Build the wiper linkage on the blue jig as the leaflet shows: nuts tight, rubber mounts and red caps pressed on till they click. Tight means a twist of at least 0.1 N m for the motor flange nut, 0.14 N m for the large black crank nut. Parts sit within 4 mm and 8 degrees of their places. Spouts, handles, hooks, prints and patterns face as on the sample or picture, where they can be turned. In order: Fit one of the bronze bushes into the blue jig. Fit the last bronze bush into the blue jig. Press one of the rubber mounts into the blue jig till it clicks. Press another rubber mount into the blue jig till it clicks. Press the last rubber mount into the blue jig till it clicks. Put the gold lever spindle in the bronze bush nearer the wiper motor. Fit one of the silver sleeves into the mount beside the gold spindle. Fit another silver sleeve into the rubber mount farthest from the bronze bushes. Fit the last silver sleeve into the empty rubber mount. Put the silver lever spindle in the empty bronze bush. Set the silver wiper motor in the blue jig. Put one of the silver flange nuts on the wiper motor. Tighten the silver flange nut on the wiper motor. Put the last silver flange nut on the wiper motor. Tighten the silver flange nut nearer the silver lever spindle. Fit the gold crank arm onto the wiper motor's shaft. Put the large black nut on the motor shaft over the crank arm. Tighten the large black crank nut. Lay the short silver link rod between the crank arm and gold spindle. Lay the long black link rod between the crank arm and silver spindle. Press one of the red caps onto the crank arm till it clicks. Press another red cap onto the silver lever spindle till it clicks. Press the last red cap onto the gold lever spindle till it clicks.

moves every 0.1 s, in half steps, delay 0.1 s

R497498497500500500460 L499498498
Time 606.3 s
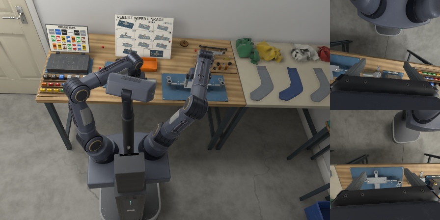C556 R578791493500600500401500488110e561735417 L489793479500600500401500488110e430733428

R493506504500500500460 L487500497
R485516513500500500460 L469504500
R472534526500500500460 L443506503
R461550541500500500460 L420510507
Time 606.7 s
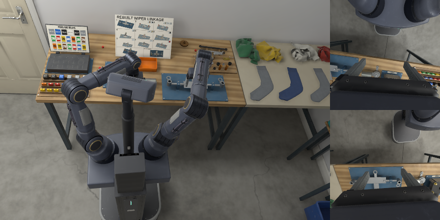C556 R575795496500600500401500488077e562736419 L483794480500600500401500488110e426733426

R453562550502500499463 L403512508
R448570554 L394514508
R445572556 L389514507
R447572558 L387514508
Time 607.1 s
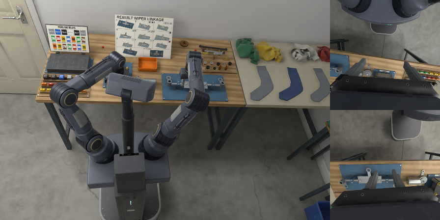C556 R564810508500600500401500488040e565737431 L461797482500600500401500488110e415734419

R451566551 L390512509
R458558546 L390512509
R467542535 L390514509
R475530523 L389514507
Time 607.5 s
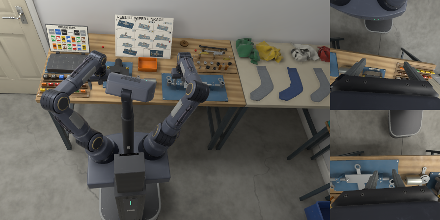C556 R556821518500600500401500488040e566739442 L441800484500600500401500488110e410735413

R486516512 L389514507
L391514507
L388514510
L388514510
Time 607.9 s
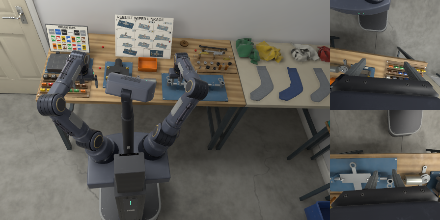C556 R554825520500600500401500488040e566741447 L414803487500600500401500488110e407736409

L388514510
L390514509
L391512510
L391514510
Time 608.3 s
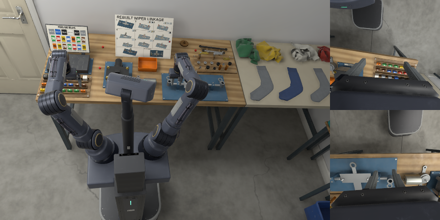C556 R554824520500600500401500488040e566741447 L391807489500600500401500488110e407736414

L400512508
L411510506
L431508505
L451506504
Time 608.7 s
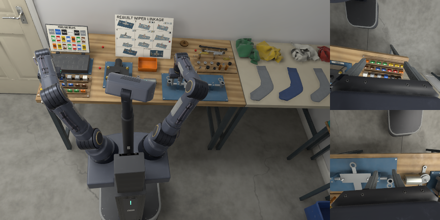C556 R554824520500600500401500488040e566741447 L373809491500600500401500488110e407737421

L474502501
L489500499
hold
hold
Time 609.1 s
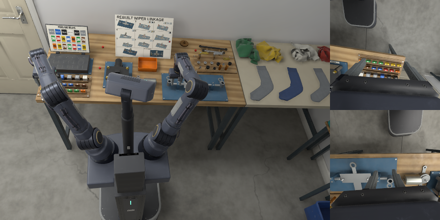C556 R554824520500600500401500488040e566741447 L368810492500600500401500488110e406737425

hold
hold
L502498496
R500498497
L502496496
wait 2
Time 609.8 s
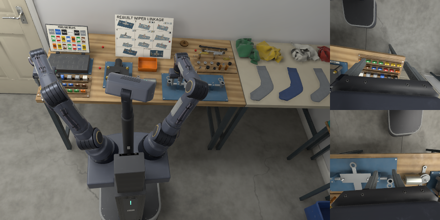C556 R554824520500600500401500488040e566741447 L368809491500600500401500488110e406737424

hold
B501498500
B504492499
B508484498
B512476498
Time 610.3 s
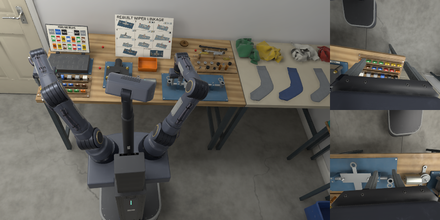C556 R554824520501600500401501488040e567741447 L369809492500600500401500488110e408737425

B516468497
L504498499 B520461497
B523454496
B526448495
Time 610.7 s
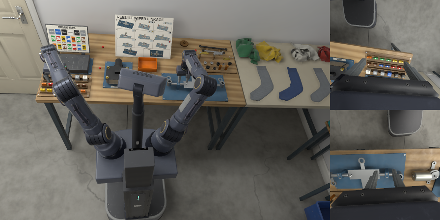C556 R570824529500600500401500489040e584741458 L384809503500600500401500489110e424737437

B528444494
B530441494
B531438494
B532437494
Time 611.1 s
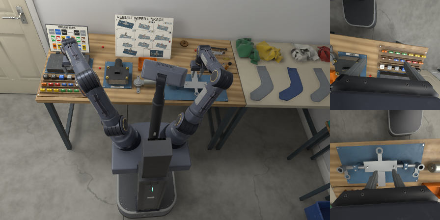C556 R595824543500600500400500491040e608741471 L409809519500600500400500491110e448737453

B533435494
B532436494
B530439495
B530440495
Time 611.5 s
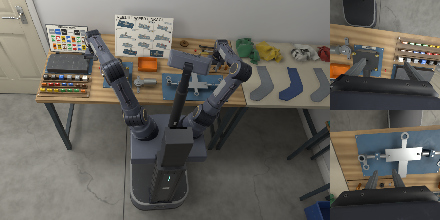C556 R623825558500600500400500493040e635741485 L436809537500600500400500493110e474737470

B528445495
B525450495
B523455496
B520461496
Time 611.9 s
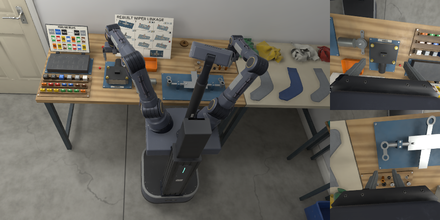C556 R646824570500600500400500494040e656741497 L460809552500600500400500494110e496737484

B516468497
B512476498
B508485499
B504492499
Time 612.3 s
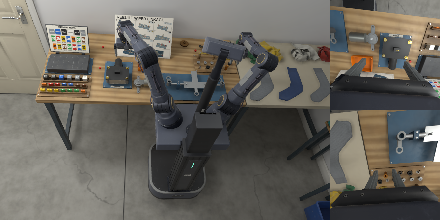C556 R659825576500600500400500495040e666741502 L472809560500600500400500495110e505737489

hold
hold
hold
hold
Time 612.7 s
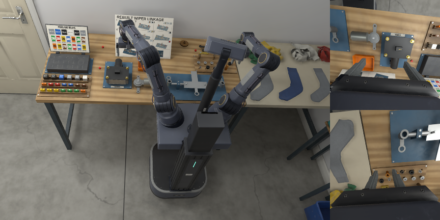C556 R660824577500600500400500495040e668741503 L474809560500600500400500495110e507737491

R492508509
R481518521
R468532537
R459544550
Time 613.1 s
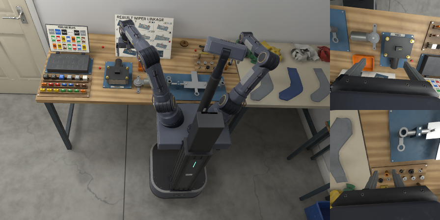C556 R659826579500600500400500495040e668741505 L474809561500600500400500495110e507737491

R452552558
R452558561
R457558552
R470552536
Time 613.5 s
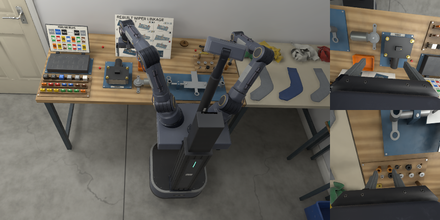C556 R648839593500600500400500495040e665749525 L474809561500600500400500495110e507737491

R484542518
R495530504
R500516497
hold
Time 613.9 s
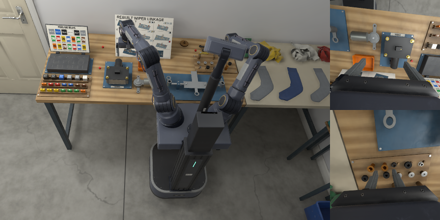C556 R645847596500600500400500495040e664752529 L474809561500600500400500495110e507737491

hold
hold
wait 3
R502512499
R503526500
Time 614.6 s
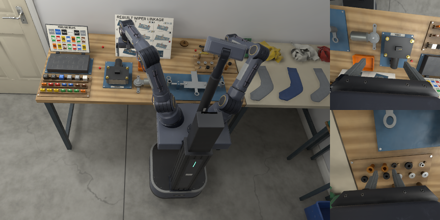C556 R645848596500600500400500495040e664753530 L474809561500600500400500495110e507737491

R503536500498502501500
R502534499
R502526499
R500514497
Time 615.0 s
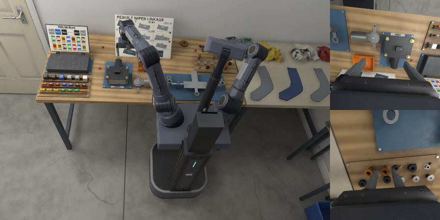C556 R645855597500600499400500496040e665755533 L474809561500600500400500495110e507737491

R500506497
hold
R502500499
R502500499501500502460
hold
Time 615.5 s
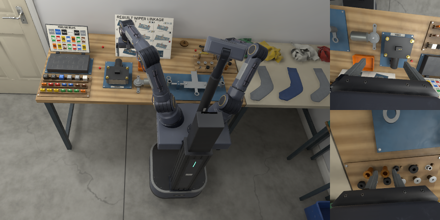C556 R645856597500600500400500496040e665756533 L474809561500600500400500495110e507737491

hold
hold
hold
R500498497
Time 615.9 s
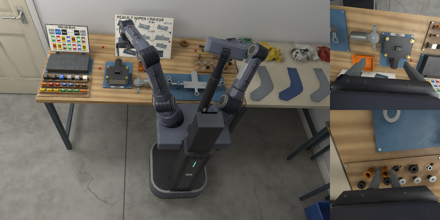C556 R645856597499600500400499496025e665756533 L474809561500600500400500495110e507737491

hold
hold
R499478498
R500458494
R498448473
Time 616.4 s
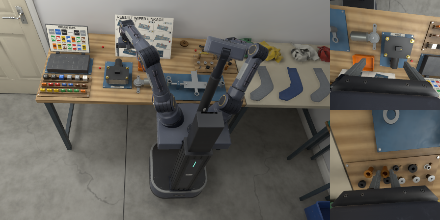C556 R645854597499600500400499496025e665755532 L474809561500600500400500495110e507737491

R495446444
R492446418
R492450403
R492454397499500498500
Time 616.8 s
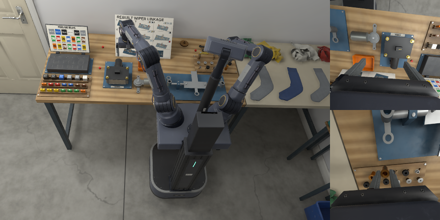C556 R644841581499600501400499496025e665744515 L474809561500600500400500495110e507737491

R492456397
R491458396
R492462394
R493474407
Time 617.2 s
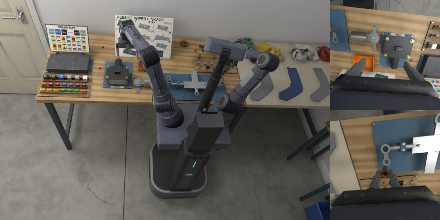C556 R642834562500600501400500496025e665739499 L474809561500600500400500495110e507737491

R493486423
R497504453
R499518480
R500518494
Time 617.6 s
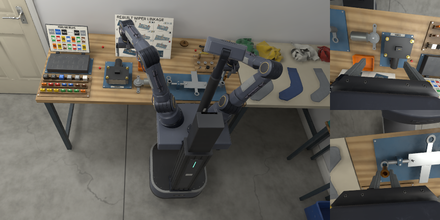C556 R641833549500600500400500496025e664736484 L474809561500600500400500495110e507737491

hold
hold
hold
hold
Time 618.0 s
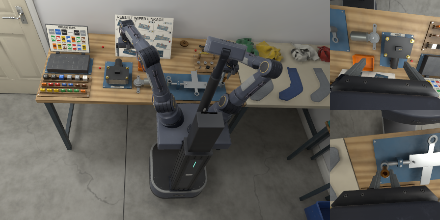C556 R641834548500600500400500496025e664736485 L474809561500600500400500495110e507737491

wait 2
R503506500
R503514500
R503518500502498499500
R502518499
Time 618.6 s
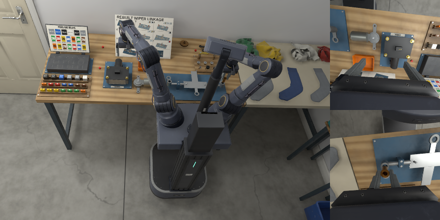C556 R641836549500600500400500496025e665736486 L474809561500600500400500495110e507737491

R500514497
R500510497
R502506499
R502508499
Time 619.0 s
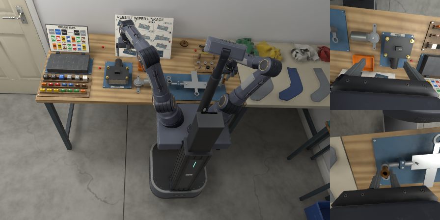C556 R641839549500600500400500495025e665737488 L474809561500600500400500495110e507737491

R502508499
R502512499
R502512499
hold
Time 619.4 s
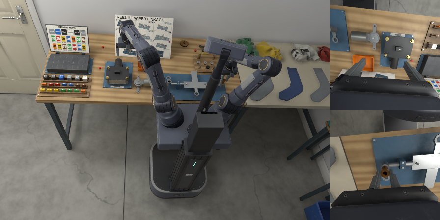C556 R641840549500600500400500495025e665737489 L474809561500600500400500495110e507737491

hold
R500512497
R500514497
R502508499
R502500499498500501510
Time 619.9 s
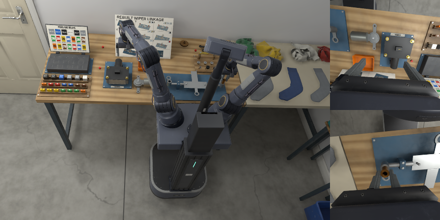C556 R641840549501600501400501495025e665737489 L474809561500600500400500495110e507737491

R502498499
hold
hold
hold
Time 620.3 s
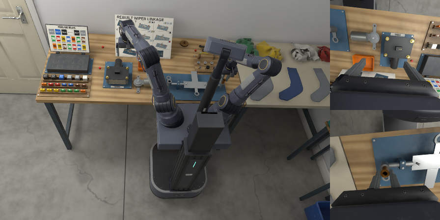C556 R641840549500600500400500495029e665737489 L474809561500600500400500495110e507737491

hold
R502496496
R502488496
R500480494
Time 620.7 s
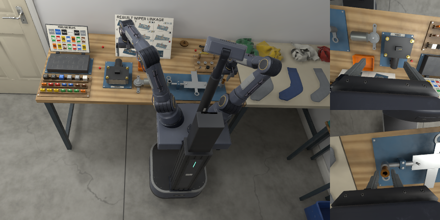C556 R641840549500600500400500495035e665737488 L474809561500600500400500495110e507737491

R499484496
hold
hold
R502498499500500500478
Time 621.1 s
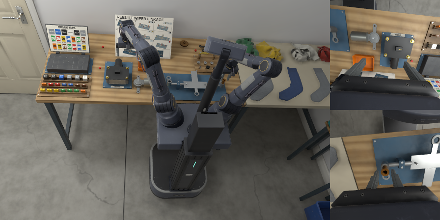C556 R641837549500600500400500495035e665737487 L474809561500600500400500495110e507737491

hold
hold
hold
hold
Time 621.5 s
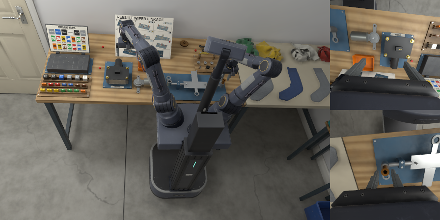C556 R641837549500600500400500495031e665737487 L474809561500600500400500495110e507737491

hold
R500502497
R502506499
R502512499
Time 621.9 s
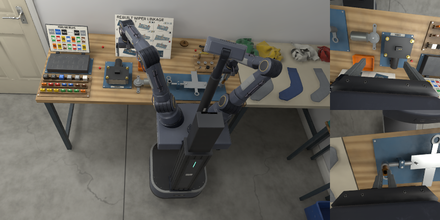C556 R641838549500600500400500495013e665737487 L474809561500600500400500495110e507737491

R502516499
R499518498
R500524500
R502528499
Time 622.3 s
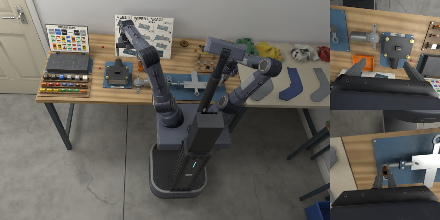C556 R641839549500600500400500495013e665737489 L474809560500600500400500495110e507737491

R502530499
R502532499
R502532499
R500530500
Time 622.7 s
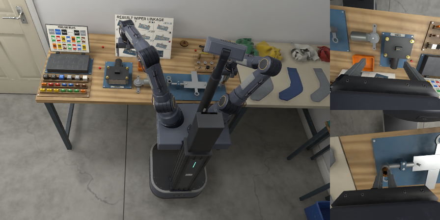C556 R641842549500600500400500495013e665737490 L474809560500600500400500495110e507737491

R500528500
R500526500
R500526500
R500526500
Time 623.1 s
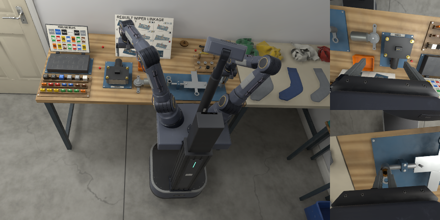C556 R641845549500600500400500495013e665737493 L474809560500600500400500495110e507737491

hold
hold
hold
R502506499
R503494503500500500527
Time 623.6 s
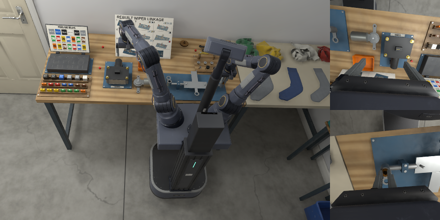C556 R641846549500600500400500495013e665737493 L474809560500600500400500495110e507737491

R509482524
R517474551
R527478579
R534488597
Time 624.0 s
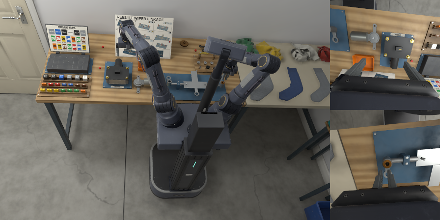C556 R645842559500600500400500495023e665739498 L474809561500600500400500495110e507737491

R539494606e513528575
R539496608e513532578
R537498607e510536578
R536502603
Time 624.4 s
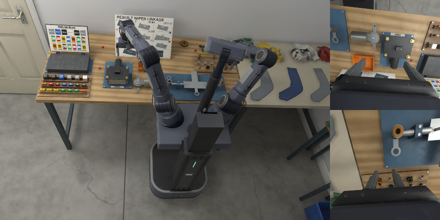C556 R652841579500600499400500495040e667743510 L474809561500600500400500495110e507737491

R531510586
R524518569
R514524538
R505526512
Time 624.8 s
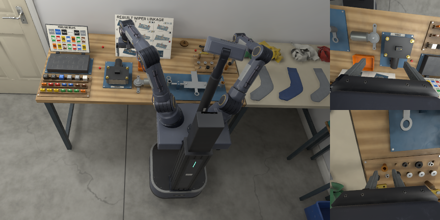C556 R658845597500600499400500495040e668753527 L474809561500600500400500495110e507737491

R502516499
hold
hold
hold
hold
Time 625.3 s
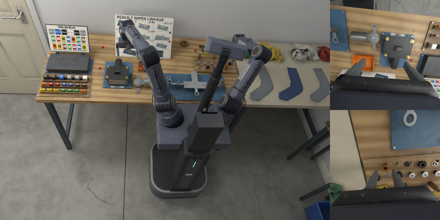C556 R658847597500600500400500495040e668753528 L474809561500600500400500495110e507737491

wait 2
R499514498501500502500
R499528498
R500536497
R500534497
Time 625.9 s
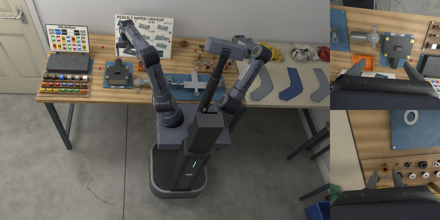C556 R658851597500600500400500495040e669755529 L474809561500600500400500495110e507737491

R500526497
R500518497
hold
R502502499
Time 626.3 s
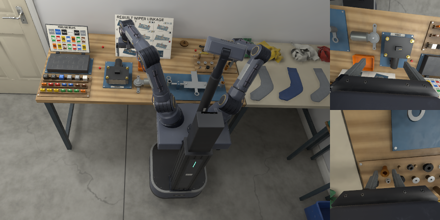C556 R658856597500600500400500495040e669756531 L474809561500600500400500495110e507737491

hold
R500498500500502500460
R499498498
hold
hold
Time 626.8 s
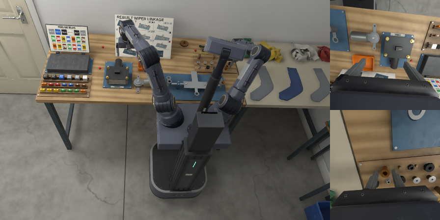C556 R658856597500600500400500496040e669756531 L474809561500600500400500495110e507737491

hold
hold
hold
hold
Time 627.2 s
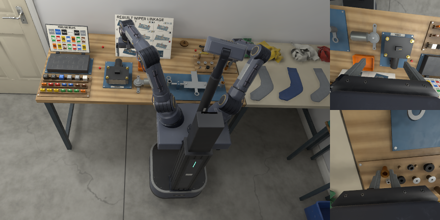C556 R658856597500600500400500496025e669756531 L474809561500600500400500495110e507737491

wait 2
R502480499
R496460495
R474452485
R448458473
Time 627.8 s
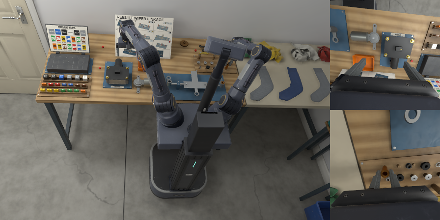C556 R656850596500600500400500496025e668753528 L474809561500600500400500495110e507737491

R421464462
R407472455
R401478450
R397480448
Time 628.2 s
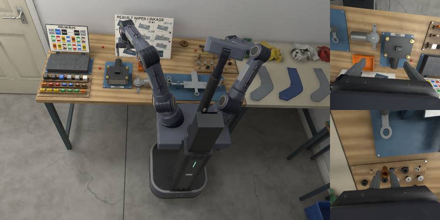C556 R640845589500600500400500496025e664749524 L474809561500600500400500495110e507737491

R397480448
R401480450
R401482450
R401482450
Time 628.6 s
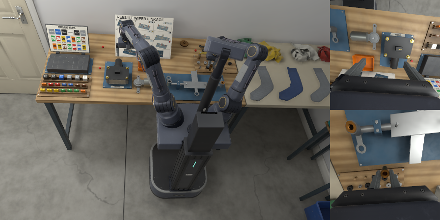C556 R616840577500600500400500496025e655744521 L474809561500600500400500495110e507737491

R399480449e470494504
R401480450500498500500
R398482450
R401482450
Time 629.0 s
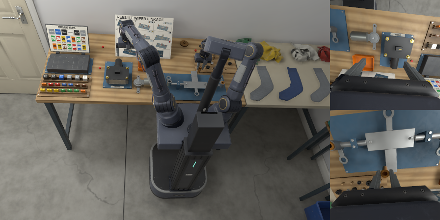C556 R594836567500600500400500495025e647742522 L474809561500600500400500495110e507737491

R401480450
R402480452
R402480452
R401482450
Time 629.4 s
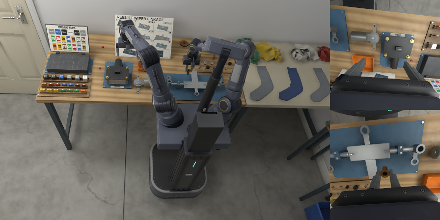C556 R572832557500600500400500495025e636742523 L473809561500600500400500495110e507737491

R399484449
R405486452
R414494457
R432504466
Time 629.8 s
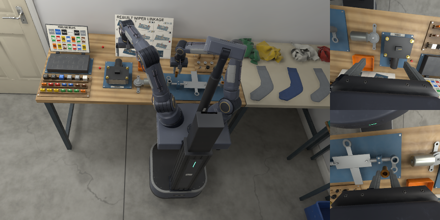C556 R554830548500600500400500495025e625743524 L473809561500600500400500495110e507737491

R461516478
R487522490
R502516499
R504506499
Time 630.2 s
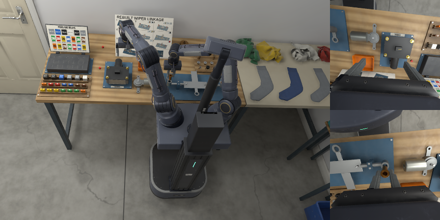C556 R546834544500600500400500495025e616746524 L473809561500600500400500495110e507737491

hold
hold
hold
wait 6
R503506500e501506510
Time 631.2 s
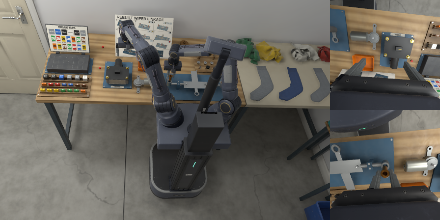C556 R546834544500600500400500495025e616745524 L473809561500600500400500495110e507737491

R503512500
R502518499
R500518497
R503514497
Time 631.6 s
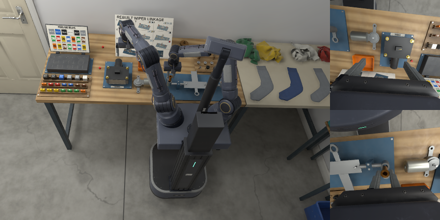C556 R546837544500600500400500495025e616747526 L473809561500600500400500495110e507737491

R503508497
R502508499
R502508499
R503508497
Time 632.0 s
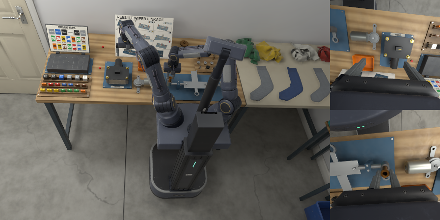C556 R546839544500600500400500495025e615747527 L473809561500600500400500495110e507737491

R503512497
hold
R504508499
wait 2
R504512499
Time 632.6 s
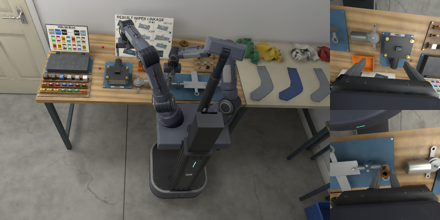C556 R546840544499600500400499495025e615747527 L473809561500600500400500495110e507737491

R504516499
R504508499
R504500499499500498510
R503498497
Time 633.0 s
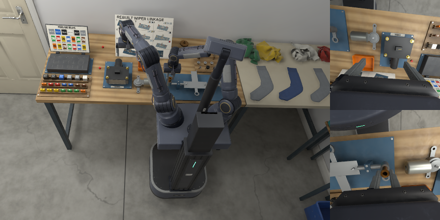C556 R546840544500600500400500495025e615748527 L473810561500600500400500495110e507737491

hold
hold
hold
hold
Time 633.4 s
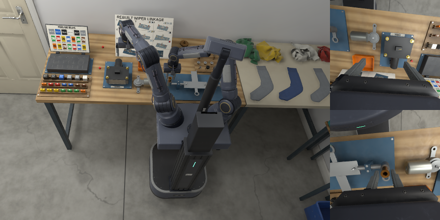C556 R546840544500600500400500495035e615747527 L473809561500600500400500495110e507737491

R502496499
R503488497
R503480497
R503482497
hold
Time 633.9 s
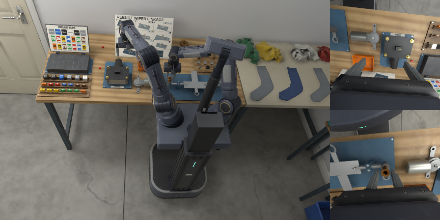C556 R546838544500600500400500495035e616747526 L473809561500600500400500495110e507737491

hold
R502500499500500500478
hold
hold
hold
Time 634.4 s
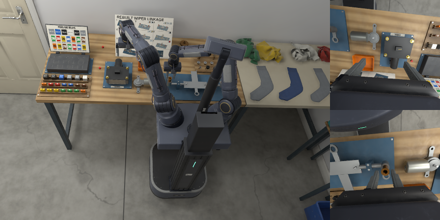C556 R546837544500600500400500495026e616747526 L473809561500600500400500495110e507737491

hold
hold
R503500497
R503506497
R503512497
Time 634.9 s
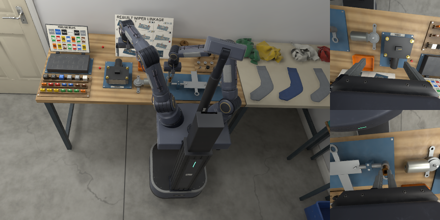C556 R546837544500600500400500495013e616747526 L473809561500600500400500495110e507737491

R502516499
R502518499
R502524499
R502530499
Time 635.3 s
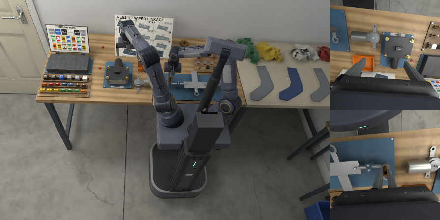C556 R547839544500600500400500495013e615747526 L474809560500600500400500495110e507737491

R502534499
R502536499
R502536499
R502538499
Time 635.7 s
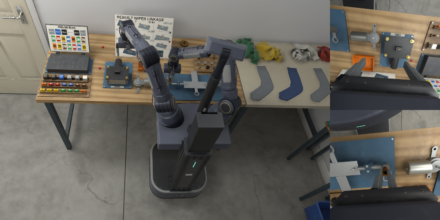C556 R546841544500600500400500495013e614748527 L474809561500600500400500495110e507737491

R503536497
R503532497
R503532497
R503530497
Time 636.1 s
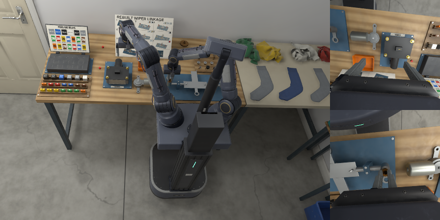C556 R546844544500600500400500495013e613748528 L474809561500600500400500495110e507737491

R503526497
hold
hold
hold
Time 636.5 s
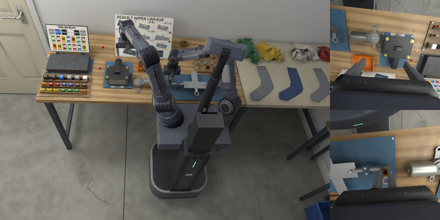C556 R546846544500600500400500495013e613749528 L473809561500600500400500495110e507737491

R503522497
R503526497
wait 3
R503508497
R506494500500500500528
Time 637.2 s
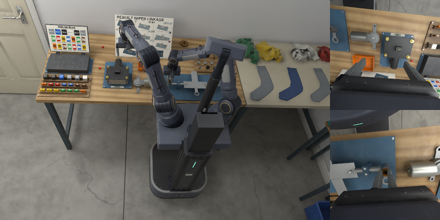C556 R546846544500600500400500495013e613749528 L474809561500600500400500495110e507737491

R524484514
R547478528
R570482543
R583492556
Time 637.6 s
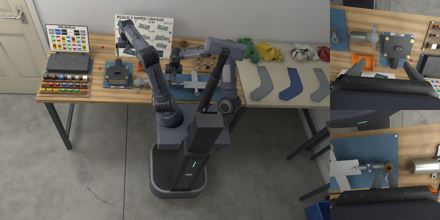C556 R551844547500600500400500495024e617748528 L473809561500600500400500495110e507737491

R590500560e566500513
R590502560
R587502557
R590504558
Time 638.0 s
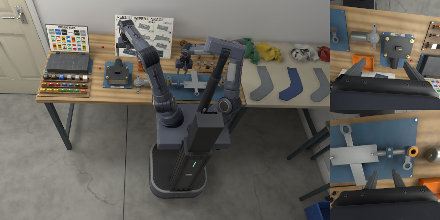C556 R571843561500600500400500495041e634747530 L473809561500600500400500495110e507737491

R591506559
R590504560
R587504560
R587504557
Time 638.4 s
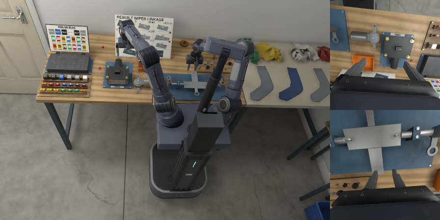C556 R588844573500600500400500495041e642747530 L473809561500600500400500495110e507737491

R588504559
R588504559
R586508559
R584512557
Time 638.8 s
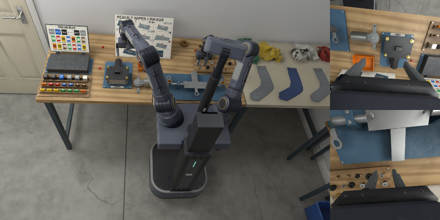C556 R608845587500600500400500495041e651750532 L473809561500600500400500495110e507737491

R571518547
R555524535
R530526517e514520517
R511526504
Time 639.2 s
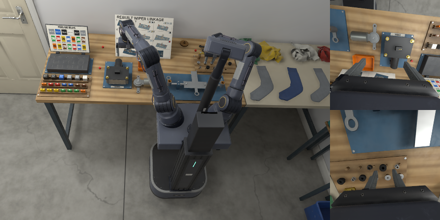C556 R622850597500600500400500495041e656755536 L474809561500600500400500495110e507737491

R500516497
hold
hold
hold
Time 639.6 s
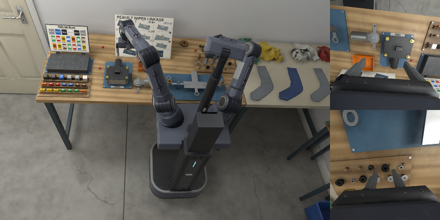C556 R622852597500600500400500495041e656756537 L474809561500600500400500495110e507737491

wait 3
R500514500
R500528500
R499538498
R500534497
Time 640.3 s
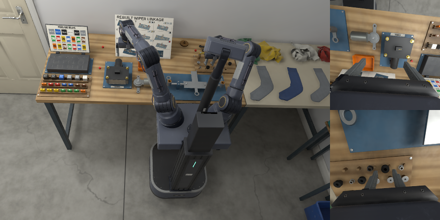C556 R622856597500600500400500495041e655757539 L474809561500600500400500495110e507737491

R500526497
R502518499
hold
hold
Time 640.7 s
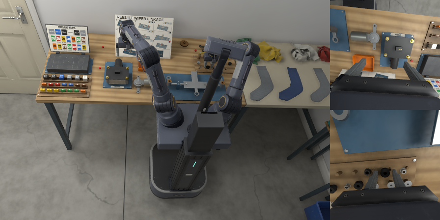C556 R622862597500600500400500495041e655759541 L474809561500600500400500495110e507737491

hold
R500498497500502500481
hold
R502500499500500500500
R502500499
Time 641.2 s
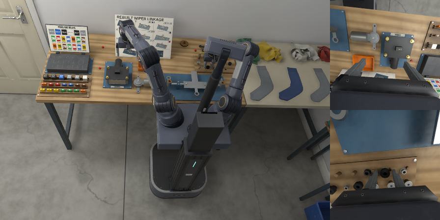C556 R622862597500600500400500496041e655759541 L474809561500600500400500495110e507737491

hold
hold
hold
hold
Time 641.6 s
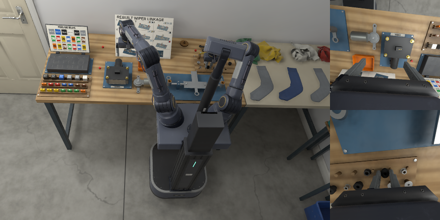C556 R622862597500600500400500496023e655759541 L474809561500600500400500495110e507737491

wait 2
R500488497
R497476497
R484458490
R465444480
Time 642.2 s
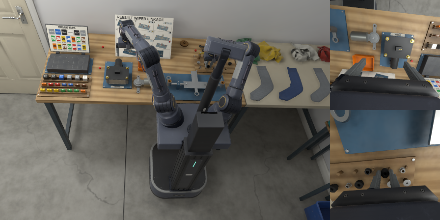C556 R622859597500600500400500496023e655758540 L474809561500600500400500495110e507737491

R436446465
R413460453
R402474449
R401482447
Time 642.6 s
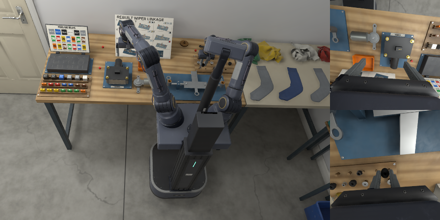C556 R607849589500600500400500495023e650753535 L474809561500600500400500495110e507737491

R401484447
R400486446e453496503
R400486446
R400486446
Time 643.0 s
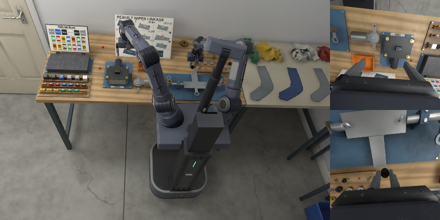C556 R583846577500600500400500496023e637750534 L473809561500600500400500495110e507737491

R398486447
R398486444
R404488447
R405492449
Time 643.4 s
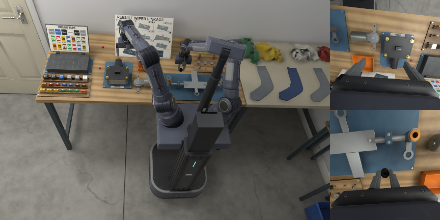C556 R561843566500600500400500496023e624750533 L473809561500600500400500495110e507737491

R413500453
R431508461
R461516478
R487522490
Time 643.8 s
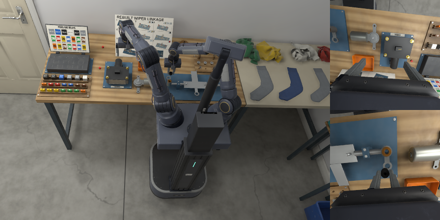C556 R546845558500600500400500496023e612753532 L473809561500600500400500495110e507737491

R500516497
hold
hold
hold
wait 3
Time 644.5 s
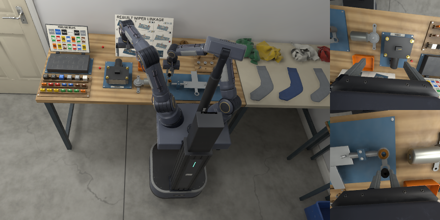C556 R546847558500600500400500496023e612753533 L473809561500600500400500495110e507737491

R502508499
R500516500
R502520499e497512513
R502518499
R503514500
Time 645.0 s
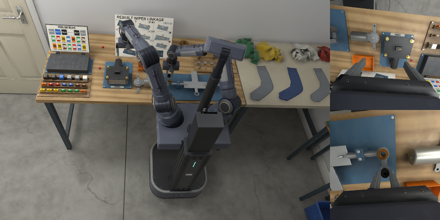C556 R546850558500600500400500495023e611755535 L473809561500600500400500495110e507737491

R502512499
R503510497
R503508497
hold
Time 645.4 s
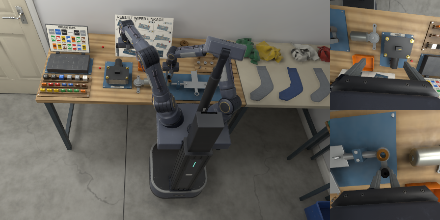C556 R546853558500600500400500495024e610756535 L473809561500600500400500495110e507737491

hold
R502500499500500500497
R502500499500500500506
hold
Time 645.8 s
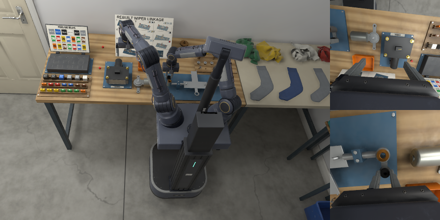C556 R546854558500600500400500495026e610756536 L473809561500600500400500495110e507737491

hold
hold
hold
R502498499500500500511
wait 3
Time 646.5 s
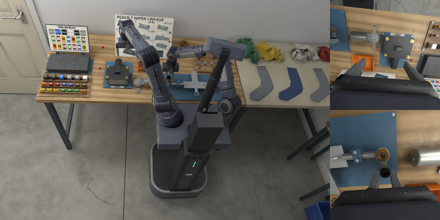C556 R545854558500600500400500495038e610756536 L473809561500600500400500495110e507737491

R503496497
R503490497
R503484497
R502484496
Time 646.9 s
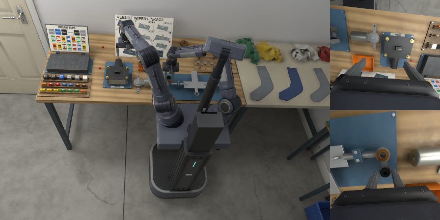C556 R546852558500600500400500495038e611756535 L473809561500600500400500495110e507737491

R502488496
hold
hold
R502498499501500502475
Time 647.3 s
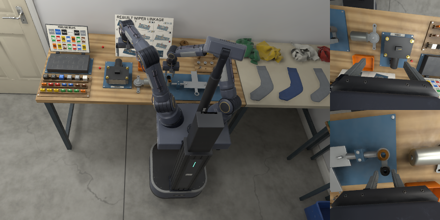C556 R546851558500600500400500495038e611755535 L473809561500600500400500495110e507737491

hold
R503498497500500500500
hold
R502500499
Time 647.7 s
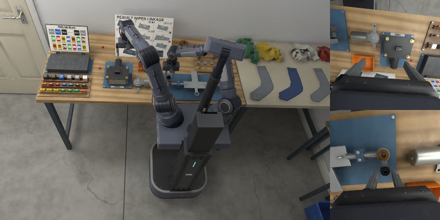C556 R546850558500600500400500495026e611755534 L473809561500600500400500495110e507737491

hold
hold
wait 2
R503504497
R503508497
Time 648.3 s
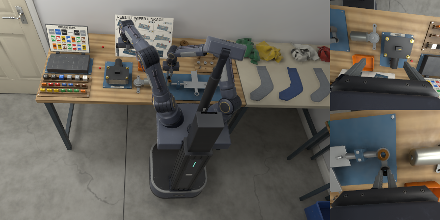C556 R546851558500600500400500495013e611755535 L473809561500600500400500495110e507737491

R502510499
R502510499
R502514499
R503518497
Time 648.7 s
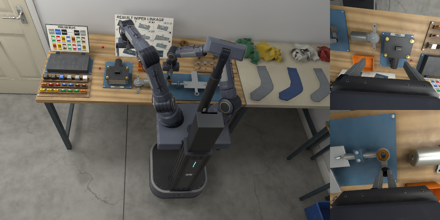C556 R546852558500600500400500495013e611755535 L474809560500600500400500495110e507737491

R503522497
R503526497
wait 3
R502510499
R506494500500500500528
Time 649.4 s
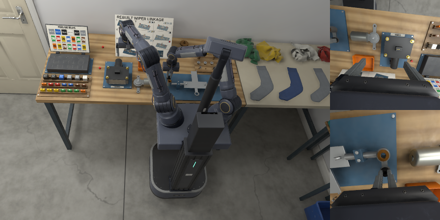C556 R546852558500600500400500495013e610755535 L474809560500600500400500495110e507737491

R527482511
R553474523
R579478535
R594486544
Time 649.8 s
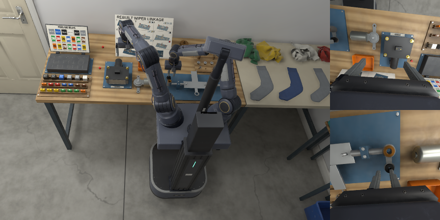C556 R553849562500600500400500495039e619752534 L473809561500600500400500495110e507737491

R601492549
R602496550
R601496549e566500504
R601496549e564502504
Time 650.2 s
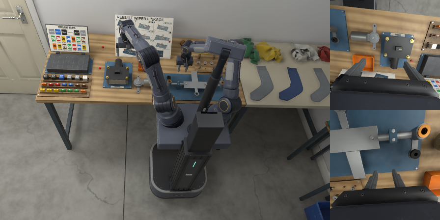C556 R571847571500600500400500495041e630750534 L473809561500600500400500495110e507737491

R602496550
R599498547
R604498549
R601498549
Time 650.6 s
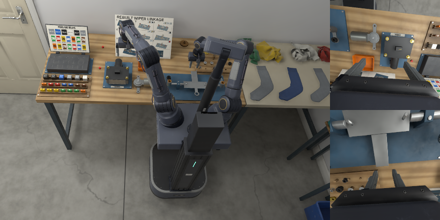C556 R593847582500600500400500495041e643750534 L473809561500600500400500495110e507737491

R601496549
R602498550
R602498550
R601498549
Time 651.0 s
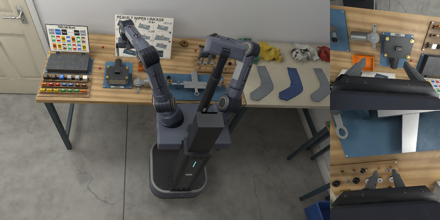C556 R617847594500600500400500495041e655753534 L474809561500600500400500495110e507737491

R601500549
R597502547
R583510540
R568518532e527530519
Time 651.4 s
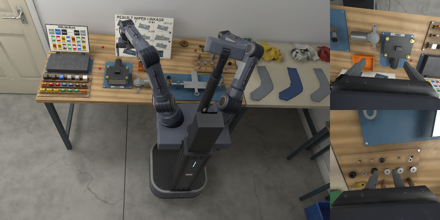C556 R638847604500600500400500495041e661757537 L474809561500600500400500495110e507737491

R536526515
R511526504
R500516500
R500506497
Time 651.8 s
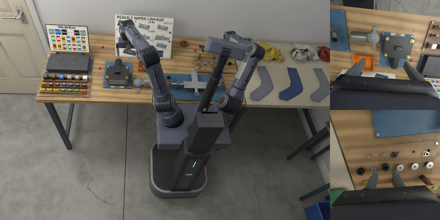C556 R644852608500600500400500495041e663761539 L474809561500600500400500495110e507737491

R500500497
hold
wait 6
R499498498
hold
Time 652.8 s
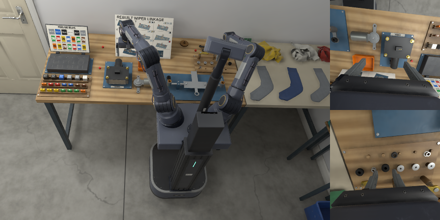C556 R644852608500600500400500495041e663761539 L474809561500600500400500495110e507737491

hold
R500500497
R500502497
R500514497
R500528497
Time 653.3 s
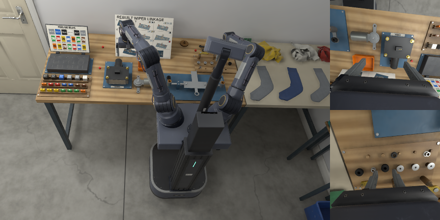C556 R644854608500600500400500495041e663761539 L474809561500600500400500495110e507737491

R499534498500498500500
R499534498
R500528497
R502518499
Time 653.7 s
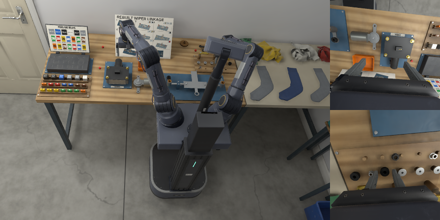C556 R644860608500600500400500495041e663763541 L474809561500600500400500495110e507737491

hold
hold
R499498498500500500481
hold
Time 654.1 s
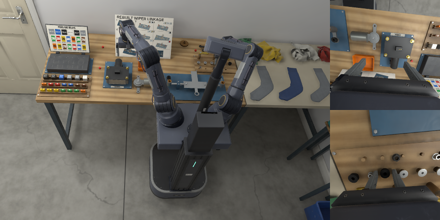C556 R644862608500600500400500495041e663764542 L474809561500600500400500495110e507737491

hold
hold
hold
hold
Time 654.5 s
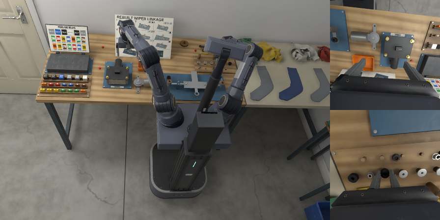C556 R644862608500600500400500495023e663764542 L474809561500600500400500495110e507737491

hold
hold
R500490497
R499478493
R489464478
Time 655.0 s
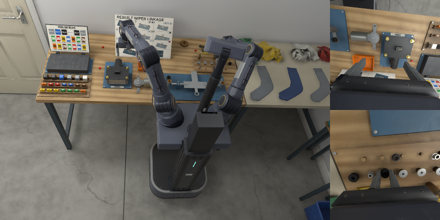C556 R643860607500600500400500495023e663763541 L474809561500600500400500495110e507737491

R475454458
R462450436
R452450418
R448454410
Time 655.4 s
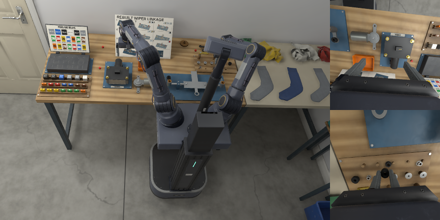C556 R636850595500600500400500495023e662753531 L474809561500600500400500495110e507737491

R447458409
R446462407
R446466407
R444472406
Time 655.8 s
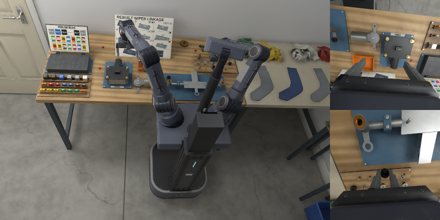C556 R626843578500600501400500495023e660746521 L474809561500600500400500495110e507737491

R444478406
R443484404
R443490404
R442498403
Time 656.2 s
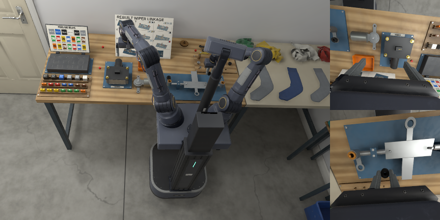C556 R612839556500600500400500495023e658739508 L474809561500600500400500495110e507737491

R443504404
R445508403
R446512407
R454518421
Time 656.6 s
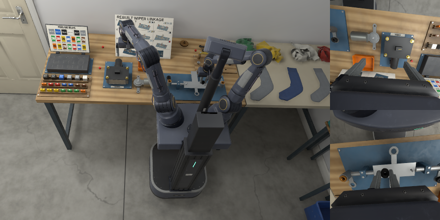C556 R602840538500600500400500495023e656737504 L473809561500600500400500495110e507737491

R463524434
R479528463e484504524
R492528484e486506527
R500516497
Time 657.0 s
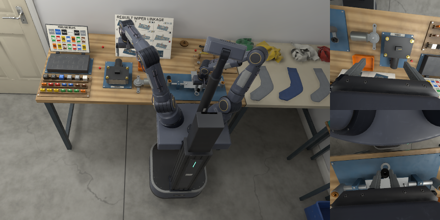C556 R595846527500600500400500495023e651737508 L473809561500600500400500495110e507737491

hold
hold
hold
R502498499500502500500
hold
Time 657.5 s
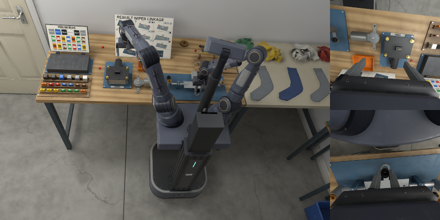C556 R595847527500600500400500495023e651737508 L473809561500600500400500495110e507737491

hold
hold
R500508497
R500516497
R502520499
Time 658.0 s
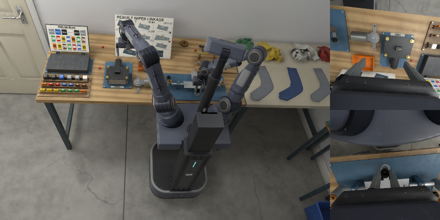C556 R595848527500600500400500495023e650737510 L474809561500600500400500495110e507737491

R502518499
R500514497
R500512497
R502510499
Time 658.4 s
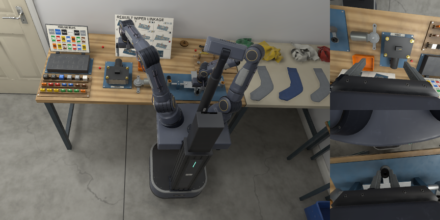C556 R595852527500600500400500495023e648738512 L473809561500600500400500495110e507737491

R502508499
R502504499
R502502499
hold
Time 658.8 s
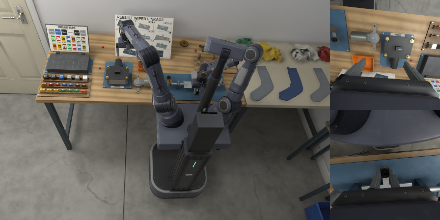C556 R595853527500600500400500495024e647738513 L473809561500600500400500495110e507737491

hold
R502498499501500502513
hold
hold
hold
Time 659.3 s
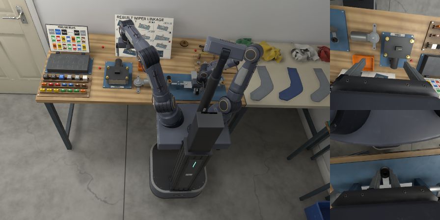C556 R595853527499600500400499495027e647738513 L473809561500600500400500495110e507737491

hold
hold
hold
R500494497
R502488496
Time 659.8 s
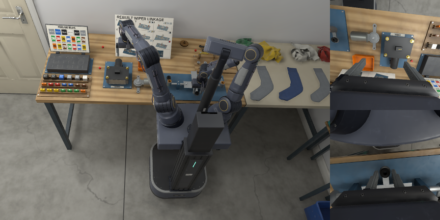C556 R595853527500600500400500495037e648738513 L473809561500600500400500495110e507737491

R503484497
R502486499
R502492499499500498500
R502496499
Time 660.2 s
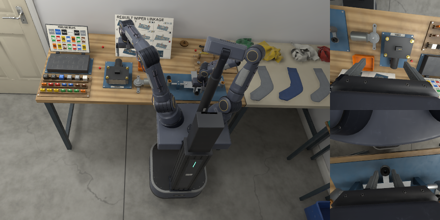C556 R595851527500600500400500495037e649738511 L474809561500600500400500495110e507737491

hold
R502498499500500500476
hold
hold
hold
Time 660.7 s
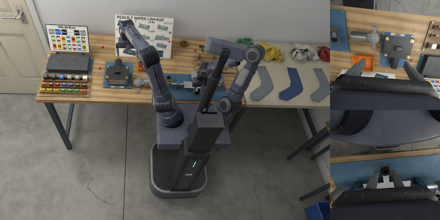C556 R595850527500600500400500495030e649738511 L473809561500600500400500495110e507737491

hold
hold
R500500497
R500506497
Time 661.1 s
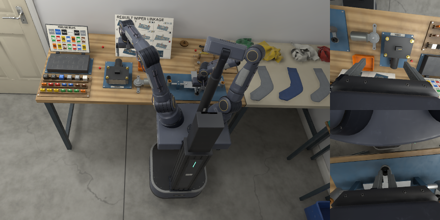C556 R595850527500600500400500495013e649738511 L473809561500600500400500495110e507737491

R502512499
R502512499
R502510499
R502514499
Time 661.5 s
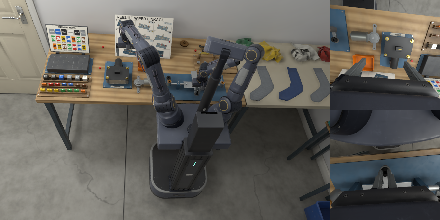C556 R595852527500600500400500495013e648738512 L474809561500600500400500495110e507737491

R502518499
R502520499
R502524499
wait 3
R503510497
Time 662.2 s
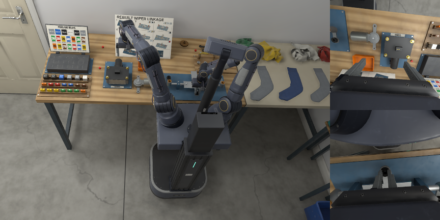C556 R595852527500600500400500495013e648738512 L474809560500600500400500495110e507737491

R506494500500500500528
R517470514
R530450532
R551456554
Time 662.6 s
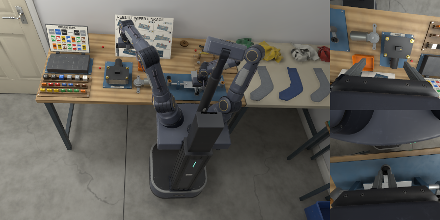C556 R596850529501600500400501495020e650738510 L473810561500600500400500495110e507738491

R567474574
R576490585
R578498586
R576502585
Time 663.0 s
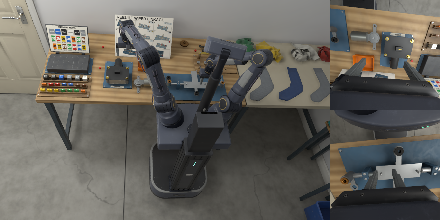C556 R611843545500600500400500495041e659738505 L474809561500600500400500495110e507737491

R576504585
R576504585
R576504585
R576502585
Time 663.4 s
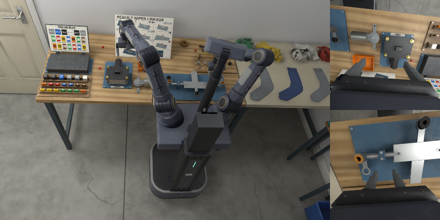C556 R627844564500600500400500495041e662741511 L474809561500600500400500495110e507737491

R575502583
R576504585
R575504583e521534547
R575502586
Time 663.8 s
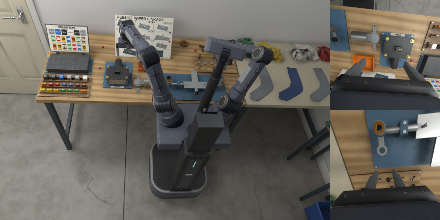C556 R641845580500600499400500495041e664745517 L474809561500600500400500495110e507737491

R576502588
R575506586
R572510580
R565516571
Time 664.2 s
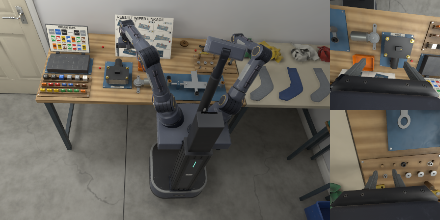C556 R659846601500600499400500495041e669757531 L474809561500600500400500495110e507737491

R549522555
R526526531
R508526509
R502516499
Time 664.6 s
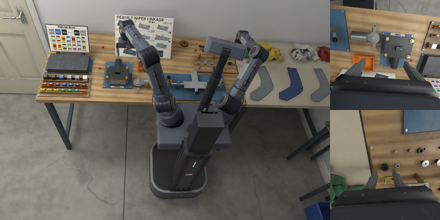C556 R668851611500600499400500495041e670764538 L474809561500600500400500495110e507737491

hold
R499498498
hold
hold
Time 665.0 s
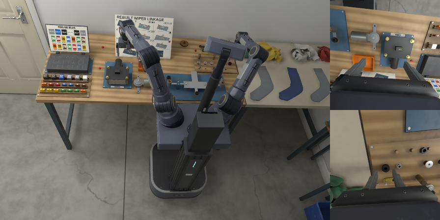C556 R668853611500600500400500495041e670764538 L474809561500600500400500495110e507737491

hold
hold
R499514498501500502500
R497528497
R497536497
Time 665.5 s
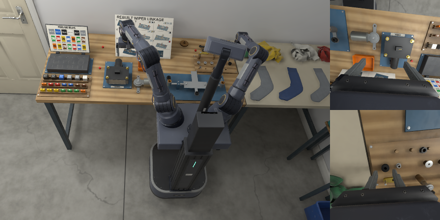C556 R667855611500600500400500495041e671765539 L474809561500600500400500495110e507737491

R499534498
R500528497
R500516497
R500508497
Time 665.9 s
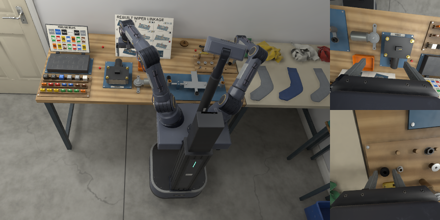C556 R667861611500600500400500495041e671767540 L474809561500600500400500495110e507737491

hold
hold
R502498499500500500481
hold
hold
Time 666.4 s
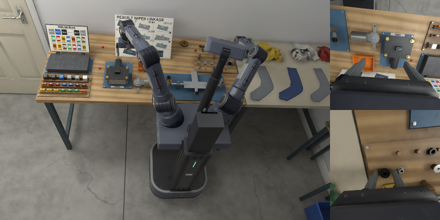C556 R667862611500600500400500495041e671767541 L474809561500600500400500495110e507737491

hold
hold
hold
hold
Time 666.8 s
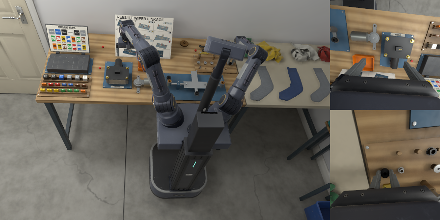C556 R667862611500600500400500495023e671767541 L474809561500600500400500495110e507737491

R499498498500500500497
R499498498500500500496
R500498497500500500490
hold
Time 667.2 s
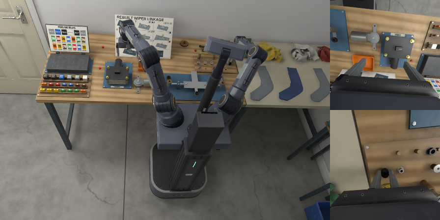C556 R667862611500600500400500495018e671767541 L474809561500600500400500495110e507737491

R500500497500500500504
hold
R500498497
hold
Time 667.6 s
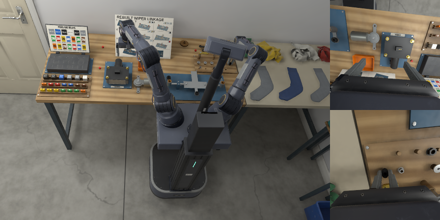C556 R667862611500600500400500495022e671767541 L474809561500600500400500495110e507737491

hold
hold
R500490500500500500497
R500484500500500500509
R499482498
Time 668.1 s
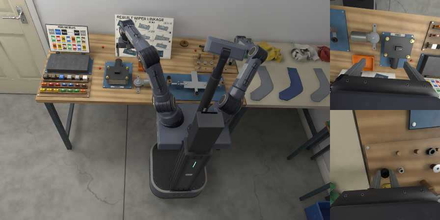C556 R667860611500600500400500495023e671767540 L474809561500600500400500495110e507737491

R500484497
hold
hold
R499498498
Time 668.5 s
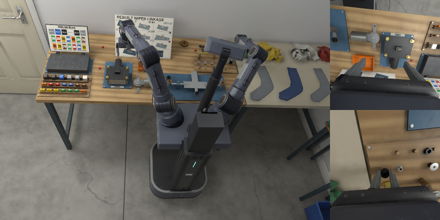C556 R667858611500600500400500495023e671766540 L474809561500600500400500495110e507737491

hold
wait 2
R494488487
R487476472
R473466449
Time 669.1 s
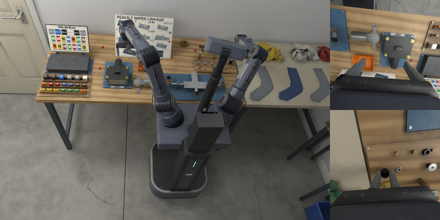C556 R666857609500600500400500495023e671765539 L474809561500600500400500495110e507737491

R462464430
R455466415
R450468406
R449470405
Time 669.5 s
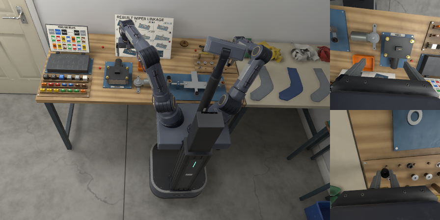C556 R657849592500600500400500495023e669751524 L474809561500600500400500495110e507737491

R449472402
R450474403
R450478406
R454486414
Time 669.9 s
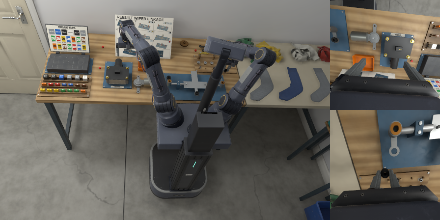C556 R646844571500600500400500495023e666742509 L474809561500600500400500495110e507737491

R463498431
R479512463
R493522485
R499516496
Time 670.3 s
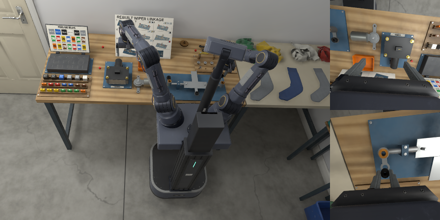C556 R640845562500600500400500495023e665740504 L474809561500600500400500495110e507737491

hold
hold
hold
R502500499
hold
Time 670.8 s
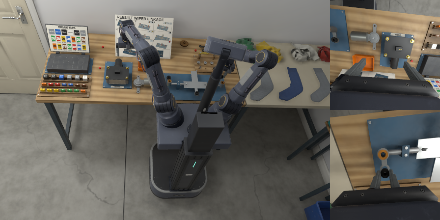C556 R640847562500600500400500495023e665740505 L474809561500600500400500495110e507737491

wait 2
R500506500
R500514500
R502520499
R502518499
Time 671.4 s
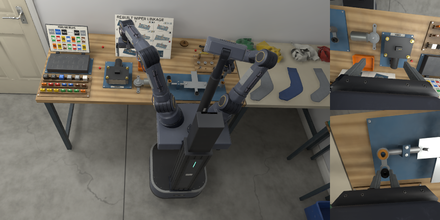C556 R640848562500600500400500495023e665741506 L474809561500600500400500495110e507737491

R502514499
R502512499
R502510499
R500508497
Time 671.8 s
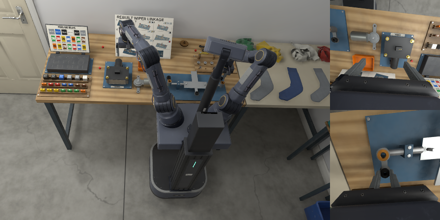C556 R641852563500600500400500495025e665742509 L474809561500600500400500495110e507737491

R500508497
hold
hold
hold
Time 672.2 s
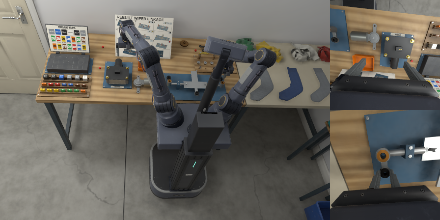C556 R641853562500600500400500495025e665742510 L474809561500600500400500495110e507737491

R502498499500500500512
hold
hold
hold
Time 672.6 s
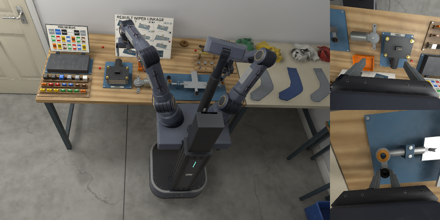C556 R641853563500600500400500495037e665742510 L474809561500600500400500495110e507737491

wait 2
R499496498
R499490498
R500484497
R500484497
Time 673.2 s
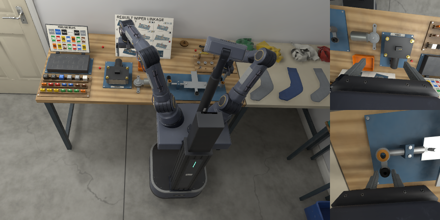C556 R641852563500600500400500495037e665742509 L474809561500600500400500495110e507737491

R500488497
hold
hold
R502500499500500500476
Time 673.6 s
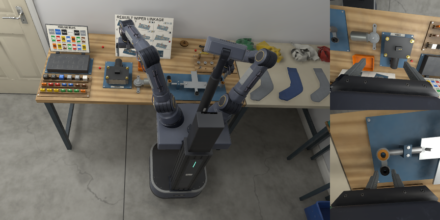C556 R641850562500600500400500495037e665741507 L474809561500600500400500495110e507737491

hold
hold
hold
hold
hold
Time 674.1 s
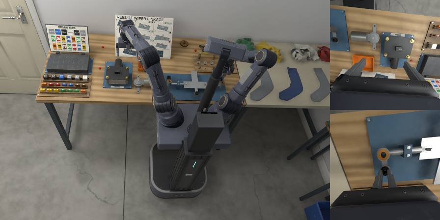C556 R641850562500600500400500495013e665741508 L474809561500600500400500495110e507737491

R500500497
R500504497
R500510497
R499512498
R500510500
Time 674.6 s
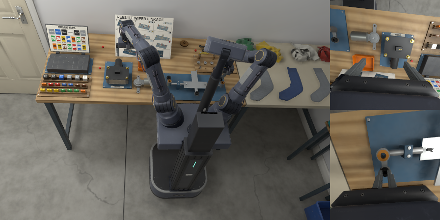C556 R641852562500600500400500495013e665741509 L474809561500600500400500495110e507737491

R502512499
R502516499
R502520499
R502524499
hold
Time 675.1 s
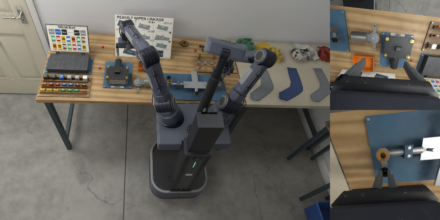C556 R640852562500600500400500495013e665742509 L473809560500600500400500495110e507737491

hold
hold
R502528499
R502530499
R502532499
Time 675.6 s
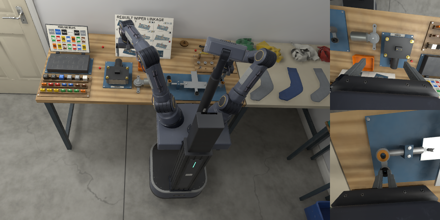C556 R641852562500600500400500495013e665742509 L473809560500600500400500495110e507737491

R502534499
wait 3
R502514499
R500496500500500500519
R495482509500494500500
R490472522501486502500
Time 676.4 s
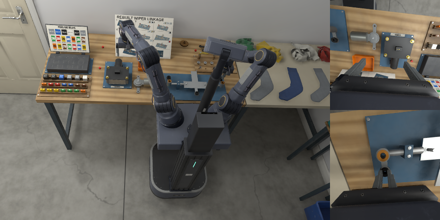C556 R640851563500600500400500495013e665742509 L474810561500600500400500495110e507738491

R484472531501476502500
R479474541500468500500
R479480546500464500500
R479482546500462500500e502516537
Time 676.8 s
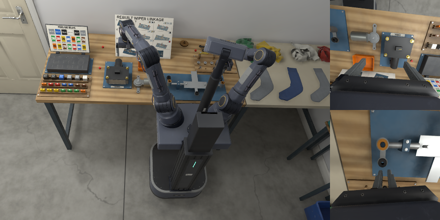C556 R637846569500600500402500479013e664742511 L474809561500600500400500495110e507737491

R479484546500462500500e502518537
R479486546500464500500e498520538
R477486548502464499500
R477486548503462500500
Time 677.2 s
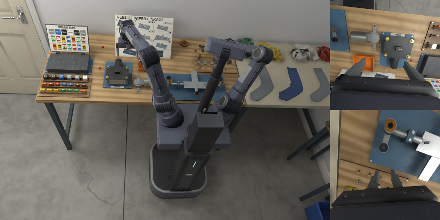C556 R633843579500600499411500454032e664746519 L474809561500600500400500495110e507737491

R477486548501462502500
R477486548500464500500
R477486548500464500500
R477486548500462500500
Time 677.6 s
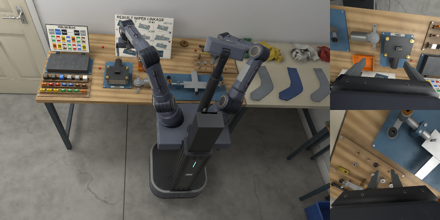C556 R627840591500600500430500429032e662752529 L474809561500600500400500495110e507737491

R479486546500462500500
R479486546501464502500
R479486546501464502500
R479488546502464499500
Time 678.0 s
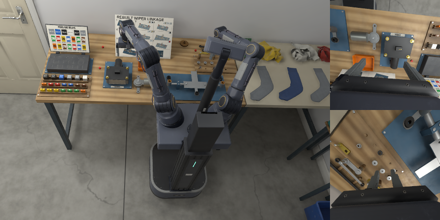C556 R623837601500600499449499414032e660756535 L474809561500600500400500495110e507737491

R477488548502464499500
R477488548500464500500
R479490549501462502500
R479494549501462502500
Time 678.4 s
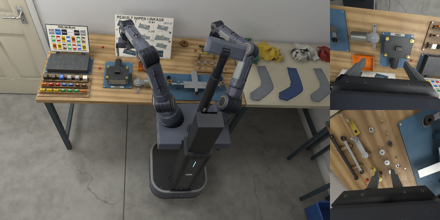C556 R617834613500600499477499403032e653764545 L474809561500600500400500495110e507737491

R481502542502466499500
R484510534502468499500
R490518519500478500500
R497520505501490502500
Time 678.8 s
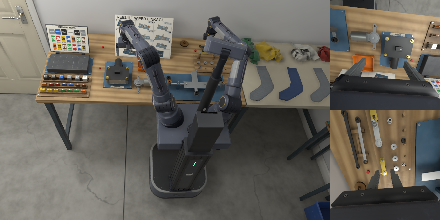C556 R614835621500600499502499400032e648771552 L473809561500600500400500495110e507737491

R502514499
hold
R502498499500500500500
hold
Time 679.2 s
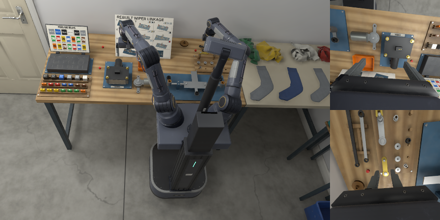C556 R613838622500600500504500400032e649771552 L474809561500600500400500495110e507737491

hold
R502500496
hold
hold
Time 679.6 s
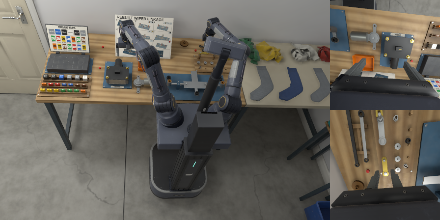C556 R613838622500600500505500400032e649771552 L474809561500600500400500495110e507737491

hold
R502510499
R503524497502500499500
R503538497
R502542496
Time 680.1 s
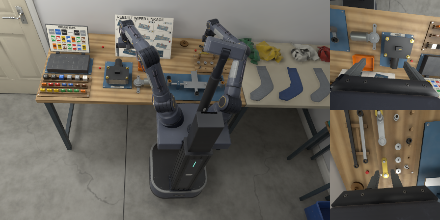C556 R614843622500600500505500400032e649772552 L474809561500600500400500495110e507737491

R500538497
R500532497
R502520499
R502512499
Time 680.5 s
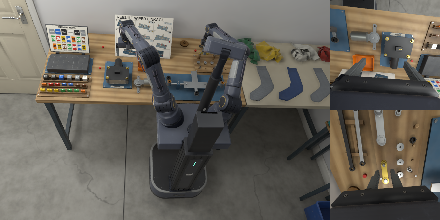C556 R614850621500600500504500400032e649774553 L474809561500600500400500495110e507737491

R502506499
hold
hold
R500498497500500500468
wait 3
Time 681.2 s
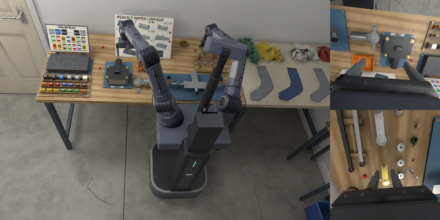C556 R614851622500600500504500400032e649775554 L474809561500600500400500495110e507737491

hold
hold
hold
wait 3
R500484497
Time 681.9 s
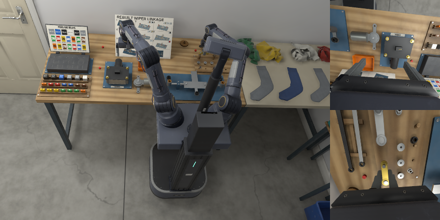C556 R614851622500600500504500400017e649775554 L474809561500600500400500495110e507737491

R500466497e505496496
R502442499
R500432494501502502500
R488438479500506500500
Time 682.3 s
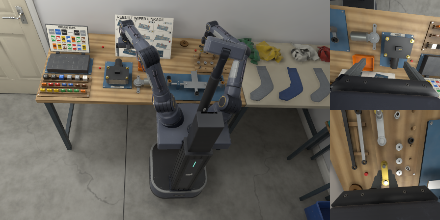C556 R614843621500600500504500400017e650773553 L474809561500600500400500495110e507737491

R472456461500512500500
R454470439500522500500
R443474423500530500500
R438478414499532498500
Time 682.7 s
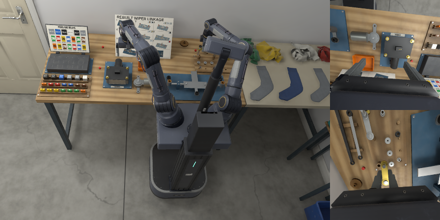C556 R605833610501600501489501401017e649763545 L474809561500600500400500495110e507737491

R434482412500532500500
R435484413500532500500
R435484413498534501500
R434484412497534500500
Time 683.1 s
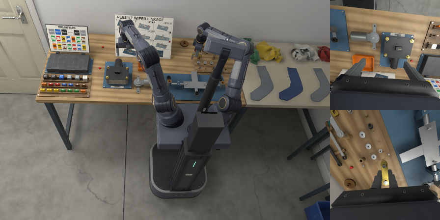C556 R590830591501600501465501406017e645754538 L473809561500600500400500495110e507737491

R435484413497534500500
R437482412500534500500
R437482412500532500500
R437484412500532500500
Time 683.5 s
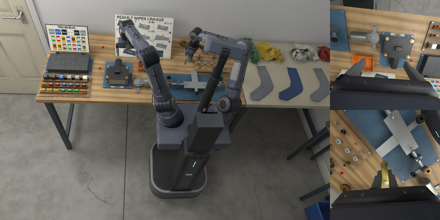C556 R576827573502600500444501417017e639748531 L473809561500600500400500495110e507737491

R435484413498534501500
R435484413498534501500e466488481
R435484413497534500500
R437486412499532498500
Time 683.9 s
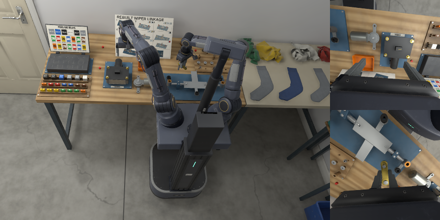C556 R562824555502600498425500434017e631745526 L473809561500600500400500495110e507737491

R438490414500532500500
R447498427498528501500
R458508441498524501500
R476516465498516501500
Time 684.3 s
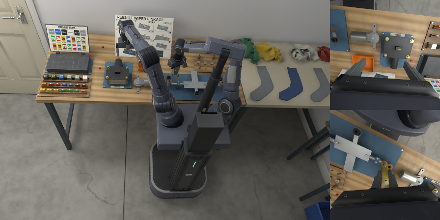C556 R550824540502600498413500450017e622743522 L473809561500600500400500495110e507737491

R493522485500508500500
R502514499
hold
R502498499501500502500
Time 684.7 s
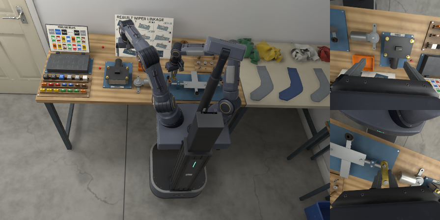C556 R549827538502600497411500454017e621743522 L473809561500600500400500495110e507737491

hold
R503498497
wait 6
R504498499
hold
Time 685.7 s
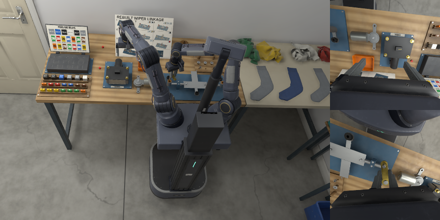C556 R549827538501600498411500454017e621743522 L473809561500600500400500495110e507737491

hold
hold
R502508499
R503516497
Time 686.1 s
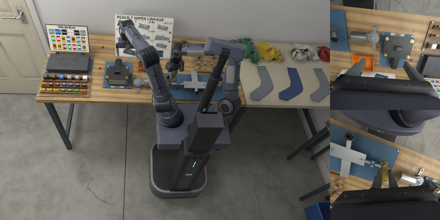C556 R549827538501600498411500454017e621743522 L473809561500600500400500495110e507737491

R505520496
R503516497
R503514497
R503510497
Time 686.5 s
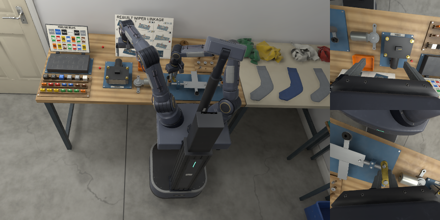C556 R550832538501600498411500454017e620744523 L473809561500600500400500495110e507737491

R500508497
R502508499
hold
R502510499
hold
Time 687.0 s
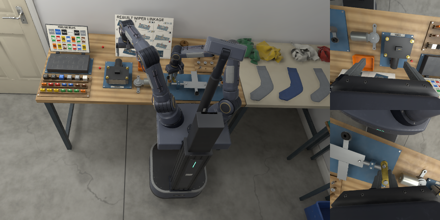C556 R550832538501600498411500454017e620744523 L473809561500600500400500495110e507737491

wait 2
R502508499
R500506500
R502504499
R504504499
R503504497
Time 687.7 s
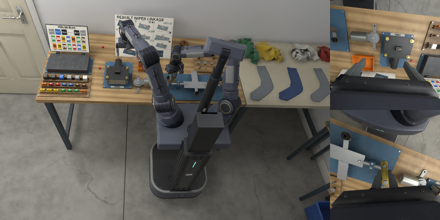C556 R550832538501600498411500454017e620744523 L473809561500600500400500495110e507737491

R503504495
R500504494
hold
R500504497
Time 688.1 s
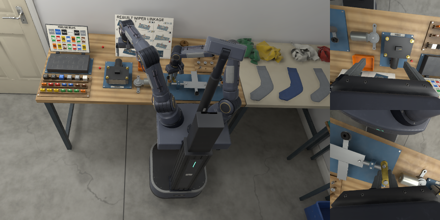C556 R550832538501600499411501454017e620744523 L473809561500600500400500495110e507737491

hold
R499504498
R500504500
R503504500
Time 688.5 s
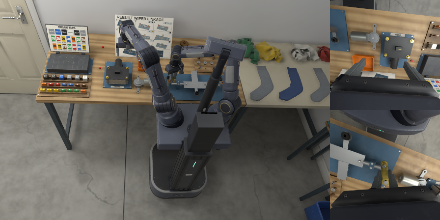C556 R549833538501600498411500453017e619744523 L473809561500600500400500495110e507737491

R504500499
R503500497
R503504497500498500500
R503506497498498501500
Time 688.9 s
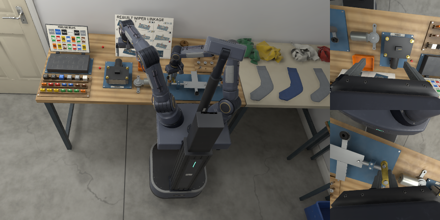C556 R549833538501600498412500453017e620744523 L473809561500600500400500495110e507737491

R502506496497498503500
R500506497497500503500
R499506496497500503500
R499506496
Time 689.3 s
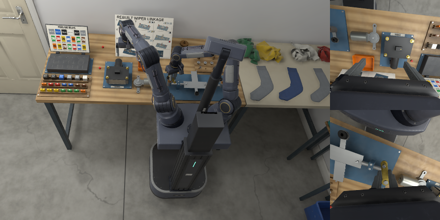C556 R549835538500600496412498453017e620745525 L473809561500600500400500495110e507737491

R502504496
R502504496
R502504496
R500506497
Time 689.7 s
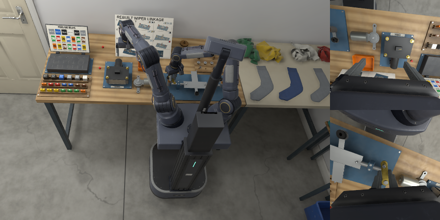C556 R549836538499600496412497453017e620745525 L473809561500600500400500495110e507737491

R500506497
R500506497
R502504499501500502500
R502506499
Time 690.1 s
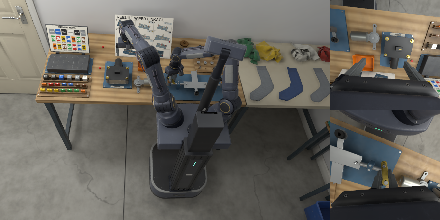C556 R549838538499600496412497453017e619746525 L473809561500600500400500495110e507737491

R502506499
R502506499
R502506499498500501500
R502506499
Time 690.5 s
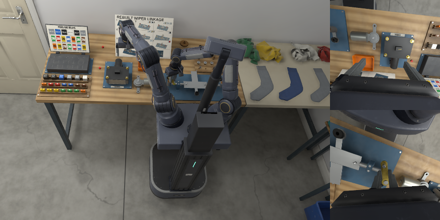C556 R549840538499600496412497453017e619746526 L473809561500600500400500495110e507737491

R503506497
R503506497
R502504499498500501500
R502502499
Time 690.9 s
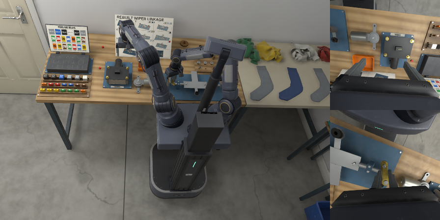C556 R549841538499600496412497453017e619746526 L473809561500600500400500495110e507737491

R502504499
R503504497
R503504497
R503502497
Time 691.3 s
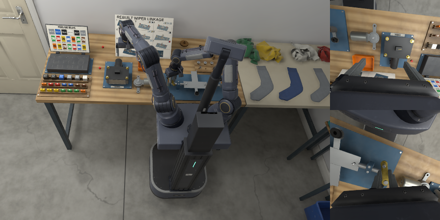C556 R549841538499600495412497453017e618746526 L473809561500600500400500495110e507737491

R503504497
hold
R502504499500498500500
hold
R502502499
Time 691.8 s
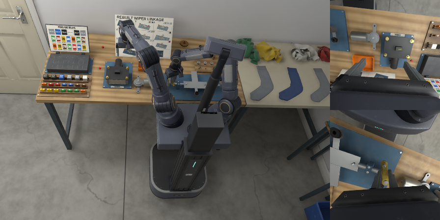C556 R550842538499600496412497452017e618747527 L473809561500600500400500495110e507737491

R502502499
R502504499500500503500
R502504499
R502506499498500501500
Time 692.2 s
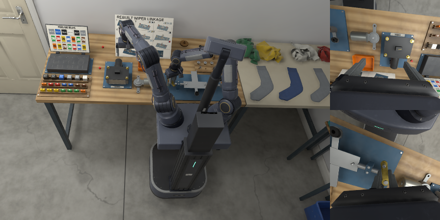C556 R550843538498600496412496452017e618747527 L473809561500600500400500495110e507737491

hold
R503504497
R503502497498498501500
R503504497
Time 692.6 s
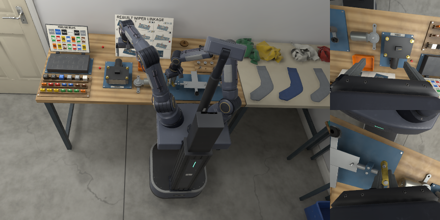C556 R550844538498600495412496452017e618747527 L473809561500600500400500495110e507737491

hold
R502504496
R502504496
R502504499
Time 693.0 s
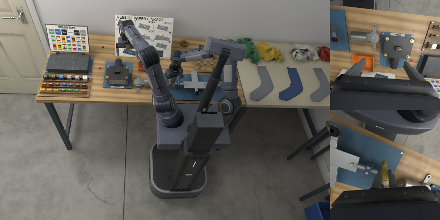C556 R550845538498600495413496451017e618747528 L473809561500600500400500495110e507737491

R502502499
hold
R502504499
hold
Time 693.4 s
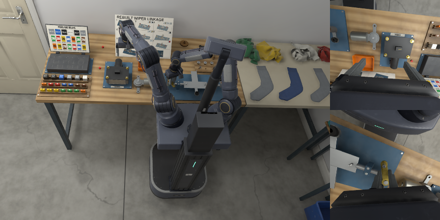C556 R550845538498600495413496451017e617748528 L473809561500600500400500495110e507737491

hold
R503502497501500502500
hold
R502502499
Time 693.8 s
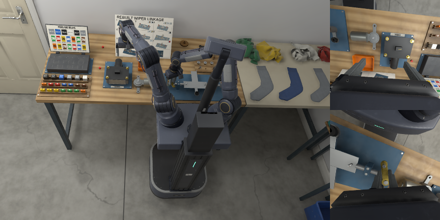C556 R550846538498600495413496451017e617748528 L473809561500600500400500495110e507737491

R502502499498498501500
R500502497
R500504497
R500504497498500501500
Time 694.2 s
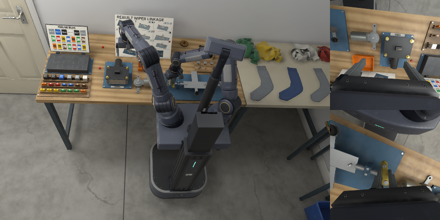C556 R550847538498600495413496450017e617748528 L473809561500600500400500495110e507737491

hold
R503506497
hold
hold
R503504497
hold
R502498499500500500500
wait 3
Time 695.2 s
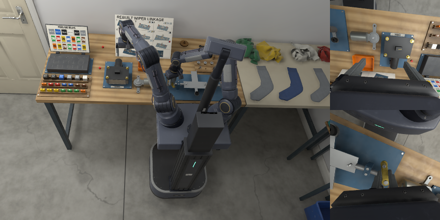C556 R550847538498600495413496450017e617748528 L473809561500600500400500495110e507737491

hold
R502500499
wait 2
R502500499501500502510
hold
R502498499
hold
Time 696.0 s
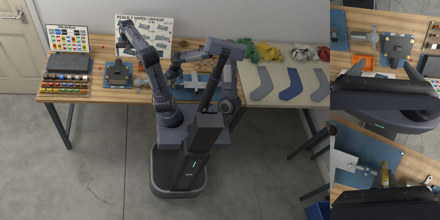C556 R550847538498600495413496450025e617748528 L473809561500600500400500495110e507737491

hold
hold
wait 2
R503486497
R506472500500500500510
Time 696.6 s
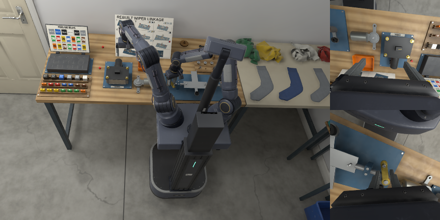C556 R550846538498600495413496450027e618747528 L473809561500600500400500495110e507737491

R517468517500504500500
R534474537500506500500
R553482560502510499500
R562490574502514499500
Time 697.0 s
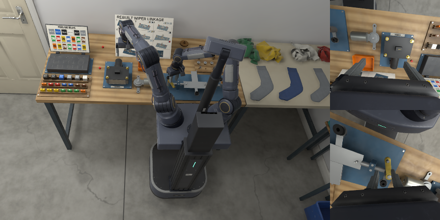C556 R554841544498600495412496453037e624746527 L473809561500600500400500495110e507737491

R567496580502516499500
R568500581502516499500
R568500581502516499500
R567500580503514500500
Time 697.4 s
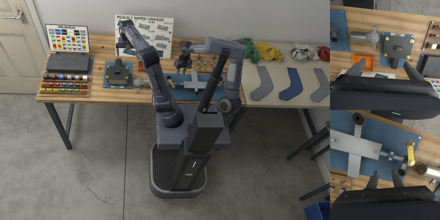C556 R568840561498600496407497464037e632747530 L473809561500600500400500495110e507737491

R570500580503514500500
R570500580502516499500
R565500578502516499500
R567502580503516497500
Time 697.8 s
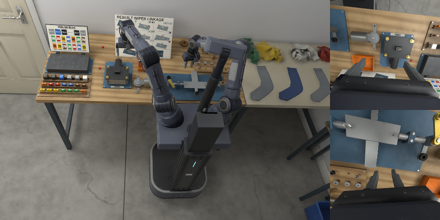C556 R582840578498600498403497474037e638749533 L473809561500600500400500495110e507737491

R567502580503516497500
R567504577502516499500
R565512578502516499500
R564522574502514499500
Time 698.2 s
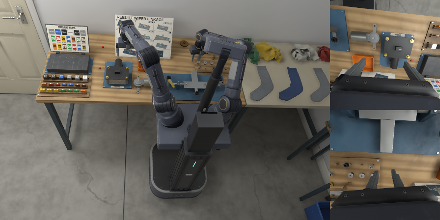C556 R596841596499600499401499486037e641754539 L473809561500600500400500495110e507737491

R548536557502512499500e511536535
R532546536503510500500
R516544516503508500500
R505530503
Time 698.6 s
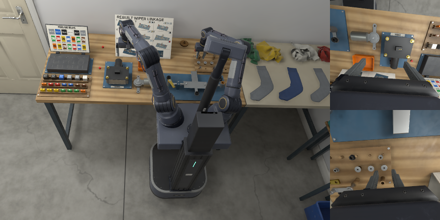C556 R605849606499600500400499494037e642760545 L474809561500600500400500495110e507737491

R500514497
R500504497
hold
hold
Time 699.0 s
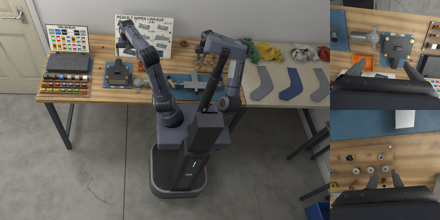C556 R605852607499600500400499495037e642761545 L473809561500600500400500495110e507737491

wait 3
R500512500
R500526500500500497500
R500534500
R499532498
R500524497
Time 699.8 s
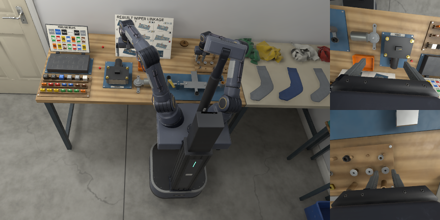C556 R605858607501600500400501495037e640764547 L473809561500600500400500495110e507737491

R502516499
hold
hold
hold
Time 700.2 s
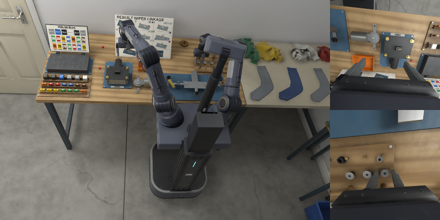C556 R605861607501600500400501495037e640764548 L473809561500600500400500495110e507737491

R502498499500500500463
hold
hold
hold
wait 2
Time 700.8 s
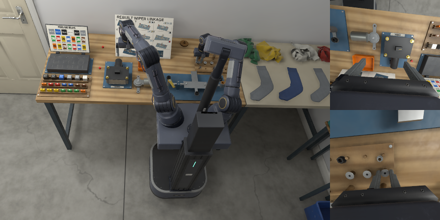C556 R605861607501600500400501495024e640765548 L473809561500600500400500495110e507737491

hold
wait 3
R502484496
R498468494
R483458483
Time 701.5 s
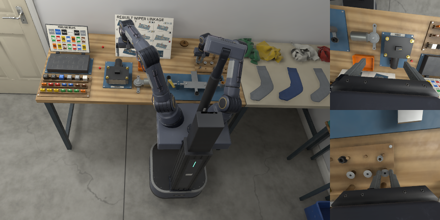C556 R604858607501600500400501495023e640763547 L473809561500600500400500495110e507737491

R465460467
R443466451
R430470441
R426474437
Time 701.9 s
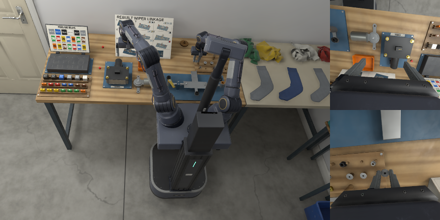C556 R593851598501600500400501495023e636757542 L473809561500600500400500495110e507737491

R425476435
R424478434
R425478432
R426476434500500503500
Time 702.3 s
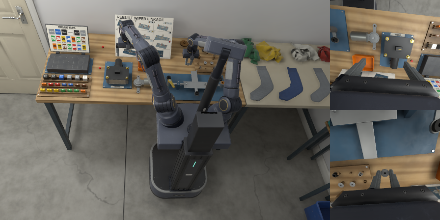C556 R577846584501600500400501495023e629752537 L473809561500600500400500495110e507737491

R425476435e470490483
R425478435e466494484
R426480434e459496482
R425480432e456496482
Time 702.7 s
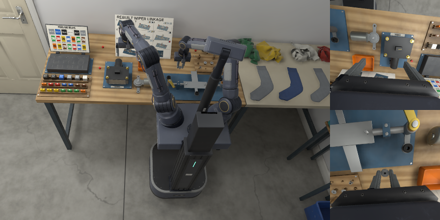C556 R562842572500600500400500495023e624751534 L473809561500600500400500495110e507737491

R427484438
R439496446
R455506459
R475514477
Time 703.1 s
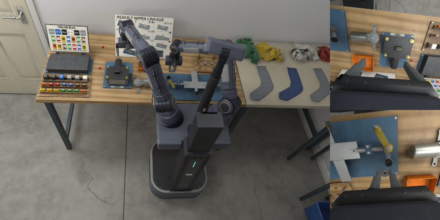C556 R547841559500600500400500495023e613750530 L473809561500600500400500495110e507737491

R494520490
R503514497
hold
R502500499
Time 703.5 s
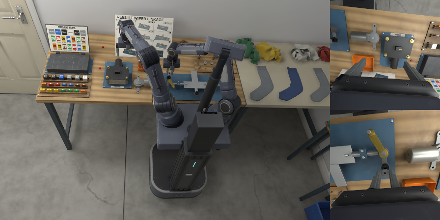C556 R546844558500600500400500495023e611751530 L473809561500600500400500495110e507737491

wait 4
R503506497
R502514499
R502518499
R502518499
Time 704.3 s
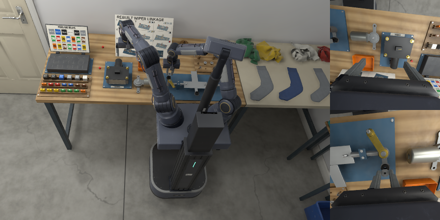C556 R546845558500600500400500495023e611752530 L473809561500600500400500495110e507737491

R503514497
R502510499
R502508499
R502508499
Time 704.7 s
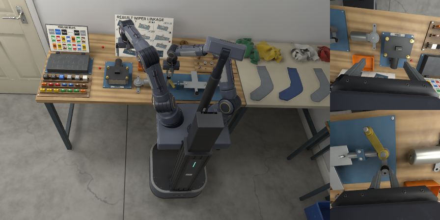C556 R546849558500600500400500495023e609753531 L473809561500600500400500495110e507737491

R503510497
R503512497
R503514497
hold
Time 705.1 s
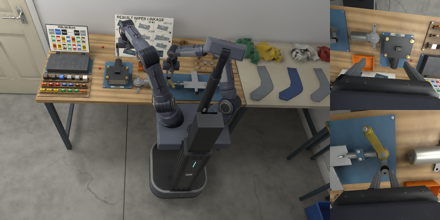C556 R546849558499600501400499495023e609753531 L473809560500600500400500495110e507737491

hold
hold
R502510499
R503508500
R504506499
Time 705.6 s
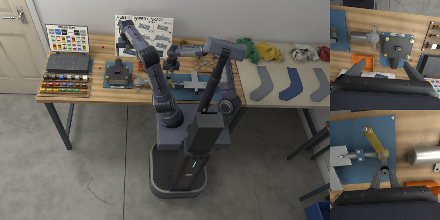C556 R546849558500600500400500495023e609753531 L473810561500600500400500495110e507737491

hold
R503504497
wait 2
R502506496
R500506497
hold
R500504500
hold
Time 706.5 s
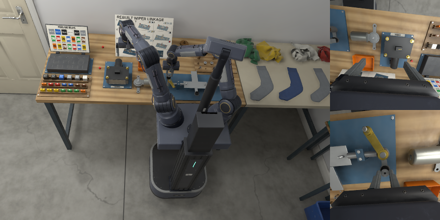C556 R546849558500600500400500495023e609753531 L473809561500600500400500495110e507737491

R501506502
R503506503
hold
R504504502
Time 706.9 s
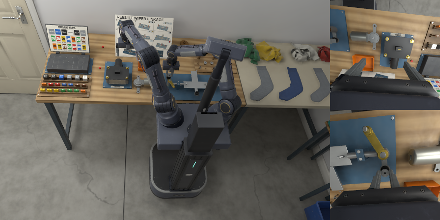C556 R546849558500600500400500495023e609753531 L473809560500600500400500495110e507737491

R507504502
hold
hold
R509506498
hold
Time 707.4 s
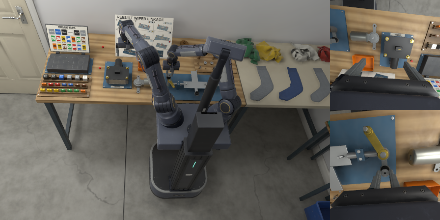C556 R546849558499600500400499495023e610753531 L473809561500600500400500495110e507737491

R507506496
R506506495
hold
hold
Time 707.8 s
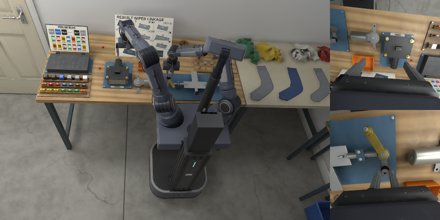C556 R546849558499600500400499495023e610753531 L473809561500600500400500495110e507737491

hold
R505506496
hold
R503508497
hold
R503508497500500500500
R503510497
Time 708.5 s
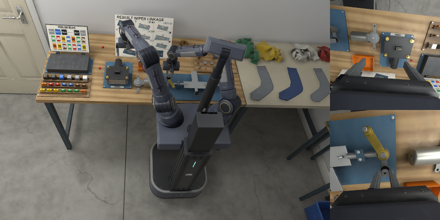C556 R546850558499600501400499495023e609753531 L473809561500600500400500495110e507737491

hold
R503510497500500500500
R503512497
hold
hold
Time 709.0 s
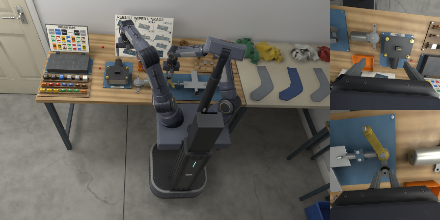C556 R546850558499600501400499495023e609753531 L473809561500600500400500495110e507737491

hold
R503512497501500502500
R503510497
hold
R503504497
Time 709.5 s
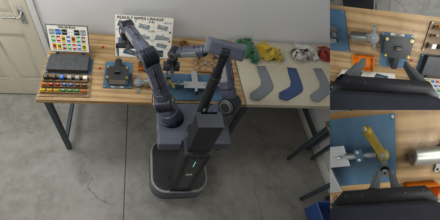C556 R546850558498600501400498496023e610753531 L473809561500600500400500495110e507737491

hold
hold
R503506497
hold
R503508497
R502498499
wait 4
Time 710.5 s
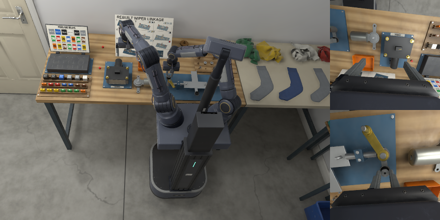C556 R546850558498600501400498495023e610753531 L473809561500600500400500495110e507737491

R502502499
R502504499501500502510
R502504499501500502509
hold
R502504499500500500500
hold
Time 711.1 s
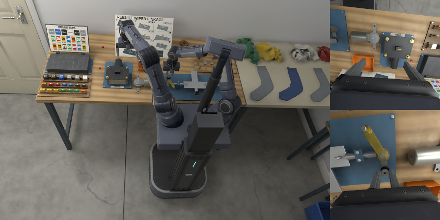C556 R546851558498600502400498495029e610753531 L473809561500600500400500495110e507737491

hold
hold
R505490496499500498500
R503482495497500497481
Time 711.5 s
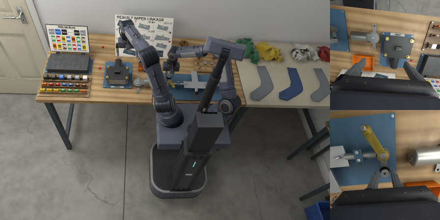C556 R546851558498600501400498496032e609753531 L473809561500600500400500495110e507737491

R502484496
hold
hold
hold
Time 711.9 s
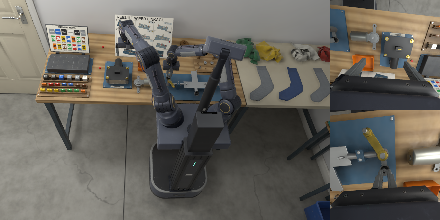C556 R546849558499600500400499495013e610752531 L473809561500600500400500495110e507737491

R502504499
R502510499
R503514497
R506516498
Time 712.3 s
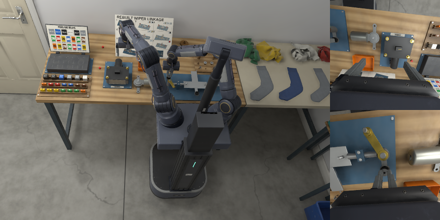C556 R545849558499600500400499495013e610753531 L473809561500600500400500495110e507737491

R506520498
R506522498
R506522498
R506522498
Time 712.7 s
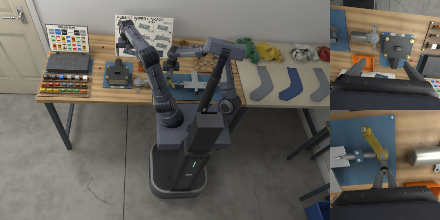C556 R545851558499600501400499495013e609753531 L473809561500600500400500495110e507737491

hold
hold
hold
R506504498
R510494499499500498523
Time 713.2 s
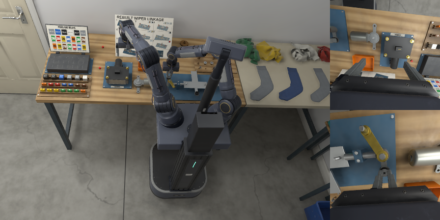C556 R545851558499600501400499495013e609753531 L473809561500600500400500495110e507737491

R527482514
R548472530
R571478547
R587488557
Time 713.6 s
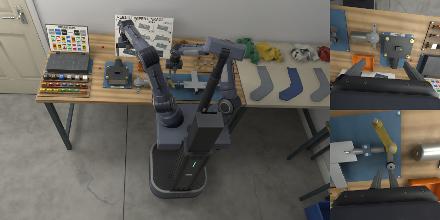C556 R552848562499600500400499495027e613752532 L473809561500600500400500495110e507737491

R594494562
R595496564
R594496562
R598498564
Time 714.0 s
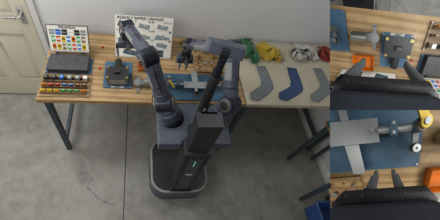C556 R574847578499600500400499495036e629751534 L473809561500600500400500495110e507737491

R596498565
R594498562
R594496562
R595496564e545518517
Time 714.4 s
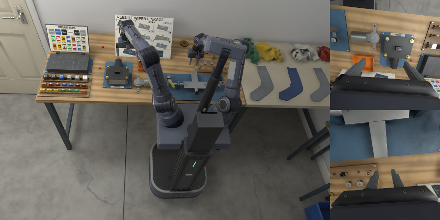C556 R594846592499600500400499495036e639752537 L473809561500600500400500495110e507737491

R594500562e542522519
R591504562e538524520
R578510552
R563518541
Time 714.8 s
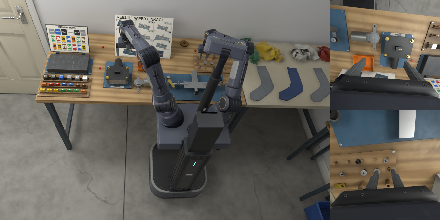C556 R613847605499600500400499496036e647757541 L474809561500600500400500495110e507737491

R536526522
R514526507
R502518499
hold
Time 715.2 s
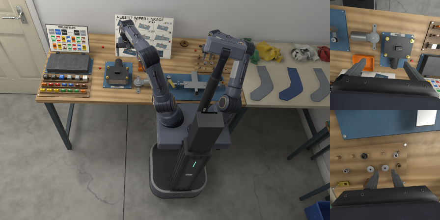C556 R618852608499600500400499495036e648760543 L474809561500600500400500495110e507737491

hold
hold
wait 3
R502514499
R502528499502500499500
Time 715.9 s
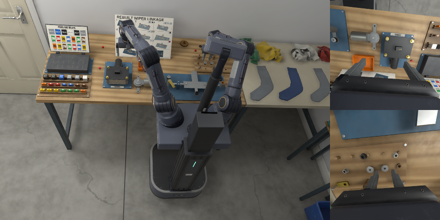C556 R618853608499600500400499495036e648760544 L474809561500600500400500495110e507737491

R502534499
R500532497
R502524496
R502516499
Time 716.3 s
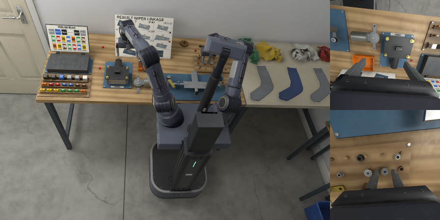C556 R618860608500600500400500496036e647763546 L474809561500600500400500495110e507737491

hold
hold
R500498497
R500498497500498500463
hold
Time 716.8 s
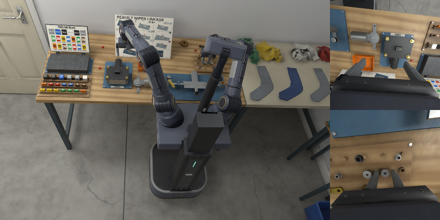C556 R618861608500600500400500495036e647763546 L474809561500600500400500495110e507737491

R502498499500500500500
hold
hold
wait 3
R500484497
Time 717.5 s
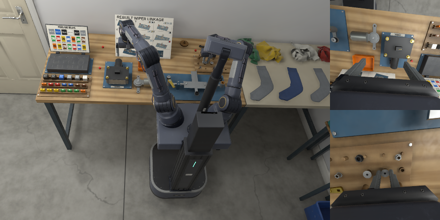C556 R618861608500600500400500495023e647763546 L474809561500600500400500495110e507737491

R499468493
R493460472
R486460446
R480464420
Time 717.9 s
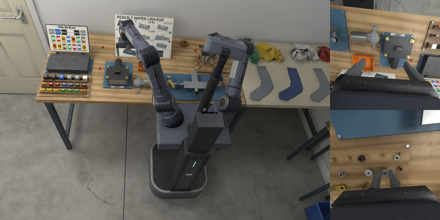C556 R616855604500600501400500495023e648757541 L474809561500600500400500495110e507737491

R476470403
R474476397
R471476394
R471478394498500501500
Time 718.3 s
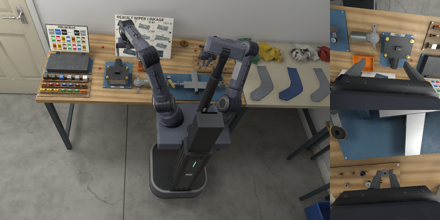C556 R611849584500600501400500495023e649747528 L474809561500600500400500495110e507737491

R471478394
R472478395
R471478394
R471478394
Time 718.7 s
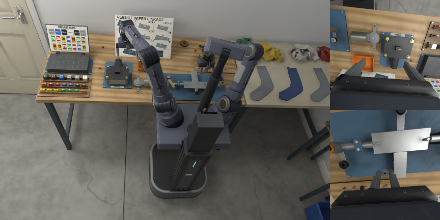C556 R605844562500600501400500495023e650740515 L473809561500600500400500495110e507737491

R471480394
R472482395
R473484400
R475492408
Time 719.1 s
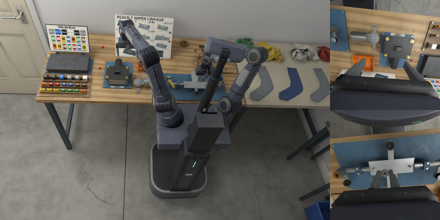C556 R598841540500600501400500495023e652736503 L473809561500600500400500495110e507737491

R481504427
R488516455
R496522483
R500516497
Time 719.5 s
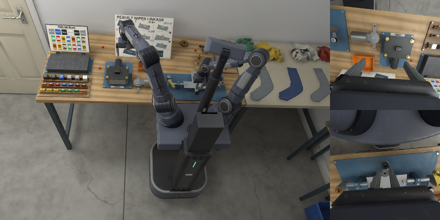C556 R595842527500600501400500495023e651735502 L473809561500600500400500495110e507737491

hold
hold
hold
hold
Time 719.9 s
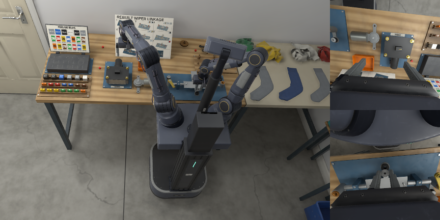C556 R595844527500600500400500495023e650735503 L473809561500600500400500495110e507737491

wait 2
R503506497
R502514496
R500520497
R500518497
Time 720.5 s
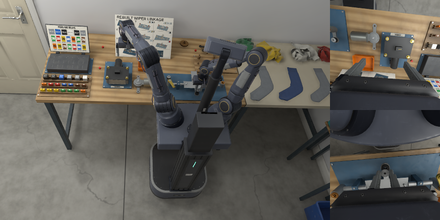C556 R595846527500600500400500495023e649736504 L473809561500600500400500495110e507737491

R502514499
R502510499e499504514
R502510499
R502508499
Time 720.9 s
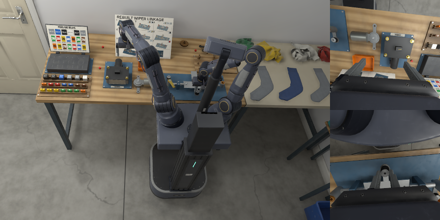C556 R595849527500600500400500495023e648736507 L473809561500600500400500495110e507737491

R502508499
R502510499
hold
R503506497
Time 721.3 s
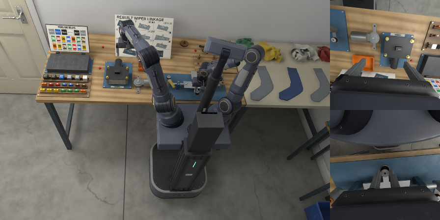C556 R595850527500600500400500495023e647736508 L473809561500600500400500495110e507737491

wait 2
R503508497
R503510497
R502506499
R502500499500500500510
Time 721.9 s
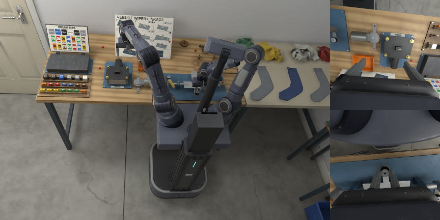C556 R595850527500600500400500495023e647736508 L473809561500600500400500495110e507737491

R502498499500500500509
hold
hold
hold
R503490497
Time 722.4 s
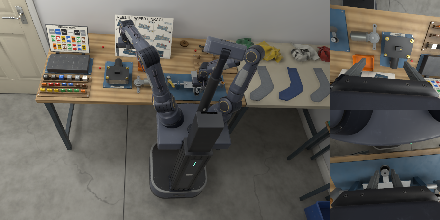C556 R595850527500600500400500495032e647736508 L473809561500600500400500495110e507737491

R503482497500500500481
R500486497
R500494497
hold
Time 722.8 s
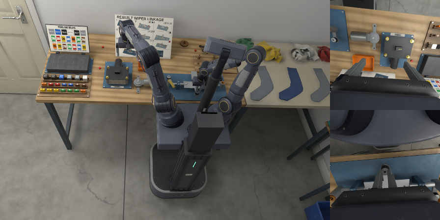C556 R595848527500600500400500495013e648736506 L474809561500600500400500495110e507737491

R502500499
R502506499
R502514499
R503516497
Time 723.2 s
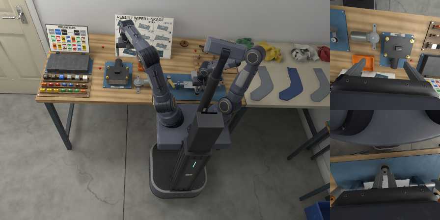C556 R595849527500600500400500495013e648736506 L473809561500600500400500495110e507737491

R503516497
R503520497
R503520497500500500500
R503518497
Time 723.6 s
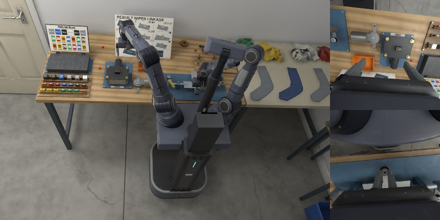C556 R594851527499600500400500495013e646737509 L473809561500600500400500495110e507737491

R503516497
R503516497
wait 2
R503504497
R504492499500500500524
R510472512
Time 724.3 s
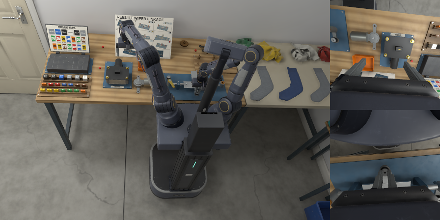C556 R595851527500600500400500495013e647737508 L473810561500600500400500495110e507738491

R517454533
R529458559
R537474581
R543488595
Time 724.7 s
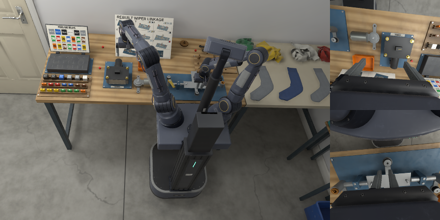C556 R599844536499600500400499495033e652737505 L474809561500600500400500495110e507737491

R544498596
R546502595
R543504592
R544504593
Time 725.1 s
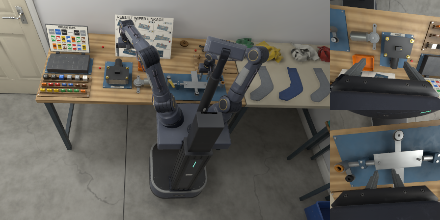C556 R608843557499600500400499495037e653739513 L473809561500600500400500495110e507737491

R544504596
R543504595
R543504595
R543504595
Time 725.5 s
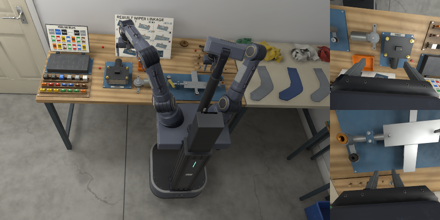C556 R617844578499600500400499495037e654745523 L474809561500600500400500495110e507737491

R543506595
R543508592
R542510590
R533516574
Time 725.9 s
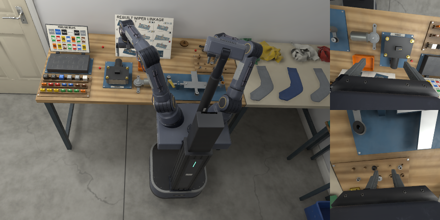C556 R625846596499600500400499495037e654751532 L474809561500600500400500495110e507737491

R526524556
R513526528
R505524509
R502514499
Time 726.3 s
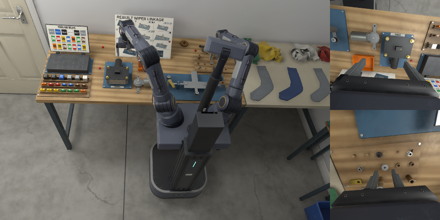C556 R631851609499600500400499495037e653759541 L474809561500600500400500495110e507737491

hold
hold
hold
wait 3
R500512497
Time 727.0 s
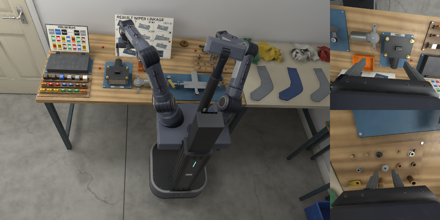C556 R631852608500600500400500495037e653759541 L474809561500600500400500495110e507737491

R500526497
R500534497
R499532498e503518516
R500524497e503516513
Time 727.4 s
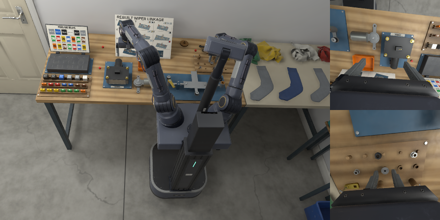C556 R631858608500600500400500495037e653761543 L474809561500600500400500495110e507737491

R500516497e501510507
Re500506506
R502502499
hold
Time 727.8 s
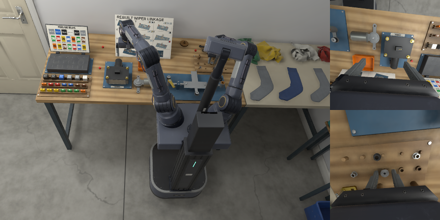C556 R630861608500600500400500495037e654763544 L474809561500600500400500495110e507737491

R502498499499500498463
R500498497
R500498497500500500500
hold
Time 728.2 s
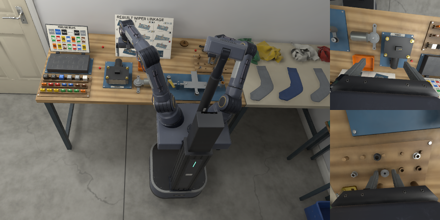C556 R630861608500600500400500495036e653763544 L474809561500600500400500495110e507737491

hold
hold
hold
hold
R502484499
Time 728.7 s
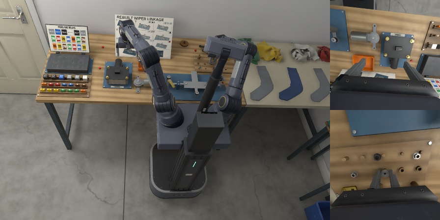C556 R631861608500600500400500495023e654763544 L474809561500600500400500495110e507737491

R500468494
R505456475
R512454449
R518454422
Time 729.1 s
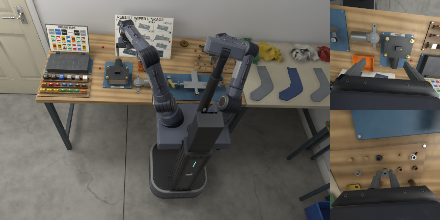C556 R631855605500600500400500495023e654759541 L474809561500600500400500495110e507737491

R521456407
R523460397
R523464397
R525466396
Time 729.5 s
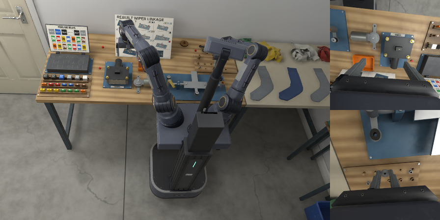C556 R635846586500600501400500495023e659748525 L474809561500600500400500495110e507737491

R523468400
R521480410
R516494429498500501500
R509510458
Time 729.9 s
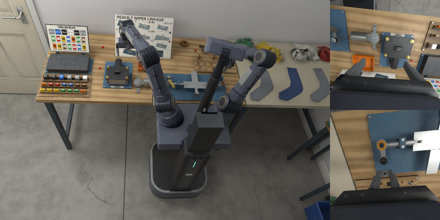C556 R640841566500600501400500495023e663740506 L474809560500600500400500495110e507737491

R504520483
R502516496
hold
hold
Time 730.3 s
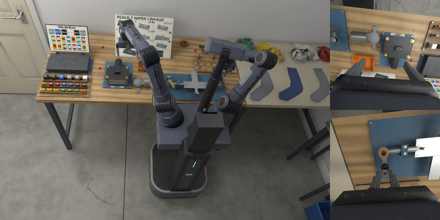C556 R641844563499600500400499495023e663739503 L474809561500600500400500495110e507737491

hold
hold
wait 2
R500506497502500499500
R500516497
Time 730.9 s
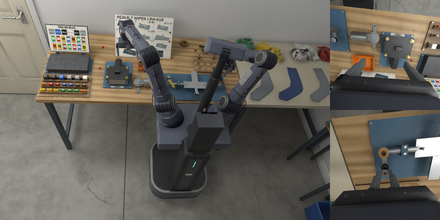C556 R641844562500600500400500495023e663739503 L474809561500600500400500495110e507737491

R499520498
R500518500
R500514497
R500510497
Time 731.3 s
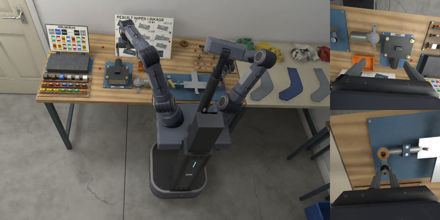C556 R640848563500600500400500495023e663740506 L474809561500600500400500495110e507737491

R502508499
R502508499
R502508499
R502510499
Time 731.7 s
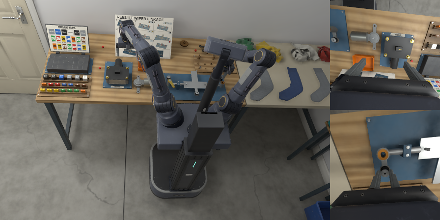C556 R640850562500600501400500495023e663740507 L474809561500600500400500495110e507737491

R502510499
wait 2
R500508497
R500510497
R502506499
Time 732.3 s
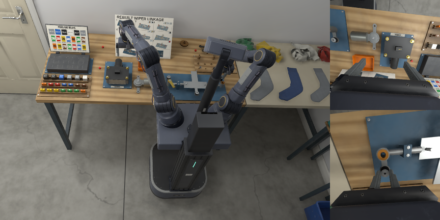C556 R640850562500600501400500495023e663740507 L474809561500600500400500495110e507737491

R502500499500500500510
R502500499500500500509
hold
hold
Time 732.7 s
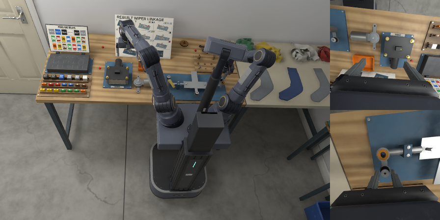C556 R641850563500600500400500495033e663740507 L474809561500600500400500495110e507737491

R500496497
R500488497
R502482499
R502486499
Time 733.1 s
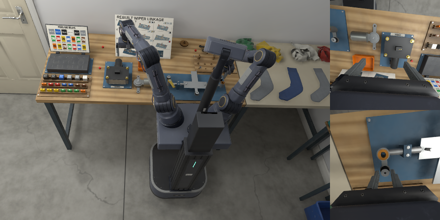C556 R641849563500600500400500495032e663740506 L474809561500600500400500495110e507737491

hold
hold
R500500497501500502481
hold
hold
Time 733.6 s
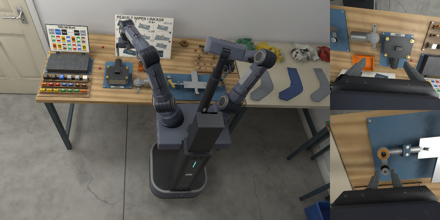C556 R641848562499600501400500495032e663740505 L474809561500600500400500495110e507737491

hold
R500500500
R500506500
R502512499
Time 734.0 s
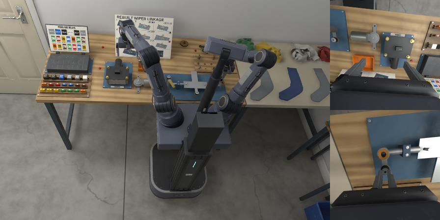C556 R641848563499600501400499495013e663740505 L474809561500600500400500495110e507737491

R500516497
R500518497
R502520499
R502520499
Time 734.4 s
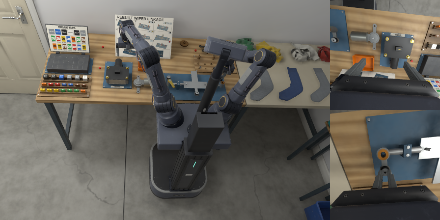C556 R641850563500600501400500495013e663740507 L474809560500600500400500495110e507737491

R502520499
R502518499
R502516499
hold
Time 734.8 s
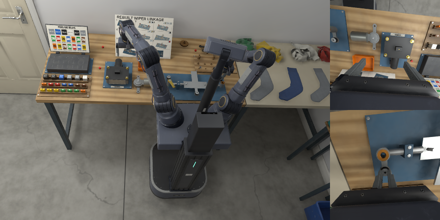C556 R641851563500600501400500495013e663741508 L473809560500600500400500495110e507737491

hold
R502506499
R502494499498500501519
R502482509500494500500
R501474520500486500500
R500474534500476500500
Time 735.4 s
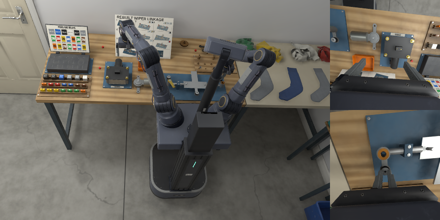C556 R641850564499600500400499494013e663741508 L474809561500600500400500495110e507738491

R502476543500468500500
R503478547500464500500
R502482546500464500500
R500484547500464500500
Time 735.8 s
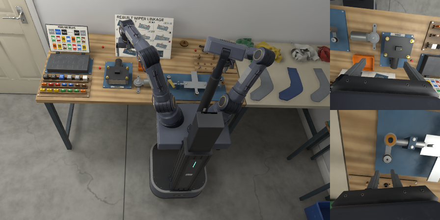C556 R641845574499600500405499469032e664743513 L474809561500600500400500495110e507737491

R501484548501462502500
R501484548503462500500
R503486547502464499500
R501486548500464500500
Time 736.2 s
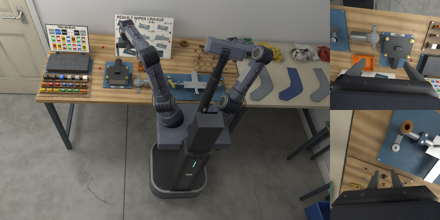C556 R641841584499600500417499444032e664746519 L474809561500600500400500495110e507737491

R501486548500464500500
R501486548500464500500
R501486548500464500500
R503486547503464500500e505528535
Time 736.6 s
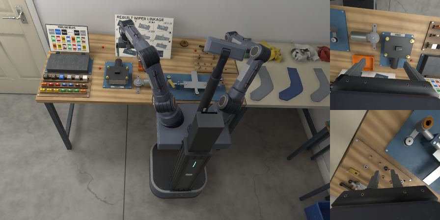C556 R641838595499600499435499424032e664751527 L474809561500600500400500495110e507737491

R503486547503462500500
R503484547500462500500
R501486548500464500500
R500488550500464500500
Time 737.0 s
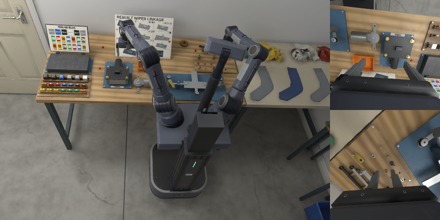C556 R642835606499600499458499409032e664757534 L474809561500600500400500495110e507738491

R503488550502464499500
R503488550502464499500
R501492548501462502500
R500502544500464500500
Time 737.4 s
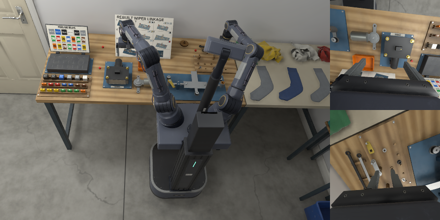C556 R642833617500600499484499401032e661764543 L474809561500600500400500495110e507738491

R501510536500468500500
R500516518500478500500
R501520504503490500500
R502514499
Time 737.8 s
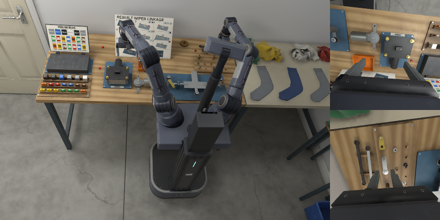C556 R642836623500600499504499400032e660769547 L474809561500600500400500495110e507738491

hold
R500498497500500500500
hold
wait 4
R500514497
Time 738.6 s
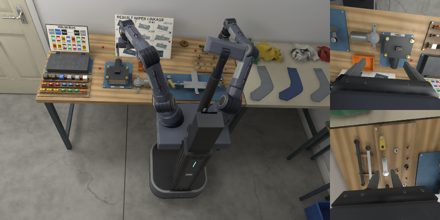C556 R642837623499600499505500400032e660769547 L474809561500600500400500495110e507738491

R500528497
R500540497502500499500
R499544498
R500540497
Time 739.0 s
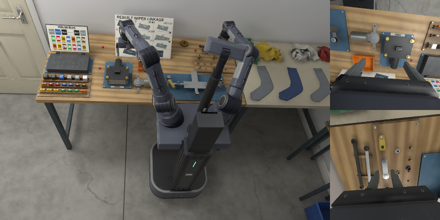C556 R642845623500600500505500400032e661771548 L474809561500600500400500495110e507738491

R500532497
R502522499
R502516499
hold
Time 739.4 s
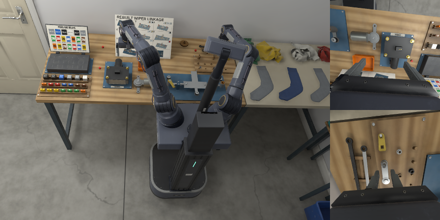C556 R642851623500600500505500400032e661773549 L474809561500600500400500495110e507738491

hold
R500498497
R500498497500500500468
hold
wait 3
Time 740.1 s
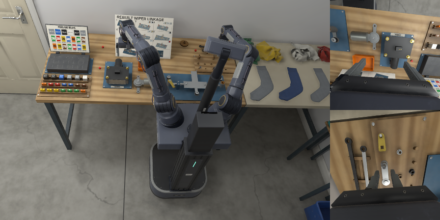C556 R642851623500600500505500400024e661773549 L474809561500600500400500495110e507738491

hold
hold
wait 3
R500484497
R500466497
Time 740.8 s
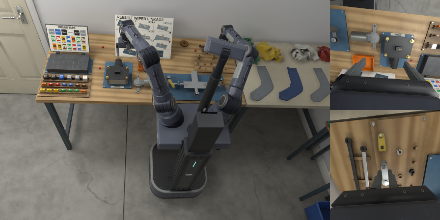C556 R642850623500600500505500400017e661773549 L474809561500600500400500495110e507738491

R500442497
R500432494
R502438480500506500500
R501458460500514500500
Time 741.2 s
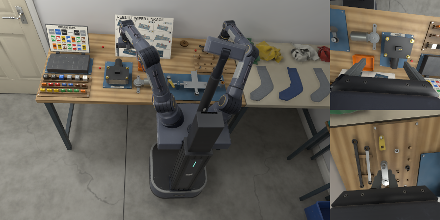C556 R642838622500600500503500400017e660768546 L474809561500600500400500495110e507738491

R503468435500524500500
R504474418500532500500
R504476408500536500500
R504480405499538498500
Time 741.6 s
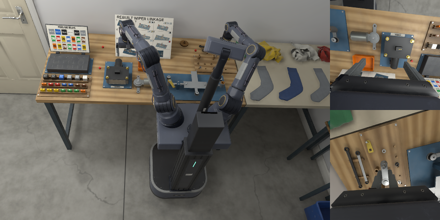C556 R643833606501600501482501402017e664755532 L474809561500600500400500495110e507738491

R503482407497536500500
R503482407497536500500
R504480405498538501500
R504480405500538500500
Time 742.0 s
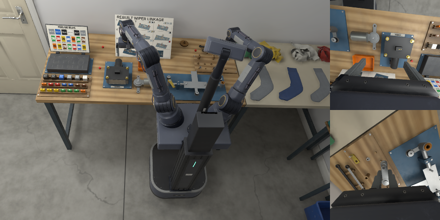C556 R643829587501600500456500410017e666745516 L474809561500600500400500495110e507738491

R504482405499536498500
R502484409497536500500
R503482407498538501500
R503482407500536500500
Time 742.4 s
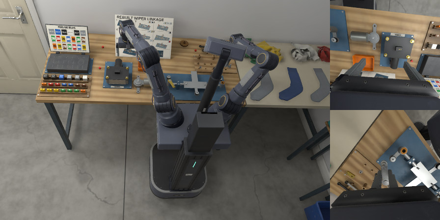C556 R644826567501600499433500426017e665739497 L474809561500600500400500495110e507738491

R504484408499536498500
R504488411497536500500
R503496417498532501500
R502506431498528501500
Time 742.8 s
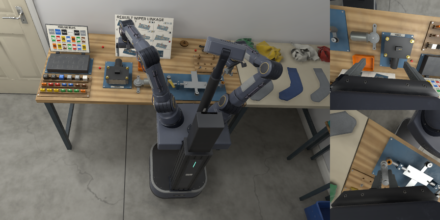C556 R644824548501600499416500446017e664736479 L474809561500600500400500495110e507738491

R502516459498518501500
R500520484499510498500
R500514497
R500504500500500500500
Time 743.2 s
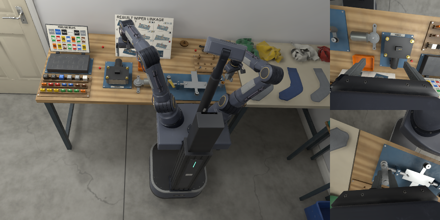C556 R644827543501600498411500454017e664736476 L474809561500600500400500495110e507738491

hold
hold
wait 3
R502506496
R502514496
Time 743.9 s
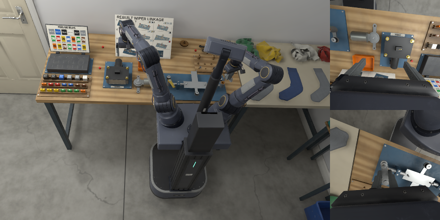C556 R644828543501600498411499454017e664736476 L474809561500600500400500495110e507738491

R500518497502500499500
R500518497
R500514497
R500510497
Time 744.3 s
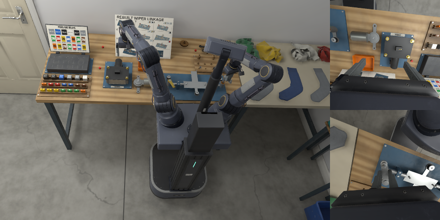C556 R644832543501600498411500454017e664736478 L474809561500600500400500495110e507738491

R500508497
R502508496
hold
hold
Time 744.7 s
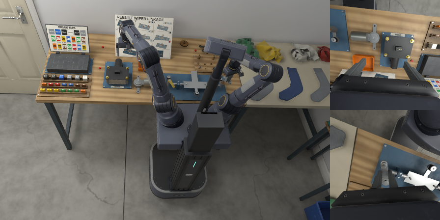C556 R644834543501600499411500454017e664736478 L474809561500600500400500495110e507738491

hold
R502510499
R502524499
R500536497
R500538497
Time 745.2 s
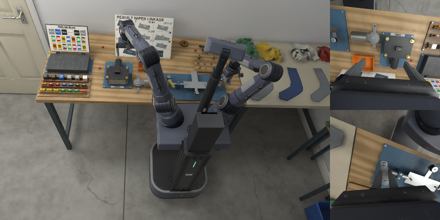C556 R644837543501600498411500453017e664736482 L474809561500600500400500495110e507738491

R500538497
R500534497
R502526499
R502518499
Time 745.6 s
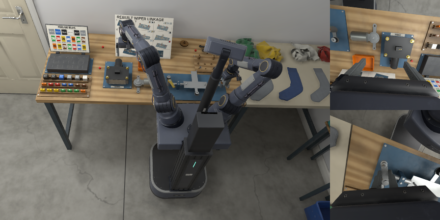C556 R644845543501600498411500454017e665737487 L474809561500600500400500495110e507738491

R500508497
R500502497
hold
hold
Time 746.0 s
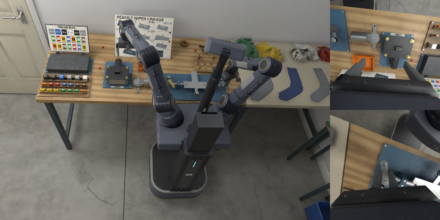C556 R644847543501600499411500454017e665737488 L474809561500600500400500495110e507738491

R500500497500498500510
R500498497
hold
hold
R502498499
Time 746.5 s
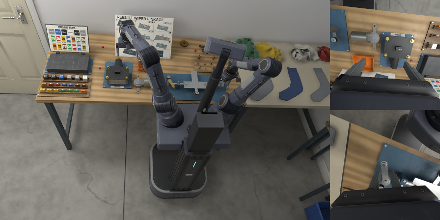C556 R644847543501600498412500453027e665737488 L474809561500600500400500495110e507738491

hold
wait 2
R500486497 L491490492
R499472498500502500540 L477484482
R481470503500508500540 L456486466
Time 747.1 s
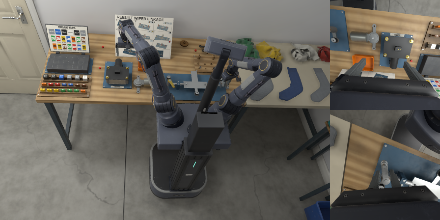C556 R644844543501600498412500453027e665737486 L471808559500600500400500495110e507738490

R460474508500514500540 L437490456
R438482513500524500540 L424498449
R419488518500532500540 L416502443
R411494522500538500534 L413504440
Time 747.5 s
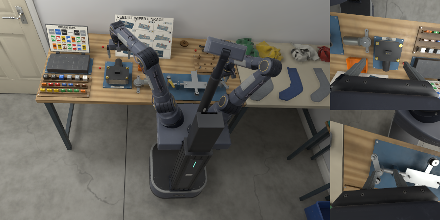C556 R634840545501600498406500465056e665737488 L458807551500600500400500495110e505738489

R412498519501538502500 L416504443
R410498518501538502500e484510568 L414506441
R411498515501538502500 L418506443
R412500514501538502500 L429504450
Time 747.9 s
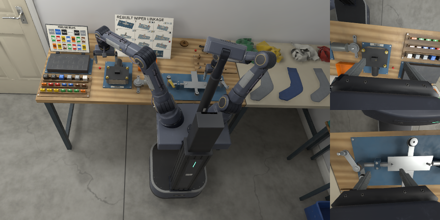C556 R613840550501600498400501496082e661739505 L438809537500600500400500495110e501740492

R410500510501540502500 L437502456
R411498506501538502500 L456502469
R409498503501538502500 L474500478
R410500502501538502500 L490498488
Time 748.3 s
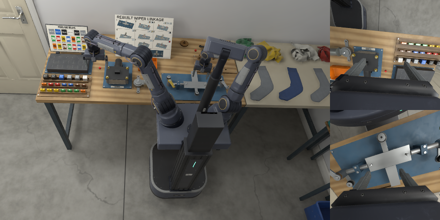C556 R593839552500600499403500524082e650741517 L427809530500600500400500495110e497743495

R412500501501538502500
R411498499501538502500
R411498499500538500500
R409500498500540500500
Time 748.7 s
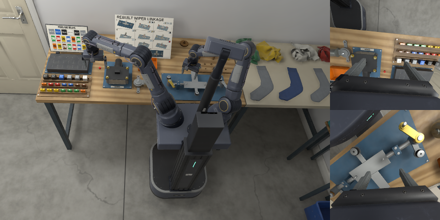C556 R573840553500600499413501550082e635743524 L427809530500600500400500495110e497743495

R412500495501538502500 L502498499
R410498492501538502500e429516515
R411498494501538502500e429520512
R411500494501538502500
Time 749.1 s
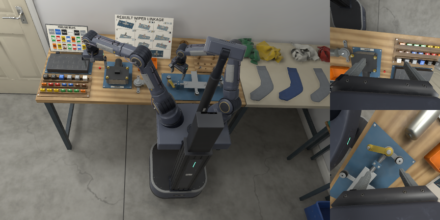C556 R554840552500600499431500572082e620746527 L427809530500600500400500495110e497743495

R411500494501538502500
R410498492501538502500
R410498492503538500500
R413498492502536499500
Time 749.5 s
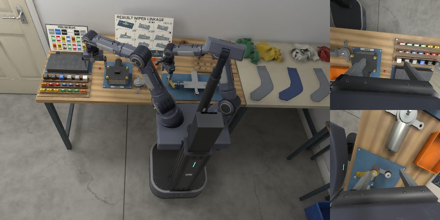C556 R534840551500600500454500589082e603752525 L427809530500600500400500495110e497743495

R411500491500536500500
R413502492501538502500
R413504492501536502500
R421512493501534502500
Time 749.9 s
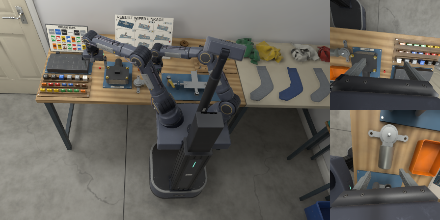C556 R517840549501600500476500597082e590758523 L427809530500600500400500495110e497743495

R437520493500530500500
R466524497500520500500e466540503
R490524498501508502500
R503516500
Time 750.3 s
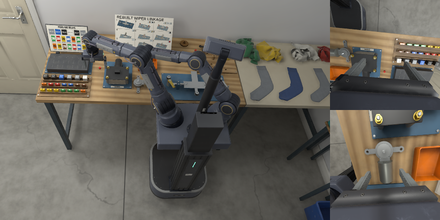C556 R506845549501600500495500600082e578769522 L427809530500600500400500495110e497742495

R503506497501500502500
hold
hold
hold
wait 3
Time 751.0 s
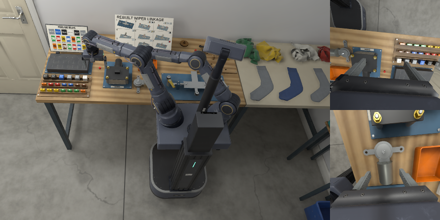C556 R506846549500600501495499600082e578769522 L427809530500600500400500495110e497742495

hold
L504498499
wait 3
R502516499
R504534499498500501500
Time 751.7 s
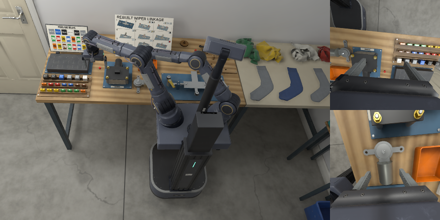C556 R506846549500600501495499600082e578769522 L427809530500600500400500495110e497742495

R504550499
R503552500
R503550497
R503542497500500500500
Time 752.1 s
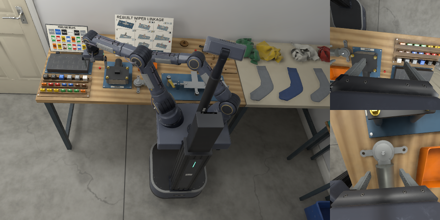C556 R506857549500600500495500600082e576773524 L427809530500600500400500495110e497742495

R502528499
R502520499
hold
R503502497
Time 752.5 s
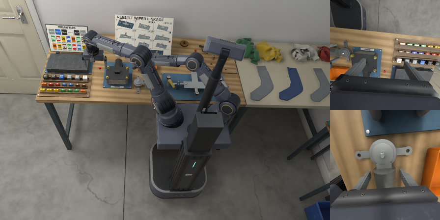C556 R506863549500600500495500600082e575775524 L427809530500600500400500495110e497742495

R503498497500500500460
R502498499500500500460
R502498499500500500460
hold
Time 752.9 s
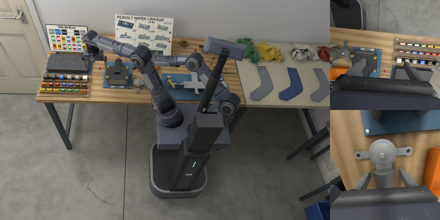C556 R506863549500600500495500600080e575775524 L427809530500600500400500495110e497742495

R503498497500500500460
R503498497500500500460
R502498499500500500490
R502498499500500500490
R502498499500500500490
hold
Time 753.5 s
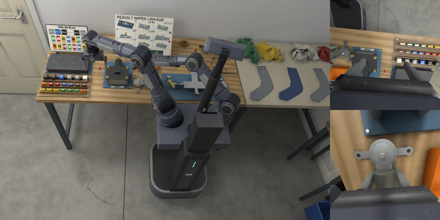C556 R506863549500600500495501600058e575775524 L427809530500600500400500495110e497742495

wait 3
R502486499
R503472497
R504450499501492502500
R510434499501484502500
R524420501501474502500
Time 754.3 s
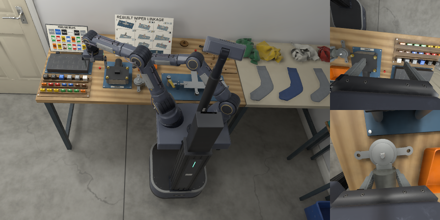C556 R507856549501600500489500599058e577772524 L427809530500600500400500495110e497742495

R537418503501468502500
R552428506500466500500
R562438505500464500500e560456515
R569448508500464500500
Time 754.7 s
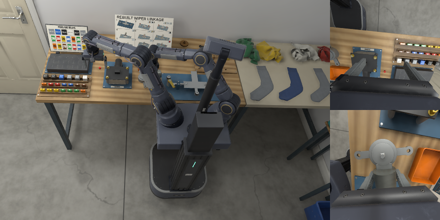C556 R517842550500600500464500593058e588761525 L427809530500600500400500495110e497742495

R575454508498464501500
R577460508500464500500
R580464509500462500500
R579470507500464500500
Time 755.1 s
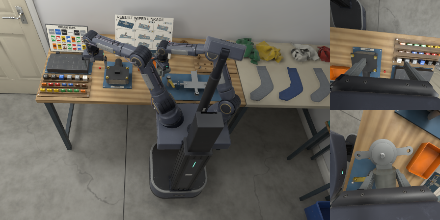C556 R533834552500600500440500580058e604752527 L427809530500600500400500495110e497743495

R580474509500464500500
R581478510500464500500
R584482510500464500500
R586488509500464500500
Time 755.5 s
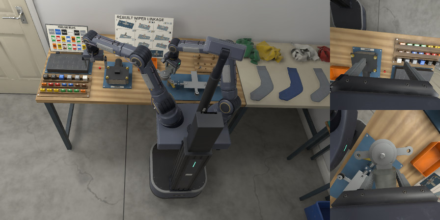C556 R548831554500600500423500564058e615748527 L427809530500600500400500495110e497743495

R583490509500464500500
R583494509500464500500e568492500
R583498509500464500500
R586504509500464500500
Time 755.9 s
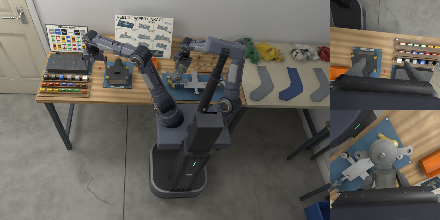C556 R568831557500600501407500537058e634744525 L427809530500600500400500495110e497743495

R580506509500466500500
R580508509500464500500
R580510509500464500500
R575516508500466500500
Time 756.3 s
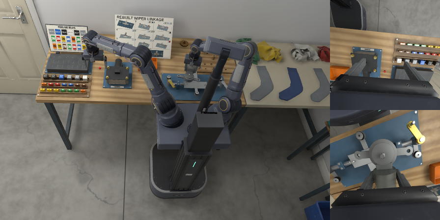C556 R585834559499600501401499511058e646743522 L427809530500600500400500495110e497743495

R561522504500472500500
R538524502500480500500
R514518498500490500500
R502510499
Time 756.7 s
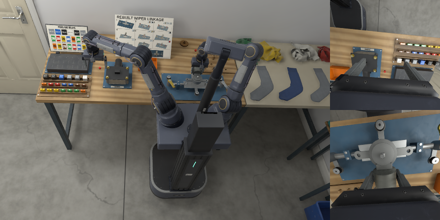C556 R593840560499600501400499496058e651743522 L427809530500600500400500495110e497743495

hold
hold
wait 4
R503500497499498498500
R503508497
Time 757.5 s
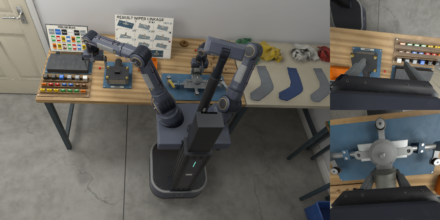C556 R593841560499600501400499496058e650744523 L427809530500600500400500495110e497743495

R503514497
R503512497
R503508497
R502504499
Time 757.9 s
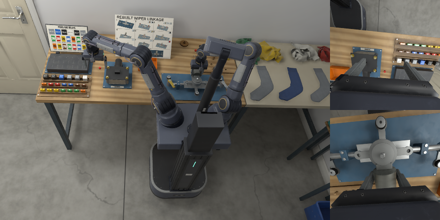C556 R593845560500600500400500495058e649744524 L427809530500600500400500495110e497743495

R502504499
R500502497
R502500496
hold
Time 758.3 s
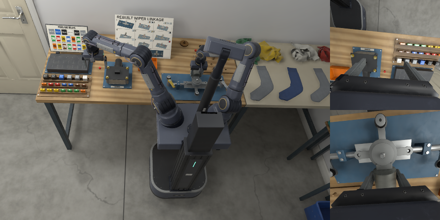C556 R593847560500600500400500495058e649745525 L427809530500600500400500495110e497743495

hold
hold
R502498499
R502504499
R503508497
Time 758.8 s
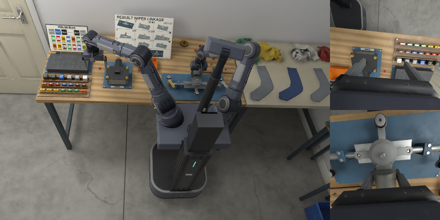C556 R593848560500600500400500495058e648745526 L427809530500600500400500495110e497743495

R503508497499500498500
R502508499
R502506499
R500502497
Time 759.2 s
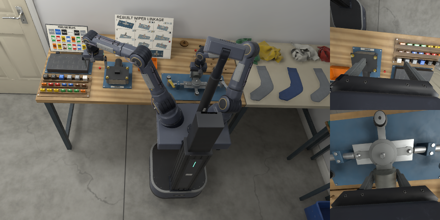C556 R593851560501600500400501495058e647746528 L427809530500600500400500495110e497743495

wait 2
R503502497500500500515
R503498497
R503496497
hold
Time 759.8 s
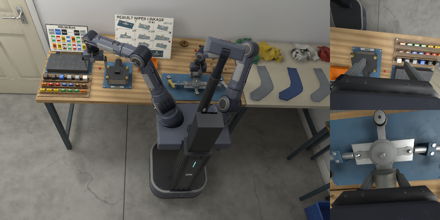C556 R593851560501600500400501495064e647746528 L427810530500600500400500495110e497743495

L503496497
hold
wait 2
R502488499
R502472499
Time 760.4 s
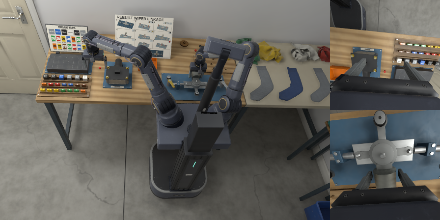C556 R593850560501600500400501495073e647746527 L427809530500600500400500495110e497743495

R503454497
R503440497501500502460
R506418498501502502460
R512404498500502500460
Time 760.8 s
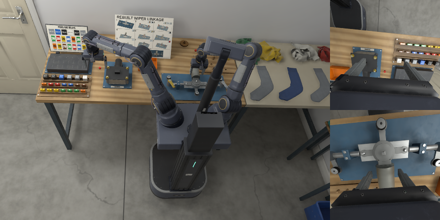C556 R593837560500600500400500495068e651742520 L427809530500600500400500495110e497743495

R527408501500502500460e531486459
R545424504498502501472e533490459
R566464504
R582498507
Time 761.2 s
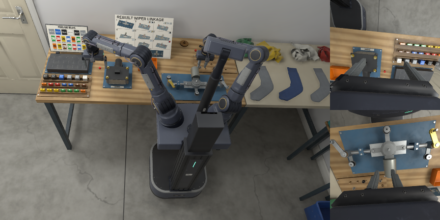C556 R600822561499600500400499496033e656740513 L427809530500600500400500495110e497743495

R588524518500502500500
R592536532
R585538546502502499500
R582534557
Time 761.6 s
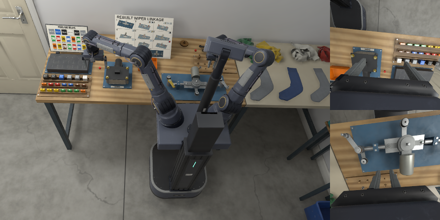C556 R620828568500600500400500498025e662740508 L427809530500600500400500495110e497743495

R576530566500502500500
R573528575500502500500
R568526578
R564524579502502499500
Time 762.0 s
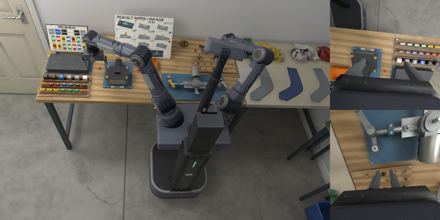C556 R634834581499600499400499499025e664744515 L427809530500600500400500495110e497743495

R561524582
R561528582503502500500
R557534577
R553542573502502499500
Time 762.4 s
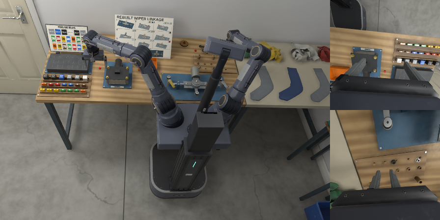C556 R648841601499600500400499500025e666754530 L427809530500600500400500495110e497743495

R543552558500504500500e512554552
R527554535
R513548515
R504532505
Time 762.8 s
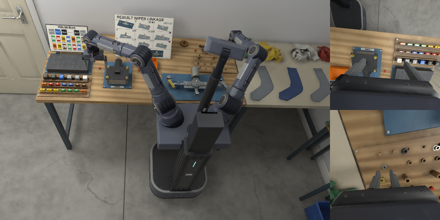C556 R655852610499600500400499502025e668763539 L427809530500600500400500495110e497743495

R502516499
hold
hold
hold
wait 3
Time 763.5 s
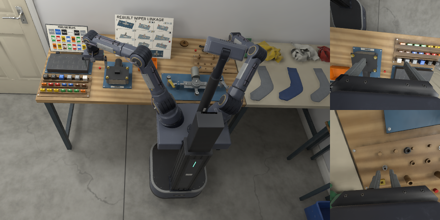C556 R655854610499600500400499502025e668764539 L427809530500600500400500495110e497743495

hold
R500512497502496499500
R500528497502494499500
R502536499500494500500
R502532499
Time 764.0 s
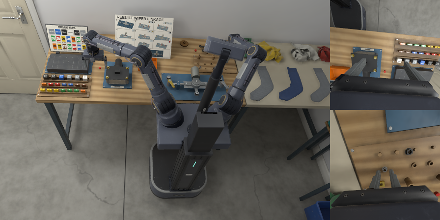C556 R655858610500600500400500499025e668765540 L427809530500600500400500495110e497743495

R502524499
R500516497
R502508499
R502502499
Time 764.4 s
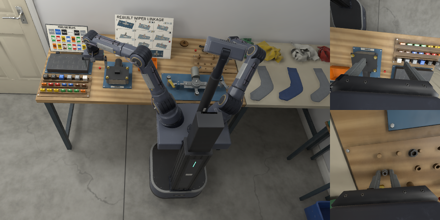C556 R655863610500600500400500498025e669768542 L427809530500600500400500495110e497743495

hold
R500498497500500500475
hold
hold
hold
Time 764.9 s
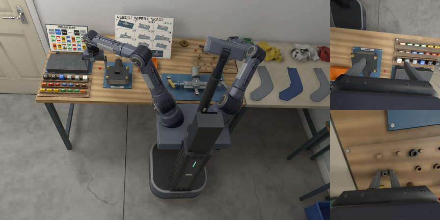C556 R655863610500600500400500498025e669767542 L427809530500600500400500495110e497743495

hold
hold
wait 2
R502490499
R499480496
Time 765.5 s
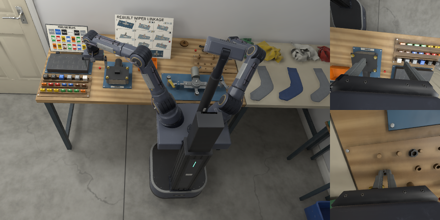C556 R655863610500600500400500498012e669767542 L427809530500600500400500495110e497743495

R484464484
R464454470
R446448454
R433446442500498500500
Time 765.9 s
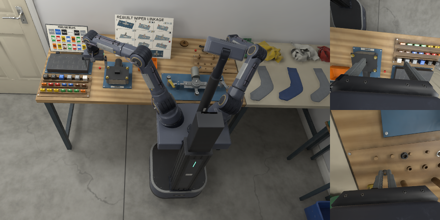C556 R648854605500600501400500498012e667760536 L427809530500600500400500495110e497743495

R426448437
R424450434
R424454434
R422456432e486468465
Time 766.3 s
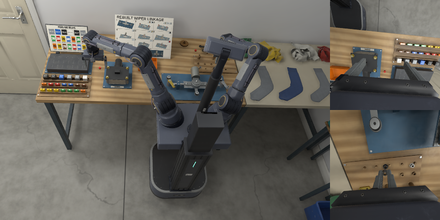C556 R632844591500600501400500497012e662750527 L427809530500600500400500495110e497743495

R422462432
R422466432
R418470430498498501500
R418474430
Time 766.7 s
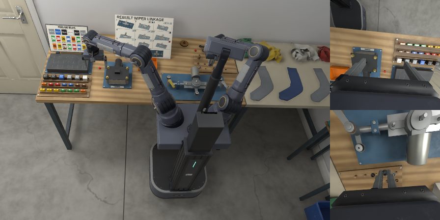C556 R617837579500600501400500497012e659745522 L427809530500600500400500495110e497743495

R417480429
R416484427
R417490429
R416494427
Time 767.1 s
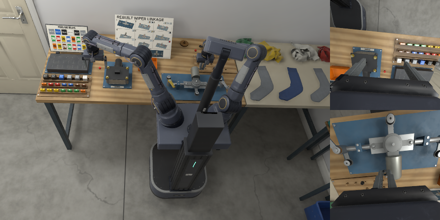C556 R599833564500600500400500496012e654742518 L427809530500600500400500495110e497743495

R417504429
R421514431
R437530443501498502500
R457542461
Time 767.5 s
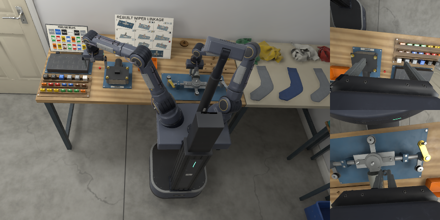C556 R580836548500600501400500496012e643741520 L427809530500600500400500495110e497743495

R476542478
R492534491498500501500
R502518496
hold
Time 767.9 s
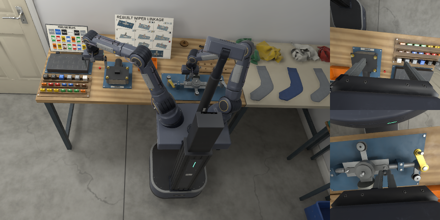C556 R576843545500600500400500495012e639742523 L427809530500600500400500495110e497743495

hold
hold
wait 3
R502508499
R502516499
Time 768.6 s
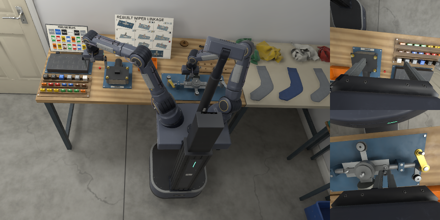C556 R577843546499600500400499495012e639742523 L427809530500600500400500495110e497743495

R502520499e494510515
R503518497
R503512497
R502508499
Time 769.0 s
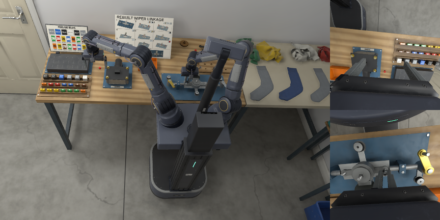C556 R577848545500600500400500495012e638744525 L427809530500600500400500495110e497743495

R502506499
R503506497
R503506497
R502508499
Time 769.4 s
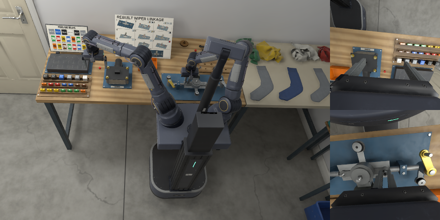C556 R577849545500600500400500495012e637744526 L427809530500600500400500495110e497743495

hold
hold
R502498499500500500500
hold
hold
R502500499
hold
R502502499
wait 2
R502502499502546499500
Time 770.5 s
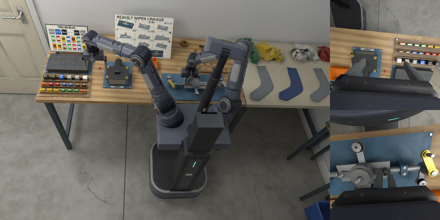C556 R577850545500600500400500495012e637745527 L427809530500600500400500495110e497743495

R502502499502592499500
R502502499502610499500
R502502499500614500500
R502502499501614502500e479490478
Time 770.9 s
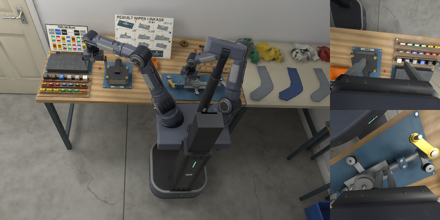C556 R577850545501600500416500555012e632742522 L427809530500600500400500495110e497743495

R502502499503614500500
R502502499502614499500
R502502499502616499500
R503502497503614500500
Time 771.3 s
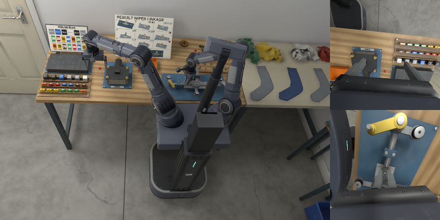C556 R577850546501600500483500599012e627740516 L427809530500600500400500495110e497743495

R503502497503612500500e452488452
R503502497502598499500e437488440
R503504497502586499500e417494426
R503502497502574499510e406502419
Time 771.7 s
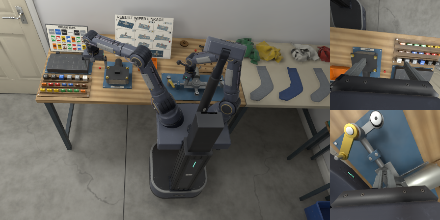C556 R577850546501600500556500583012e615737505 L427809530500600500400500495110e497743495

R502500499502546499500e427508438
R503498500502518499500
Re487502490
hold
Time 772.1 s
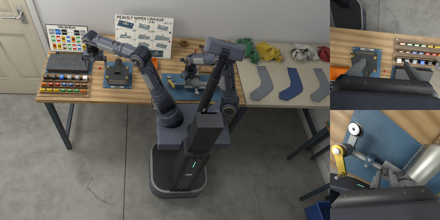C556 R577850546502600500576499564022e606738497 L427809530500600500400500495110e497743495

hold
hold
hold
hold
R502500499498456501500e491504492
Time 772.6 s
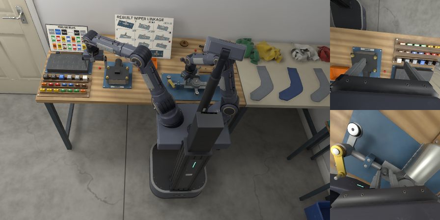C556 R577850546502600500576499565022e606738497 L427809530500600500400500495110e497743495

R502500499498412501500e497502497
R502498499500396500500
R503498497500392500500
R502500499498394501500
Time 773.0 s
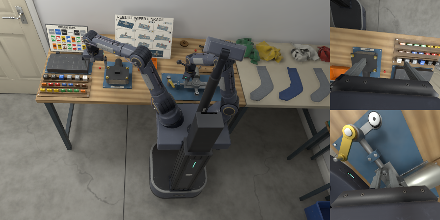C556 R577850546502600500527499596022e608738498 L427809530500600500400500495110e497743495

R502500499498392501500
R502498499500394500500
R503498497500394500500
R502498499498394501500
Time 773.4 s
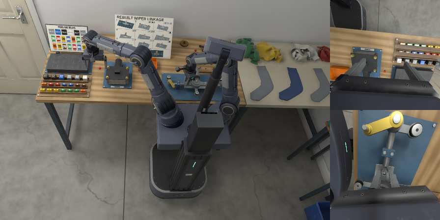C556 R577850546501600501450500587022e615737505 L427809530500600500400500495110e497743495

R502498499498394501500
R502500499500392500500
R502500496500394500500
R502498496498394501500
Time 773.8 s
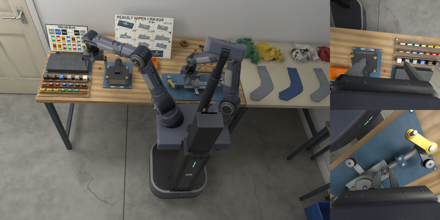C556 R577850546500600501403500526022e622738510 L427809530500600500400500495110e497743495

R502498499498394501500
R502500499500392500500
R502500499500392500500
R502498499500396500500
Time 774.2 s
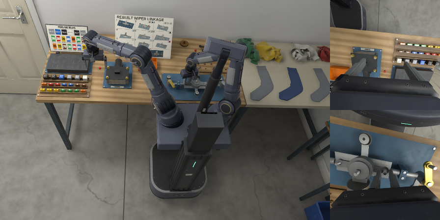C556 R577850546500600500413500451022e627739516 L427809530500600500400500495110e497743495

R502498499500392500500
R503500497500392500500
R503500497498394501500
R503500497498392501500
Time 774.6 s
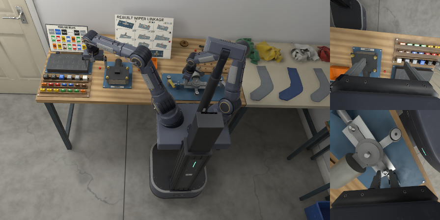C556 R577850546500600500473500404022e632742521 L427809530500600500400500495110e497743495

R502498499500392500500
R502498499500394500500
R502500499500394500500
R503500497500392500500
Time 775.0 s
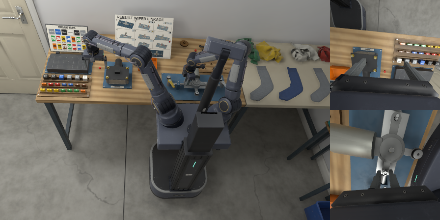C556 R577850546500600499540499409022e635744525 L427809530500600500400500495110e497743495

R503498497500394500500
R503500497500394500500
R502500499500394500500
R502500499498392501500
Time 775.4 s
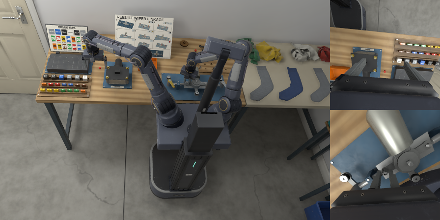C556 R577850546501600499593499464022e639747530 L427809530500600500400500495110e497743495

R502498499498394501500
R503498497500394500500
R503500497500400500500
R502500499500438500500
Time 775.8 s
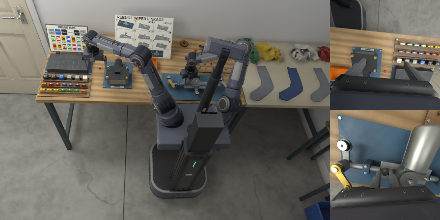C556 R577850546501600500587499549022e644753537 L427809530500600500400500495110e497743495

R502498499500476500500
hold
R503500497500500500478
hold
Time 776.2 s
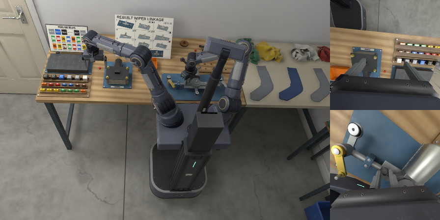C556 R577850546502600500576499565022e644754538 L427809530500600500400500495110e497743495

R502500499
hold
hold
hold
hold
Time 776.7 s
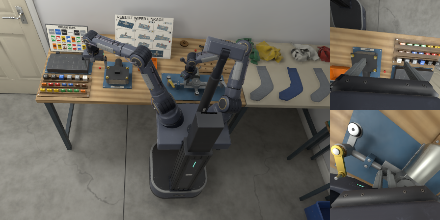C556 R576850546502600500576499565012e644754538 L427809530500600500400500495110e497743495

hold
R503498497500544500500
R503498497500588500500
R503500497502604499500
R503500497502606499500
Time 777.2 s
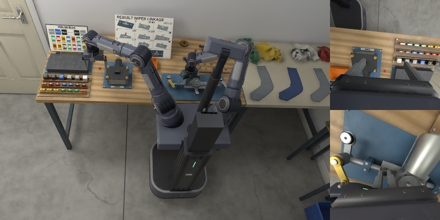C556 R577850546501600499596499529012e642751534 L427809530500600500400500495110e497743495

R502500499502606499500
R502500499502606499500
R500500497502606499500
R500500497503608500500
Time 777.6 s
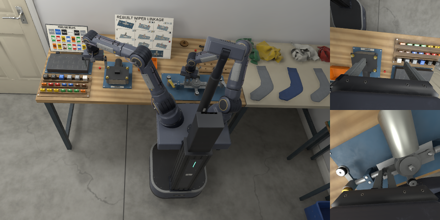C556 R577850546501600499589499454012e638746529 L427809530500600500400500495110e497743495

R500500497501608502500
R499500498500608500500
R499500498500608500500
R499500498501606502500
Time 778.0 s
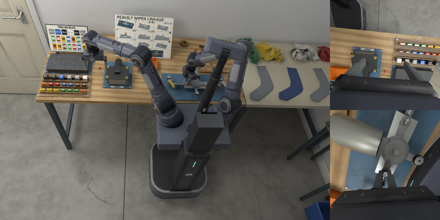C556 R577850546501600499538499408012e635744525 L427809530500600500400500495110e497743495

R500500500503606500500
R498500501503608500500
R498500501503608500500
R498500501501606502500
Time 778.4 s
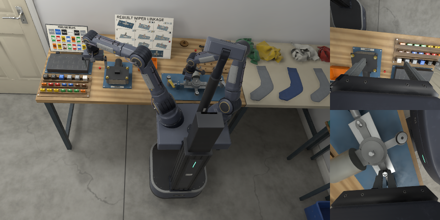C556 R577850545500600499461499408012e631741520 L427809530500600500400500495110e497743495

R498500501501606502500
R500500503503608500500
R500500503503608500500
R500500503503608500500
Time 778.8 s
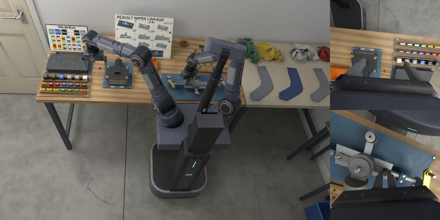C556 R577850545500600499404500471012e625739513 L427809530500600500400500495110e497743495

R500500503503604500500
R501500504503606500500
R503500503502608499500
R503500503502606499500
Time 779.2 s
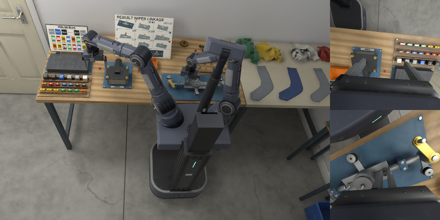C556 R577851545500600500412500547012e619738508 L427809530500600500400500495110e497743495

R503500503503606497500
R503500503503606497500
R504500502502606499500
R504500502503608500500
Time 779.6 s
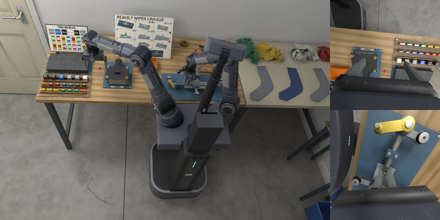C556 R576851545501600500471501596012e612737502 L427809530500600500400500495110e497743495

R504500502503606497500
R504500502502608499500
R504500499502608499500
R504500499502600499510e436518452
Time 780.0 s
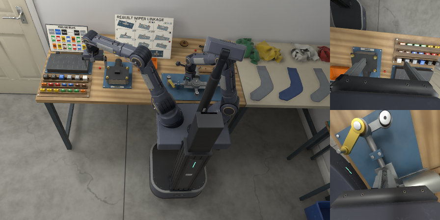C556 R576851546501600499538500593012e607738498 L427809530500600500400500495110e497743495

R504500499502562499500
hold
hold
hold
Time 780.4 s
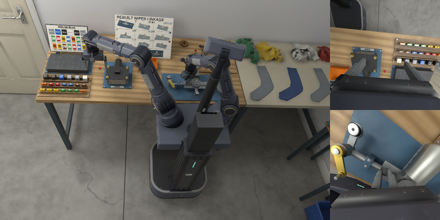C556 R577851546501600500576500564022e598740491 L427809530500600500400500495110e497743495

hold
hold
R502498499
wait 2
R502500499500458500500
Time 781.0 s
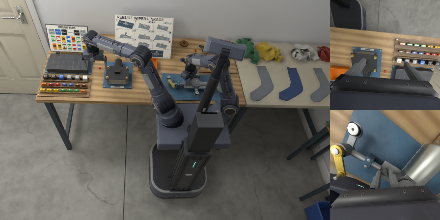C556 R577851546501600500576499565022e598740491 L427809530500600500400500495110e497743495

R502500499500414500500
R502498499500394500500
R503498497500392500500
R503498497498392501500
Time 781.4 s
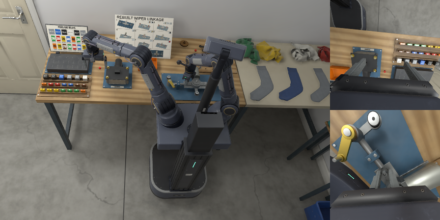C556 R577851546501600501526499596022e606738497 L427809530500600500400500495110e497743495

R502500499498394501500
R502498499500392500500
R500498497500394500500
R500498497500394500500
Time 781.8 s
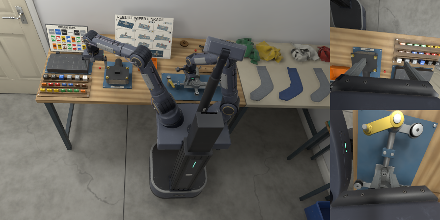C556 R577851546501600501451500587022e613737503 L427809530500600500400500495110e497743495

R502500499500392500500
R503500497498394501500
R503500497497394500500
R502498499500396500500
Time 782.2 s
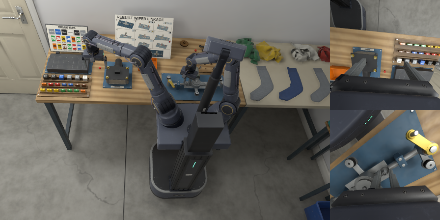C556 R577851546500600500404500526022e620738509 L427809530500600500400500495110e497743495

R502498499500392500500
R503498497500392500500
R502500499500392500500
R502500499500394500500
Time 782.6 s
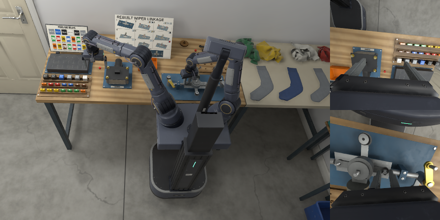C556 R577851546500600500409500459022e624738513 L427809530500600500400500495110e497743495

R502500499498392501500
R503498497498394501500
R503498497500394500500
R503500497500392500500
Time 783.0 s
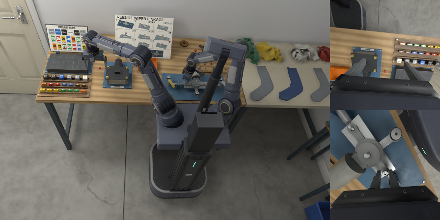C556 R577851546500600499473499404022e631741520 L427809530500600500400500495110e497743495

R502500499500392500500
R502500499500392500500
R502498499500392500500
R503498497500394500500
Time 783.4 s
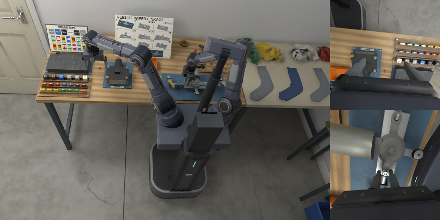C556 R577851546500600499550499413022e635744526 L427809530500600500400500495110e497743495

R503498497500394500500
R503500497500394500500
R502500499500394500500e512516521
R502500499500392500500
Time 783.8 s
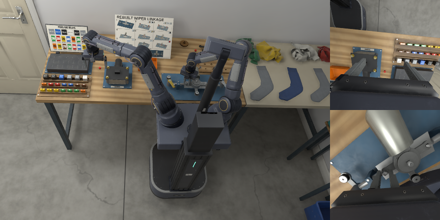C556 R577851546501600499593499464022e638746529 L427809530500600500400500495110e497743495

R502498499498392501500
R503500497498392501500
R503500497500400500500
R502500499500436500500
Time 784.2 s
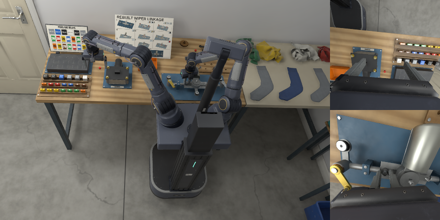C556 R577851546501600499592499540022e642750534 L427809530500600500400500495110e497743495

R502498499500478500500
hold
R502498499500500500478
hold
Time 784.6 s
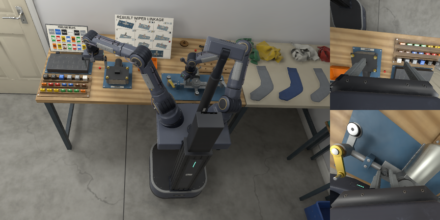C556 R577851546501600500576499565022e643752536 L427809530500600500400500495110e497743495

hold
R503498497
hold
hold
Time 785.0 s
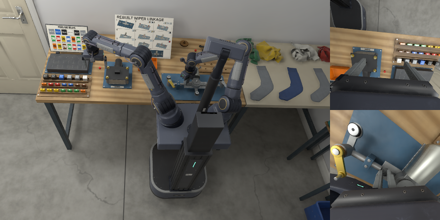C556 R576851546501600500576499565012e643752536 L427809530500600500400500495110e497743495

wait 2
R503498497500544500500
R503498497502588499500
R503498497502606499500
R503498497500604500500
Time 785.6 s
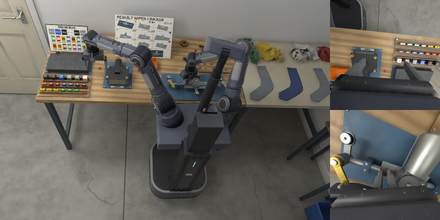C556 R577851546501600499596499529012e640749533 L427809530500600500400500495110e497743495

R502498496500606500500
R502498496502608499500
R500498497502608499500
R500498497502606499500
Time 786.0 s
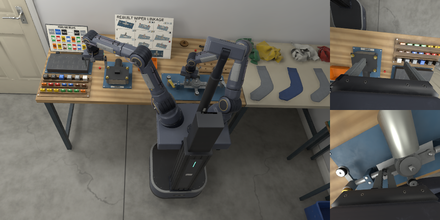C556 R577851546501600499588499453012e637745528 L427809530500600500400500495110e497743495

R500498497500606500500
R499498498501606502500
R499498498501606502500
R499498498501606502500
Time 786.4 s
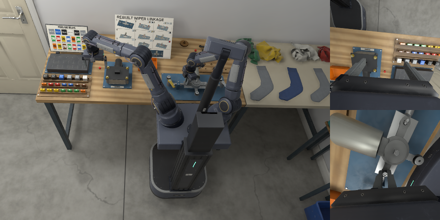C556 R577851546500600499529499404012e633742522 L427809530500600500400500495110e497743495

R497498500502606499500
R497498500502608499500
R498498501503608500500
R498498501503606503500
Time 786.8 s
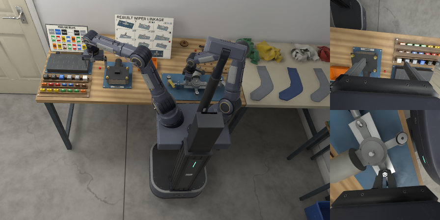C556 R577851545501600499453500412012e628740517 L427809530500600500400500495110e497743495

R498498501503606500500
R500498503503606500500
R500498503503606500500
R500498503503606500500
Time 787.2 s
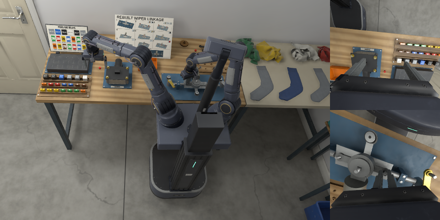C556 R577851545500600499405500470012e623738512 L427809530500600500400500495110e497743495

R501500504503608500500
R501500504504606499500
R501500504504606499500e463496466
R503500503504606499500
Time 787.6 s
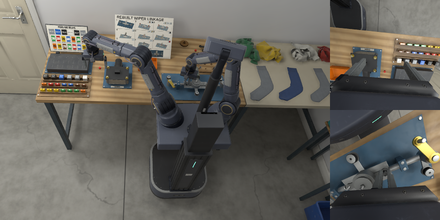C556 R577851545500600499408501538012e618738508 L427809530500600500400500495110e497743495

R503500503503608500500
R503500503502606499500
R504500502502606499500
R504500502502608499500
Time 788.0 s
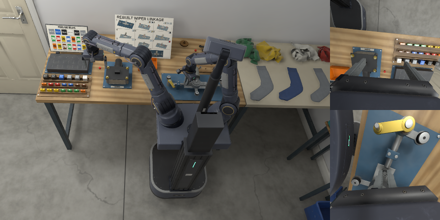C556 R576851545501600500470501595012e609738500 L427809530500600500400500495110e497743495

R504500502502610499500
R506500500503606497500
R506500500503608497500
R504500499502600499510e449518461
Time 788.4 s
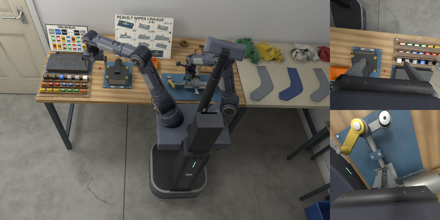C556 R576851546501600500547500588012e601739494 L427809530500600500400500495110e497743495

R504498499502564499500
hold
hold
hold
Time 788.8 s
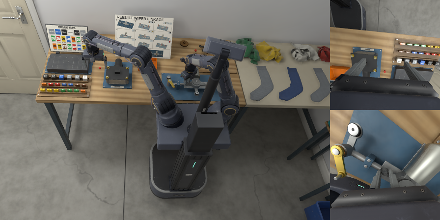C556 R577851546501600500577500564022e597741490 L427809530500600500400500495110e497743495

hold
R502500499500456500500
R502500499500414500500
R502500499500396500500
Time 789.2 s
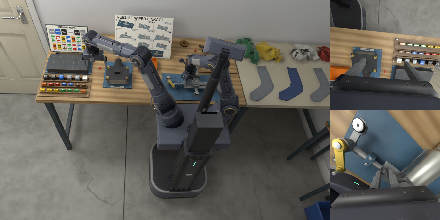C556 R577851546501600500554499584022e600740493 L427809530500600500400500495110e497743495

R503500497500392500500
R503498497500394500500
R502498499498394501500
R502498499497394500500
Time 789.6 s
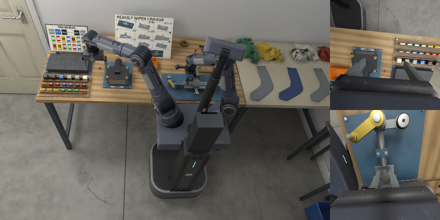C556 R577851546501600501488499599022e606738497 L427809530500600500400500495110e497743495

R502498499500394500500
R502498499500396500500
R503500497500392500500
R502500499498392501500
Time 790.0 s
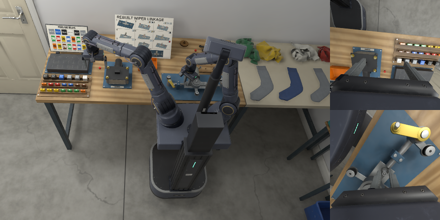C556 R577851546501600501415500553022e616737505 L427809530500600500400500495110e497743495

R502498499498394501500
R502498499500394500500
R500498497500394500500
R502500496500396500500
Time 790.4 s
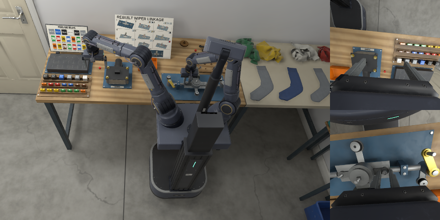C556 R576851546500600500403500477022e622738511 L427809530500600500400500495110e497743495

R503500497500396500500
R503500497499394498500
R502498499497394500500
R502498499498394501500
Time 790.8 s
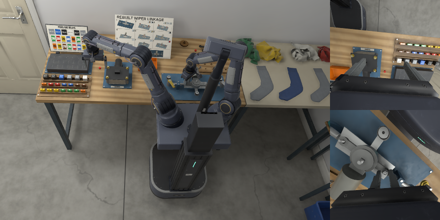C556 R577851546500600500439500421022e626739516 L427809530500600500400500495110e497743495

R503500497500396500500
R502500496500394500500
R502500499498392501500
R502498499498392501500
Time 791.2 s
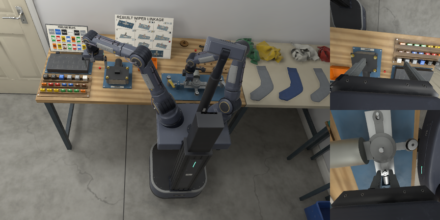C556 R576851546500600499522499402022e632742523 L427809530500600500400500495110e497743495

R503498497500394500500
R503498497500390500500
R503500497500394500500
R502500499498392501500
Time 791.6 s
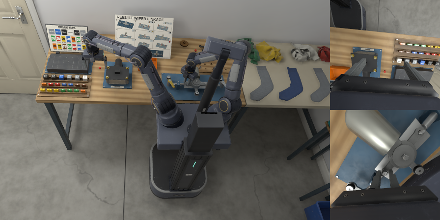C556 R577851546501600499584499446022e636745528 L427809530500600500400500495110e497743495

R502500499498392501500
R502498499500394500500
R503498497500392500500
R502500496498392501500
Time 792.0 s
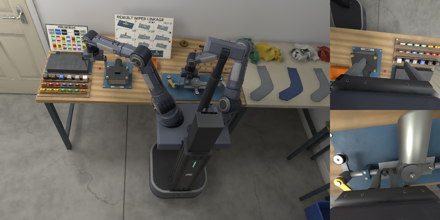C556 R577851546502600500599499512022e639748532 L427809530500600500400500495110e497743495

R502500499498400501500e513516518
R502500499500438500500
hold
hold
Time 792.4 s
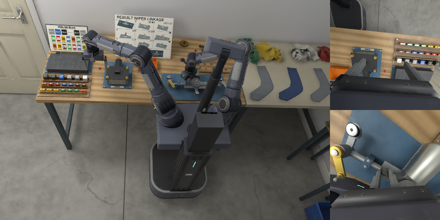C556 R577851546502600500576499565022e642752535 L427809530500600500400500495110e497743495

R503498497501500502478
hold
R502498499500500500500
hold
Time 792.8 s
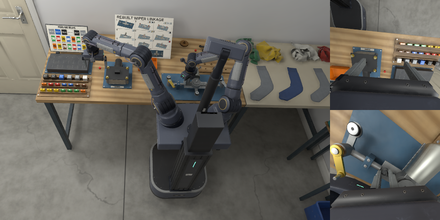C556 R577851546501600500576499565012e642751535 L427809530500600500400500495110e497743495

hold
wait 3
R503500500500544500500
R503500500500588500500
R502500499502606499500
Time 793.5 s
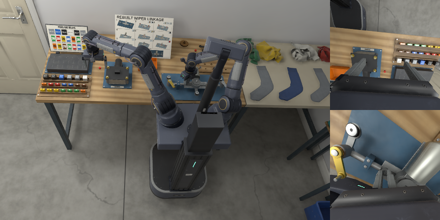C556 R577851546501600499588499548012e641750534 L427809530500600500400500495110e497743495

R502500499502610499500
R502500499503608500500
R502500499503606500500
R502500499502606499500
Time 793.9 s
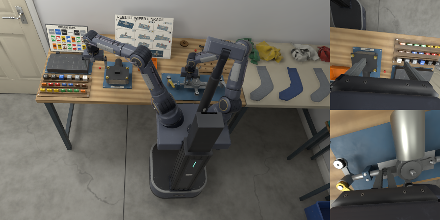C556 R577851546501600499596499471012e637746528 L427809530500600500400500495110e497743495

R502500499502606499500
R500500500502606499500
R500500500500606500500
R500500500501610502500
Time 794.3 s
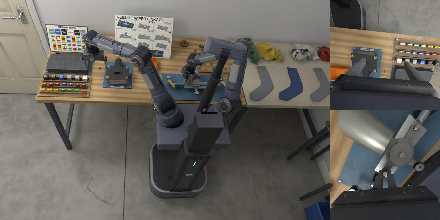C556 R577851546501600499548499412012e633743523 L427809530500600500400500495110e497743495

R500500500503608500500
R500500500503608500500
R500500500503608500500
R500500500501608502500
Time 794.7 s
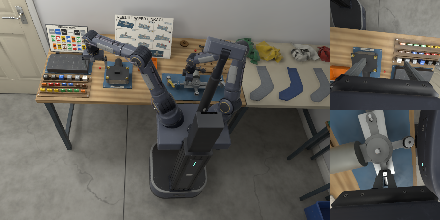C556 R577851546500600499471499404012e628740518 L427809530500600500400500495110e497743495

R500500500501606502500
R501500502503606500500
R501500502503606500500
R501500502503606500500
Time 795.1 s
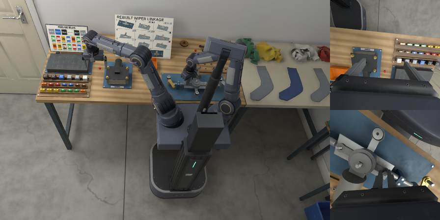C556 R577851545500600500417500444012e625739514 L427809530500600500400500495110e497743495

R501500502503608500500
R501500502502608499500
R501500502502606499500
R501500502503606500500
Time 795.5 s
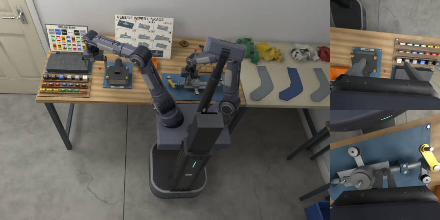C556 R577851545500600500402500519012e619738509 L427809530500600500400500495110e497743495

R501500502503608500500
R501500502503608500500
R501500502502606499500
R501500502502610499500
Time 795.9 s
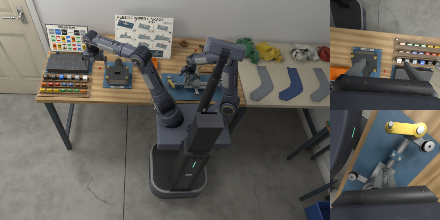C556 R577851545501600500452500588012e611738501 L427809530500600500400500495110e497743495

R503500500503608500500
R503500500503608500500
R503500500502608499500
R503500500502608499500e447516461
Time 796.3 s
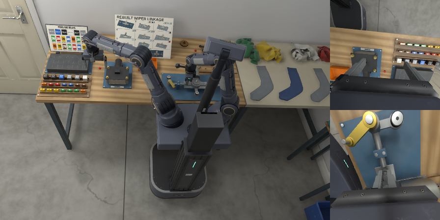C556 R577851546500600500528500596012e603739495 L427809530500600500400500495110e497743495

R503500500502600499510
R503500500502564499500e458516472
hold
hold
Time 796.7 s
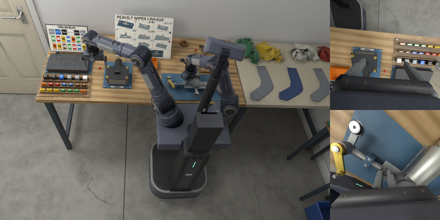C556 R577851546500600499576500565021e595742490 L427809530500600500400500495110e497743495

hold
hold
hold
R502500499500456500500
R502500499500414500500
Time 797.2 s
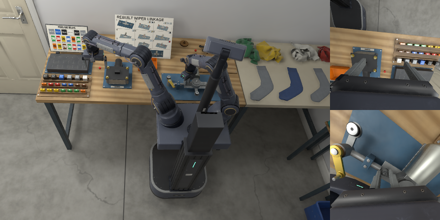C556 R577851546501600500569499573022e596741490 L427809530500600500400500495110e497743495

R502498499500394500500
R503498497500392500500
R502498499500392500500
R502498499500394500500
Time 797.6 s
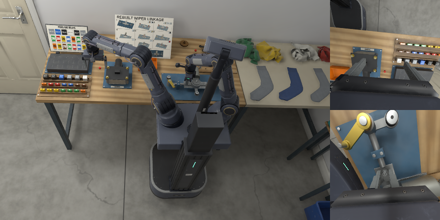C556 R577851546501600501498499600022e605738497 L427809530500600500400500495110e497743495

R502498499498392501500
R503500497498394501500
R502500499500392500500
R500498497500396500500
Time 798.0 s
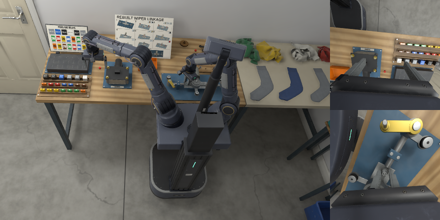C556 R577851546500600501434500575022e611737502 L427809530500600500400500495110e497743495

R500498497500394500500
R503500497500394500500
R503500497497394500500
R503498497497392500500
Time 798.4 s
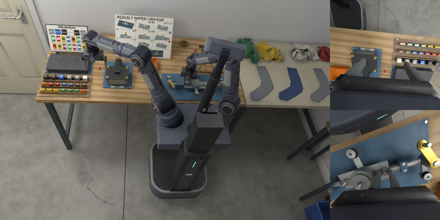C556 R577851546500600500400500497022e619738510 L427809530500600500400500495110e497743495

R502498499500394500500
R502500499500396500500
R502500499500394500500
R502498499498394501500
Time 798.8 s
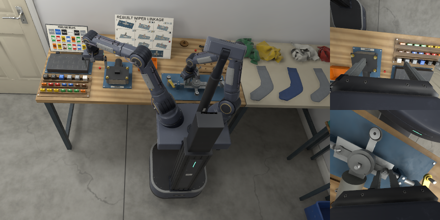C556 R576851546500600500432500427022e625739515 L427809530500600500400500495110e497743495

R503498497498394501500
R503500497500394500500
R503500497500396500500
R502500499500394500500
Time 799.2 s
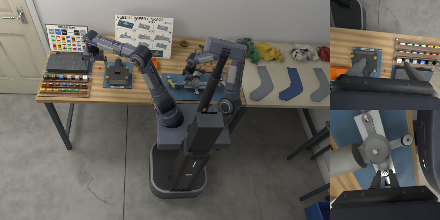C556 R577851546500600500493500400022e629741519 L427809530500600500400500495110e497743495

R502498499500394500500
R500498497500392500500
R503498497498396501500
R503500497498392501500
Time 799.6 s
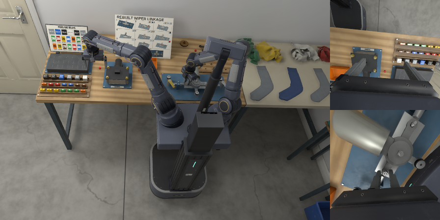C556 R577851546501600499572499431022e635744526 L427809530500600500400500495110e497743495

R503500497500392500500
R502500499500392500500
R502498499500392500500
R502498499498394501500
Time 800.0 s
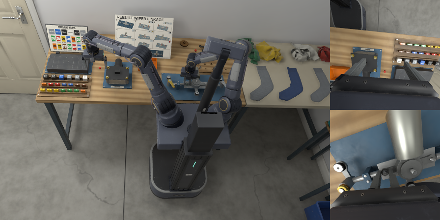C556 R577851546501600500600499503022e639748531 L427809530500600500400500495110e497743495

R503500497500394500500
R502500499500400500500
R502500499500436500500
R502498499500478500500
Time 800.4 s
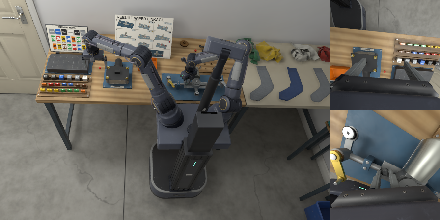C556 R577851546501600500577499563022e642752536 L427809530500600500400500495110e497743495

hold
R503498497500500500478
hold
R502498499
hold
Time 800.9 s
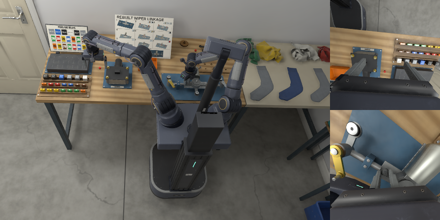C556 R577851546502600500576499565018e642752536 L427809530500600500400500495110e497743495

hold
hold
hold
hold
R502498499500542500500
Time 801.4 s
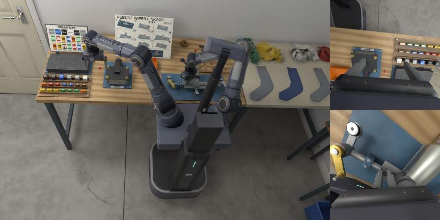C556 R577851546502600500576499565012e642752536 L427809530500600500400500495110e497743495

R502498499501586502500
R502498499503606500500
R502498499502604499500
R502498499500606500500e477478470
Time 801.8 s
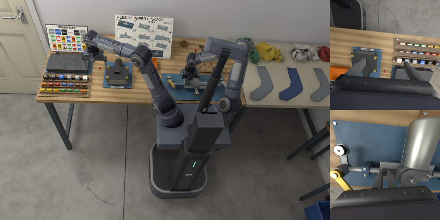C556 R577851546501600499600499502012e639748532 L427809530500600500400500495110e497743495

R502498499500606500500
R502498499502604499500
R502498499502606499500
R502498499502606499500
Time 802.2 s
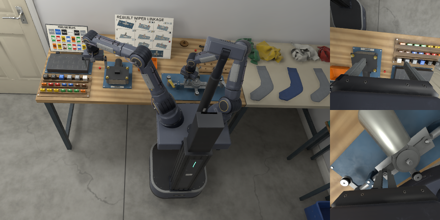C556 R577851546500600499572499431012e634744526 L427809530500600500400500495110e497743495

R500498500502602499500
R500498500502604499500
R500498500503604500500
R500498500503606500500
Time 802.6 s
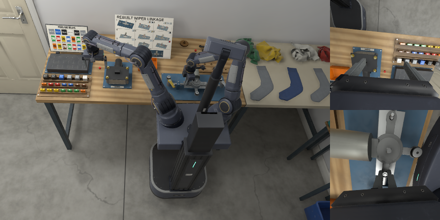C556 R577851546500600499505499400012e630741521 L427809530500600500400500495110e497743495

R500498500503606500500
R500498500503604500500
R498498501503606500500
R498498501501604502500
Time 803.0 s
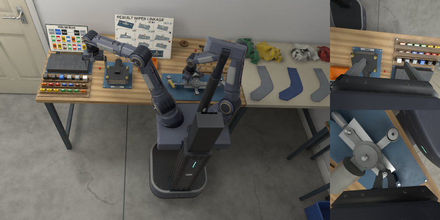C556 R577851545500600499441500419012e627740517 L427809530500600500400500495110e497743495

R500498503501598502500
R500498503503564500500
hold
hold
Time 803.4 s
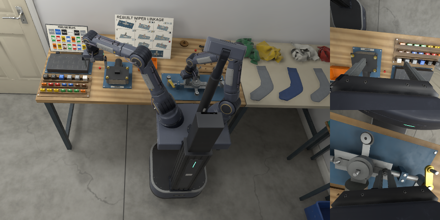C556 R577851545500600500407500463012e622738512 L427809530500600500400500495110e497743495

hold
R500498503501514502500
R500498503501528502500
R500498503501532502500
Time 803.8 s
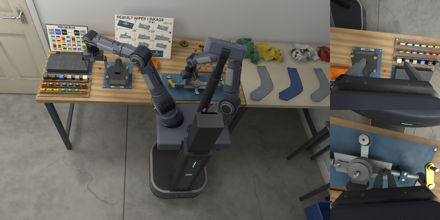C556 R577851545500600500404500473012e622738512 L427809530500600500400500495110e497743495

R500498503503532500500
R500498503503534500500
R500498503503532500500
R500498503501520502500
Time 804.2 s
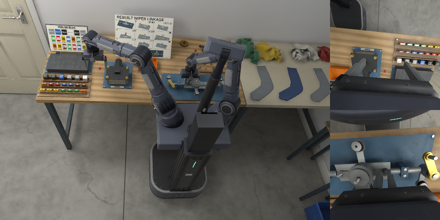C556 R577851545500600500400500497012e620738510 L427809530500600500400500495110e497743495

hold
hold
R502500499500500500500
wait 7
R502498499500500500510
hold
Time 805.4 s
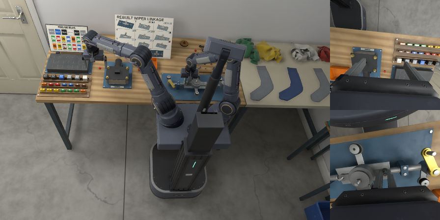C556 R577851545500600500400500501012e620738510 L427809530500600500400500495110e497743495

hold
hold
R503500497
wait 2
R502498499
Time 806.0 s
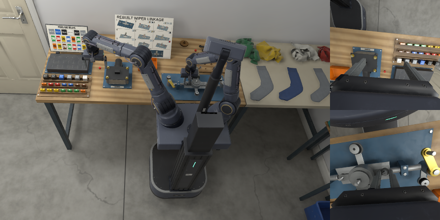C556 R577851545500600500400500501022e620738510 L427809530500600500400500495110e497743495

R502490499
R501476502503502500504
R504452505503506500500
R509432511500514500500
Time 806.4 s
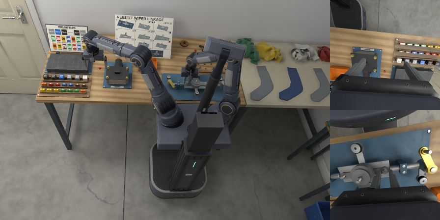C556 R577848546500600501400500502022e621737509 L427809530500600500400500495110e497743495

R523420533500522500500
R536424556500528500500
R550448575500530500500
R556474589500530500500
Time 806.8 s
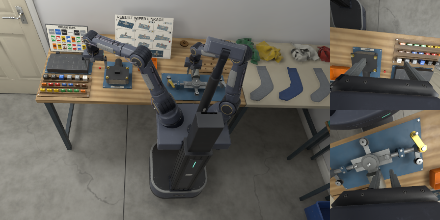C556 R582833555500600500402500518026e628735505 L427809530500600500400500495110e497743495

R560498596500530500500
R560514593500530500500
R558530587500528500500
R555542584503528500500
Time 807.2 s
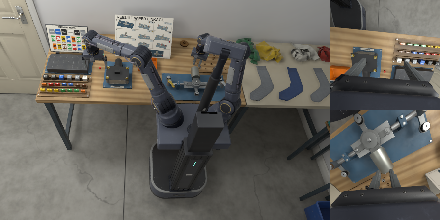C556 R595834577500600500409500542026e628739516 L427809530500600500400500495110e497743495

R554554583503530500500
R550558578501530502500
R542560566500526500500
R533556548502522499500
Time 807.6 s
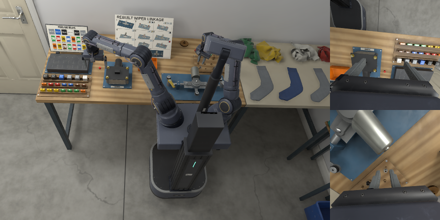C556 R605846594500600500420500560026e625747529 L427809530500600500400500495110e497743495

R519546526503514500500
R506534508501506502500
R502518499501502502500
hold
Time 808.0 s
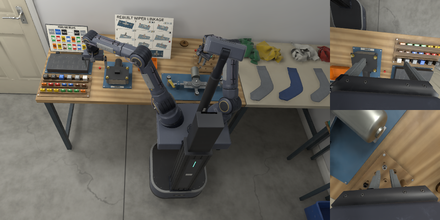C556 R608854597500600500424500565026e624751534 L427809530500600500400500495110e497743495

hold
hold
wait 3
R503514497499500498500
R503528497499498498500
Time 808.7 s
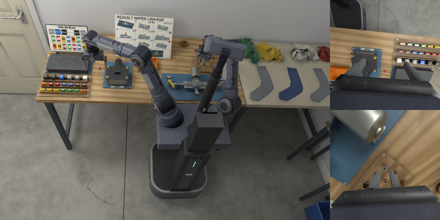C556 R608854597500600501424499565026e623751535 L427809530500600500400500495110e497743495

R503536497
R503534497
R503526497
R503516497
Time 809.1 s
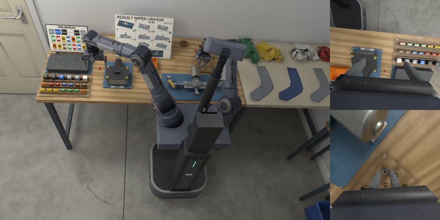C556 R608861597500600500424500565026e622754537 L427809530500600500400500495110e497743495

R502508499
R502502499
hold
R503498497500500500474
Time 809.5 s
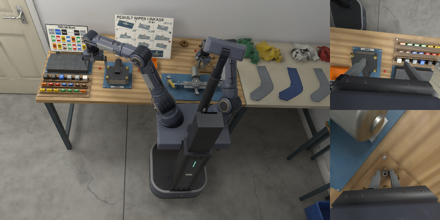C556 R608863597501600500424500564026e622755538 L427809530500600500400500495110e497743495

hold
R502498499
hold
hold
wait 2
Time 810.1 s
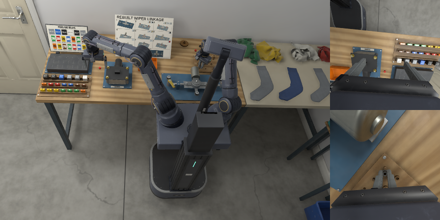C556 R608863597501600500424500564012e622755538 L427809530500600500400500495110e497743495

hold
R502490499
R502480496
R503468482500494500500
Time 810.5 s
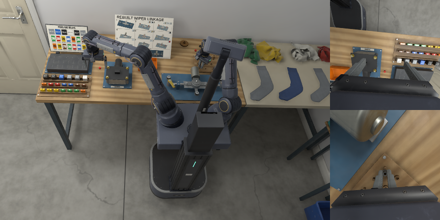C556 R608862597500600500424500565012e622754537 L427809530500600500400500495110e497743495

R503462461500484500500
R505458438500474500500
R507458421500468500500
R506458411500462500500
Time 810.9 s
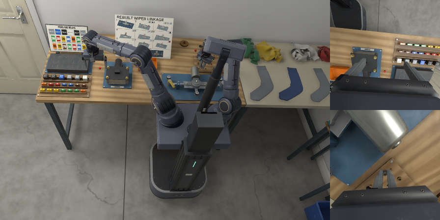C556 R609853586500600501414500551012e627745527 L427809530500600500400500495110e497743495

R507460408498462501500
R507462408498462501500
R505464410500462500500
R505464407500462500500
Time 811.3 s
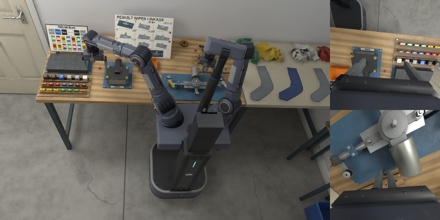C556 R609845567500600501403499524012e637737512 L427809530500600500400500495110e497743495

R507468408499464498500
R506478417497466500500
R506490432498472501500
R504508458500482500500
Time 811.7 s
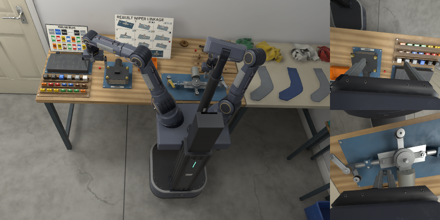C556 R610841549500600501400500500012e647734499 L427809530500600500400500495110e497743495

R502520480500490500500
R502516496
hold
hold
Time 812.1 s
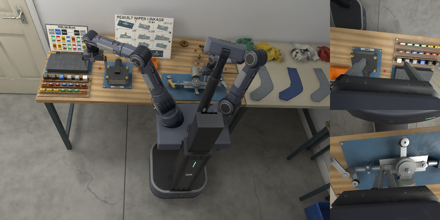C556 R610843547500600500400500496012e647734499 L427809530500600500400500495110e497743495

hold
hold
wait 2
R502508496
R502516496
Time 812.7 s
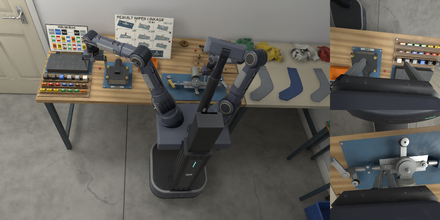C556 R610844547500600501400500496012e647734500 L427809530500600500400500495110e497743495

R503520497
R503518497
R503514497
R502510499
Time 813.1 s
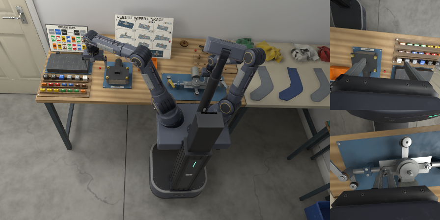C556 R611848547500600500400500496012e645735502 L427809530500600500400500495110e497743495

R502506499
R502506499
R503506497
R503506497
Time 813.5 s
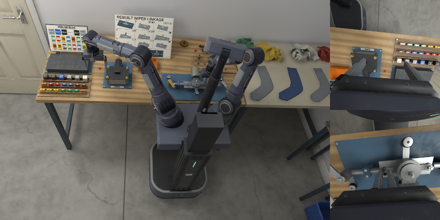C556 R611850547500600500400500496012e644735503 L427809530500600500400500495110e497743495

R502504499
hold
hold
R502500499
R502502499
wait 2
R502502499500544500500
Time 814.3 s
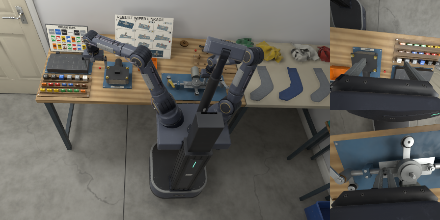C556 R611850547500600500400500496012e643735504 L427809530500600500400500495110e497743495

R502502499500590500500
R502502499500610500500e468496490
R502502499500614500500
R502502499502612499500
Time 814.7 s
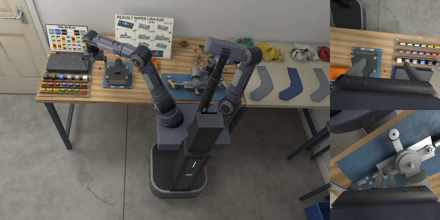C556 R611850547500600500416500554012e638734502 L427809530500600500400500495110e497743495

R502502499502616499500
R502502499500614500500
R503502497500614500500
R503502497502614499500
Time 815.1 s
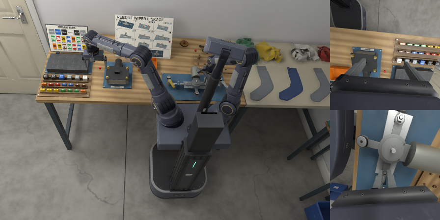C556 R611850547501600500472500596012e634733500 L427809530500600500400500495110e497743495

R503502497502614499500
R503502497502616499500
R503502497502616499500
R502504496500614500500e426510481
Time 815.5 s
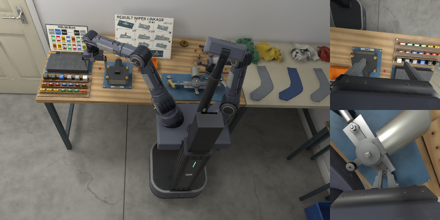C556 R611850547501600500551500586012e625733497 L427809530500600500400500495110e497743495

R502502496500606500510e399520473
R502500499500568497500
Re453514487
R502498499500506500500
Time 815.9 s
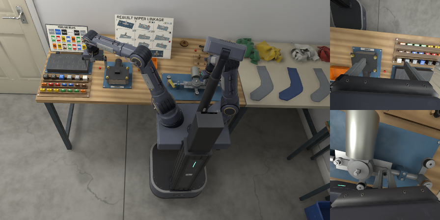C556 R610850547501600499595499532019e608737492 L427809530500600500400500495110e497743495

hold
hold
R502500499
hold
hold
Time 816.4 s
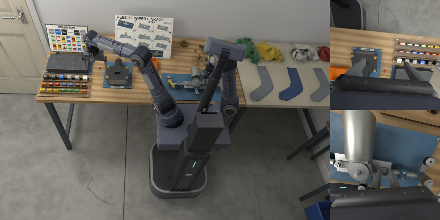C556 R610850547501600499595499531022e607737492 L427809530500600500400500495110e497743495

hold
R503500497500456500500
R503500497500412500500
R502498499501396502500
R502498499498394501500
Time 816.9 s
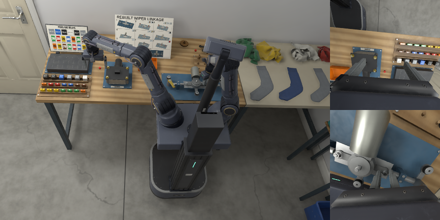C556 R611850547501600500575499567022e615735494 L427809530500600500400500495110e497743495

R502498499498394501500
R502500499500394500500
R502500499501394502500
R503498497500392500500
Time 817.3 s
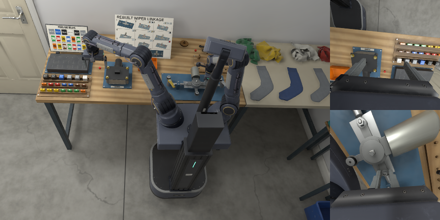C556 R610850547501600500516500599022e623734496 L427809530500600500400500495110e497743495

R503498497498392501500
R502500499498392501500
R502500499500396500500
R502498499500394500500
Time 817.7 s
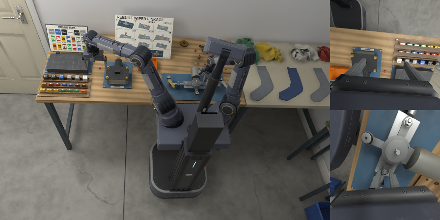C556 R611850547501600500433500574022e634734500 L427809530500600500400500495110e497743495

R503498497498394501500
R502500499498394501500
R502500499500394500500
R502500499500392500500
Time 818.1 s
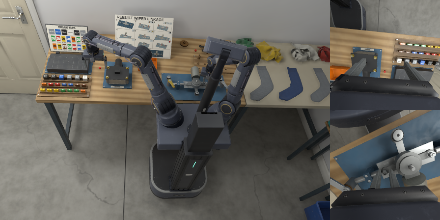C556 R611850547500600500401500516022e639734502 L427809530500600500400500495110e497743495

R503498497498394501500
R503498497498392501500
R502500499501394502500
R500500497501392502500
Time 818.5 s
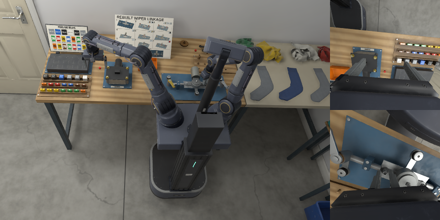C556 R611850547500600499419499442022e644735504 L427809530500600500400500495110e497743495

R502500496500392500500
R503498497500392500500
R502498499498394501500e509502508
R502500499498394501500
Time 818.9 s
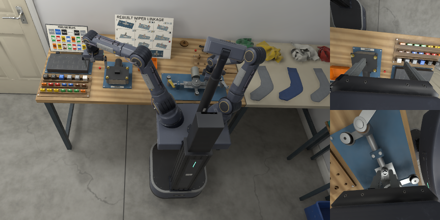C556 R611850547500600499484499401022e648736506 L427809530500600500400500495110e497743495

R502500499500394500500
R503500497500392500500
R503498497500392500500
R502498499500394500500
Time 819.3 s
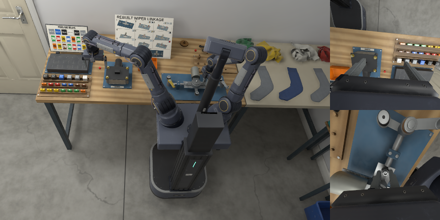C556 R611850547501600499567499425022e651737509 L427809530500600500400500495110e497743495

R502500499500394503500
R502500499500392503500
R503500497500392500500
R502498499500400500500
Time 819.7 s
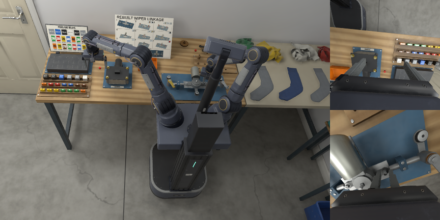C556 R611850547501600499600499494022e654739510 L427809530500600500400500495110e497743495

R502500499500438500500
hold
hold
R502498499500500500478
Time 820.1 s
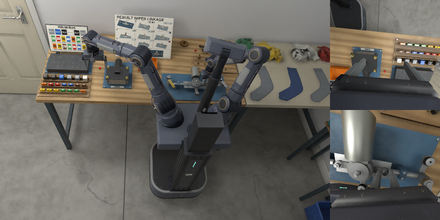C556 R611850547501600499595499531022e655739511 L427809530500600500400500495110e497743495

hold
hold
hold
hold
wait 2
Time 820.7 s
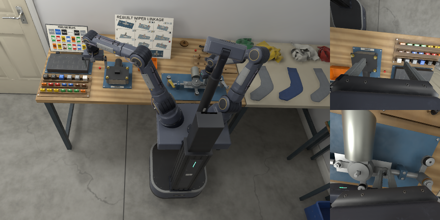C556 R611850547501600499595499531012e655739511 L427809530500600500400500495110e497743495

hold
hold
hold
R503500497500544500500
R503500497500588500500
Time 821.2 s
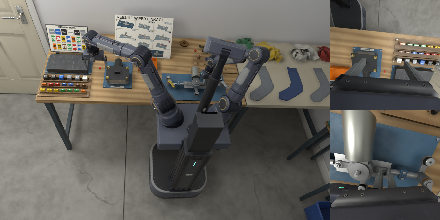C556 R611850547501600499598499520012e655739511 L427809530500600500400500495110e497743495

R502500496500606500500
R500500497500606500500
R500500497502606499500e481492490
R500500497502608499500
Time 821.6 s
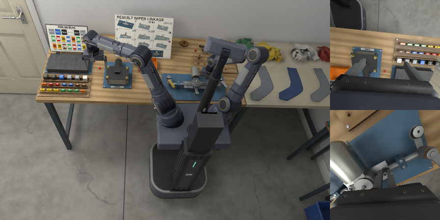C556 R611850547501600499589499454012e653738510 L427809530500600500400500495110e497743495

R500500497500606500500
R499500498500608500500
R499500498500608500500
R499500498500606500500
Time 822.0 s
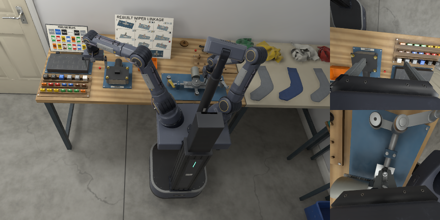C556 R611850547500600499520499402012e649737507 L427809530500600500400500495110e497743495

R499500498502606499500
R499500498502606499500
R498500501501606502500
R498500501501606502500e477494491
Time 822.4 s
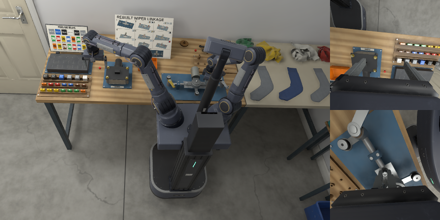C556 R611850547500600499445499417012e646736505 L427809530500600500400500495110e497743495

R498500501503606500500
R498500501503608500500
R498500501502608499500
R500500503502608499500
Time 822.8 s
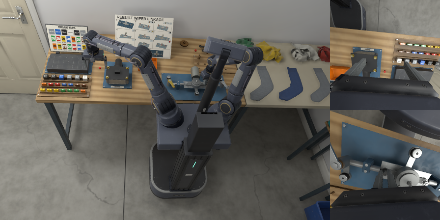C556 R611850547500600499402500479012e641734503 L427809530500600500400500495110e497743495

R500500503503608500500
R501500502503608500500
R501500502503608500500
R501500502502608499500
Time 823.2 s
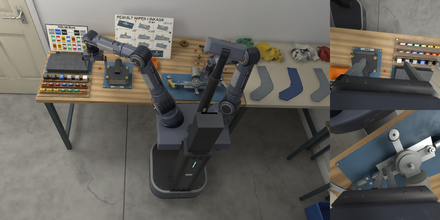C556 R610850547500600500416500554012e636734501 L427809530500600500400500495110e497743495

R503500503502608499500e460498487
R503500503502608499500
R503500500502608499500
R503500500502608499500
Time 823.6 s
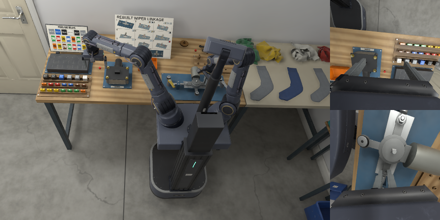C556 R610850547500600499478501598012e628733498 L427809530500600500400500495110e497743495

R503500500502608499500
R503500500502608499500
R504500499502606499500
R504500499500606497500
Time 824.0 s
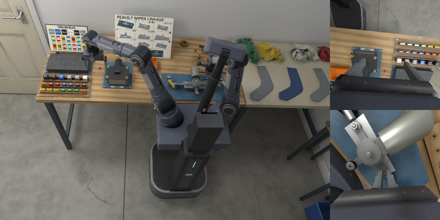C556 R610850547500600499555500584012e619734495 L427809530500600500400500495110e497743495

R504500499500606497500
R503500497500598497510e429518481
R503500497502562499500
R503500497502522499500
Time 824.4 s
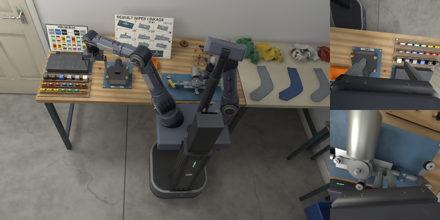C556 R611851547500600499595500532012e607737492 L427809530500600500400500495110e497743495

hold
hold
hold
hold
hold
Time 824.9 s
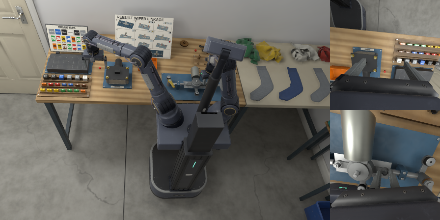C556 R611851547501600499595499531022e606737492 L427809530500600500400500495110e497743495

R502498499500456500500
R502500499500414500500
R502500499500396500500
R503498497498394501500
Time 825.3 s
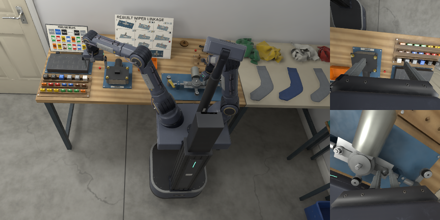C556 R611851547501600500569499573022e614735494 L427809530500600500400500495110e497743495

R502498499498392501500
R502500499500394500500
R502500499500394500500
R502498499498392501500
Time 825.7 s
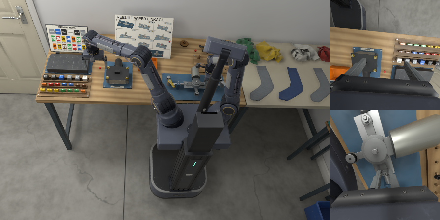C556 R610851547501600500496500600022e625734497 L427809530500600500400500495110e497743495

R503498497500394503500
R503498497501396502500
R503500497500392500500
R502500499500392500500
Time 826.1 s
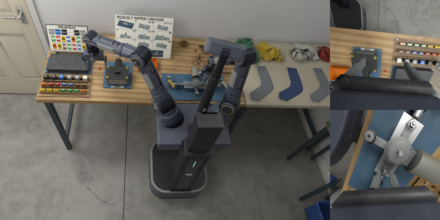C556 R611851547500600501434500575022e632733499 L427809530500600500400500495110e497743495

R502500499498394501500
R502498499498394501500
R503498497500392500500
R502500496500392500500
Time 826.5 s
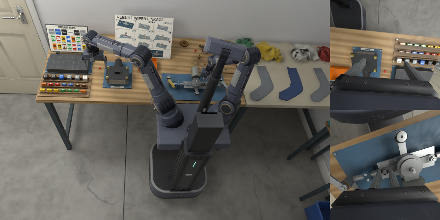C556 R611851548500600500400500506022e639734502 L427809530500600500400500495110e497743495

R500500497500394500500
R502498499498392501500
R502498499498392501500
R503500497500392500500
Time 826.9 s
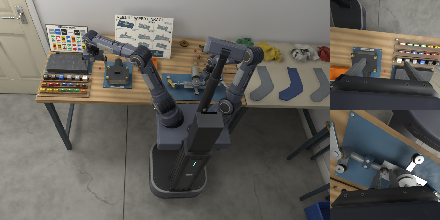C556 R610851547500600499432499427022e645735505 L427809530500600500400500495110e497743495

R502500499500394500500
R503500497500392500500e511502507
R502498499498394501500
R500498497498394501500
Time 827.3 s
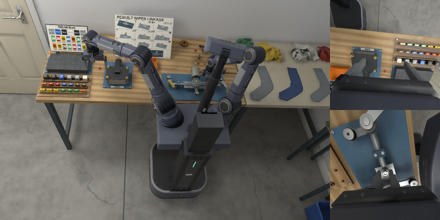C556 R611851547500600499494499400022e647736507 L427809530500600500400500495110e497743495

R502500499501394502500
R503500497501394502500
R503500497500392500500
R502498499498394501500
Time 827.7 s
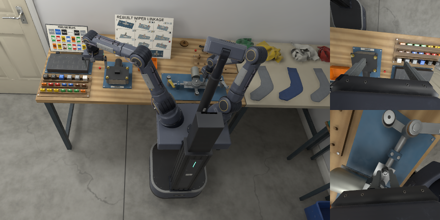C556 R611851547500600499566499425022e650737508 L427809530500600500400500495110e497743495

R502498499498394501500
R502500499500392500500
R503500497500394500500
R503500497498400501500
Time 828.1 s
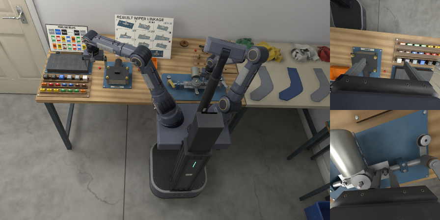C556 R611851547501600499600499503022e654739511 L427809530500600500400500495110e497743495

R502500499500436503500
R502500499501476502500
hold
R502498499500500500478
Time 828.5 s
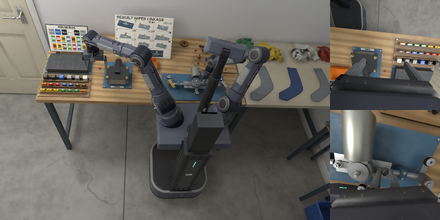C556 R611851547501600499595499532022e655739511 L427809530500600500400500495110e497743495

R502498499
hold
hold
hold
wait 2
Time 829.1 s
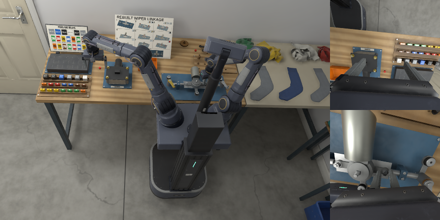C556 R611851547501600499595499532015e655739511 L427809530500600500400500495110e497743495

hold
hold
hold
R502498499500544500500
R502498499500588500500e482492491
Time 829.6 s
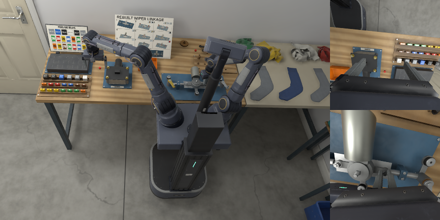C556 R611851547501600499598499521012e655739511 L427809530500600500400500495110e497743495

R502498499502608499500
R500498497502606499500
R500498497500606500500
R500498497500606500500
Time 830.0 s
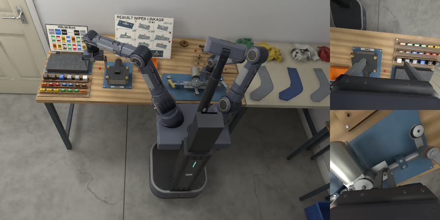C556 R611851547500600499584499446012e652738509 L427809530500600500400500495110e497743495

R500498497502608499500
R500498497500606500500
R499498498500606500500
R499498498500606500500
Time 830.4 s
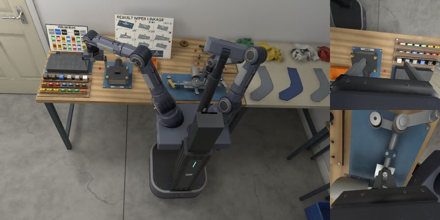C556 R611851547500600499521499402012e649737507 L427809530500600500400500495110e497743495

R499498498500608500500
R500500500500608500500
R500500500500608500500
R500500500502608499500e474494488
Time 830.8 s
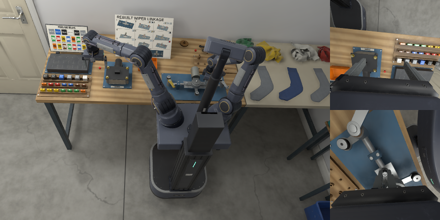C556 R611851547500600499446499416012e646736506 L427809530500600500400500495110e497743495

R498500501502608499500
R498500501502608499500
R498500501501608502500
R501500502503606500500
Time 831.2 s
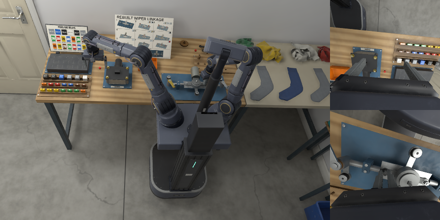C556 R611851547500600499405500470012e642735504 L427809530500600500400500495110e497743495

R501500502502608499500
R501500502502606499500
R501500502503606500500
R501500502503608500500
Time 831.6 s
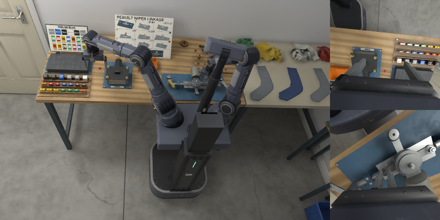C556 R611851547500600500416500555012e636734501 L427809530500600500400500495110e497743495

R501500502502606499500e459498485
R501500502502608499500
R503500500502608499500
R503500500502608499500
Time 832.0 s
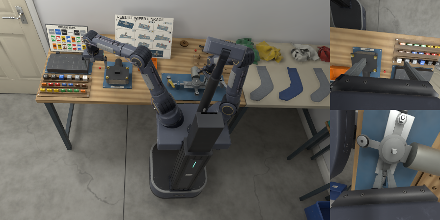C556 R610851547500600500480500598012e627734498 L427809530500600500400500495110e497743495

R503500500502606499500
R503500500502606499500
R503500500502604499500
R503500500502604499500
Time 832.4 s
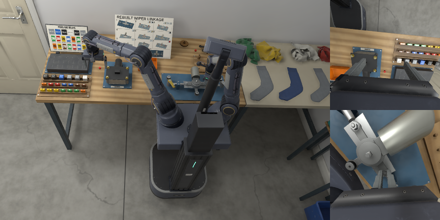C556 R610851547500600499555500583012e617735495 L427809530500600500400500495110e497743495

R503500497500606497500
R503500497500600497510e428518482
R502500499502564499500
hold
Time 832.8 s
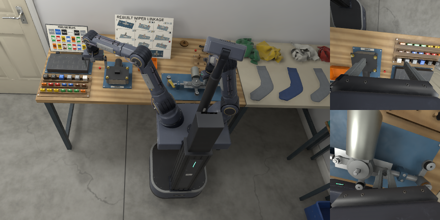C556 R611851547501600499594500535012e607737492 L427809530500600500400500495110e497743495

hold
hold
R503498497500500500500
hold
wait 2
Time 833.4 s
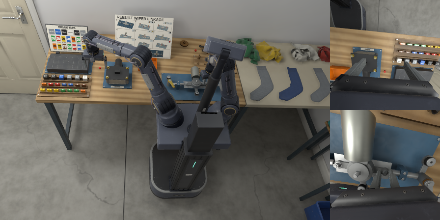C556 R611851547501600499595499531022e605738492 L427809530500600500400500495110e497743495

R502500499500456500500
R502500499500412500500
R502500499500394500500
R503500497500396500500
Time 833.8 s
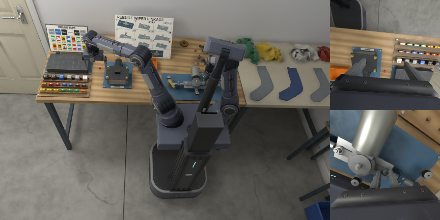C556 R611851547501600500575499566022e610736493 L427809530500600500400500495110e497743495

R503498497500392500500
R502498499498394501500
R502500499498396501500
R502500499500396500500
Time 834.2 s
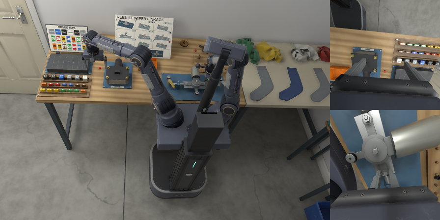C556 R611851547501600500496500600022e624734497 L427809530500600500400500495110e497743495

R503498497500394500500
R503498497498392501500
R502500499498394501500
R502500499500396500500
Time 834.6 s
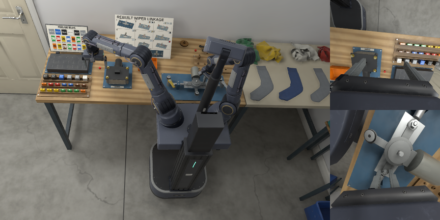C556 R611851547500600500427500568022e633734501 L427809530500600500400500495110e497743495

R502498499500394500500
R502498496498394501500
R502498499498392501500
R502500499498392501500
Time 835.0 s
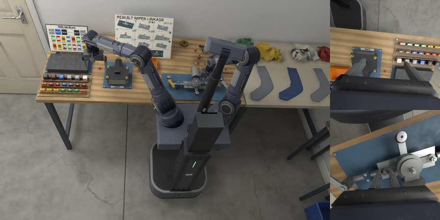C556 R610851547500600500400500496022e640734503 L427809530500600500400500495110e497743495

R502500499501396502500
R503500497501394502500
R502498496500392500500
R502500496500392500500
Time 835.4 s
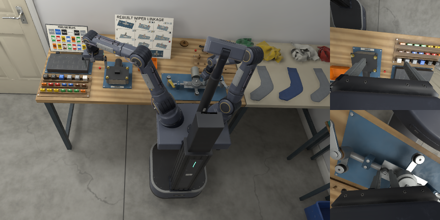C556 R611851547500600500431500427022e644735505 L427809530500600500400500495110e497743495

R502500499498392501500
R502500499498392501500e509504508
R502498499500394500500
R503498497500392500500
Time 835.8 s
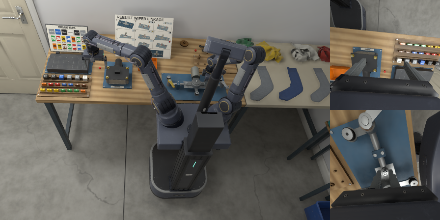C556 R610851547500600499503499400022e647736507 L427809530500600500400500495110e497743495

R503498497500392500500
R502500499500394500500
R502500499501394502500
R502500499500394503500
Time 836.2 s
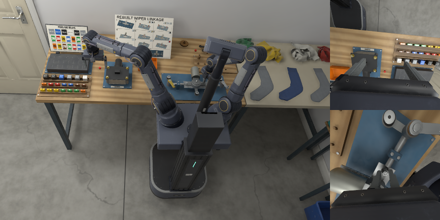C556 R610851547501600499573499432022e651737509 L427809530500600500400500495110e497743495

R503498497498394501500
R502498499500394500500
R502500499500392500500
R502500499500400500500
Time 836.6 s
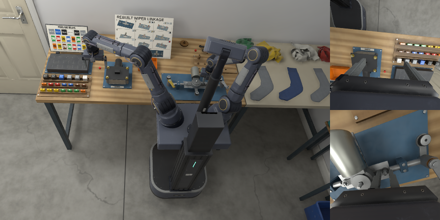C556 R611851547501600499600499504022e654739511 L427809530500600500400500495110e497743495

R502500499500438500500
R503500497500476500500
hold
R502498499500500500478
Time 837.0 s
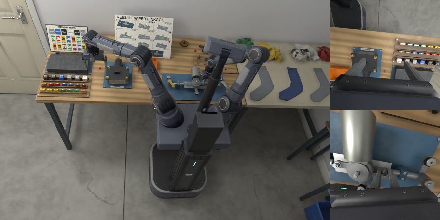C556 R611851547502600499595499532022e655739511 L427809530500600500400500495110e497743495

hold
hold
hold
hold
hold
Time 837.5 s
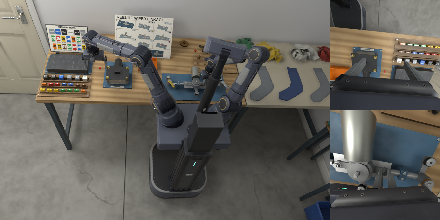C556 R611851547502600499595499532012e655739512 L427809530500600500400500495110e497743495

hold
hold
R503500497501544502500
R503500497501588502500
R500500497500606500500
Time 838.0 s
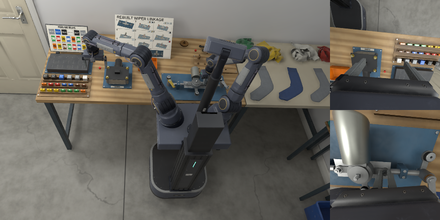C556 R611851547501600499600499501012e654739511 L427809530500600500400500495110e497743495

R500500497500606500500
R500500497500608500500e479492491
R500500497500608500500
R500500497500608500500
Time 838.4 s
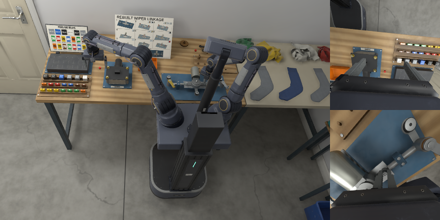C556 R611851547500600499572499431012e651737509 L427809530500600500400500495110e497743495

R500500497500608500500
R499500498502606499500
R499500498502608499500
R499500498500606500500
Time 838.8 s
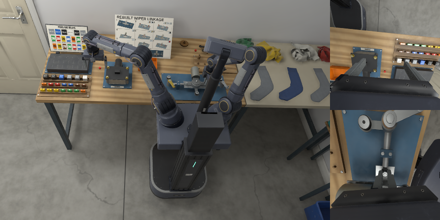C556 R611851547500600499501499400012e648736507 L427809530500600500400500495110e497743495

R499500498500608500500
R498500501500610500500
R498500501500608500500
R498500501501606502500e474494488
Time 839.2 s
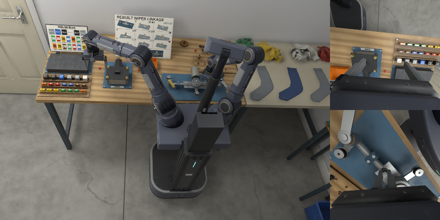C556 R611851547500600499437499422012e645736506 L427809530500600500400500495110e497743495

R498500501503608500500
R498500501503606500500
R500500503503608500500
R501500502502606499500
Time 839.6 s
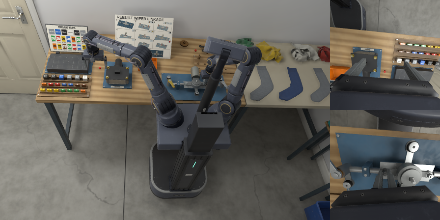C556 R611851547500600500400500499012e639734503 L427809530500600500400500495110e497743495

R501500502502606499500
R501500502502608499500
R501500502503606500500
R501500502502606499500
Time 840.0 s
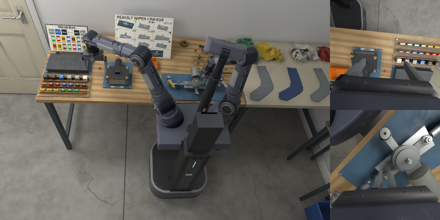C556 R610851547500600500429500570012e633734500 L427809530500600500400500495110e497743495

R501500502502606499500
R503500500502606499500
R503500500502608499500
R503500500502606499500
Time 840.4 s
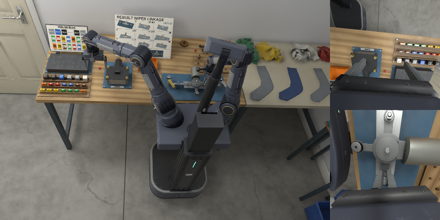C556 R610851547500600499490501599012e627734498 L427809530500600500400500495110e497743495

R503500500502606499500e441508482
R504500499502606499500
R504500499500606497500
R504500499500604497500
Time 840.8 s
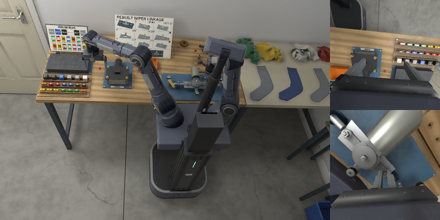C556 R610851547500600499570500572012e613736494 L427809530500600500400500495110e497743495

R503500497502600499510
R503500497502564499500
R502500499500524497500
hold
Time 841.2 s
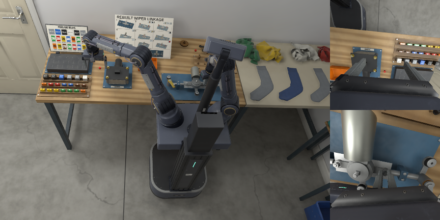C556 R611851547501600499595500531016e605738492 L427809530500600500400500495110e497743495

hold
hold
hold
hold
R503500497500456500500
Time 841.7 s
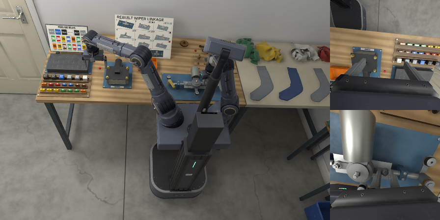C556 R610851547501600499595499531022e604738492 L427809530500600500400500495110e497743495

R503500497500412500500
R503498497500394503500
R502498499498392501500
R502500499500392500500
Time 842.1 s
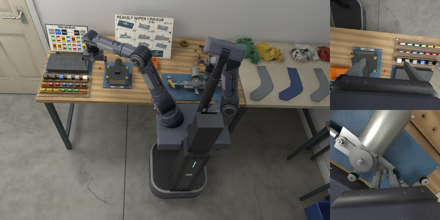C556 R611851547501600500553500585022e615735495 L427809530500600500400500495110e497743495

R502500499500392500500
R502498499498396501500
R503498497498394501500
R503498497500394503500
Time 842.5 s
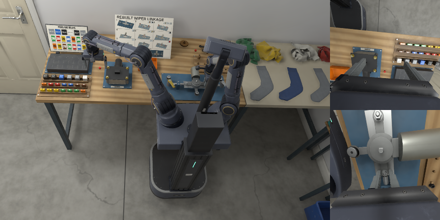C556 R611851547501600500476500597022e626734498 L427809530500600500400500495110e497743495

R502500499501394502500
R502500499500392500500
R502500499500394500500
R502498499498394501500
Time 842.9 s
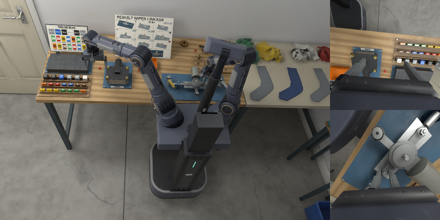C556 R610851547500600501420500560022e633734501 L427809530500600500400500495110e497743495

R502498496498396501500
R503498497500396500500
R502500499500394500500
R502500499500394500500
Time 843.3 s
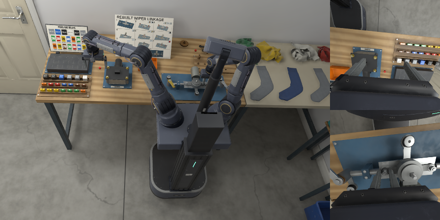C556 R611851547500600500403500477022e641735504 L427809530500600500400500495110e497743495

R502500499498394501500
R502500496498394501500
R503498497500392500500
R502498499500394500500
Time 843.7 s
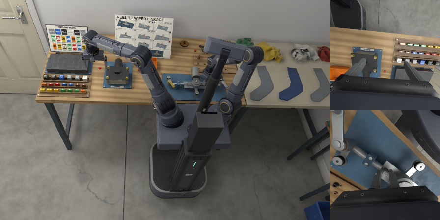C556 R610851547500600499440499420022e644736506 L427809530500600500400500495110e497743495

R502500499500394500500
R502500499498394501500
R503500497498394501500
R503498497501394502500
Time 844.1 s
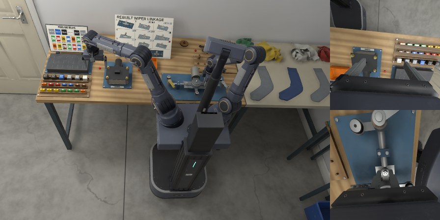C556 R611851547500600498513498401022e648737508 L427809530500600500400500495110e497743495

R500498497501392502500
R502500499500394500500e508504506
R502500499500394500500
R502500499498394501500
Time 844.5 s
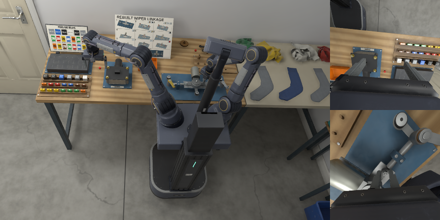C556 R611851547501600499580499439022e651738509 L427809530500600500400500495110e497743495

R503498497498394501500
R503498497500394500500
R502500499501402502500
R502500499500436500500
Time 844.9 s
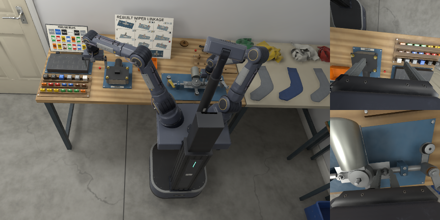C556 R611851547501600499598499521022e655739511 L427809530500600500400500495110e497743495

R502500499500476500500
hold
R503498497500500500478
hold
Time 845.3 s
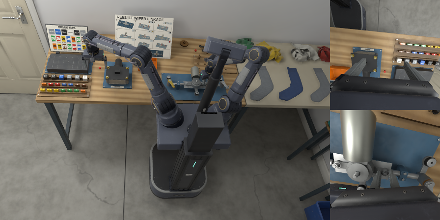C556 R611851547501600500595499532022e655740512 L427809530500600500400500495110e497743495

R502498499
hold
hold
hold
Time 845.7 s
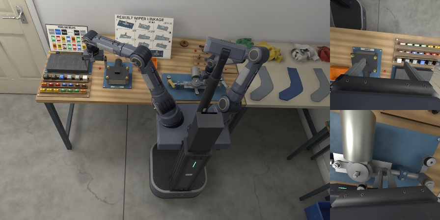C556 R611851547501600499595499532012e655740512 L427809530500600500400500495110e497743495

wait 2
R502500499500544500500
R502500499500586500500
R502500499500606500500
R502500499500604500500
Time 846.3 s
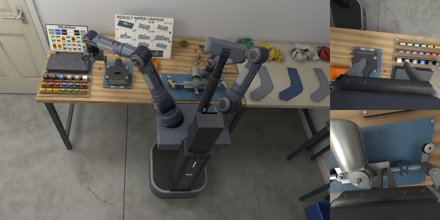C556 R611851547501600499598499483012e653739511 L427809530500600500400500495110e497743495

R500500497502604499500
R500500497502606499500
R500500497502606499500e478492490
R500500497500604500500
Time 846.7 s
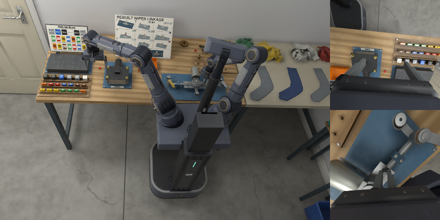C556 R611851547500600499559499419012e650738509 L427809530500600500400500495110e497743495

R499500498500606500500
R499500498502606499500
R500500500502606499500
R500500500500606500500
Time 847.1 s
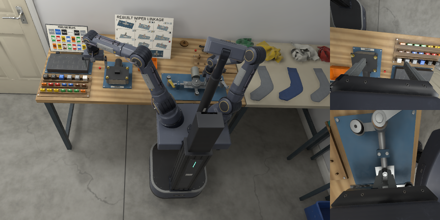C556 R611851547500600499485499401012e647736507 L427809530500600500400500495110e497743495

R500500500501604502500
R500500500503604500500
R500500500502606499500
R500500500500598500500
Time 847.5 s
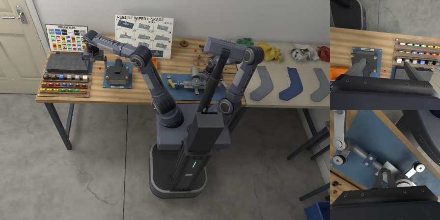C556 R611851547500600499421500439012e644735505 L427809530500600500400500495110e497743495

R500500500501564502500
hold
hold
hold
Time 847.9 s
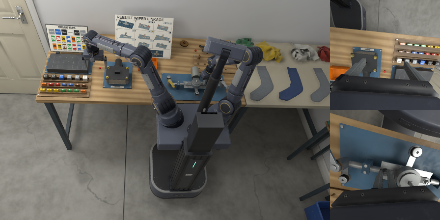C556 R611851547500600499407500463012e642735505 L427809530500600500400500495110e497743495

R500500500500514500500e487498497
R501500502500528500500
R501500502503534500500
R501500502503534500500
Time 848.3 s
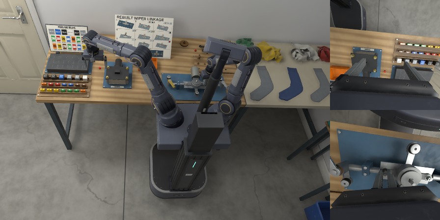C556 R611851547500600499403500476012e641735504 L427809530500600500400500495110e497743495

R501500502502534499500
R501500502500530500500
R501500502501520502500
hold
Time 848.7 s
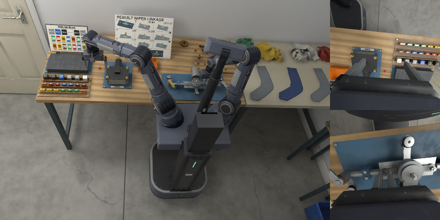C556 R611851547500600499400500499012e639734503 L427809530500600500400500495110e497743495

hold
R502500499500500500500
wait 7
R502500499500500500510
hold
hold
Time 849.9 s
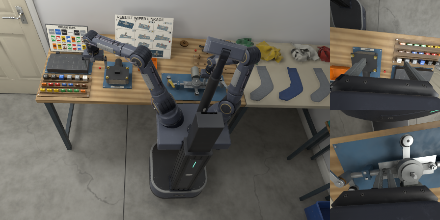C556 R611851547500600499400500501012e639734503 L427809530500600500400500495110e497743495

hold
hold
hold
R502488499
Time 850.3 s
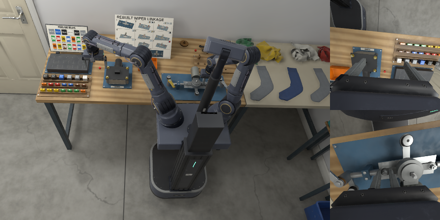C556 R611851547500600499400500501022e639734503 L427809530500600500400500495110e497743495

R503480503503498500516
R512476514503494500500
R520478527500488500500
R530482545498476501500
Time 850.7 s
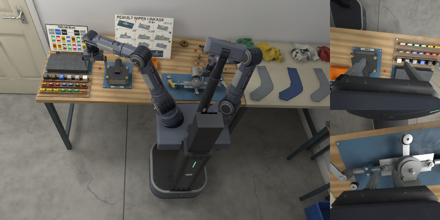C556 R612847550500600500400500496038e642734502 L427809530500600500400500495110e497743495

R538488557500466500500
R543492563500462500500
R541496562500462500500
R541498562501462502500
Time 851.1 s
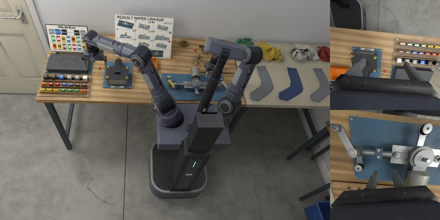C556 R620845564500600499404500470038e643736508 L427809530500600500400500495110e497743495

R541500562503462500500
R543498563502462499500
R543498563500462500500
R543498563500462500500
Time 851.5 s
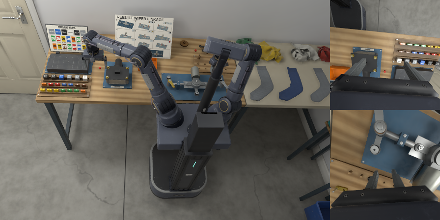C556 R629845577500600500417499445038e645740517 L427809530500600500400500495110e497743495

R541500562501462502500
R540500560501462502500
R543498563500462500500
R540498563502462499500
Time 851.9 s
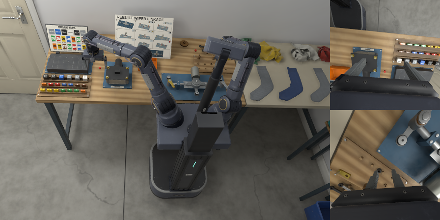C556 R636845589499600499432499426038e647744523 L427809530500600500400500495110e497743495

R541500562503462500500
R541500562501462502500
R541498562500462500500
R541498562502462499500
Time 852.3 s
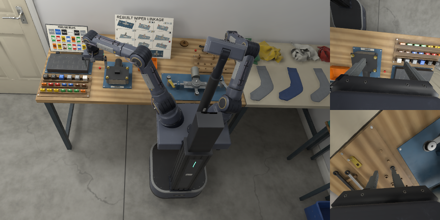C556 R645845603499600499456499410038e650750532 L427809530500600500400500495110e497743495

R543500563502462499500
R543502563500462500500
R541506562500462500500
R536512556501466502500
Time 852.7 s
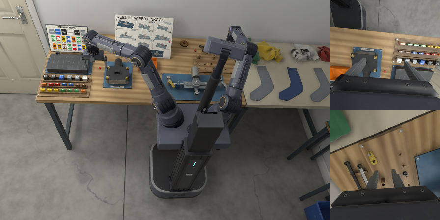C556 R655846619500600499486499401038e654763544 L427809530500600500400500495110e497743495

R530520545503470500500
R519524526502478499500
R506524508500488500500
R500514500
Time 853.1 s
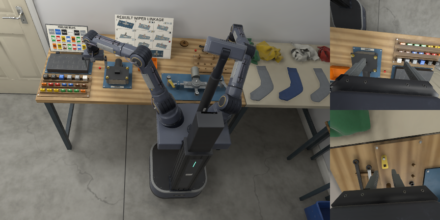C556 R659851625500600499502499400038e656771550 L427809530500600500400500495110e497743495

R500506497
hold
hold
hold
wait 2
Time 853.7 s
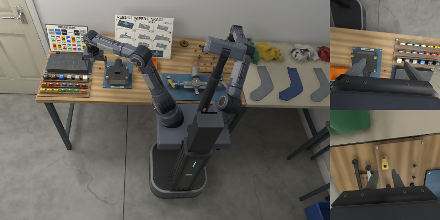C556 R659852625499600499502499400038e656771550 L427809530500600500400500495110e497743495

R500512497502500499500
R500526497
R500536497503498500500
R503540497
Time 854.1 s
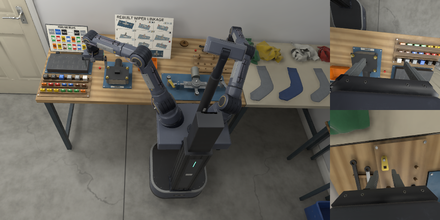C556 R659856625500600500503500400038e656772551 L427809530500600500400500495110e497743495

R503538497
R500530497
R500522497
R502512499
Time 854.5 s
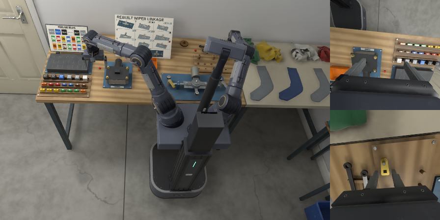C556 R659863625500600500503500400038e656775552 L427809530500600500400500495110e497743495

R502506499
hold
hold
R502498499500500500462
hold
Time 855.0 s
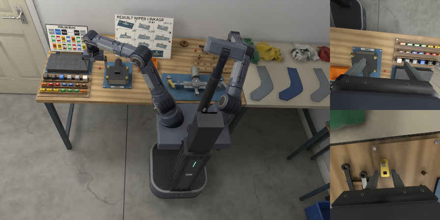C556 R659864625500600500503500400038e656775552 L427809530500600500400500495110e497743495

hold
hold
hold
hold
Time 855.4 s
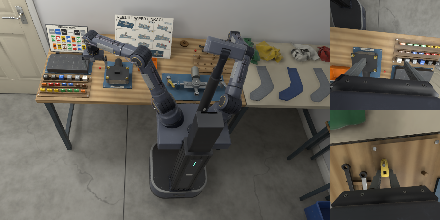C556 R659864625500600500503500400023e656775552 L427809530500600500400500495110e497743495

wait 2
R500490497
R499482496500502500500
R490472485500506500500
R478466471500514500500
R464464454500524500500
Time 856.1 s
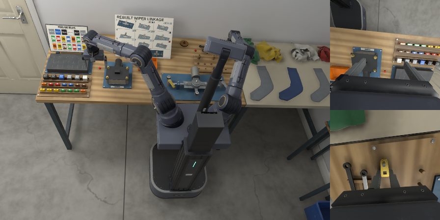C556 R657860623500600500500500400023e656770549 L427809530500600500400500495110e497743495

R454468442500532500500e472438461
R450470435500536500500
R448472434500536500500
R448474434498536501500
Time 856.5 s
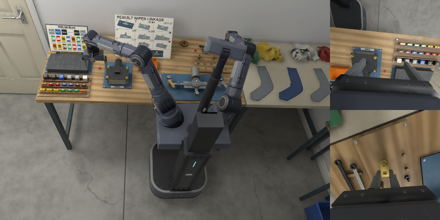C556 R647854611500600501476501403023e650757540 L427809530500600500400500495110e497743495

R448474434498536501500
R446474433498538501500
R446474433499538498500
R446474433500538500500
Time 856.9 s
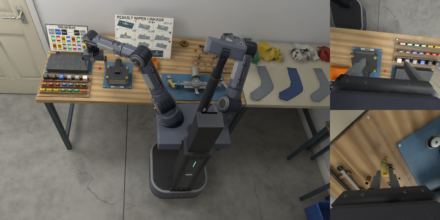C556 R637849599500600501454500411023e647750532 L427809530500600500400500495110e497743495

R448476434498536501500
R446476433498536501500
R448476434498536501500
R448474434500536500500
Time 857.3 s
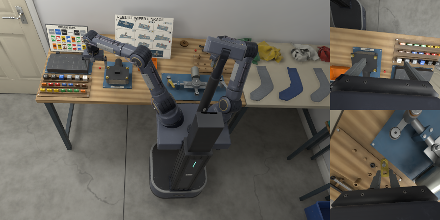C556 R625844585500600500432500427023e643742522 L427809530500600500400500495110e497743495

R448474434500538500500
R446474433498538501500
R448476432498538501500
R448476432498538501500
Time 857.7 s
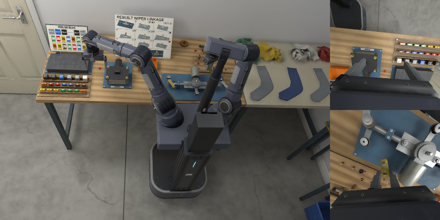C556 R614839572500600501415500448023e641737511 L427809530500600500400500495110e497743495

R448476434500536500500
R448478434500536500500
R448482434498536501500
R451488439498534501500
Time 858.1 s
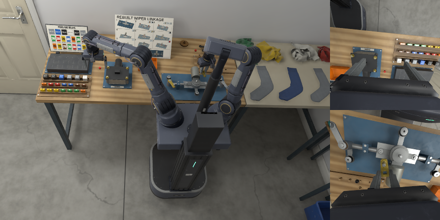C556 R602834558500600501404500472023e640734502 L427809530500600500400500495110e497743495

R460500450500530500500
R476512468500520500500
R494520487498510501500
R503514497
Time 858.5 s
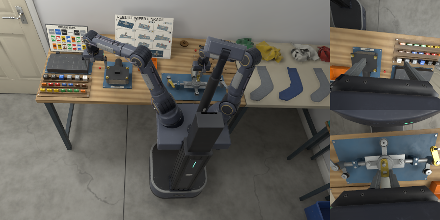C556 R593834547500600501400500493023e638733498 L427809530500600500400500495110e497743495

R504504499
hold
hold
hold
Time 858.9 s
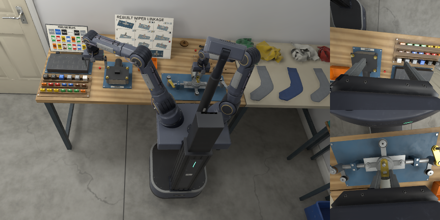C556 R593836547500600500400500495023e637733499 L427809530500600500400500495110e497743495

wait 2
R502508499
R503516497502498499500
R502520496
R502518496
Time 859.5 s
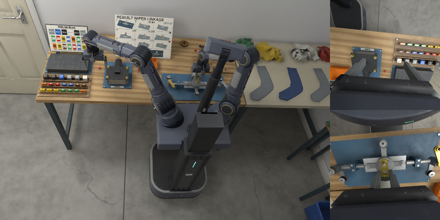C556 R593838547500600500400500494023e636733500 L427809530500600500400500495110e497743495

R503514497
R502510499
R502508499
R502508499
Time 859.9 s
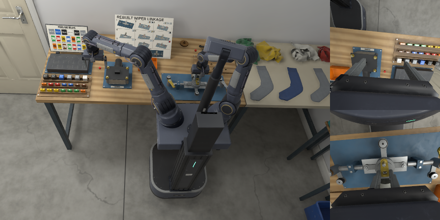C556 R593841547501600500400501494023e635734501 L427809530500600500400500495110e497743495

hold
hold
hold
R502504499
R502508499
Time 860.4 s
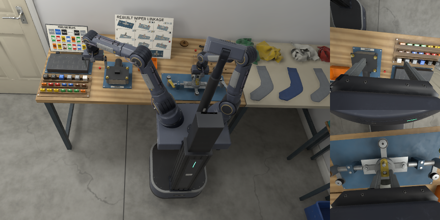C556 R593843547500600501400500494023e634734502 L427809530500600500400500495110e497743495

R502510499
R502508499
R502508499
R502510499
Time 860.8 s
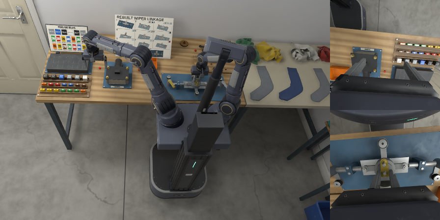C556 R593844547500600500400500494023e633734503 L427809530500600500400500495110e497743495

hold
hold
hold
R502500499501500502510
R502498499
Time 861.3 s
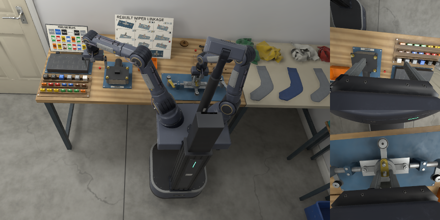C556 R593846547500600500400500494023e632734503 L427809530500600500400500495110e497743495

hold
R502498499500500500500
hold
hold
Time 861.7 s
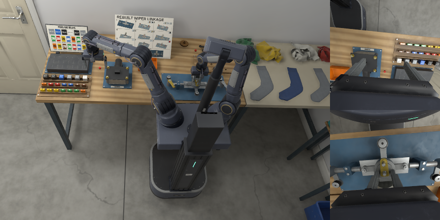C556 R593845547500600501400500494033e632734503 L427809530500600500400500495110e497743495

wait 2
R503492497
R504482499500500500497
R507466505500506500500
R514454514500516500500
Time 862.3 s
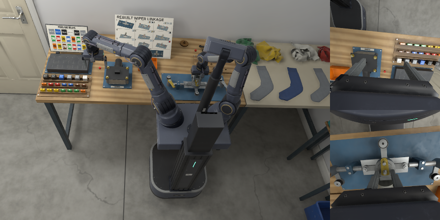C556 R594843547500600500400500494033e633734502 L427809530500600500400500495110e497743495

R529452531500526500500
R541458546500534500500e512500493
R550470557500538500500e503502503
R553480560500538500500
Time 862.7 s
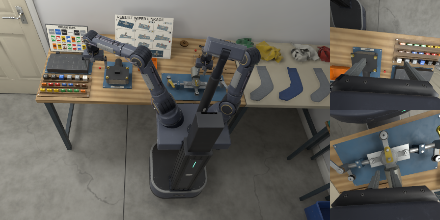C556 R601833557500600500402500518030e638734500 L427809530500600500400500495110e497743495

R556490560500538500500
R557498562500538500500
R555506563501538502500
R554512562503538500500
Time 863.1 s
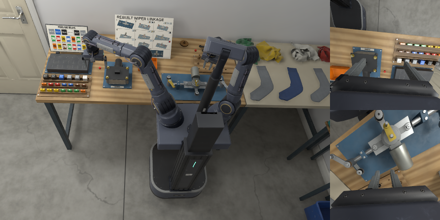C556 R613833570500600500411500545030e636735506 L427809530500600500400500495110e497743495

R556520560502538499500
R550526557500536500500
R550532557500538500500
R550536557502538499500
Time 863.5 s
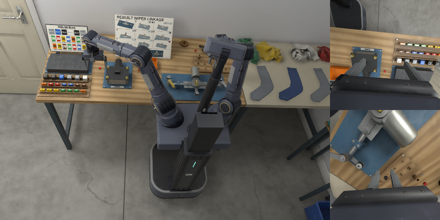C556 R624838583500600500427500568030e633739516 L427809530500600500400500495110e497743495

R548538554503538500500
R545540551501538502500
R541546546501536502500
R534548537502532499500
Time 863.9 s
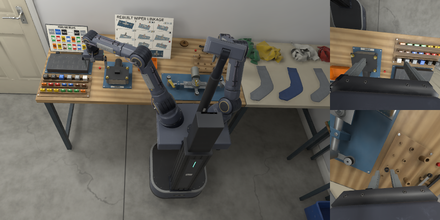C556 R633847595500600500448500586030e631746528 L427809530500600500400500495110e497743495

R521540519502522499500
R509530505
R503516497501502502500
hold
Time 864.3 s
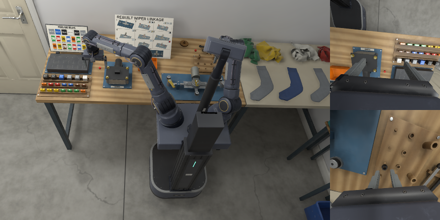C556 R636854597500600500457500590030e630750533 L427809530500600500400500495110e497743495

R502500499500500500500
hold
hold
R500498497
hold
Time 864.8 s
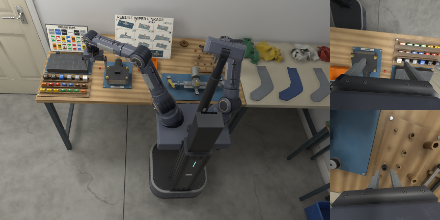C556 R635854597500600500457500590030e630750533 L427809530500600500400500495110e497743495

hold
hold
R503514497
R503528497500498500500
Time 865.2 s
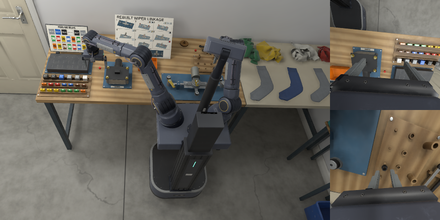C556 R635855597500600501457500590030e629750534 L427809530500600500400500495110e497743495

R502536496
R502532496
R502526496
R503518497
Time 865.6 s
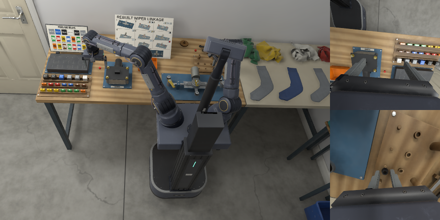C556 R635862597500600500456500590030e629752536 L427809530500600500400500495110e497743495

hold
hold
hold
R502498499498500501470
hold
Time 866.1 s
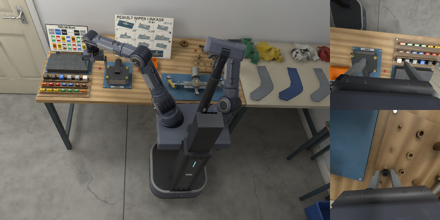C556 R636863597500600500456500590030e629753538 L427809530500600500400500495110e497743495

R502500499
hold
hold
hold
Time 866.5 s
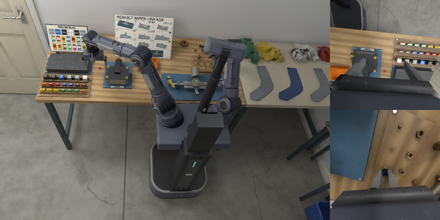C556 R635863597500600500456500590016e629754538 L427809530500600500400500495110e497743495

hold
hold
R502490499
R500478497500498500500
R493468488500492500500
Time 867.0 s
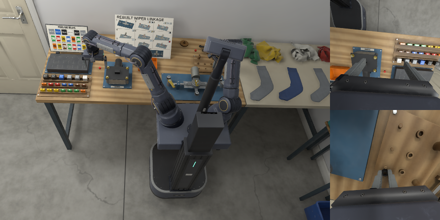C556 R635862597500600500456500590016e629753537 L427809530500600500400500495110e497743495

R483464473500486500500
R469460460500476500500
R460460450500468500500
R455462444500462500500
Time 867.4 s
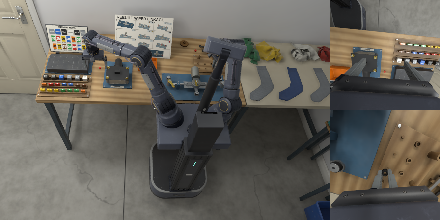C556 R630854591500600500445500583016e630746528 L427809530500600500400500495110e497743495

R456466441500462500500
R457468442500464500500
R455468444500464500500
R454468442500462500500
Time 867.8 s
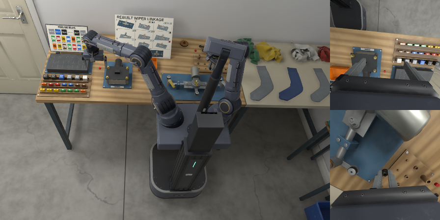C556 R622848580500600500426500568016e631741519 L427809530500600500400500495110e497743495

R454468442498464501500
R456468441498464501500
R457468442500464500500
R455468444500464500500
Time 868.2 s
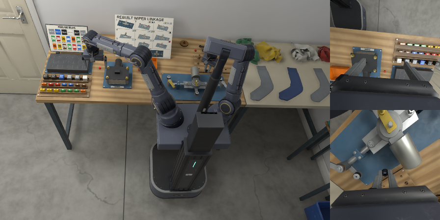C556 R610841567500600501409500542016e635735506 L427809530500600500400500495110e497743495

R454468442500464500500
R454472442500464500500
R454474442498462501500
R458482444498464501500
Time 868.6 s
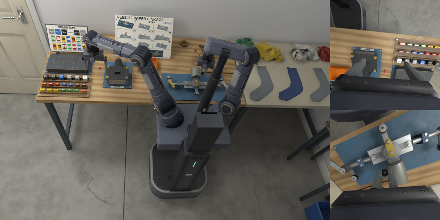C556 R601835556500600501402500519016e638734501 L427809530500600500400500495110e497743495

R463490450500470500500
R477506470500480500500
R491518486498488501500
R500516497
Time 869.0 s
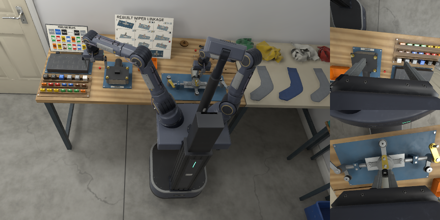C556 R593834547500600501400500496016e638733498 L427809530500600500400500495110e497743495

hold
hold
hold
hold
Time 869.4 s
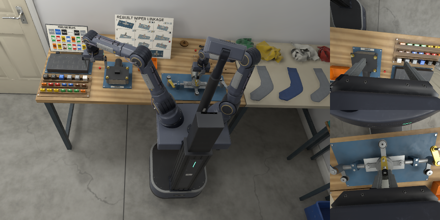C556 R593835547500600500400500495016e638733498 L427809530500600500400500495110e497743495

hold
hold
R503508497
R505516496502500499500e487500500
R505520496e484500503
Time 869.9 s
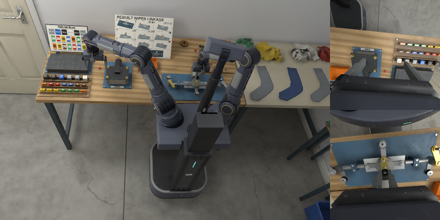C556 R593837547500600500400500496016e637733499 L427809530500600500400500495110e497743495

R503518497e487500506
R503514497
R503512497
R503510497
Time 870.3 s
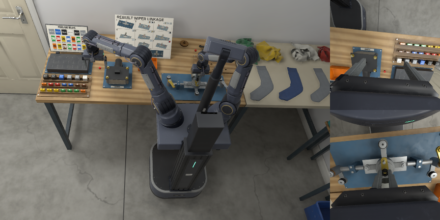C556 R594840547500600500400500495016e635733500 L427809530500600500400500495110e497743495

R502508499
R502504499
hold
hold
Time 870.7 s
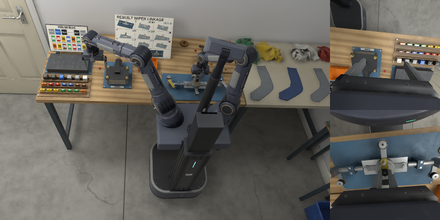C556 R594842546500600500400500496016e634734500 L427809530500600500400500495110e497743495

R502500499
R502502499
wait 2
R502502499501542502500
R502502499501584502500
R502502499500602500500
R502502499500598500500
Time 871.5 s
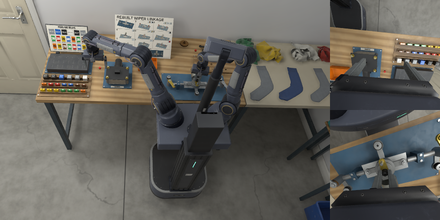C556 R594842546500600500403500525016e632733499 L427809530500600500400500495110e497743495

R502502499503576500500
R502502499503554500500
R502502499500540500500
R502502499500536500500
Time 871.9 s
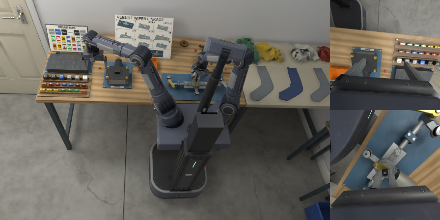C556 R594842546501600501433500575016e628733496 L427809530500600500400500495110e497743495

R502502499501534502500
R502502499501540502500
R502502499502564499500e472502485
R502502499502588499500
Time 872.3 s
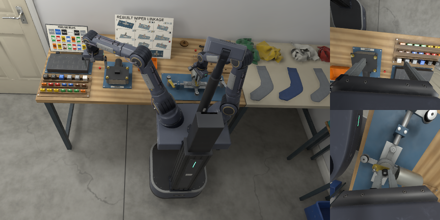C556 R594842546501600500457500590016e624733495 L427809530500600500400500495110e497743495

R502502499503602500500
R503502500503604500500
R503502500503604500500
R503502500503604500500
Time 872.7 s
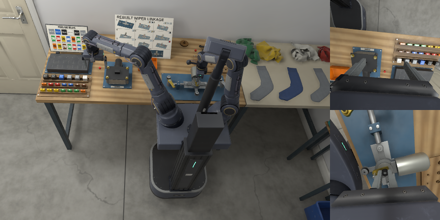C556 R594842546501600500529500596016e616734490 L427809530500600500400500495110e497743495

R503502500503604500500e443512472
R503502500502598499510e424522465
R503500500502564499509e435522469
hold
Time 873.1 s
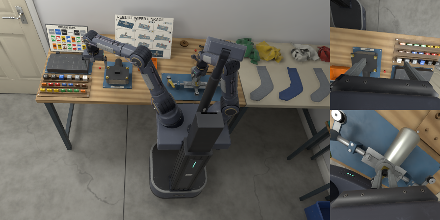C556 R594842546501600499584500554016e604738484 L427809530500600500400500495110e497743495

R502498499e485506492
R502498499
hold
hold
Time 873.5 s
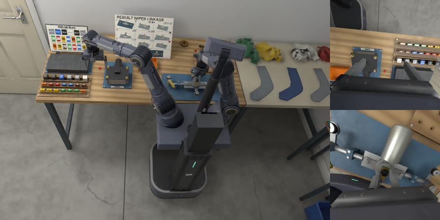C556 R594842547501600500586499551025e602738483 L427809530500600500400500495110e497743495

hold
hold
R503500497500458500500
R502500499500414500500
R503500500500396500500
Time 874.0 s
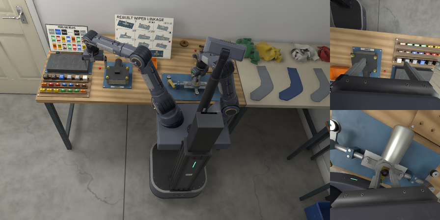C556 R594842546502600500574499568025e607737485 L427809530500600500400500495110e497743495

R502498499498394501500
R502498499498394501500
R502498499500396500500
R503500497500392500500
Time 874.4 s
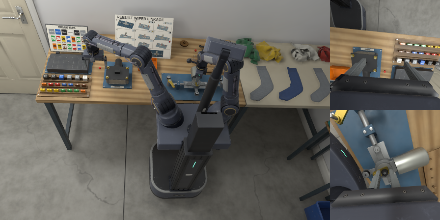C556 R594842547501600500505500600025e618734490 L427809530500600500400500495110e497743495

R503500497500392500500
R502498499500394500500
R502498499498392501500
R502498499498392501500
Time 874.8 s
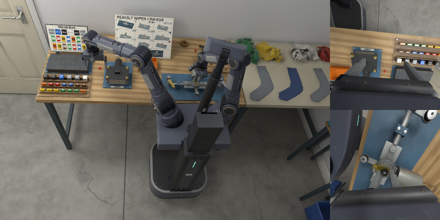C556 R594842547501600501441500581025e624733494 L427809530500600500400500495110e497743495

R503500497500396500500
R502500496500394500500
R500500497500394500500
R502498499500392500500
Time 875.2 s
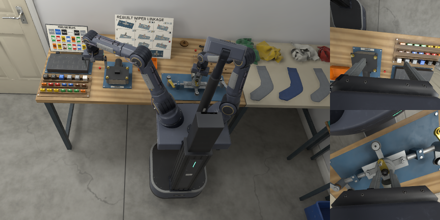C556 R593842546500600501400500505025e633734500 L427809530500600500400500495110e497743495

R502498499499394498500
R503500497499392498500e513502513
R503500497500394500500
R503498497498392501500
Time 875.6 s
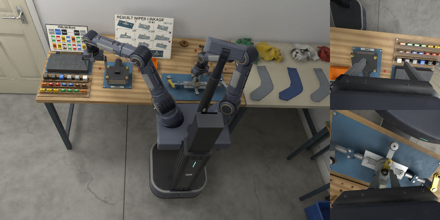C556 R594842546500600500426500432025e636734503 L427809530500600500400500495110e497743495

R502498499498394501500
R502500499500394500500
R502500499500394500500
R503498497500396500500
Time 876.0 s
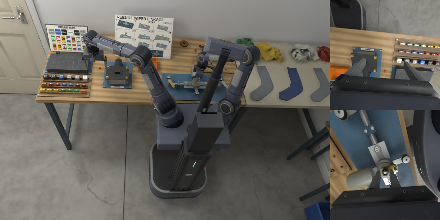C556 R594842547500600500495500400025e640735506 L427809530500600500400500495110e497743495

R503498497500392500500
R503500497500392500500
R502500499500394500500
R502500499500392500500e509504511
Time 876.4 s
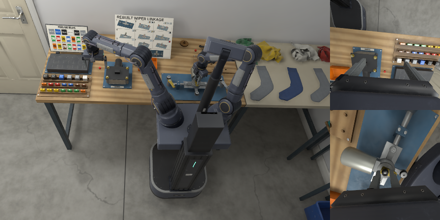C556 R594842547501600500567499426025e644737509 L427809530500600500400500495110e497743495

R503500497500392500500
R503500497500394500500
R502498499500394500500
R502498499497392500500
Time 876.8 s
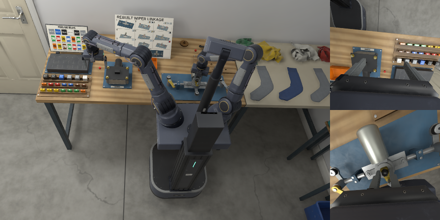C556 R594842546501600500600499494025e646738511 L427809530500600500400500495110e497743495

R502498499497398500500
R503500497500436500500
hold
hold
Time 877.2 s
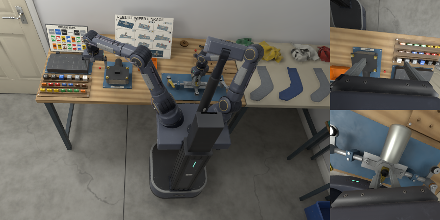C556 R594842546502600500586499550025e648739513 L427809530500600500400500495110e497743495

R502498499500500500475
hold
hold
hold
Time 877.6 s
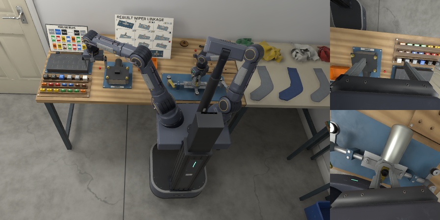C556 R594842546502600500586499551016e648739513 L427809530500600500400500495110e497743495

hold
hold
R502500499501544502500
R502500499501588502500
R502500499500604500500
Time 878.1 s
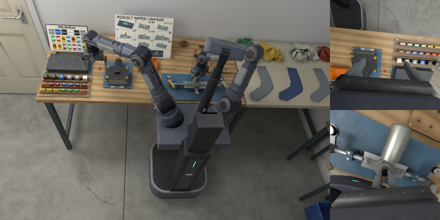C556 R594842546501600500595499531016e647738512 L427809530500600500400500495110e497743495

R502500499500608500500e482492484
R502500499503608500500
R502500499503608500500
R502500499500606500500
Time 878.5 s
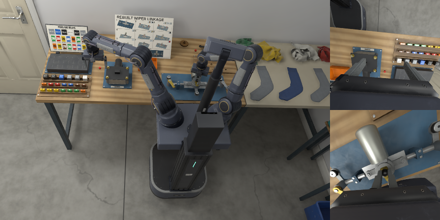C556 R594842546501600499590499456016e644737509 L427809530500600500400500495110e497743495

R502500499500608500500
R502500499502608499500
R502500499502608499500
R502500499503608500500
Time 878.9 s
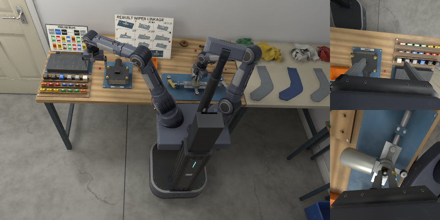C556 R594842546501600499532499405016e641736507 L427809530500600500400500495110e497743495

R502500499503608500500
R500500500501608502500e477494482
R500500500501606502500
R500500500502606499500
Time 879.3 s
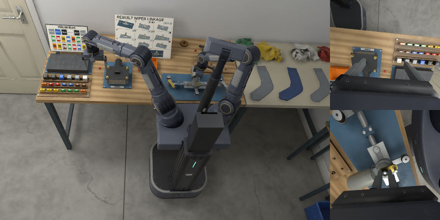C556 R594842546500600499463499407016e638735504 L427809530500600500400500495110e497743495

R500500500503606500500
R500500500503606500500
R500500500501606502500
R500500500501606502500
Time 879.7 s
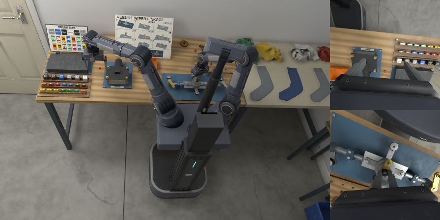C556 R594842546500600500409500459016e634734501 L427809530500600500400500495110e497743495

R501500502503606500500
R501500502503606500500
R503500500503608500500e465498477
R503500500503606500500
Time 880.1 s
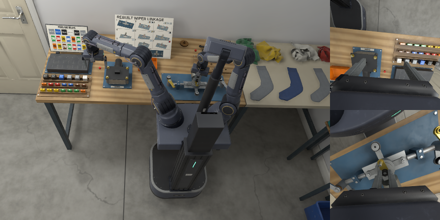C556 R594842546500600500407500536016e629733498 L427809530500600500400500495110e497743495

R503500500502606499500
R503500500502608499500
R503500500503608500500
R503500500503606500500
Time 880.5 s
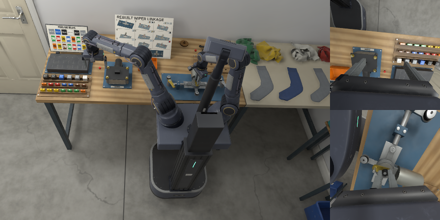C556 R593842546501600500468500595016e620734492 L427809530500600500400500495110e497743495

R503500500502608499500
R503500500502606499500
R503500500502608499500
R503500500502606499500
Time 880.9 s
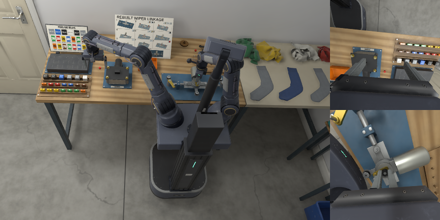C556 R594842546501600500545500589016e610736487 L427809530500600500400500495110e497743495

R502500499502600499510
R502500499502564499509
hold
hold
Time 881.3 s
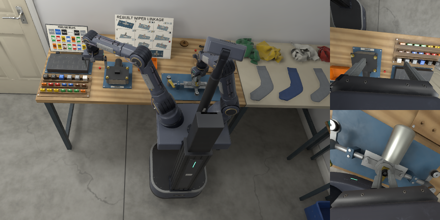C556 R593842547501600500586500550026e603738484 L427809530500600500400500495110e497743495

hold
hold
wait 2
R503500497500456500500
R503498497500414500500
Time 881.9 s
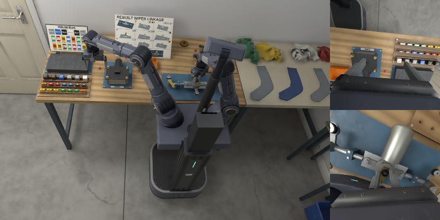C556 R593842546501600500584499554025e605737485 L427809530500600500400500495110e497743495

R504498499500396500500
R502498499500392500500
R502500499498392501500
R502500499498394501500
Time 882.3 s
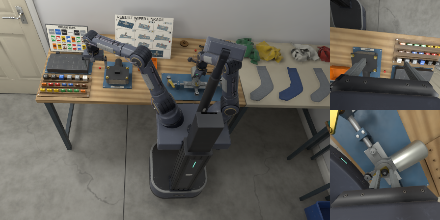C556 R594842546501600501524499597025e615734490 L427809530500600500400500495110e497743495

R502498499500392500500
R500498497500394500500
R503498497500396500500
R503500497500394500500
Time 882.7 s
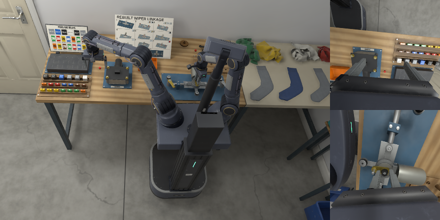C556 R593842547501600501448500585025e625733495 L427809530500600500400500495110e497743495

R502500499500394500500
R502500499497394500500
R502498499497392500500e521502516
R502498499500392500500
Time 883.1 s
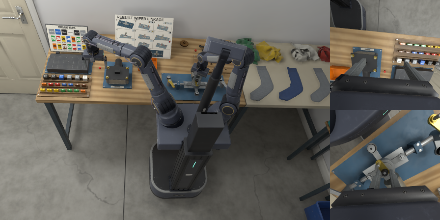C556 R594842547500600500403500525025e631734499 L427809530500600500400500495110e497743495

R500498497500392500500
R503498497500394500500
R503500497500394500500
R503500497500392500500
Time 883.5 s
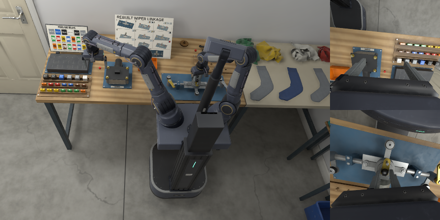C556 R594842547500600501414500448025e636734502 L427809530500600500400500495110e497743495

R502500499498394501500
R502498499498394501500
R502498499500392500500
R503498497500392500500
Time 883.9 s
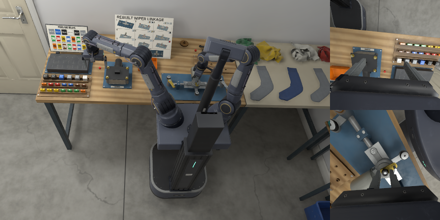C556 R593842547500600500475499403025e640735506 L427809530500600500400500495110e497743495

R503500497500392500500
R502500499500392500500e507504512
R500500497500394500500
R502498499500392500500
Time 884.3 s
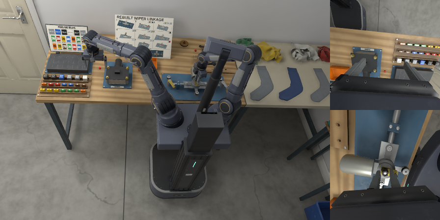C556 R594842547500600499551499414025e642736508 L427809530500600500400500495110e497743495

R503500497500392500500
R503500497500392500500
R503500497500394500500
R502498499500394500500
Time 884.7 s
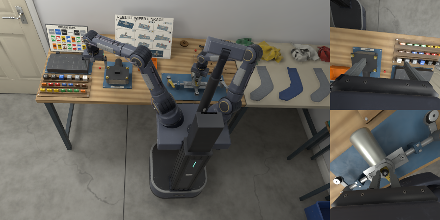C556 R593842546501600500594499466025e645737510 L427809530500600500400500495110e497743495

R502498499500394500500
R502498499500398500500
R503500497500438500500
R503500497500478500500
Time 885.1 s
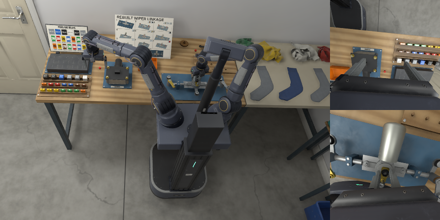C556 R593842547501600500588499547025e648739513 L427809530500600500400500495110e497743495

hold
R502498499500500500475
hold
hold
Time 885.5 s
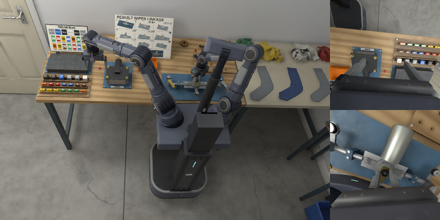C556 R594842547501600500586499551025e648739514 L427809530500600500400500495110e497743495

hold
hold
hold
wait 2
R503498497500544500500
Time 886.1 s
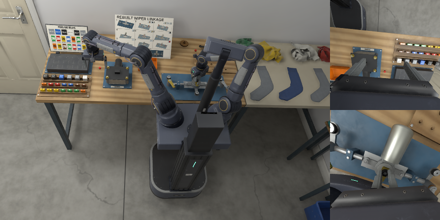C556 R594842547501600500586499551016e648739513 L427809530500600500400500495110e497743495

R503498497500588500500e484492487
R503498497500604500500
R502498499500606500500
R502498499500608500500
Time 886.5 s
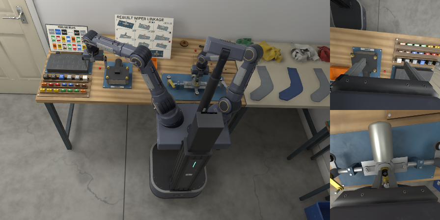C556 R594842547501600499598499482016e645737511 L427809530500600500400500495110e497743495

R502498499500606500500
R502498499502606499500
R500498497502606499500
R500498497501606502500
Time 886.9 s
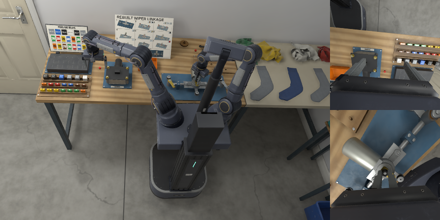C556 R594842546501600499565499424016e643737509 L427809530500600500400500495110e497743495

R502498499501606502500e483494483
R502498499501606502500
R500498500502606499500
R500498500502606499500
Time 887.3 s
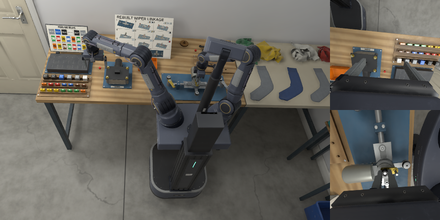C556 R594842546500600499493499400016e640735506 L427809530500600500400500495110e497743495

R500498500503606500500
R500498500501608502500
R500498500503608500500
R500498500503608500500e476496481
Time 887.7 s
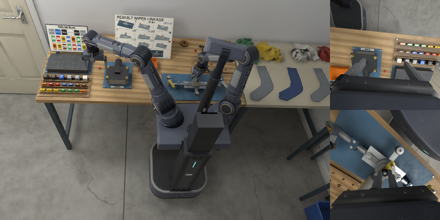C556 R594842546500600499424500435016e637734503 L427809530500600500400500495110e497743495

R500500500503606500500
R501500502503606500500
R501500502503606500500
R501500502503608500500
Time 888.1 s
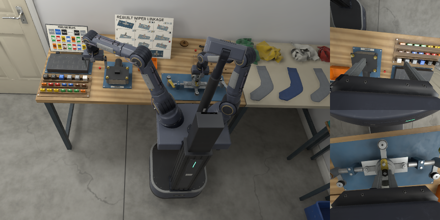C556 R594843546500600500401500516016e631734499 L427809530500600500400500495110e497743495

R501500502503610500500
R503500500503606500500e465498477
R503500500503606500500
R503500500502608499500
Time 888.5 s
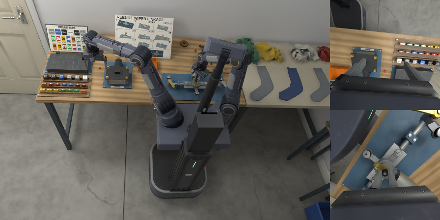C556 R593843546501600500434500575016e626733496 L427809530500600500400500495110e497743495

R503500500502608499500
R503500500503606500500
R503500500503608500500
R503500500502606499500
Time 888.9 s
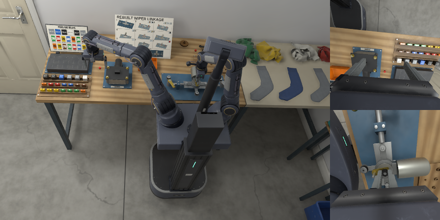C556 R593843546501600500517500599016e615734490 L427809530500600500400500495110e497743495

R503500500502606499500
R504500499502606499500
R503500497502600499510e433524467
R503498497502562499509
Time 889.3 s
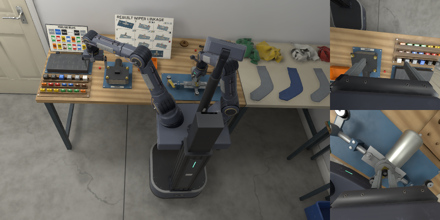C556 R593843546501600499581500559016e604738485 L427809530500600500400500495110e497743495

R502498499502522499500
R502498499502504499500
hold
R503500497
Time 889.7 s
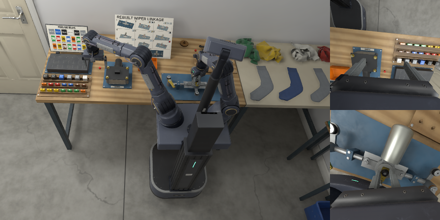C556 R593842547501600500587499550025e602739483 L427809530500600500400500495110e497743495

hold
hold
hold
R503500497500456500500
R503500497500412500500
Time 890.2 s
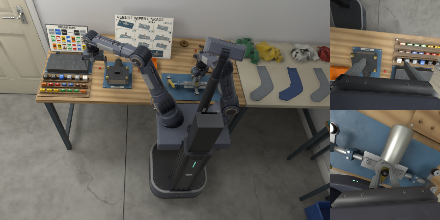C556 R594843546502600500580499559025e603738484 L427809530500600500400500495110e497743495

R502498499498392501500
R502498499498392501500
R502498499500392500500
R502498499500392500500
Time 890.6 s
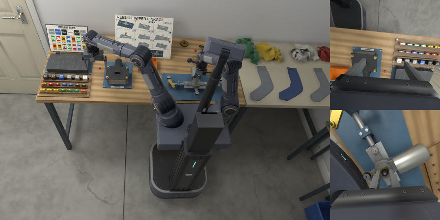C556 R594843546501600500514499599025e615735489 L427809530500600500400500495110e497743495

R502498499500396500500
R502500499500394500500
R503500497500394500500
R503498497500394500500
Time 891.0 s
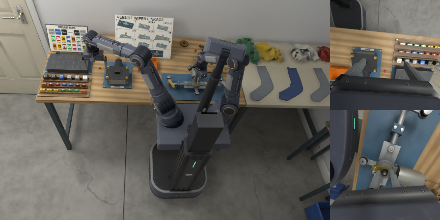C556 R593843547501600501448500585025e622734493 L427809530500600500400500495110e497743495

R502498499498394501500
R502500499497392500500
R502500499500394500500
R500498497500394500500
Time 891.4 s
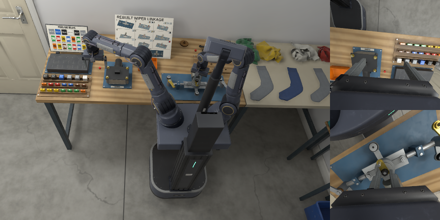C556 R593843547500600501401500514025e631734499 L427809530500600500400500495110e497743495

R502498496500396500500e519502513
R503498497500392500500
R503500497500392500500
R502500499499394498500
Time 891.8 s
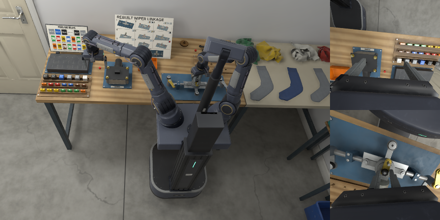C556 R593843547500600501414500448025e634734501 L427809530500600500400500495110e497743495

R502500499499394498500
R502498499498392501500
R503498497498394501500
R503498497500394500500
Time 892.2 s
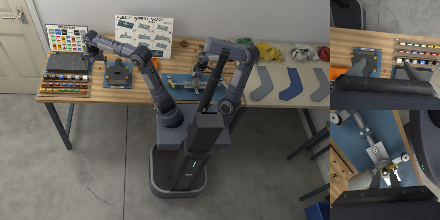C556 R594843546500600499486499401025e639735506 L427809530500600500400500495110e497743495

R502500499500394500500
R502500499500392500500e509504511
R503500497500394500500
R503498497500394500500
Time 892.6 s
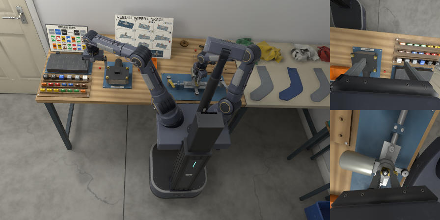C556 R594843547501600499559499419025e642736508 L427809530500600500400500495110e497743495

R503498497498392501500
R502498499500392500500
R502500499500392500500
R502500499500392500500
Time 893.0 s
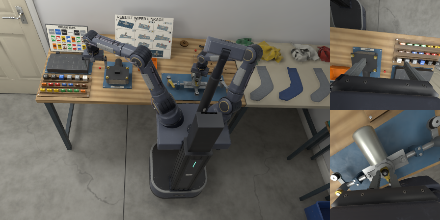C556 R594843547501600500597499476025e645737510 L427809530500600500400500495110e497743495

R502500499498394501500
R503500497498402501500
R503498497500436500500
hold
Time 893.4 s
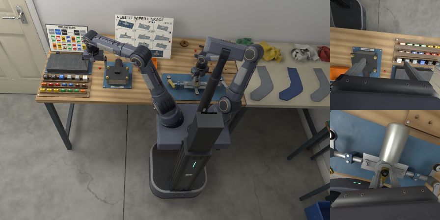C556 R594843547501600500587499549025e648739514 L427809530500600500400500495110e497743495

R502500499500496500500
R502500499500500500475
hold
hold
hold
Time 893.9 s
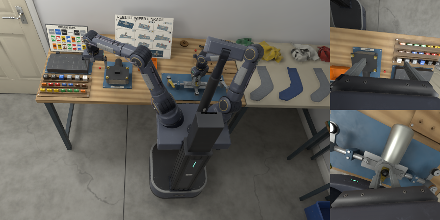C556 R593843546501600500586499550025e648739514 L427809530500600500400500495110e497743495

hold
hold
hold
hold
R503500497500544500500e489494491
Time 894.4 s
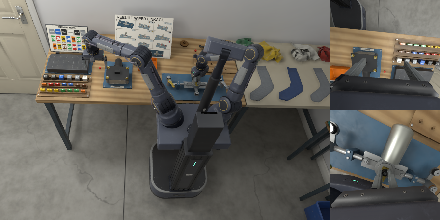C556 R594843547501600500586499550016e648739514 L427809530500600500400500495110e497743495

R503500497500588500500
R502500499500604500500
R502500499501608502500
R502500499503608500500
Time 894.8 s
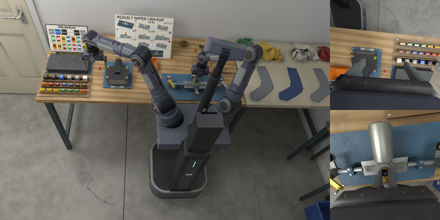C556 R594843547501600499599499483016e645737511 L427809530500600500400500495110e497743495

R502500499502606499500
R502500499500606500500
R502500499500610500500
R502500499502610499500
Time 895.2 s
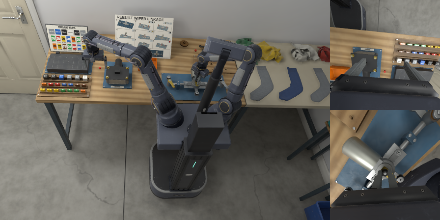C556 R594843546500600499558499418016e642736509 L427809530500600500400500495110e497743495

R502500499502608499500
R502500499502608499500e477494482
R500500500501606502500
R500500500503608500500
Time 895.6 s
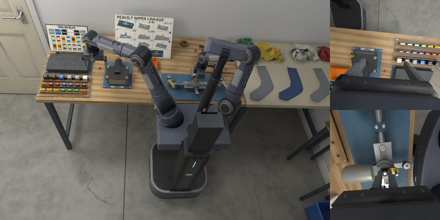C556 R594843546500600499484499401016e639735505 L427809530500600500400500495110e497743495

R500500500503608500500
R500500500501608502500
R500500500501606502500
R500500500503608500500
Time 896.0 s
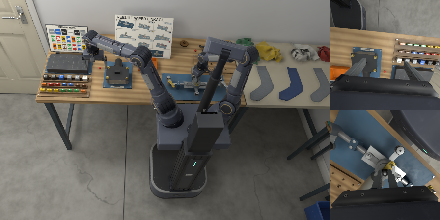C556 R594843546500600500424500435016e636735503 L427809530500600500400500495110e497743495

R500500500503608500500e472494482
R501500502503608500500
R501500502503606500500
R501500502503606500500
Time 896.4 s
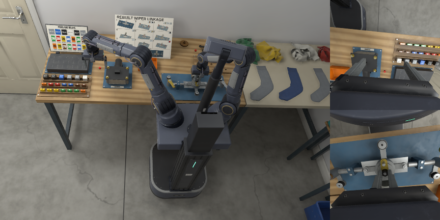C556 R594843546500600500401500517016e630733499 L427809530500600500400500495110e497743495

R501500502502606499500
R503500500502610499500
R503500500503608500500
R503500500503608500500e457504473
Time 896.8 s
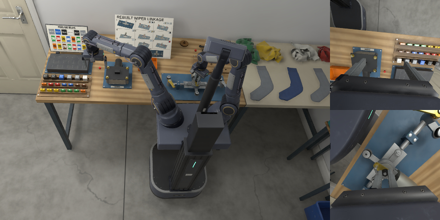C556 R593843546501600500443500582016e623733495 L427809530500600500400500495110e497743495

R503500500503606500500
R503500500502606499500
R503500500502608499500
R503500500502606499500
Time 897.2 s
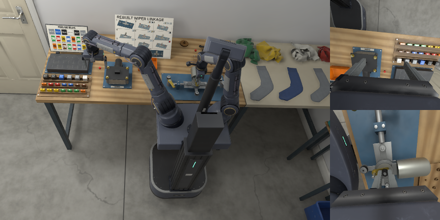C556 R593843546501600500517500599016e614735490 L427809530500600500400500495110e497743495

R503500500502606499500
R504500499502608499500
R503500497502600499510
R502500499502562499509
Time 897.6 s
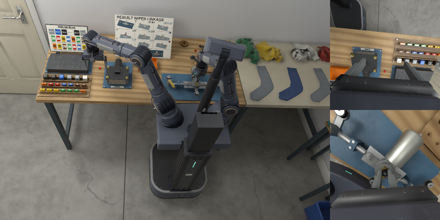C556 R593843546501600499576500565016e606737486 L427809530500600500400500495110e497743495

hold
R502498499502504499500
hold
hold
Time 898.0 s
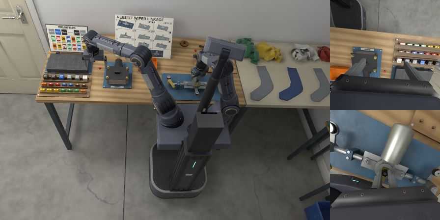C556 R593843547501600500587499550025e601739484 L427809530500600500400500495110e497743495

R503500497
hold
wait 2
R503500497500456500500
R503500497500412500500
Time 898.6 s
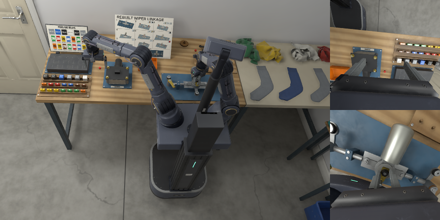C556 R594843546502600500585499553025e603738484 L427809530500600500400500495110e497743495

R503498500500394500500
R502498499500394500500
R502498499498394501500
R502498499498392501500
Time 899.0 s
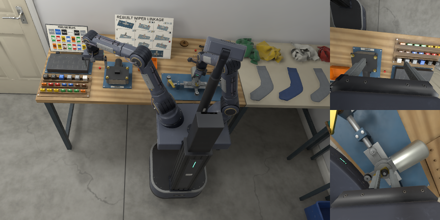C556 R594843546501600501525499597025e614735490 L427809530500600500400500495110e497743495

R502498499500392500500
R503500497500392500500
R502500499500394500500
R502498499500394500500
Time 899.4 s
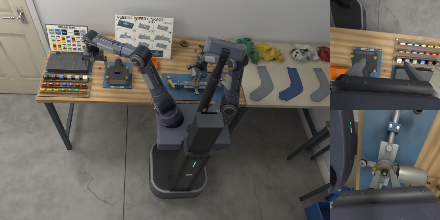C556 R594843547501600501448500585025e624733495 L427809530500600500400500495110e497743495

R500498497500396500500
R502500496497394500500
R503500497497392500500
R502498499500392500500
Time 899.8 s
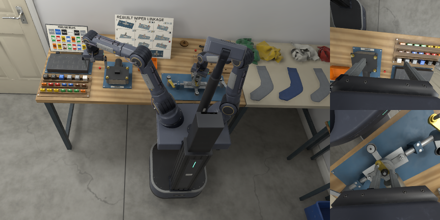C556 R593843546500600500403500524025e630734499 L427809530500600500400500495110e497743495

R502498499500394500500
R503500497500392500500e517502514
R502500499498392501500
R500498497500394500500
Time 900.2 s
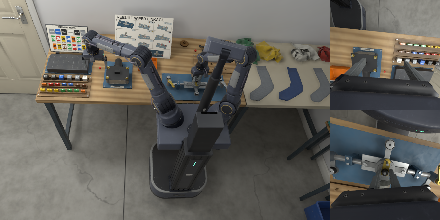C556 R594843547500600500414500449025e635734503 L427809530500600500400500495110e497743495

R503498497500392500500
R503500497500392500500
R503500497500392500500
R502498499500394500500
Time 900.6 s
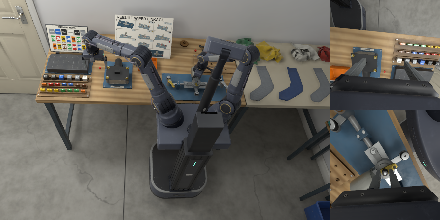C556 R594843546500600500476500403025e639735506 L427809530500600500400500495110e497743495

R502498499499392498500
R502500499500392500500
R503500497500394500500e511506509
R503498497500396500500
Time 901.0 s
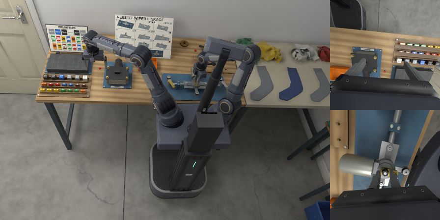C556 R593843547501600500544499410025e642736509 L427809530500600500400500495110e497743495

R502498499500392500500
R502498499498392501500
R502500499498394501500
R503500497500394500500
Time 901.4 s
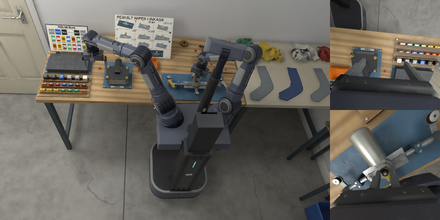C556 R593843547501600499597499476025e646738512 L427809530500600500400500495110e497743495

R503500497500394500500
R502498499500402500500
R502498499500436500500
R502500499500476500500
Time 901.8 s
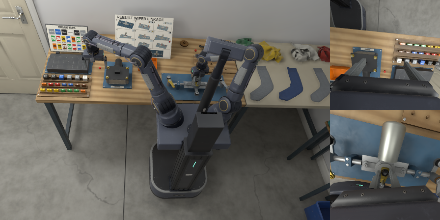C556 R594843547501600500591499541025e648739514 L427809530500600500400500495110e497743495

hold
R502500499500500500475
R503498497
hold
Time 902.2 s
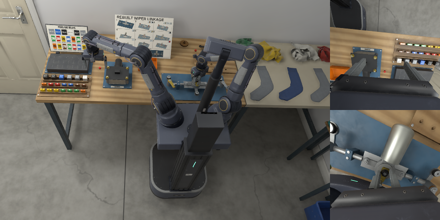C556 R594843547501600500586499551025e648739514 L427809530500600500400500495110e497743495

hold
hold
hold
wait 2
R502500499500546500500e488494492
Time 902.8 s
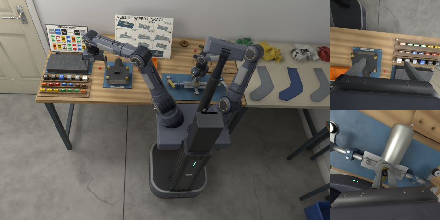C556 R594843546501600500586499551016e648739514 L427809530500600500400500495110e497743495

R502500499500592500500
R502500499500612500500
R502500499502612499500
R502500499502614499500
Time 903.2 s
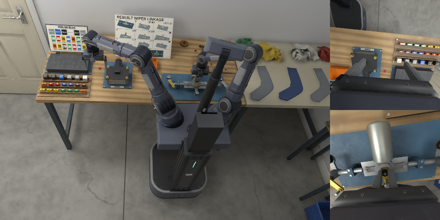C556 R594843546501600499598499481016e645738511 L427809530500600500400500495110e497743495

R502500499502614499500
R502500499503612500500
R502500499503612500500
R502500499500612500500
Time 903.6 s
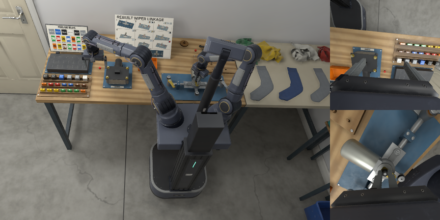C556 R594843546501600499551499414016e642736509 L427809530500600500400500495110e497743495

R502500499500610500500e479494484
R502500499503612500500
R500500500503612500500
R500500500501614502500
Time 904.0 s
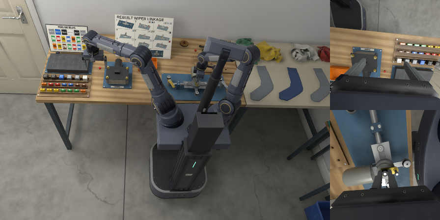C556 R594843546500600500473500404016e638735505 L427809530500600500400500495110e497743495

R500500500501614502500
R500500500502612499500
R500500500502604499500
R500500500503564500500
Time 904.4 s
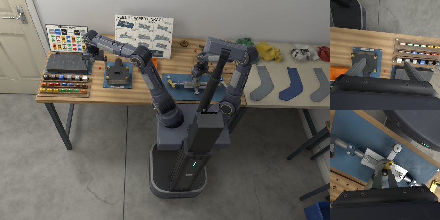C556 R594843546500600500411500453016e634734502 L427809530500600500400500495110e497743495

R500500500501524502500
hold
hold
R500500500501514502500
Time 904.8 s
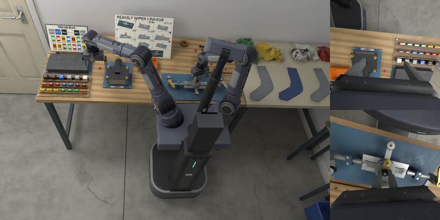C556 R594843546500600500407500464016e634734502 L427809530500600500400500495110e497743495

R500500500501528502500
R501500502501534502500
R501500502501534502500
R501500502503536500500e487498490
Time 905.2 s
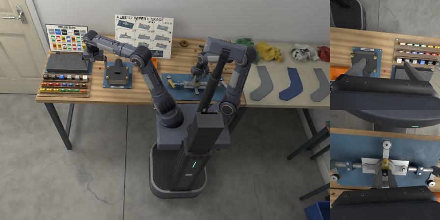C556 R594843546500600500401500486016e632734501 L427809530500600500400500495110e497743495

R501498502503534500500
R501498502501522502500
hold
hold
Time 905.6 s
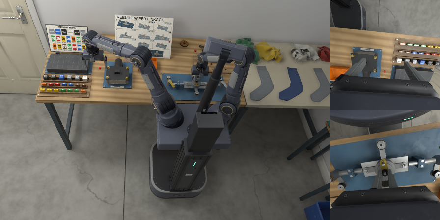C556 R594843546500600500400500502016e631734500 L427809530500600500400500495110e497743495

R502500499500500500500
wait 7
R502500499500500500510
R502500499500500500509
hold
hold
R503498497
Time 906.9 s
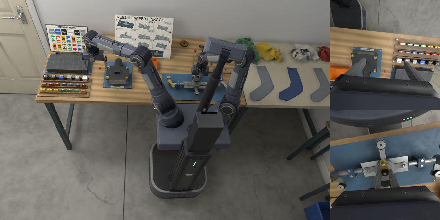C556 R593843546500600500400500502026e631734500 L427809530500600500400500495110e497743495

hold
hold
hold
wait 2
R502490499
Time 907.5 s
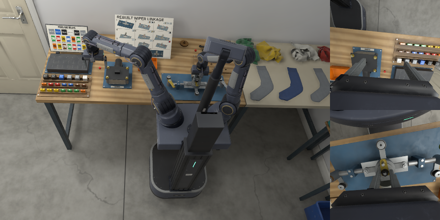C556 R594843546500600500400500502025e631734500 L427809530500600500400500495110e497743495

R499480498503500500509
R482472497503494500500
R460468492500486500500
R433466486498476501500
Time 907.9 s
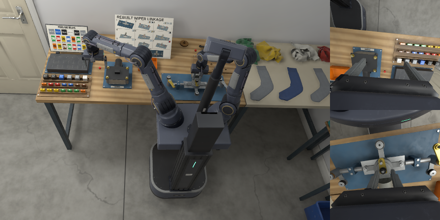C556 R591839546500600501400500499034e632733498 L427809530500600500400500495110e497743495

R411468481500470500500
R401472478500464500500
R400476477498464501500
R398478478500464503500
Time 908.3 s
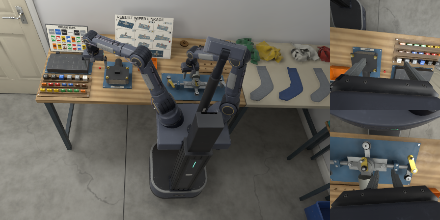C556 R569832542500600500404500474034e622734499 L427809530500600500400500495110e497743495

R402484480501464502500
R416494481500470500500
R436506486498476501500
R468518493500486503500
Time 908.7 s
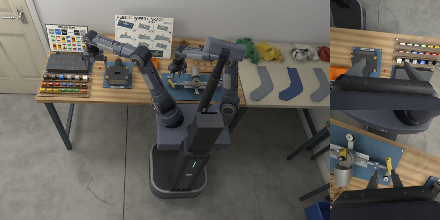C556 R552830539500600500411500454034e613737501 L427809530500600500400500495110e497743495

R492522496501492502500
R502516499
hold
hold
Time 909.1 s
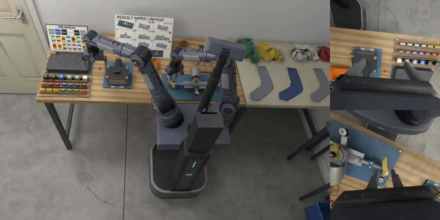C556 R549834538500600500414500449034e609739503 L427809530500600500400500495110e497743495

hold
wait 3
R503512497
R503526497
R503534497499502498500
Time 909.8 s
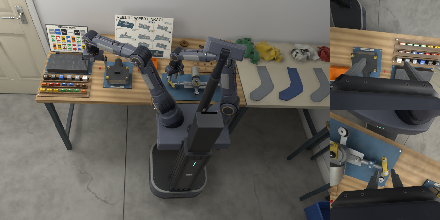C556 R549836538500600500414500450034e608739503 L427809530500600500400500495110e497743495

R503536497
R503536497500500500500
R503532497e483508501
R503524497
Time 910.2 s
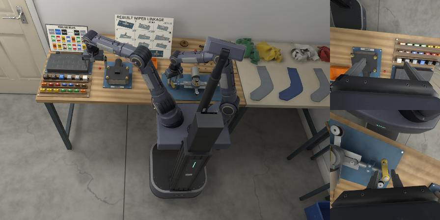C556 R549843538500600500413500450034e606741505 L427809530500600500400500495110e497743495

R503516497
R502506499
hold
hold
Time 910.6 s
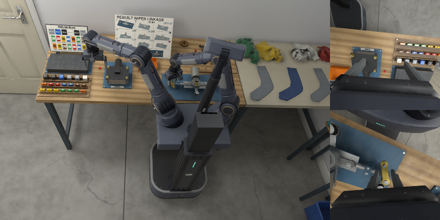C556 R550847538500600500413500450034e604742505 L427809530500600500400500495110e497743495

R502498499500500500466
hold
hold
hold
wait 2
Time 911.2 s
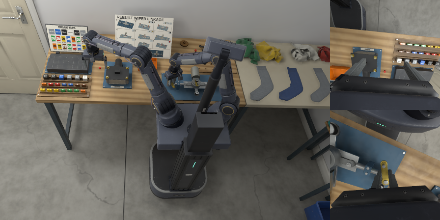C556 R550847538500600500413500450017e603742505 L427809530500600500400500495110e497743495

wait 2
R500500497500504500500
R500500497500508500500
R500500497500508500500
hold
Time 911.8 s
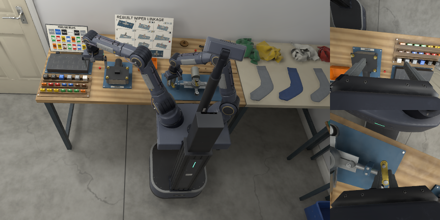C556 R549847538500600500412500453017e603742505 L427809530500600500400500495110e497743495

hold
R503498497501500502510
hold
hold
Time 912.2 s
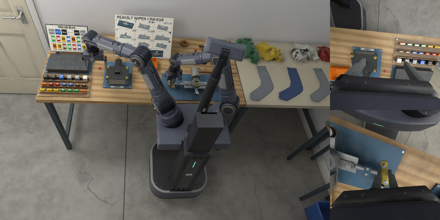C556 R549847538500600500411500454017e603741504 L427809530500600500400500495110e497743495

hold
hold
R502498499
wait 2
R502484499
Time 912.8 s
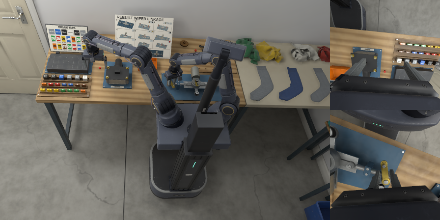C556 R549847538500600500411500454027e603741504 L427809530500600500400500495110e497743495

R506470500
R525464508
R549468519
R575472531
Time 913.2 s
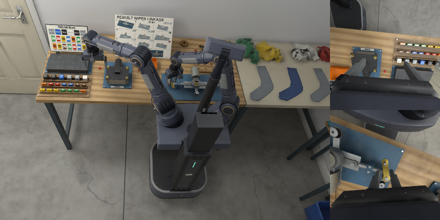C556 R552841540500600500411500454027e609739504 L427809530500600500400500495110e497743495

R590476539
R597480541
R600484541
R602486540
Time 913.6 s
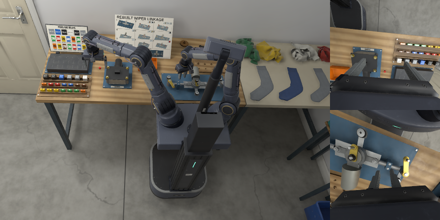C556 R568837547499600500411500454027e620736504 L427809530500600500400500495110e497743495

R599486537
R601488533
R603490526
R608490519
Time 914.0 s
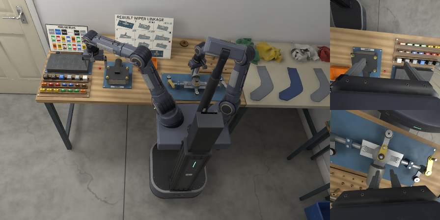C556 R592834556499600500411500454027e637735503 L427809530500600500400500495110e497743495

R607492512
R609494505
R609494503
R611494496
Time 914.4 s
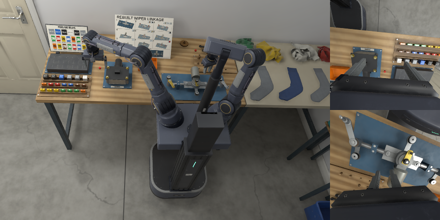C556 R615832559499600500411500454027e650734498 L427809530500600500400500495110e497743495

R609496493
R606498489
R606498487
R608498483
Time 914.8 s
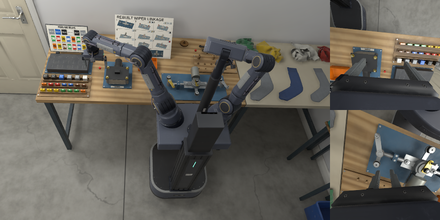C556 R638832557499600500411500454027e659735490 L427809530500600500400500495110e497743495

R608500480
R609500477
R606500477
R593500477
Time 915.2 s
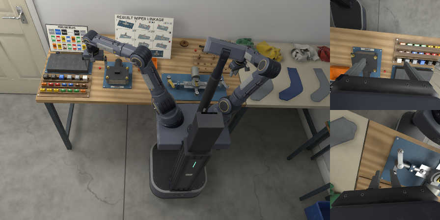C556 R660832553499600500411499454027e664737483 L427809530500600500400500495110e497743495

R580500480
R555500485500500500500
R535500489
R519500495
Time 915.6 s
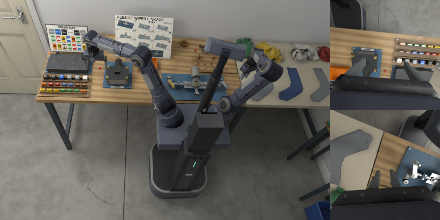C556 R675832550499600500411499454027e665737481 L427809530500600500400500495110e497743495

hold
hold
hold
hold
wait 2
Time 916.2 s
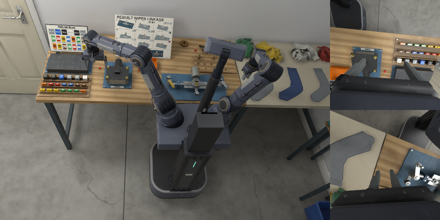C556 R677832549499600500411499454027e665737481 L427809530500600500400500495110e497743495

R499500498
hold
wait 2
B499499503
B495497513
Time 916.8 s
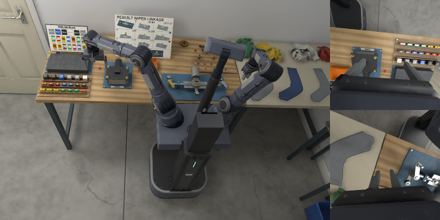C556 R676832550499600500411499454027e665737481 L427809530500600500400500495110e497743495

R502498496 B488493528
B482489543
B477485556
B474483564
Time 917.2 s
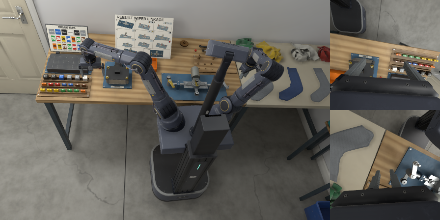C556 R670832553499600500417500444027e667737483 L425809504500600500401500483110e499743478

B473481570
B472480573
B471480574
B473482569
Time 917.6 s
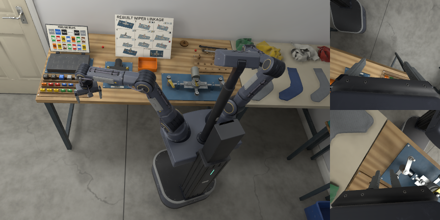C556 R659832558499600500431499428027e670737489 L430809459500600500407500463110e507743448

B475483564
B479486553
B483490540
B489494526
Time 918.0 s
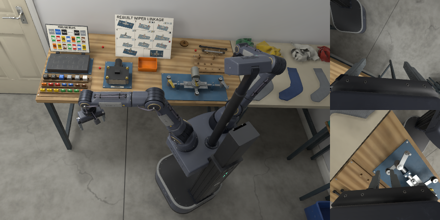C556 R650832559499600500444499417027e672737494 L440809424500600500415500448110e517743427

B495497513
B498498510
B496495519
B492491534
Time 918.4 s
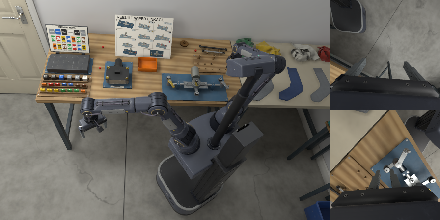C556 R646832560499600500448499415027e672737496 L442810416500600500417500444110e520743421

B489487548
B486485559
B484483567
B484482572
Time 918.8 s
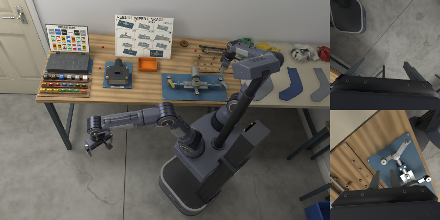C556 R636832563499600500460499408027e671737501 L455809391500600500426500433110e529743410

B484480575
B484481573
B485483567
B486485560
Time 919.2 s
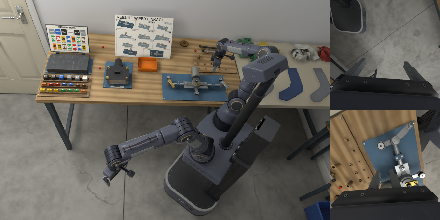C556 R620832564499600500480499402027e667737511 L479809358500600500442500419110e548743392

B489487549
B492491535
B495495521
hold
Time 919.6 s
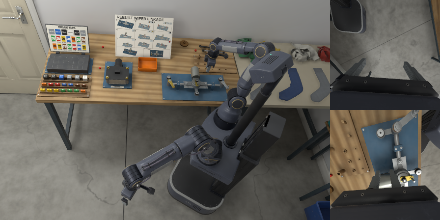C556 R610832563499600499494499400027e663737518 L499809340500600500453500412110e564743381

hold
hold
hold
hold
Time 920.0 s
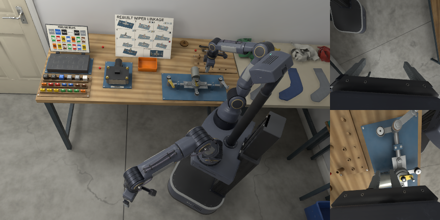C556 R609832563499600500494499400027e663737518 L498809339500600500453500412110e564743381

R510502515
R517506533
R527510553
R535512573
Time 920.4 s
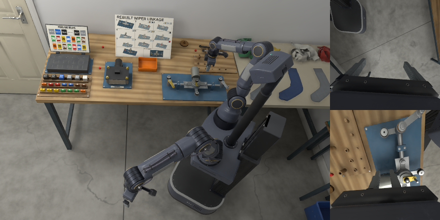C556 R612833569499600499494499400027e659737519 L498809339500600500453500412110e564743381

R542516587
R544518593
R547518596
R547518596
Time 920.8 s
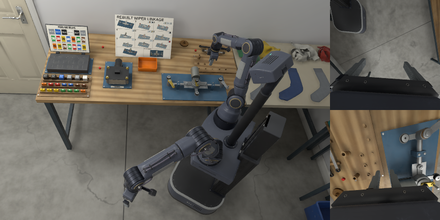C556 R621837588499600499494499400027e645738526 L498809340500600500453500412110e564743381

R547518596
R544516593
R546516595502498499500
R544516593
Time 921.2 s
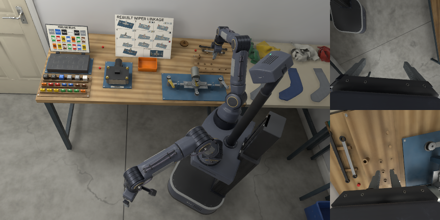C556 R630841609500600499494499400027e635747540 L498809340500600500453500412110e564743381

R544518596
R544520596
R544520593
R543522589
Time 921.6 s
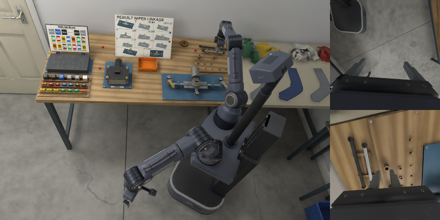C556 R640845629500600499495499400027e634761556 L498809340500600500453500412110e564743381

R535526573
R527530553
R514530530
R505526509
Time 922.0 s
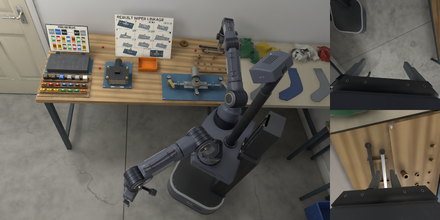C556 R645852641500600499495499400027e637775566 L499809340500600500453500412110e564743381

R500514500
hold
hold
hold
hold
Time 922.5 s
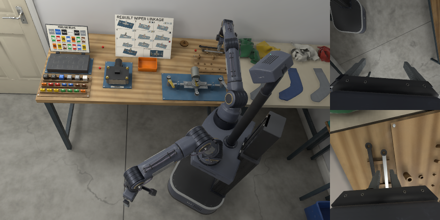C556 R645854642500600500495500400027e637776566 L499809340500600500453500412110e564743381

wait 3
R500514497e490506501
R499530498503500500500
R499540498
R499536498
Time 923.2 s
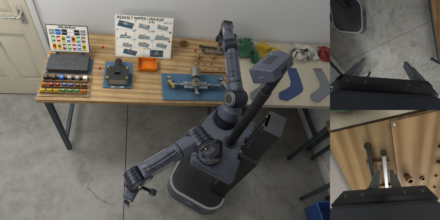C556 R645858642500600501495501400027e635777567 L498809340500600500453500412110e564743381

R500528497
R500518497
R502508499
hold
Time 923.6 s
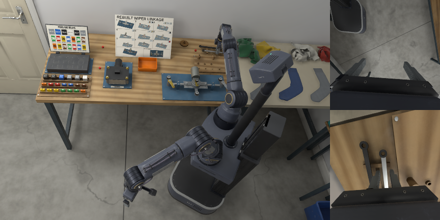C556 R645864641500600501495501400027e635779568 L499809340500600500453500412110e564743381

hold
R502498499500500500473
hold
hold
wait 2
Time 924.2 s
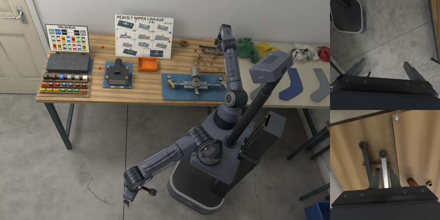C556 R645864641500600501495501400017e635779568 L499809340500600500453500412110e564743381

hold
hold
hold
R502488499
R500476497
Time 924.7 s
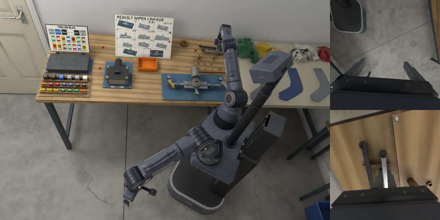C556 R645863641500600501495501400012e635779568 L499809340500600500453500412110e564743381

R494454487500498500500
R486438470
R471432446500496500500
R458438428498496501500
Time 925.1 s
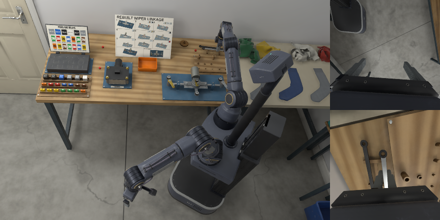C556 R643854637500600501496501400012e634772564 L499809340500600500453500412110e564743381

R450446419498496501500
R449454415500494500500e489428428
R447456412500494500500e494430424
R448458410497494500500
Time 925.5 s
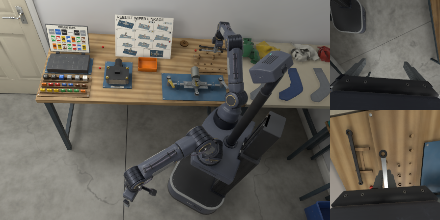C556 R632843620500600501500501400012e632755550 L499809340500600500453500412110e564743381

R447460409497496500500
R448464410500496500500
R447466409500494500500
R447470409
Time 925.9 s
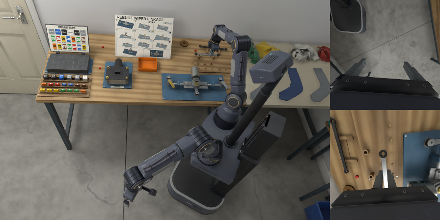C556 R619834599500600501504501400012e638741531 L498809340500600500453500412110e564743381

R444474408497496500500
R444478408497494500500
R446482407498494501500
R444484406498494501500
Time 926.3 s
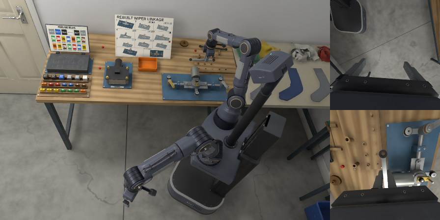C556 R607830579500600500508500400012e648736522 L498809340500600500453500412110e564743381

R446488407500496500500
R444492406500496500500
R446494407498494501500
R444496406498494501500
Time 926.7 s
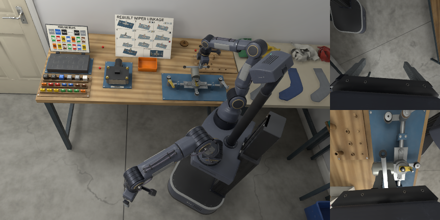C556 R594828559500600501512501401012e653736519 L498809339500600500453500412110e564743381

R446498407498496501500
R448502410499496498500
R454508424499496498500
R464516439498496501500
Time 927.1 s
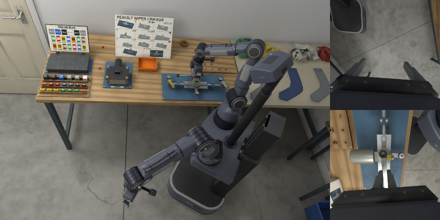C556 R583828541501600501515500401012e649735518 L498809339500600500453500412110e564743381

R480522464
R495524488e482500491
R503516500
R503506500
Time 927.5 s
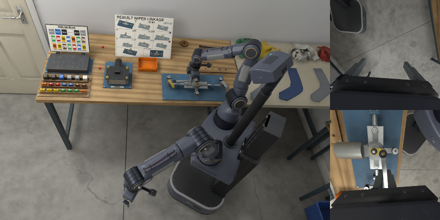C556 R580833536500600500516500401012e645735516 L498809339500600500453500412110e564743381

hold
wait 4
R503506500500498500500
R503514500
R503518500
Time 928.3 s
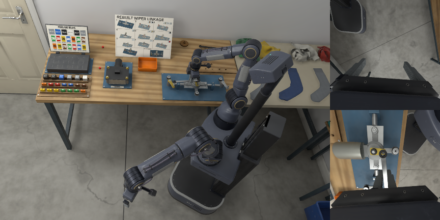C556 R580834536500600500516500401012e644735516 L498809339500600500453500412110e564743381

R503518500
R503514500
R501510502
R501508502
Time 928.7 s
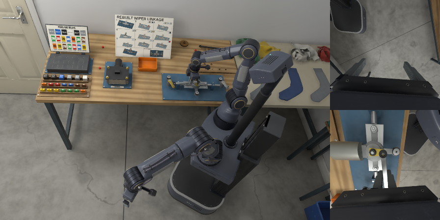C556 R580838536500600500517500401012e642735516 L498809339500600500453500412110e564743381

R503508500
hold
R503502500
hold
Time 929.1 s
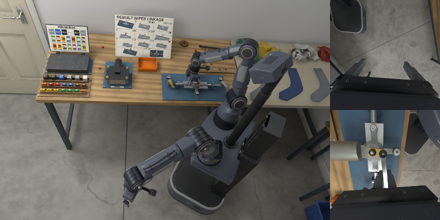C556 R580839536500600500517500401012e641735516 L498809339500600500453500412110e564743381

hold
hold
R503502500
R503506500
R503508500
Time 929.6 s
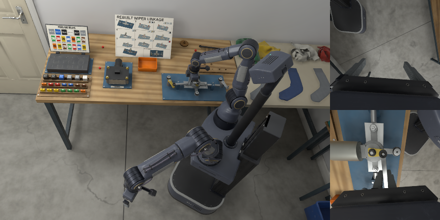C556 R580840536500600500517500401012e641735516 L498809339500600500453500412110e564743381

R503508500
R503508500
R503510500
R501510502
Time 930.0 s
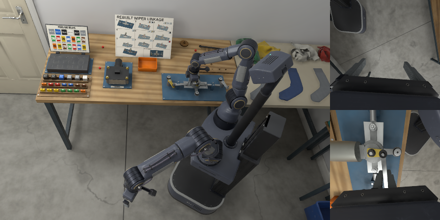C556 R580842536500600500517500401012e639735516 L498809339500600500453500412110e564743381

R501508502
hold
R503500500
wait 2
R503498500501500502510
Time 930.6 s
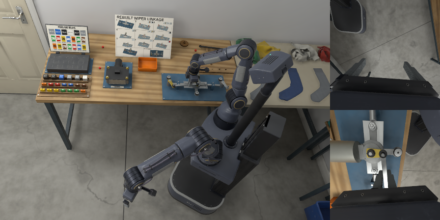C556 R580843536500600500516500401012e638736516 L498809339500600500453500412110e564743381

hold
hold
hold
hold
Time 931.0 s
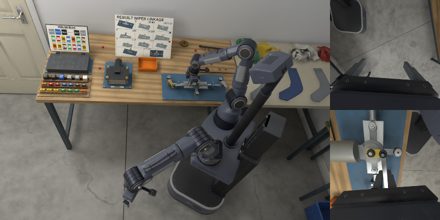C556 R580843536499600500516501401016e638735516 L498809339500600500453500412110e564743381

hold
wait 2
R503490500
R504480505500500500506
R514472520
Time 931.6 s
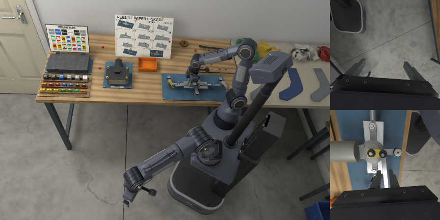C556 R580841536500600500517501401022e640735516 L498809339500600500453500412110e564743381

R528470542500502500500
R542472566
R552476584500504500500
R559480592500506500500
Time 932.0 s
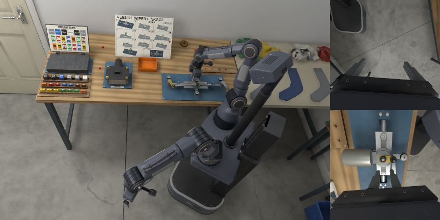C556 R586836547499600500515500401028e646735518 L498809339500600500453500412110e564743381

R560484593500506500500
R560486593500504500500
R559486592500504500500
R559488592502506499500
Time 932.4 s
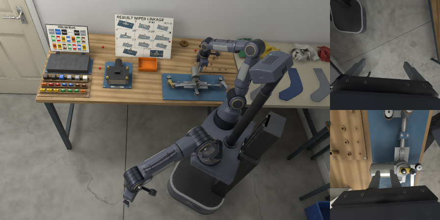C556 R599833567499600500512500401028e650736520 L498809339500600500453500412110e564743381

R557490590502506499500
R557494590500504500500
R560496593500504500500
R559500592502504499500e454518536
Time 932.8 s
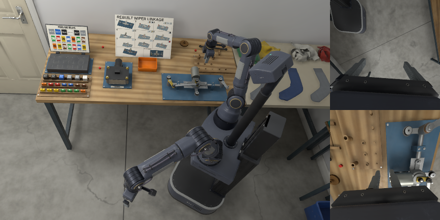C556 R611831586500600499508499400028e645738524 L498809339500600500453500412110e564743381

R557504590502504499500e454524544
R557506593501506502500e460532555
R560508593501506502500
R560512593500504500500
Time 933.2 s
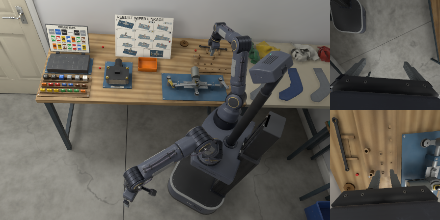C556 R624832608500600500504500400028e635745537 L498809340500600500453500412110e564743381

R559516592502504499500
R556518592503506500500
R556518589501506502500
R559520592500504500500
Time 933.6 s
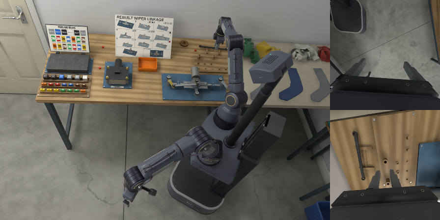C556 R635835626500600500501500400028e633754548 L498809340500600500453500412110e564743381

R556522589502504499500
R551526583503506500500
R547532575
R540542560501504502500
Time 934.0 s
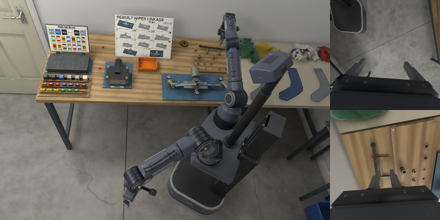C556 R647842646500600500497500400028e639779568 L499809340500600500453500412110e564743381

R530550545
R516548528502502499500
R507538512502502499500
R500522503
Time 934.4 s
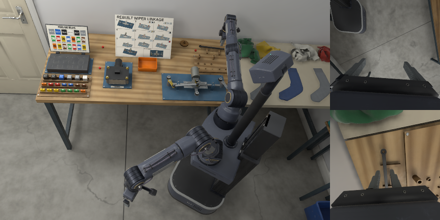C556 R652852652500600499495499400028e645794574 L499809340500600500453500412110e564743381

hold
hold
hold
hold
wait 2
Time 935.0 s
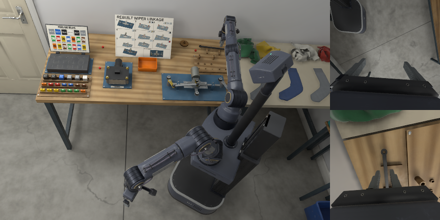C556 R651854653500600500495500400028e645795575 L499809340500600500453500412110e564743381

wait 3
R500498497
hold
hold
R500500497
R500514497
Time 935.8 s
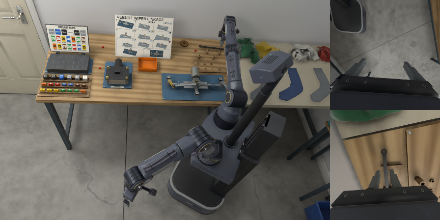C556 R651854653500600500495500400028e645795575 L499809340500600500453500412110e564743381

R499528496
R500538494
R502536496
R500528497
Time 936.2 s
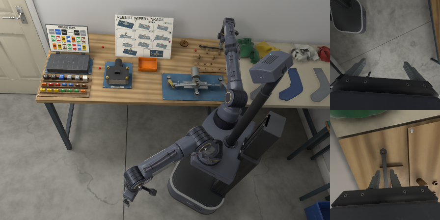C556 R651860652500600500495500400028e643795575 L498809340500600500453500412110e564743381

R502518499
R502508499
R502502499
hold
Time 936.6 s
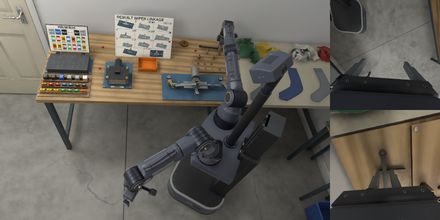C556 R651864652500600500495500400028e643796575 L499809340500600500453500412110e564743381

R502498499501500502472
hold
hold
hold
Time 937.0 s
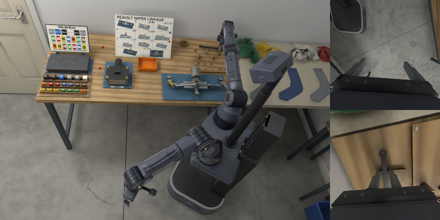C556 R651864652499600500495500400025e643795575 L499809340500600500453500412110e564743381

hold
hold
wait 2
R500488497
R502478496500502500500
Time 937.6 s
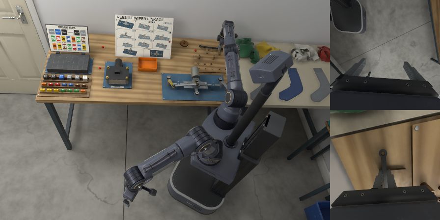C556 R651863652499600500495500400012e643795575 L499809340500600500453500412110e564743381

R499466493500508500500
R496460485500516500500
R491458474500524500500e472444479
R489462465500532500500
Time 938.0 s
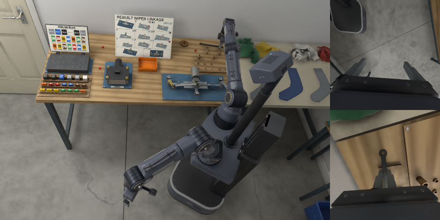C556 R650856649500600500484500401012e641787572 L499809340500600500453500412110e564743381

R487468459500536500500
R486474455500538500500
R483478452500536500500
R485480450500536500500
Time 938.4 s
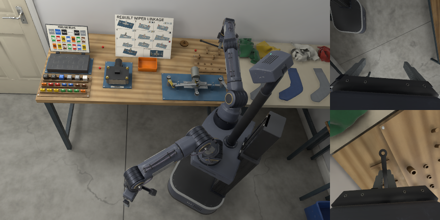C556 R646850640500600501458501409012e635773565 L499809340500600500453500412110e564743381

R483484449500538500500
R483486449498538501500
R485486450497536500500
R485486450499536498500
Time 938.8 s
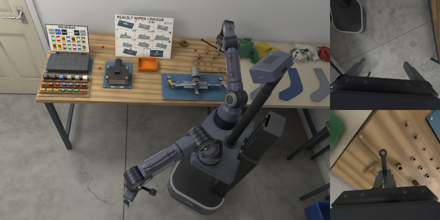C556 R643848631500600501438500422012e631765559 L498809340500600500453500412110e564743381

R482488450500536500500
R485488450500536500500
R485488450500536500500
R483488452500536500500
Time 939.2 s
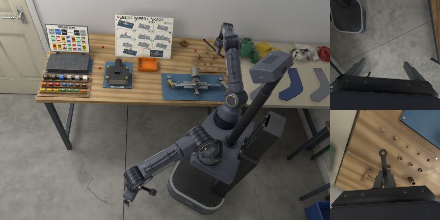C556 R639845620501600501417501444012e628755548 L498809340500600500453500412110e564743381

R483488452498536501500e486472462
R485486450498536501500e488474461
R485488450500536500500
R485488450500538500500
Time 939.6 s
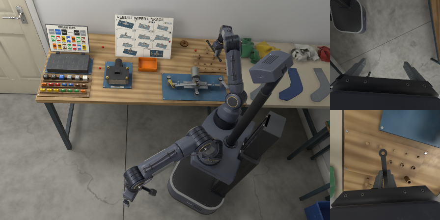C556 R635843609500600500405500469012e626749540 L498809340500600500453500412110e564743381

R483488452500536500500
R483488452500536500500
R486488455500534500500
R488490461498530501500
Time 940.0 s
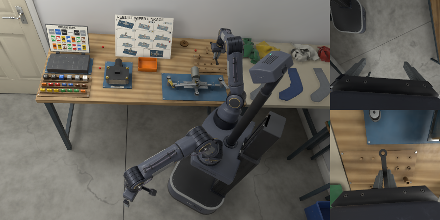C556 R631841599501600501400501495012e626744531 L498809340500600500453500412110e564743381

R494494477498516501500
hold
hold
R501500502500500500500
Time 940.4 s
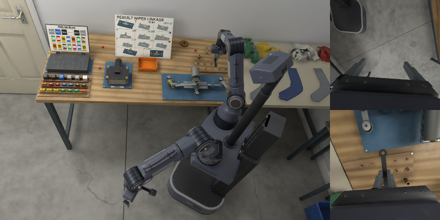C556 R630840596500600500400500502012e627742529 L498809340500600500453500412110e564743381

R500498497500502500500
R496494483500514500500
R490492466500526500500
R486488455502534499500
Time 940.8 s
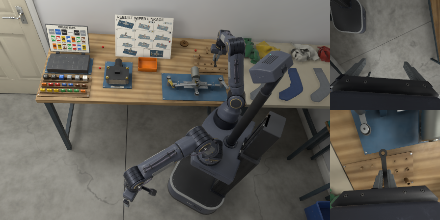C556 R629839593500600500401500512012e627741526 L498809340500600500453500412110e564743381

R483488449500536500500e491484452
R482488447500538500500
R483488449500538500500
R483486449500540500500
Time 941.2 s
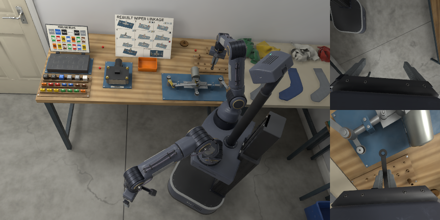C556 R625837582501600500408500539012e625738515 L498809340500600500453500412110e564743381

R483488449498538501500
R483488449500538500500
R482488447500540500500
R483488449500538500500
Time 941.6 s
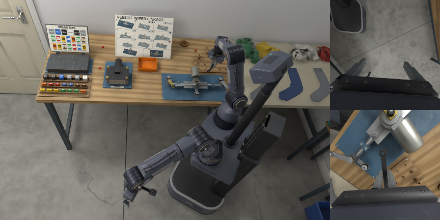C556 R621834571500600500423500564012e619737503 L498809339500600500453500412110e564743381

R485488450500538500500
R485488450500538500500
R483488449498540501500
R483488449498538501500
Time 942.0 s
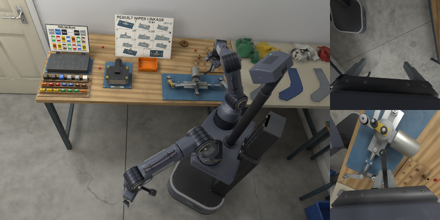C556 R617832560500600500444500583012e612740490 L498809339500600500453500412110e564743381

R483488449500538500500
R483490449500538500500
R483490449500538500500
R483492449498538501500
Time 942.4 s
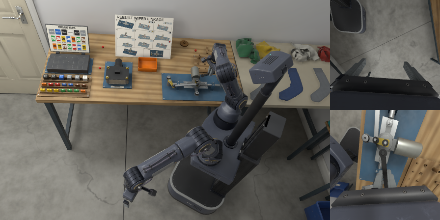C556 R613829549500600501470499595012e605745476 L498809339500600500453500412110e564743381

R485496450498538501500
R484500453500538500500
R485508458500536500500
R493516472499526498500
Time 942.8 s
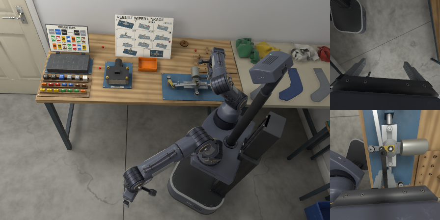C556 R609830539500600501497499600012e600753463 L498809339500600500453500412110e564743381

R499522490497514500500
R504514502498506501500
R504506502
hold
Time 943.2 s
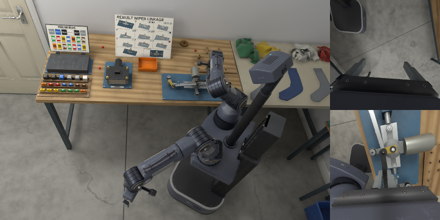C556 R608833538500600500505500600012e598754463 L498809339500600500453500412110e564743381

hold
hold
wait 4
R504500505
hold
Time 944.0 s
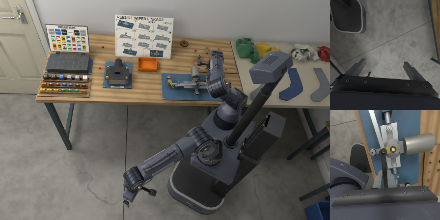C556 R608833538500600500504500600012e598754463 L498809339500600500453500412110e564743381

hold
hold
R503508500
R503516500
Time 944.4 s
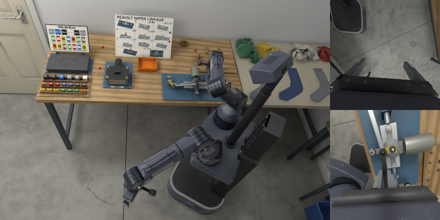C556 R608834538500600500504500600012e598754464 L498809339500600500453500412110e564743381

R504520502500498500500
R504518502
R503516500
R501512502
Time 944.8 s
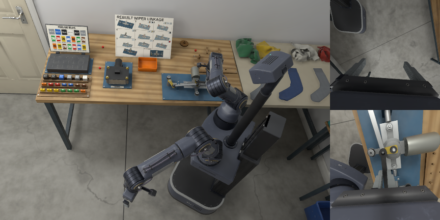C556 R608838538500600500504500600012e597754465 L498809339500600500453500412110e564743381

R501508502
R503508500
hold
hold
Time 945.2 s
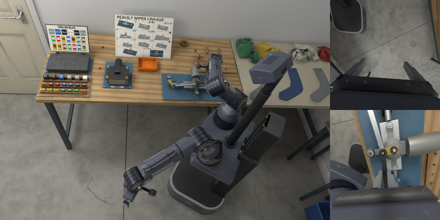C556 R608839538500600500504500600012e596755466 L498809339500600500453500412110e564743381

hold
R503502503
R503506503
R503510503
R503512503
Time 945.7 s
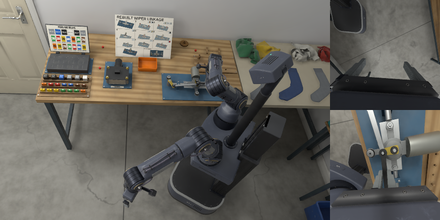C556 R608841538500600500504500600012e596755466 L498809339500600500453500412110e564743381

R503508503
hold
hold
R503500503500500500510
hold
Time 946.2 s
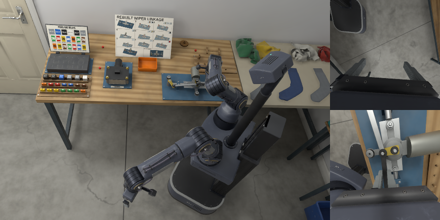C556 R608842538500600499504501600012e595755467 L498809339500600500453500412110e564743381

R503498503
hold
hold
hold
R503490500
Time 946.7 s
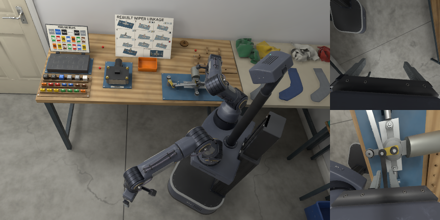C556 R608841538500600499504501600022e595755467 L498809339500600500453500412110e564743381

R503482503501500502509
R501478526
R500480552500500500500
R498488585499498498500
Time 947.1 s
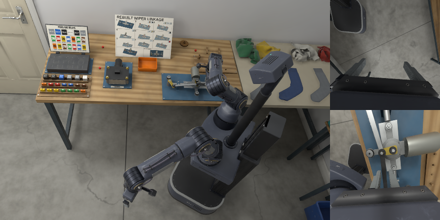C556 R608838542500600500504500600022e595753471 L498809339500600500453500412110e564743381

R497500602
R496506613501498502500
R496508610501498502500
R496508610501496502500e486516608
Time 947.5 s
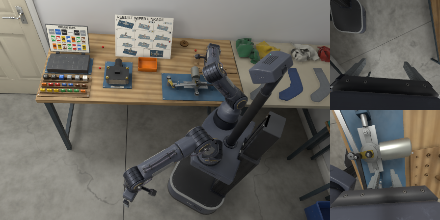C556 R607838563500600500502500600031e592752495 L498809340500600500453500412110e564743381

R497508612
R497510612
R496510613501498502500
R494510612501496502500
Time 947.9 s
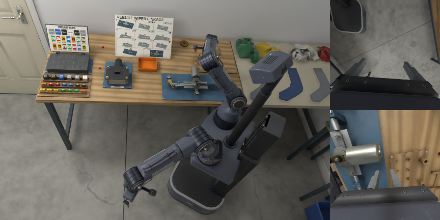C556 R606840584500600500501500600031e591756512 L498809339500600500453500412110e564743381

R494510612
R494510612500498500500e507558596
R496510610500498500500e513564596
R494510612501498502500e524564594
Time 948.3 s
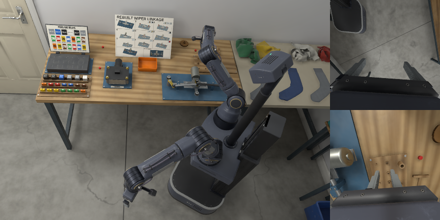C556 R605842610501600499498501600031e593769538 L498809340500600500453500412110e564743381

R494512612501498502500e537568597
R494518604501496502500e546576592
R496526598
R496540579
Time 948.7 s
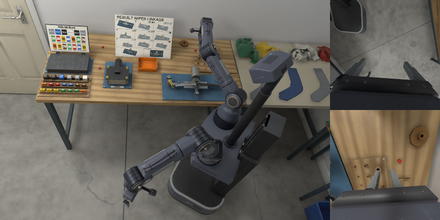C556 R603844631500600499497501600031e600780553 L498809340500600500453500412110e564743381

R496552558501498502500
R497550531
R499540511
R498522501
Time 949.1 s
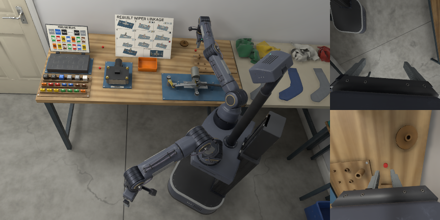C556 R603855644500600500495500600031e611796566 L499809340500600500453500412110e564743381

hold
hold
hold
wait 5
R502498496
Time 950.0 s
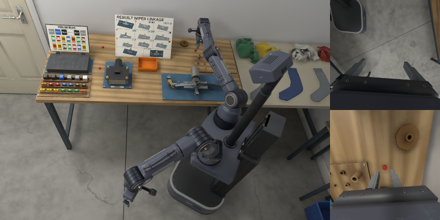C556 R603857644500600500495500600031e610796566 L498809340500600500453500412110e564743381

hold
R500498497
hold
hold
R500514497
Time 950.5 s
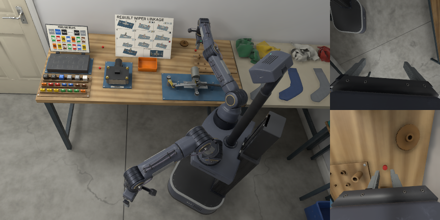C556 R602857644500600500495500600031e610796566 L498809340500600500453500412110e564743381

R499528498
R499536498
R500534500
R502526499
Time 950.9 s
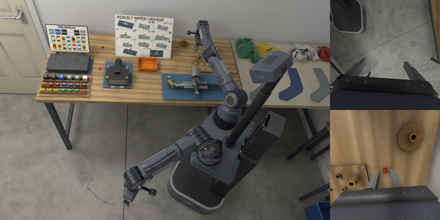C556 R602863644500600500495500600031e609798566 L498809340500600500453500412110e564743381

R502518499
hold
hold
R502498499
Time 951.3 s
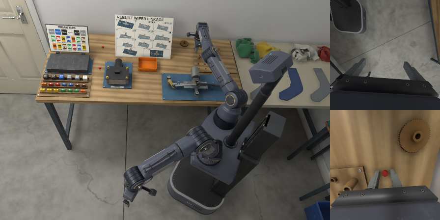C556 R602866644500600500495500600031e608800566 L498809340500600500453500412110e564743381

R502498499499500498469
hold
hold
hold
hold
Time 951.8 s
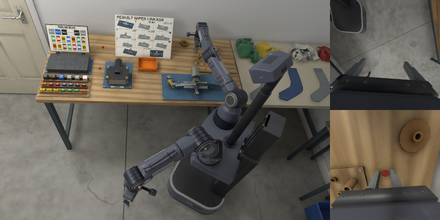C556 R602866644501600499495501600017e609800567 L498809340500600500453500412110e564743381

hold
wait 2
R502490499
R502480496501498502500
R501462489501492502500
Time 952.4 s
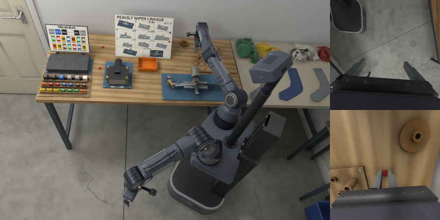C556 R602866644501600499495501600015e609800567 L498809340500600500453500412110e564743381

R501448476500484500500
R500440453500474500500e457440455
R499442430500468500500e446426436
R497448419499464498500
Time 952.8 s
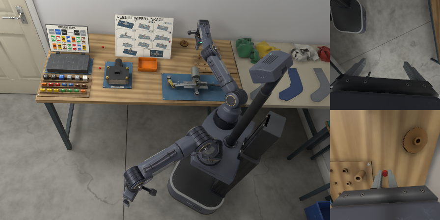C556 R602854637500600500481500598015e601786557 L499809340500600500453500412110e564743381

R499456412499464498500
R498458408499462498500
R498462408499462498500
R498464410499462498500
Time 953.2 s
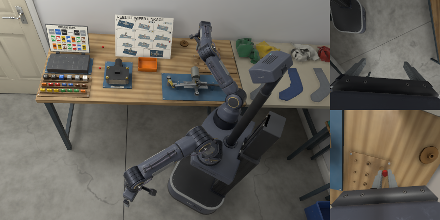C556 R601846621500600500458500591015e596773544 L498809340500600500453500412110e564743381

R500464409500462500500e496436417
R500464409500462500500
R498464410499464498500
R498466410499464498500
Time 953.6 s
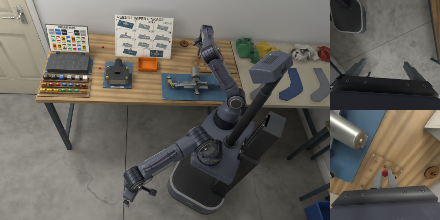C556 R600838599500600501432500574015e596755522 L498809339500600500453500412110e564743381

R498468410500464500500
R497468409500462500500e529454416
R495470407499462498500e532462416
R495474407499464498500e536466418
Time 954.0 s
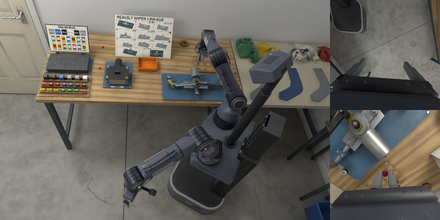C556 R599831580500600501415499552015e603745504 L498809339500600500453500412110e564743381

R495476407497462500500e541470418
R495480407497462500500
R493486407499464498500
R488494408500464500500
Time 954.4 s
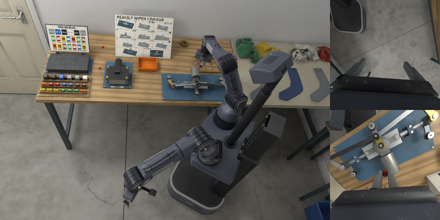C556 R598827560500600500404500527015e613739486 L498809339500600500453500412110e564743381

R487502407500464500500
R490512420500468500500
R493520435498472501500
R496524464497482500500
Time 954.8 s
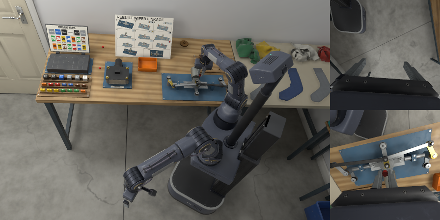C556 R595828542500600501400500502015e621738473 L498809339500600500453500412110e564743381

R500526487498490501500
R503516500500496500500
hold
hold
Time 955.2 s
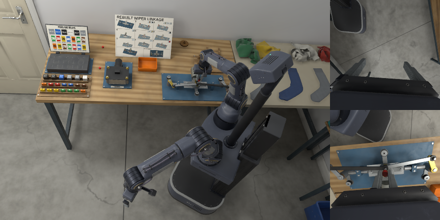C556 R594832538500600500400500495015e621738474 L498809339500600500453500412110e564743381

hold
hold
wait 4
R504500505
hold
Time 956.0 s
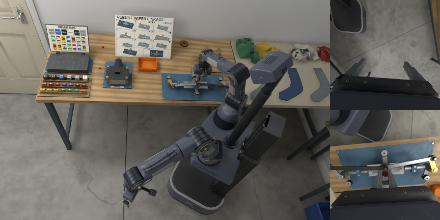C556 R594832538500600500400500495015e621738474 L498809339500600500453500412110e564743381

hold
hold
R503508500
R502518499498500501500
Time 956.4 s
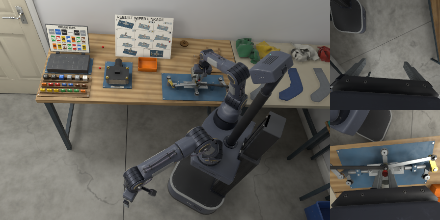C556 R594833539500600500400500495015e620738474 L498809339500600500453500412110e564743381

R502522499
R503518500
R503516500
R503512500
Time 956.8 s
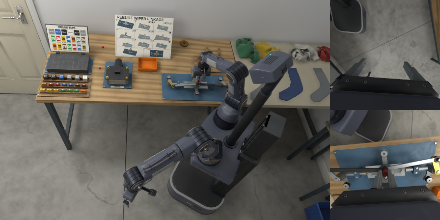C556 R594837539500600500400500495015e619738476 L498809339500600500453500412110e564743381

R503510500
R503508500
R504508502
hold
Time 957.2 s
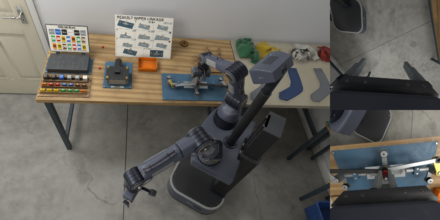C556 R594839538500600500400500495015e619738477 L498809339500600500453500412110e564743381

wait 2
R504502502
R504506502
R504506502
R504510502
R504514502
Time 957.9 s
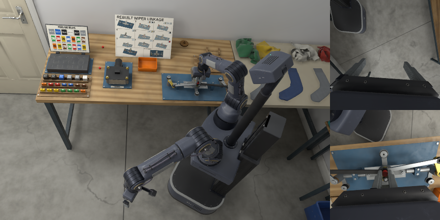C556 R594839538500600500400500495015e618738478 L498809339500600500453500412110e564743381

R504516502
hold
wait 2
R504508502
R504500502500500500510
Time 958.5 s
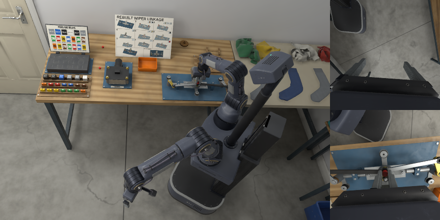C556 R594839538500600500400500495015e618738478 L498809339500600500453500412110e564743381

R504498502
hold
hold
hold
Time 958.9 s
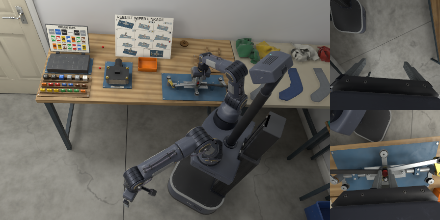C556 R594839539500600500400500495025e619738478 L498809339500600500453500412110e564743381

hold
hold
R504494502
R505488503
R504484505e498504488
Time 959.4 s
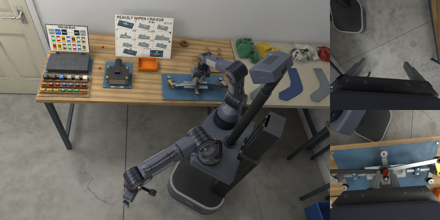C556 R594838539500600500400500495025e619738477 L498809339500600500453500412110e564743381

R503486503502500499500e497504490
R501492502e498500494
R503496500500500500500e500498500
hold
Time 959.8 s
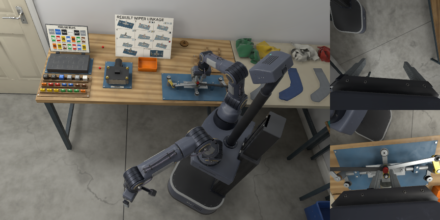C556 R594836539500600500400500495025e619738476 L498809339500600500453500412110e564743381

R503500500500500500484
hold
hold
hold
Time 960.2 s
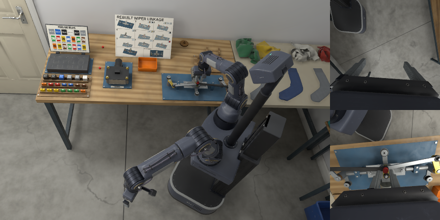C556 R594836539501600500400501495010e619738476 L498809339500600500453500412110e564743381

hold
R503506500
R503510500
R504512502
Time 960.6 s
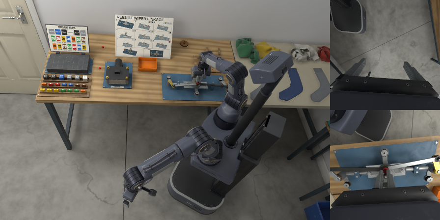C556 R594837539501600500400501495009e618738476 L498809339500600500453500412110e564743381

R504510502
R504512502
R504516502
R503520500
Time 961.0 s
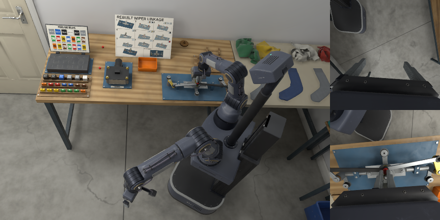C556 R594837539500600500400500495009e618738477 L498809339500600500453500412110e564743381

R503522500
R503522500
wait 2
R504508502
R502494499500500500522
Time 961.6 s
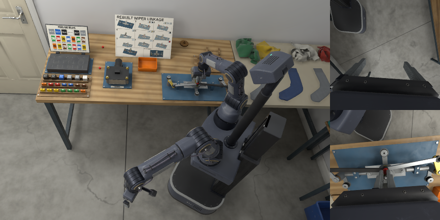C556 R594837539500600500400500495009e618738477 L499809339500600500453500412110e564743381

R487482485
R469474469
R452478452
R439484439
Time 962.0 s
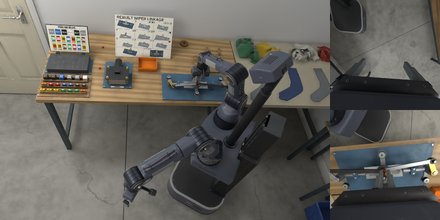C556 R589834535500600501400500495023e619740470 L498809339500600500453500412110e564743381

R433490436
R436494439e485524458
R444496445498502501500
R453498453
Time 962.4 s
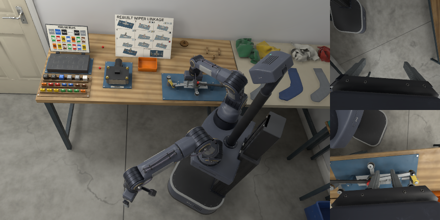C556 R575832521501600501400501495031e616744461 L498809339500600500453500412110e564743381

R467498467
R479498481
R492498491
R500500497
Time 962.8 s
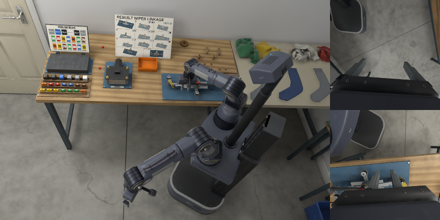C556 R568832515500600500400500496031e615746458 L498809339500600500453500412110e564743381

R503500500
hold
hold
B502503497
B506507492
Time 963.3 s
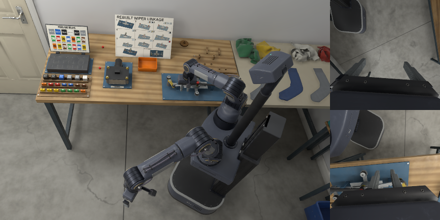C556 R568832515500600500400500496031e615746458 L498809339500600500453500412110e564743381

B510512486
B515518481
B519523475
B523527469
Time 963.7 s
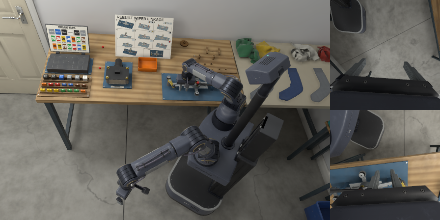C556 R566832515500600500400500499031e610746457 L489809342500600500450500413110e556743382

B527531464
B530535460
B534539456
B538543451
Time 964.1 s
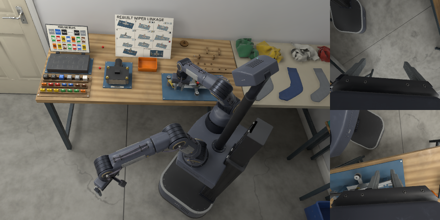C556 R558832516500600500400500510031e596746453 L464809352500600500442500419110e535743384

B541547447
B543549443
B545551441
B547552440
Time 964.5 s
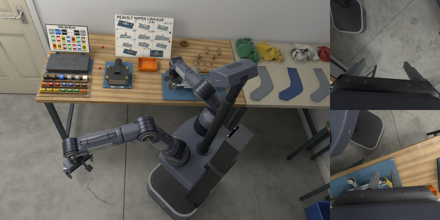C556 R545832518500600500403500525031e574746451 L428809371500600500430500429110e503743392

B548554438
B549554437
B549554437
B549555436
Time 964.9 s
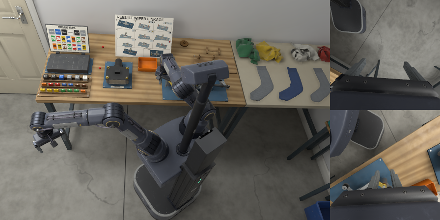C556 R530832525500600500410500544031e541746454 L385809405500600500417500445110e459743413

B550555435
B549554437
B548554438
B547553439
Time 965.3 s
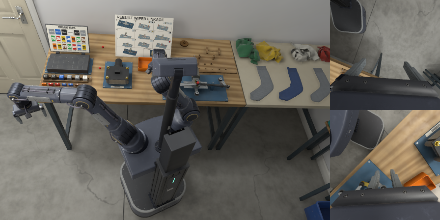C556 R519832534500600500420500560031e516746462 L353809444500600500408500462110e427743437

B544549443
B542547446
B539544449
B535541454
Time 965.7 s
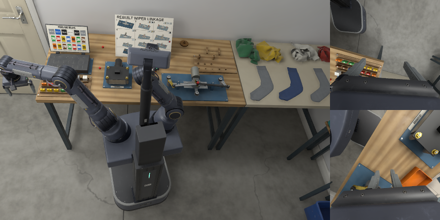C556 R510832543500600500430500572031e500746470 L333809478500600500403500476110e408743457

B532537458
B529533462
B526530466
B520525472
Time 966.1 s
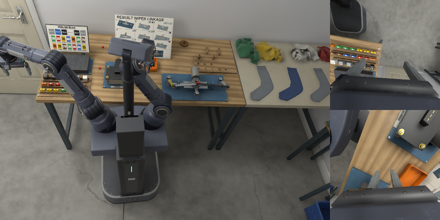C556 R504832552500600500441500581031e482746483 L319809513500600500401500490110e389743483

B517520477
B513515482
B509510488
B504505494
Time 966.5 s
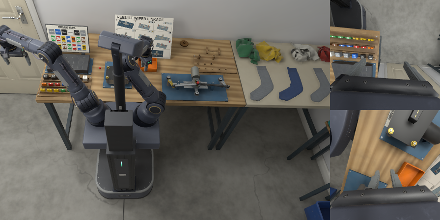C556 R501832556500600500446500584031e476746487 L314809529500600500400500496110e384743493

hold
hold
R488492502
R469486510
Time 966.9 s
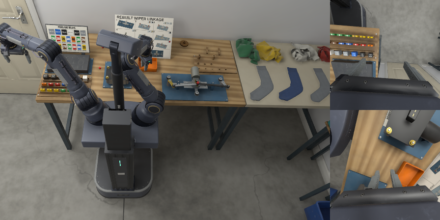C556 R501832556500600500447500585031e476746488 L314809530500600500400500497110e383743494

R443490516
R421496521
R404504526
R398508528e458536509
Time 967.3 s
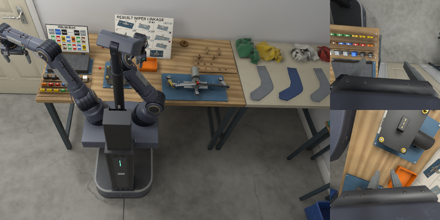C556 R487830561501600500447500585031e470750488 L314809530500600500400500497110e383743494

R395510528e458540515
R394510529e460540518
R397510529501498502500e465538521
R397512529e467540525
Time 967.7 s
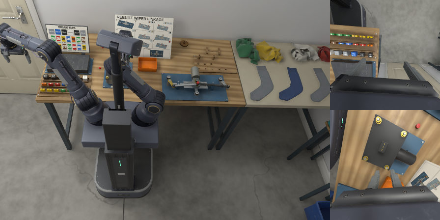C556 R465832567501600500447501585031e461759491 L314809530500600500400500497110e383743494

R397512529e470542530
R395512530e473544536
R399516529e475548539
R401524528e476552543
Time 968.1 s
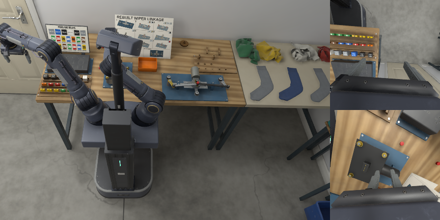C556 R442835574501600500446500584031e455768498 L314809530500600500400500497110e383743494

R410542526e479558544
R420560523e479562544
R449570514e482554531
R472570507e484544518
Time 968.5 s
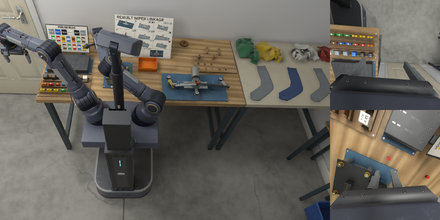C556 R423846579501600500446501584031e451780507 L314809530500600500400500497110e383743494

R491552502
R500536500
R503520500
hold
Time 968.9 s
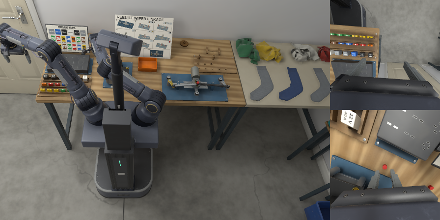C556 R421856580500600500446500584031e449784507 L314809530500600500400500497110e383743493

hold
hold
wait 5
R503496497
hold
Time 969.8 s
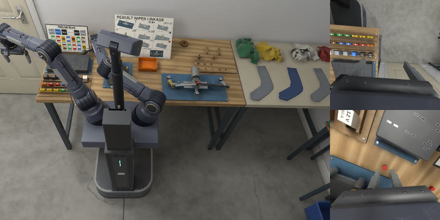C556 R421857580500600500446500584031e449784508 L314809530500600500400500497110e383743494

hold
hold
R500514497500498500500
R500530494
R500536494
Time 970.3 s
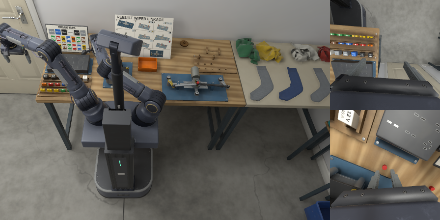C556 R421858580500600500446500584031e449785508 L314809530500600500400500497110e383743494

R500534494498500501500
R503526497
R503518497
hold
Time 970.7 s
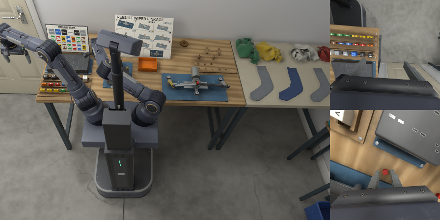C556 R421865579500600499445500584031e448788508 L314809530500600500400500497110e383743494

R502502499
R502498499500500500469
hold
hold
hold
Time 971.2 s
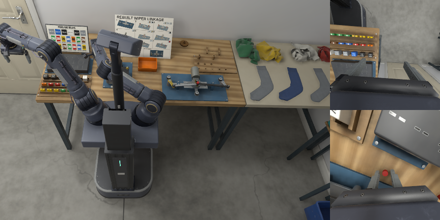C556 R421866579500600499445501584031e448788508 L314809530500600500400500497110e383743494

hold
hold
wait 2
R502490499
R503478497
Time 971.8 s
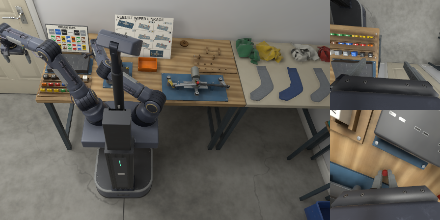C556 R421866579500600499445501584015e448788508 L314809530500600500400500497110e383743494

R506454498501496502500e504484492
R510430497500494500500
R523410499500490500500
R541404499500488500500
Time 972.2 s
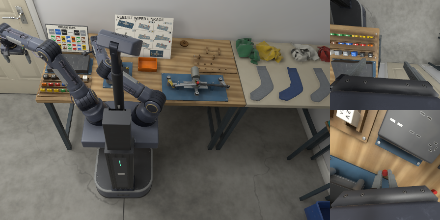C556 R422855579500600499443500582015e450781507 L314809530500600500400500497110e383743494

R565414500500488500500
R585432499500486500500e526448484
R601454499500486500500
R605472501500488497500
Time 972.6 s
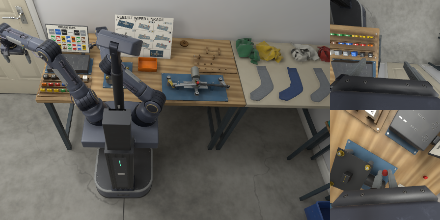C556 R437838579499600500435499576015e456769503 L314809530500600500400500497110e383743494

R611482501500488497500
R615486500500486500500e531462500
R614488499500486500500e531466503
R612488500500488500500e535468507
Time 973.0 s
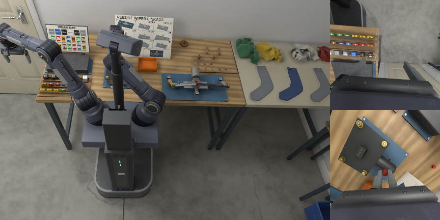C556 R460835580499600500428500569015e463760503 L314809530500600500400500497110e383743494

R609488500499488498500
R612488500500486497500
R612488497502486499500
R611488496500488500500e544472515
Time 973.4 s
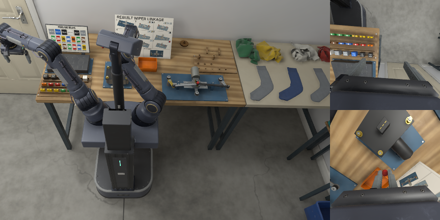C556 R483833580500600500421500562015e473753506 L314809530500600500400500497110e383743494

R613488494500488500500e545476517
R613490492500486500500e548476517
R612490487500486500500
R605492488500488500500
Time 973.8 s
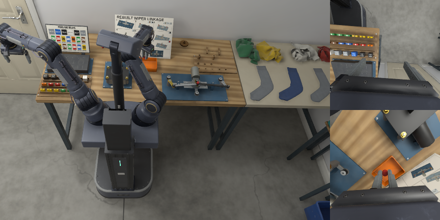C556 R507831579499600500416499554015e484747509 L314809530500600500400500497110e383743494

R592492488502490499500
R572494489500492497500
R540496492
R517498496500498500500
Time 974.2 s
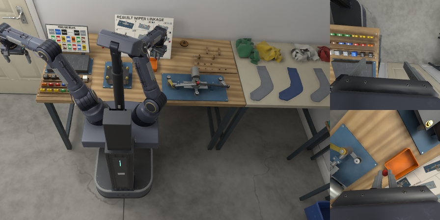C556 R523829577500600500412500548015e492744510 L314809530500600500400500497110e383743494

hold
hold
hold
hold
R499500498
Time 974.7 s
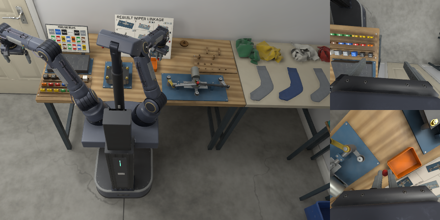C556 R525829577500600500412500547015e493744511 L314809530500600500400500497110e383743494

hold
R500500497
hold
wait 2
R532498494500496500500e509500508
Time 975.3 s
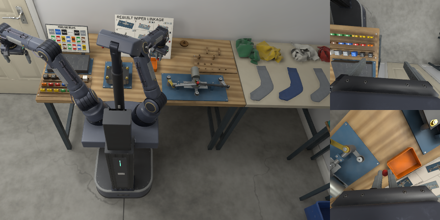C556 R525829577500600500412500547015e493744511 L314809530500600500400500497110e383743494

R563496489500494500500
R587494482500490500500
R601494478500488500500
R604494475500488500500e559490511
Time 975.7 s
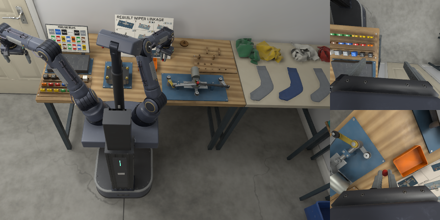C556 R536829575500600500410500543015e498742512 L314809530500600500400500497110e383743494

R607494475500488500500e557494512
R603496474500488500500e560496510
R606496471500486500500e563496507
R605496470502486499500e560498507
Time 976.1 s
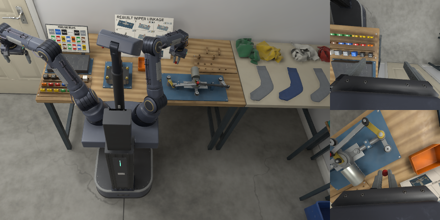C556 R558828570499600500406499535015e512741514 L314809530500600500400500497110e383743494

R605496467502488499500
R603496464500488500500
R604496462499488498500
R601498462500488497500
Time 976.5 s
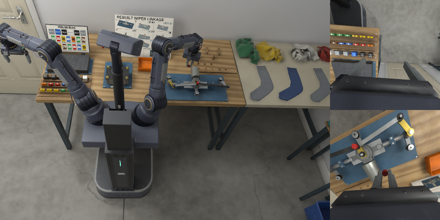C556 R583827562499600500403499524015e529741515 L314809530500600500400500497110e383743494

R603498461502486499500e556516513
R603498461500486500500
R601498462500488500500
R598498462500488500500
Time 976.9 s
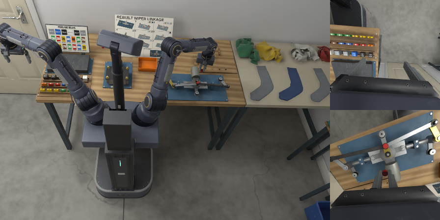C556 R604827554499600499401500515015e542745518 L314809530500600500400500497110e383743494

R602498459502488499500
R603500458502488499500
R602500459500488500500e569544517
R600502461500486500500e571552516
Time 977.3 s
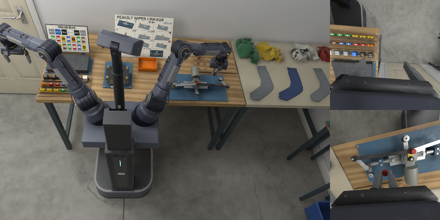C556 R623827547499600500400499507015e552750520 L314809530500600500400500497110e383743494

R598504462502486499500
R584510466502490499500
R567516470502492499500
R536522483
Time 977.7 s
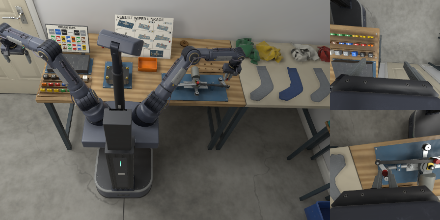C556 R645828539499600500400499497015e571763521 L315809530500600500400500497110e383743494

R515524493499498498500
R500514500
hold
hold
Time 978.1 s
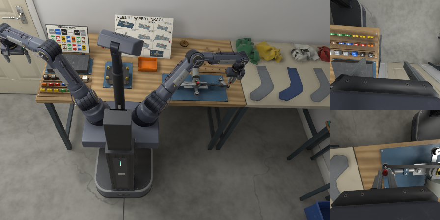C556 R648832538500600500400500495015e572765522 L314809530500600500400500497110e383743494

hold
R500500497
hold
hold
hold
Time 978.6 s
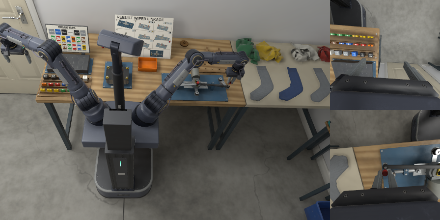C556 R648832538500600500400500495015e572765522 L314809530500600500400500497110e383743494

hold
hold
R497498497
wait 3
R498506494
R498514491
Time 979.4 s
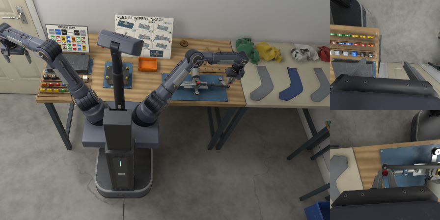C556 R648833537500600500400500495015e572765522 L314809530500600500400500497110e383743494

R498518491502500499500
R498518494
R497510497
hold
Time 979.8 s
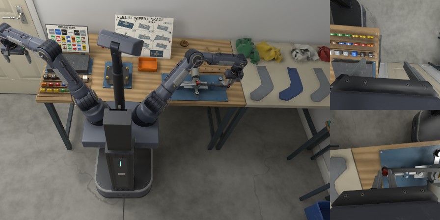C556 R647837537500600500400500495015e571765522 L314809530500600500400500497110e383743494

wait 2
R502500496
R502502496
R500504497
R499506498
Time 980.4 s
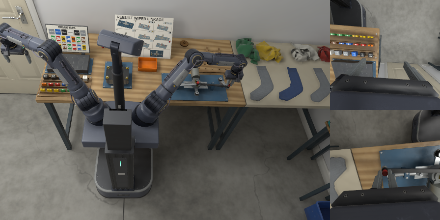C556 R647837536500600500400500495015e572765522 L314809530500600500400500497110e383743494

R499506498
R500506497
hold
R499504498
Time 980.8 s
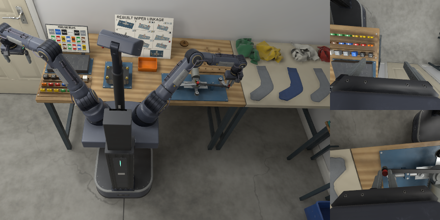C556 R647838536500600500400500495015e572765522 L314809530500600500400500497110e383743494

hold
hold
R500502497
R500504497
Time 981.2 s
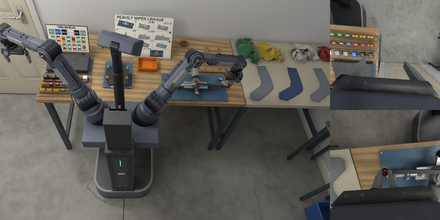C556 R647839536500600500400500495015e572765522 L314809530500600500400500497110e383743494

R499506498
R499508498
R499510498
R499514498
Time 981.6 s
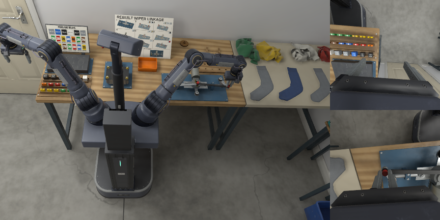C556 R647839536501600500400501495015e572765522 L314809530500600500400500497110e383743494

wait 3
R499516498
R499518498
R499520498
R499522498
hold
hold
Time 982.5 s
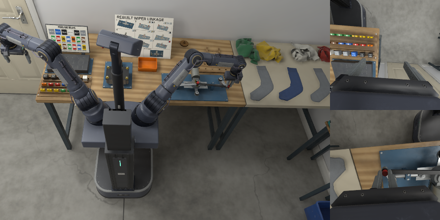C556 R647839536501600500400501495015e572765522 L314809530500600500400500497110e383743494

hold
R499512498500500503510
R499506498
hold
hold
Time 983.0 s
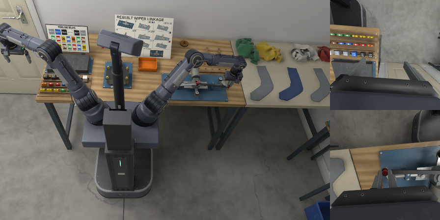C556 R647840536500600500400500495025e572766522 L314809530500600500400500497110e383743494

hold
hold
hold
hold
R502486499 L512492505500500500460
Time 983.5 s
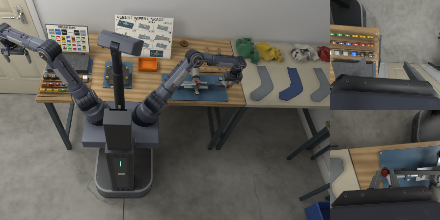C556 R647840536500600500400500495025e572766522 L314809530500600500400500497110e383743494

R497474500e494496502 L529484512500498500460
R481466505 L554488528503496500460
R459462516 L577498540503492500500
R435460526 L592506548503492500500
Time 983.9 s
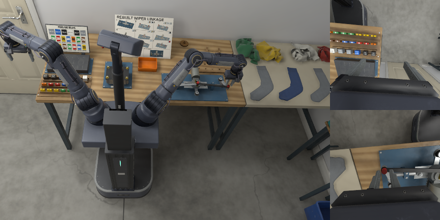C556 R646836537500600500400500495025e570764522 L321807534500600501400500495109e386741491

R418460532 L599510553503492500460
R407462536 L602514553503492497460
R407466536498500501540e432454487 L601514551503490497465
R410468536498500501540e436460486 L599514550503490500500
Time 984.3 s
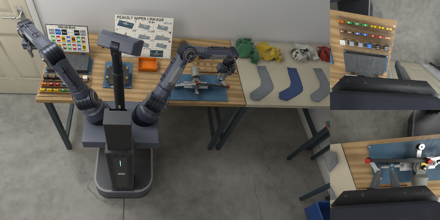C556 R628827545500600501400500495025e554750519 L344810546499600503401500488044e391738483

R409468537498500501540e438462479 L602514553503490500500
R410468536501502502540e444464474 L601514551504490499500
R406468537501502502540 L601514551504492499500
R407468536500500500540 L599512550503492500500
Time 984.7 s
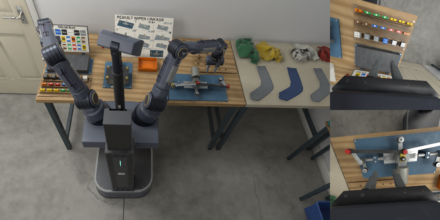C556 R608821553500600501400500496057e541742513 L366813558499600505402500481031e393737483

R409468537498500501540 L601512551503490500500
R410468536498500501536 L599514553504490499500
R410468536e457488483 L602514553504492499500
R421472530e463492490 L599514550503492500500
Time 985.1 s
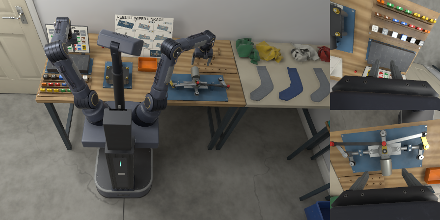C556 R591815560500600500400500496103e534739509 L384815568498600507403500475031e395737488

R435478526e469494494 L601512551503490500500
R454484517e480496498 L597512554503490500500
R469490510 L597514554504492499500
R485494504 L596516555506492500500
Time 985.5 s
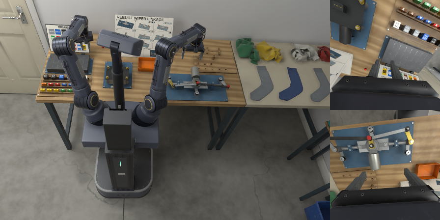C556 R577810566500600500400500496110e527737507 L408819581497600508405499468031e404738502

L597518560504492502500
L591520562503492500500
L588524567503490500500
L577528574503490500500
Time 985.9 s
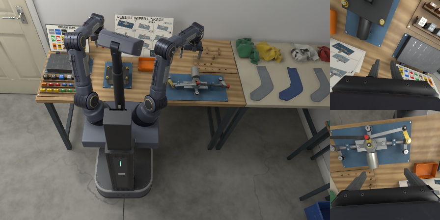C556 R576809567500600500400500496110e527737507 L426822592495599510407499463031e413741513

L565532581506492500500
L535538585506492500500
L504546588504492502500
L462548582503490500500
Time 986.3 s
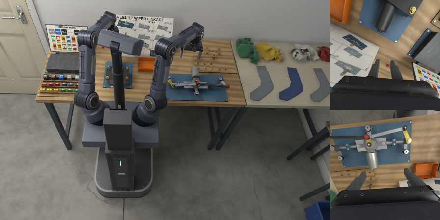C556 R576809567500600500400500496110e527737507 L440829609494599512410500457031e424752528

L433548572504490499500
L419552565506492500500
L423558557504492502500
L439566546504492502500
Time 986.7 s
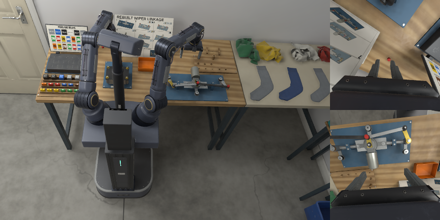C556 R576809567500600500400500496110e527737507 L427842627492599513413500450031e422769544

L458568530504494502500
L477554514501496502500
L491534505
L499518498
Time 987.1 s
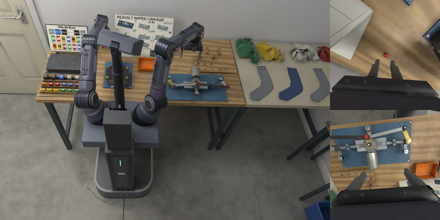C556 R576809567500600500400500496110e527737506 L420855633491599514416499446031e421778549

hold
hold
hold
hold
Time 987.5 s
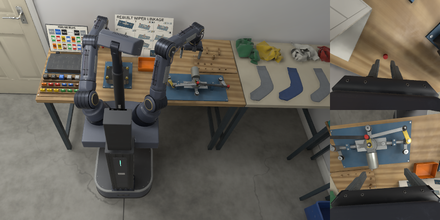C556 R576809567500600500400500496110e527737507 L420856633490599514416499446031e421778549

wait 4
L496500498
hold
hold
hold
L499514498502498499500
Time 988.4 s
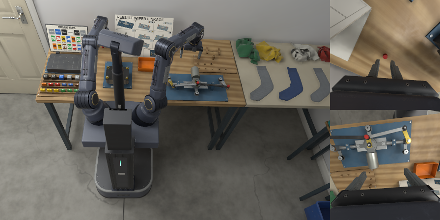C556 R576809567500600500400500496110e527737507 L419856633490599514416499446031e421778549

L494528500
L494536500
L497534500
L499526498
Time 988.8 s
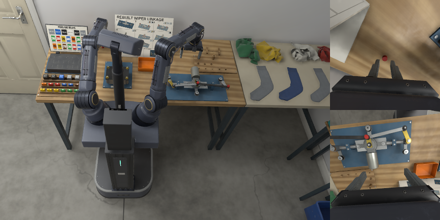C556 R576809567500600500400500496110e527737507 L418862634491599515416500446031e420780550

L499518498
hold
hold
L500498497503500500469
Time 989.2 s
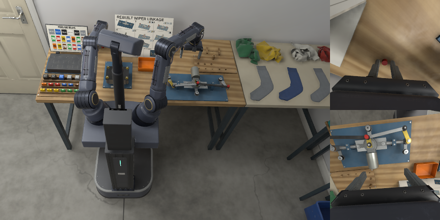C556 R576809567500600500400500496110e527737507 L418866634491599515416500446031e420782551

hold
L500498497500500500500
hold
hold
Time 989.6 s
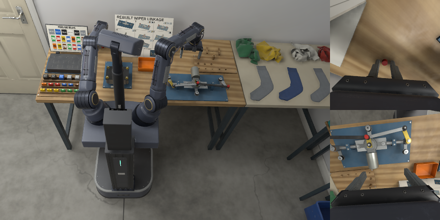C556 R576809567500600500400500496110e527737507 L419866634491598515416500446017e420781551

hold
hold
hold
R511498491 L499490498
R527498483 L499480498
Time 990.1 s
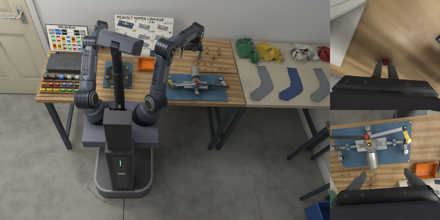C556 R576809566500600500400500496110e528737506 L418866634491598515416500446016e420781551

R549498472 L502458496500508500500
R567498462 L506438492500516500500
R581498453 L513414484500526500500
R587498451e535510510 L524408472500534500500
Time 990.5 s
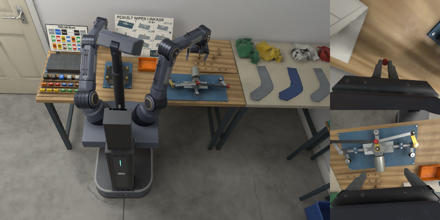C556 R590809559500600500400500496110e534737506 L420853633492598516410500455016e419774547

R585500452e534514516 L539416459500538500500
R585498452e537516519 L553432445500540500500
R588498452e541520521 L564454433500540500500
R585498452e543522524 L570472425500538500500
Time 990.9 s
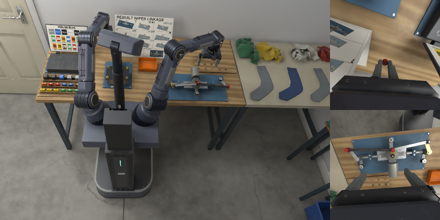C556 R609809550499600500400499496110e542741509 L431839622497598518401500483016e419760537

R576500457e542522522 L574486423497538500500
R561498464e537520519 L575490421497538500500
R542498475 L574494423500540500500
R526498484 L574492423500538500500
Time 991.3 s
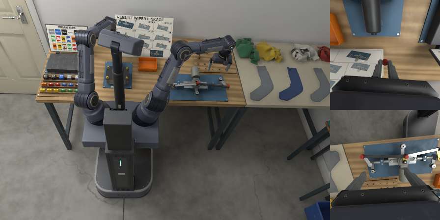C556 R623810542499600500400499496110e550745513 L447837606502598518401500512016e420750527

R511498491 L574492423499538498500
L576492423499540498500
L576492426500538500500
L580492425500538500500
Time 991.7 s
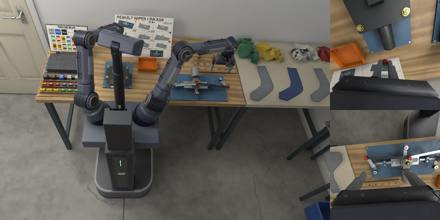C556 R624810541500600500400500496110e551746513 L464835590507598517408500539016e421745520

L579492429500538500500
L582492429500540500500
L580492430499538498500
L583492431499538498500
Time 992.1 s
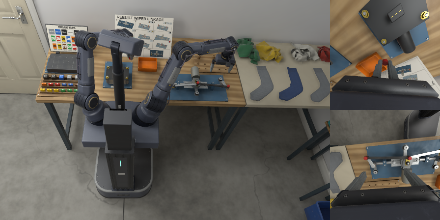C556 R624810541500600500400500496110e551746513 L481834575511598514423500563016e424743516

L587492432500540500500
L585492437500538500500
L586492438500538500500
L589492438500540500500
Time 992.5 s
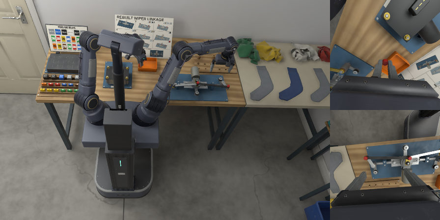C556 R624810541500600500400500496110e551745513 L500832562514598510444500583016e431743515

L589490444500540500500
L589490444499538498500
L592492444499538498500
L593492446500540500500
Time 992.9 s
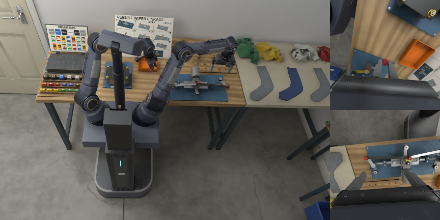C556 R624810541500600500400500496110e551745513 L519831550516599505470500595016e442746517

L594492447502540499500
L590492448502538499500
L590494448500538500500
L590496448499536498500
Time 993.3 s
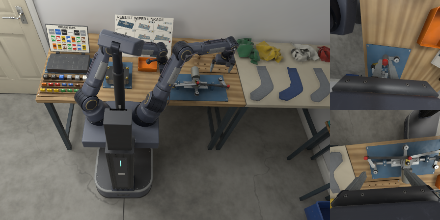C556 R624810541500600500400500496110e551745513 L539829539517599500499500600016e456753518

L581504453499534498500
L566512460502530499500
L538520476502520499500
L512524490502510499500
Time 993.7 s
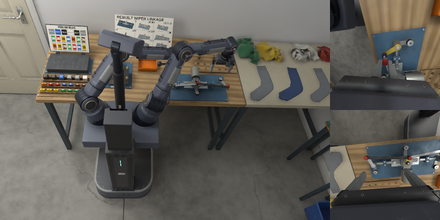C556 R624810541500600500400500496110e551745513 L554832531517599497520500598016e468761517

L499514498
hold
L497500497
hold
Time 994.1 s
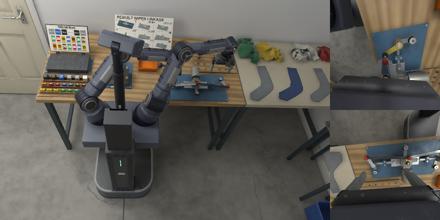C556 R624810541500600500400500496110e551745513 L554834531517598497521500598016e468761517

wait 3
L499498498
hold
R496496498
hold
hold
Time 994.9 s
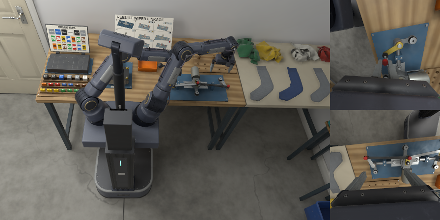C556 R624809541500600500400500496110e551745513 L554834531517598497521500598016e468761517

hold
L496506498
L496514498497500500500
L497518500
L499518498
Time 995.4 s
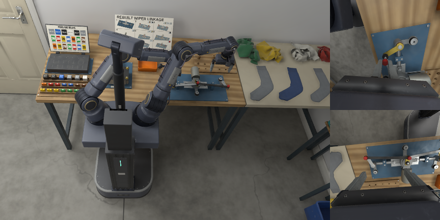C556 R624809541500600500400500496110e551745513 L554837531517598495521501598016e468762518

L497516497
L496510498
L497508500
L499508498
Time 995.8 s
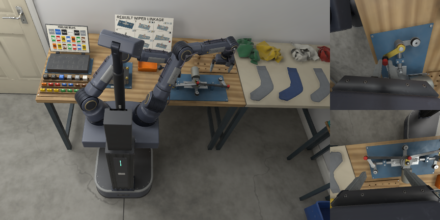C556 R624809541500600500400500496110e551745513 L554840531517598495521501598016e469763519

hold
hold
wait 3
L496498498
hold
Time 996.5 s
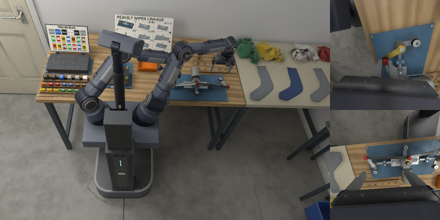C556 R624809541500600500400500496110e551745513 L553840531517598495521501598016e469763519

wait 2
L497500497
L497504497
L497506497
L499508498
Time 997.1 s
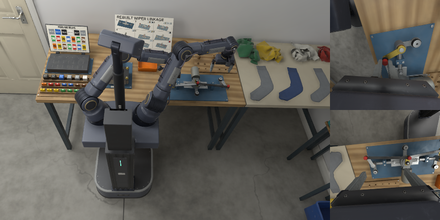C556 R624809541500600500400500496110e551745513 L553841531517598496521501598016e469763519

L499510498
L497512497
L496514498
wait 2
L496516498
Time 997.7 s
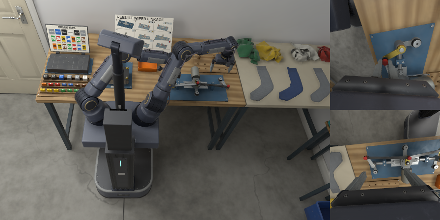C556 R624809541500600500400500496110e551745513 L553841531518598496521501598016e469763519

L496518498
L496520498
L496522498
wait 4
L496512498500500503510
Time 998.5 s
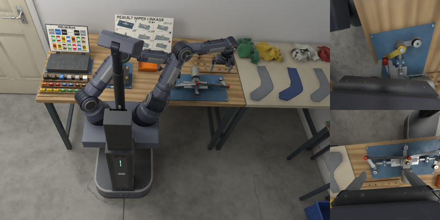C556 R624809541500600500400500496110e551745513 L554841531518598496521500598016e469763519

L496506498
hold
hold
hold
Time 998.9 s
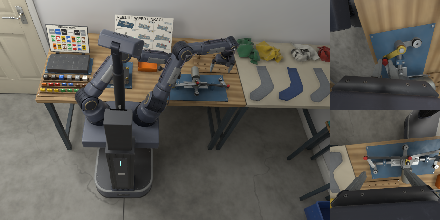C556 R624809541500600500400500496110e551745513 L553842531517598495521501598026e469763519

hold
hold
hold
L499488498
L496474498500500500540
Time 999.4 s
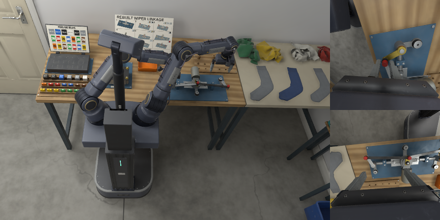C556 R624809541500600500400500496110e551745513 L553842531517598495521501598026e469763519

L479458497501498502540
L461448497502494506540
L438440497503490510540
L424436496503488513540
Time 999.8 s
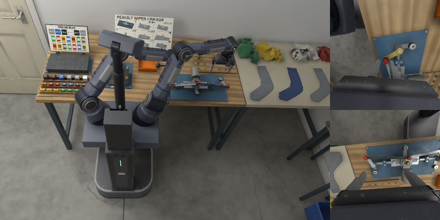C556 R624809541500600500400500496110e551745513 L548833531514599497518501598033e465759517

L415436495503488513540
L414440494502486514540
L425450495500488513540
L439458496501490510527
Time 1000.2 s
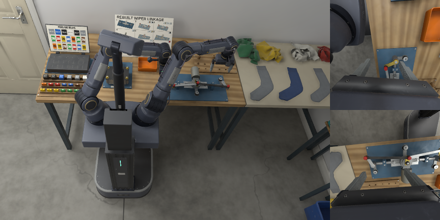C556 R624809541500600500400500496110e551745513 L529819531504600500508500600098e452747512

L452468496501494507500
L468478496500496506500
L485490497
hold
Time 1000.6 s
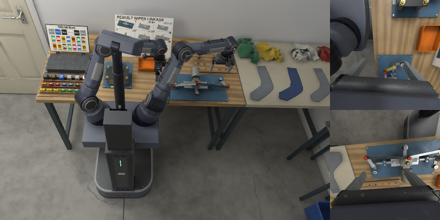C556 R624809541500600500400500496110e551745513 L522814530500600500504500600110e447744510

hold
hold
L497498497
hold
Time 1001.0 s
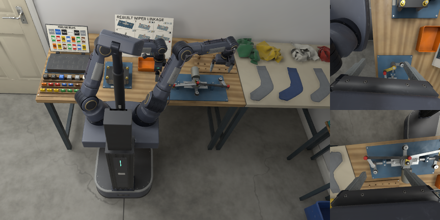C556 R624809541500600500400500496110e551745513 L522814530500600500504500600110e447744510

hold
hold
hold
hold
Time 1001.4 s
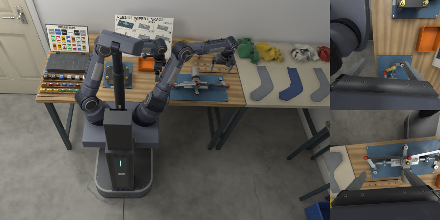C556 R624809541500600500400500496110e551745513 L522814530500600500504500600110e447744510

done
